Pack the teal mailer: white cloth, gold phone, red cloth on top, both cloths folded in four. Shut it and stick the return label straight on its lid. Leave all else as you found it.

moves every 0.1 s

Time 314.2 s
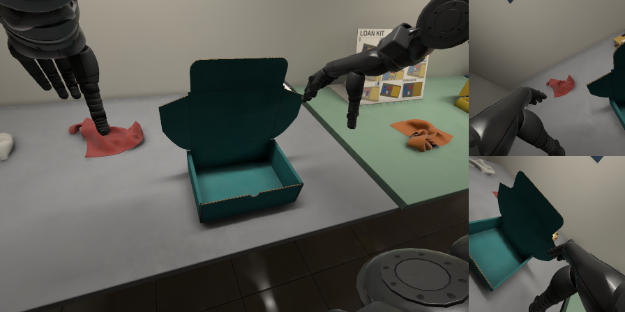C543 R555559354500600500440500580096t515488623i521606624m504606625r487607622l472604602e618519275 L449549325500600500560500420096t515512623i521394624m504394625r487393622l472396602e409519250 E463537

R499499499 L499499499
R500495499 L500495498e501502502
R500488498e506502504 L501488498e503505506
R501479497501500500500e509499506 L501479497501500500500e505504507
R500472498e509494508 L501472498e507500507
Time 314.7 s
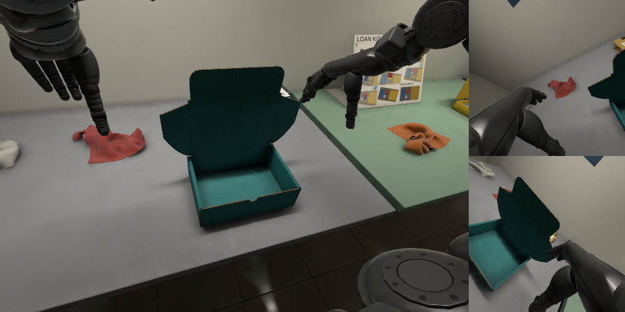C543 R554559356500600500440500580096t515488623i521606624m504606625r487607622l472604602e619523278 L448549327500600500560500420096t515512623i521394624m504394625r487393622l472396602e409524253 E463537

R500470498e506489508 L500470498e509496506
R499474499500500500500e504488507 L499475499e509494505
R499478499e504487506 L498479499e508494503
R499478500e504485506 L499479500e509493503
R499478500e503483506 L499479500e510494504
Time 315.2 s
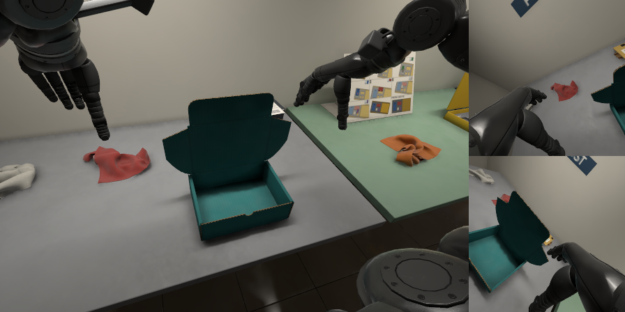C540 R549559362499600501439499580096t515488623i521606624m504606625r487607622l472604602e617531288 L443549332500600500561500420096t515512623i521394624m504394625r487393622l472396602e408535260 E463537

R498481500e502483506 L499483500e510498505
R498490500499500499500e502487504 L498491500499500500500e509506506
Re501494503 L498498500e507508506
hold
hold
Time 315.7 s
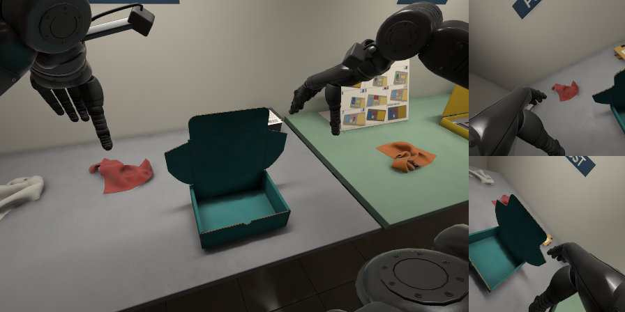C539 R547563364500600499439501580096t515488623i521606624m504606625r487607622l472604602e615532292 L441553335500600499561500420096t515512623i521394624m504394625r487393622l472396602e409543264 E463537

hold
hold
R499498499
R497499499500500501500
R493502498499500502500e500508505
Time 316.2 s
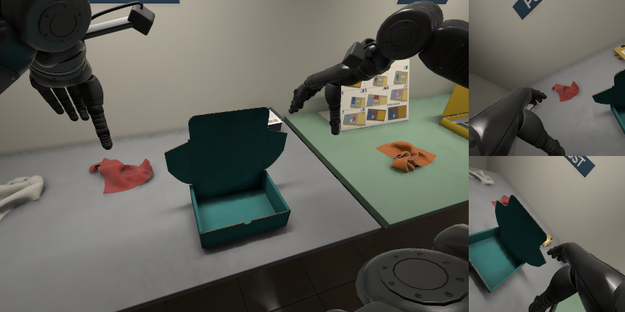C539 R546563364499600499439500580096t515488623i521606624m504606625r487607622l472604602e615532292 L441553335500600500561500420096t515512623i521394624m504394625r487393622l472396602e409543264 E463537

R486506496497499504500e499515511
R478509494495498505500e498521517
R470510492494497506500e494525524
R462509490493496506500e490530531
R454508487493495505500e484531537
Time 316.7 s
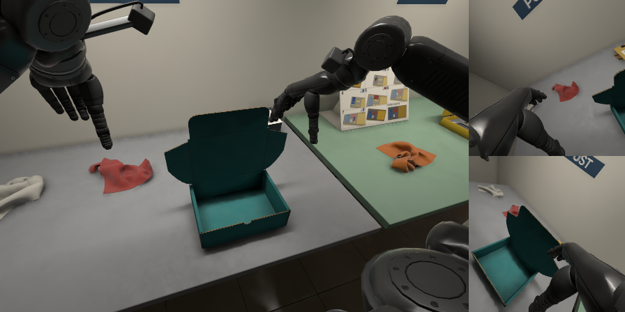C539 R533567361490599490436502577096t515488623i521606624m504606625r487607622l472604602e613543302 L441553335500600500561500420096t515512623i521394624m504394625r487393622l472396602e409543264 E463537

R448504484494494504500e478527540
R442500480495493503500e471523543 L499499499
R440494476497493502500e465516544 Le502499502
R439489472499492500500e459509544
R442485470502492498500e456499541
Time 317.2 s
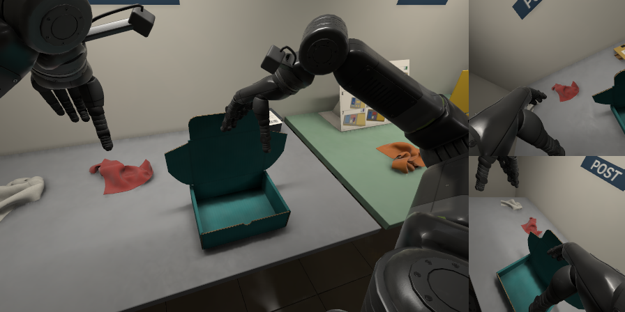C539 R504567350489598483427504568096t515488623i521606624m504606625r487607622l472604602e598554323 L441554335500600499561500420096t515512623i521394624m504394625r487393622l472396602e409544264 E463537

R448484469504493497500e455490535
R454482468506494496500e455485530
R461481469507495496500e457481524
R468483471508496496500e462478519
R474485475508498497500e466479512
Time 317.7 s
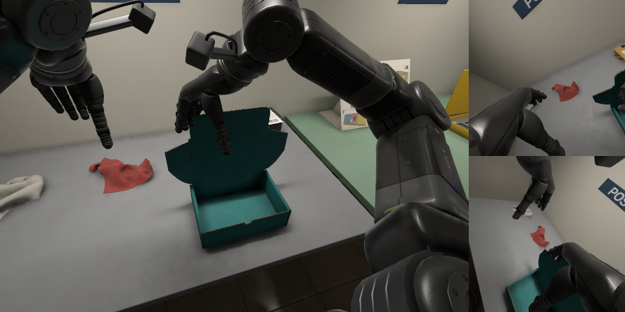C539 R486559337497600492422503562096t515488623i521606624m504606625r487607622l472604602e576546337 L441553335500600500561500420096t515512623i521394624m504394625r487393622l472396602e410543264 E463537

R481488480507499497500e475482508
R487491485505499498500e481485504
R492494491504499499500
R497496495
hold
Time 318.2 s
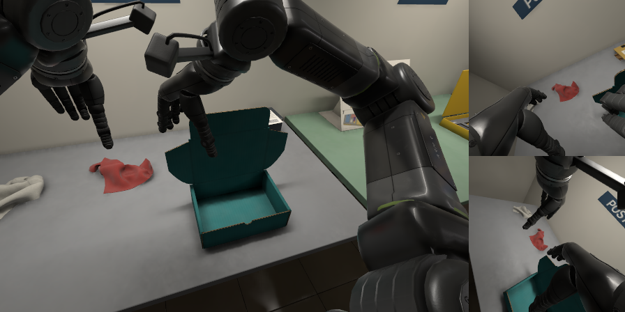C539 R480555331500600500421500561096t515488623i521606624m504606625r487607622l472604602e568539340 L441553335500600500561500420096t515512623i521394624m504394625r487393622l472396602e410543264 E463537

hold
hold
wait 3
R499498497
hold
hold
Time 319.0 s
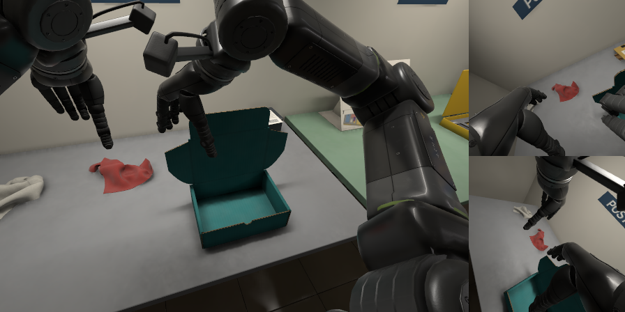C539 R480555331500600500421500561096t515488623i521606624m504606625r487607622l472604602e567539340 L441553335500600500561500420096t515512623i521394624m504394625r487393622l472396602e410543264 E463537

hold
B501502500
B506509500
B514519500
B523530501
B529539501
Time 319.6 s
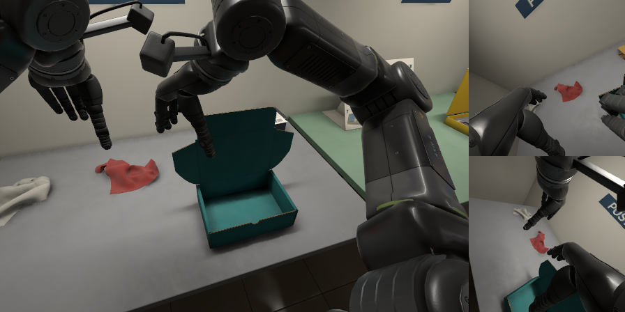C539 R479555331499600500421499561096t515488623i521606624m504606625r487607622l472604602e561539340 L440552335499600500561500420096t515512623i521394624m504394625r487393622l472396602e404543264 E463537

B534547501
B537551501
B538552501
B537551501
B536549501
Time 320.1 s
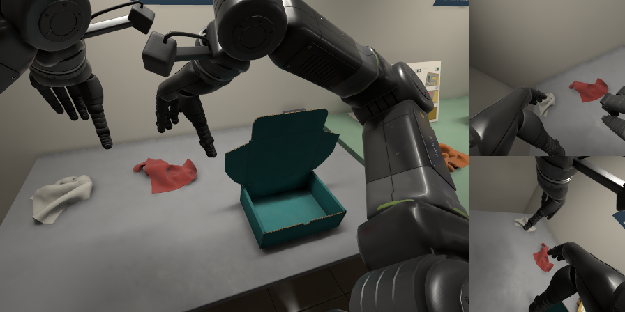C539 R480555331500600500421500561096t515488623i521606624m504606625r487607622l472604602e568539340 L441553335500600500561500420096t515512623i521394624m504394625r487393622l472396602e410543264 E463537

B532544501
B526536501
B519527501
B511515500
hold
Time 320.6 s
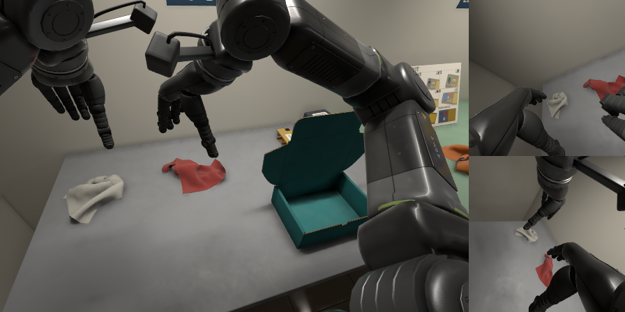C539 R481555331500600500421500561096t515488623i521606624m504606625r487607622l472604602e570539340 L442553335500600500561500420096t515512623i521394624m504394625r487393622l472396602e412543264 E463537

hold
hold
hold
hold
hold
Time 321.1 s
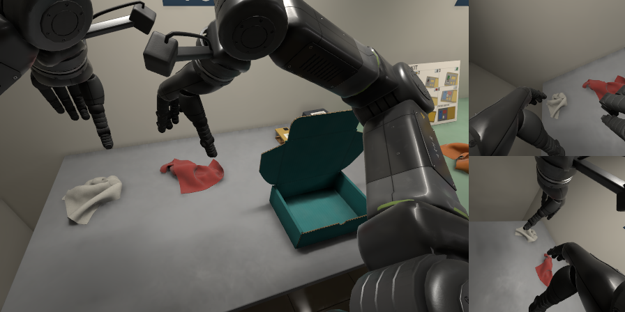C539 R480555331500600500421500561096t515488623i521606624m504606625r487607622l472604602e566539340 L441553335500600499561500420096t515512623i521394624m504394625r487393622l472396602e409543264 E463537

hold
hold
hold
hold
hold
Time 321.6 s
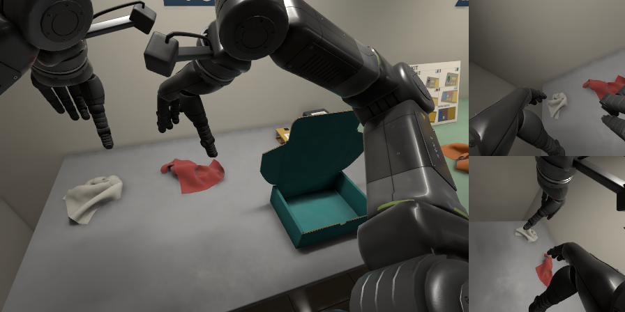C539 R480555331500600500421500561096t515488623i521606624m504606625r487607622l472604602e567539340 L441553335500600500561500420096t515512623i521394624m504394625r487393622l472396602e409543264 E463537

E505501
E526503
E558507
E590511
E608513
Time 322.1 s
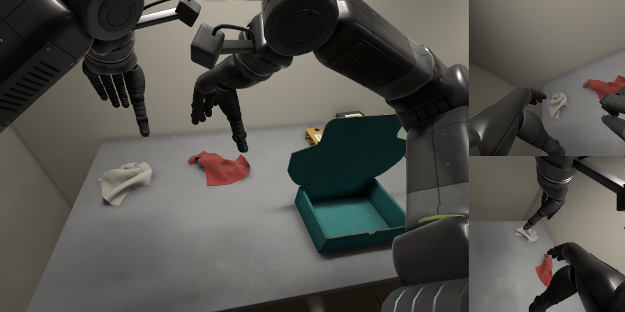C541 R499554333500600500433500574096t515488623i521606624m504606625r487607622l472604602e586539326 L462552344500600500545500411096t515512623i521394624m504394625r487393622l472396602e418542280 E473538

E607513
E586510
E553506
hold
hold
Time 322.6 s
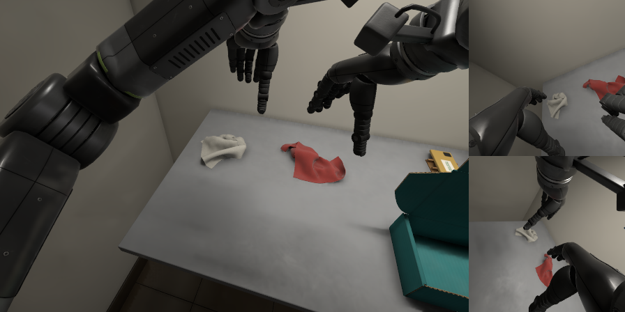C544 R540553325500600500468500595096t515488623i521606624m504606625r487607622l472604602e618537284 L510551350500600500506500400096t515512623i521394624m504394625r487393622l472396602e445541309 E497541

hold
hold
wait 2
R495504503501502500500t500504501i500497501m500496500r500496500l500497502 L495500498
R489510509502504500500t500509501i500491501m500491500r500491500l500493504 L489502497500501500500e487498500
R479520518504507499500t500511501i500489501m500488500r500488500l500491504 L479504496500502500500e473494499
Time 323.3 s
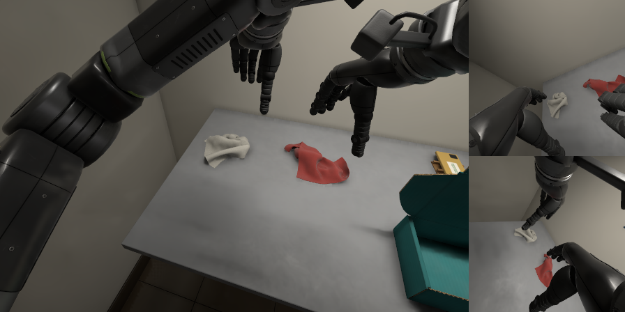C544 R540555326500600501472499596094t515493624i521601626m504602625r488602622l472601604e617538284 L511552349499600500504500400096t515512623i521394624m504394625r487393622l472396602e444541310 E498541

R472528526506509499500t500513500i500488500m500488500r500488500l501491504 L471506495500502500500e463490497
R466534530507511499500t500512500i500489500m500488500r500488500l501492503 L467508493500503500500e457489494
R465536533508512500500t500511500i500489500m500489500r500489500l500491502 L466508493500503499500e455487491
R465536532508513500500t500509500i500496500m500497500r500494500 L466508492500503499500e457488489
R465538533508513500500t500502500m500499500r500499500l500497500 L466508492500503500500e457490486
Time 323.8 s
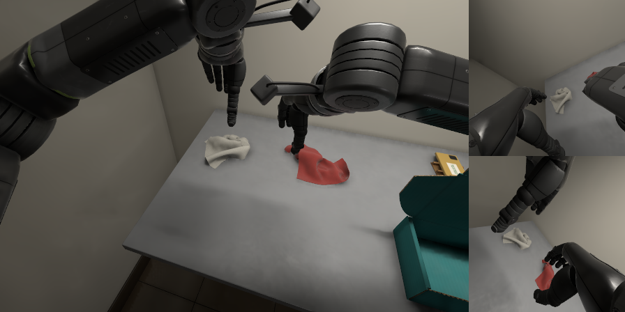C544 R526572342502599512490489599059t515511624i521584626m504585625r488584622l472586609e604542298 L496556347500600500499500400096t515512623i521394624m504394625r487393622l472396602e424537307 E498541

R465537533508513500500t500502500i500499500m500499500r500499500l500499500 L466507493500503500500
R465537534509513499500t501513499i500492500m500495500 L465507493499503500500
R465538534508513499500t499500500i500499500m500498500 L465510493499503500500
R465537534508512499500t500497500i500501500m500499500 L466509493500503500500
R465537534508512500500i500502500 L466508493500503500500e467509484
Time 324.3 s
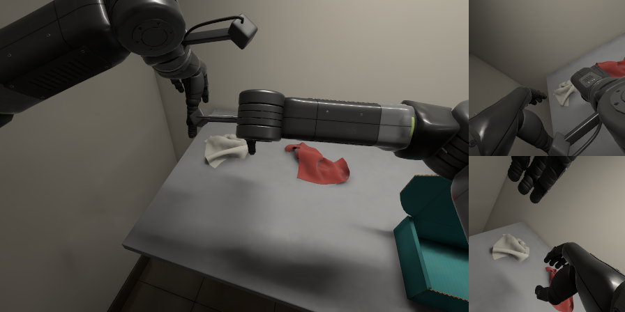C544 R509590359507597523511477597053t515514624i521582626m504582625r488583622l472585609e581551311 L480561344500600500494500400096t515512623i521394624m504394625r487393622l472396602e406539300 E498541

R466536533509513500500t500497500e447521513 L467508493500503500500e468508482
R466537533509513500500e444521509 L467508493500503500500
R466537534508513500500e441522505 L467509492500503500500
R468537533508512500500 L466510492500503500500
R471534531508511500500e441529495 L466512491500503500500
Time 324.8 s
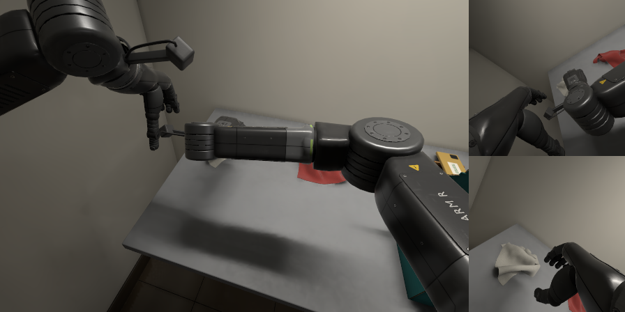C544 R494607374513594532529466589056t515512624i521582626m504582625r488583622l472585609e554562315 L465565341500600500489500401096t515512623i521394624m504394625r487393622l472396602e391544290 E498541

R479530526506508499500e450530491 L466518489500505500500
R487526521504506500500e463529489 L464526485500506500500e467523465
R496522516e478525490 L462534481499507501500
R501519511 L462537479500508501500
R504516509 L463538480500508500500
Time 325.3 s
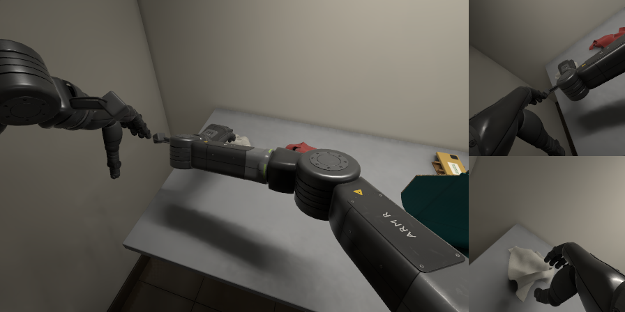C544 R486622386517592536538460583056t515511624i521582626m504582625r488583622l472585609e538574310 L445579333500600500478500402096t515512623i521394624m504394625r487393622l472396602e375554272 E498541

R505515509 L465536481500507500500
R504511507 L473527485500505500500
R503507504 L482518489500504500500
R502503501 L492508495
L497503498
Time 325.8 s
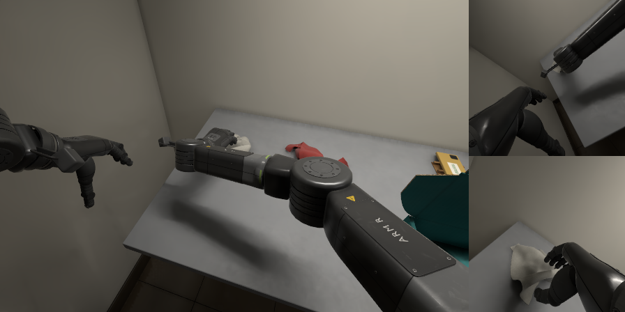C544 R488627390517591537538459583056t515511624i521582626m504582625r488583622l472585609e536577309 L433592327500600500470500405096t515512623i521394624m504394625r487393622l472396602e366557254 E498541

R501499500
L501499499
hold
hold
hold
R503498499 L502497498
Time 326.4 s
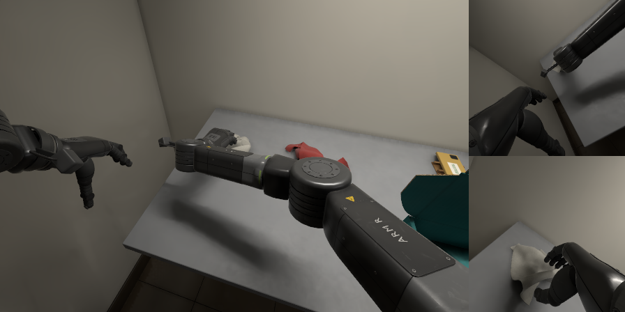C544 R487627390517591537538459583056t515511624i521582626m504582625r488583622l472585609e536577309 L433592327500600500470500405096t515512623i521394624m504394625r487393622l472396602e366557254 E498541

hold
hold
R501499499 L502499499
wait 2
R500503499
R500508500
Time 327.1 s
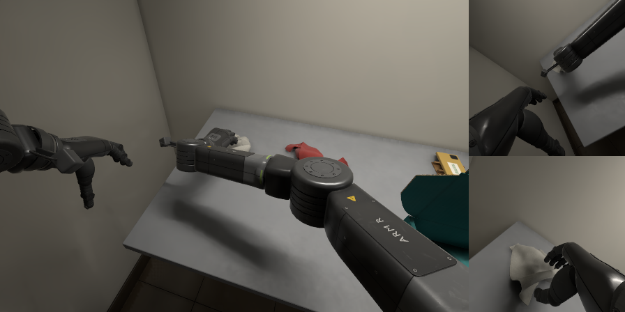C544 R488627390517591537538459583056t515511624i521582626m504582625r488583622l472585609e536577309 L433592327500600500470500405096t515512623i521394624m504394625r487393622l472396602e366557254 E498541

R500514500
R500515499
R499511494
R498504488
R497501480
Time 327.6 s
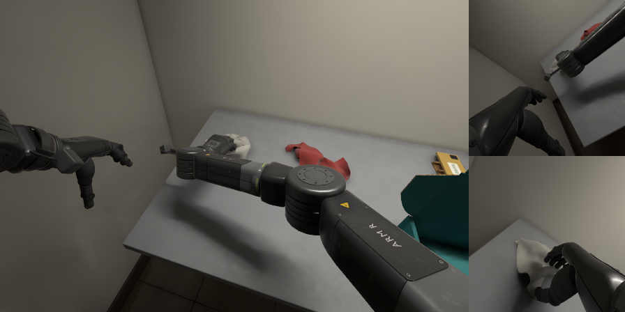C544 R487633388517591537538459583054t515514624i521582626m504582625r488583622l472585609e535580308 L433592327500600500470500405096t515512623i521394624m504394625r487393622l472396602e366557254 E498541

R496501474t500497500
R495501470t500496500
R495501470e506511497
R494501470t500495500
R495500471t500494500
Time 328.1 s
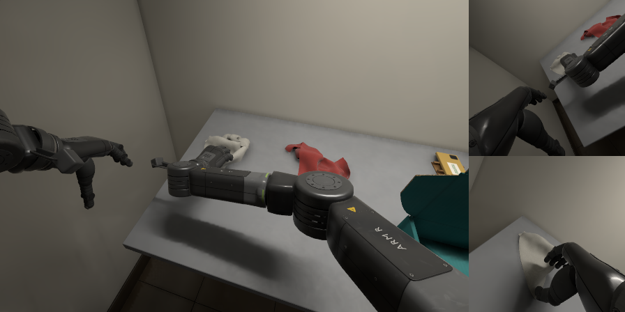C544 R484633375517591537538459583053t515514624i521582626m504582625r488583622l472585609e539584307 L433592327500600500470500405096t515512623i521394624m504394625r487393622l472396602e366557254 E498541

R497495477
R499489485t500494501
R500482493497500501500t500495501
R500480497494500503500t500501500e503485507
R499484497489500505500t500503500
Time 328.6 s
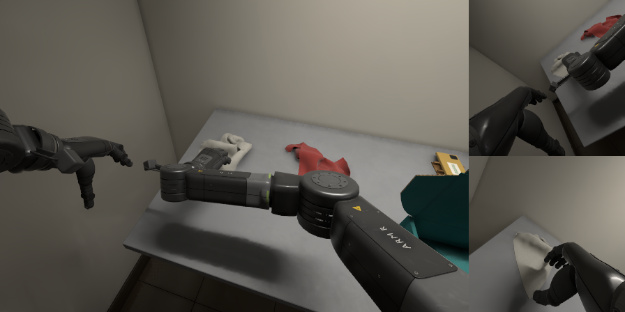C544 R482628369515593534539463585060t515508625i521582626m504582625r488583622l472585609e541583308 L433592327500600500470500405096t515512623i521394624m504394625r487393622l472396602e366557254 E498541

R498491497485500506500
R497496495482500508500t500502500e502491504
R498497495483500508500e502490504
R499497496486500507500e502491504
R499497497490500505500e500493502
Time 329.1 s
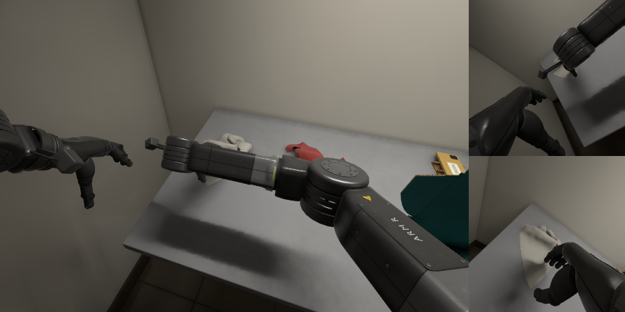C544 R481626366505599510541489590056t515511625i521582626m504582625r488583622l472585609e543578310 L433592327500600500470500405096t515512623i521394624m504394625r487393622l472396602e366557254 E498541

hold
R500498499498500501500
hold
R501499499
hold
R502503499
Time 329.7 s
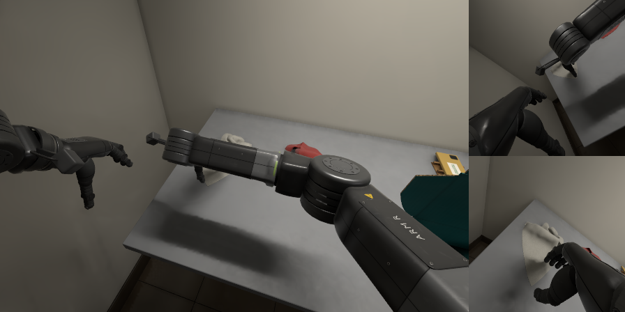C544 R480626366501600503541497591056t515511625i521582626m504582625r488583622l472585609e543577311 L433592327500600500470500405096t515512623i521394624m504394625r487393622l472396602e366557254 E498541

R502510500e499497501
R503518501e498498501
R502522502e497503499
R501522500
R501517499
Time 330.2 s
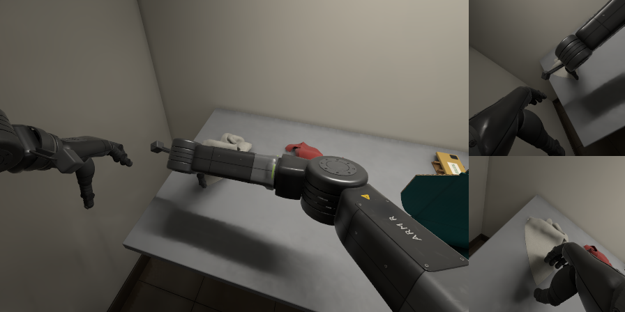C544 R481634366502600503542497591056t515511625i521582626m504582625r488583622l472585609e542578310 L433592327500600500470500405096t515512623i521394624m504394625r487393622l472396602e366557254 E498541

R501509499
R501504499
hold
hold
Rt500502500i500498500m500497500r500497500l500497500
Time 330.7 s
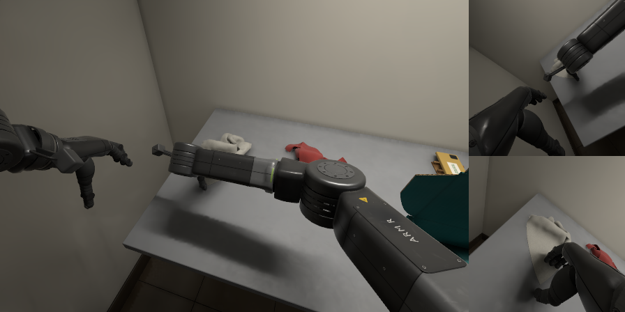C544 R480636367501600503541497591056t515511624i521582626m504582625r488583622l472585609e542579310 L433592327500600500470500405096t515512623i521394624m504394625r487393622l472396602e366557254 E498541

R501502499t500505500i500495500m500495500r500495500l500495500
Rm500495500r500495500l500495500
Ri500495500m500495500r500495500l500495500
Ri500494500m500495500r500495500l500495500
R502501499t501505500i500494500m500495500r500495500l500495500
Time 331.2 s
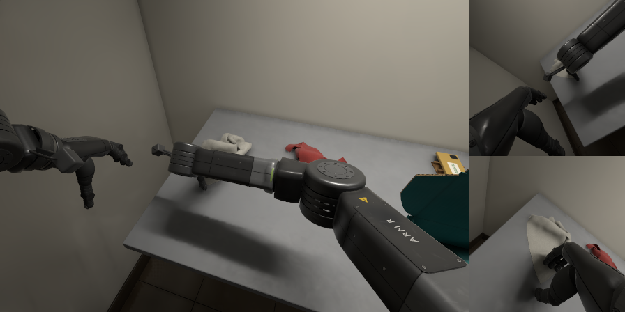C544 R480636366501600503541497591047t514512624i521574626m504574625r488575622l472576609e542579310 L433592327500600500470500405096t515512623i521394624m504394625r487393622l472396602e366557254 E498541

Ri500494500m500495500r500495500l500495500
Rt500505500i500494500m500495500r500495500l500495500
Rt500506500i500494500m500495500r500495500l500495500
Rt500506500i500494500m500495500r500495500l500495500
Rt500507500i500494500m500495500r500495500l500495500
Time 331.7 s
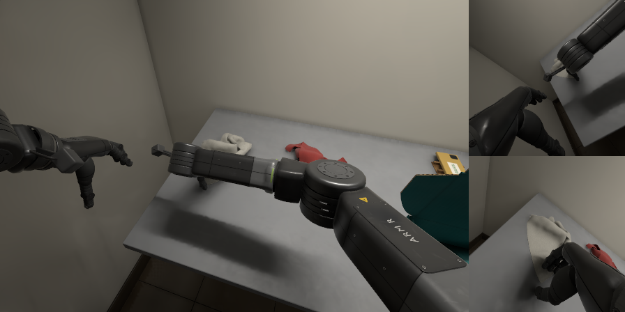C544 R480636366501600503541497591036t515515625i521564626m504566625r488567622l472568609e542579310 L433592327500600500470500405096t515512623i521394624m504394625r487393622l472396602e366557254 E498541

Rt500507500i500494500m500495500r500495500l500495500
Rt500508500i500493500m500495500r500495500l500495500
Rt500509500i500493500m500495500r500495500l501495500
Rt500510500i500493500m500495500r500495500l501495500
Rt500510499i500493499m500495500r500495500l500495500
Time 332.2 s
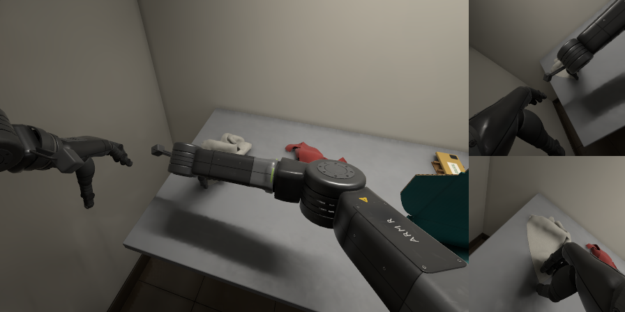C544 R480636366501600503541497591022t514520625i521555626m504559626r488560622l473561609e542579310 L433592327500600500470500405096t515512623i521394624m504394625r487393622l472396602e366557254 E498541

Rt501511499i500493499m500494500r500495500l500495500
Rt501510499i500494498m500494499r500494500l500495500
Rt500508500i500496499m500494500r500494500l500495500
R502501500t500507500m500495500r500494500l500495500
Rt500508500m500495500r500494500l500495500
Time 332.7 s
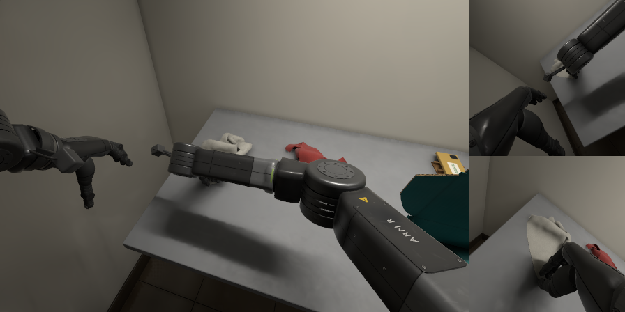C544 R480636366501600503541497591004t515530625i521547625m504550626r488551622l472553609e542579310 L433592327500600500470500405096t515512623i521394624m504394625r487393622l472396602e366557254 E498541

Rt500509499l500496500
R502502500t500510499m500497500
Rt500509499
Rt500508500
Rt500509499
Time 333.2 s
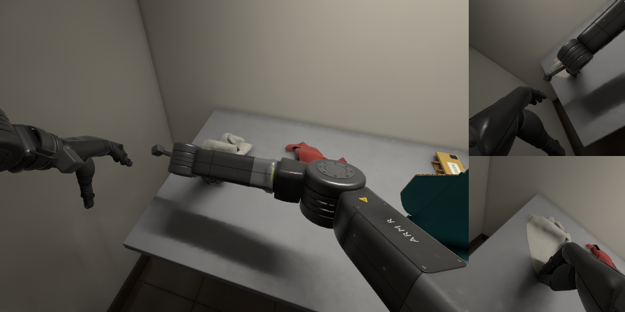C544 R480636366501600503541497591000t515538626i521548625m504547626r488547622l472549609e542579310 L433592327500600500470500405096t515512623i521394624m504394625r487393622l472396602e366557254 E498541

Rt500509499i500499500
Rt501509497i499496499m500498499
R502501500t501515495i499493497m500497498
Rt502516495i499492497
R502501500
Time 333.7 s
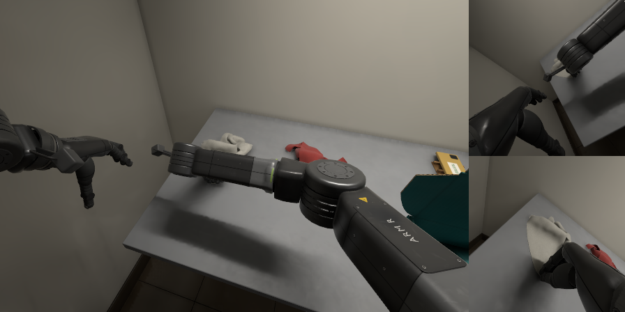C544 R480636366501600503541497591000t514542625i522549625m504546625r488547622l472549609e542579310 L433592327500600500470500405096t515512623i521394624m504394625r487393622l472396602e366557254 E498541

hold
R502501499
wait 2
R501494499
R502488499
R501483500
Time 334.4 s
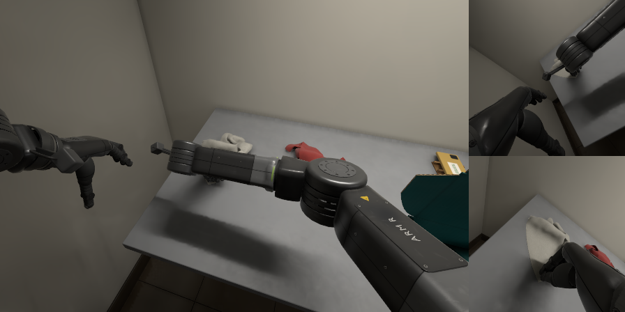C544 R480634366501600503541497591000t514542625i522549625m504547625r488547622l472549609e543578310 L433592327500600500470500405096t515512623i521394624m504394625r487393622l472396602e366557254 E498541

R502483499
R501488499
R501494499t501502499i499499500m500502500r500502500l500501500
Rt501501499i499501500m500504500r500504500l501504500
hold
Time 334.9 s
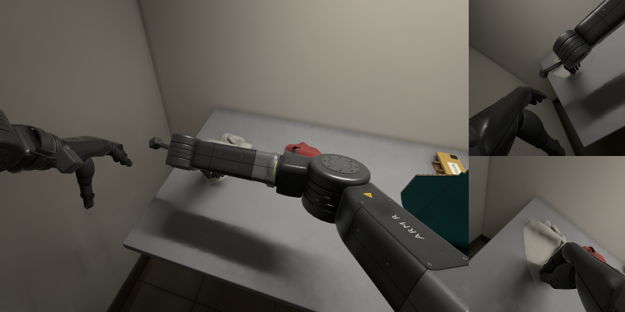C544 R481630366501600503541496591000t514541625i521549625m504549625r488549622l473551609e543576311 L433592327500600500470500405096t515512623i521394624m504394625r487393622l472396602e366557254 E498541

Ri500501500
Rt502504499i500501500
Rt502505499
hold
Rt502504498
hold
Ri501502500
Rt502505498m501499499
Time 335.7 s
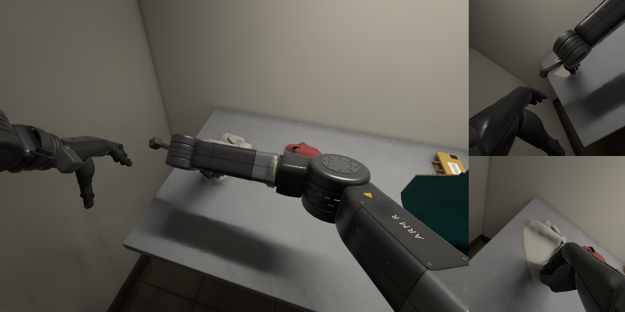C544 R481630366501600503541496591000t513540624i521548625m504550625r488551622l473553609e543576311 L433592327500600500470500405096t515512623i521394624m504394625r487393622l472396602e366557254 E498541

Ri501502500
Rm500499500
Rt502506499i500501500m500499500
hold
Rt501505499i500502500
Rt501504499i500503501
Rt501503499m499500500
Rm500500499
Rt501504499
Rt502505499i500501500m500499500
Rt502505498i500500499m500499500
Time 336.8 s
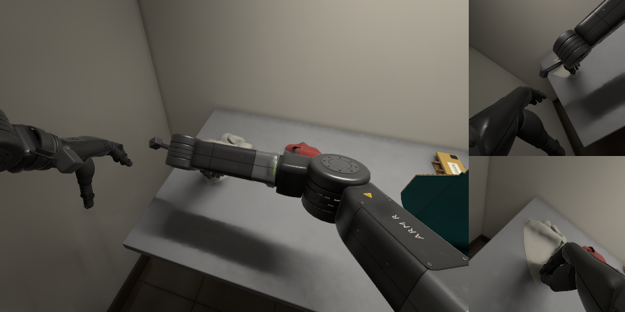C544 R481630366501600503541496591000t513541625i521550625m504551625r488551622l473553609e543576311 L433592327500600500470500405096t515512623i521394624m504394625r487393622l472396602e366557254 E498541

hold
Rt501503499i501502500
Rt501505499i501502500
hold
Rt501504499
Ri500503500
hold
hold
hold
hold
Rt501503499
hold
hold
hold
Rt501504499
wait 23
Rt501503499
hold
hold
Rt501504499
hold
hold
hold
hold
hold
hold
hold
hold
hold
hold
hold
hold
hold
hold
hold
R501499500500503500500
R501499501500506500500t501499500i501508502m500504501r499505500l499504501
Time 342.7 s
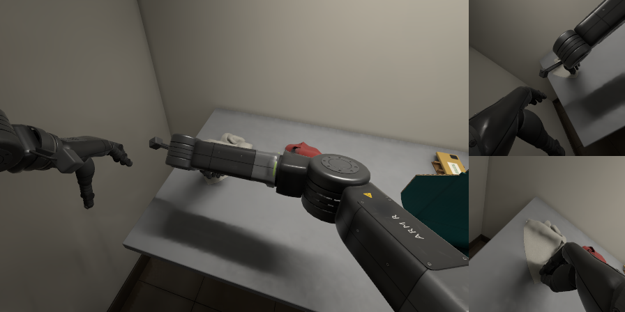C544 R481630366502600503543496590000t513540624i521549625m504550625r488551622l473553609e543576311 L433592327500600500470500405096t515512623i521394624m504394625r487393622l472396602e366557254 E498541

R501499502499511501500t501485501i502520503m500518502r499518501l497516502
R501499503499515501500t502476500i501531501m500528500r500529501l499527501
R502500505499517501500t501473499i500529499m500522500r501521500
R502499505499517501500m500513499r501510499
R502499503499514500500m500507499r500506499l501507498
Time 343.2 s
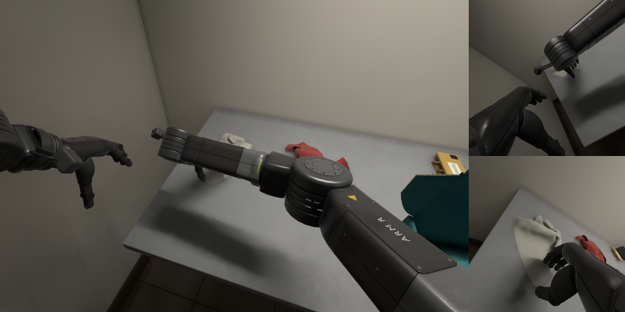C544 R481631368501600501563499578052t514513624i522581626m504578626r488578622l472580611e534576309 L433592327500600500470500405096t515512623i521394624m504394625r487393622l472396602e366557254 E498541

R502499501500509500500t500498500i499502499r500505499
R502499500500504500500l501503499
Ri499499500
Rt501501500
hold
hold
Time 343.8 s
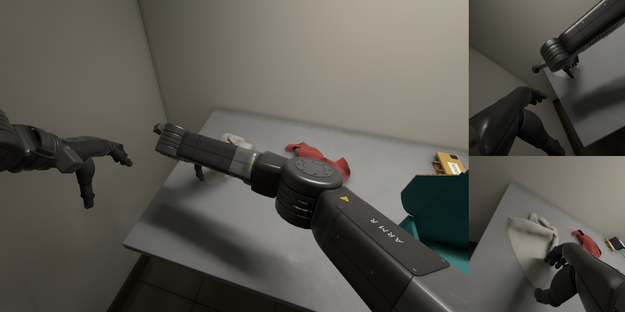C544 R481630369501600500569499572056t515511624i521582626m504582625r488583622l473585609e531576308 L433592327500600500470500405096t515512623i521394624m504394625r487393622l472396602e366557254 E498541

hold
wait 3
R501502500
R500506500
R500511499501500500500
R501513499
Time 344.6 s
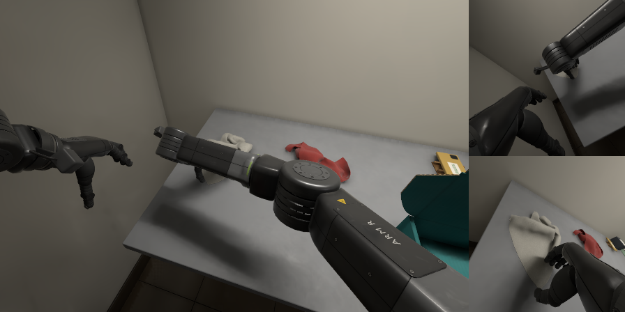C544 R481634369501600501569499572056t515511624i521582626m504582625r488583622l473585609e530577307 L433592327500600500470500405096t515512623i521394624m504394625r487393622l472396602e366557254 E498541

R501512499
R501508499
hold
R501501499
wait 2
Rt500505501i500495500m500495501r500495500l500495500
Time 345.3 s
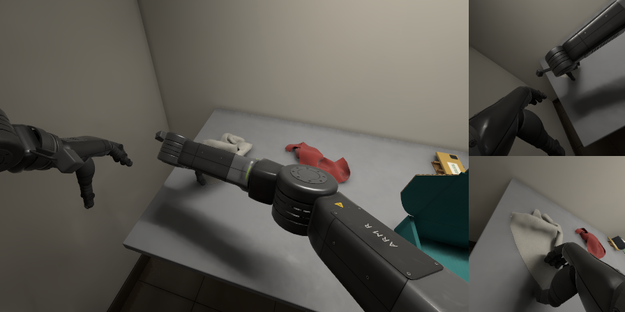C544 R481636370501600501569499572056t515511624i521582626m504582625r488583622l473585609e529578307 L433592327500600500470500405096t515512623i521394624m504394625r487393622l472396602e366557254 E498541

hold
Rt500505500i500495500m500495500r500495500l500496500
Ri500494500m500495500r500495500l500496500
Rt500505500m500495500r500495500l500495500
Rt500505500i500494500m500495500r500495500
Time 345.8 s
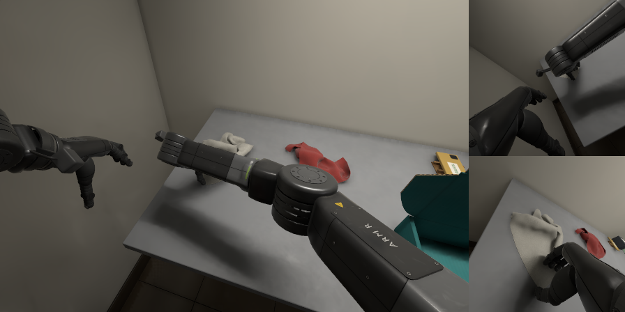C544 R481636370501600501569499573046t515514624i521574626m504575625r488575622l473577609e529578307 L433592327500600500470500405096t515512623i521394624m504394625r487393622l472396602e366557254 E498541

Rt500505500i500494500m500495500r500495500l500495500
Rt500506500i500494500m500495500r500495500l500495500
Rt500506500i500494500m500495500r500495500l500495500
Rt500506500i500494500m500495500r500495500l500495500
Rt500507500i500493500m500495500r500495500l500495500
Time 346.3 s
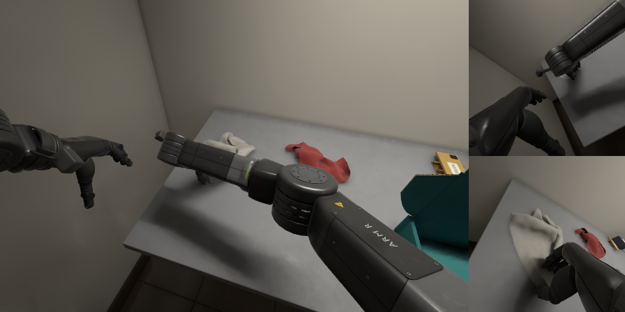C544 R481636369500600501569499573035t514517625i521565626m504567625r488567622l472569609e529578307 L433592327500600500470500405096t515512623i521394624m504394625r487393622l472396602e366557254 E498541

Rt501508500i500493500m500495500r500495500l500495500
Rt501508499i500493499m500495500r500495500l500495500
Rt500509499i500493499m500495500r500495500l500495500
R502501500t500509500i500494500m500495500r500495500l500495500
Rt500507500i500495500m500495500r500495500l500494500
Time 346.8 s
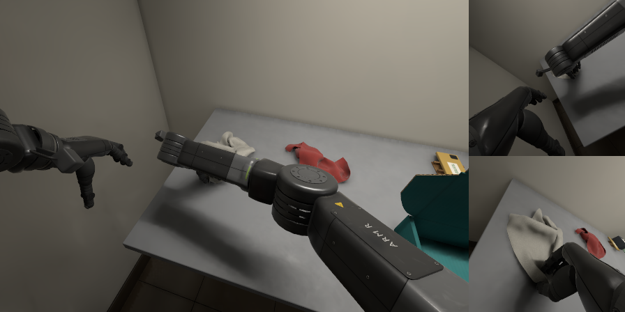C544 R481636370500600501569499573018t515525625i521555626m504559625r488559622l472561609e529578307 L433592327500600500470500405096t515512623i521394624m504394625r487393622l472396602e366557254 E498541

R502501499t500508500i500494500m500495500r500495500l500494500
R502502499t500509499i500494499m500495500r500495500l500494500
Rt500509499i500494499m500495500r500495500l501494500
R502501500500501500500t500509499m500495500r500495500l501494500
Rt500508500m500495500r500495500
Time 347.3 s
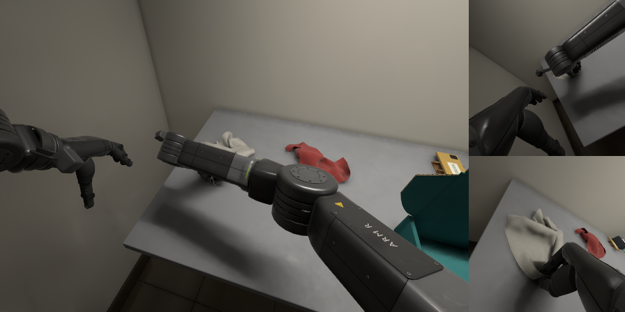C544 R481636370500600501569499572002t514533625i521548625m504551625r487551622l472551610e529578307 L433592327500600500470500405096t515512623i521394624m504394625r487393622l472396602e366557254 E498541

R502502499t501508500m500495500r500496500
R502502499t501509499
Rt501511498
Rt501509498i500499500
R502501500t501513497i499496499m501497499
Rt502517495i499493498m501496498
R502502499
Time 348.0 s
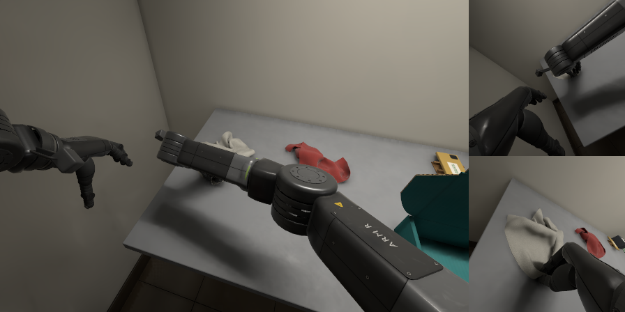C544 R481636370500600501569499572000t514536626i521550625m504548626r487547622l473549609e529578307 L433592327500600500470500405096t515512623i521394624m504394625r487393622l472396602e366557254 E498541

R502502499
hold
hold
R504499497
R507495494e511497505
R512490488500499500500e523494509
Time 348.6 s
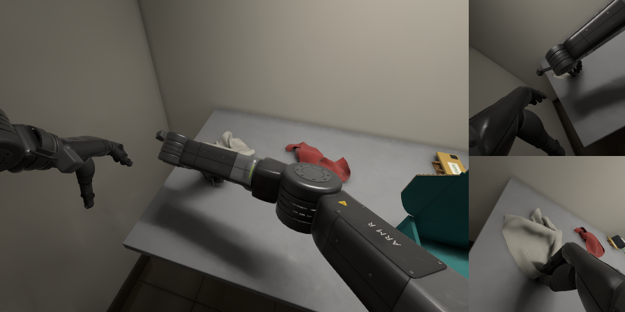C544 R482636368500600501569499572000t515537626i521549625m504548626r487547622l473549609e531578307 L433592327500600500470500405096t515512623i521394624m504394625r487393622l472396602e366557254 E498541

R516485483500496500500e532494511
R520486478500492500500e541498509
R523490475500488500500
R524495473499484500500
R525498473499481500500
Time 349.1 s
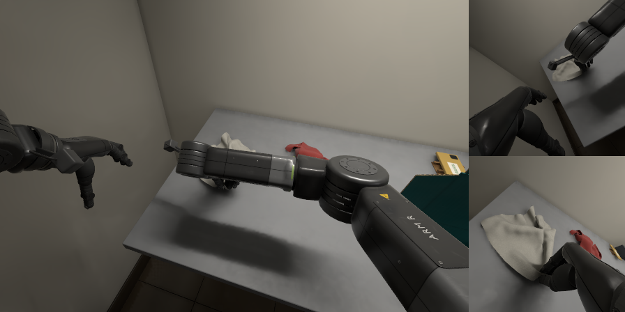C544 R492631357500600501555499584000t515537626i521549625m504548626r487547622l473549609e551578311 L433592327500600500470500405096t515512623i521394624m504394625r487393622l472396602e366557254 E498541

R525498472499480500500
R525498472499480500500
R525499472499480500500e545495495
R526499472499480500500
R525499472499480500500
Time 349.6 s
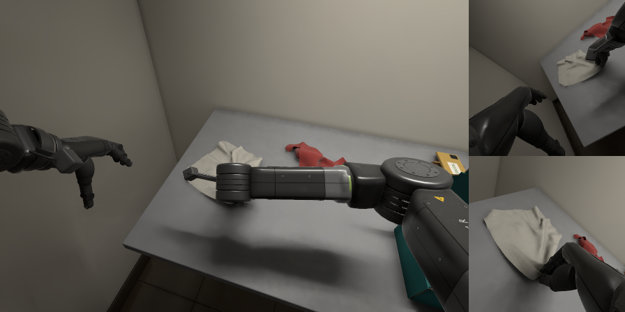C544 R504631343500600501523499597000t515537626i521549625m504548626r487547622l473549609e575577309 L433592327500600500470500405096t515512623i521394624m504394625r487393622l472396602e366557254 E498541

R525499472499480500500e543501485
R525499473499480500500
R525499473500480500500
R524500474500481500500
R521500476499483500500
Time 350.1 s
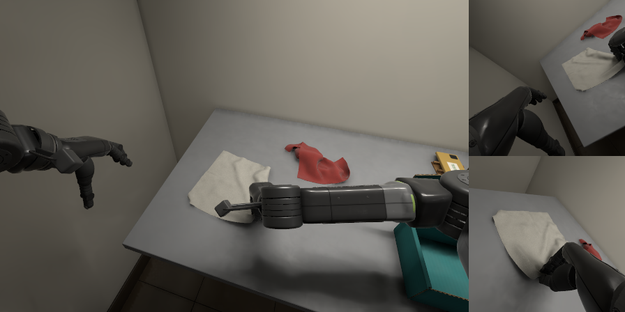C544 R515631331500600501490499599000t515537626i521549625m504548626r487547622l473549609e595576301 L433592327500600500470500405096t515512623i521394624m504394625r487393622l472396602e366557254 E498541

R517499482499486500500
R512499487499491500500
R506499493500495500500
hold
hold
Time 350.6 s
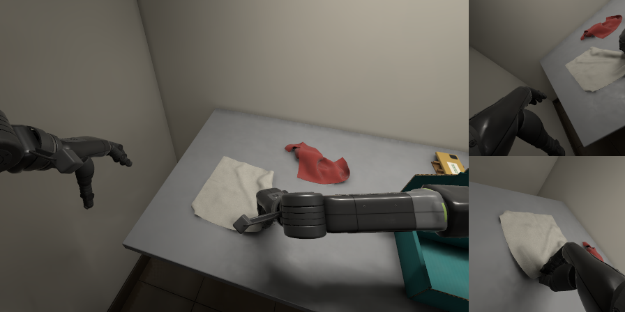C544 R519631326500600500478500598000t515537626i521549625m504548626r487547622l473549609e604574296 L433592327500600500470500405096t515512623i521394624m504394625r487393622l472396602e366557254 E498541

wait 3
R501500500
hold
R501500500
R501500500
hold
hold
L506502501500502500500t500495501i500505501m500506500r500506500l500504502
L513506502500504500500t500489501i500511501m500511500r500511500l500508504
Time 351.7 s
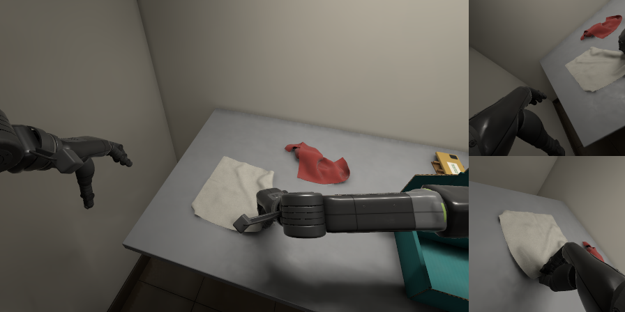C544 R519631326500600500478500598000t515537626i521549625m504548626r487547622l473549609e604574296 L433592327500600500469500405096t515511623i521396625m504395625r488395622l472397603e366557254 E498541

L524514505500507500500t500489501i500512501m500512500r500512500l500507504
L533520508501510500500t500488500i500512500m500512500r500512500l500505502
L540524510501512500500t500488500i500511500m500512500r500512500l501506503
L544526511502513499500t500499500i500499500m500501500r500506500l501507503
L546528511502513499500t500490500i500504500m500503500r500506500l500510502
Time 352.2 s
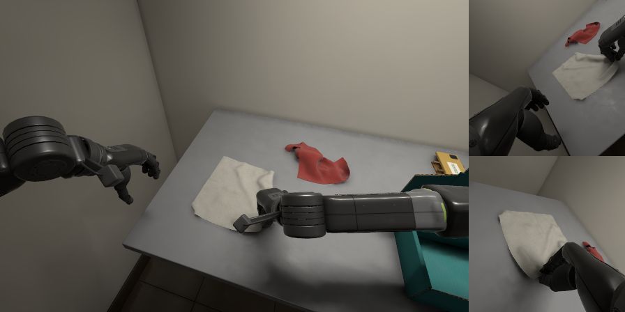C544 R519631326501600500478500598000t515537626i521549625m504548626r487547622l473549609e604574296 L447601331500600501456501410065t515493624i521414626m504413625r488413622l472407608e372564267 E498541

L545528511502513499500t500498500i500502500m500503500r500502500l500505501
L544530510501512500500t500497500m500505500r500503500l500503500
L541532509501509500500t500499500m500501500l500501500e525519527
L536534508501505499500t500486499i500507500m500503500e524519522
L530532507501503499500t500499500i500501500m500502500
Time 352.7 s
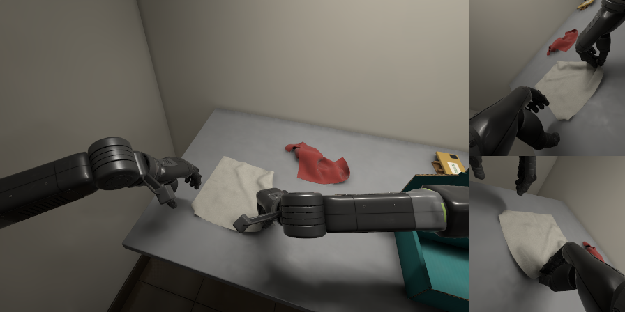C544 R519631326500600500478500598000t515537626i521549625m504548626r487547622l473549609e604574296 L469618337502600502439503421055t515486625i521417626m504416625r488417622l473415609e383574280 E498541

L522526504t500496500i500503500m500503500
L515516502t500506500i500499500m500501500
L507508501
Lm500499500
hold
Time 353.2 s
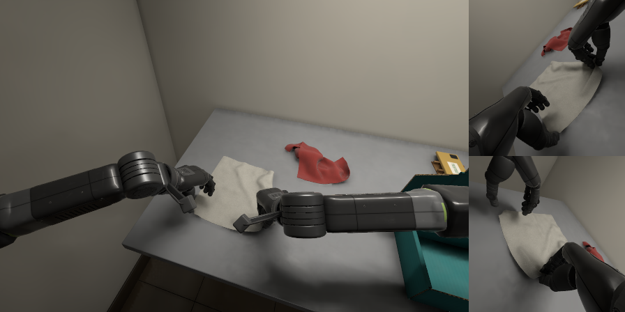C544 R519631326500600500478500598000t515537626i521549625m504548626r487547622l473549609e604574296 L476626339502600502438503421055t515488624i521418626m504418625r488417622l472415609e389579284 E498541

hold
hold
hold
L499499499
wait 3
L500506499500500501500
L501513499499500501500
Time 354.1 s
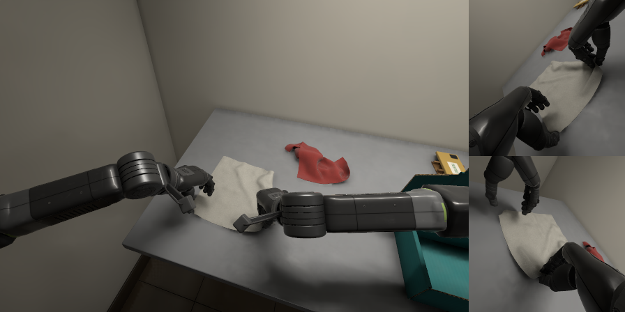C544 R519631326500600500478500598000t515537626i521549625m504548626r487547622l473549609e604574296 L476626339502600502438503421056t515488624i521418626m504417625r488417622l472415609e389579284 E498541

L501521499499500501500
L501523500
L500520499
L500514499
L500506499
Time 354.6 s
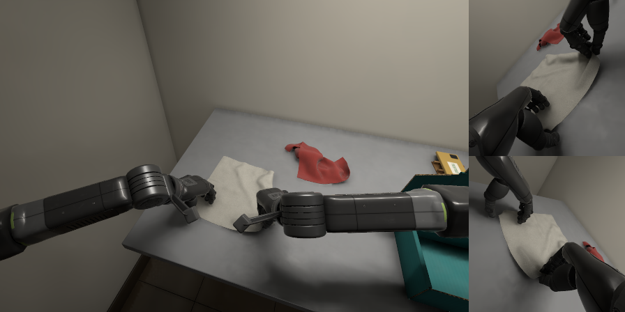C544 R519631326500600500478500598000t515537626i521549625m504548626r487547622l473549609e604574296 L476636339501600501438502421056t515488624i521418626m504417625r488417622l472415609e390584283 E498541

hold
hold
Lt500497500i500502500m500503500r500503500l500502500
Lt500495500i500504500m500505500r500505500l500504500
Li500505500m500505500r500505500l500504500
Lt500495500i500505500m500505500r500505500l500504500
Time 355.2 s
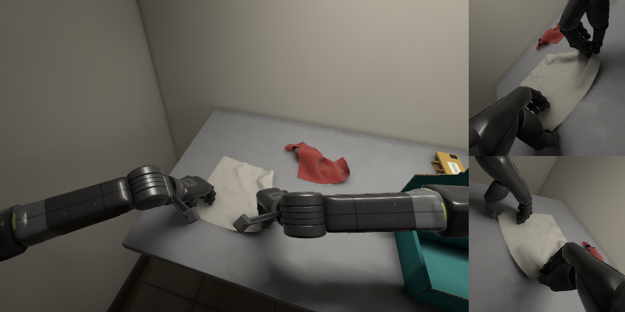C544 R519631326500600500478500598000t515537626i521549625m504548626r487547622l473549609e604574296 L476636339501600501438502421051t515487624i521421626m504422625r488422622l472419609e390584283 E498541

L500501499t500495500i500506500m500505500r500505500l500504500
Lt500495500i500506500m500505500r500505500l500504500
Lt500495500i500507500m500505500r500505500l500504500
Lt500495500i500507500m500505500r500505500l500504500
Lt500495500i500507500m500505500r500505500l500504500
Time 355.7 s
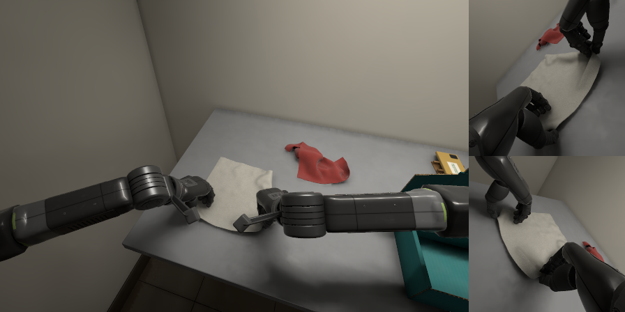C544 R519631326500600500478500598000t515537626i521549625m504548626r487547622l473549609e604574296 L476636339501600502438502421039t515484624i521430626m504429625r488429622l472426609e390584283 E498541

L500502499t500494500i500507500m500505500r500505500l500504500
Lt500494500i500507500m500505500r500505500l500505500
Lt500494500i500508499m500505500r500505500l500505500
Lt500493500i500508499m500505500r500505500l500505500
Lt500493500i500507500m500505500r500505500l500506500
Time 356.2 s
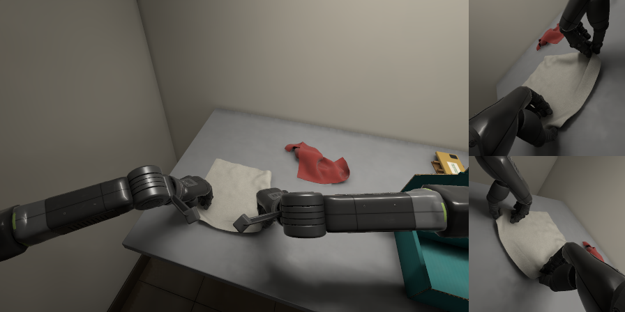C544 R519631326500600500478500598000t515537626i521549625m504548626r487547622l473549609e604574296 L476636339501600501438502421026t515480625i521441625m504437625r488437622l472433609e390584283 E498541

Lt500492500i500505500m500505500r500505500l500506500
L500502499t500491500i500506500m500505500r500505500l500506500
L500501500500500500500t500490499i500507499m500505500r500505500l500506500
Lt501488499i500506499m500506500r500505500l500506500
L500502500t501490499i500505499m500506500r500505500l501506500
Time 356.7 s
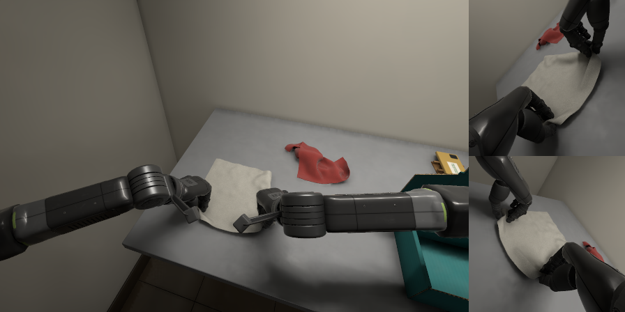C544 R519631326500600500478500598000t515537626i521549625m504548626r487547622l473549609e604574296 L476636339501600501438501421008t515471625i521451625m504445626r488445622l472443610e390584283 E498541

Lt500492499m500506499r500506500l501506500
Lt500493500m500506500r500506500l500506500
Lt500492500
Lt500491499
Lt500489499m500502499
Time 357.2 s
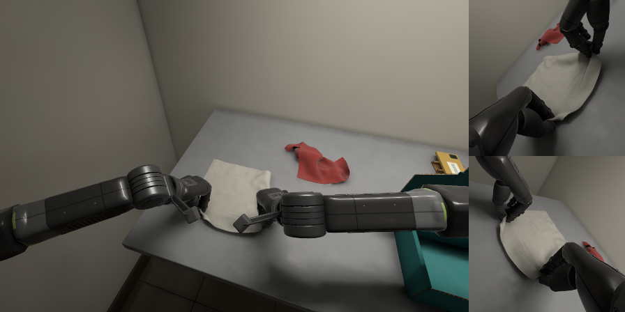C544 R519631326500600500478500598000t515537626i521549625m504548626r487547622l473549609e604574296 L476636339501600501438502421000t515467626i521451625m504452626r488453622l472450610e390584283 E498541

Li500501500
Lt501487496i499504498m500503498
Lt501482494i499508497m500505497
L500502499
hold
hold
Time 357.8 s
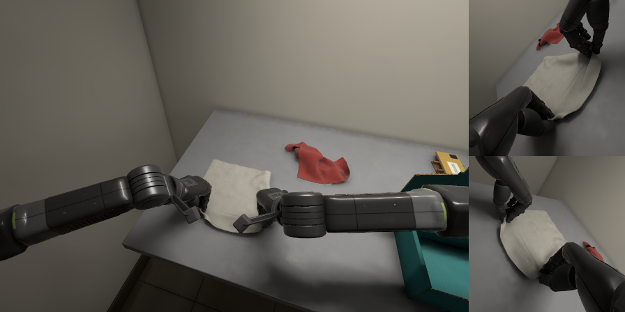C544 R519631326500600500478500598000t515537626i521549625m504548626r487547622l473549609e604574296 L476636339501600501438502421000t514466626i521451625m503452626r488453622l472451610e390584283 E498541

R500496500t502519493i499492497m500495497 L499496499t502479493i499508497
R500492500 L499489499t502478493m501506497
R500486500e500490503 L500477499500499500500
R499479499 L499466498500498500500
R498468500 L497455496500494500500
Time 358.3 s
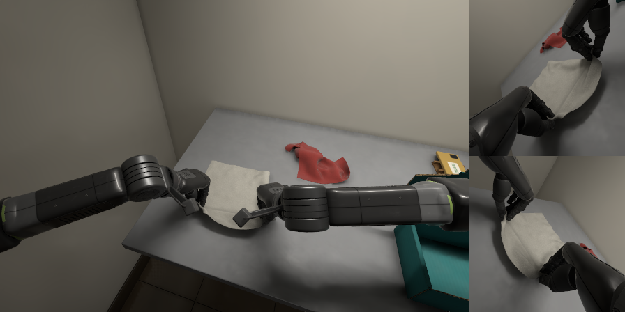C544 R519625326500600500478500598000t515537626i521549625m504548626r487547622l473549609e604571297 L476627338501600501440501420000t515465626i522451625m503452626r488453622l472451610e390581284 E498541

R496459501 L494450492500491500500
R494449502500499500500 L491445489500487501500
R492444503e494469510 L489443486499484501500e496473506
R492441504500498500500e493465509 L489440486499482500500e498470508
R492441504e492466508 L489440485499481500500e500469509
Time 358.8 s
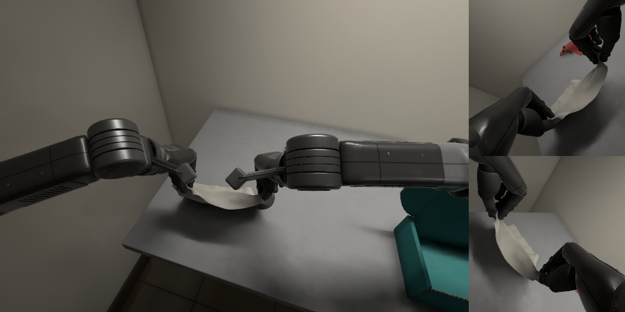C544 R516599328500600500477500597000t515537626i521549625m504548626r487547622l473549609e601558301 L471599333501600501462501408000t514465626i522451625m503452626r488453622l472451610e387569286 E498541

R493442504e491469507 L489442486499482501500
R493447503499499500500e490471506 L490447487499484501500
R495458502 L492458490499487501500
R497472501500499500500 L495471492499491500500
R498486500 L498485496
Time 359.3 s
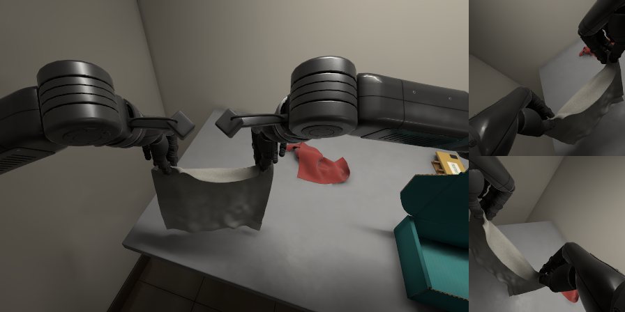C544 R513580330500600500475500597000t515537626i521549625m504548626r487547622l473549609e598546303 L467580328500600500482500402000t514465626i522451625m503452626r488453622l472451610e389557290 E498541

hold
R500498499 L500498499500500501500
hold
hold
hold
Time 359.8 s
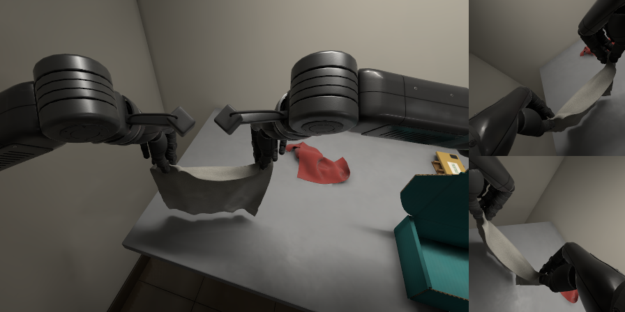C544 R513578330500600500475500597000t515537626i521549625m504548626r487547622l473549609e597545303 L467578328499600500483500401000t514465626i522451625m503452626r488453622l472451610e389556290 E498541

hold
hold
hold
hold
hold
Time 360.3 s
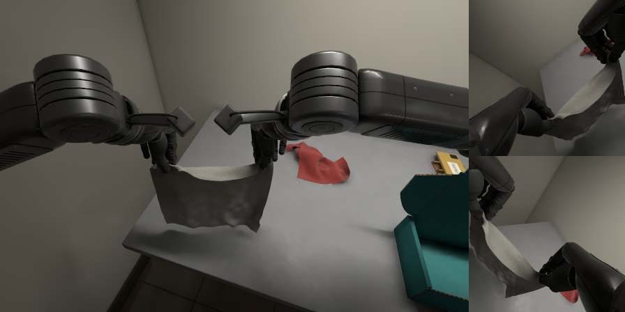C544 R513578330500600500475500597000t515537626i521549625m504548626r487547622l473549609e597545303 L467578328499600500483500401000t514465626i522451625m503452626r488453622l472451610e389556290 E498541

hold
hold
hold
hold
hold
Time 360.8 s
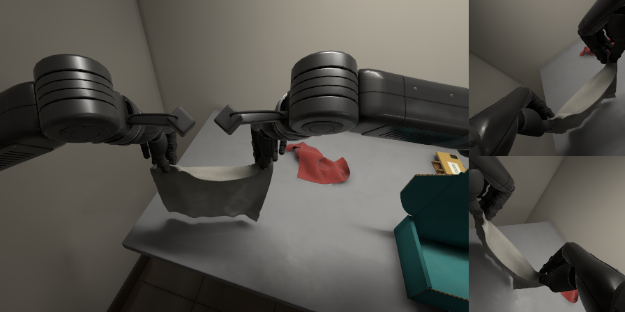C544 R513578330500600500475500597000t515537626i521549625m504548626r487547622l473549609e597545303 L467578328499600500483500401000t514465626i522451625m503452626r488453622l472451610e389556290 E498541

hold
hold
hold
hold
hold
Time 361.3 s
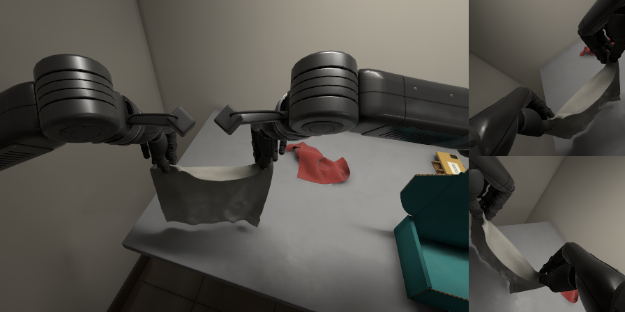C544 R513578330500600500475500597000t515537626i521549625m504548626r487547622l473549609e597545303 L467578328499600500483500401000t514465626i522451625m503452626r488453622l472451610e389556290 E498541

hold
hold
hold
hold
hold
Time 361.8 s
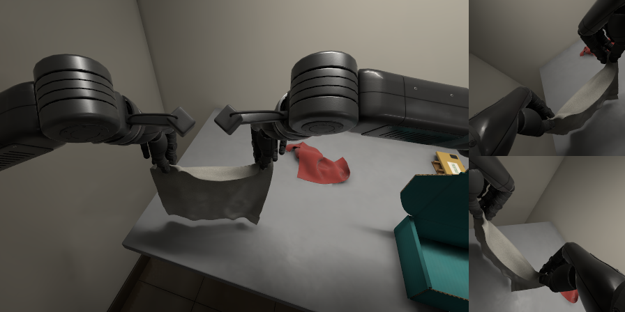C544 R513578330500600500475500597000t515537626i521549625m504548626r487547622l473549609e597545303 L467578328499600500483500401000t514465626i522451625m503452626r488453622l472451610e389556290 E498541

hold
hold
hold
R500500499 L500500500
R500503503 L500503503
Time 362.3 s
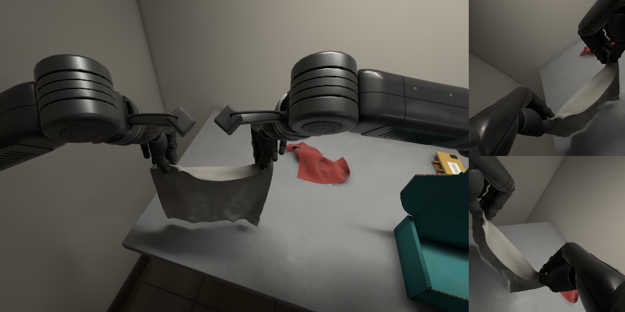C544 R513579330500600500475500597000t515537626i521549625m504548626r487547622l473549609e597545303 L467579328499600500483500401000t514465626i522451625m503452626r488453622l472451610e389556290 E498541

R500509508 L499508508
R501517517 L498516517
R501524525 L498524526500499499500
R500530531 L498530532
R500533534 L498533534
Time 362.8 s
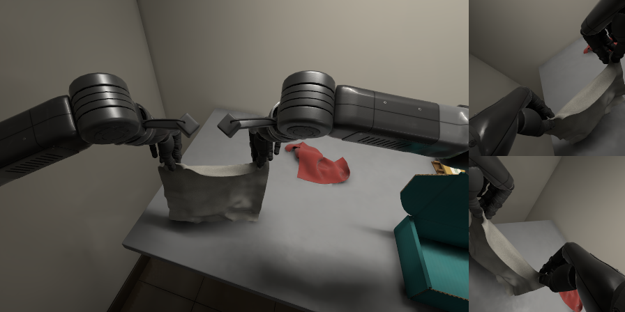C544 R513589341500600499475501597000t515537626i521549625m504548626r487547622l473549609e597551304 L466589339500600499484499401000t514465626i522451625m503452626r488453622l472451610e389561290 E498541

R500536536 L497536536
R499537536501500501500e493518503 L498537537
R499537537e491517504 L498537537
R499536537e489516505 L498536537e511513505
R499534538 L498534538
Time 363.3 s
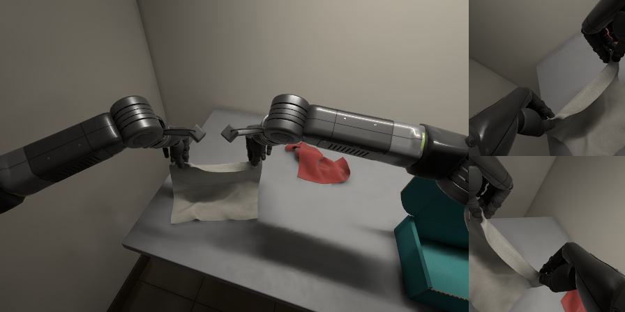C544 R513606358500600499475501597000t515537626i521549625m504548626r487547622l473549609e593560305 L465606356500600499484499401000t514465626i522451625m503452626r488453622l472451610e394570291 E498541

R498529539 L498528539
R499523541 L499523540
R499518540 L498518541
R499514539 L498514540
R498512535 L498511536
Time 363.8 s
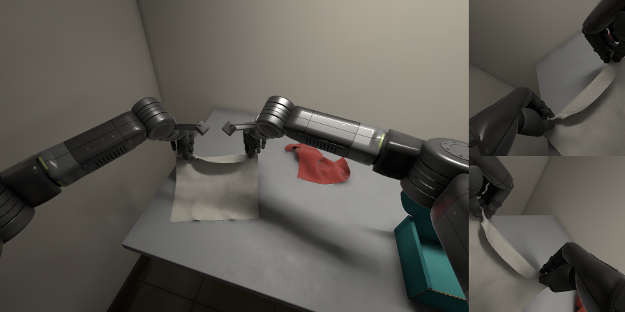C544 R512619379500600499475501597000t515537626i521549625m504548626r487547622l473549609e584566309 L464619377500600499484499401000t514465626i522451625m503452626r488453622l472451610e403574296 E498541

R499508527 L499507526
R499504517e486499505 L499504517
R500500508 L500501508
hold
hold
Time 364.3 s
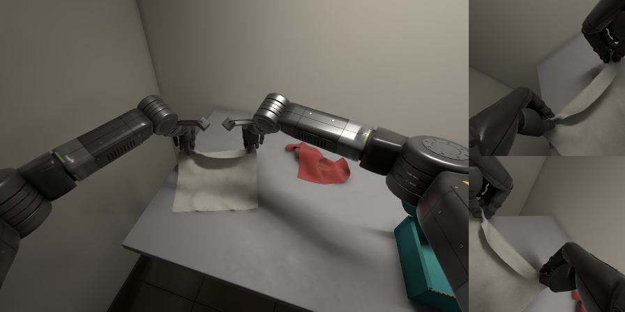C544 R511621386500600500475500597000t515537626i521549625m504548626r487547622l473549609e578566310 L464621384500600499484499401000t514465626i522451625m503452626r488453622l472451610e408574299 E498541

L500498499
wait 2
R501498493 L500497493501500500500
R501496484502500500500 L500496484502500500500e488499494
R501494470504500500500 L500494470504500500500e477500487
R500493459505500501500 L500493459505500500500
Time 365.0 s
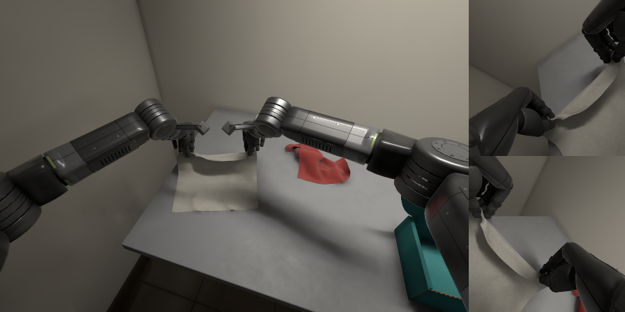C544 R511620380499600503475497597000t515537626i521549625m504548626r487547622l473549609e583566309 L464620378500600503484503401000t514465626i522451625m503452626r488453622l472451610e404574296 E498541

R500498453505500501500 L500498452506501499500
R500504452506500502500 L500504451506501499500
R501512453506500501500 L500512453507500499500
R501517456506500502500e518515487 L500518456507500499500
R501521460505500502500 L500522460506500499500
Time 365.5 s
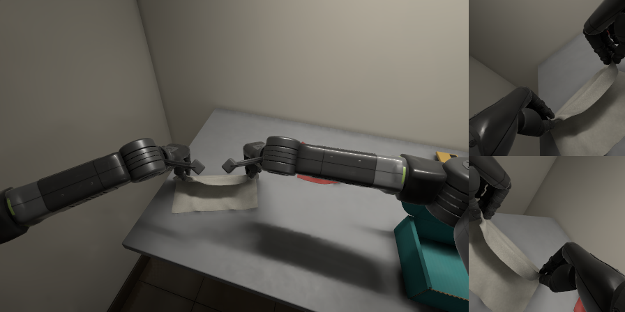C544 R511623359497599513476486596000t515537626i521549625m504548626r487547622l473549609e594572303 L464623357502599514484515402000t514465626i522451625m503452626r488453622l472451610e391580285 E498541

R500522464505499501500 L500522464505500499500e487513479
R500520471504500501500 L500520471
R500519477503500501500 L500519476502500500500
R501515484 L500515484502500500500
R501509490501500500500 L501510489
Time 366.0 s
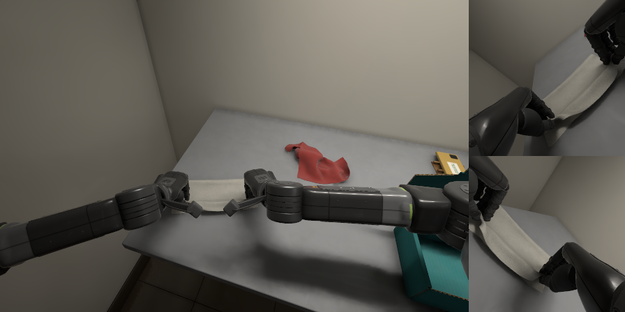C544 R511633346495598520476480595000t515537626i521549625m504548626r487547622l473549609e598580298 L464633344503598520484521403000t514465626i522451625m503452626r488453622l472451610e386586276 E498541

R501504494 L500504495
hold
hold
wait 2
R500496502 L500496502
R500493505 L500493505
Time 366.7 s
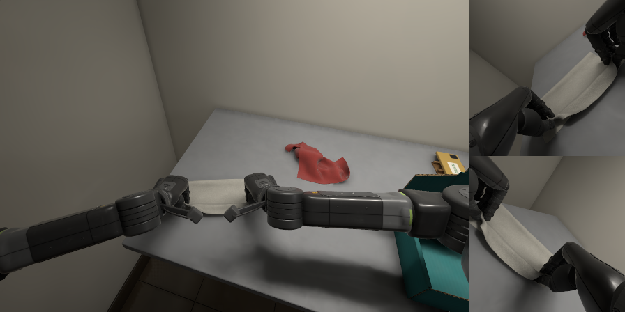C544 R511634345495598520476480595000t515537626i521549625m504548626r487547622l473549609e598581297 L464634343503598521484521404000t514465626i522451625m503452626r488453622l472451610e386587276 E498541

R500494507 L501493507
R501497508500499500500 L502497507
R502502506 L502502505
R503504504 L502504503
L501504500
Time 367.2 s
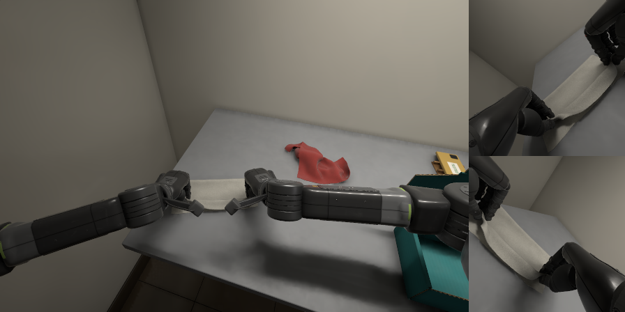C544 R512634348495598520475480595000t515537626i521549625m504548626r487547622l473549609e598580298 L464633346503598521484521404000t514465626i522451625m503452626r488453622l472451610e387587277 E498541

hold
R500499499
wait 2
Rt502516495i499495498m500498499r500503500l499502500 Lt502482494i498505498m501503498r500498500l500498500
Rt501502498i500508501m500510500r499511501l497512501 Lt501496497i499492501m500490500r499489501l498490501
Rt500486499i500519502m500526502r499522502l498524501 Lt501512499i500477502m500478500r499478502l499478501
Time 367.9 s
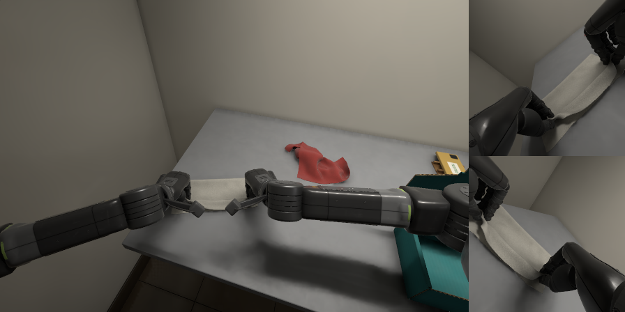C544 R512634348495598520475480595000t514537625i521550625m504550626r487551622l471553610e598580298 L464634346503598521484521404000t514464625i521450626m503449626r487449622l471447610e387587277 E498541

Rt501480499i500526500m500526500r500521500l501525500 Lt500519499i500477501m501477500r499471501l500477500
Rt500481500i500521498m501516499r501514499 Li500480498m501484499r501482499
Rm500506498r501508498l502508499 Li500490498m501491500r501493498l502492499
Rt500497500r500506499 Lt500503500i500496499m500496500r501499498l501495499
Ri500501500
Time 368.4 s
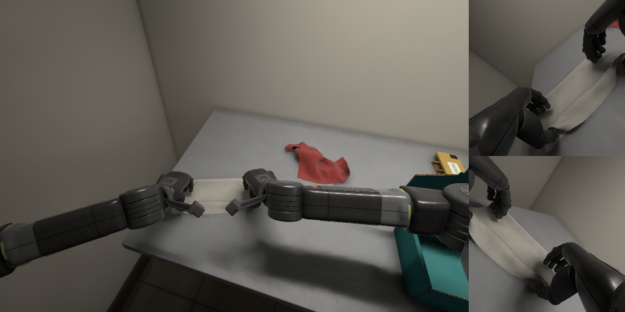C544 R512634348495598520475480595044t515517625i521577625m504576625r487574621l473579610e598580298 L464634346503598521484521404044t515483624i521424626m504424626r488424622l472423610e387587277 E498541

Rm500501500 Lr500499500
hold
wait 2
R500494499 L501493499499500500500
R500487498 L501487499
R500476498499500499500e501485506 L501476498498500500500
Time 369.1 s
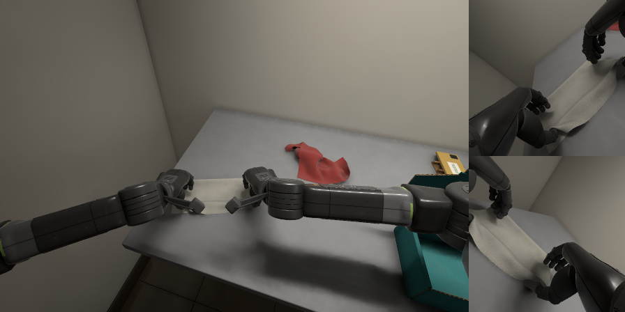C544 R512632348495598520475480595045t515517625i521577625m504576625r487576621l473579610e598579298 L465632346503598520484520403044t515483625i521424626m504424626r488423622l472421609e387587278 E498541

R500468497497500499500e501479507 L500469497497500500500e497482508
R500463497496500499500e500477507 L500462498496500500500
R500464496497501499500e500480506 L500464498496500500500
R500473497498501499500 L501472497
R500481498498500499500 L501481497498500501500
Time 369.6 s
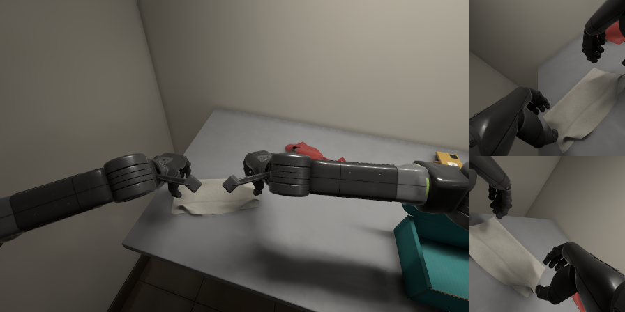C544 R512616347497599515476485596045t515517625i521577625m504576625r487576621l473579610e598570301 L465616345503599515484515402044t515483625i521424626m504424626r488423622l472421609e386578282 E498541

R500490499 L500489499
hold
hold
hold
R502497498 L501499499500503500500t500505500i500495500m500495500r500495500l500495500
R503495497 L502499500500507500500i500494500m500494500r500494500l500494500
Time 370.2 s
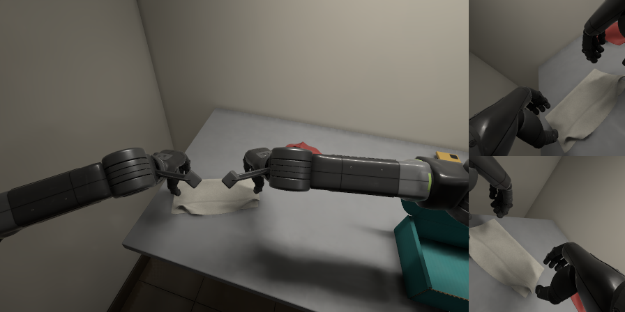C544 R512614347497599514475486596045t515517625i521577625m504576625r487576621l473579610e598569301 L465614345502599514484514402045t515483625i521424626m504423626r488423622l472421609e386577282 E498541

R505491495 L504499501499512500500
R505488494 L505499501499516501500
R507486493 L506499501499519501500t501501500
R508485493 L506499501499521501500
R508485492 L506498501499521501500
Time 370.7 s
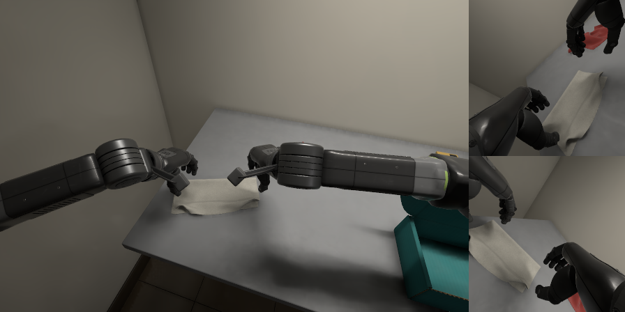C544 R515609344497599514475486596045t515517625i521577625m504576625r487576621l473579610e601566300 L467614346504599511457512411055t515488625i521418625m504418626r488417622l472415609e385574281 E498541

R507485493 L506498501499521501500
R507485492 L507499501499521501500
R507485493 L507499502499521501500
R508485493e508489496 L507499501499521501500
R508485493 L506499501499521501500
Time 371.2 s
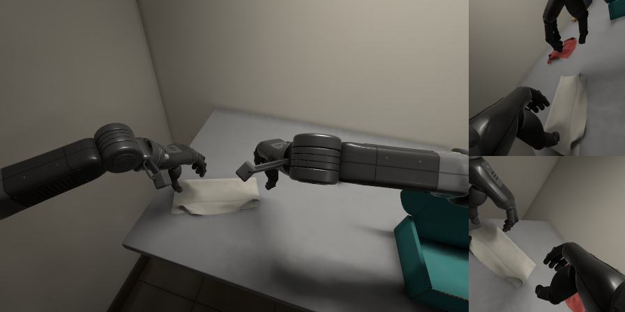C544 R518603341497599514475486596045t515517625i521577625m504576625r487576621l473579610e605562298 L470614346505600507430509429055t515488625i521418625m504418626r488417622l472415609e385571283 E498541

R507485492 L506498501499521501500e506494508
R507485492 L506498501500521501500
R508485492 L507498502500521501500
R508485492 L507500501499521502500
R508485493 L506499501499521502500
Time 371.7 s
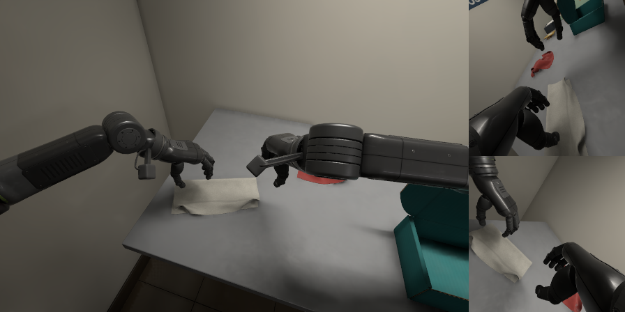C544 R522595338497599514475486596045t515517625i521577625m504576625r487576621l473579610e608558295 L473614347505600503408506461055t515488625i521418625m504418626r488417622l472415609e390570288 E498541

R507484493 L506499501499521501500
R509481491499500500500 L507501502499519501500
R512475490498500500500 L509503502499516501500
R517465488497499499500 L511507502500510501500
R521455487496498499500 L512510502500505501500
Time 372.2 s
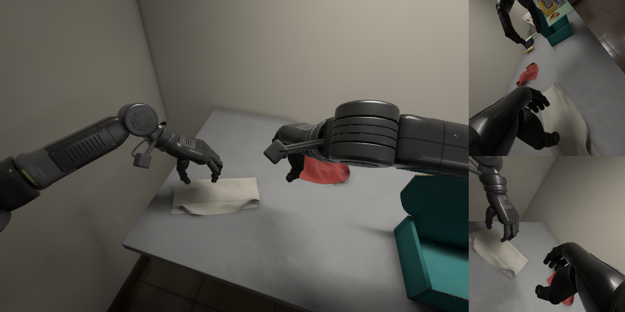C544 R527587334497599513475487596045t515517625i521577625m504576625r487576621l473579610e613553291 L477615348504600500401504488055t515488625i521418625m504418626r488417622l472415609e397572293 E498541

R524448485495498499500e515472482 L513513502
R526446485494498499500 L514513503
R525448486494498498500 L514513503
R523451487494497498500 L513513503
R517461489495498499500 L509510502
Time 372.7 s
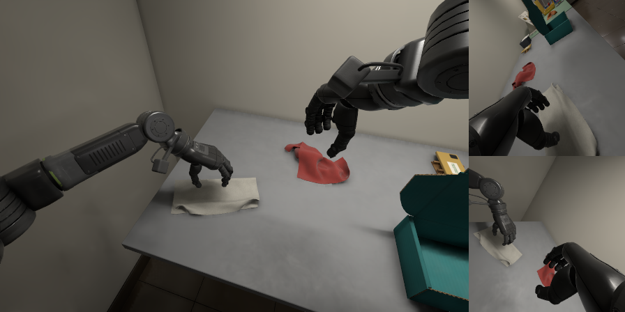C544 R540560326499600503471497596045t515517625i521577625m504576625r487577621l473579610e619541283 L484623350503600500400503491055t515488625i521418625m504418626r488417622l472415609e403575297 E498541

R512474492 L505506501
R505487495 L502502500
R501495498499500499500
R499498499
hold
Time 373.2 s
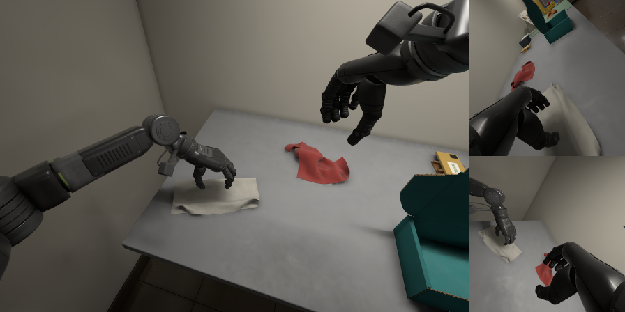C544 R543553324500600500470500596045t515517625i521577625m504576625r487577621l473579610e619539282 L486625351503600500400503491055t515488625i521418625m504418626r488417622l472415609e405576297 E498541

hold
hold
hold
R498499499
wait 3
L500503499
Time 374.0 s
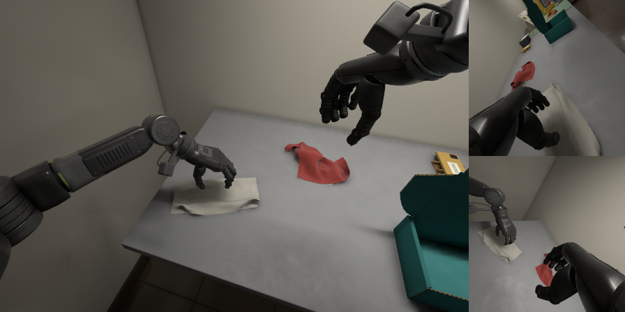C544 R543553324500600500470500595045t515517625i521577625m504576625r487577621l473579610e619539282 L486625351503600500400503491055t515488625i521418625m504418626r488417622l472415609e405576297 E498541

L499509499
L499517499e502506499
L499522499e502508498
L499522499e502509498
L499519499e502509498
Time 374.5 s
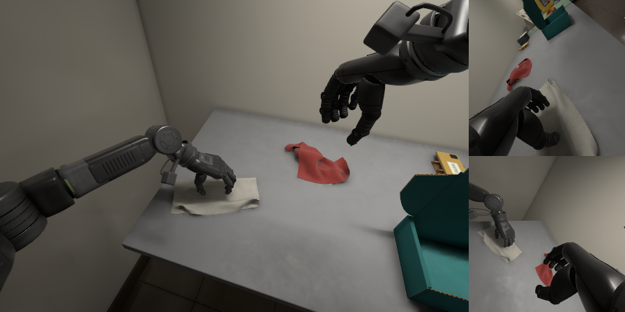C544 R543553324500600500470500595045t515517625i521577625m504576625r487577621l473579610e619539282 L485632351503600500400503491055t515488625i521418625m504418626r488417622l472415609e406580296 E498541

L499513500e502506498
R499498498 L499509499
hold
Lt499500500
L499503499
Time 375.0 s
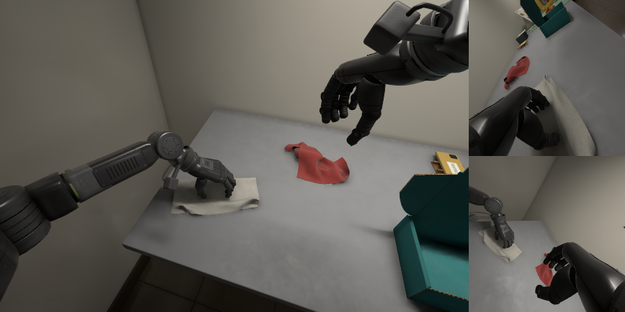C544 R543553325500600500470500596045t515517625i521577625m504576625r487577621l473579610e619539283 L485636351503600500400503491055t515488625i521418625m504418626r488417622l472415609e406581297 E498541

L499503499500500499500
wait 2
Lt500495500i500505500m500505500r500505500l500505500
hold
Li500505500m500506500r500505500l500505500
L499502499t500495500i500505500m500506500r500505500l500505500
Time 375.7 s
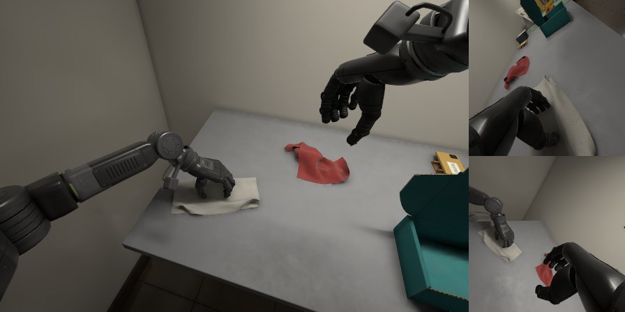C544 R543553325500600500470500596045t515517625i521577625m504576625r487577621l473579610e619539283 L485636351503600501401503490050t515488624i521423626m504423626r488422622l472420609e406581296 E498541

Li500505500m500506500r500505500l500505500
Lt500495500i500505500m500506500r500505500l500505500
Lt500495500i500506500m500506500r500505500l500505500
Lt500494500i500506500m500506500r500505500l501505500
Li500506500m500506500r500505500l501505500
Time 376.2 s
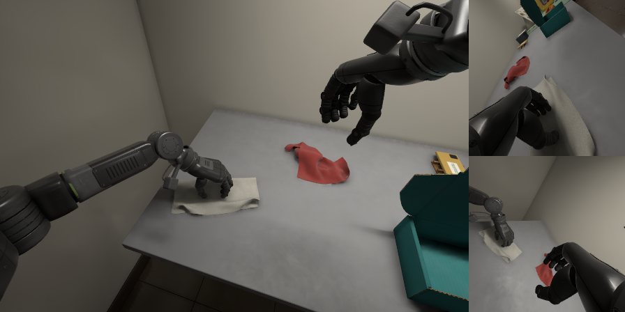C544 R543553324500600500470500595045t515517625i521577625m504576625r487577621l473579610e619539283 L485636351503600501401503490038t515486625i521432626m504433626r488430622l472429609e406581296 E498541

L500503499t500494500i500506500m500506500r500505500l500505500
Lt500493500i500506500m500506500r500505500l500505500
Lt500493500i500506500m500506500r500505500l500505500
Lt500492500i500506500m500506500r500505500l500505500
L500502498t500492500i500506500m500506500r500505500l500505500
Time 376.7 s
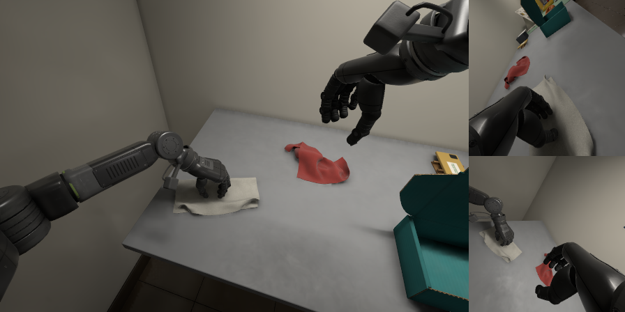C544 R543553325500600500470500595045t515517625i521577625m504576625r487577621l473579610e619539283 L485636351503600501401503490025t515481625i521441626m504442626r488438622l472437609e407581296 E498541

Lt500491500i500506500m500506500r500505500l500505500
Lt501491499i500506499m500506499r500506500l500505500
L499503498t501491499i500507499m500506499r500506500l500505500
Lt501491499i500506499m500506499r500506500l500505500
Lm500504500r500506500l500506500
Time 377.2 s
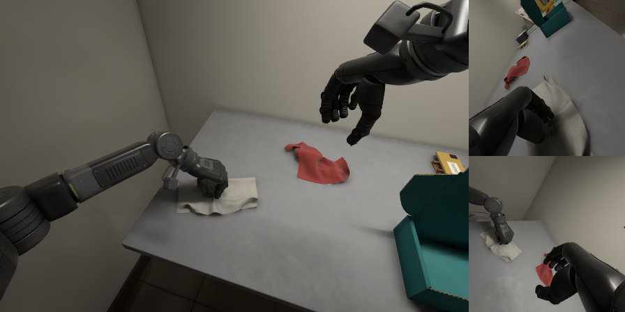C544 R543553324500600500470500595045t515517625i521577625m504576625r487577621l473579610e619539283 L485636351503600501401503490006t515471624i521450625m504451625r488447622l472445609e406581296 E498541

Lt500494500i500503499r500506500l500506500
Lt501492498i500503499m500502499
Lt502479494i499509496m501506497
Lt504469488i498515493m501509495
Lt504467487i498515493m501510495
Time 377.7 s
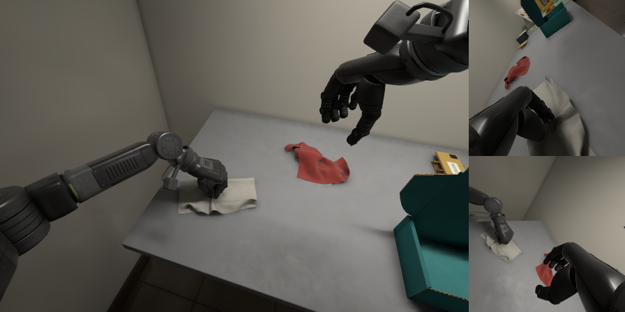C544 R543553324500600500470500596045t515517625i521577625m504576625r487577621l473579610e619539283 L485636351504600501401504490001t515468624i521454624m504452626r487453622l472451609e406581296 E498541

hold
Lt504468486i498516492
hold
Li498516492
Lt503468486
L500498499500500500500
L500496499
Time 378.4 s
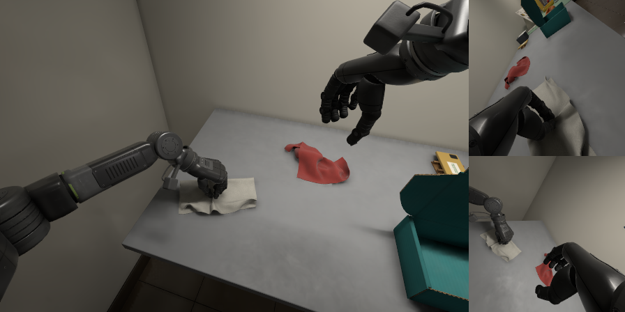C544 R543553324500600500470500596045t515517625i521577625m504576625r487577621l473579610e619539283 L485636351504600501401504490000t516467625i522453624m507453626r488453622l472451609e406581296 E498541

L499491498
L499482498
L499474499
L500476499
L500482499
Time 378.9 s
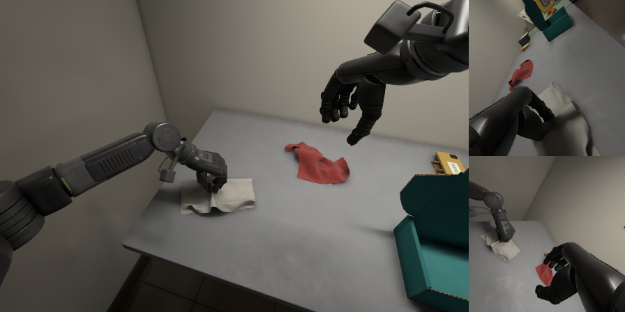C544 R543553324500600500470500595045t515517625i521577625m504576625r487577621l473579610e619538282 L485628351504600501401504490000t516467625i522453624m507453626r488453622l472451609e405578296 E498541

L499490499
hold
hold
L500499499
hold
L500495498
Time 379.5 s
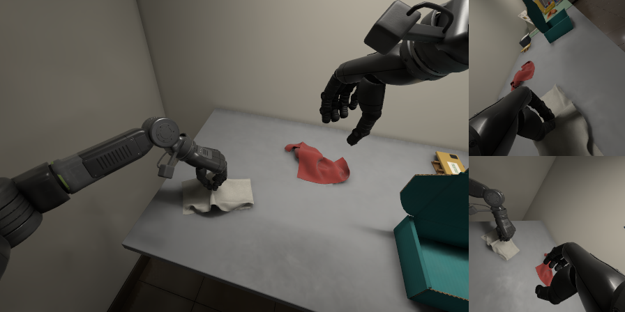C544 R543553324500600500470500596045t515517625i521577625m504576625r487576621l473579610e619539282 L485626351504600501401504490000t516467625i522453624m507453626r488453622l472451609e405577297 E498541

L499488497
L498475495
L496461493e491480501
L495449490500501500500e489474501
L495443487e489472500
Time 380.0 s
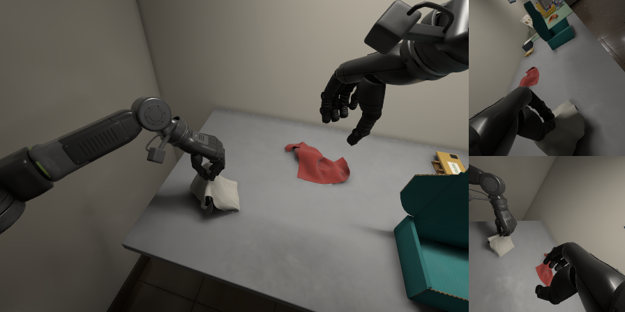C544 R543553324500600500470500595045t515517625i521577625m504576625r487577621l473579610e619538282 L484609348504600501400504491000t516467625i522453624m507453626r488453622l472451609e401570297 E498541

L494445482499502500500
L492446476499505501500
L489451471499507502500
L489454468500508502500
L490462471499507502500
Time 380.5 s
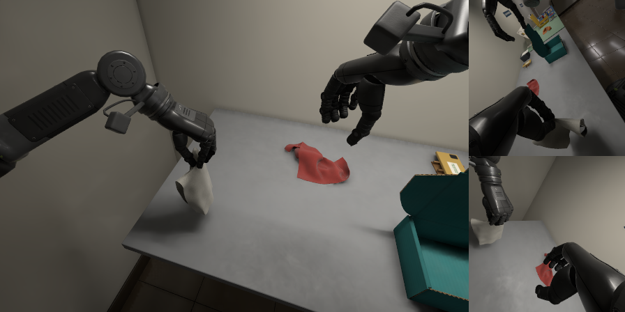C544 R543553324500600500470500595045t515517625i521577625m504576625r487577621l473579610e619539282 L480585335502600500400502500000t516467625i522453624m507453626r488453622l472451609e396559295 E498541

L493472478499506502500e494484497
L495485487499504501500
L498493494
hold
hold
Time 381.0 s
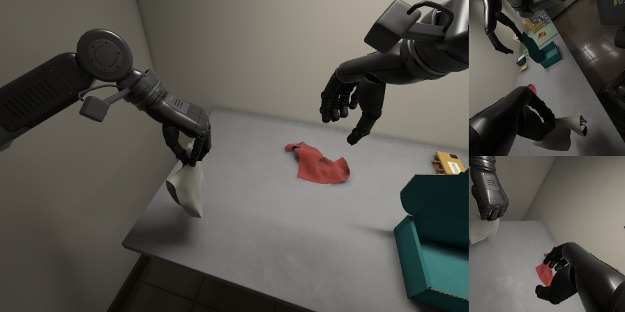C544 R543553324500600500470500596045t515517625i521577625m504576625r487576621l473579610e619538282 L478579331500600500400500505000t516467625i522453624m507453626r488453622l472451609e394555294 E498541

hold
hold
L499499499
hold
hold
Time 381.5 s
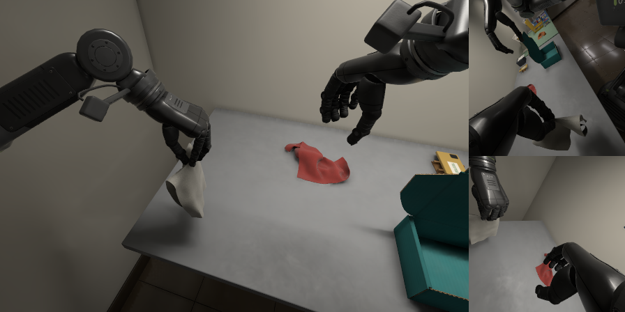C544 R543553324500600500470500595045t515517625i521577625m504576625r487577621l473579610e619538282 L478579331500600499400500505000t516467625i522453624m507453626r488453622l472451609e394555294 E498541

hold
hold
hold
hold
hold
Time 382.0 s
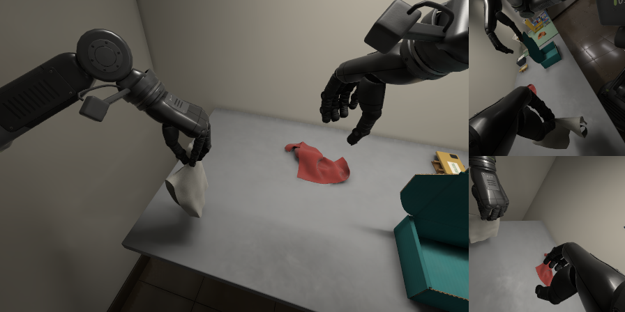C544 R543553324500600500470500596045t515517625i521577625m504576625r487577621l473579610e619538282 L478579331500600499400500505000t516467625i522453624m507453626r488453622l472451609e394555294 E498541

hold
hold
hold
hold
hold
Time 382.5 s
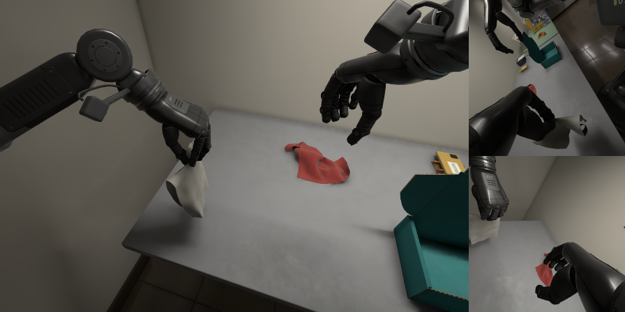C544 R543553324500600500470500596045t515517625i521577625m504576625r487577621l473579610e619538282 L478579331500600499400500505000t516467624i522453624m507453626r488453622l472451609e394555294 E498541

hold
hold
hold
hold
hold
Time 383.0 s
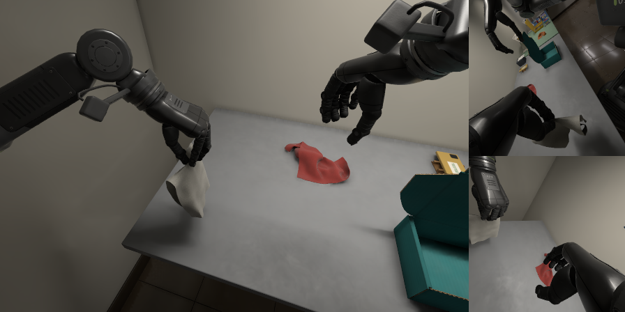C544 R543553324500600500470500596045t515517625i521577625m504576625r487576621l473579610e619538282 L478579331500600499400500505000t516467625i522453624m507453626r488453622l472451609e394555294 E498541

hold
hold
hold
hold
hold
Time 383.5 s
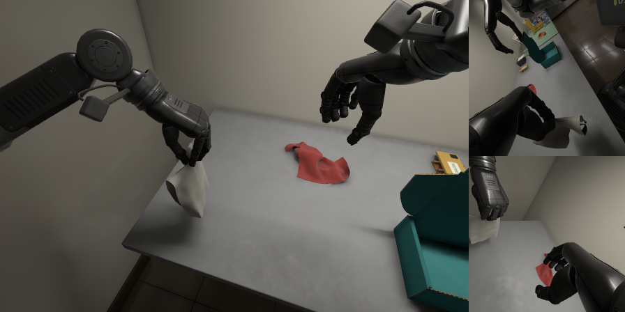C544 R543553324500600500470500596045t515517625i521577625m504576625r487577621l473579610e619538282 L478579331500600499400500505000t516467625i522453624m507453626r488453622l472451609e394555294 E498541

hold
hold
hold
B500499500
B499495498
R500499499 B497487495
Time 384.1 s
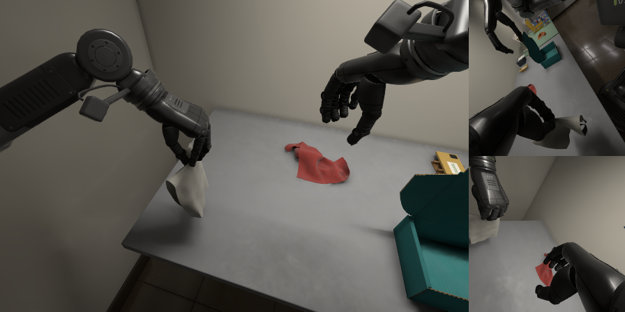C544 R543553324500600500470500596045t515517625i521577625m504576625r487577621l473579610e620538282 L478579331500600499400500505000t516467625i522453624m507453626r488453622l472451609e395555294 E498541

B494478493
B492470490
B491463487
B489455484
B487450483
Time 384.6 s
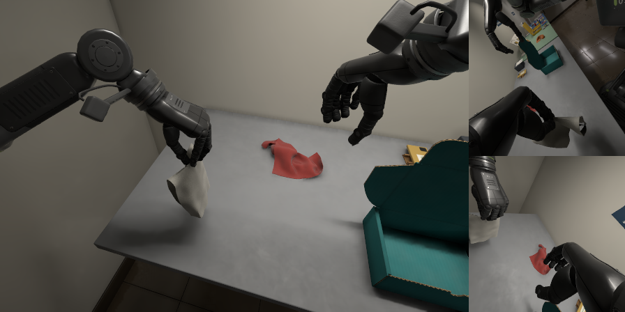C544 R543553324500600500470500596045t515517625i521577625m504576625r487576621l473579610e623539281 L479579331500600500400501505000t516467624i522453624m507453626r488453622l472451609e398554294 E498541

B485445482
B484440480
B484437478
B483435477
B482433477
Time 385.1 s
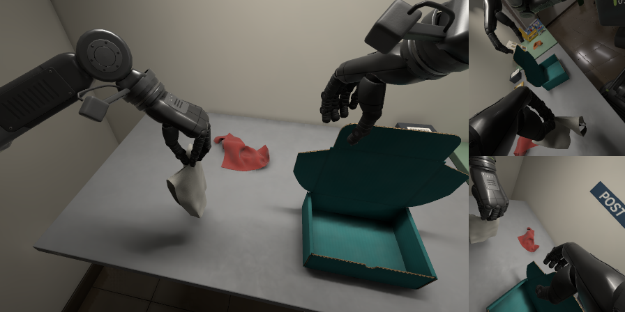C544 R543553324500600500470500595045t515517625i521577625m504576625r487577621l473579610e619538282 L478579331500600499400500505000t516467624i522453624m507453626r488453622l472451609e394555294 E498541

B482433478
B483434478
B483435478
B484439479
B485443480
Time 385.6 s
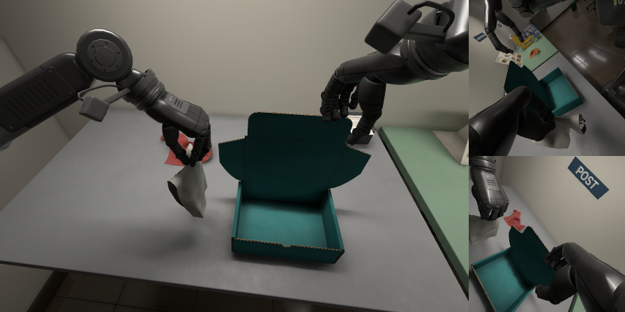C544 R543553324500600500470500596045t515517625i521577625m504576625r487577621l473579610e618538282 L478579331500600499400500505000t516467624i522453624m507453626r488453622l472451609e393555294 E498541

B487448482
B488453484
B490460486
B492468489
B494475491
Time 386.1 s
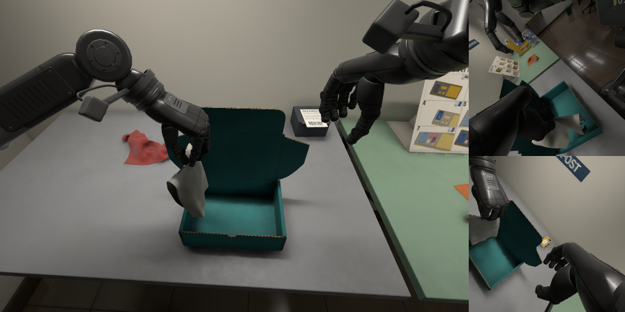C544 R542553324500600500470500595045t515517625i521577625m504576625r487576621l473579610e619538282 L478579331500600499400500505000t516467624i522453624m507452626r488453622l472451609e394555294 E498541

B496483494
B498491497
hold
hold
hold
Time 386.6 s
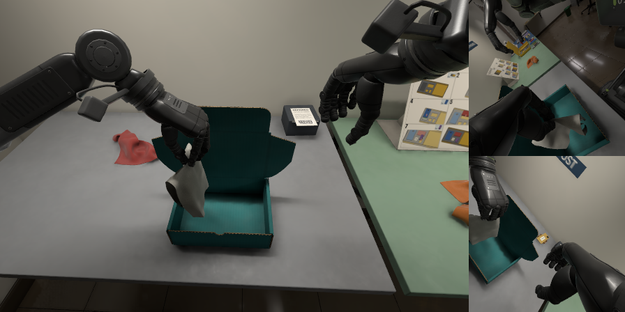C544 R542553324500600500470500595045t515517625i521577625m504576625r487577621l473579610e618538283 L478579331500600499400500505000t516467624i522453624m507452626r488453622l472451609e393555294 E498541

hold
hold
hold
hold
hold
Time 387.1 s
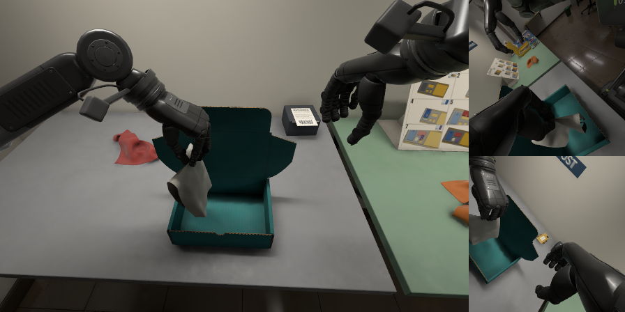C544 R543553324500600500470500596045t515517625i521577625m504576625r487576621l473579610e619538282 L478579331500600499400500505000t516467624i522453624m507452626r488453622l472451609e394555294 E498541

hold
hold
hold
hold
E497505
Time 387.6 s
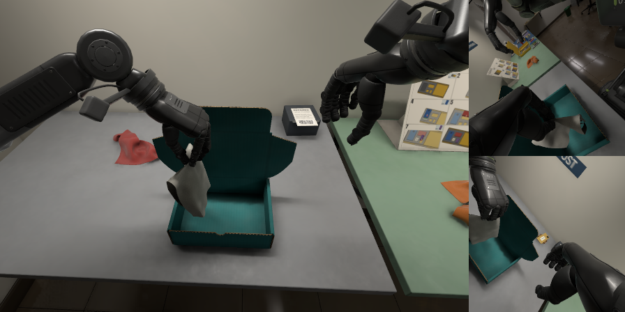C544 R543553324500600500470500596045t515517625i521577625m504576625r487577621l473579610e619538282 L478579331500600499400500505000t516467624i522453624m507452626r488453622l472451609e394555294 E498541

E490518
E482531
E482531
hold
hold
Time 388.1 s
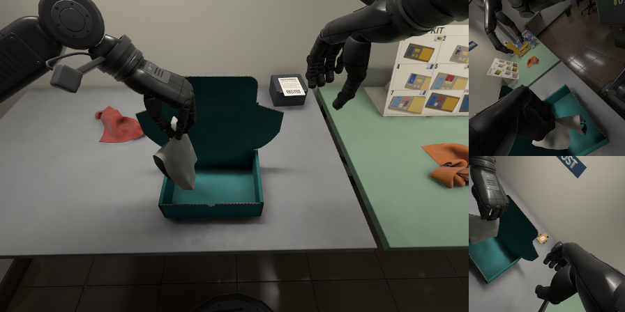C551 R536551329500600500464500593045t515517625i521577625m504576625r487577621l473579610e615536292 L471577331500600499400500498000t516467624i522453624m507452626r488453622l472451609e390552288 E494548

hold
hold
hold
hold
hold
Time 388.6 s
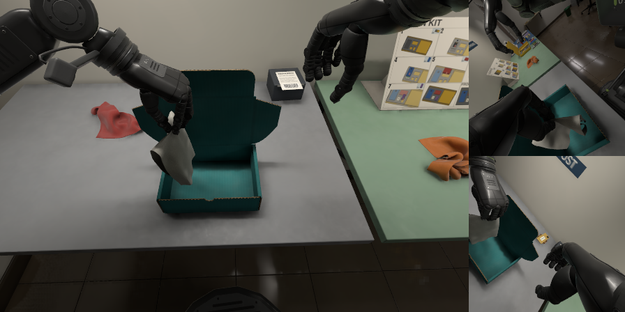C551 R535551329500600500463500593045t515517625i521577625m504576625r487577621l473579610e615536293 L471577331500600499400500498000t516467624i522453624m507452626r488453622l472451609e389552288 E493548

hold
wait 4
L498507500
L496517502
L493532504
L492543506
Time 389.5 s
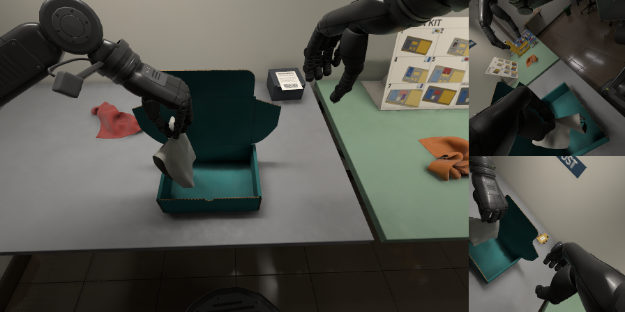C551 R535551329500600500463500593045t515517625i521577625m504576625r487577621l473579610e615536293 L470583332500600499400500498000t516467624i522453624m507452626r488453622l472451609e388556287 E493548

L496547505501499500500
L503546504e501519498
L513539502
L521535502
L527532501
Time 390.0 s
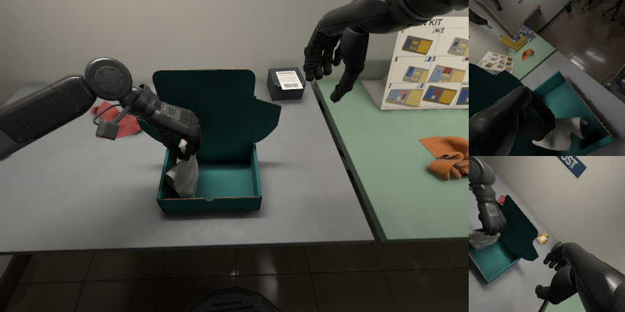C551 R536550329500600500463500593045t515517625i521577625m504576625r487577621l473579610e615536293 L473604334500600500400500497000t516467624i522453624m507452626r488453622l472451609e390565287 E493548

L530532500
L531531500
L531531500
L530531500
L528528499
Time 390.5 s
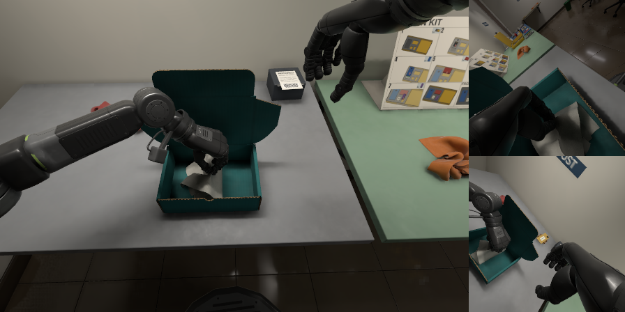C551 R535550329500600500463500593045t515517625i521577625m504576625r487577621l473579610e615536293 L488621335500600500400500497000t516467624i522453624m507452626r488453622l472451609e401574292 E493548

L526524499e521510508
L522519500
L515512500
L509509499
hold
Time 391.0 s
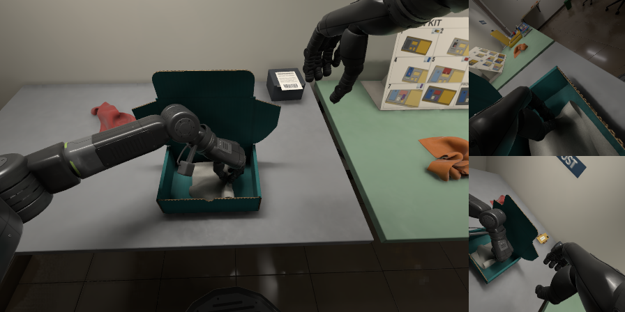C551 R535551329500600500463500593045t515517625i521577625m504576625r487577621l473579610e615536293 L497630335500600500400500497000t516467624i522453624m507452626r488453622l472451609e408578295 E493548

L501500499500500500500
hold
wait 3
Lt503471488i498513494m498507495r500498500l500498500
Lt501488495i499497500m497495499r499489501l498490501
Lt500507499i500479501m499481500r499479502l499478501
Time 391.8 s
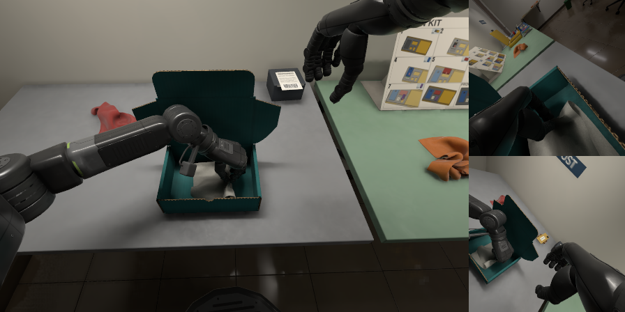C551 R535551329500600500463500593045t515517625i521577625m504576625r487576621l473579610e615536293 L498630335500600500400500497000t515466624i520453625m506452625r487452622l472449609e409578295 E493548

Lt500515500i501476501m499479501r500480500l500478500
Lt499519502i501480500m499484500r501488499
Lt500510501i500489500m499489500r501492498l502492499
L499499499t500503500r500494499
Li500499500
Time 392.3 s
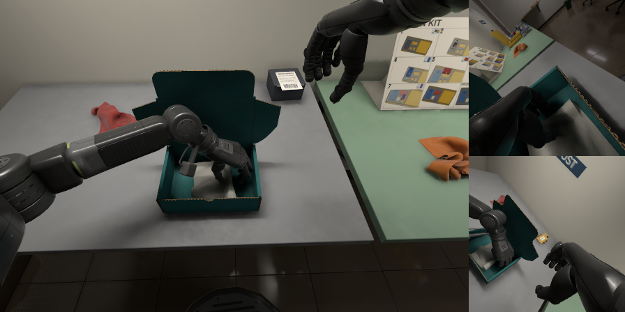C551 R535551329500600500463500593045t515517625i521577625m504576625r487576621l473579610e615536293 L498630335500600500400500497040t515481624i521426626m504426626r488427622l472424610e409578295 E493548

Lr500498500
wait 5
L499499499
hold
hold
L499496499
L499491499
L500483499
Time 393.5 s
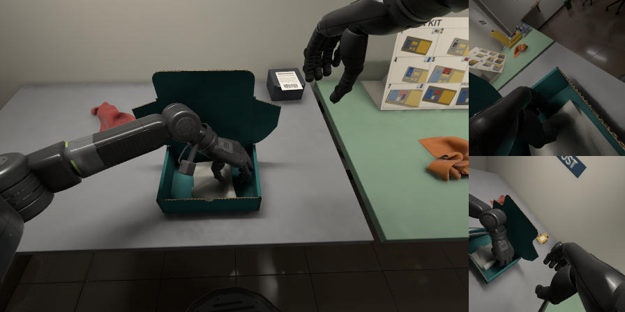C551 R535551329500600500463500593045t515517625i521577625m504576625r487577621l473579610e615536293 L498628335500600500400500497040t515481624i521426626m504425626r487425621l473423609e409578295 E493548

L501475499
L501466499
L499459499
L498456500e497476506
L498457499
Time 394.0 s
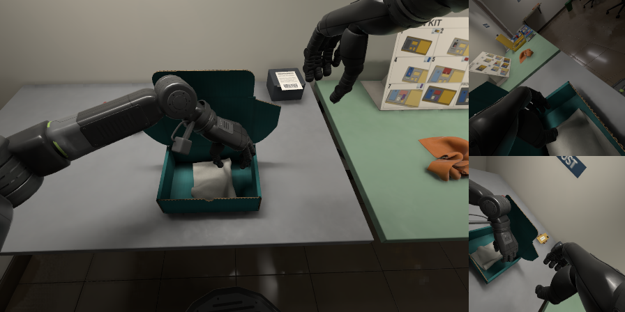C551 R535551329500600500463500593045t515517625i521577625m504576625r487577621l473579610e615536293 L498611335500600500400500497040t515481624i521426626m504425626r487425621l473423609e408570297 E493548

L498466499
L498477499
L498488499
hold
hold
hold
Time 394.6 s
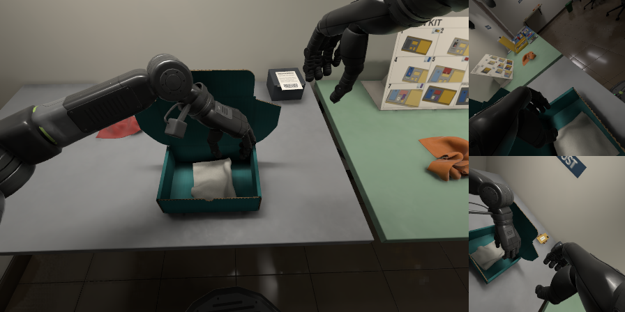C551 R535551329500600500463500593045t515517625i521577625m504576625r487577621l473579610e615536293 L498603335500600500400500497040t515481624i521426626m504425626r487425621l473423609e407565298 E493548

L494496497500498500500
L486491495500495500500
L473483493500490500500
L464478490500486500500
L456473488500483500500
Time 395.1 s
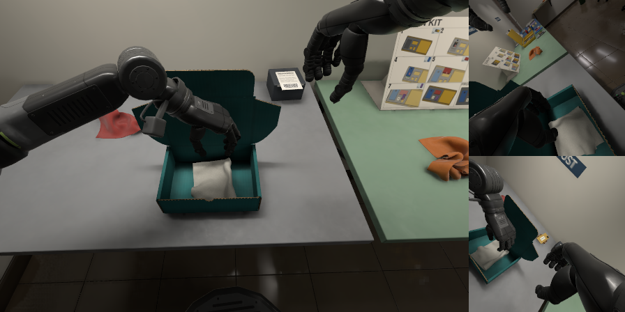C551 R535551329500600500463500593045t515517625i521577625m504576625r487577621l473579610e615536293 L487596332500600500402500482040t515481624i521426626m504425626r487425621l473423609e398562294 E493548

L453471486500481500500e458481470
L452472487500480500500
L454476487500481500500
L455482489500481500500
L458486490499481500500
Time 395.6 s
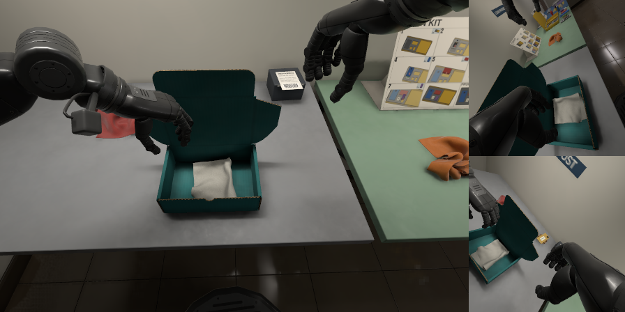C551 R536550329500600500463500593045t515517625i521577625m504576625r487576621l473579610e615536293 L464585327500600501413501451040t515481624i521426626m504425626r487425621l473423609e380555278 E493548

L458489491499480500500
L460490491500481500500
L459491491500480501500
L459491490500480501500
L458491490499480500500e484490462
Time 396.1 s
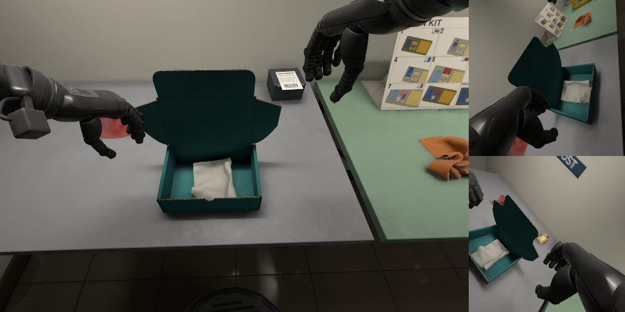C551 R536551329500600500463500593045t515517625i521577625m504576625r487577621l473579610e615536293 L444581323500600500434500425040t515481624i521426626m504425626r487425621l473423609e369552260 E493548

L459491491500481500500e487492464
L461491492500482500500e489494466
L466493492500483501500
L473493494500487500500
L483495496500491500500
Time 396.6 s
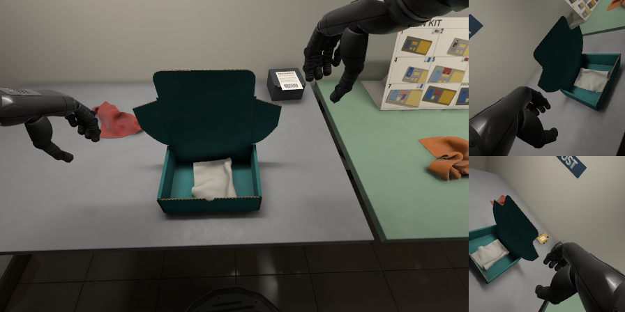C551 R536550329500600500463500593045t515517625i521577625m504576625r487577621l473579610e615536293 L427577319501600500458501409040t515481624i521426626m504425626r487425621l473423609e364549244 E493548

L492497498
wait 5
L501500500
hold
hold
L501499500
hold
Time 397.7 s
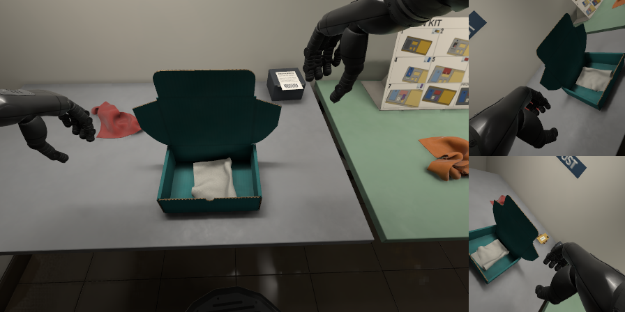C551 R536550329500600500463500593045t515517625i521577625m504576625r487577621l473579610e615536293 L426577319500600500459500409040t515481624i521426626m504425626r487425621l473423609e363549242 E493548

hold
B500499502
B498495510
B496490521
B494485533
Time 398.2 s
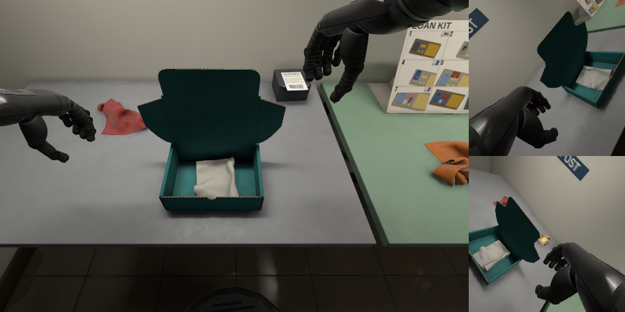C551 R536550329500600500463500593045t515517625i521577625m504576625r487577621l473579610e616536293 L427577319501600500459500409040t515481624i521426626m504425626r487425621l473423609e364549242 E493548

B492480543
B490474552
B488470561
B488467568
B487465573
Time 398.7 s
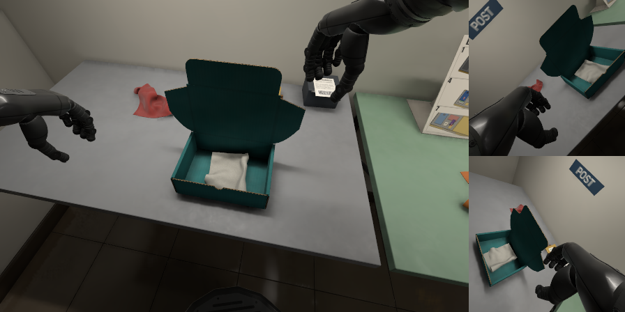C551 R536550329500600500463500593045t515517625i521577625m504576625r487576621l473579610e615536291 L426577319500600501459501409040t515481624i521426626m504425626r487425621l473423609e362549247 E493548

B487463577
B486461581
B486460582
B486460582
B487462578
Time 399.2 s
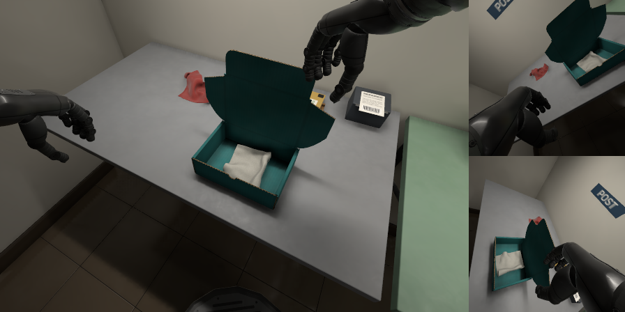C551 R536550329500600500463500593045t515517625i521577625m504576625r487577621l473579610e615536291 L426577319500600501460501409040t515481624i521426626m504425626r487425621l473423609e362549248 E493548

B487463575
B488466569
B489470563
B491474555
B492479545
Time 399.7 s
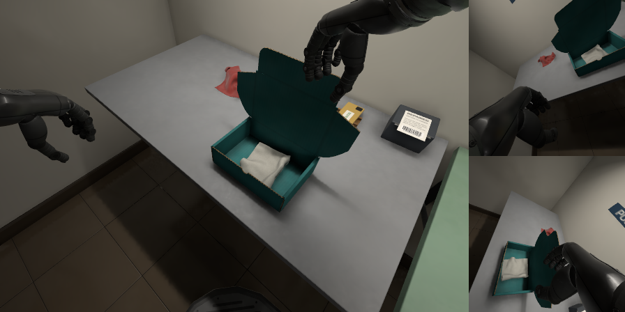C551 R535550329500600500463500593045t515517625i521577625m504576625r487577621l473579610e614536292 L426577319500600501460501409040t515481624i521426626m504425626r487425621l473423609e362549245 E493548

B493483535
B495489524
B498494513
hold
hold
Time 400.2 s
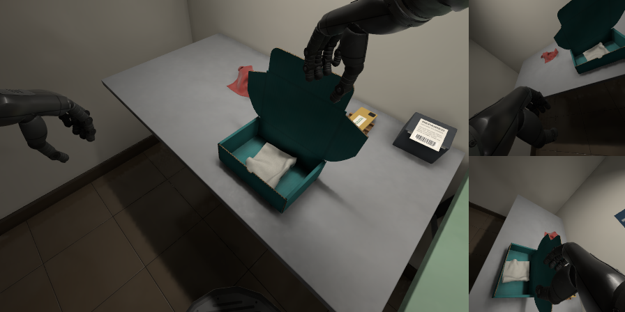C551 R535550329500600500463500593045t515517625i521577625m504576625r487577621l473579610e614536293 L426577319500600501460501409040t515481624i521426626m504425626r487425621l473423609e363549243 E493548

hold
hold
hold
E497500
E478495
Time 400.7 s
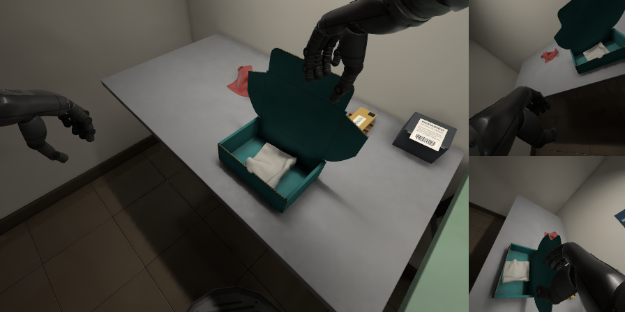C551 R535550329500600500463500593045t515517625i521577625m504576625r487577621l473579610e615536293 L426577319500600500460501408040t515481624i521426626m504425626r487425621l473423609e363549242 E493548

E448487
E417479
E400475
E406477
E432483
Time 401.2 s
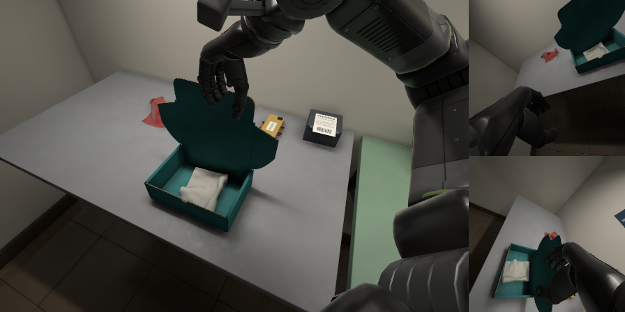C545 R492553334500600500428500570045t515517625i521577625m504576625r487577621l473579610e579538334 L396579280500600500501500400040t515481624i521426626m504425626r487425621l473423609e371551184 E469542

hold
hold
hold
hold
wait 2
R504499507501499500500t500499500i500501500m500501500r500501500l500501500
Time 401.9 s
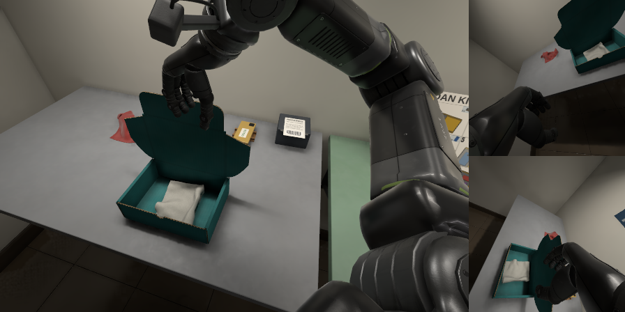C543 R483553333500600500422500563045t515517625i521577625m504576625r487576621l473579610e569539340 L392580270500600501510500400040t515481624i521426626m504425626r487425621l473423609e375552172 E464541

R507499516501498499500t500493500i500506500m500507500r500507500l500506500
R514500531502497499500t500488500i500512500m500512500r500512500l500509500
R519500543503495499500t500484500i500516500m500516500r500516500l501511498
R523500552504494499500t500486500i500513500m500513500r500513500l501509497
R523499555504494498500r500508500l500508497
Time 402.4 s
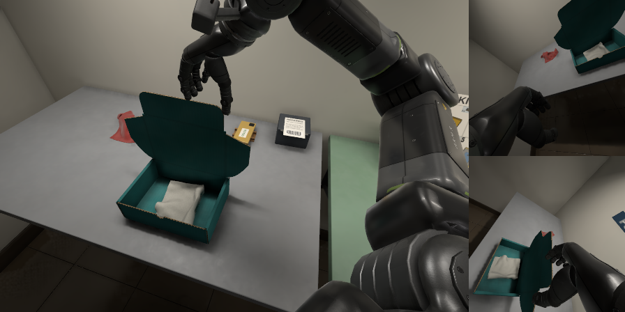C543 R489553348502600504418499558078t515501625i521594626m504593625r487593622l474590609e577543338 L392580270500600501510501400040t515481624i521426626m504425626r487425621l473423609e375552172 E464541

R524500557504494498500l499506498
R524500556504494498500l499505498
R523499555505494498500
R523499555505494498500e503499499
R523499556505493498500
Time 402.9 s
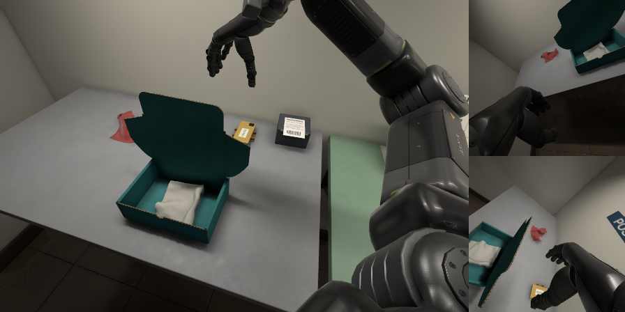C543 R501553377504599510413499549084t515497625i521596625m504596625r487597622l473596607e581546336 L392580270500600501510500400040t515481624i521426626m504425626r487425621l473423609e375552172 E464541

R524499555505493498500
R524500555505494498500
R524500556505494498500
R523499555504494498500
R522499554504493498500
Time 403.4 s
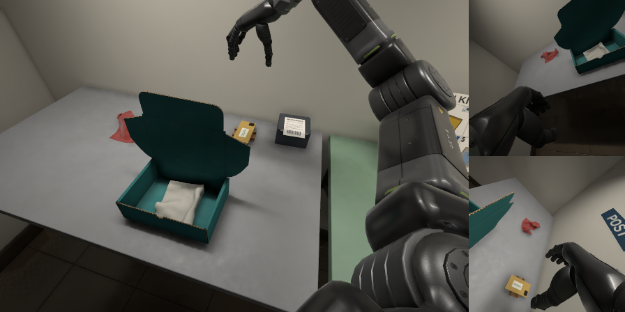C543 R513553405506598517408499539084t515497625i521596625m504596625r487597622l473596607e575545339 L392580270500600500510500400040t515481624i521426626m504425626r487425621l473423609e375552172 E464541

R520504550505494498500
R516512543505495498500
R509526530
R502540517502498499500
R497551508e509521499
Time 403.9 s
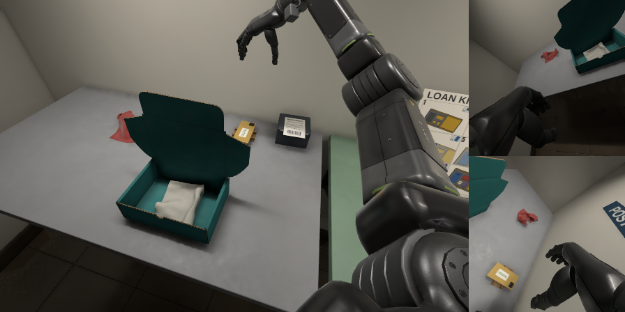C543 R519563423507597522405499532084t515497625i521596625m504596625r487597622l473596607e565545342 L392580270500600500510500400040t515481624i521426626m504425626r487425621l473423609e375552172 E464541

R495557503
R494559501
R493560500
R493560501
R493559501
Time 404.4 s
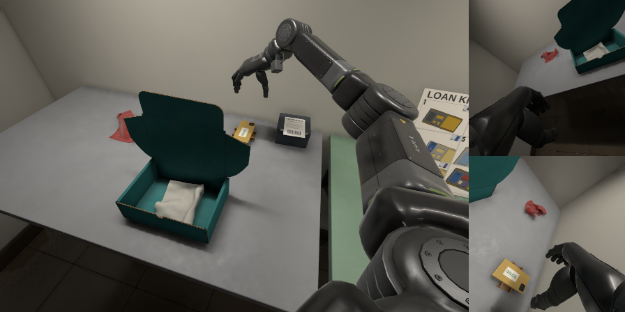C543 R516593425507597523405499532084t515497625i521596625m504596625r487597622l473596607e569558341 L393579270500600500510500400040t515481624i521426626m504425626r487425621l473423609e375552172 E464541

R493556501
R493553500
R495540500
R498527500
R499512499
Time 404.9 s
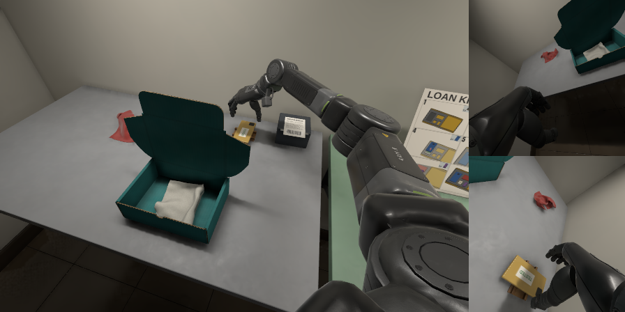C543 R513616426507597523405499531084t515497625i521596625m504596625r487597622l473596607e567567340 L393579270500600500510500400040t515481624i521426626m504425626r487425621l473423609e375552172 E464541

hold
R500498499
hold
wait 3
R500498500
hold
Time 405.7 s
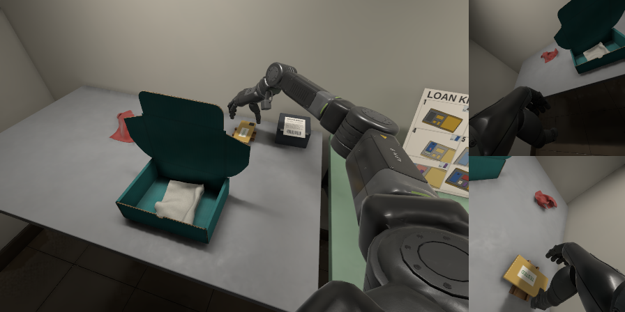C543 R513617426507597523405499531084t515497625i521596625m504596625r487597622l473596607e567568340 L393579270500600500510500400040t515481624i521426626m504425626r487425621l473423609e375552172 E464541

hold
hold
R501504501
R501512504e492502501
R501522506500499500500e486506502
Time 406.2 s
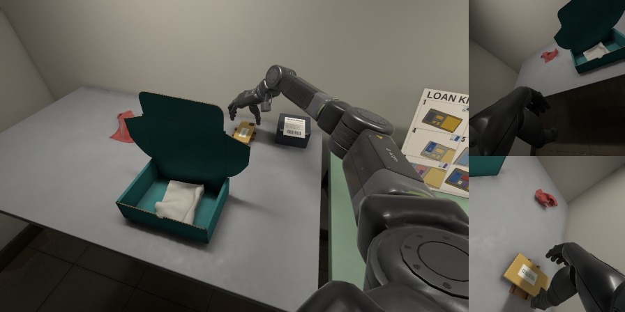C543 R513620427507597523405499531084t515497625i521596625m504596625r487597622l473596607e565569341 L392580270500600500510500400040t515481624i521426626m504425626r487425621l473423609e375552172 E464541

R501528508e481509501
R501530506501499500500
R500526503
R500519500
R501513499
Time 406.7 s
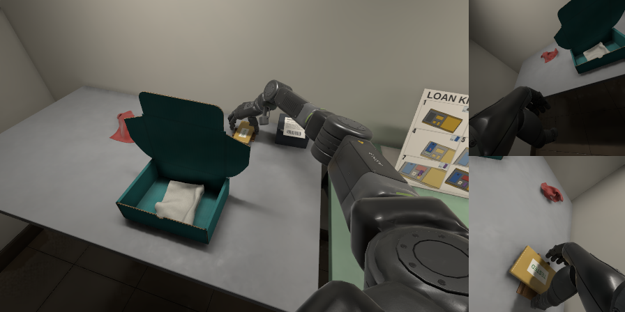C543 R514633430506597524405499530084t515497625i521596625m504596625r487597622l473596607e558574341 L392580270500600500510500400040t515481624i521426626m504425626r487425621l473423609e375552172 E464541

R501506499
hold
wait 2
Rt500504500i500495500m500495500r500495500l500496502
hold
Ri500495500m500495500r500495500l500496502
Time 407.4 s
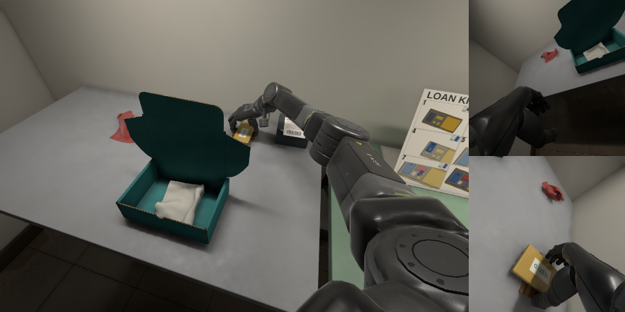C543 R514634430506597524405499530078t515500625i521592625m504593625r487593622l473593608e557575341 L392580270500600500510500400040t515481624i521426626m504425626r487425621l473423609e375552172 E464541

Rt500503500i500495500m500495500r500495500l500497501
Rt500503500i500495500m500495500r500495500l500496501
Rt500503500i500495500m501500500r500495500l500496500
Rt500503500i500495500r500495500l499498500
Rt500503500i500495500r500495500l499501499
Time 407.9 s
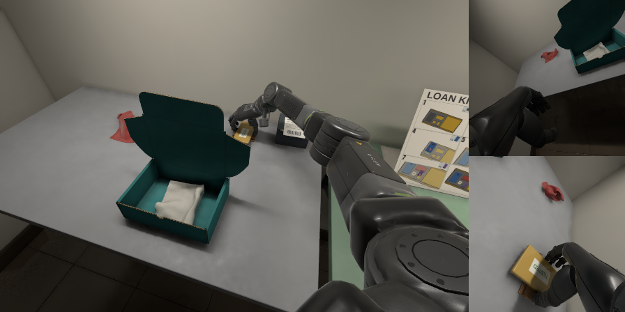C543 R514634430506597524405499530068t515504625i521584625m504591625r487585622l473583611e557575341 L392580270500600500510500400040t515481624i521426626m504425626r487425621l473423609e375552172 E464541

Rt500503500i500495500r500495500l499503498
Rt500503500i500495500r500495500l499503498
Rt500503500i500498500m500498500r500499500l499501498
Rt501514499i500494499m500495500
Rt501524498i500489499m500493500r500501500
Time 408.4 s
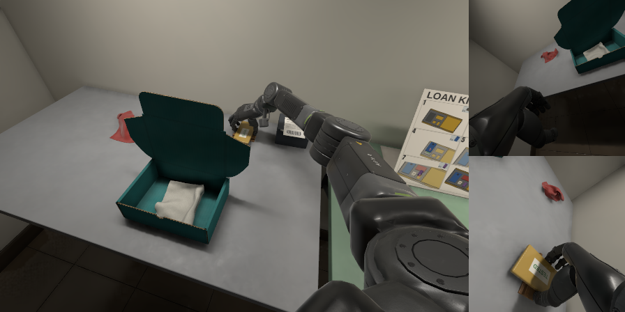C543 R514634430506597524405499530065t515507625i521582625m504590625r487581622l473583610e557575341 L392580270500600500510500400040t515481624i521426626m504425626r487425621l473423609e375552172 E464541

Rt501526498i499486499m500492500
Rt501526497i499481498m500491500r501495499l500499500
Ri499479497l500496500
Ri499478497
Rt501524496m500495499r500496500
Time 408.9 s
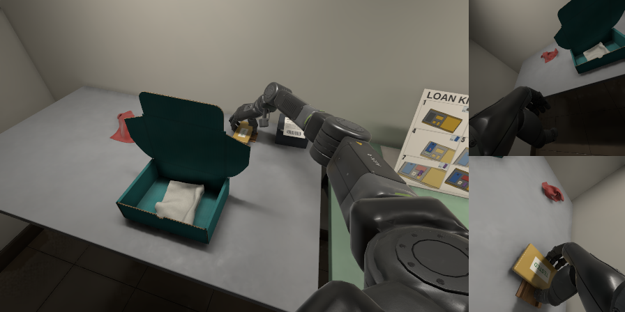C543 R514634430506597524405498530059t515510625i521583626m504585625r487580621l472580609e557575341 L392580270500600500510500400040t515481624i521426626m504425626r487425621l473423609e375552172 E464541

hold
R501499499
R501495499499500500500
R500488498
R500476497
R500465494
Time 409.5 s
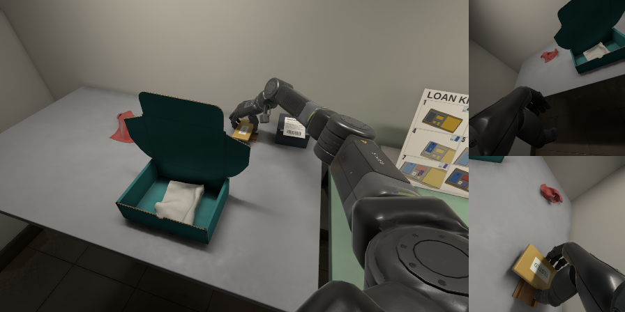C543 R514631429506597523405499530059t515510625i521583626m504584625r487579621l472580609e559573341 L392580270500600500510500400040t515481624i521426626m504425626r487425621l473423609e375552172 E464541

R501456488500500500500
R501452481
R502448476t502526496i500479497r500497500e534478493
R503446472e534477491
R503446469m501500500r500499500e531479490
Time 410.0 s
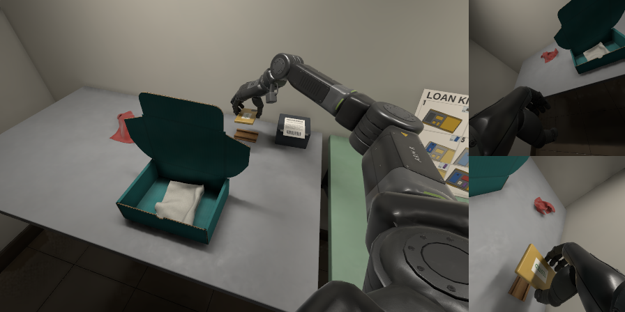C543 R515605419506597524405499530057t514511624i522583626m504581625r488574621l472580609e575564338 L392580270500600500510500400040t515481624i521426626m504425626r487425621l473423609e375552172 E464541

R503450467499500500500t503525496r500503501e528484488
R504454462e529484486
R506459457
R507465452t504525496m499500500r500499500
R507467449
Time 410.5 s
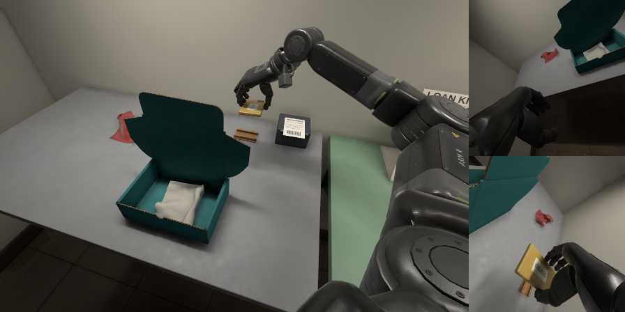C543 R517586399507597523405499530057t514511624i522583626m504582625r488577622l472580609e590556331 L392580270500600500510500400040t515481624i521426626m504425626r487425621l473423609e375552172 E464541

R508468448
R507469448t504523497i499479497m500497500
R504472447
R499477447
R492485446r500501500
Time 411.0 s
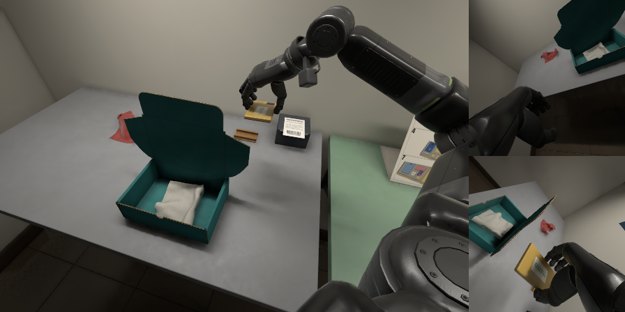C543 R519573373506597523405499531057t516511625i522583626m504581625r488576622l472580609e602552321 L392580270500600500510500400040t515481624i521426626m504425626r487425621l473423609e375552172 E464541

R487491444
R483495443
R482496443
R481497442
R482498444t501524497r500499500
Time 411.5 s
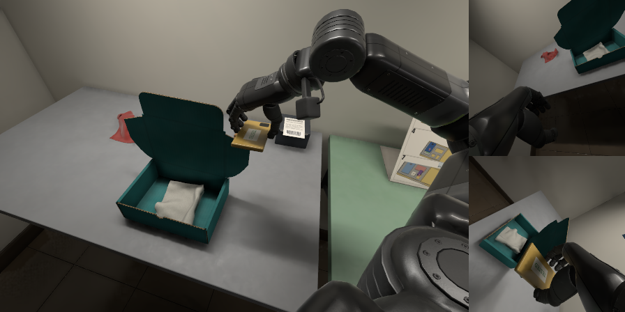C543 R511571345506597523405499530057t516511625i522583626m504581625r488577622l472580609e604551318 L392580270500600500510500400040t515481624i521426626m504425626r487425621l473423609e375552172 E464541

R479501451
R474506461
R466515478e468504530
R459524494499499500500e462506531
R455530505t503524496r500501500
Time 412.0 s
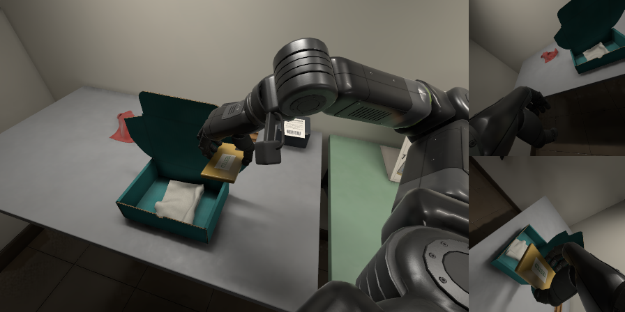C543 R496578332506597523405499530057t515511625i522583626m504581625r488576622l472580609e592552330 L392580270500600501510501400040t515481624i521426626m504425626r487425621l473423609e375552172 E464541

R453532510
R454534512500499500500
R455536513
R459540513
R464543514i498479497r500499500
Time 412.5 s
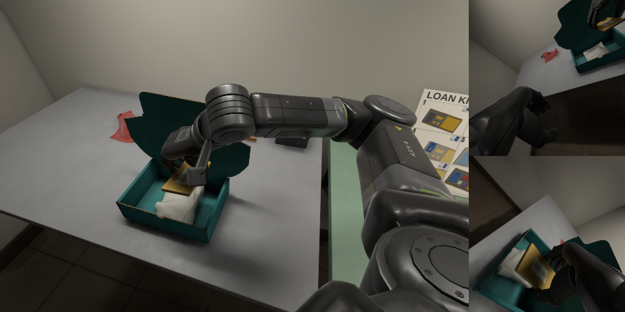C543 R475596338507597522404500529057t515511624i522583626m504581625r488577622l472580609e571561340 L393580270500600500510500400040t515481624i521426626m504425626r487425621l473423609e375552172 E464541

R469544514
R473542513
R480533510
R487522507
R494510504
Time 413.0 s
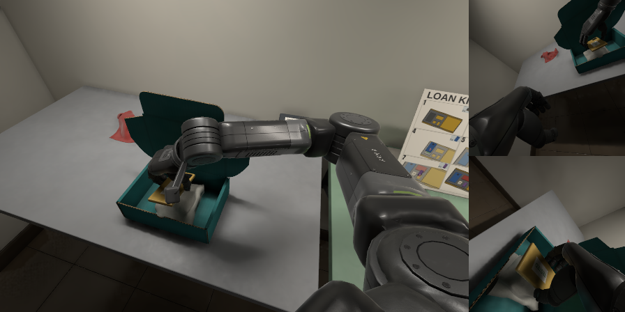C543 R464613343507597522404500529057t516511624i521583626m504581625r488576622l472580609e561571342 L393580270500600500510500400040t515481624i521426626m504425626r487425621l473423609e376552172 E464541

Rr500501500
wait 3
R501499500
R502499501t502524497r500499500
hold
R501499500
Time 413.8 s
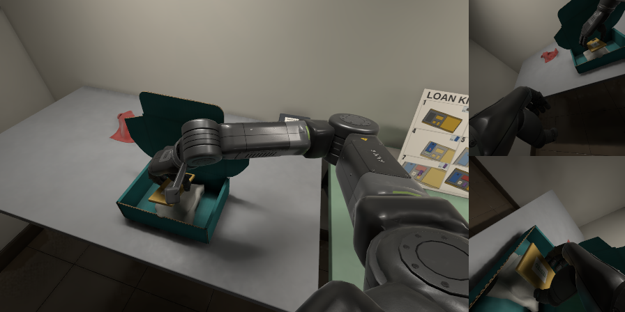C543 R464613344506597523404499529057t516511625i521583626m504581625r488576622l472580609e561572341 L393580270500600500510500400040t515481624i521426626m504425626r487425621l473423609e375552172 E464541

hold
hold
R501505500504500500500t501524496r500501500e499500500
R501513500508500499500e497505499
R500523500512499497500e493510499
R500529500513499496500
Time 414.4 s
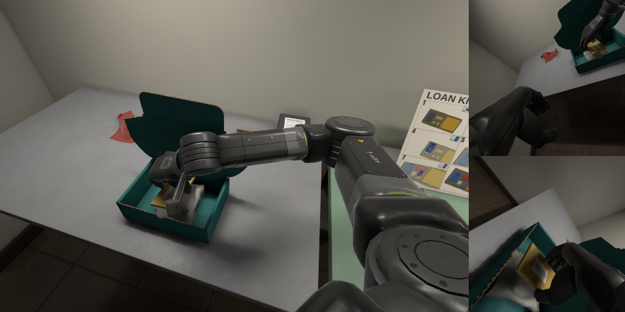C543 R464618344508595531404498529057t515511624i521583626m504581625r488577622l472580609e560574341 L392580270500600501510501400040t515481624i521426626m504425626r487425621l473423609e375552172 E464541

R500529500511500497500
R501524500507500499500r500499500
R501520500
R501518499
R501514499500500500500
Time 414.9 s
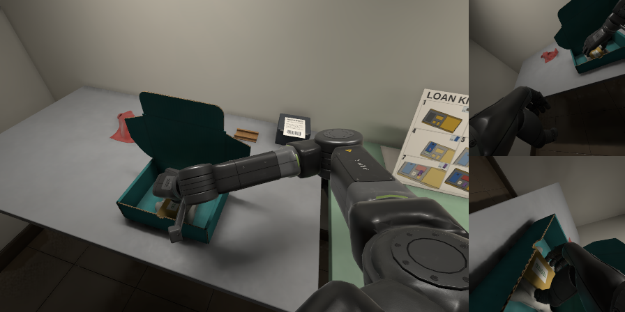C543 R464631345510590541404498528057t515511624i521583626m504581625r488576622l472580609e558580340 L393580270500600500510500400040t515481624i521426626m504425626r487425621l473423609e375552172 E464541

R501510500
R501505500t502528495m500495499r500496499l500497500
hold
hold
hold
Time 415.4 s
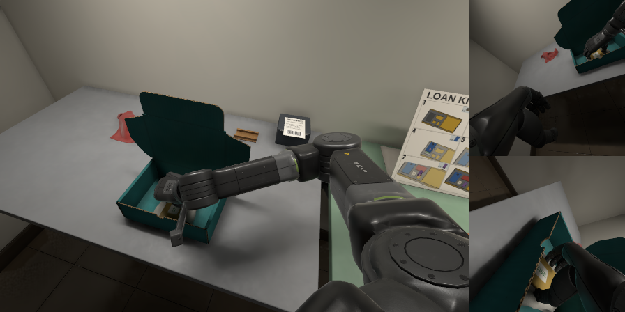C543 R464634345511590541404498528057t515511624i521583626m503581625r488572621l472577609e558582339 L392580270500600501510500400040t515481624i521426626m504425626r487425621l473423609e375552172 E464541

Rt502524497i500481498m501497500r500502501l500501500
Rt501511500i500492500m501502501r500510501l500506501
Rt500496500i500504500m500509500r500515501l500514500
Rt500490500i499508499m500511500r500517500l500514498
Rt500489499i499508499m500509500
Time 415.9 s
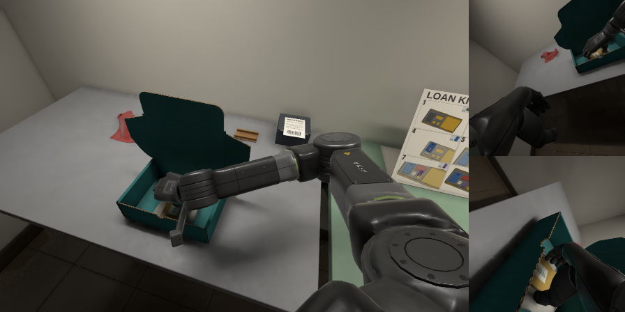C543 R464634345510590541404498528070t515505625i521590625m504591625r488590622l472591609e558582339 L393580270500600500510500400040t515481624i521426626m504425626r487425621l473423609e375552172 E464541

Rl501503499
Rt501498500i500501500m500501500
hold
hold
Rl500501500
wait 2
R500494500
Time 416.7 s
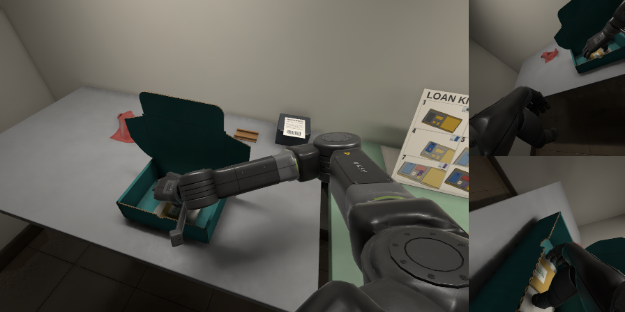C543 R464634345510591541404498528076t515501625i521592625m504593625r487592622l473593608e558582339 L393580270500600500510500400040t515481624i521426626m504425626r487425621l473423609e375552172 E464541

R500486500
R500474500
R501464500e499482506
R501456499e497478507
R500451497e495477507
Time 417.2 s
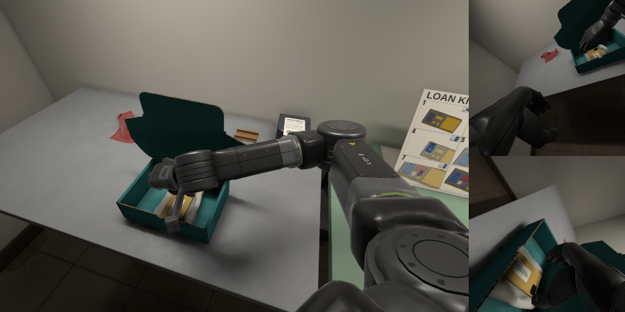C543 R464620345510590541404498528077t515501625i521592625m504593625r488592622l473593608e558576341 L392580270500600501510501400040t515481624i521426626m504425626r487425621l473423609e375552172 E464541

R499450494e492478507
R498448490
R499447487499501500500
R501446485497503501500
R506447484493506503500
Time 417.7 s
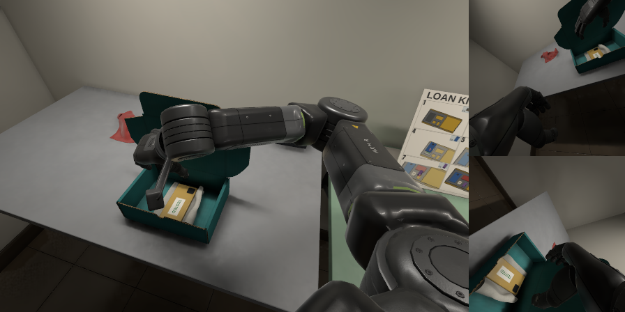C543 R463593339510592539405498531077t515501625i521592625m504593625r488592622l473593608e553565344 L393580270500600500510500400040t515481624i521426626m504425626r487425621l473423609e376552172 E464541

R512449485490509504500
R516451485488512505500e500475502
R518453486487513506500
R519453486486513506500
R520453486486513506500
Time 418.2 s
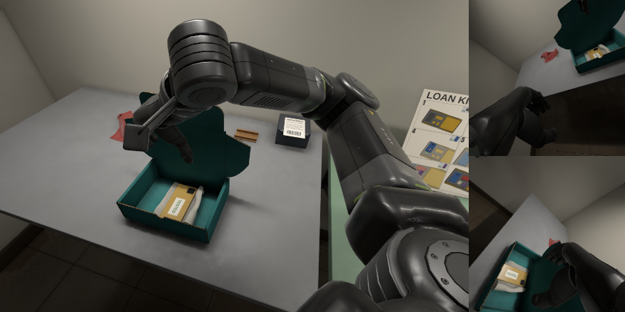C543 R470572331507598519412497547077t515501625i521592625m504593625r488592622l473593608e553554345 L392580270500600500510500400040t515481624i521426626m504425626r487425621l473423609e375552172 E464541

R519455487487512506500e508477499
R517459488488512506500e513471497
R513468491491509504500e509476497
R509479494494506503500e504485497
R504490497496503501500e501494499
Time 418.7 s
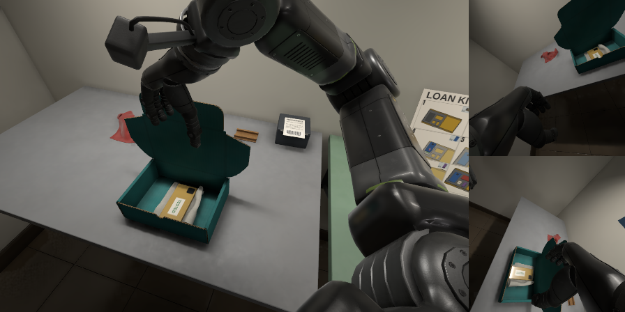C543 R477554325500600501422500562077t515501625i521592625m504593625r488592622l473593608e557543344 L392580270500600501510500400040t515481624i521426626m504425626r487425621l473423609e375552172 E464541

hold
R501499500
hold
hold
B501501499
B503505496
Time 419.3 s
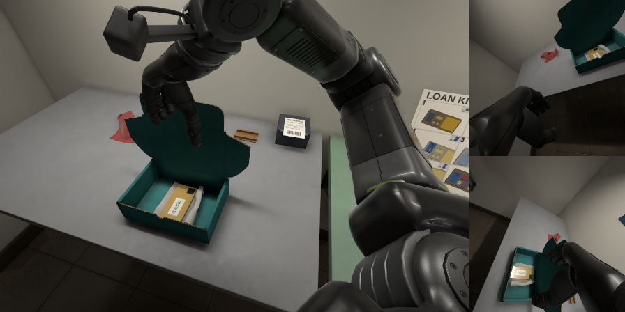C543 R477554325500600500422500563077t515501625i521592625m504593625r488592622l473593608e557542344 L392580270500600501510500400040t515481624i521426626m504425626r487425621l473423609e375552172 E464541

B505511491
B508518485
B511524480
B514529475
B517535470
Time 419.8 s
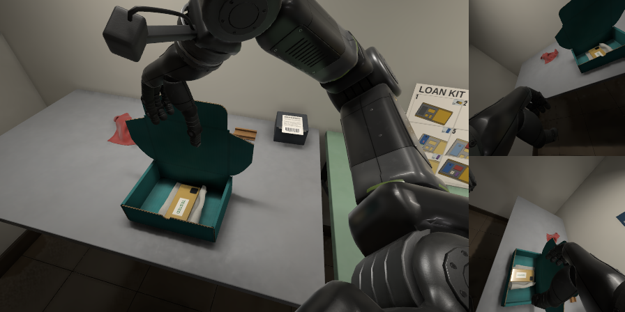C543 R477554325500600500422500563077t515501625i521592625m504593625r488592622l473593608e556543344 L392580270500600501510501400040t515481624i521426626m504425626r487425621l473423609e375552172 E464541

B520540466
B523544462
B525549458
B527553454
B529556451
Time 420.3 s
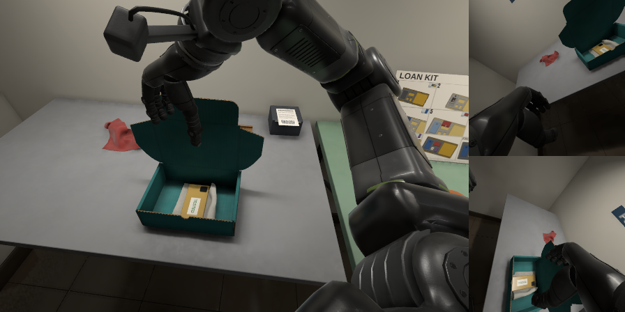C543 R477554325500600500422500563077t515501625i521592625m504593625r488592622l473593608e555543342 L392580270500600500510500400040t515481624i521426626m504425626r487425621l473423609e371552174 E464541

B531559449
B533562447
B534564445
B535566443
B535566443
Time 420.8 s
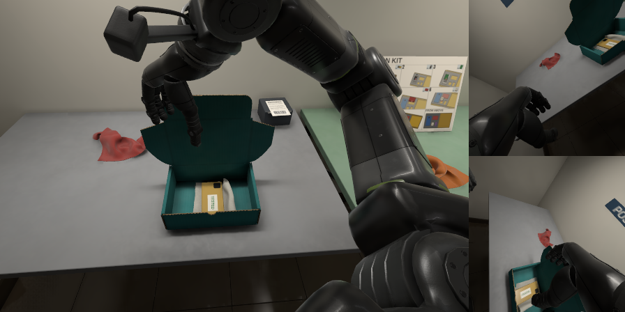C543 R477554325500600500422500563077t515501625i521592625m504593625r488592622l473593608e557543344 L392580270500600501510501400040t515481624i521426626m504425626r487425621l473423609e376552173 E464541

B536567441
B536567441
B534565443
B534565444
B533563446
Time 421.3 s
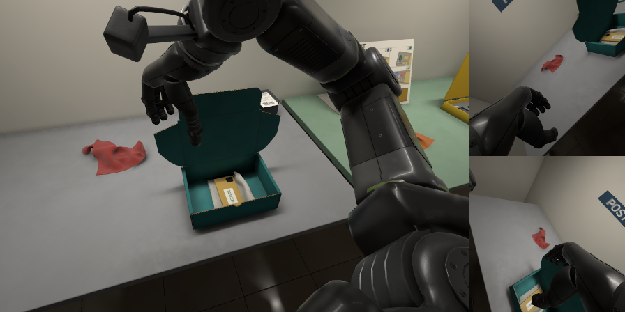C543 R477554325500600500422500563077t515501625i521592625m504593625r488592622l473593608e557543345 L392580270500600501510501400040t515481624i521426626m504425626r487425621l473423609e376552173 E464541

B532561448
B531559448
R500500501 B529555452
B527552455
B525548459
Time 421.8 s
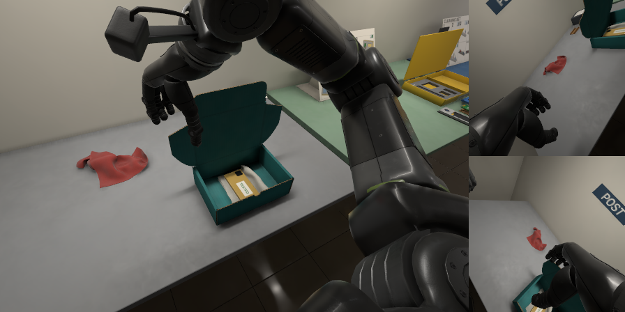C543 R477554325500600500422500563077t515501625i521592625m504593625r488592622l473593608e557543343 L393580270500600501510501400040t515481624i521426626m504425626r487425621l473423609e372552174 E464541

B522544462
B519539467
B517534470
B514528476
B511523481
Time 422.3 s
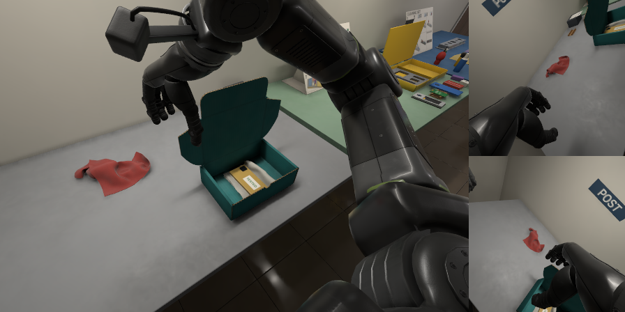C543 R477554325500600500422500563077t515501625i521592625m504593625r488592622l473593608e558543344 L393580270500600501510501400040t515481624i521426626m504425626r487425621l473423609e374552174 E464541

B508517486
B505511491
hold
hold
hold
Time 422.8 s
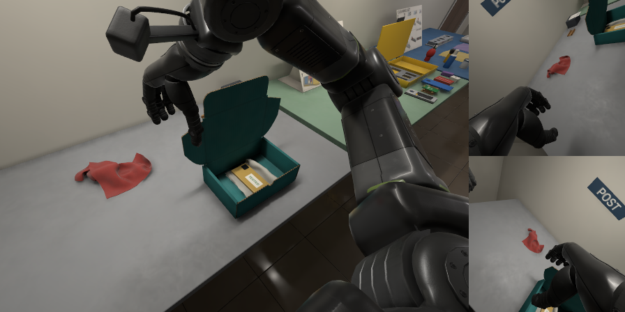C543 R477554325500600500422500563077t515501625i521592625m504593625r488592622l473593608e558543344 L393580270500600500510500400040t515481624i521426626m504425626r487425621l473423609e376552173 E464541

hold
hold
hold
hold
hold
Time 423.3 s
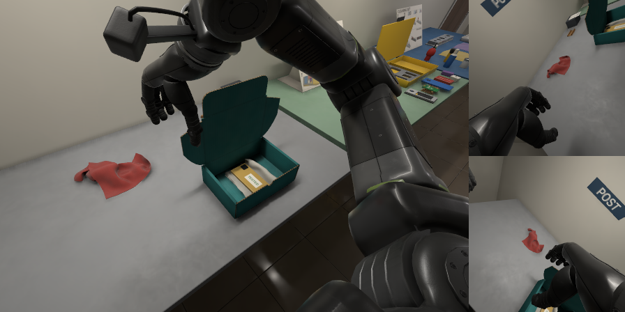C543 R477554325500600500422500563077t515501625i521592625m504593625r488592622l473593608e557543344 L392580270500600501510500400040t515481624i521426626m504425626r487425621l473423609e376552172 E464541

hold
E507501
E529502
E561505
E592508
E609509
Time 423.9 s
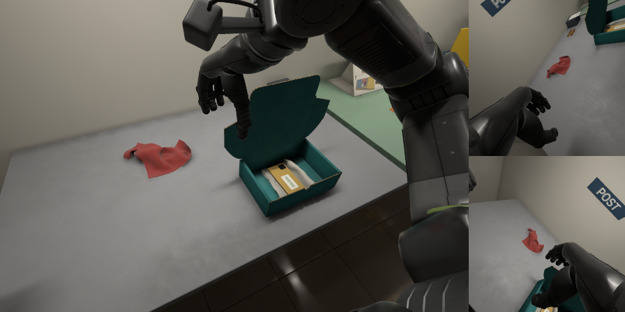C545 R502553328500600500441500580077t515501625i521592625m504593625r488592622l473593608e584542326 L406579296500600500484500401040t515481624i521426626m504425626r487425621l473423609e365551206 E479542

E606509
E583507
hold
hold
hold
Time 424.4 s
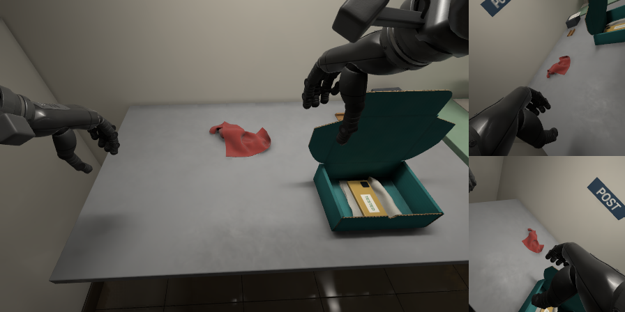C547 R535553321500600500471500596077t515501625i521592625m504593625r488592622l473593608e612541292 L434579324500600500452500413040t515481624i521426626m504425626r487425621l473423609e365551253 E498544

hold
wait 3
L506502504500499500500t500504500i500496500m500496500r500496500l500496500
L512506510500498500500t500508500i500492500m500492500r500492500l500493500
L523513520500497500500
L531518528500496500500l500496500
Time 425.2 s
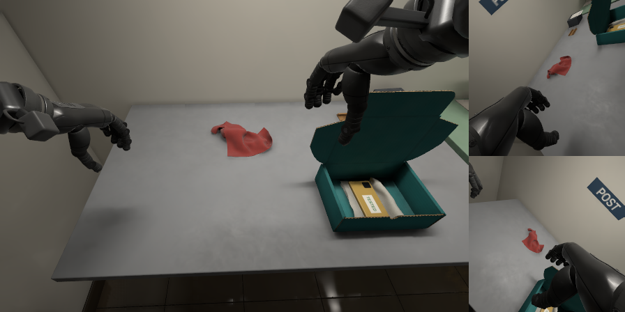C547 R536552321500600500472500596077t515501625i521592625m504593625r488592622l473593608e612541291 L439581328500600500453500412053t515487624i521419626m504419626r487418622l473417610e367552260 E499544

L538522534500494500500
L540522536501494500500
L542523537501494500500
L542523537501494500500
L540523536501493500500e538509542
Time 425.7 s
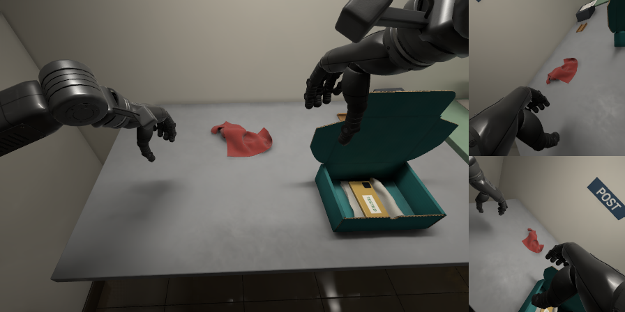C547 R536553321500600500472500596077t515501625i521592625m504593625r488592622l473593608e612541291 L458593346501600500462500408056t515489624i521418626m504418626r487417621l472415610e381557284 E499544

L540523536501493500500e539508538
L540523536501494500500
L541523536501494500500
L540522536501494500500
L540523536501494500500
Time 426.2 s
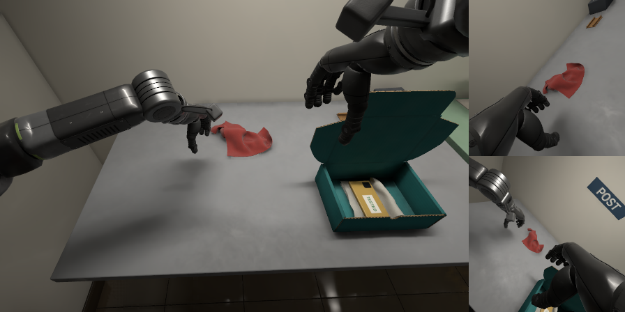C547 R536552321500600500472500596077t515501625i521592625m504593625r488592622l473593608e612541291 L478604364500600500472500404056t515489624i521418626m504418626r487417621l472415610e402562300 E499544

L539525536502494500500
L536528533502495500500
L532533530501497500500
L527534526501498500500e543513509
L519529518
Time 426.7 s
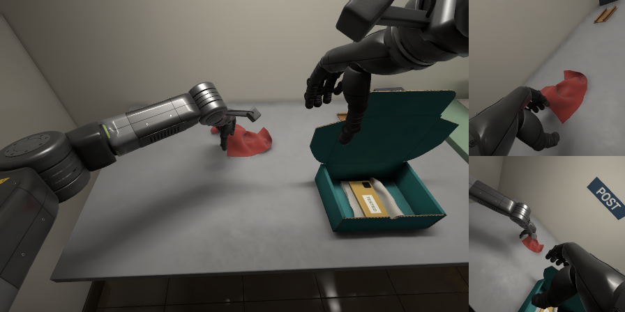C547 R536552321500600500472500596077t515501625i521592625m504593625r488592622l473593608e612541291 L495619380500600500478500402056t515489624i521418626m504417626r487417621l472415610e425569308 E499544

L512519512
L504509505
hold
hold
hold
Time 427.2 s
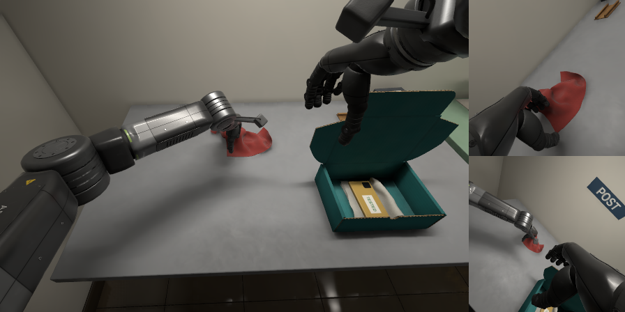C547 R536553321500600500472500596077t515501625i521592625m504593625r488592622l473593608e612541291 L499625383500600501479501402056t515489624i521418626m504417626r487417621l472415610e431571309 E499544

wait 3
L498499499
hold
hold
L499498499
hold
hold
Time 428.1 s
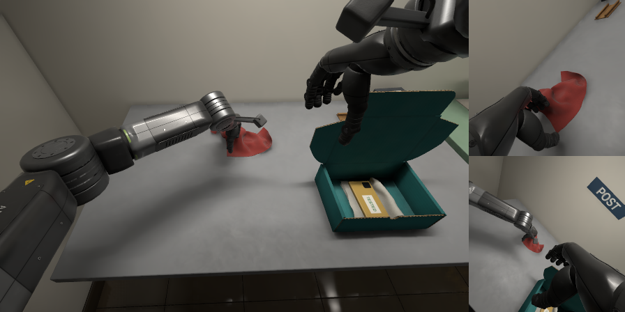C547 R536553321500600500472500596077t515501625i521592625m504593625r488592622l473593608e612541291 L498625383500600501479501402056t515489624i521418626m504417626r487417621l472415610e431571309 E499544

L499506500
L498513501
L498522501
L498523500
L498521499
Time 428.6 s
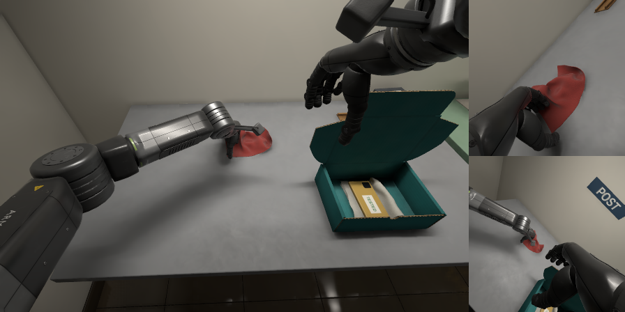C547 R536553321500600500472500596077t515501625i521592625m504593625r488592622l473593608e612541291 L498632384500600501479501402056t515489624i521418626m504417626r487417621l472415610e432575308 E499544

L498513499
L499506499
hold
L499502499
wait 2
Lt500494500i500505500m500505500r500505500l500504500
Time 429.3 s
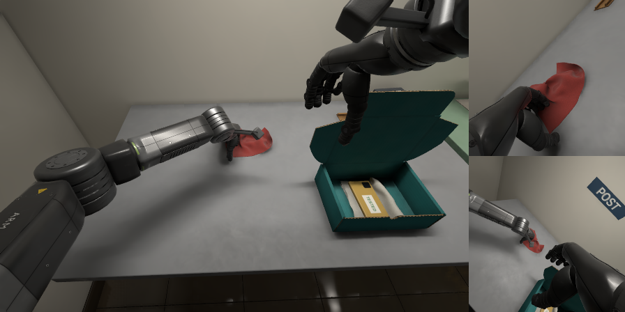C547 R536553321500600500472500596077t515501625i521592625m504593625r488592622l473593608e612541291 L498635384500600502479502402056t515489624i521418626m504418625r487417621l472415610e433577308 E499544

hold
Lt500494500i500505500m500505500r500505500
Lt500495500i500505500m500505500r500505500l500503500
Li500505500m500505500r500505500l500503500
Lt500496500i500506500m500505500r500505500l500503500
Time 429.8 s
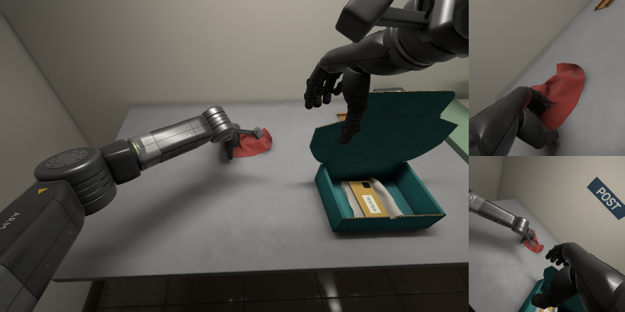C547 R536553321500600500472500596077t515501625i521592625m504593625r488592622l473593608e612541291 L498635384500600502479502402044t515483624i521423626m504425625r487425622l472421610e433577308 E499544

Lt500496500i500506500m500505500r500505500l500503500
Lt500496500i500506500m500505500r500505500l500503500
Lt500496500i500506500m500505500r500505500l500504500
Lt500496500i500507500m500505500r500505500
L498503498499500500500t500496500i500507500m500506500r500505500l500504500
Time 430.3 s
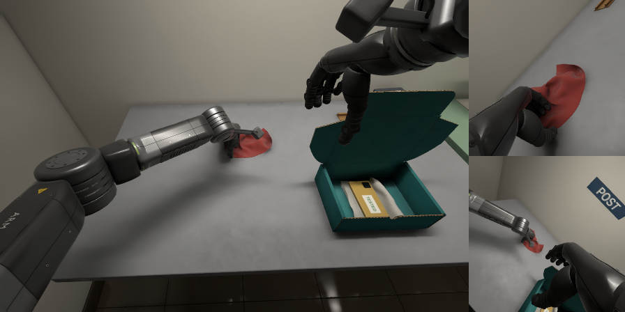C547 R536553321500600500472500596077t515501625i521592625m504593625r488592622l473593608e612541291 L498635384500600502479502402031t515478624i521430626m504433626r488433622l472426610e433577308 E499544

Lt500496500i500507500m500506500r500505500l500504500
Lt500495500i500508499m500506500r500505500l500504500
Lt500495500i500508499m500506500r500505500l500505500
Lt500495500i500507500m500506500r500505500l500505500
Lt500495500i500506500m500506500r500505500l500506500
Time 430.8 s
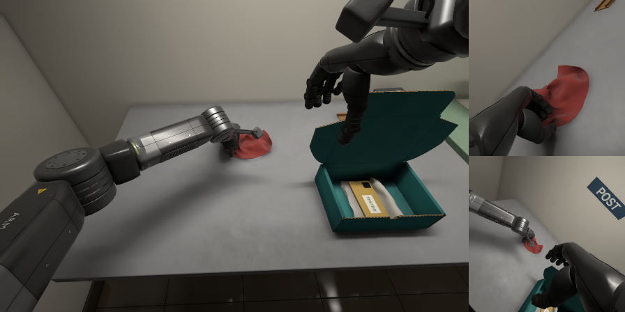C547 R536553321500600500472500596077t515501625i521592625m504593625r488592622l473593608e612541291 L498635384501600502479502402015t515471624i521439626m504443626r488441622l472433610e432577308 E499544

Lt500495500i500506500m500506500r500505500l500506500
L499503497t500495500i500507499m500506499r500505500l500506500
Lt500495500i500507500m500506500r500505500l500506500
Lt500495500i500507500m500505500r500505500l501506500
Lt500494500i500507499m500504500r500505500l501506500
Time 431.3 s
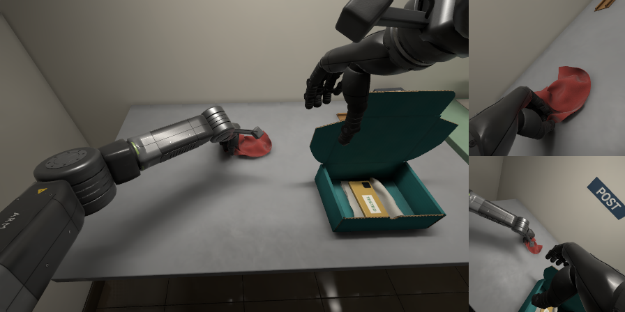C547 R536553321500600500472500596077t515501625i521592625m504593625r488592622l473593608e612541291 L498635384501600502479502402000t515465625i521448626m504451626r487449622l472443610e433577308 E499544

L498502498t500493499i500506498r500504500l500506499
Lt500496499i500503499m500502499l500506499
L498503498t500490497i500505498m500503498
Lt501486496i499507498m500505498
Lt501485495i499507497
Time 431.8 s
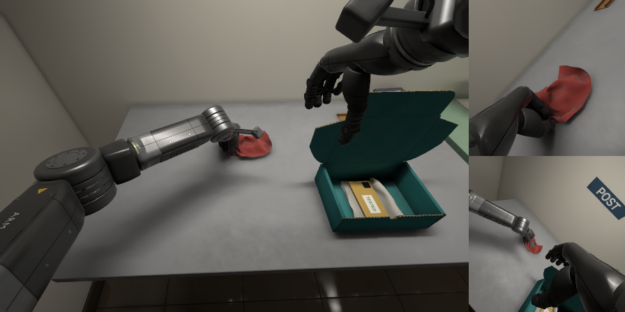C547 R536553321500600500472500596077t515501625i521592625m504593625r488592622l473593608e612541291 L498635384501600502479502402000t515465625i521450626m503452626r487453622l472451609e433577308 E499544

hold
Lm501504498
hold
hold
L497499495
L494496490
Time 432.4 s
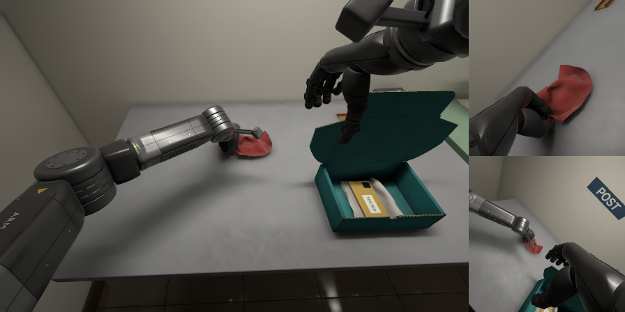C547 R536553321500600500472500596077t515501625i521592625m504593625r488592622l473593608e612541291 L498635384500600501479501402000t515464625i521449626m503452626r487453622l472451609e432577308 E499544

L489491483
L485486475
L480486466
L476489458499499500500
L472495452e456499484
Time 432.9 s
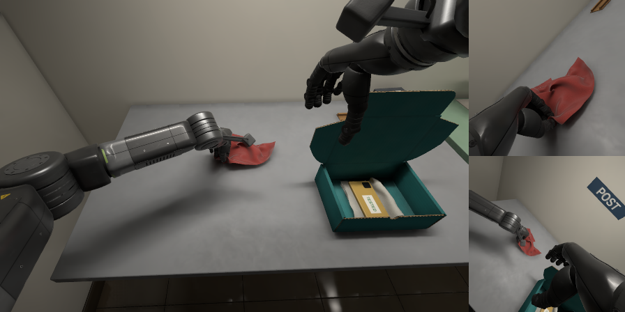C547 R536552321500600500472500596077t515501625i521592625m504593625r488592622l473593608e612541291 L490630371500600502479502402000t515464625i521449626m503452626r487453622l472451609e417576304 E499544

L470498448499499500500e455499480
L469499446e456500477
L469499446499499500500e459501475
L469499446e461500473
L470500447498499500500e464499472
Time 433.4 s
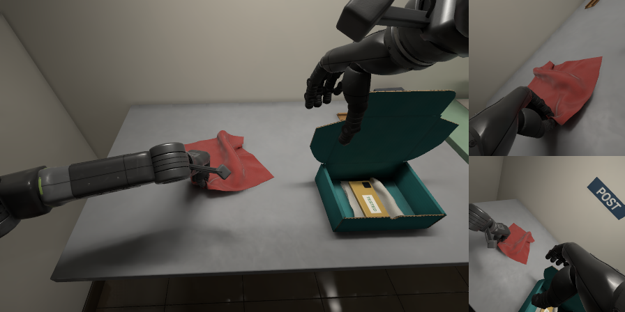C547 R536552321500600499472500596077t515501625i521592625m504593625r488592622l473593608e612541291 L475630345500600501481502402000t515463625i521449626m503452626r487453622l472451609e396576292 E499544

L471499449
L473500452
L478500462499500501500
L486500475
L494499488
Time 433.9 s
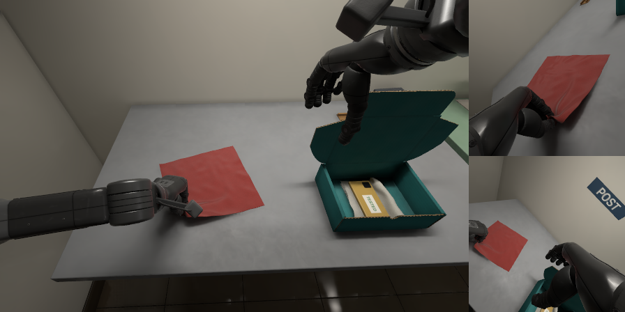C547 R536552321500600500472500596077t515501625i521592625m504593625r488592622l473593608e612541291 L464630325500600500481500402000t515463625i521449626m503452626r487453622l472451609e383576280 E499544

hold
hold
hold
hold
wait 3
L501500499
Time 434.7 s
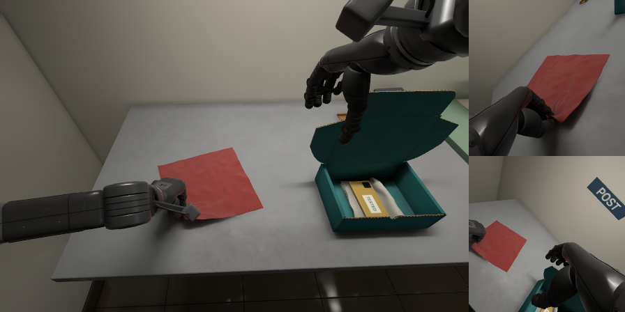C547 R536552321500600500472500596077t515501625i521592625m504593625r488592622l473593608e612541291 L464630324500600500481500402000t515463625i521449626m503452626r487453622l472451609e382576279 E499544

hold
L500500499
hold
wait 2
R498507500500499500500t500505500i500494500m500494500r500495500l500495501
R496516501t500510500m500490500r500490500
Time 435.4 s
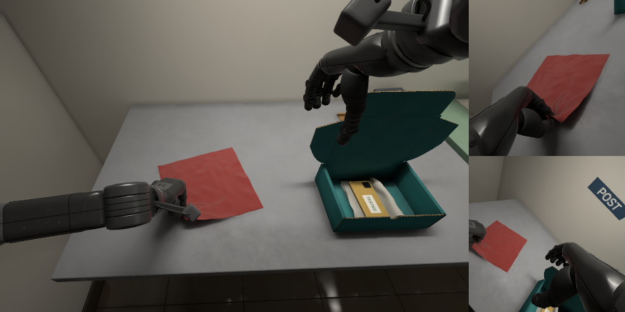C547 R535553321500600500471500596074t516502625i521591625m504591625r488591622l473591609e612542291 L464630324500600500481500402000t515463625i521449626m503452626r487453622l472451609e382576279 E499544

R493532503500497500500i500494500m500495500r500495500l499495501
R491544505501496500500t499504500i500495500m500495500r500495500l499500499
R489554506501495500500i500498500m500499500r500498500l499501499
R488557506501495500500t500510499i500494500m500496499l499502498
R487558506501495501500t500501500i500498500m500499500l499503498
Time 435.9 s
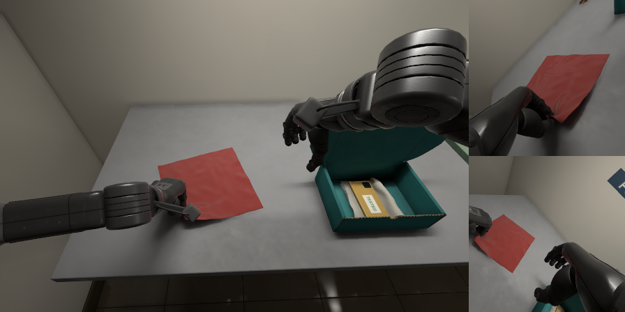C547 R531575324500600500465500594056t515512624i521583625m504583625r488583622l473583611e613554291 L464630324500600500481500402000t515463625i521449626m503452626r487453622l472451609e382576279 E499544

R487557506501495501500t501509499i500494500m500496500l499502498e501530496
R488558506501494500500t500496500i500502500m500500501e498529496
R487558506501494500500m500501500e497529496
R485557507500495500500
R483556509500496501500
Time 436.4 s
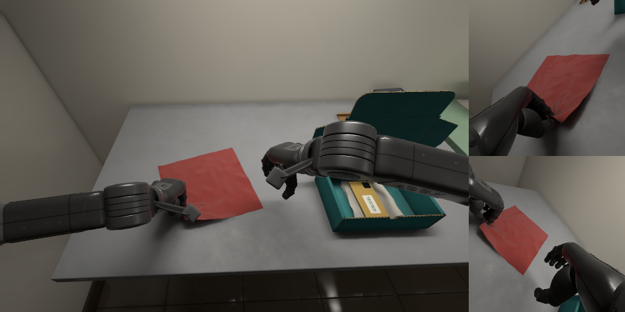C547 R523607328500600500456500590056t515512624i521582625m504582625r488583622l472585609e612569290 L464630324500600500481500402000t515463625i521449626m503452626r487453622l472451609e382576279 E499544

R479550511
R477544513501499500500
R479533511
R486521508
R493510504
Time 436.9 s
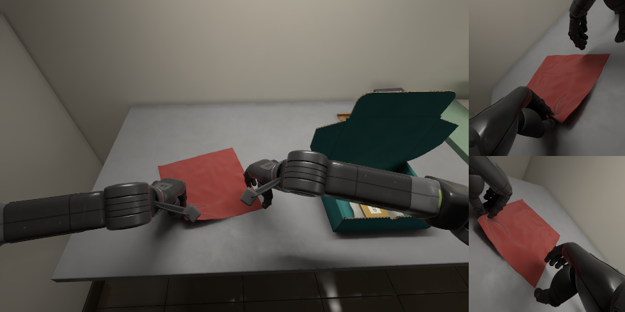C547 R514625333500600501454499589056t515511624i521583625m504583625r488583622l472585609e604581292 L464630324500600500481500402000t515463625i521449626m503452626r487453622l472451609e382576279 E499544

hold
hold
hold
hold
R500506500
R500514500500500501500e501504497
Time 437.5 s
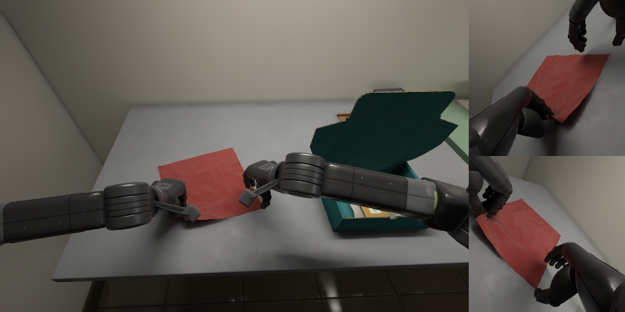C547 R514627334500600501454499589056t515511624i521583625m504583625r488583622l472585609e603582293 L464630324500600500481500402000t515463625i521449626m503452626r487453622l472451609e382576279 E499544

R500522500e501507496
R501523500501500501500
R501520500
R500513499
R500506500
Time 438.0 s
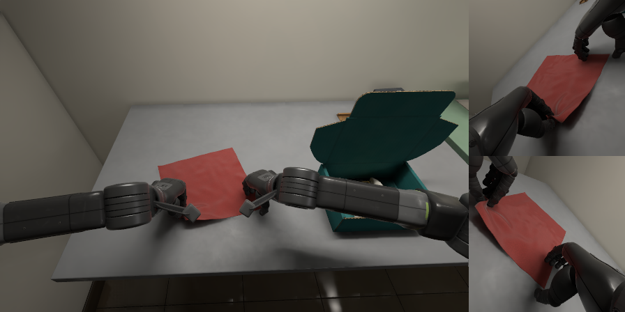C547 R514635334499600502454498589057t515511624i521583625m504582625r488583622l472585609e603586290 L464630324500600500481500402000t515463625i521449626m503452626r487453622l472451609e382576279 E499544

hold
hold
Rt500503500i500497500m500497500r500497500l500496500
Rt500506500i500495500m500495500r500495500l500494500
R501502498r500495500l500494500
Ri500495500m500495500r500495500l500494500
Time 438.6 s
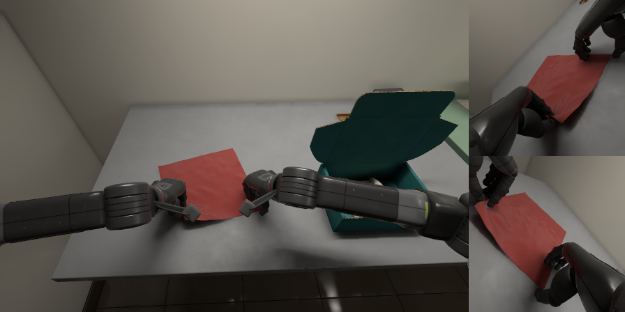C547 R514635334499600501454498589051t514512624i521578625m504578625r488578622l472579609e603586291 L464630324500600500481500402000t515463625i521449626m503452626r487453622l472451609e382576280 E499544

Ri500495500m500496500r500495500l500494500
Rt501505500i500495500m500496500r500495500l500494500
Rt501505500i501495500m500496500r500495500l501494500
Rt501506500i501495500m500496500r500494500l501494500
Ri500495500m500496500r500494500l500495500
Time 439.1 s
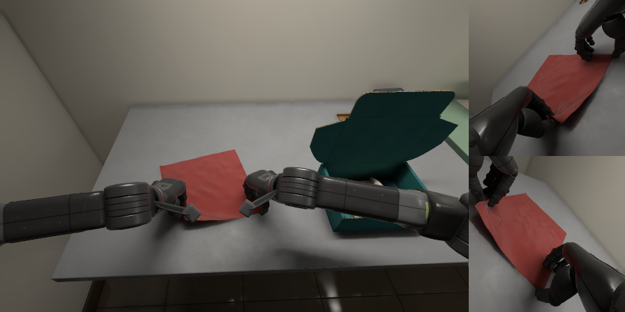C547 R514635334499600501454498589042t514514624i521570625m504572625r488569622l473569609e603586291 L464630324500600500481500402000t515463625i521449626m503452626r487453622l472451609e382576280 E499544

R500501500t501506500i500495500m500496500r500494500l500495500
Rt501507500i500495500m500496500r500494500l500496500
Ri500495500m500496500r500494500l500495500
R501502500t500507500i500495500m500496501r500494500l500496500
Rt500507500i500495500m500496501r500494500l500496500
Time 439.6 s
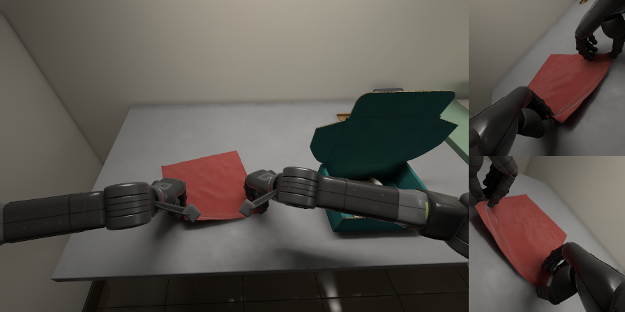C547 R514635334499600501454498589032t515518625i521563626m504565625r488560622l472562609e603586291 L464630324500600500481500402000t515463625i521449626m503452626r487453622l472451609e382576280 E499544

R501502499t500508500i500494500m500495500r500494500l500496500
Rt500508500i500494500m500495500r500494500l500496500
Rt500508500i500494500m500495500r500494500l500495500
R501502500t500509500i500494500m500495500r500494500l500495500
Rt501510500i500494500m500495500r500494499l500495500
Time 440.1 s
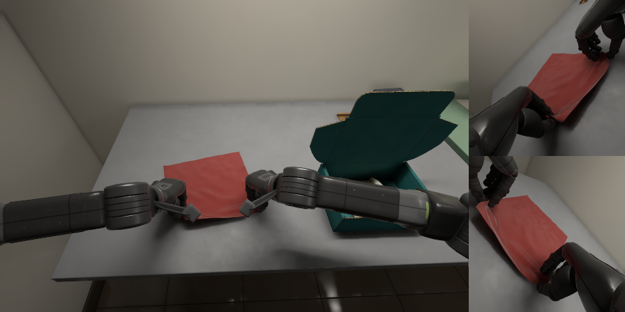C547 R514635334499600501454498589019t515523625i521555626m504558625r488551622l472555609e603586291 L464630324500600500481500402000t515463625i521449626m503452626r487453622l472451609e382576280 E499544

Rt500511499i500493499m500495500l500495500
R501502500t500511499i500493498m500495500l501495500
Rt500511499m500495500r500499500
R500501500t500509499m500494500
Rt500510499m500494500
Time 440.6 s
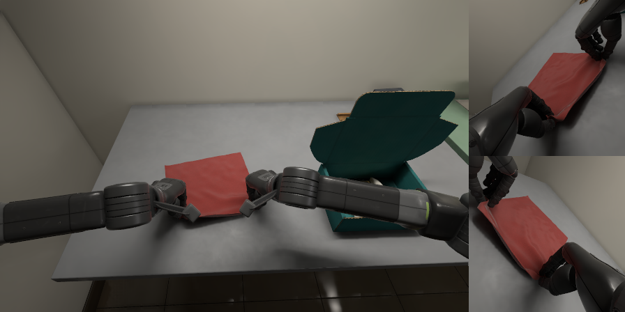C547 R514635334499600501454498589000t514534625i522548625m504550626r487547621l473549609e603585291 L464630324500600500481500402000t515463625i521449626m503452626r487453622l472451609e382576280 E499544

R500502500t500510499
Rt501507498i499499500m500499499
Rt501512496i499495498m500497498
Rt502516495i499493498m500495498
hold
hold
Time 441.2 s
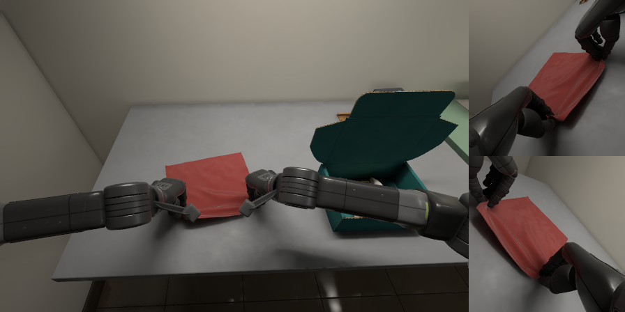C547 R514635334498600502454498589000t514536625i521548625m504548626r487547621l473549609e603586291 L464630324500600500481500402000t515463625i521449626m503452626r487453622l472451609e382576280 E499544

R501502499
Ri499494498
Rm501496498
hold
R501499499t502518494i499492497m501495497 L500498500t501484495i499510497
R501495499 L500495500m501505497
R501485499t502518494 L500489500
R500473499 L501483499t501483494
R499461499500502500500 L500474500
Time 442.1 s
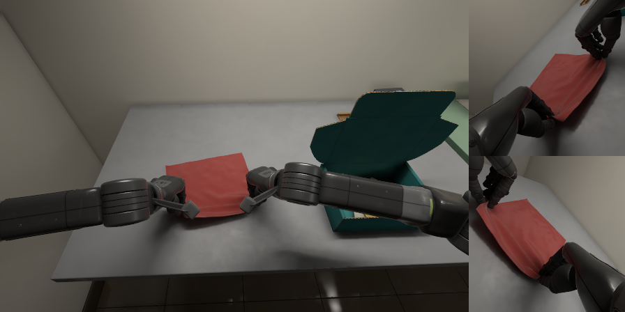C547 R514630334499600502454498589000t514536625i522548625m504548626r487547621l473549609e603584291 L464627324500600500481500402000t515463625i522449626m504452626r487453622l472451609e382574280 E499544

R498453497500504499500 L499464501e498480506
R498446496499506499500e494476516 L497453503
R497443494499507499500e491473518 L497446504
R497440494499508500500e488470518 L496441505
R497439493499509499500 L496439504
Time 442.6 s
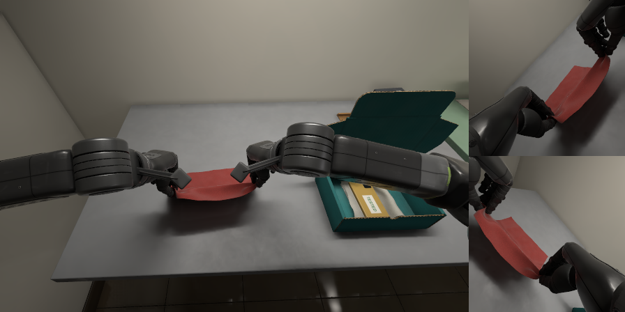C547 R513605332499600501464499593000t514536625i522548625m504548626r488547621l473549609e600572299 L463604326500600500481500402000t515463625i522449626m504452626r487453622l472451609e381562282 E499544

R497441494499509499500 L496441504
R497443493499508499500 L497443504
R498451494499507500500 L498452504
R499465496500505500500e491473508 L499465502
R499479497500503499500e496478505 L499479501
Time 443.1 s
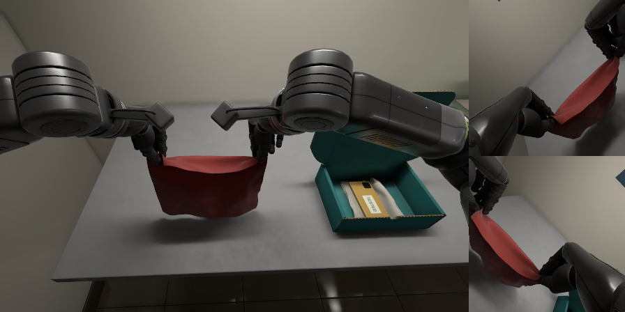C547 R512580330500600500476500597000t514536625i522548625m504548626r488547621l473549609e593558306 L461580328500600500481500402000t515463625i522449626m504452626r487453622l472451609e382551285 E499544

R500491498 L500490500
hold
L501499499
hold
hold
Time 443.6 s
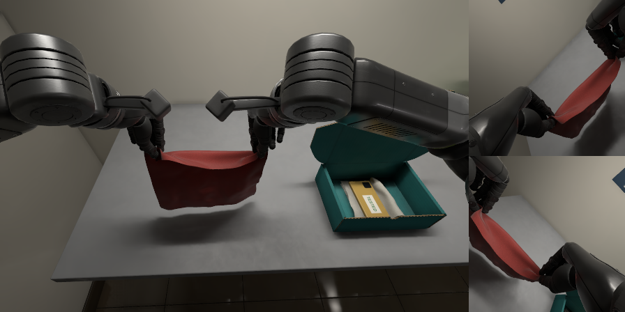C547 R512578329501600500477501597000t514536625i522548625m504548626r488547621l473549609e592555306 L461577328500600500481500402000t515463625i522449626m504452626r487453622l472451609e382550285 E499544

hold
hold
hold
hold
hold
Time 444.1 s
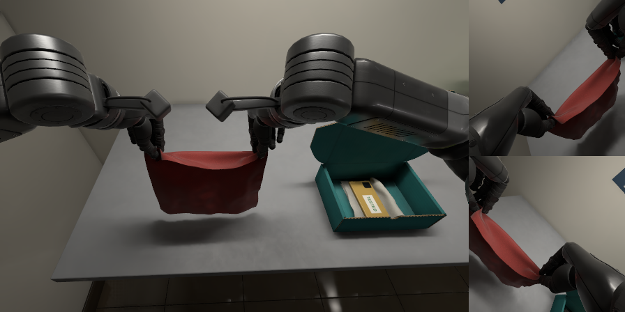C547 R512578329501600500477501597000t514536625i522548625m504548626r488547621l473549609e592555306 L461577328500600500481500402000t515463625i522449626m504452626r487453622l472451609e382550285 E499544

hold
hold
hold
hold
hold
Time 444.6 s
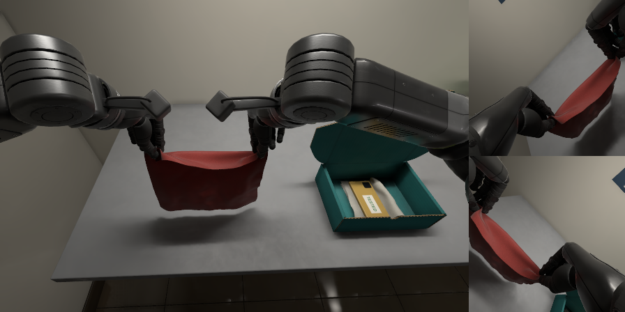C547 R512578329501600500477501597000t514536625i522548625m504548626r488547621l473549609e592555306 L461577328500600500481500402000t515463625i522449626m504452626r487453622l472451609e382550285 E499544

hold
hold
hold
hold
hold
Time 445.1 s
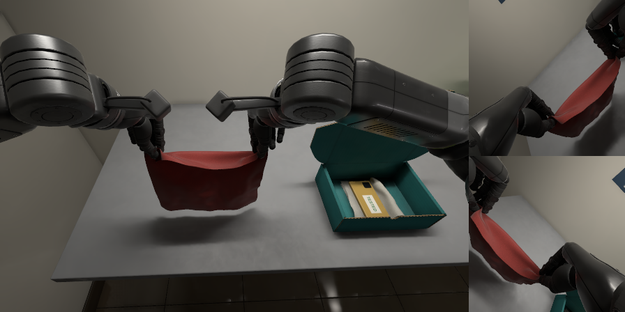C547 R512578329501600500477501597000t514536625i522548625m504548626r488547621l473549609e592555306 L461577328500600500481500402000t515463625i522449626m504452626r487453622l472451609e382550285 E499544

hold
hold
hold
hold
hold
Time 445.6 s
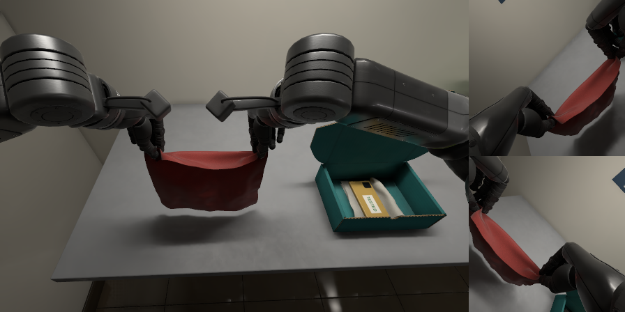C547 R512578329501600500477501597000t514536625i522548625m504548626r488547621l473549609e592555306 L461577328500600500481500402000t515463625i522449626m504452626r487453622l472451609e382550285 E499544

R501503504 L500503503
R501508509500500501500 L500508509
R501517518 L500517518500499500500
R501523525 L499524525
R500530532 L499531531
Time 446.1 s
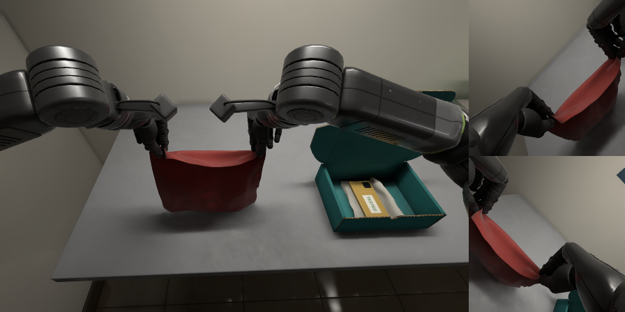C547 R512582335500600499477501597000t514536625i522548625m504548626r488547621l473549609e593559306 L461582333500600500482500402000t515463625i522449626m504452626r487453622l472451609e383554286 E499544

R500533535501500501500 L499533534e504515504
R500536536 L499536536e507515506
R500536536 L499536537e509516507
R499537537 L499537537e511517508
R499536537 L499536537
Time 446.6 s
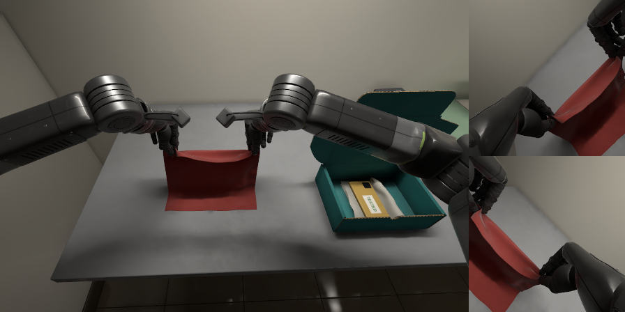C547 R511600352500600499477501597000t514536625i522548625m504548626r488547621l473549609e591568305 L460600351500600499482499402000t515463625i522449626m504452626r487453622l472451609e387561289 E499544

R499534538 L499534538
R499528538 L499529539
R500523540 L500522540
R500518540e480502508 L499517540
R499514539 L500513539
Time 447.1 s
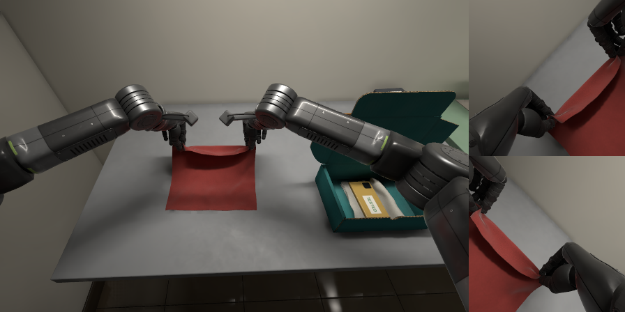C547 R511616374500600499477501597000t514536625i522548625m504548626r488547621l473549609e584573306 L459616372500600499482499402000t515463625i522449626m504452626r487453622l472451609e396568295 E499544

R499510536 L499511536
R499507527 L500508527
R499504518 L500504518
R499501508 L500501508
hold
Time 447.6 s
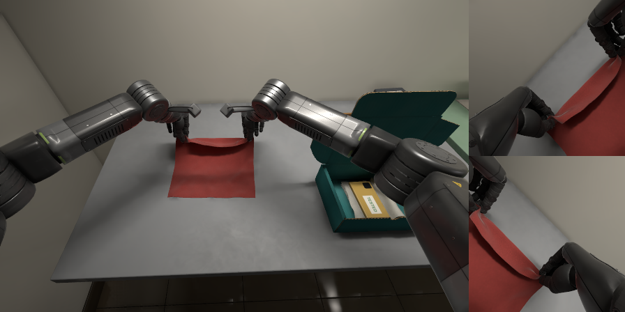C547 R511620386500600500477500597000t514536625i522548625m504548626r488547621l473549609e576573309 L459620384500600499482499402000t515463625i522449626m504452626r487453622l472451609e404569299 E499544

L501498499501500500500
L501498499
hold
hold
R501497493501501500500 L500498493501500500500e495497498
R500496485502501500500 L500496485502500499500
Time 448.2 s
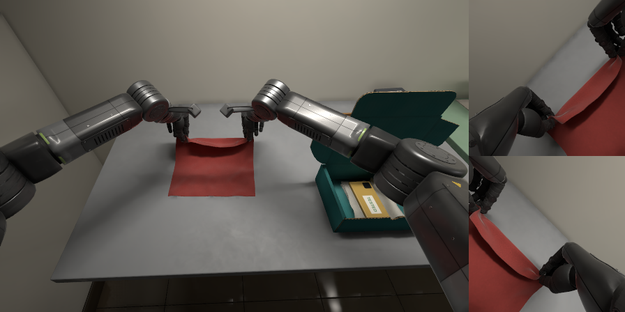C547 R511620385499600500477500597000t514536625i522548625m504548626r488547621l473549609e576573308 L459620384500600500482500402000t515463625i522449626m504452626r487453622l472451609e403569299 E499544

R500494472504501501500 L499493473504501499500
R500494461505501501500 L500493463505502499500
R501498455506501501500e526507488 L500498457506502499500
R500504454506501501500e523509487 L500504456506501499500
R500512455506501501500e520514486 L499513457506501499500
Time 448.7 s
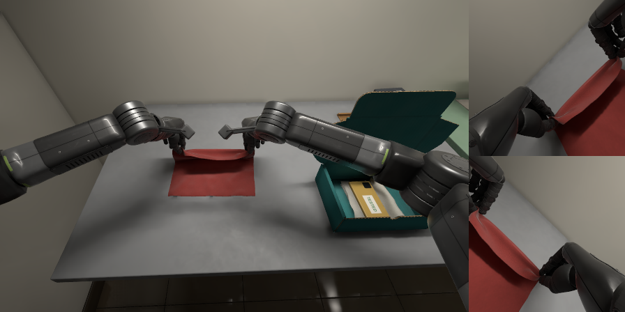C547 R510619368498600509479490597000t514536625i522548625m504549626r488547621l473549609e588576304 L458619368502600509480509402000t515463625i522449626m504452626r487453622l472451609e391571290 E499544

R500517457506501501500e516518485 L499518460506501498500
R500521462506500501500 L500521464505501498500
R500521468505500501500 L500520469505501499500
R500522473503500501500 L500521474504501499500
R500519479502500501500 L500519479503500499500
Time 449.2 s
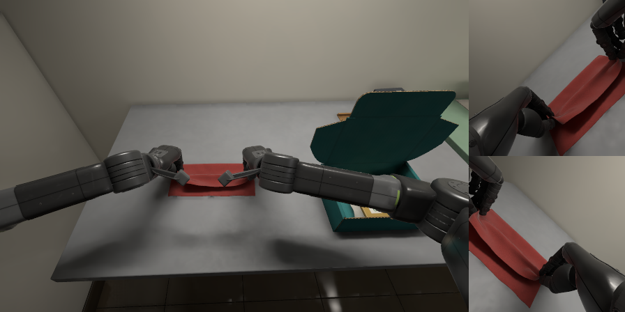C547 R510628351496598519480481596000t514536625i522548625m504549626r488547621l473549609e594586297 L458628351504598519479519404000t515463625i522449626m504452626r487453622l472451609e383578279 E499544

R500515485502500501500 L500514485
R500509490 L501509490501500500500
R501504495 L501504495
hold
hold
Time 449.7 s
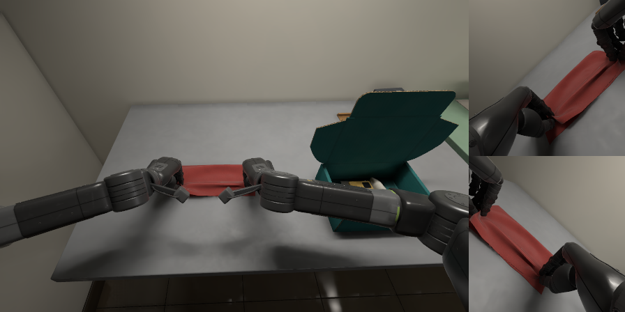C547 R510633347495598520480479596000t514536625i522548625m504549626r488547621l473549609e595589294 L458633347505598520479521404000t515463625i522449626m504452626r487453622l472451609e382581276 E499544

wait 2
Rt502515495i499495498m500497498r500503501l499503501 Lt501487495i499507497m500502498r500497500l499498501
Rt501501498i500508501m499510500r500508501l497511502 Lt500500498i500494500m500490500r499489501l497490502
Rt501486499i500524502m500522500r499524501l498522501 Lt500514499i500481500m500478500r499478502l498479501
Rt501481499i500525501m500524499r499526500l500523500 Lt500520500i499478500m500476500r500479500l500478500
Rt500482500i499520498m500516499r500519499 Li499485500m500484500r501486499
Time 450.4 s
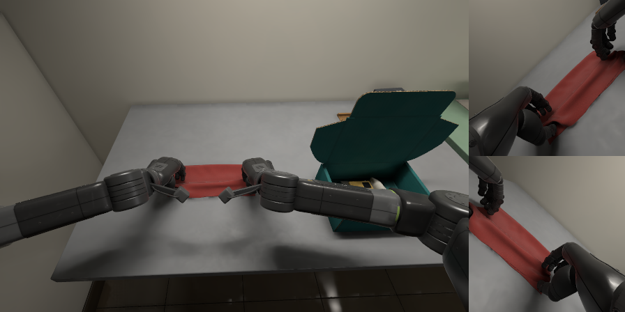C547 R510633347496598520480479596033t515522624i521570627m504571625r487572622l471572611e595589294 L458633347505598520479521404033t515478624i521430626m504429626r487431623l470429610e382581276 E499544

Rt500491500m500508500l502508499 Li500491499m500492499r501492498l501491499
Rt500497500i500504499l501505499 Lm500497500r500493499l502494499
Li500497500
Rm500501500
hold
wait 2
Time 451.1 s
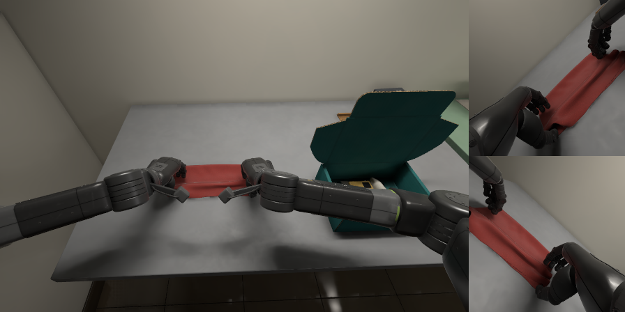C547 R510633347496598520480479596044t515517624i521576625m504576626r487576622l472579609e595589294 L458633347505598520479521404044t515483624i521424626m504424626r487423621l473421609e382581276 E499544

R500494499 L500494499e499494502
R500487498499500499500 L500488498499500501500
R500476498498500499500e500486508 L500477498498500501500
R500468497497500499500e500482510 L501468497497500501500
R501464497497500499500e500481510 L501463497497500501500
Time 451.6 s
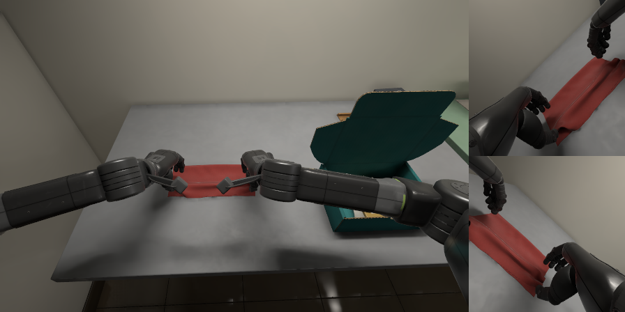C547 R510624346497598518480482596044t515517624i521576625m504576626r487576622l472579609e595585297 L458624347504598517479518404044t515483624i521424626m504424626r487423621l473421609e381576277 E499544

R501465496496500499500e499482509 L501464497496500501500
R501471497e498485508 L501471497
R500480498498500500500 L500480498498500501500
R500490499 L501490498
hold
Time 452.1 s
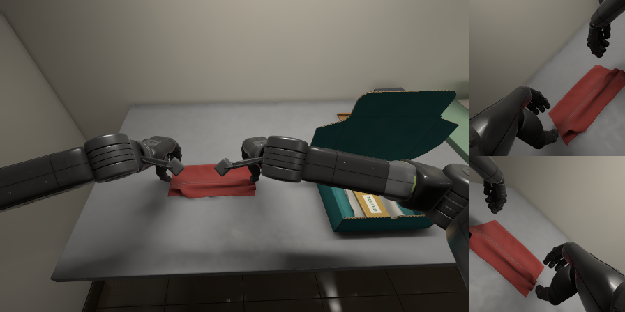C547 R510614345497599514480486597044t515517624i521576625m504576626r487576622l472579609e594579300 L458614346503599514479514403044t515483624i521424626m504424626r487423621l473421609e381570279 E499544

L501498499
R501499499
hold
R501498499 L501499499500502500500t500505500i500495500m500495500r500495500l500495500
R502497498 L502499500500504500500t500506500i500494500m500494500l500494500
R503494497 L503499501500508500500
R505490495 L505499502499513501500r500498500
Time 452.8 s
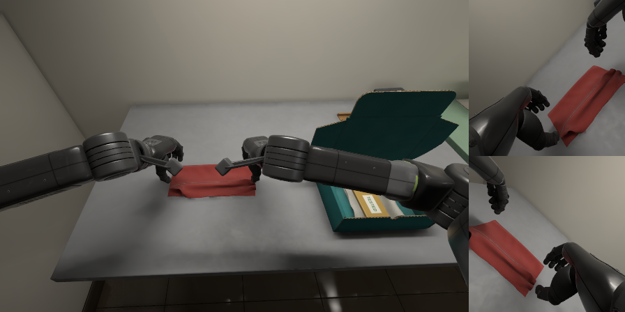C547 R511613345497599514480486597044t515517624i521576625m504576626r487576622l472579609e595578300 L459614346503599513474514404054t515488624i521418626m504418626r487418621l473416609e380569279 E499544

R506488494 L507499503499517501500
R507487493 L508499503499519501500
R507486493 L508499503499520501500
R507486492 L508499503499520501500
R507486493 L509499503499520501500
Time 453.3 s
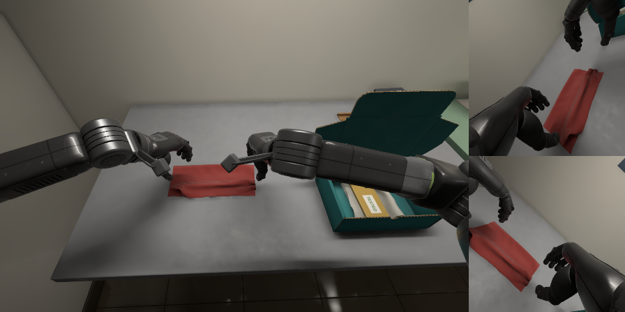C547 R514607342497599514480486597044t515517624i521576625m504576626r487576622l472579609e598575299 L462614348505599510445511417056t515489624i521418626m504418626r487417621l473415609e380567280 E499544

R507486493 L509498503499520501500e504491507
R507486493 L509498503499521501500
R507486492 L508498503500520501500
R507486492 L508500503499520502500
R507485493 L508499503499520502500
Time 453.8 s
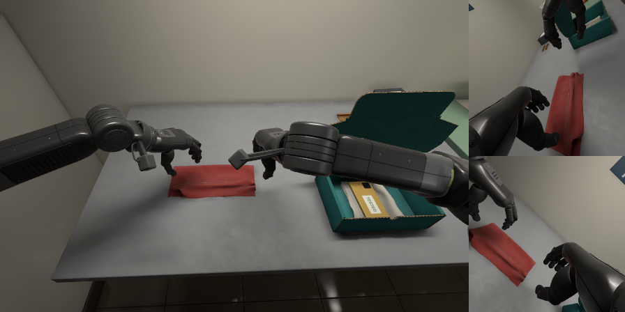C547 R517601339497599514480486597044t515517624i521576625m504576626r487576622l472579609e601573298 L466614349505600506420508440056t515489624i521418626m504418626r487417621l473415609e383565284 E499544

R507486493 L508498504499521501500
R507487493 L508499503499520501500
R507486492 L508499503499520501500
R507486493 L509499502499520501500
R507486493 L509499503500520501500
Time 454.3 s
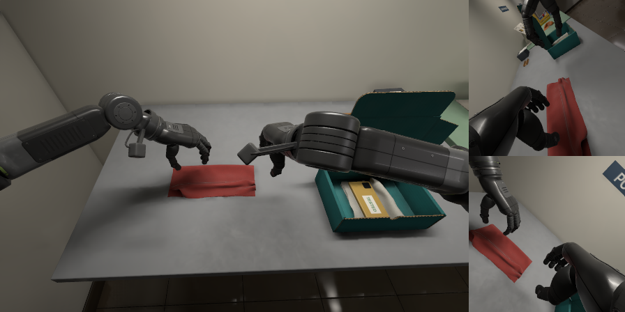C547 R520594336497599514480486597044t515517624i521576625m504576626r487576622l472579609e603569297 L470614351505600502404505471056t515489624i521418626m504418626r487417621l473415609e390566291 E499544

R507485493 L509499503500520501500
R509481492499500499500e507486498 L509500503499518502500e520500516
R513475491498499499500 L510503503499515501500e519500514
R518466489497499499500 L511506504500510501500
R523459488496498499500 L511510504
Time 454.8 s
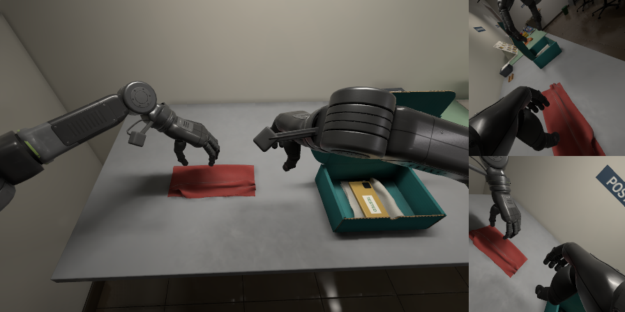C547 R525586333498599512479487597044t515517624i521576625m504576626r487576622l472579609e607562295 L474615353504600500400504497056t515489624i521418626m504418626r487417621l473415609e399567297 E499544

R527452487495497499500 L512511504
R528450487494496499500 L512512504500501500500
R527450487494497499500 L512512505
R526452487495497499500 L511512504500500500500
R522460489496498499500 L509510503
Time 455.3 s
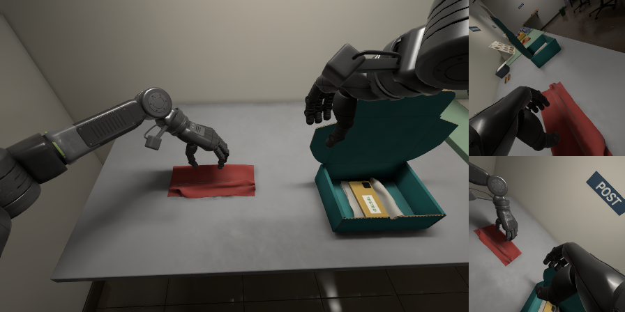C547 R539560326499600503474497596044t515517624i521576625m504576626r487576622l472579609e614550289 L481622356504600500400504500056t515489624i521418626m504418626r487417621l473415609e405570300 E499544

R516471492497498499500e506483492 L506507502
R508483495497499499500e505486494 L504503501
R503492497e503491496
R500497499
hold
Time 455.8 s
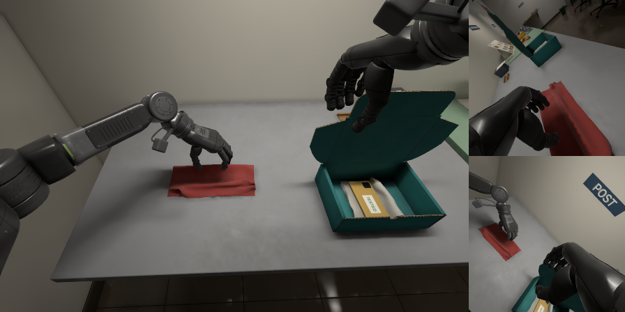C547 R544552323500600499472501596044t515517624i521576625m504576626r487576622l472579609e616545286 L483624357503600500400503500056t515489624i521418626m504418626r487417621l473415609e407572301 E499544

hold
hold
hold
R499499498
R498499498 L499498499
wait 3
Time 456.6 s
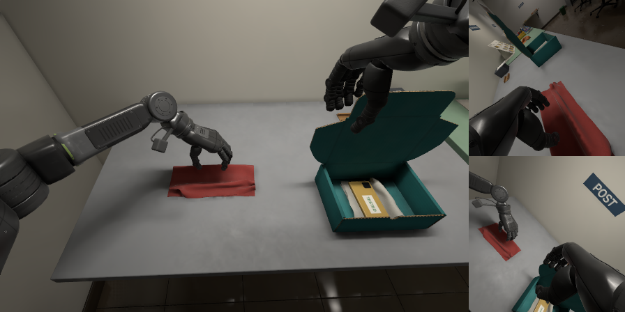C547 R543552323500600499472501596044t515517624i521576625m504576626r487576622l472579609e616545287 L483624357503600500400503500056t515489624i521418626m504418626r487417621l473415609e407572301 E499544

L499504500
L499510500
L500517500500500501500
L500522500
L500522500
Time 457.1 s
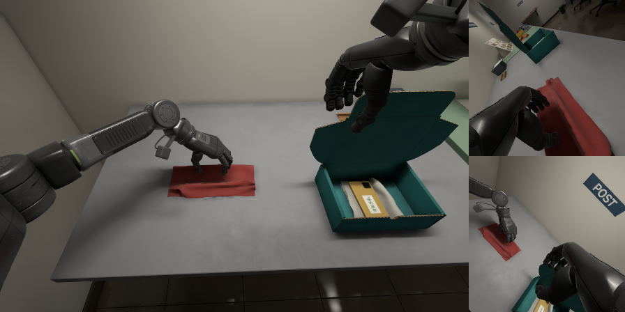C547 R543552323500600499472501596044t515517624i521576625m504576626r487576622l472579609e616545287 L482631357502600500400502500056t515489624i521418626m504418626r487417621l473415609e409574301 E499544

L500519500
L500513500
L499508500
L499504499
hold
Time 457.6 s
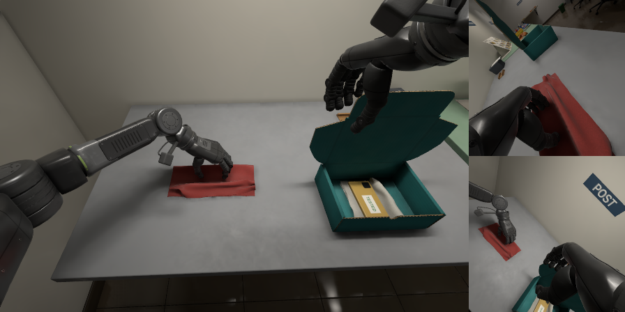C547 R543552324500600500472500596044t515517624i521576625m504576626r487576622l472579609e616545287 L483635358502600500400502500056t516489624i521418626m504418626r487417621l473415609e410577301 E499544

L499504499500500500500
hold
Lt499499501
Lt499494500i500505500m500505500r500505500l500505500
hold
L498503499t499495500i500505500m500505500r500505500l500505500
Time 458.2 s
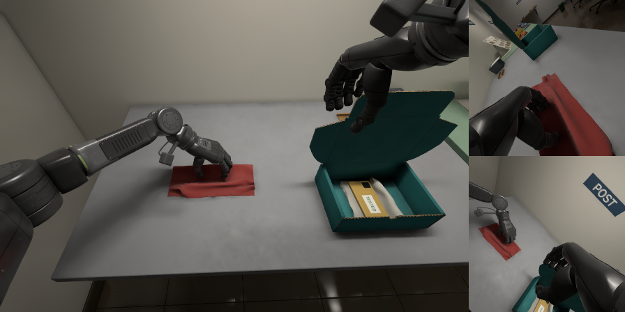C547 R543552324500600499472501596044t515517624i521576625m504576626r487576622l472579609e616545287 L483635358502600501400502500051t516488624i521421626m504421626r487421621l473419609e410577301 E499544

Lt499495500i500506500m500505500r500505500l500505500
L499503498m500505500r500505500l500505500
Lt499495500i500506500m500505500r500505500l500505500
Li500506500m500505500r500505500l500505500
Lt500495500i500506500m500505500r500505500l500505500
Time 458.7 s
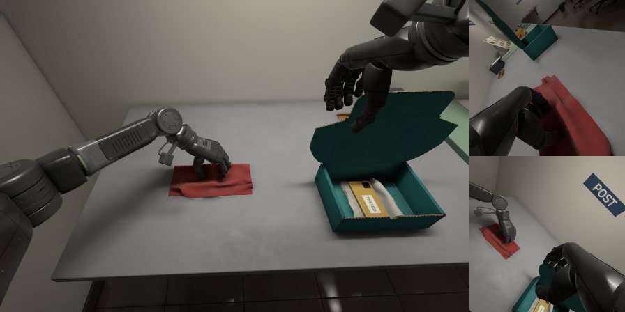C547 R543552324500600499472501596044t515517624i521576625m504576626r487576622l472579609e616545287 L483635358502600501400502500041t515485624i521429626m504429625r487428621l472427609e410577301 E499544

Lt500494500i500506500m500505500r500505500l500505500
Li500507500m500505500r500505500l500505500
Lt500494500i500507500m500505500r500505500l500505500
Lt501493500i500507500m500505500r500505500l500505500
Lt501493500i500507499m500505500r500505500l500505500
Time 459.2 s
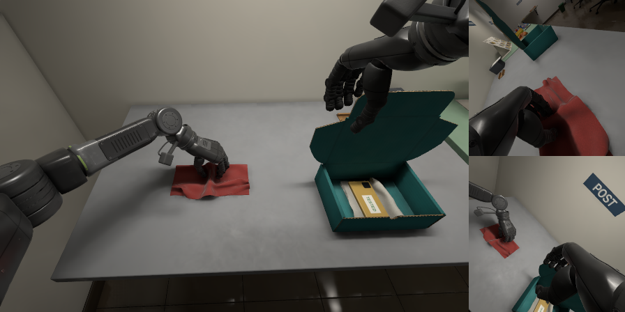C547 R543552324500600499472501596044t515517624i521576625m504576626r487576622l472579609e616545287 L483635358502600501400502500028t514480625i521438626m504437625r487436621l472435609e410577301 E499544

Lt501493500i500508499m500505500r500505500l500505500
Lt500493500i500507500m500505500r500505500l500505500
Lt500492500i500505500m500505500r500505500l500505500
Lt501492500i500506500m500506500r500505500l500505500
Lt501492500i500507499m500506500r500505500l500505500
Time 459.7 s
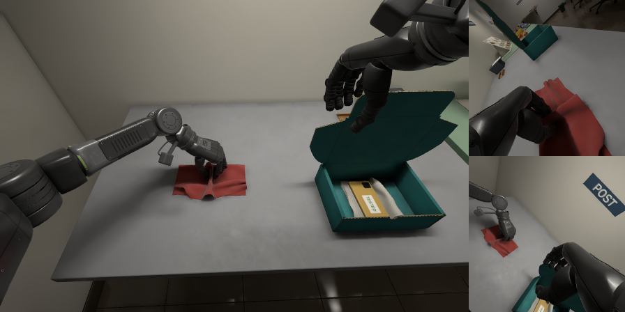C547 R543552324500600499472501596044t515517624i521576625m504576626r487576622l472579609e616545287 L483635358502600501400502500011t514472625i521447626m504445626r487444622l472443609e410577301 E499544

Lt501491500i500506499m500506500r500505500l500505500
Lt501491500m500506500r500505500l501505500
Lt501494499m500501500r500506500l501505500
Lt502482495i499509497m501504498
L499503498t503471489i498515494m501508496
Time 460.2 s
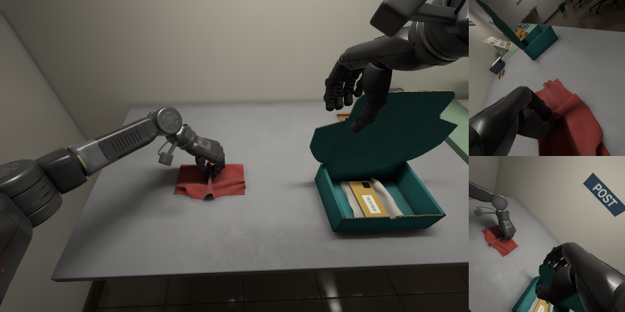C547 R543552324500600499472501596044t515517624i521576625m504576626r487576622l472579609e616545287 L483635358502600501400502500002t514467626i521451625m504450626r487452622l473450609e410577301 E499544

Lt505464484i497519491m501510495
L500503498
hold
Lm501510495
hold
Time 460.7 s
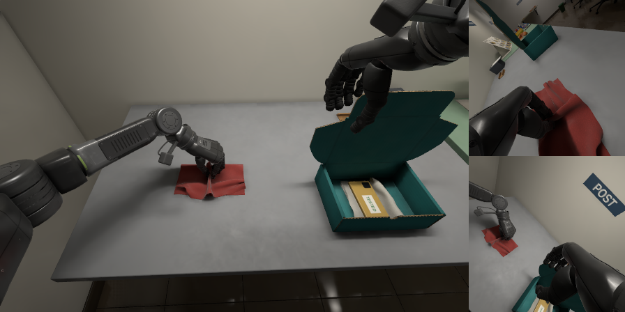C547 R543552324500600499472501596044t515517624i521576625m504576626r487576622l472579609e616545287 L483635358502600501400502500000t515466625i522452625m506451626r487453622l473451609e410577301 E499544

hold
hold
hold
L499496498
L499491498
L499482498
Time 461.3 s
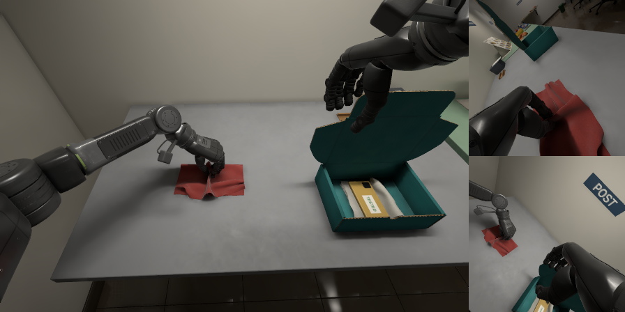C547 R543552324500600499472501596044t515517624i521576625m504576626r487576622l472579609e616545287 L482633357502600500400502500000t515466625i522452625m507450626r487453622l473451609e410577301 E499544

L500475498
L499475499
L500481499
L500490499
L500495499
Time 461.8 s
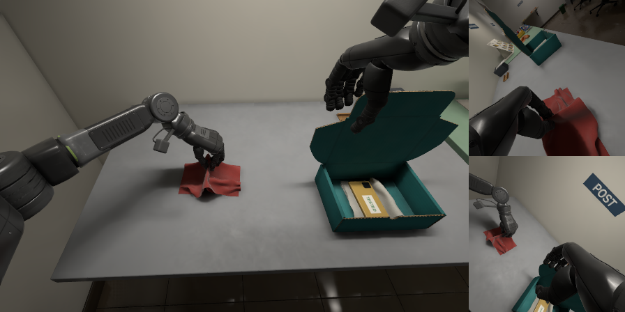C547 R543552323500600499472501596044t515517624i521576625m504576626r487576622l472579609e616544287 L483625357502600500400502500000t515466625i522452625m507450626r487453622l473451609e408573301 E499544

hold
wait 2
L499491497
L499482495
L499466492e491482500
L498454488
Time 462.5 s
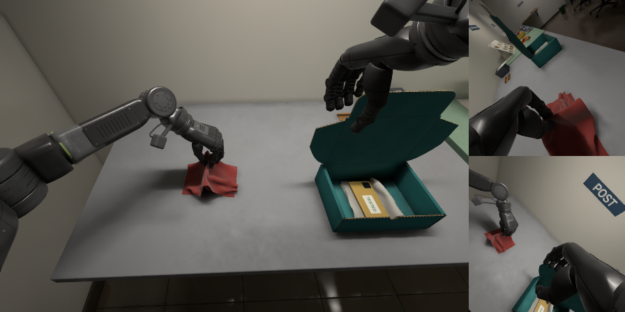C547 R543552323500600499472501596044t515517624i521576625m504576626r487576622l472579609e616545287 L482619356502600500400502500000t515466625i522452625m507450626r487453622l473451609e406570301 E499544

L498444484
L498444480
L498446473500499501500e485474495
L497449467e482472492
L496455462499499502500e482476490
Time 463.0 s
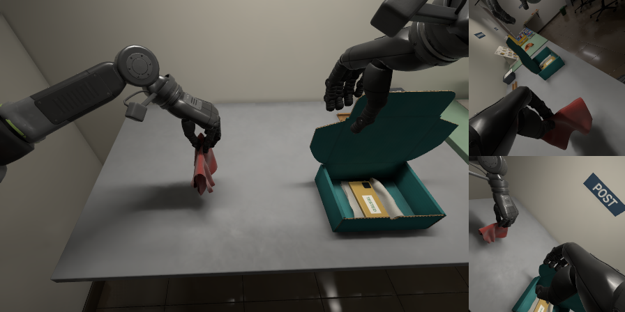C547 R543552323500600499472501596044t515517624i521576625m504576626r487576622l472579609e616545287 L481592345501600501400501499000t515466625i522452625m507450626r487453622l473451609e398557299 E499544

L496460462e486481491
L497469470499499501500e490486493
L498479479e492490494
L499489489
hold
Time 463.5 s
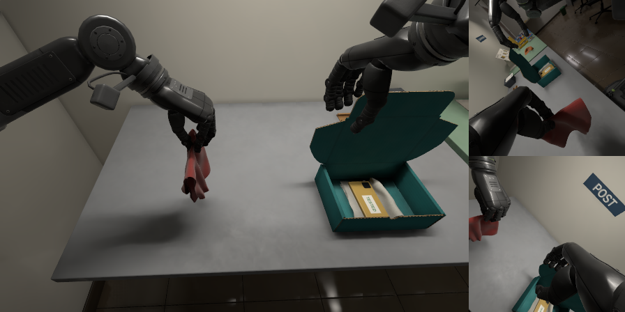C547 R543553324500600499472501596044t515517624i521576625m504576626r487576622l472579609e616545287 L480579333500600500400500497000t515466625i522452625m507450626r487453622l473451609e393550295 E499544

hold
hold
hold
hold
hold
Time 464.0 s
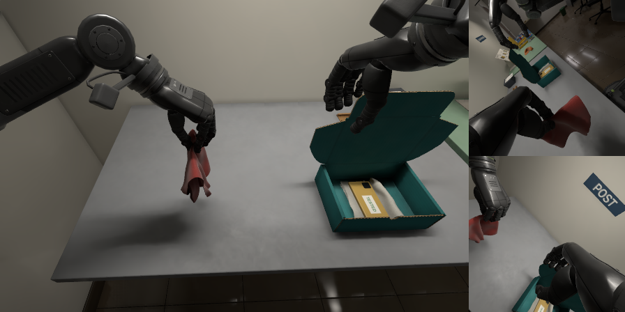C547 R543553324500600499472501596044t515517624i521576625m504576626r487576622l472579609e616545287 L480579332500600500400500498000t515466625i522452625m507450626r487453622l473451609e393550295 E499544

hold
hold
hold
hold
hold
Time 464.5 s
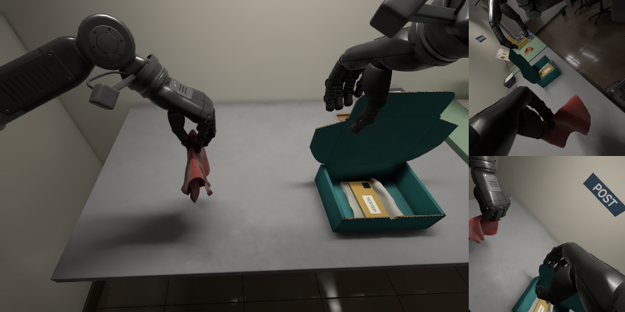C547 R543553324500600499472501596044t515517624i521576625m504576626r487576622l472579609e616545287 L480579332500600500400500498000t515466625i522452625m507450626r487453622l473451609e393550295 E499544

hold
hold
hold
hold
B499498500
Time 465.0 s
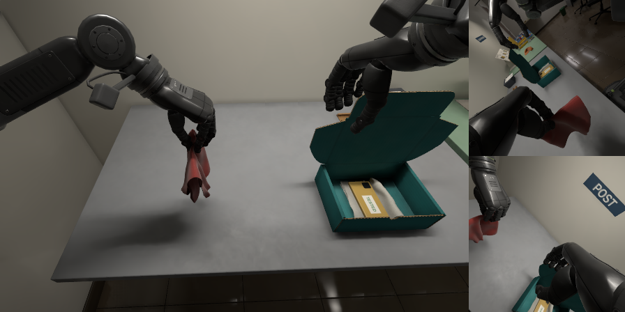C547 R543553324500600499472501596044t515517624i521576625m504576626r487576622l472579609e616545287 L480579332500600500400500498000t515466625i522452625m507450626r487453622l473451609e393550295 E499544

B498492500
B496483500
B493473500
B490465500
B488457500
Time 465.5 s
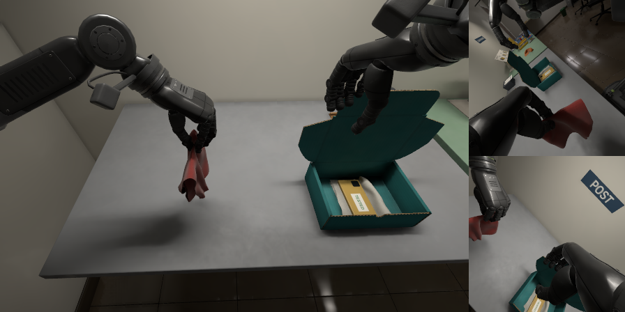C547 R544553323500600499472501596044t515517624i521576625m504576626r487576622l472579609e618545286 L481579332500600500400500498000t515466625i522452625m507450626r487453622l473451609e394550295 E499544

B486450500
B485444500
B484440500
B483437500
B482435500
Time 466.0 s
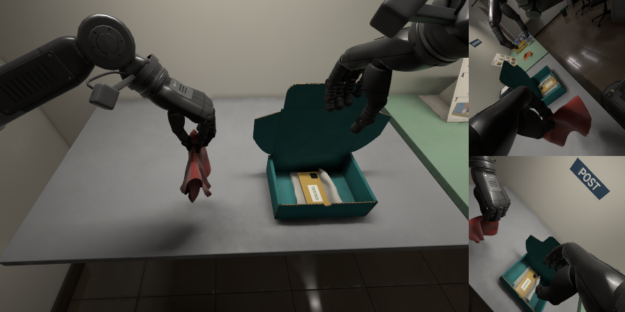C547 R543553324500600499472501596044t515517624i521576625m504576626r487576622l472579609e617545287 L480579332500600500400500498000t515466625i522452625m507450626r487453622l473451609e393550295 E499544

B482433500
B482433500
B482436500
B483440500
R497499499 B484443500
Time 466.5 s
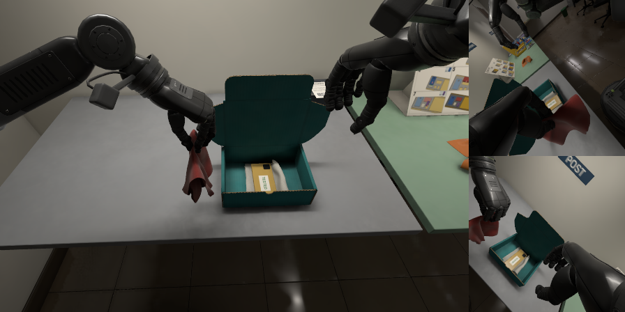C547 R543553324500600499472500596044t515517624i521576625m504576626r487576622l472579609e619545286 L480579332500600500400500498000t515466625i522452625m507450626r487453622l473451609e395550294 E499544

B486448500
B488455500
B490462500
B492471500
B495480500
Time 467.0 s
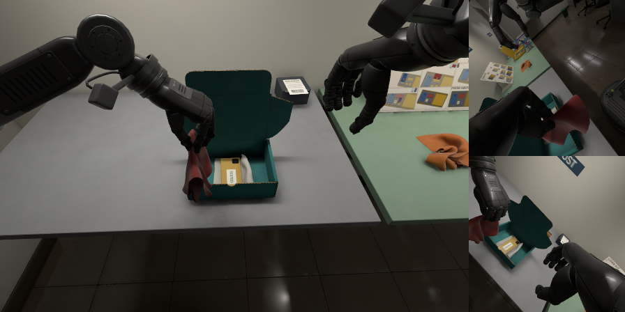C547 R543553324500600499472500596044t515517624i521576625m504576626r487576622l472579609e615545287 L480579332500600500400500498000t515466625i522452625m507450626r487453622l473451609e392550295 E499544

B497489500
hold
hold
hold
hold
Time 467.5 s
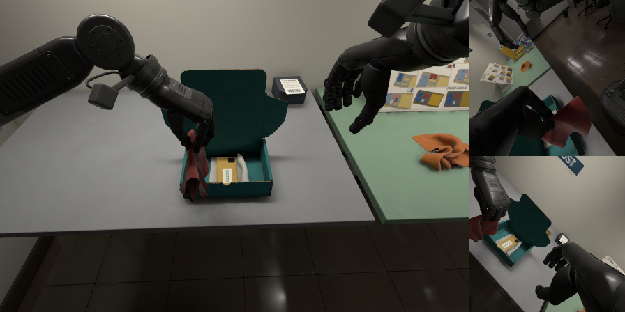C547 R543553324500600499472501596044t515517624i521576625m504576626r487576622l472579609e617545287 L480579332500600500400500498000t515466625i522452625m507450626r487453622l473451609e393550295 E499544

hold
hold
hold
hold
hold
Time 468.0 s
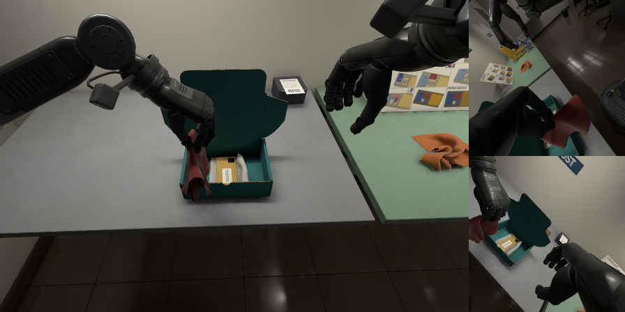C547 R543553324500600499472501596044t515517624i521576625m504576626r487576622l472579609e616545287 L480579332500600500400500498000t515466625i522452625m507450626r487453622l473451609e393550295 E499544

hold
hold
hold
hold
E501496
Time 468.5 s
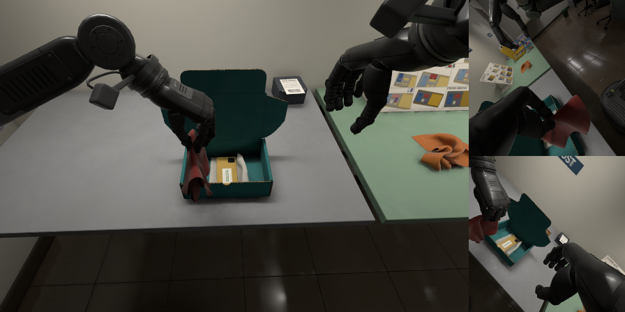C547 R543553324500600499472501596044t515517624i521576625m504576626r487576622l472579609e616545287 L480579332500600500400500498000t515466625i522452625m507450626r487453622l473451609e393550295 E499544

E503493
E503492
hold
hold
hold
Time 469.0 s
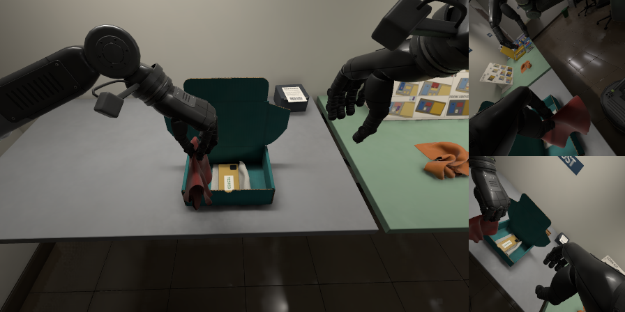C545 R544553323500600499473501596044t515517624i521576625m504576626r487576622l472579609e617545285 L481580332500600500400500499000t515466625i522452625m507450626r487453622l473451609e394551296 E499542

hold
hold
hold
hold
hold
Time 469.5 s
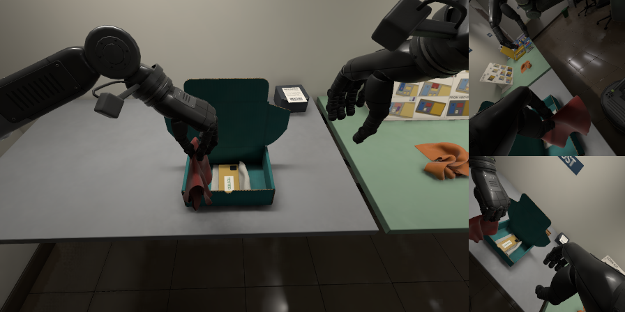C545 R544553323500600499473501596044t515517624i521576625m504576626r487576622l472579609e617545285 L481580332500600500400500499000t515466625i522452625m507450626r487453622l473451609e394551296 E499542

hold
L499499507
L498499517
L497499533
L497500545500499500500
L496503552
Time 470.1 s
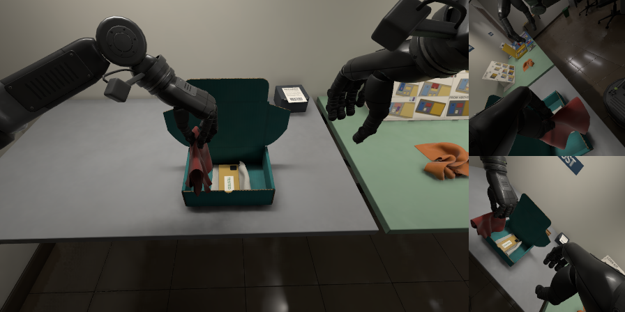C545 R544553323500600499473501596044t515517624i521576625m504576626r487576622l472579609e617545285 L481580344500600499400500498000t515466625i522452625m507450626r487453622l473451609e399552300 E499542

L495509550501499500500e526500515
L493522539
L493535526
L497545513
L503546506
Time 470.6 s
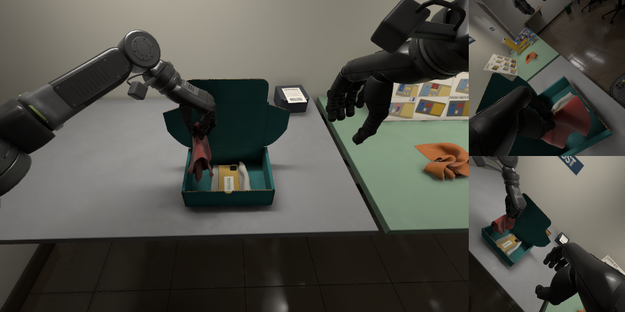C545 R544554323500600499473501596044t515517624i521576625m504576626r487576622l472579609e617545285 L478593361500600500400500498000t515466625i522452625m507450626r487453622l473451609e407557304 E499542

L512541503
L519536501e513514505
L526531500
L529530500
L532529500
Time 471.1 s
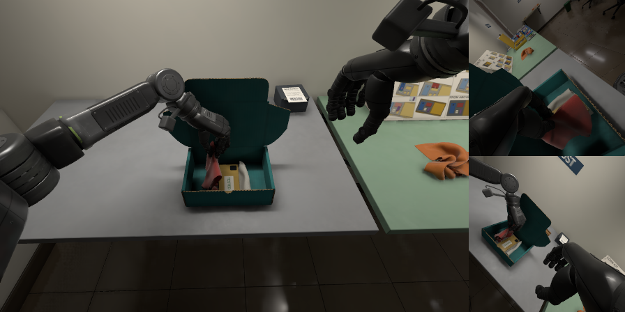C545 R544553323500600499473501596044t515517624i521576625m504576626r487576622l472579609e617545285 L488611362500600500400500498000t515466625i522452625m507450626r487453622l473451609e414565306 E499542

L533530500
L532528500
L530526499
L526523499
L522519499
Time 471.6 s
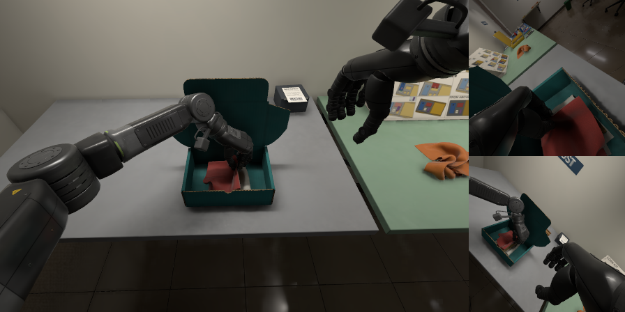C545 R544553323500600499473501596044t515517624i521576625m504576626r487576622l472579609e617545285 L503625363500600500400500498000t515466625i522452625m507450626r487453622l473451609e427572308 E499542

L515512500
L510507499
hold
L501500499
hold
hold
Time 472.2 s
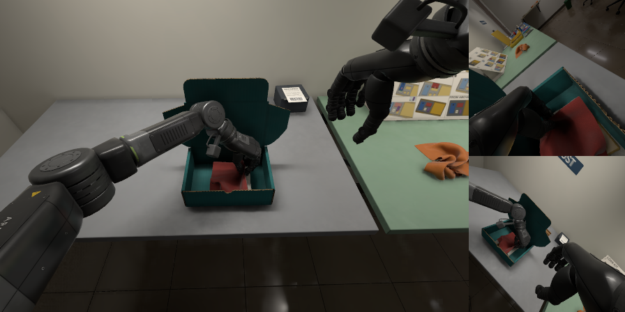C545 R544553323500600499473501596044t515517624i521576625m504576626r487576622l472579609e617545285 L508629363500600500400500498000t515466625i522452625m507450626r487453622l473451609e432574309 E499542

hold
Lt504469486i498514493m498508495r500497500l499498500
Lt502486494i499496500m498496498r500489501l497489501
Lt501508499i500482501m498478502r499480501l498478501
Lt501517500i501478501m500477500r500480501l500478500
Lt500521501i501482500m500482499r501488499
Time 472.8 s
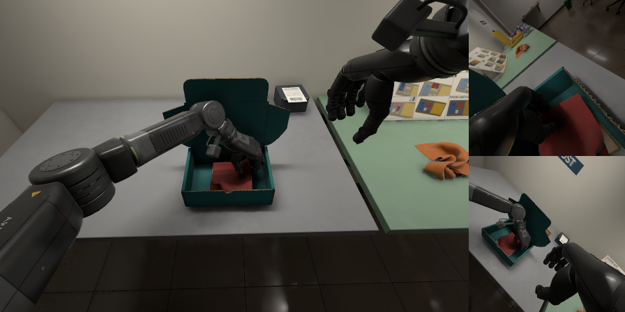C545 R544553323500600499473501596044t515517624i521576625m504576626r487576622l472579609e617545285 L508629363500600500400500498029t515475624i521433626m504429626r487433623l471429610e432574309 E499542

Lt500511500i500489499m500493498r501491499l501492499
Lt500503500r500494499l501496499
Li500498500
Lr500498500l501499500
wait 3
L499496499
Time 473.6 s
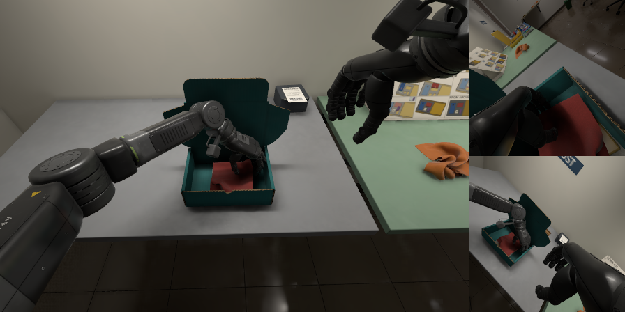C545 R544553323500600499473501596044t515517624i521576625m504576626r487576622l472579609e617545285 L508629363500600500400500498041t515481624i521425626m504425625r487425622l473423609e432574309 E499542

L500491499
L500482500e499488503
L501475499
L500466499500499500500
L499460498
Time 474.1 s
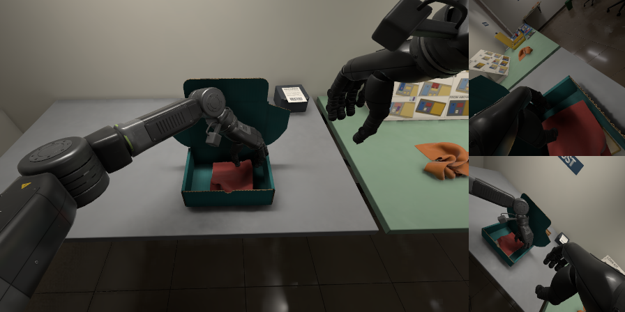C545 R544553322500600499473501596044t515517624i521576625m504576626r487576622l472579609e617545285 L509618363500600500400500497041t515481624i521425626m504425625r487425622l473423609e431569310 E499542

L497455500
L497457499
L497466499
L498477499e500486502
L499489499
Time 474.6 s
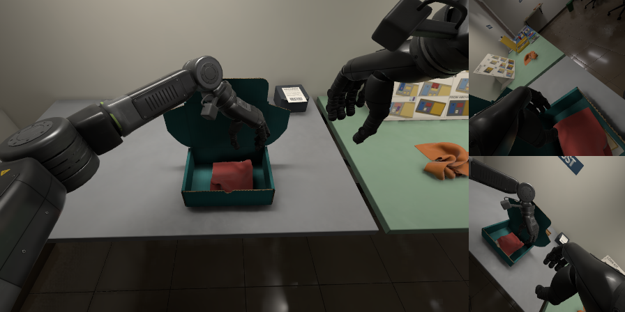C545 R544553323500600499473501596044t515517624i521576625m504576626r487576622l472579609e617545285 L508603363500600500400500497041t515481624i521425626m504425625r487425622l473423609e429560311 E499542

L499495499
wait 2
L499499499
R498499500t500503500i500499500m500499500r500499500l500498500 L496499499499499499500
R496499502t500508499i500497500m500497499 L491498498498497498500
R493500506501501501500t500502500i500499500m500499500 L482496497496494496500
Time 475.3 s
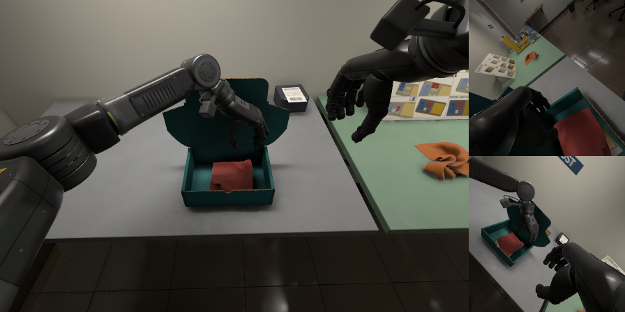C545 R544553323500600499473501596040t515520624i521575625m504575625r487576622l472578609e616545285 L507601363501600499400501495041t515481624i521425626m504425625r487425622l473423609e428560311 E499542

R489500510501501502500t500507499i500496499m500497499 L472494497493490494500
R486500514501501503500t500497500i500501500m500500501 L463493496491487492500
R484500516501501503500i500501500 L459492495490485491500
R484500517501502503500t500496501m500501500 L458492494490485490500e458506483
R485500517501502503500 L458492494490485490500
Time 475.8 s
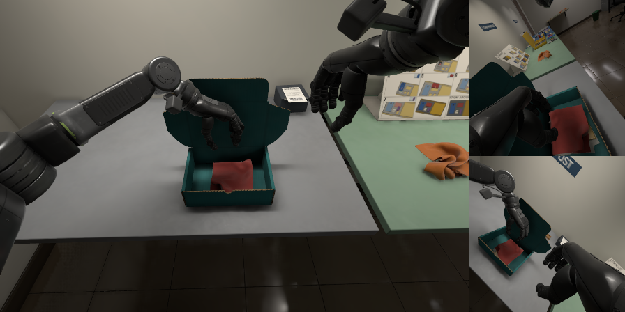C545 R538554329496600501475498597039t515520624i521574625m504574626r487576622l472577609e612546290 L493599361513598488404510476041t515481624i521425626m504425625r487425622l473423609e410563305 E499542

R486500517502502503500 L458493494489485491500
R485500517502501503500 L458493494489484491500
R485501516501501503500 L458492494489485491500
R485501517501502503500 L458493494489485490500
R485501517502502503500 L458492495490485490500e470502474
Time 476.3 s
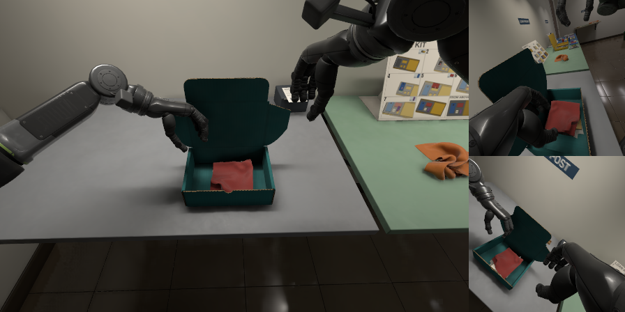C545 R530554339490600502478496598040t515519625i521574625m504575625r487575622l472577609e606547296 L471595358536590476418519447041t515481624i521426626m504425625r487425622l473423609e392567293 E499542

R485500517502502503500 L460493495490485491500
R484499518502502503500 L463492497489485491500
R482499520501502504500 L467492501489485491500
R478499522501501504500 L471491507490485491500
R476499525502502504500 L475491510490485491500
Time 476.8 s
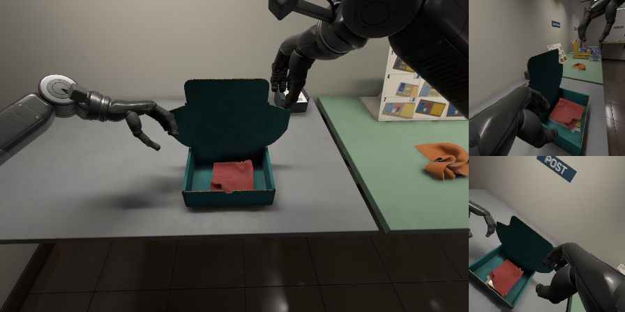C545 R523555348486599504481493598040t515519625i521574625m504575625r487575622l472577609e599548301 L455592358554580473436519426041t515481624i521426626m504425625r487425622l473423609e382568283 E499542

R474499526502502504500 L478490512489485490500
R474498526502502504500 L479489512489485491500
R474498525502502504500 L479489512490484491500
R475498525502502504500 L478489512490484491500
R475498525502502504500 L479490512490485491500e494495494
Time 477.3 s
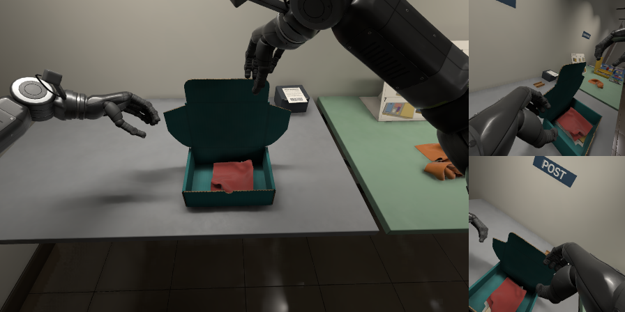C545 R509555362480598507485490598040t515519625i521574625m504575625r487575622l472577609e586548308 L445586364573565477460513409041t515481624i521426626m504425625r487425622l473423609e379568278 E499542

R475498525502502504500e475496509 L480490512490485491500
R478500525502502503500 L485492514491486492500
R483502524502502503500 L495495518493489493500
R489507521 L508500522495493496500
R495512519 L520504526497496498500
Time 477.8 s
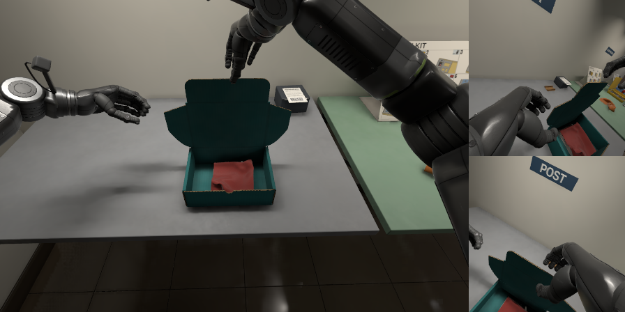C545 R498556376475596510488487598040t515519625i521574625m504575625r487575622l472577609e576547311 L439583373585550486483502401041t515481624i521426626m504425625r487425622l473423609e380566280 E499542

R499515515501500501500 L527508524
R501517509 L528511516
R501518504 L526511506
R501517500 L524511499
R501515499 L520509496
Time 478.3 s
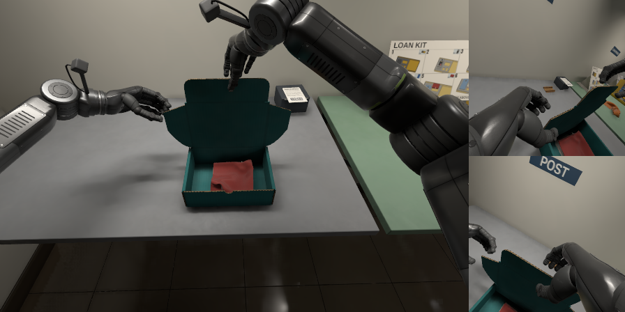C545 R497563380474596510488486598040t515519625i521574625m504575625r487575622l472577609e574552311 L450588380586550487485500401041t515481624i521426626m504425625r487425622l473423609e387569286 E499542

R501511499 L515506497
R501506499 L509503498
hold
hold
hold
hold
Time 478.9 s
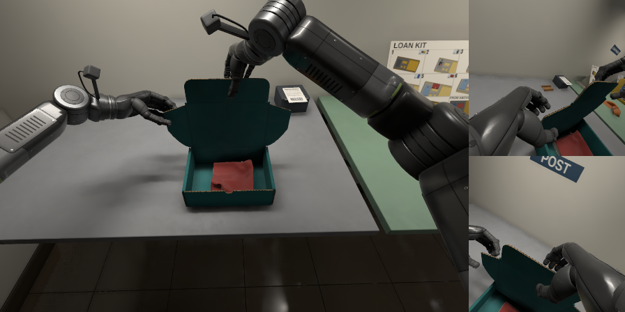C545 R497568380474596511489486598040t515519625i521574625m504575625r487575622l472577609e575555311 L455591380586550487485500401041t515481624i521426626m504425625r487425622l473423609e387570287 E499542

hold
R502498499 L502498499
R503498499
hold
L502499499
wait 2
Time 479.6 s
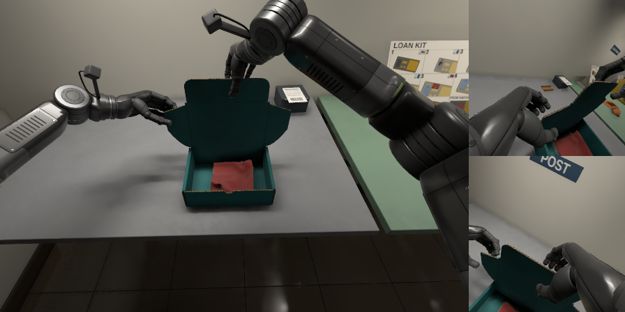C545 R497568380474596511489486598040t515519625i521574625m504575625r487575622l472577609e575554311 L455591380586550487485500401041t515481624i521426626m504425625r487425622l473423609e388570287 E499542

Rt500503500i500499500m500498500r500497500l500498500 Lt500497500i500503500m500502500r500503500l500502500
Rt500506500i500496500m500495500r500495500l500495500 Lt500495500i500506500m500504500r500505500l500505500
Rr500495500 Lt500495500m500504500r500505500
Rt500505500i500496500m500495500r500495500l501495500 Lt500495500i500506500m500504500r500505500l500505500
Rt500504500i500496500m500495500r500495500l501495500 Lt500496500i500506500m500504500r500505500l500505500
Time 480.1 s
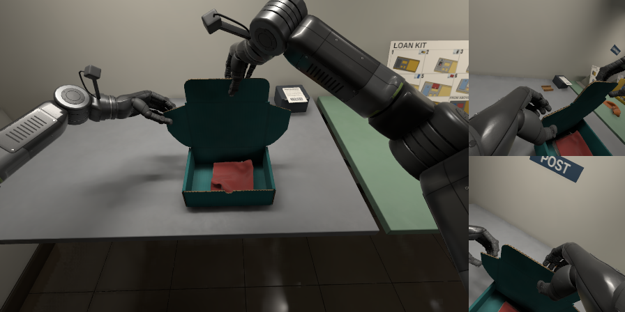C545 R497568380474596511489486598028t515526625i521570625m504568625r487569622l472571609e575555311 L455591380586550487485500401028t515475624i521433626m504430625r487432622l472429609e388571287 E499542

Rt500504500m500495500r500495500l500495500 L501498499t500496500i500506500m500504500r500505500l500505500
Rt500505500i500497500m500495500r500495500l500495500 Lt499496500i500506500m500504500r500505500l500505500
Rt500505500i500497500m500495500r500495500l500495500 Lt499496500i500506500m500504500r500505500l500505500
Rt500504500i500497500m500495500r500495500l500494500 Lt500496500i500506500m500504500r500505500l500505500
Rt500505500i500497500m500495500r500495500l500494500 Lt500495500i500506500m500504500r500505500l500505500
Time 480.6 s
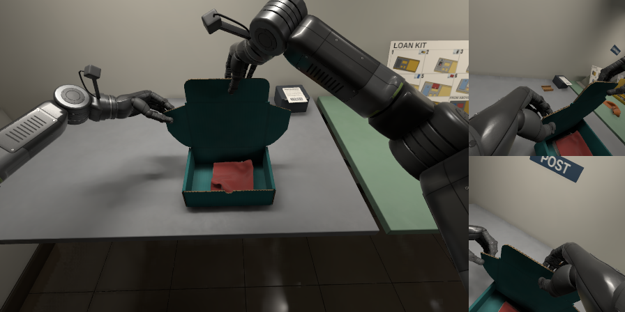C545 R497568380474596511489486598015t515533625i521565625m504560625r487561622l472562609e575555311 L455590380586550487485500401014t515469624i521442626m504437625r487440622l472437609e388570287 E499542

Rt500505500i500497500m500495500r500495500l500494500 Lt500495500i500506500m500504500r500505500l500506500
Rt500505500i500497500m500495500r500495500l500494500 Lt500495500i500506499m500505500r500505500l500506500
Rt500505500i500496501m500495500r500495500l500494500 Lt500495500i500505499m500505500r500505500l500506500
Rt500505500m500495500r500494500 Lt500495500i500502500m500505500r500505500l500505500
Rt499500500i500495500m500496500 Lt500500499m500505500
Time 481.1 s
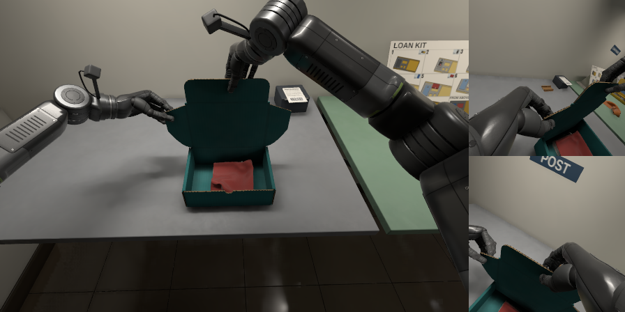C545 R497568380474596511489486598003t515539625i521560626m504553626r487552622l472554610e575555311 L455590380586550487485500401002t515463625i521447626m504444625r487448622l472446609e388570287 E499542

Ri500493500m500499500 Lt500501499m500505500
Rt500499499i500493499 Lt500498499i500503499m500502500r500502500
Ri500494499 Lt501486496i499508497m500501499r500504500l501504500
Rt501513496i499496498m500496498r500497500l500496500 Lt502476492i499513495m500503498
Rt502524491i499491496m501493497 Lt503470487i498517493m500505497
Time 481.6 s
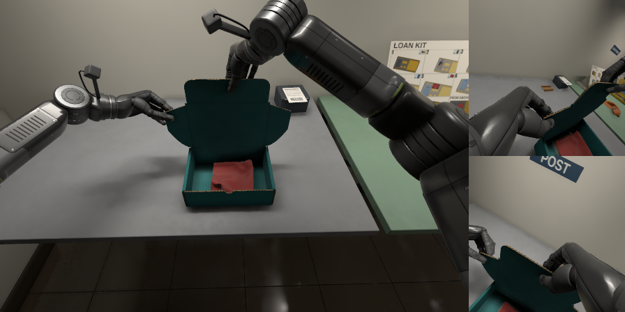C545 R497568380474596511489486598000t515539624i521553625m504552625r487550622l472551610e575555311 L455590380586550487485500401000t515461624i522448626m504448625r487450623l473451610e388570287 E499542

Rt503531487i499487494m501492496 Lt503472487i498518492r501506497
Rt503528487i499486494r502494497 Li496519491r502507497
Rm500491495r502493497l501499499
hold
Rr501494497
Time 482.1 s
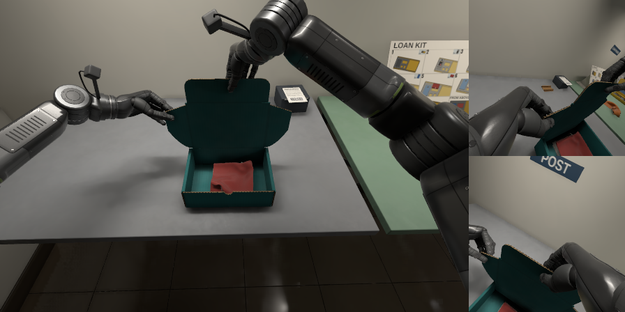C545 R497568380474596510488486598000t515541624i520554625m503552625r487550622l472550609e575555311 L455590380586550487485501401000t516461624i522448626m504448624r488451623l473451609e388570287 E499542

Rr501494497
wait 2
R501499496502501500500
R501500493506501500500
R502501489511501500500
R502503486515500500500e518510494
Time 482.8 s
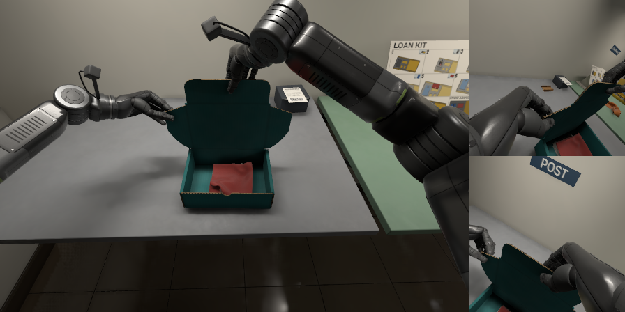C545 R497568379474595518489479597000t516541624i520554625m503552625r487549622l472550609e578556310 L455590380586550487485501401000t516461624i522448626m504448624r488451623l473451609e388570287 E499542

R502505484517500500500t502526488i499485493l499500500
R502507484518500500500
R502509485519501501500 Lt502472488i498517493r501508496
R502511486519501501500l501499500
R502513488519500500500
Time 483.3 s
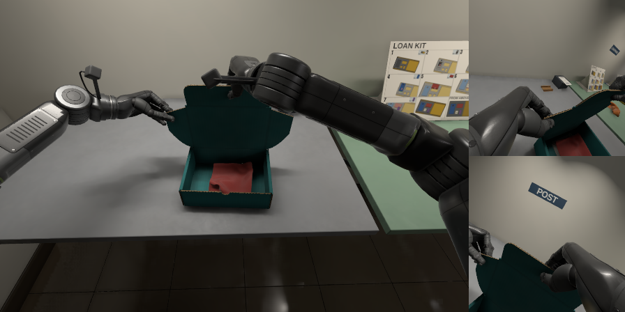C545 R498569374473586544489452587000t515542624i518555625m503552625r487549622l471550609e586564307 L455590380586550487485501401000t514462625i518450625m504448624r487450623l473451609e388571288 E499542

R502516490519500500500
R502518491519501500500t501524489i502482492m502490495r501494497e508527490 Lt504470486i503514494m501503499r502509495
R502520492518501501500e507527490
R502522494518501501500t502525488i500484493m502491496r501495498e505529489
R500523495518500501500
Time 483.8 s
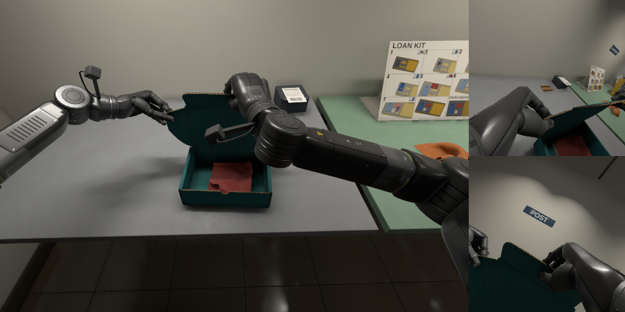C545 R498571369472563573490423563000t519544623i525557626m504553626r487550622l472550609e590575303 L455590380586550487485501401000t514462625i517450625m505449624r486450623l473451609e388571288 E499542

R500523497518501500500
R500524498518501500500
R500523500518501500500
R501522500519500501500e497526487 Lt503472487i503517492m500503498
R501521501519500501500e496522489
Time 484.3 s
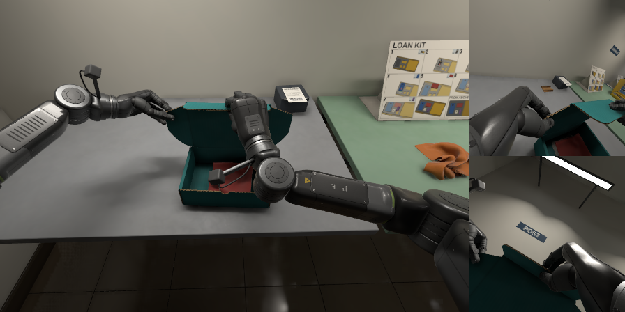C545 R498577368472535589490406534000t518543624i522556625m504554626r486552623l472550609e590589297 L455590381586550488485501401000t515461624i517448626m504449624r486452622l473451609e388571288 E499542

R501521502518500501500
R500520503517500501500
R500518503516500501500t501527487i498487495
R500515503512500501500
R500512502507500501500
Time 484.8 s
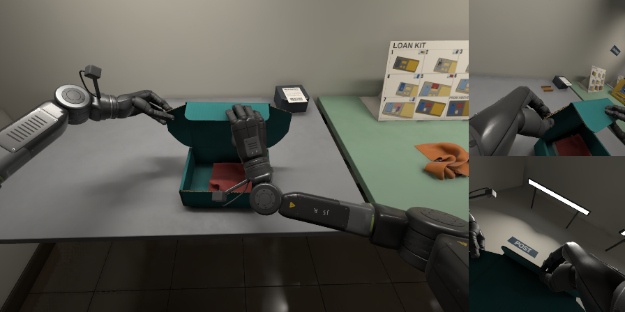C545 R498582369473507596490401504000t517542624i522555625m504555626r486553624l472550609e587596294 L455590381586550488485501401000t515461624i518448626m504449624r486452621l473451609e388571288 E499542

hold
R501507501500499501500
hold
Rt503528486r503490496l501499500
Lt501473488i502519492r502506497
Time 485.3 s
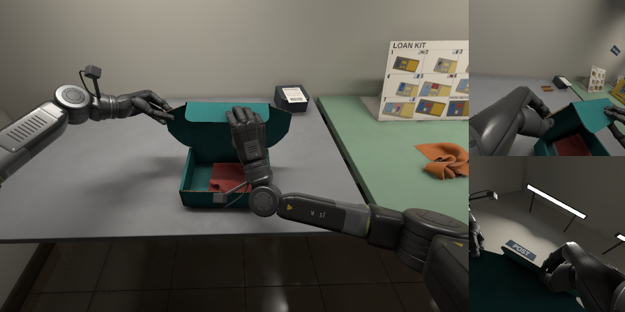C545 R498583369472502596490400499000t517542624i522555625m504555626r487553624l472550610e587596294 L455590381586550488485501401000t515461624i518448626m504449624r486452621l473451609e388571288 E499542

R500505502496500501500t501515494i499494497m500494497r501495498
R500504501494500501500t499500500i500499500m500499500r499500500l500500499
R500501500489500501500t500499500i500501500m500501500r499501500l500501500
R501498500485500501500t500499500i500501500m500501500r500501500
R501494498481500501500t500499499i500502499m500501499r501501499l500502500e508492502
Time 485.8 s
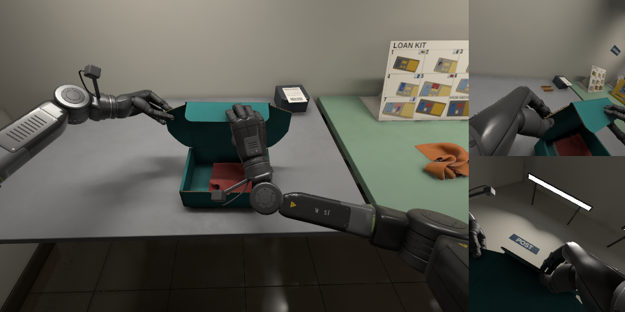C545 R498583368472516595491401514004t517539625i522557626m504558627r486557624l472552610e588596293 L455590380586550488485501401000t515461624i519448626m504449624r487452621l473451609e388571288 E499542

R501492495480500501500t500498499i500502499m500501499r501502499l500503500e508488504
R501489491479500502500t499491499i500508499m500508499r501508499l500514500
R501486485480501503500t499486500i499512500m501509498r501512498l501520499 Lt500472487i500517492m500502499
R503483481481501504500t499483501i500517500m501514498r502519497l501515499
R506483481482501505500i499516500m500514498r502514497l500512499 Li499514494
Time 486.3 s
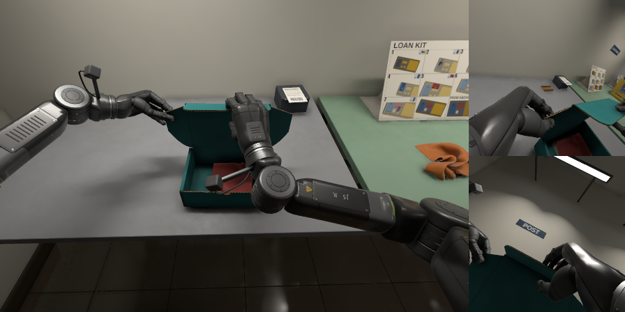C545 R498578363472543586495410543030t516526624i522571625m505570625r487571622l473570609e590591295 L455590380586550487485501401000t515462625i523449626m504449624r487452622l473451609e388571287 E499542

R512486485482499506500i499506500m500512498r500505499l500507500 Li497511496
R520489492482496507500t499498500i499498500m499505499l500504500e522482497 Li497513495
R528493499483494508500m499497501r499497501e533479491 Li499516493
R533494503484493509500m500494502r500497501e538478485
R534496505484492510500i500499500m500495501r500497501e539478480
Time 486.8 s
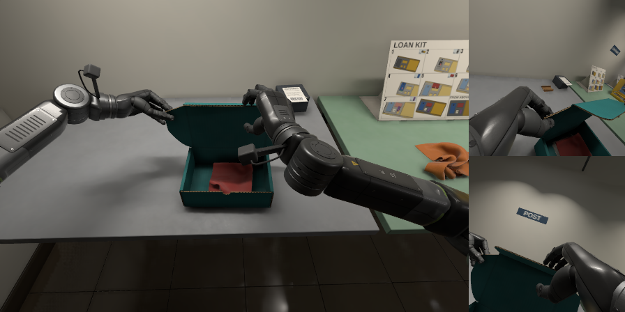C545 R509574359458563566501428569041t515520625i521575625m504576625r487576622l472577609e602583292 L455590380586550487485501401000t515462625i522449626m504449624r487452622l473451609e388570287 E499542

R535496505484491510500 Li498514494
R535497505483491510500
R535497505483492510500
R534497506484492510500r500498499
R534499507484491510500r500500499
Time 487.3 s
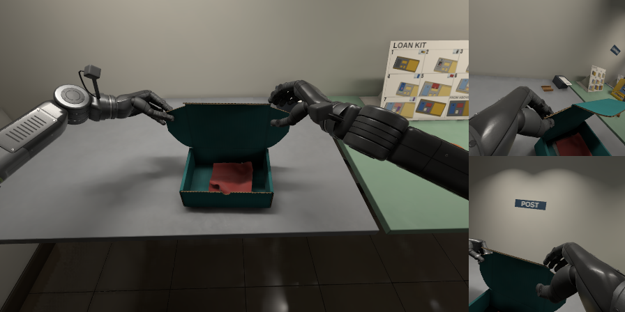C545 R523574362441569542501448585040t515520625i521575625m504575625r487574622l472577609e618571281 L455590380586550487485501401000t515462625i523449626m504449624r487451622l473451609e387571287 E499542

R531501508484491509500r500501500
R529502510484492509500
R525504512485493509500 Lt501472487m500501500r503508496
R524507514486493509500
R523508515486493509500e496505505
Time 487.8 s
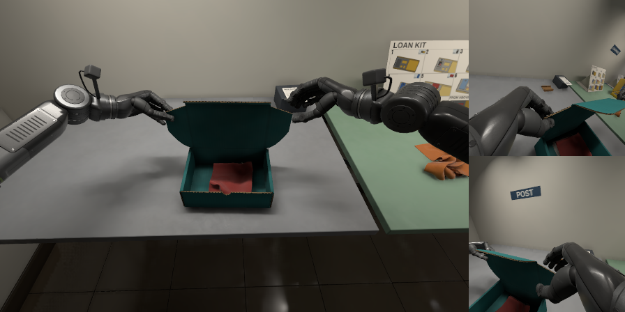C545 R537576367426566514494473596040t515520625i521575625m504575625r487575622l472577609e624561276 L455590380586550487485501401000t515461625i523449626m504448624r488451622l473451609e387571287 E499542

R523509516485492509500 Lm500502499r501507496
R522510516484492509500
R519511518485492509500
R514513521487492509500
R503515524489494507500
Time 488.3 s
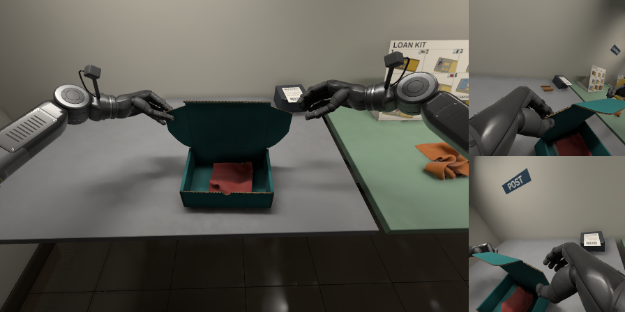C545 R546582376416553488483495598040t515520625i521575625m504575625r487575622l472577609e617568283 L455590380586550487485501401000t515461625i523449626m504449624r488451622l473451609e387570287 E499542

R492517525492496505500
R484517520495498503500
R480516512498499501500
R479513503499500500500
R480511497500500500500
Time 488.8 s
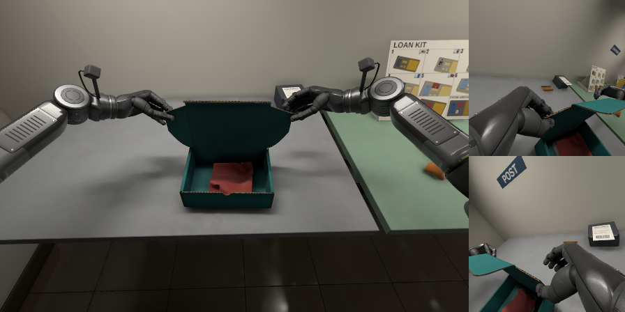C545 R538589383415549482480502598040t515520625i521575625m504575625r487575622l472577609e606573292 L455590380586550487485501401000t515461625i523449626m504449624r488451622l473451609e387570287 E499542

R484508495
R489505496
R494502498
hold
hold
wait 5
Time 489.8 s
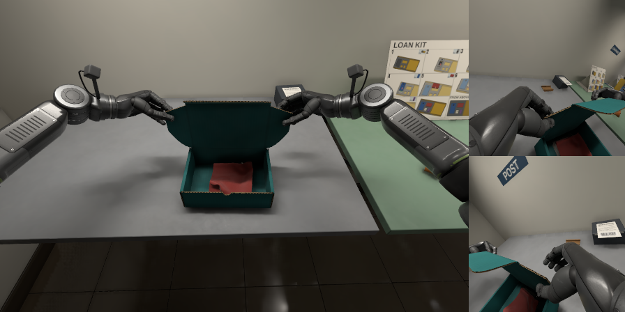C545 R534592382415549482480501598040t515520625i521575625m504575625r487575622l472577609e605574293 L455590380586550487485501401000t515461625i523449626m504449624r488451622l473451609e387570287 E499542

R500497496500501500500t500506500i500496500m500495500r500494500l500495500
R501495493500502500500
R502494491501503500500t500505500i500496500m500495500r500494500l500495500
R502494491501503500500t500505500i500496500m500495500r500494500l500495500e511494492 Lt502472487m500501500
Rt500505500i500496500m500495500r500494500l500495500
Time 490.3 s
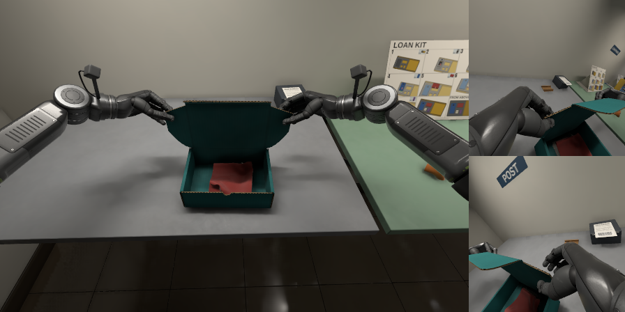C545 R534590380414549485483501599028t515526625i521570625m504568625r487567622l472570609e609573290 L455590380586550487485501401000t515461625i523449626m504449624r488451622l473451609e387570287 E499542

Rt500505500i500496500m500495500r500494500l500495500
R500499499t500505500i500496500m500495500r500494500l500495500
Rt500505500i500496500m500495500r500494500l500495500
Rt500505500i500496500m500495500r500494500l500495500
Rt500505500i500496500m500495500r500494500l500495500
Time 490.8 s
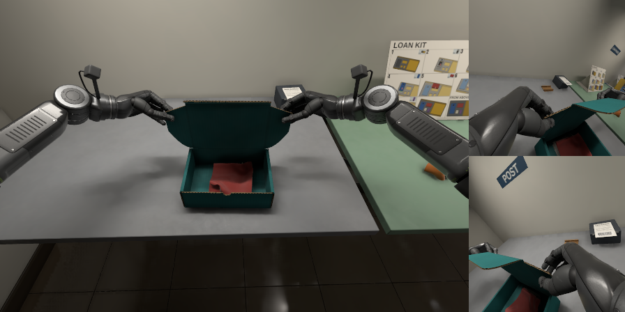C545 R534590379414549485484501599011t515535625i521563625m504560625r487556622l472562609e609573289 L455590380586550487485501401000t516461625i523449626m504448624r488451622l473451609e387571287 E499542

Rt500505500i500496500m500495500r500494500l500495500
Rt500505500i500496500m500495500l500495500
Rt500505500i500495500m500495500l500495500
Rt500501499i500495500m500495500l500495500
Rt500500499i500495500m500499500
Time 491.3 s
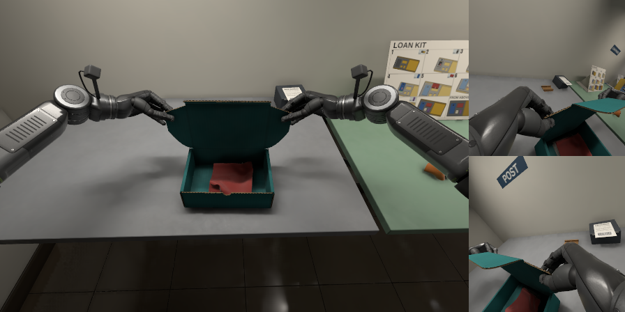C545 R534590379414549486484501599001t515538625i521556625m504553626r487552622l472554609e609573289 L455590380586550487485501401000t516461625i523449626m504448625r488451621l473451609e387571287 E499542

Ri500495500
Rt500503499i500499500m500498499r500498499l500498500
Rt501510497i500498498m500496498l500497500
Rt501517495i499495497m500495498r501497499
Rt502519493i499492497m500495498 Li497515493m500502499
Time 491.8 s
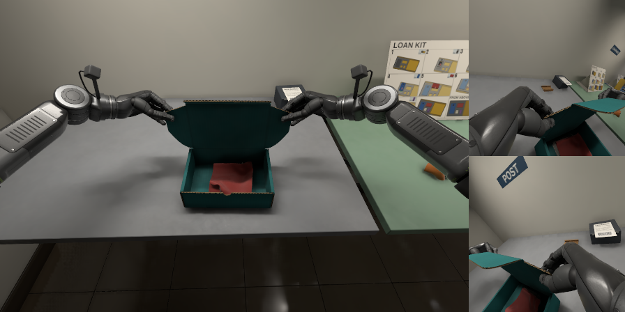C545 R534590379414549485484501599000t515539624i521554625m504553625r487551622l472550609e609573289 L455590380586550487485501401000t516461625i523448626m504448625r488451621l473451609e387571287 E499542

hold
Ri500492497m501494497r500497498
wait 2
R500499498500503499500 L500498497500498500500t500475489i496514495m500501500r501506497
R500499496500506499500 L501498496500495500500t500477490i496513495
R500499493500511499500 L501499493500490500500t500478491i496512495m501500500e486491488
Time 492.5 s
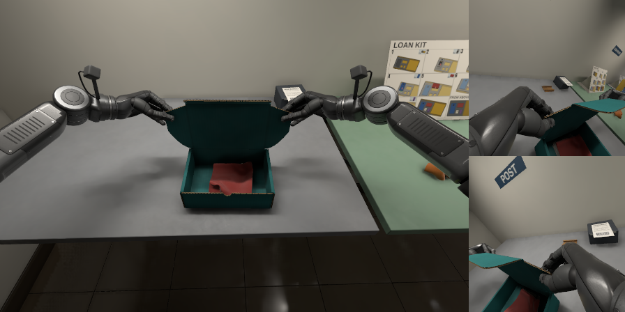C545 R534590379414550489487501599000t516540624i521554625m504553625r487551621l472550609e611572288 L455590380586550490488500401000t516461625i523448626m504448625r488451622l473451609e386570286 E499542

R500499491500515500500 L502499491500486501500t500479491
R499499490500517500500 L502498490500485500500t500480492
R499499490500516500500 L503499491500486500500t500481492m500501499
R498499491500514500500t501516494r501497499 L503499493500487500500t501482493i500511496
R497499493500512500500 L503499494499488501500
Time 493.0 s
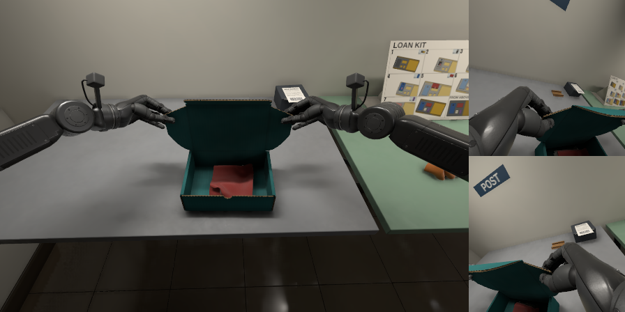C545 R534590376415551511513500599000t515540624i521554625m504553625r487551622l472550609e619563283 L456590377586550510511501401000t515461624i521448626m505448624r487451622l473451609e379561280 E499542

R496500493499510500500 L503499494499490500500m499500500
R496500494499509501500 L504499493499492500500
R496499494499509501500 L504499493500492500500i498510496e498491498
R495500494500512500500 L507500492499490500500t501483494e498511496
R493500493500516500500 L508500492499486500500
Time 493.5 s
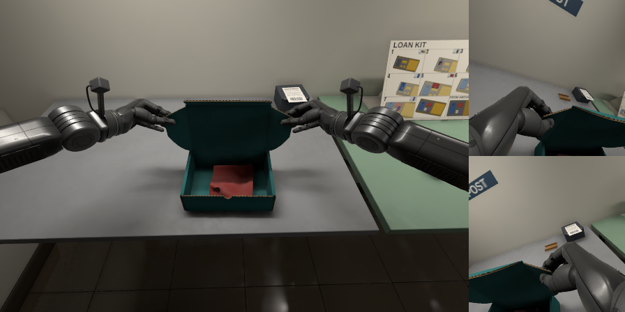C545 R534590374418551525529500596000t515540624i521554625m504553626r487552622l472550609e620567280 L456590375583551523527500404000t515461624i521448626m504447625r487450622l473451609e376555278 E499542

R492500492500519500500 L508500492500482499500
R491500491500520501500 L508500492501479499500
R490500491500521501500 L509500492500479500500
R489500491500521501500 L510500492500479500500
R489501491500521501500 L511500492500479499500
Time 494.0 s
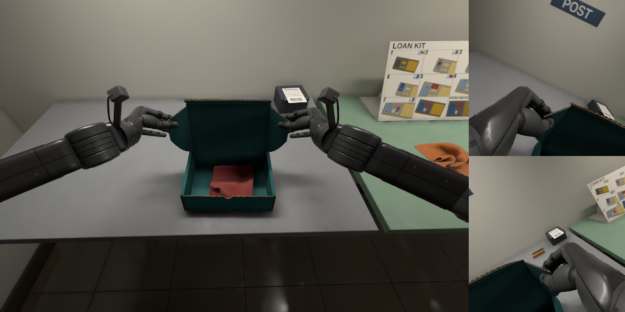C545 R532590371431550551559499581000t515541624i521554625m504553625r487551622l472550609e614577283 L458590372571550549556500417000t515461624i521448626m504447625r487451621l473451609e378568278 E499542

R489501491500521501500 L512501491501479499500e519516519
R488502491501521501500 L513502491501479500500e523514523
R487502490501520500500 L513502490502479500500i499512496m501503499r501505497
R485504489502518500500 L515504489502481499500
R484506486503515500500 L516506487504485499500
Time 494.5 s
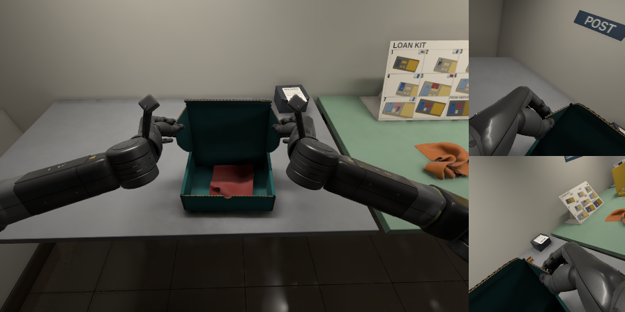C545 R527590367451548573582498556000t516541624i521555625m504553625r488550621l472550609e601586291 L462590368551547572581502441000t515461624i520447626m504448625r488453620l473451609e388575287 E499542

R484510483506510501500e476516507 L515510483506490499500i500513495m500501499r501503499
R486514479508505501500t499515494i499490496e485520497 L514514479509495500500e515528499
R489519476511501500500e492527487 L511519477510499500500e509535488
R491525475512499500500i499489496m501491496e496535477 L508523476512500500500e505539480
R493529475512498500500e499536472 L505527477513501500500e502538475
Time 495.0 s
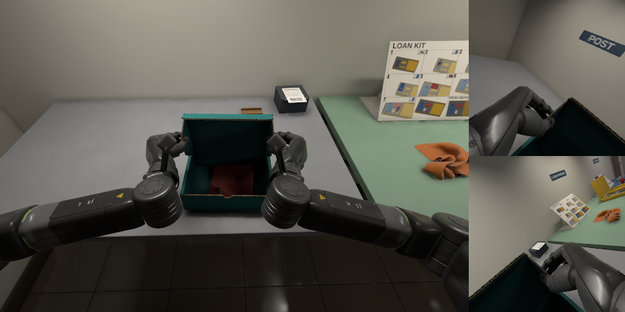C545 R524594360460536584588490546000t516541624i521558626m504555626r488549621l472550609e595597289 L466594360544536583587509451000t517460624i523444627m504447625r488453621l473451609e393589285 E499542

R495531478512498500500e499534469 L504530480513501500500e502536472
R496533482512498499500e499532468 L503532483512502500500t498485494i497516494m500504498r500502499e503534471
R496533485511498499500e499526471 L503532486512502500500e504531471
R497529489509498500500t499513495m500488494 L503528489510502501500e505526475
R497523493506498500500 L503521492507501501500e505519481
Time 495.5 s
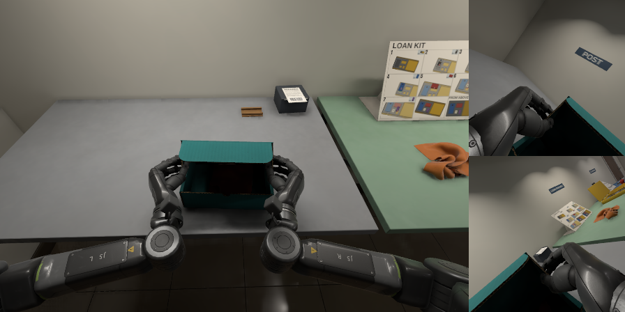C545 R523606349459514590588479543002t515541624i521558626m505556627r488550621l472550609e595610276 L466607350544513589587521454001t514460624i523442628m504446625r488453621l473451609e395604272 E499542

R498515497503498500500 L503514496503501501500t502485495i497518494e504511489
R498510499
Rt501515495r500500501
hold
hold
R498504500497498499500t501508498i500494498m500494497r500499499
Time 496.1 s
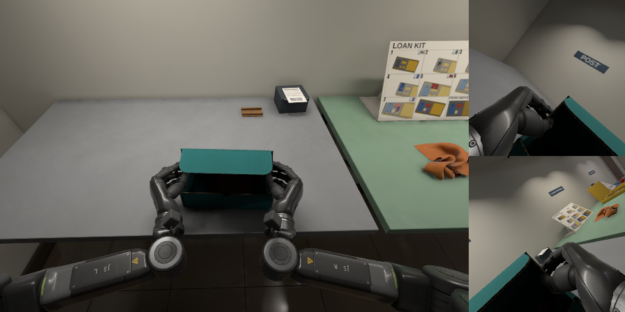C545 R523609348459509591588477542002t515540624i521558626m505556627r488550622l472550609e594611274 L466609348544509589587523455001t514460624i522442628m504446625r488453621l473451609e395607268 E499542

R499504499496498499500t500500499i500499500m500499500r500500499 Lt503485495m501506497r500501500
R500504497496497498500t500499500i500501500m500501500r500501499l500501500
R501504494496496498500t500498500i499501500m500501500r500502500l500502500
R502503493496496498500t500498500i500500499m500501499r500503500l500503500
R502502492495496498500t500498500i500500499m500502499r500503500l500504500
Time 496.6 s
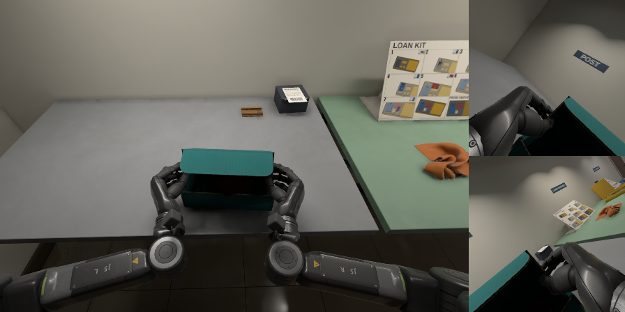C545 R523610346456513589586477546009t515538624i521563627m505559628r488551621l473551609e597610272 L466610348544510589586522455001t515460624i522443628m505446625r488453621l473451609e396607268 E499542

R503501492495497498500t500492500i500504498m500508498r500511500l499511500 Li498519493
R505500493495496498500t500486500i499510498m500513498r500515500l500518500
R510498495494494497500t500482500i499516498m500517498r500517500l499518501
R516494498492491496500t500482500i500517500m499515500r500517500l500519500 Li497519493m500503499
R522491501489488495500t500482500i500515500m499515500r500519500l499520499
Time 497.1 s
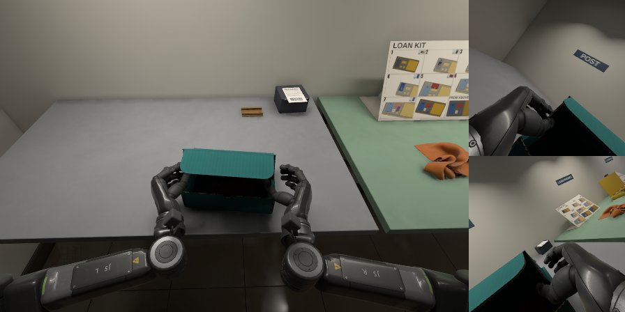C545 R526610342448524582580479556046t515518624i521580625m505578625r487573621l472575610e606605270 L467610348544510589586522455000t516461625i524444627m505448624r488454621l473451609e396607268 E499542

R526488503487486494500t500482500i500514501m500515500r500516501l500516498e544453492
R527487504487485493500t500487500m500512500r500516500l501511498e544447489
R525486504487485493500e538447487
R519483505488485491500t500497500e530451489
R512479506489486489500l500502499
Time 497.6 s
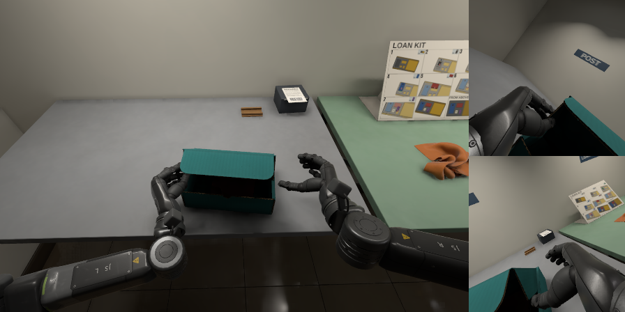C545 R537604343435546560561485578079t515500624i521594626m504594625r487594622l472593608e624581265 L466610348544511589586522455000t517461625i526444627m505449624r488454621l473451609e395607268 E499542

R502475508490486488500l500502499
R496473510491487487500
R493472511491487486500l500500501
R492472510492486485500 Lt501484494i493519492m500501499
R491472510492486485500l500501500
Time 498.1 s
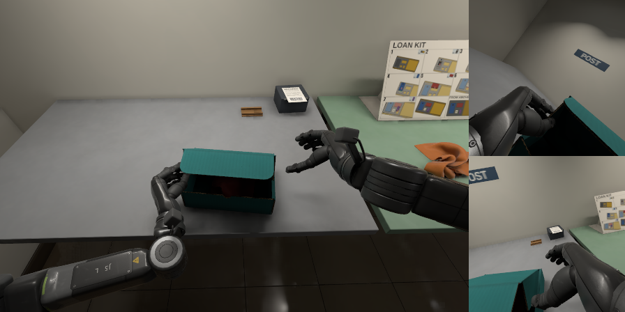C545 R536592347437569536538487592080t515499624i521594626m504594625r487595622l472594607e627566269 L467610348544511589586522455000t517461625i524445627m505448624r488454621l473451609e395607268 E499542

R489473509493486485500 Li496520491
R481477508494487484500e485477530 Li501517493
R472482507497488484500 Lt500484494i503515494
R461487506499489482500
R454490505501489482500 Lt496484494i497516494
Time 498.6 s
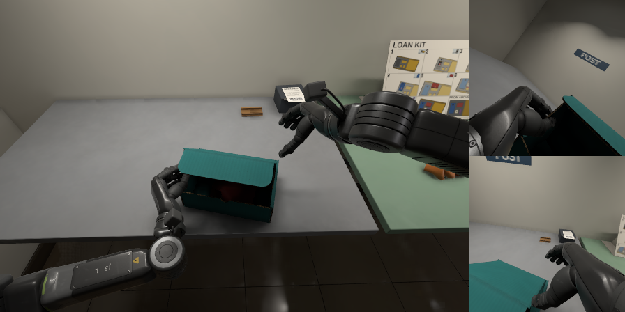C545 R526583350452586518514487598080t515499624i521594626m504594625r487595622l472596607e617556285 L467610348544511589586522455000t520461625i522447626m505449623r488454621l473451609e395607268 E499542

R451492504503490482500
R450493504503490482500e453481540
R448495503503490482500
R447497501503491483500 Lt497484494i502514494
R445503496503492486500
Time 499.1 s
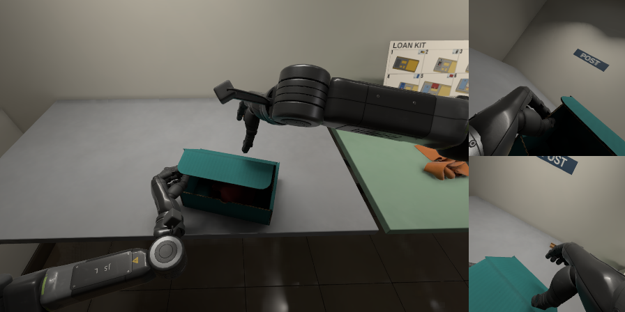C545 R502581352478596515492482598080t515499624i521594626m504594625r487595622l472596607e593548305 L467610348544511589586522454000t518461625i520448626m505449623r488454621l473451609e395607268 E499542

R443508493503493488500e442490523
R442512490502493489500e438493519 Lt494484494i497514494
R445513490502494490500e439496514
R455516490501496493500e450502509
R469517493501497496500e466503504
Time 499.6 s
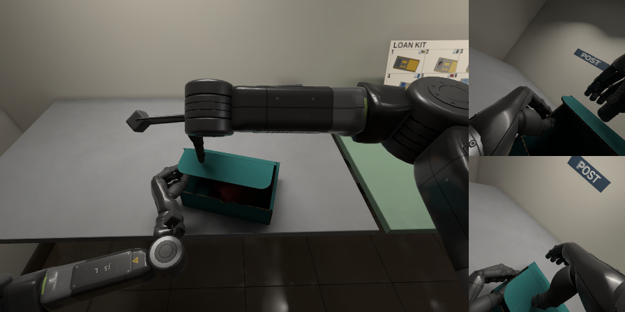C545 R477587349494598517478482596080t515499624i521594626m504594625r487595622l472596607e565546313 L467610348544511589586522454000t518461625i522448626m505449623r488454621l473451609e396607268 E499542

R484520497501498498500
R495518499
R501516500 Lt494484494
R502510500
R502505500
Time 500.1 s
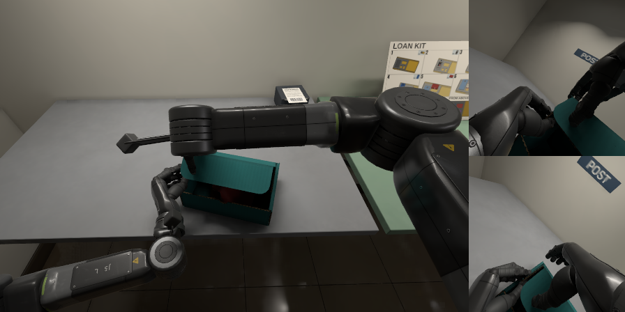C545 R472595348496598517476482595080t514499624i521594626m504594625r487595622l472596607e560550314 L467611348544511589586522454000t518461625i521447626m505449623r488454621l473451609e396607268 E499542

Rt501501500
hold
R501500499 Lt493484494
hold
Lt496492497i499507497
Rt501501500 L501499498500501500500t501500500i500501500e499503495
L500499497t500501500i500499500m500499500r500499500l500499500e498504492
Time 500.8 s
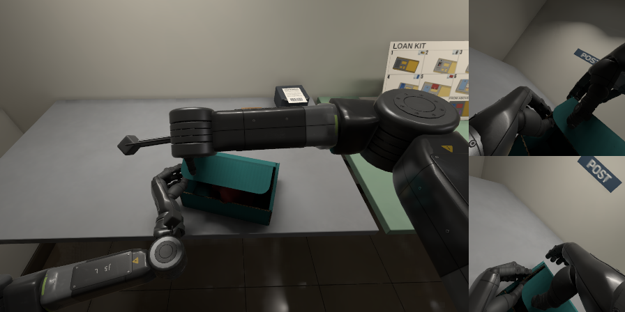C545 R472596348496598517476482595080t515499624i521594626m504594625r487595622l472596607e560550314 L467611348545511589586522454000t518462625i521446626m505449623r488454621l473451609e396607268 E499542

L499499495499502501500t500502500i500499500m500498500r500498500l500498500e495503490
L498499494498503501500t499502500i500495501m500497500r500497500l500497500e493501490
L498500493498504501500t500502499i500497499m500496500r500496500l500496500e492500489
L498499493498504501500t499507499i500492498m500490501r500486501l500490500e493500489
L498499493498503501500t498509499i500487499m500488501r500482501l500487500e493499489
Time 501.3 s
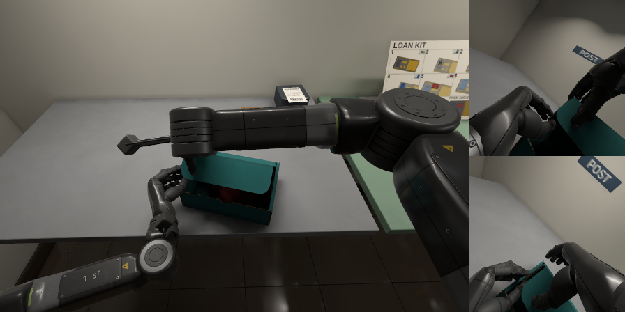C545 R472596348496598517476482595080t515499624i521594626m504594625r487595622l472596607e560550314 L466611346549514586583522449008t517467624i521444626m505443623r488447621l473445609e393608262 E499542

L498499494498504501500t498506500i500489500m500491502r500487501l500490500e492498489
Rt500502501 L497499495497504501500r500494500l500493500e490496489
L492498498496507502500l500495500e483488491
L487496501494510503500l500496500
L480494505492513504500i500501500m499499500r500499500
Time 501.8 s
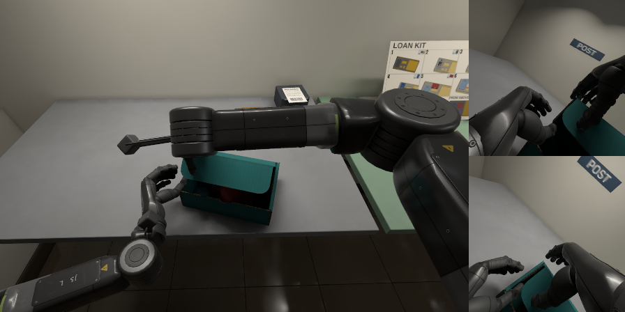C545 R472596348496598517476482595080t515499625i521594626m504594625r487595622l472596607e560550314 L462611344557521580577520440024t516473624i521433626m505434625r488434621l473432609e386603258 E499542

L477493507490515504500
Rt500502500 L475492509489517504500
L476492510489517505500
L480493513490518506500
L487495517491518506500
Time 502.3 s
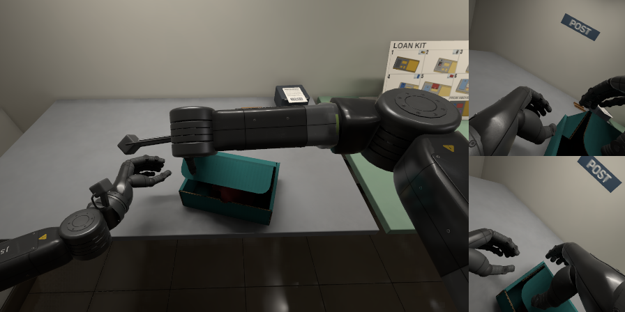C545 R472596348496598517476482595080t515499624i521594626m504594625r487595622l472596607e561550314 L453609348572537559559514420024t516473624i521434626m504433625r488433622l473431609e371581254 E499542

L493496522493519506500
L500498526495519507500
L503499527496518507500
L505498525497517506500
L504498523497515506500
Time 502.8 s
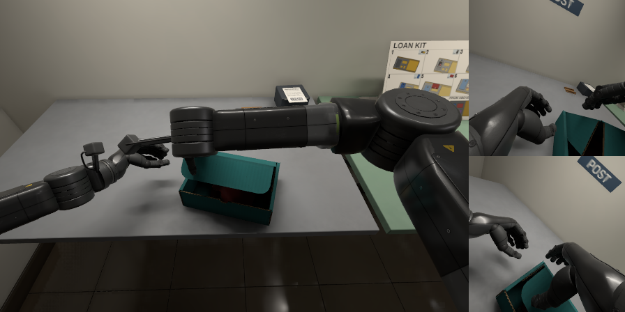C545 R472596348496598517476482595080t515499624i521594626m504594625r487595622l472596607e561550314 L451609359582550527527509404024t516473624i521434626m504433625r488433622l473431609e371568264 E499542

L505498523497515506500
L504498524498515506500
L504498526498517507500e528455543
L506500527497518508500e535464543
L513502529496519509500
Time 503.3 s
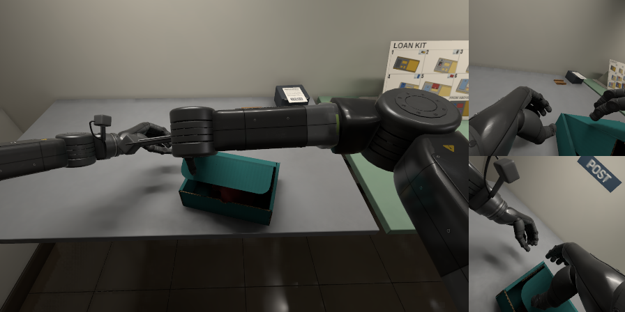C545 R472596348496598517476482595080t515499624i521594626m504594625r487595622l472596607e561550314 L453609371581559502498506400024t516473624i521434626m504433625r488433622l473431609e382548284 E499542

L522504530497519508500
L533507531499519507500
L540509531500519507500
Rt499503500 L544511528500517506500e565528536
L545513523501515505500e565536527
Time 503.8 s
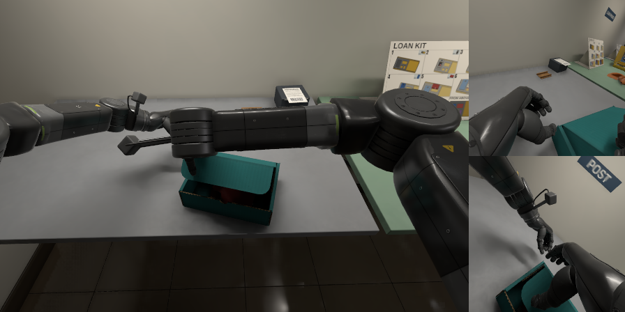C545 R472596348496598517476482596080t515499624i521594626m504594625r487595622l472596607e560550314 L468613385569568476465502406024t516473624i521434626m504433625r488433622l473431609e411550305 E499542

L541516514501511504500e557537518
L538517504501506503500e541526510
L534519494500502502500
L528517488
L521514487
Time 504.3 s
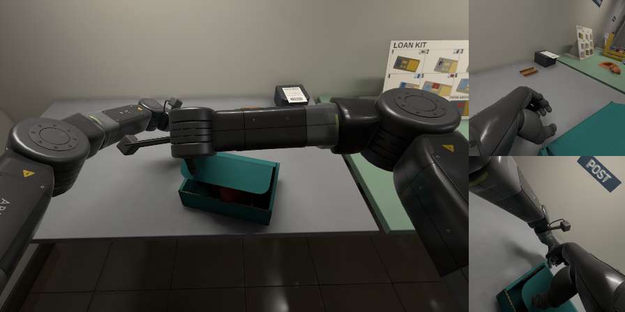C545 R472596348496598517476482595079t515500624i521594626m504594625r487595622l472596607e560550313 L485622387563571469455500410024t516473624i521434626m504433625r488433622l473431609e427561310 E499542

Rt499501500 L513508490
L507504493
Lt500502500
L501500496
Lt499504501
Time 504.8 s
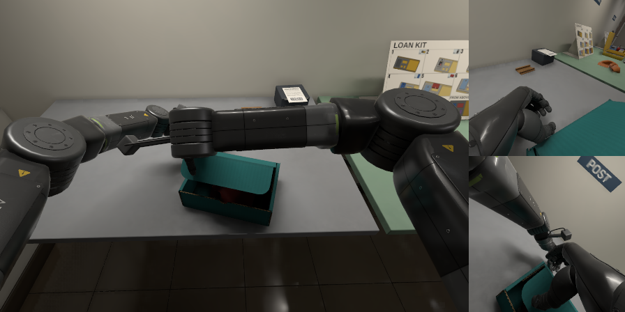C545 R472596348496598517476482596080t515499624i521594626m504594625r487595622l472596607e560550313 L489625384563571469456500410020t515469624i521434626m504433625r488433622l473431609e426560310 E499542

Rt500502501 Lt499505501
Lt500506501
hold
Lt500506501
hold
Lt500506500
R502501499501502500500 Lt500505500
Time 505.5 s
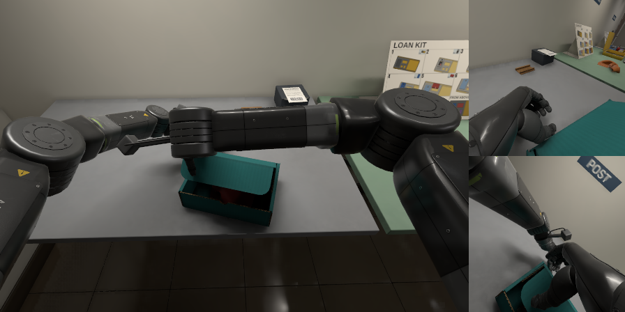C545 R472596348496598517476482596081t515498625i521594626m504594625r487595622l472596607e560550313 L489625384563571469456500410023t515472625i521434626m504433625r488433622l473431609e426560310 E499542

R503502499501505500500t499504500
R504504498502510500500
R506507497502514500500
R506510498502514500500
R506513501502512500500
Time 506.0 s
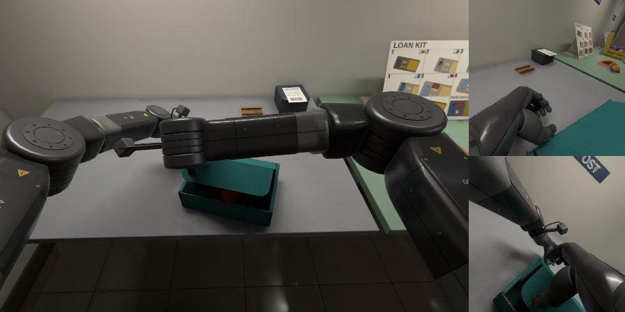C545 R474598347499598520493480598079t515500624i521594626m504594625r487595622l472596607e557552314 L489625383563571469456500410024t515473624i521434626m504433625r488433622l473431609e426560310 E499542

R505515504501508500500
R505516508e498507500
R504517509499501500500e501506500
R504518508498500500500
R503519505497500500500
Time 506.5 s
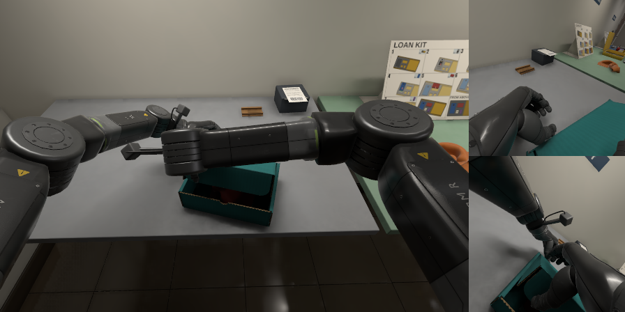C545 R476605350500598519500481598081t515498624i521594626m504594625r487595622l472596607e555555314 L489625384563571469456500410024t515473624i521434626m504433625r488433622l473431609e426560310 E499542

R502520502496500500500
R500519498494500500500
R499519495492500500500t499505501
R499517493492499500500 Lt501503501
R500516494493499500500t499506501i501495501
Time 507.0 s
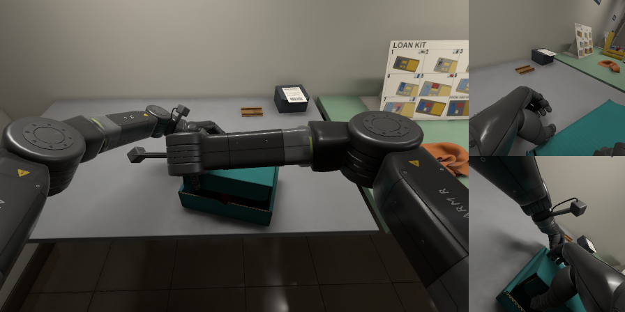C545 R475612350500599512500488599086t515497624i520598625m503598624r487595622l472596607e554559314 L489625384563571469456500410024t514473624i521434626m504433625r488433622l473431609e426560310 E499542

R500514496t499507501i501495501m501497501r500497500l500499501
R500512498494499499500t500511501i501493501m501495501r500496500l500496502
Rt500513502i501491502m501494502
R501510499t499514502
Rt499515502i501490502m501493502 Lt502504500
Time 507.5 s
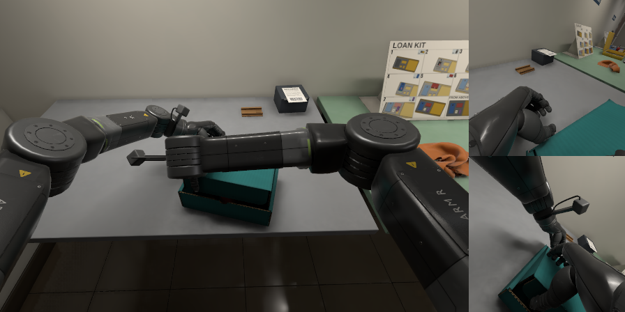C545 R475613350500599511500489599089t516496624i520600624m503600624r487592621l472592608e554560314 L489625384563571469456500410024t514473625i521434626m504433625r488433622l473431609e426561311 E499542

R501511499493499500500t499516501
R501512498490499500500t499517501i501488502
R500514496487499500500t499517501m501492502
R500517492483499500500t499517501i501487502m501491502 Lt502505501
R499520490480499500500t499516501e499507499 Lt503505501
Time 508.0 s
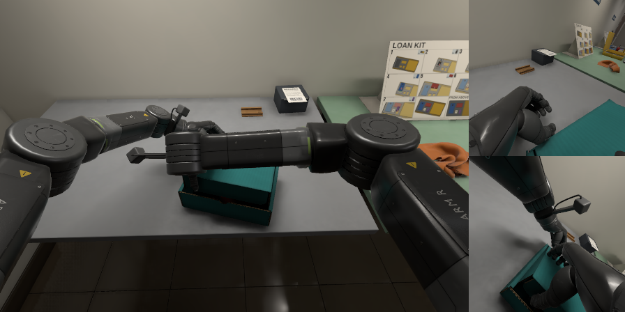C545 R475614349500600507500493600088t517500624i520601624m503603623r487593621l472592608e554560314 L489625384563571469456500410023t514472624i521434626m504433625r488433622l473431609e426561311 E499542

R500520490480498500500t498515501i501487502
R500517493483498500500i501486502
R501514494t497523500i501483502m502485502 Lt502505501
R501506496491499501500t499493499i500501500m501495501r500504500l500504498
Ri500504500m501497501 Lt500502500
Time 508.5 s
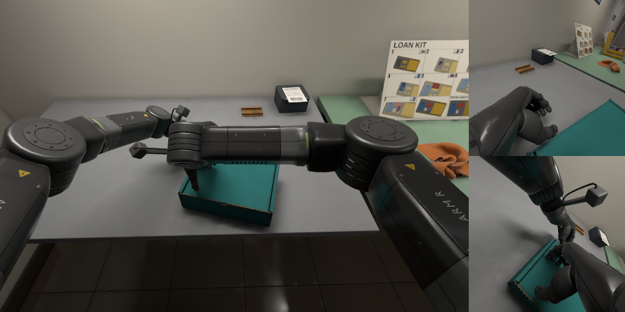C545 R475617346500600492499508600066t515514625i521592625m504597624r487592622l472593608e554561313 L489625383563571469456500410027t517475625i521434626m504433625r488433622l473431609e426560310 E499542

Rl500503499 Lt500501500
R500508495i500503500m501494502 Lt500501500
Rm501493502 Lt500501500
Rm501492502
R500499499500500500500m501491502 Lt500501500
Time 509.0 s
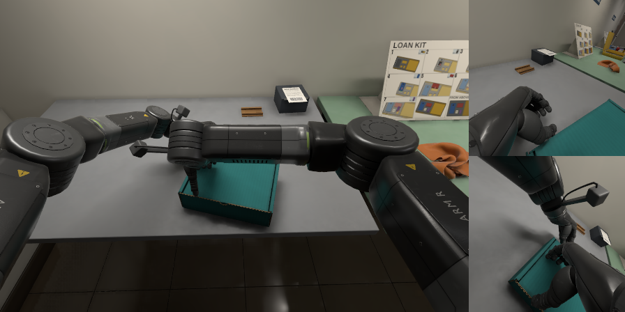C545 R475617346500600491499509600082t515500624i521594626m504599624r487595622l472596607e554561313 L489625383563571469456500410025t515474625i521434626m504433625r488433622l473431609e426560310 E499542

Rm501490502
Rm500492502
Ri500499500m500499500
R501500498m500501500
R501498498 L499497500t499500500
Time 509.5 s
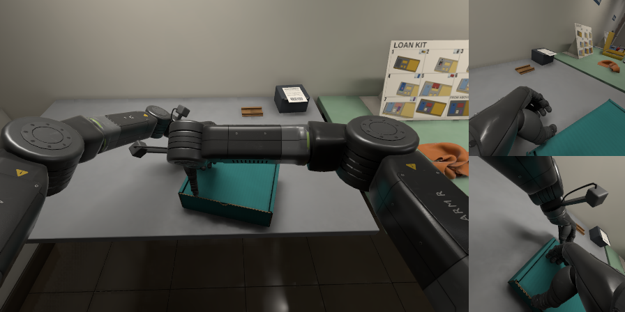C545 R475617346500600492499508600078t515499624i521595626m504591626r487595622l472596607e554561313 L489625383563571469456500410025t515474625i521434626m504433625r488433622l473431609e426560310 E499542

R501494499m500502500 L496495504
R504489497501500500500m499502500 L489491507t500499500
R511485494504500500500m499502499 L479487508
R523486488508501500500m500502499 L467483505
R537492482512501500500 L456481498
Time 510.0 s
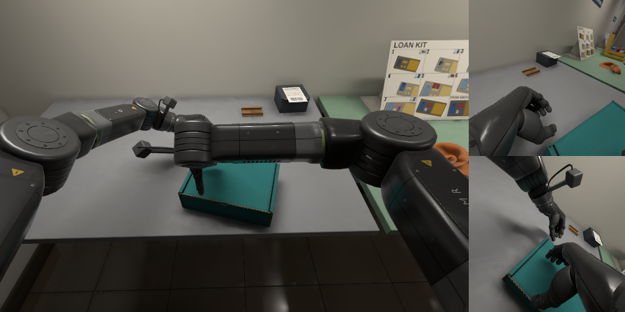C545 R481612343500600499500501600080t515499624i521595626m504594625r487595622l472596607e559559313 L479620386563571469456500410024t515473625i521434626m504433625r488433622l473431609e424559309 E499542

R546498477515501500500e543497496 L449481492
R551500474517501500500 L445482489
R551501474518502500500 L444482488
R550502475517502500500 L446482488500499500500
R544505479513501499500e532504489 L451483486500496500500
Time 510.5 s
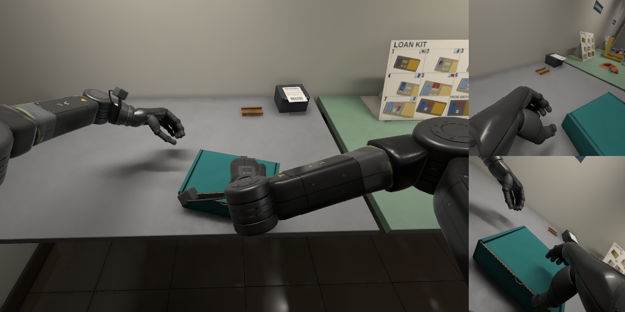C545 R505612333500596527502473596080t515499624i521595626m504595625r487595622l472596607e579559310 L452611382564571470457500410024t515473625i521434626m504433625r488433622l473431609e407552304 E499542

R536511485509501499500e527505490 L457483483500490500500
R526515492e520506491 L465484480500486500500e454478467
R519517497502500500500e518507492 L473485479500484500500
R515514503501498500500 L481488483500486500500
R511510509500495500500 L490492489499491500500
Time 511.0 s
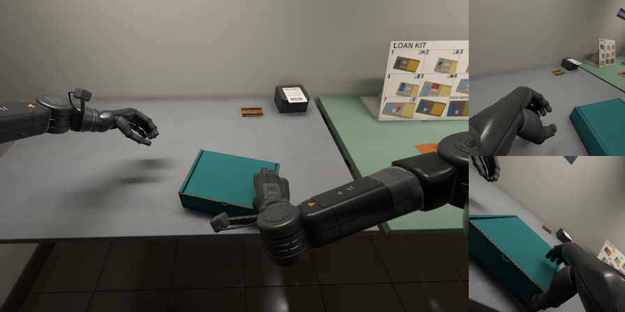C545 R515619331500594534501466594080t515499624i521595626m504595625r487595622l472596607e590562306 L438605374569571485479501402024t515473625i521434626m504433625r488433622l473431609e387543289 E499542

R508504516500493500500 L496496494499496500500
R505501520500492500500
R504499520500491500500 L500499499
R503499520500491500500
R504499519500491500500e512490493
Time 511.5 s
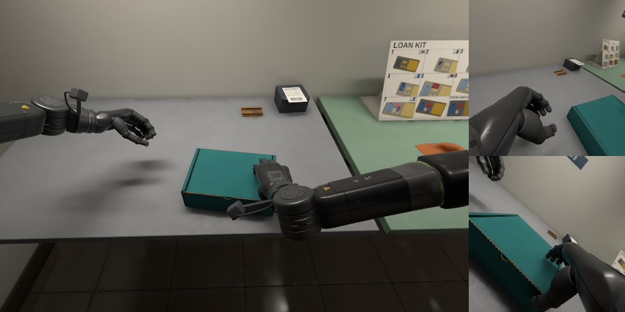C545 R517620340496594533488467594082t515498624i521595626m504595625r487595622l472596607e598559301 L437605373569571486480500402024t515473625i521434626m504433625r488433622l473431609e385541287 E499542

R504499519500492501500t499502500e510491494
R503499517500493501500e509493495
R503499513501494501500e506497496
R502498508501496500500
hold
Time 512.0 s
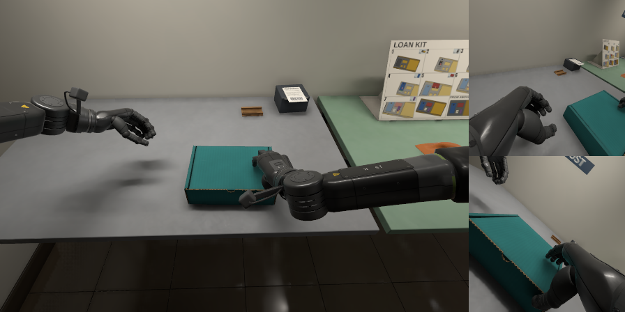C545 R518620348492594532478467592081t514499624i521595626m504595625r487595622l472596607e602556299 L437604373569571486480500402024t515473625i521434626m504433625r488433622l473431609e385541286 E499542

Rt500501501
hold
Rt501502501
Rt501502500
hold
R500500500
R500500500
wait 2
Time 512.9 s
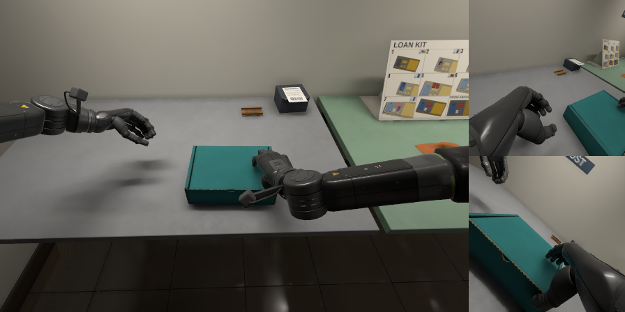C545 R518620348492594532478467592081t515499624i521595626m504595625r487595622l472596607e602556299 L437604373569571486480500402024t515473625i521434626m504433625r488433622l473431609e385541287 E499542

R501494498t500501500i500496500m500495500r500495500l500496502
R501488497t500499500i500490500m500489500r500489500l500490502
R502478498t500499500i500489500m500488500r500488500l500489502
R504472500i500489500m500488500r500488500l500489501
R511472510502501501500i500489500m500488500r500488500l500488500
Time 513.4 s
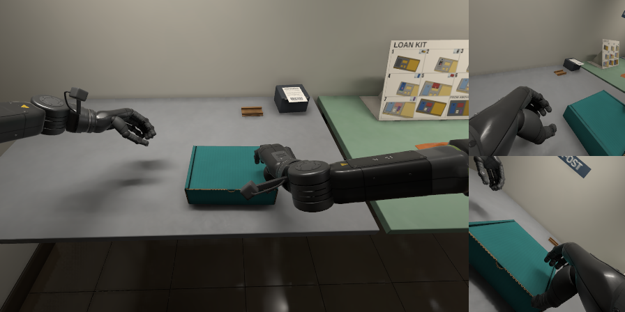C545 R519611348492594532478466592067t515498624i521581626m504579625r487579622l473581609e603552298 L437604373569571486480500402024t515473625i521434626m504433625r488433622l473431609e385541286 E499542

R518479521504502501500i500488500m500488500r500488500l500489500e511488491
R526488534505503501500t500505501i500499500m500501500r500496500l500497500e513492490
R530493542506503501500t500518500i500495499m500499499r500498500l500499500e511497491
R533496547507503501500t500504500i500496500m500497500r500498500l500498500e510504492
R533495548507503501500t500504499m500496500e507505494
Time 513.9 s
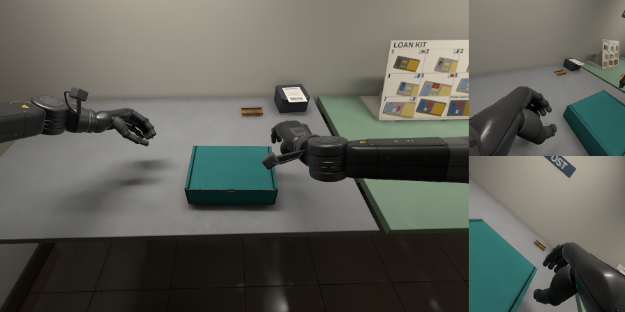C545 R530607365492591540482459589047t515510625i521571625m504573625r487571622l473574609e609549294 L437605373569571486480500402024t515473625i521434626m504433625r488433622l473431609e385541287 E499542

R533496547507503501500t500505499m500497500e503506497
R532495547508503501500t500512500e501506499
R532496546508503501500t500514500m500499500e499507501
R532496547507503501500t500510499i500495499m500498500e497509503
R532496547507503501500t502520496i500489497m500494499e494510505
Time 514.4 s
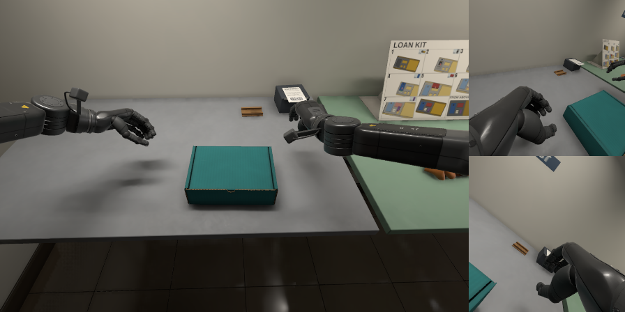C545 R546605389493586551487449585032t515522624i521568625m504569625r487570622l473572609e609552293 L437605373569571486480500402024t515473625i521434626m504433625r488433622l473431609e385541286 E499542

R532496547507503501500t500502500i500501500m500500501e491511507
R530496547507503502500m500502501e487514510
R528499547507503501500e482516513
R521504546505503501500e475518516
R515508543504502501500e468519520
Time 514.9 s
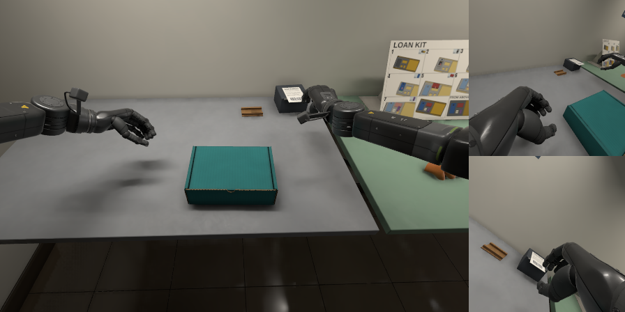C545 R560605413494580560492440580030t515524624i521569625m504569626r487570622l473572609e602558299 L437605373569571486480500402024t515473625i521434626m504433625r488433622l473431609e385541286 E499542

R507510533
R502509521
R499504510
hold
hold
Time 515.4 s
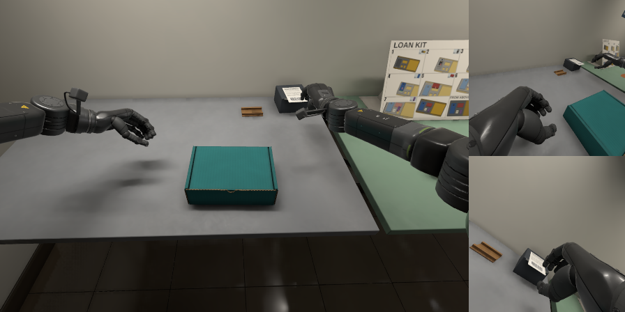C545 R562608423494579561493439579030t515524624i521569625m504569626r487570622l473572609e593563304 L437605373569571486480500402024t515473625i521434626m504433625r488433622l473431609e385541286 E499542

hold
hold
B504500500
B514500500
B528499500
B538499499
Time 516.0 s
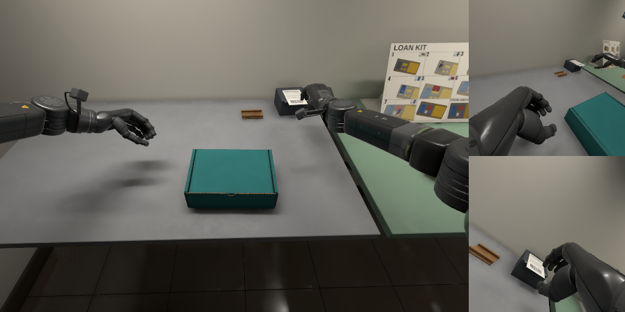C545 R562607424494579562493438578030t515524624i521569625m504569626r487570622l473572609e592564308 L437604374569571486480500402024t515473625i521434626m504433625r488433622l473431609e385541291 E499542

B541499499
B536499499
B523499500
hold
hold
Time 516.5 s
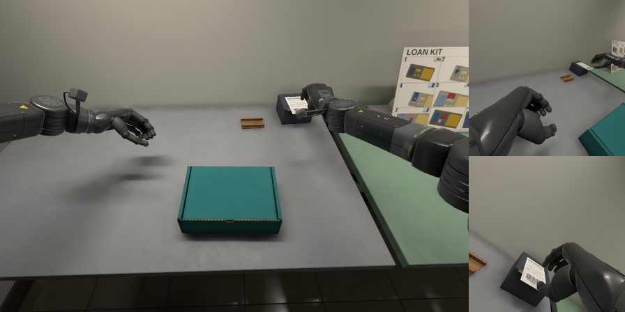C546 R562609422494579561493439579030t515524624i521569625m504569626r487570622l473572609e594563300 L437605372569571486480499402024t515473625i521434626m504433625r488433622l473431609e384540283 E499542

hold
hold
hold
hold
hold
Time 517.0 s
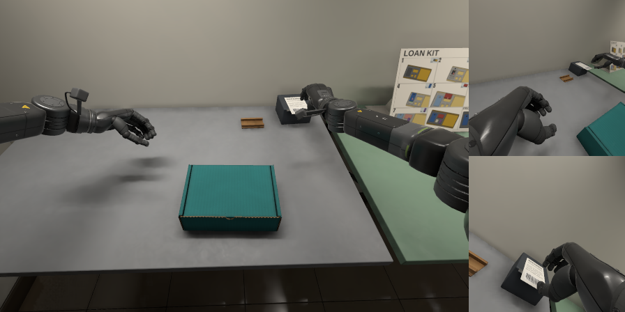C545 R562609423494579561493439579030t515524624i521569625m504569626r487570622l473572609e592564303 L437605373569571486480499402024t515473625i521434626m504433625r488433622l473431609e385541286 E499542

hold
hold
hold
hold
R500505501
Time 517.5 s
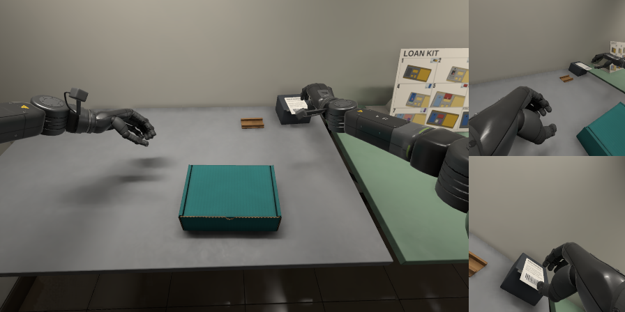C545 R562608423494579561493438579030t515524624i521569625m504569626r487570622l473572609e593564304 L437605373569571486480500402024t515473625i521434626m504433625r488433622l473431609e385541286 E499542

R500510502
R500518503
R499522505
R499522507
R498516509
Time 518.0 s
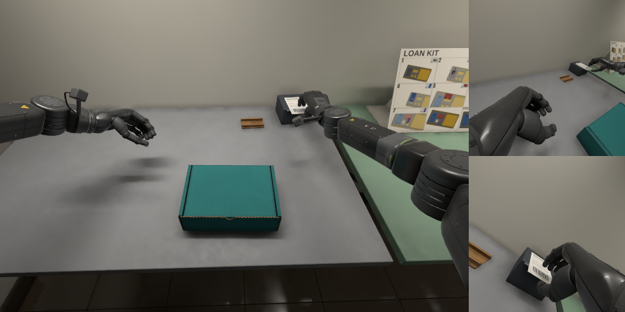C545 R562616425494579561493439579030t515524624i521569625m504569626r487570622l473572609e586572305 L437605373569571486480500402024t515473625i521434626m504433625r488433622l473431609e385541286 E499542

R499508509
R500503507
R500499504
hold
hold
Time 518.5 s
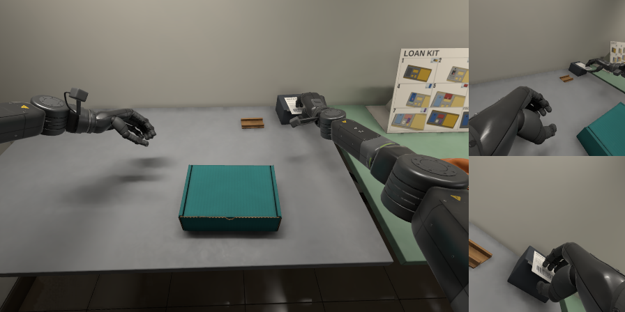C545 R561620429494579561493439579030t515524624i521569625m504569626r487570622l473572609e578576307 L437605373569571486480500402024t515473625i521434626m504433625r488433622l473431609e385541286 E499542

hold
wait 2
R501498497
hold
R501497498
hold
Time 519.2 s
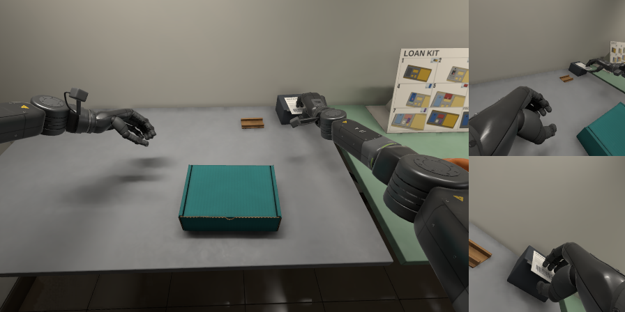C545 R561620429494579561493439579030t515524624i521569625m504569626r487570622l473572609e579576306 L437605373569571486480500402024t515473625i521434626m504433625r488433622l473431609e385541286 E499542

hold
hold
Rt500505500i500495500m500494500r500495500l500495500
hold
Rt500505500i500495500m500494500r500495500l500495500
Rt500504500i500495500m500494500r500495500l500495500
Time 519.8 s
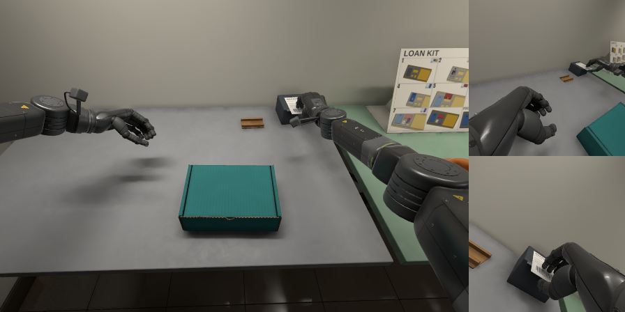C545 R561619429494579561493439579020t515529624i521564625m504563626r487565622l473567609e579575306 L437605373569571486480500402024t515473625i521434626m504433625r488433622l473431609e385541286 E499542

Rt500504500i500495500m500494500r500495500l500495500
Rt500504500i500495500m500494500r500495500l500495500
Rt500504500i500494500m500499499r500495500l500495500
Rt500499500i500494500r500495500l500495500
Ri500494500r500495500l500495500
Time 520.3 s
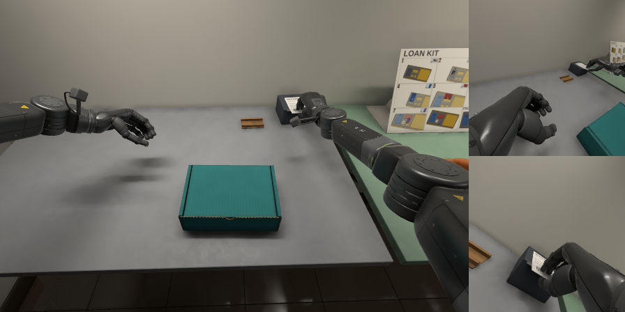C545 R561619429494579561493438578011t515532625i521557626m504559625r487557622l473559609e579575307 L437605373569571486480500402024t515473625i521434626m504433625r488433622l473431609e385541286 E499542

Rt500505499i500498499m500498500r500495500l500495500
Rt501512497i500497498m500497499
Rt501512497i500498498
Rt501509498i500497499
hold
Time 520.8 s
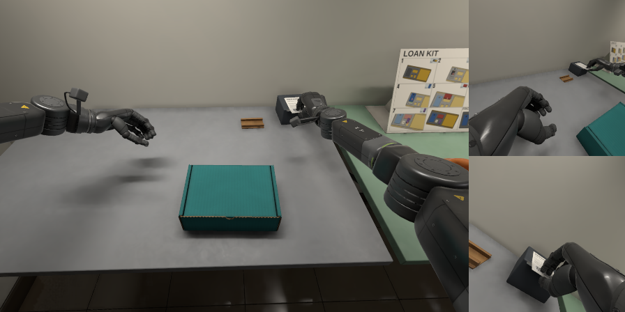C545 R561619429494579561493438578007t515535624i521555625m504557625r487554622l473554609e579575307 L437605373569571486480500402024t515473625i521434626m504433625r488433622l473431609e385541287 E499542

Rt501507498i500496499r501497499
R501501499500500500500t501509498m500498500l500499500
Rt501510497i499496498
Rt501511497i499495498m500497500
R501501499
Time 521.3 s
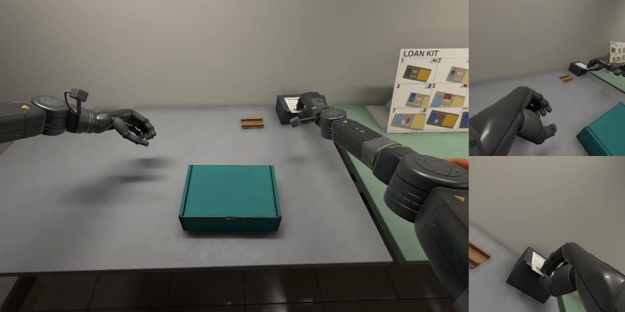C545 R561619429494578562493438578005t515536624i521554625m504557625r488553622l473553609e579576307 L437605374569571486480500402024t515473625i521434626m504433625r488433622l473431609e385541287 E499542

R501497499t501512496i500494498m500496499r500496498
R501493498
R501483495499500500500t501513495i500492497m500495497l500499500
R501473490i499491497m500495498
R502461484t501510497i499490497
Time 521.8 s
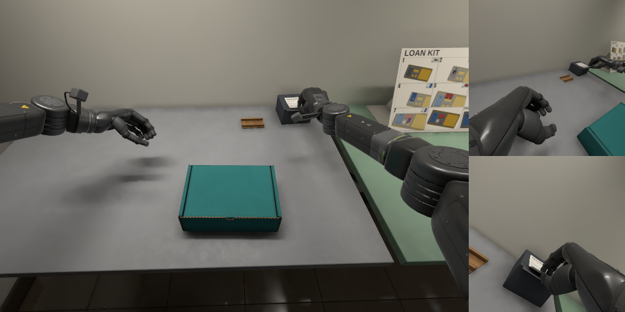C545 R561613427494579561492438578000t515542622i521552624m504554624r488550621l473552609e585569305 L437605373569571486480500402024t515473625i521434626m504433625r488433622l473431609e385541286 E499542

R503457480i499492497e530455492
R503455476
R501457472t501510497i500491496m500496498l500499500
R494465466
R483472462500501500500
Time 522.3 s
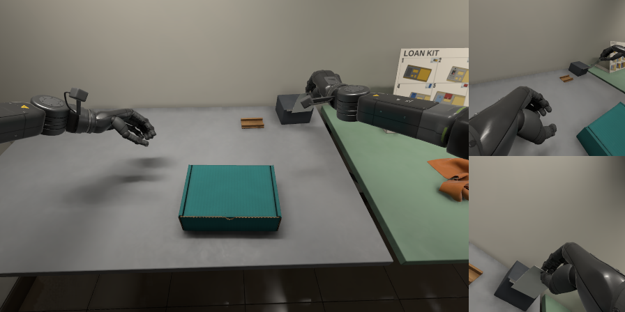C545 R561593416494579561493438578000t515542623i522552625m504554624r488550621l473551609e601549299 L437605373569571486480500402024t515473625i521434626m504433625r488433622l473431609e385541286 E499542

R470484461501501500500e512487491
R458491462502502500500m501495498l500499500e502493498
R452498463502502500500e494497504
R449498463503502500500e489500508
R450499463503502500500e485503511
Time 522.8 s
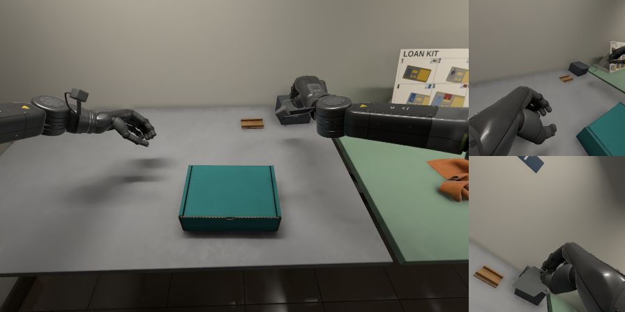C545 R542589397497577564495436577000t515542623i522552625m504553625r488550621l473550609e603546298 L437605373569571486480500402024t515473625i521434626m504433625r488433622l473431609e385541287 E499542

R450500463503502500500e483504512
R450499463503502500500e477504515
R451499463e473504516
R450500462502502500500e467505518
R451499462503502500500e463505518
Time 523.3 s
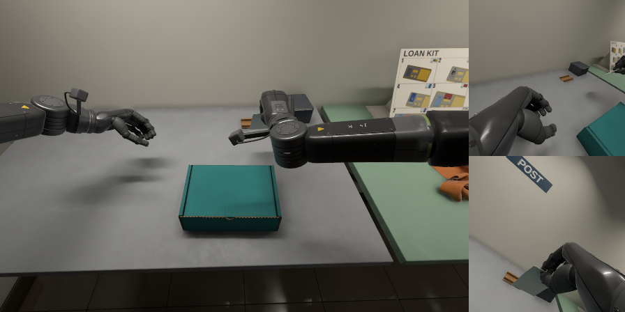C545 R518589379499574567498433574000t515542623i522552625m504553625r488550621l473550609e592547305 L437605373569571486480500402024t515473625i521434626m504433625r488433622l473431609e385541286 E499542

R451500462503502500500e458506518
R454500463502502500500e459507515
R461500465502502500500e462507512
R472500469e470506508
R485502477e482504505
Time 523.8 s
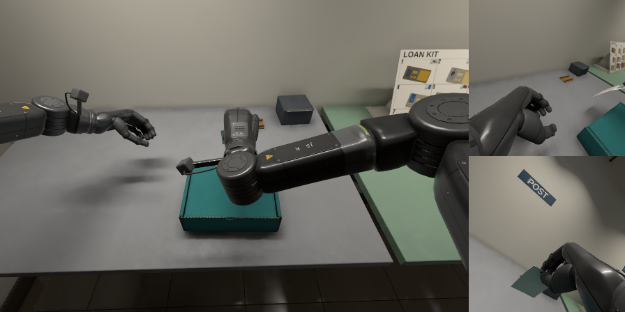C545 R498590362501571570500430571000t515542623i522552625m504553625r488550621l473550609e574551312 L437605374569571486480500402024t515473625i521434626m504433625r488433622l473431609e385541287 E499542

R494500485
R500499493
Ri498490496m500494497
hold
R501499499
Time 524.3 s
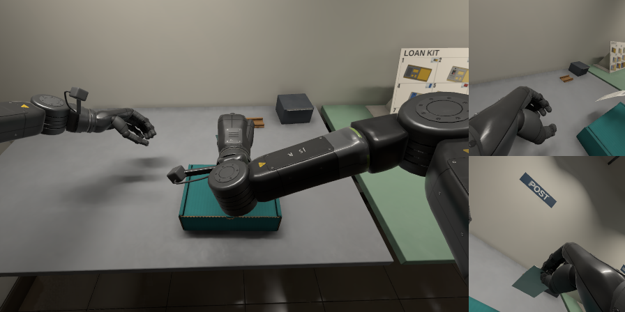C545 R496590358501571570500430571000t515542623i521552625m504553625r488550621l473550609e572551312 L437604373569571486480500402024t515473625i521434626m504433625r488433622l473431609e385541286 E499542

hold
hold
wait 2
R501500499
hold
hold
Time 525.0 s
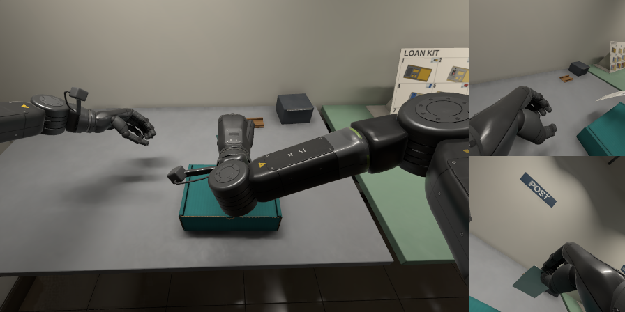C545 R496590359501571570500430571000t515541623i520552625m504553624r488550621l473550609e572551312 L437604373569571486480500402024t515473625i521434626m504433625r488433622l473431609e385541286 E499542

hold
B499500500
B490500500
R501498499 B475500500
B461501500
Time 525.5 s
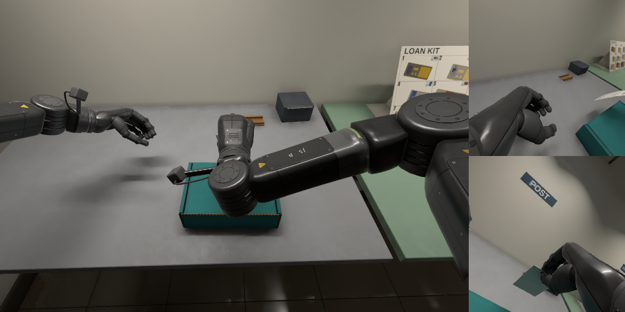C546 R496591357501572570500430572000t515541623i520552625m504553624r488550621l473550609e572551309 L437605372569571485480499402024t515473625i521434626m504433625r488433622l473431609e385540283 E499542

B455501500
B461501500
B474501500
hold
hold
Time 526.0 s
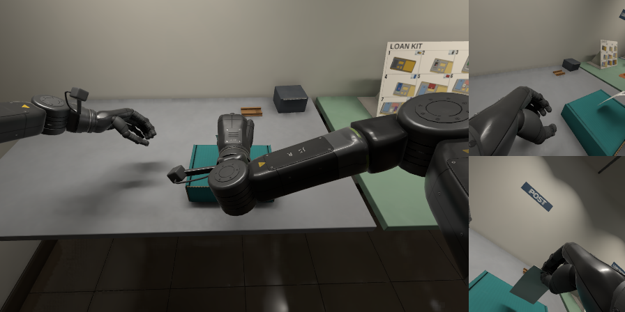C545 R496589360501571571500429571000t515541623i520552625m504553624r488550621l473550609e572551315 L437604375569571486480500402024t515473625i521434626m504433625r488433622l473431609e385541290 E499542

hold
hold
R501496494501500501500
hold
hold
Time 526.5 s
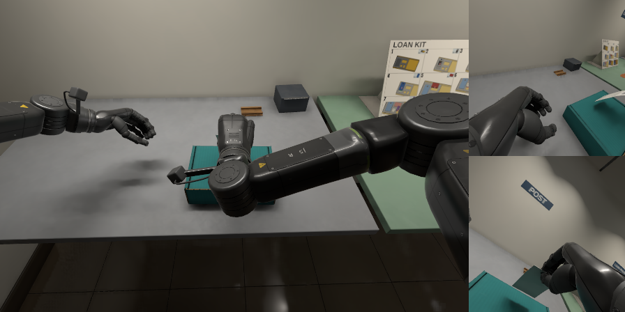C545 R496590358501571570501430571000t515541623i520552625m504553624r488550621l473550609e572551312 L437604373569571486480500402024t515473625i521434626m504433625r488433622l473431609e385541286 E499542

hold
hold
hold
Rt501509497
R501500499
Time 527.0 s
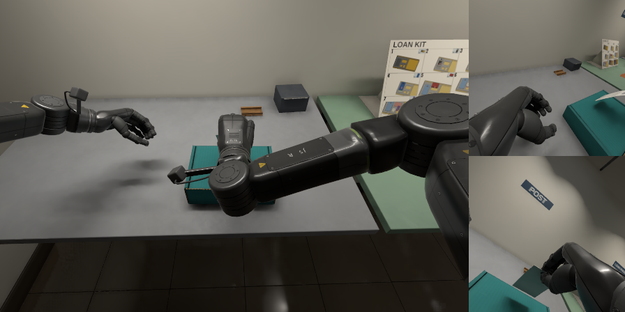C545 R496590359501571570501430571000t515541623i520552625m504553624r488550621l473550609e572551312 L437605373569571486480500402024t515473625i521434626m504433625r488433622l473431609e385541286 E499542

R500504501500501500500
R499510503500502500500
R499514504500502501500
R499516501
R500516495
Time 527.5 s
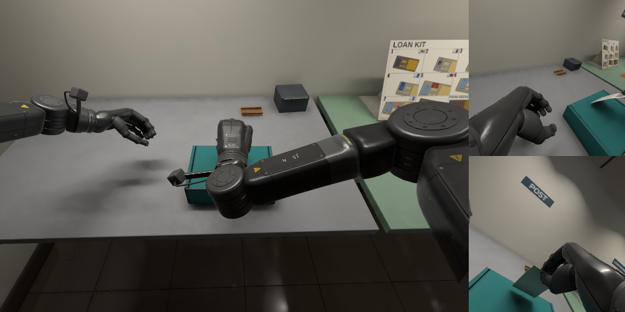C545 R496595360502571570503430571000t515541623i520551625m504553624r488550621l473550609e570555312 L437605373569571486480500402024t515473625i521434626m504433625r488433622l473431609e385541286 E499542

R501516489e494510500
R501518485e493510500
R501520484i500490496
R500521484
R501522486499501500500t500510496m500494497l500499500
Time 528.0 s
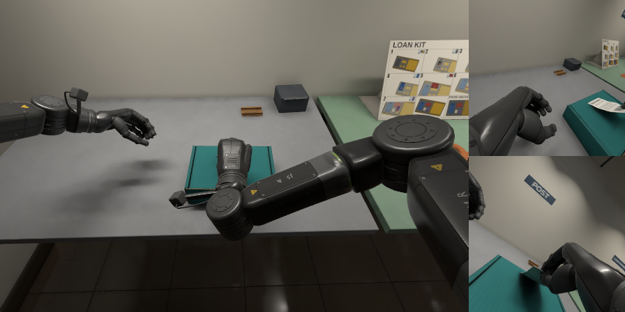C545 R495605354502571570503430571000t515541623i522551625m504552624r488550621l473550609e568561312 L437605373569571486480500402024t515473625i521434626m504433625r488433622l473431609e385541286 E499542

R501522488498501500500
R501520491494500500500e498509499
R501515495488500500500e502503499
R501510498483500500500e507496500
R501506499480500500500e509494500
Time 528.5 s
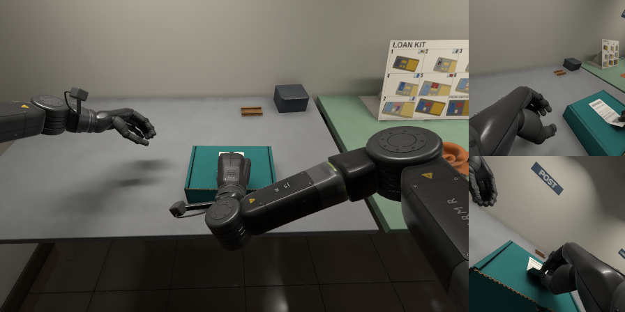C545 R495614350502580559503441580000t515540623i522550625m503552624r488550621l473549609e568565312 L437604373569571486480500402024t515473625i521434626m504433625r488433622l473431609e385541286 E499542

R501503500479500500500e509492500
R501502502479500500500
R501503503479500500500t501514496m501496498
R501504502479500501500
R501505502481500501500e504495500
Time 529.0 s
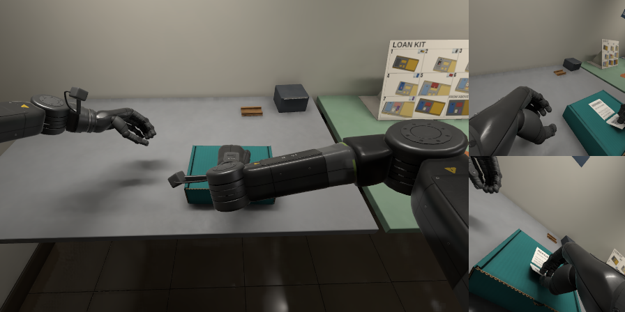C545 R495615351502596529504471596000t515536625i522550624m504552624r488550621l473549609e572561312 L437604373569571486480500402024t515473625i521434626m504433625r488433622l473431609e385541287 E499542

R501505502484500501500t501518493i499493497m501496498e502495500
R500506501489500500500
hold
R500507498497499500500m500497499
hold
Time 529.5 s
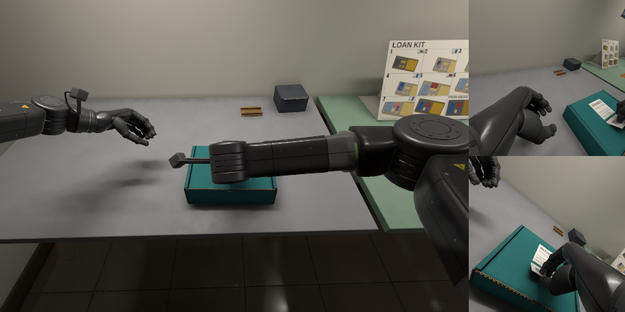C545 R495615351501599515504485599002t515535625i522550624m505552623r488550621l473549609e572559312 L437605374569571486480500402024t515473625i521434626m504433625r488433622l473431609e385541287 E499542

hold
R501507497497500500500t501515496i499495498m500497500
R501508496496500500500t500506499i499498499m500499500
R501508495494499500500t500499500i500501500m500501500
R501507494493499500500r500502500l500502500
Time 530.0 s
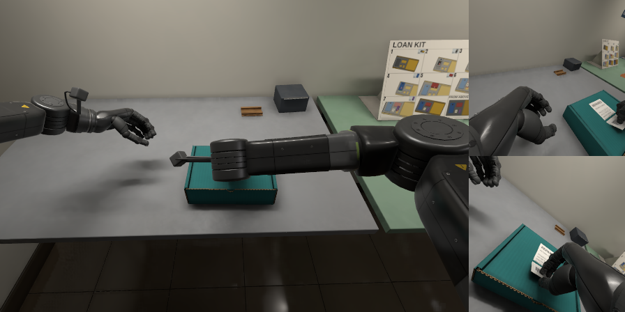C545 R495616351501599512503488599005t514531626i521550624m504553623r488550621l473549609e573559312 L437605374569571486480500402024t515473625i521434626m504433625r488433622l473431609e385541287 E499542

R501507493492499500500t500501499i501502500m500502500r500503500l500503500
R501506493492499500500t500502499i500502500m500503500r500503500l500503500
R501506493492499499500t500499499i500506500m500506501r500506500l500505500
R502505494492499499500t501495498i501516501m500513502r500511500l499515500
R502505494492500499500t501490497i500518500m500514501r500515501l499520500
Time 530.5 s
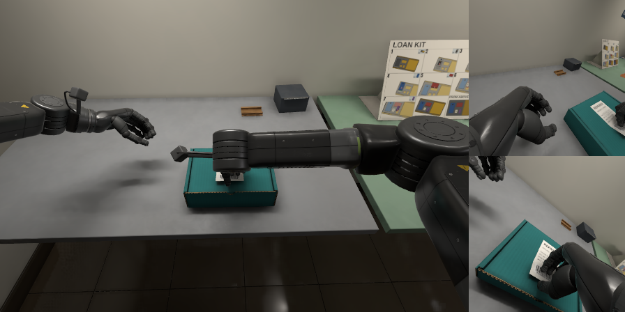C545 R495617348500600501502499600016t514526626i522555624m504558624r488555620l473555609e573560312 L437604373569571486480500402024t515473625i521434626m504433625r488433622l473431609e385541287 E499542

R502502497493500500500t501492498i499519500m500511501
R502501496494499500500t500497500m500506501r500510501l500509500
R502502496494499500500t500501501i499510501m500505501
R502503495494500500500
R503504493494500500500i499505502m499503501
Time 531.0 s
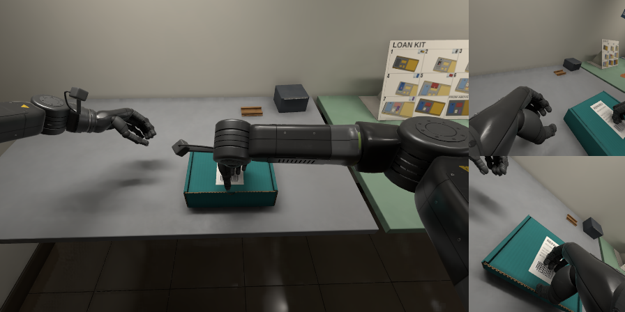C545 R495617346500599489501511599039t515520624i521575624m504573625r488572622l472574610e574560312 L437604373569571486480500402024t515473625i521434626m504433625r488433622l473431609e385541287 E499542

R504505489t500501500i500503502
R505506488497500499500
R504507496i500497501m500499500
R504508507i499493500e496500501
R503507518i499491500m501498500e493498502
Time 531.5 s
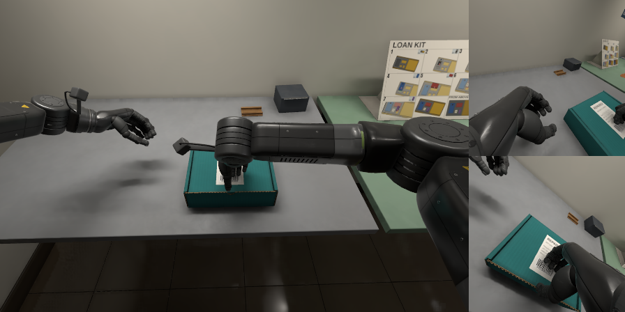C545 R495617345499599487500513599040t515521624i521578626m503574626r488573622l472574610e574560312 L437604374569571486480500402024t515473625i521434626m504433625r488433622l473431609e385541287 E499542

R504507526i499494500
R504505531i499499500
R503504533i500506501m500503501
R502503532i500509502m499505501
R502503531i500511502m499507502
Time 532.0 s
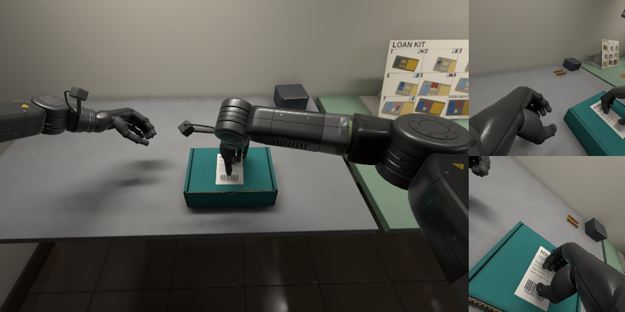C545 R496617359500599485501515599030t515521624i520564624m504568624r488573622l472574610e570559312 L437604374569571486480500402024t515473625i521434626m504433625r488433622l473431609e385541287 E499542

R503503525i500512502
R503504518i500513502m500507502
R503504510i501514502m500507502
Ri501514502m500507502
R502505501i501514502
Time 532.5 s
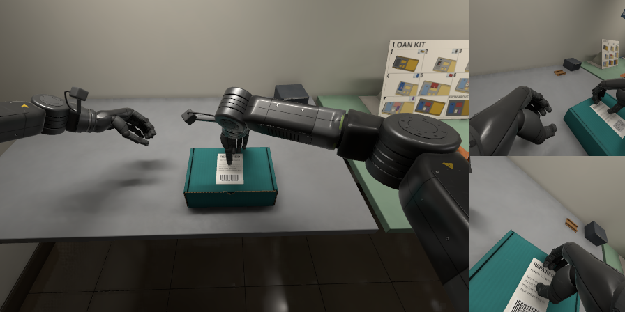C545 R496616367500599485501515599034t515521624i521568624m504571625r488573622l472574610e567560313 L437604374569571486480500402024t515473625i521434626m504433625r488433622l473431609e385541287 E499542

Ri501514502m500506502
Ri501514502m500506502
R502502500i501515502
R502496501
R506487500500499499500i500511501e504490500
R512477499501498500500i500506500m500498500e512485499
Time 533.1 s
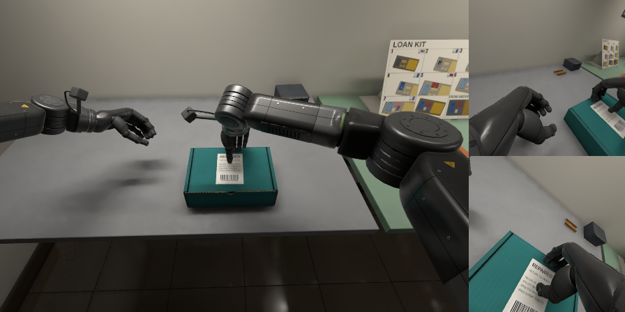C545 R497615367500599485500515599044t515521624i522582627m504577627r488573622l472574610e567558313 L437605373569571486480500402024t515473625i521434626m504433625r488433622l473431609e385541286 E499542

R523470495504496501500i499494499m500496499
R538472492507493502500i500490499m500496499
R550478490509490502500m500497499
R557482490510489502500i500495499
R558484490510489502500e564496468
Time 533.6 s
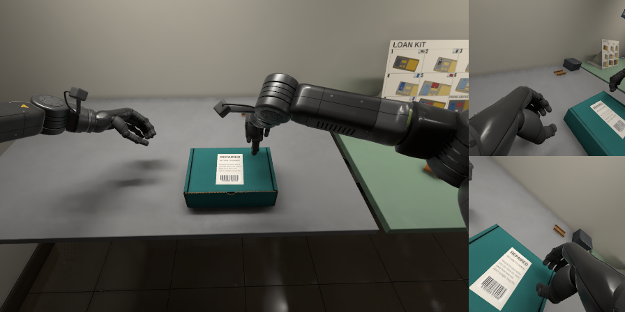C545 R512604365499600495489504599037t515521624i521574626m504573625r488573622l472574610e590554306 L437604373569571486480500402024t515473625i521434626m504433625r488433622l473431609e385541286 E499542

R558485489510488502500e562496462
R559485489510488502500e558498457
R559484489510488502500e553501453
R557485490510489503500e548501450
R555486490510489503500e541500449
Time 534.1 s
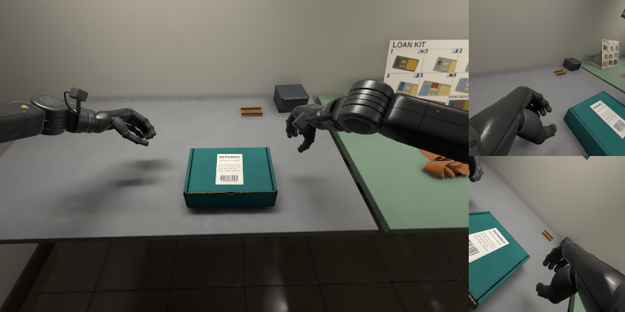C545 R543595361494599515468484594036t515521624i521572625m504572625r488573622l472574610e618553284 L437604373569571486480500402024t515473625i521434626m504433625r488433622l473431609e385541286 E499542

R546488492508491502500
R534490494506494501500
R519495496503496501500
hold
hold
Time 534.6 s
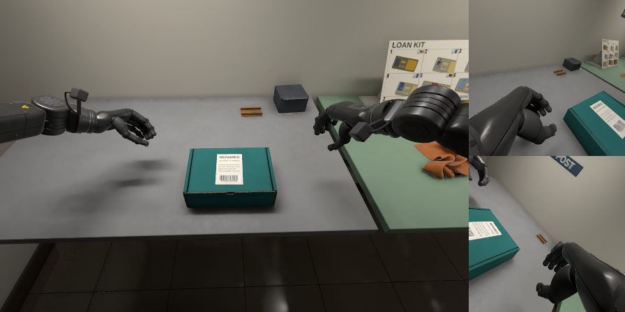C545 R557592359490597523460475588036t515521624i521572625m504572625r488573622l472574610e627553270 L437605374569571486480500402024t515473625i521434626m504433625r488433622l473431609e385541287 E499542

hold
R500499499
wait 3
R499499499
hold
hold
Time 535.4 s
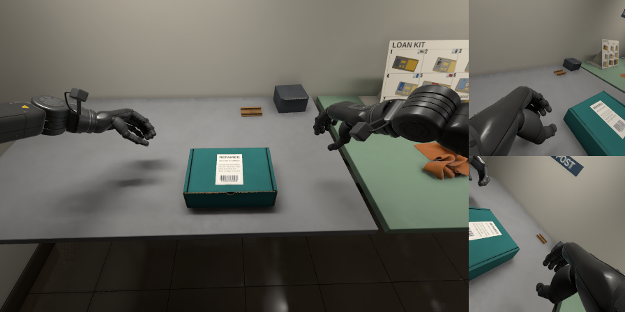C545 R557592359490597523460475588036t515521624i521572625m504572625r488573622l472574610e627553270 L437605374569571486480500402024t515473625i521434626m504433625r488433622l473431609e385541287 E499542

hold
hold
hold
hold
hold
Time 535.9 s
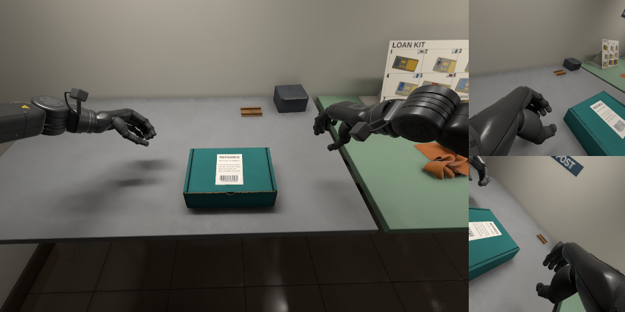C545 R557592359490597522460475588036t515521624i521572625m504572625r488573622l472574610e627553270 L437605374569571486480500402024t515473625i521434626m504433625r488433622l473431609e385541287 E499542

hold
hold
hold
hold
hold
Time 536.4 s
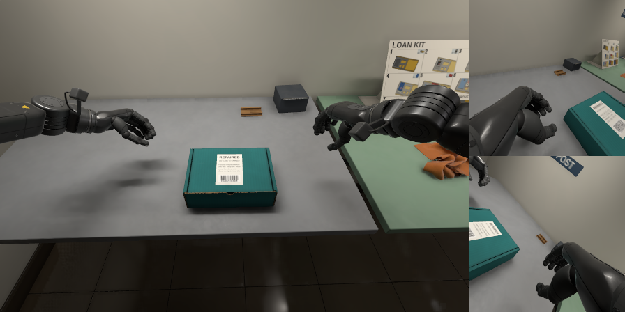C545 R557592359490597522460475588036t515521624i521572625m504572625r488573622l472574610e627553270 L437605374569571486480500402024t515473625i521434626m504433625r488433622l473431609e385541287 E499542

done
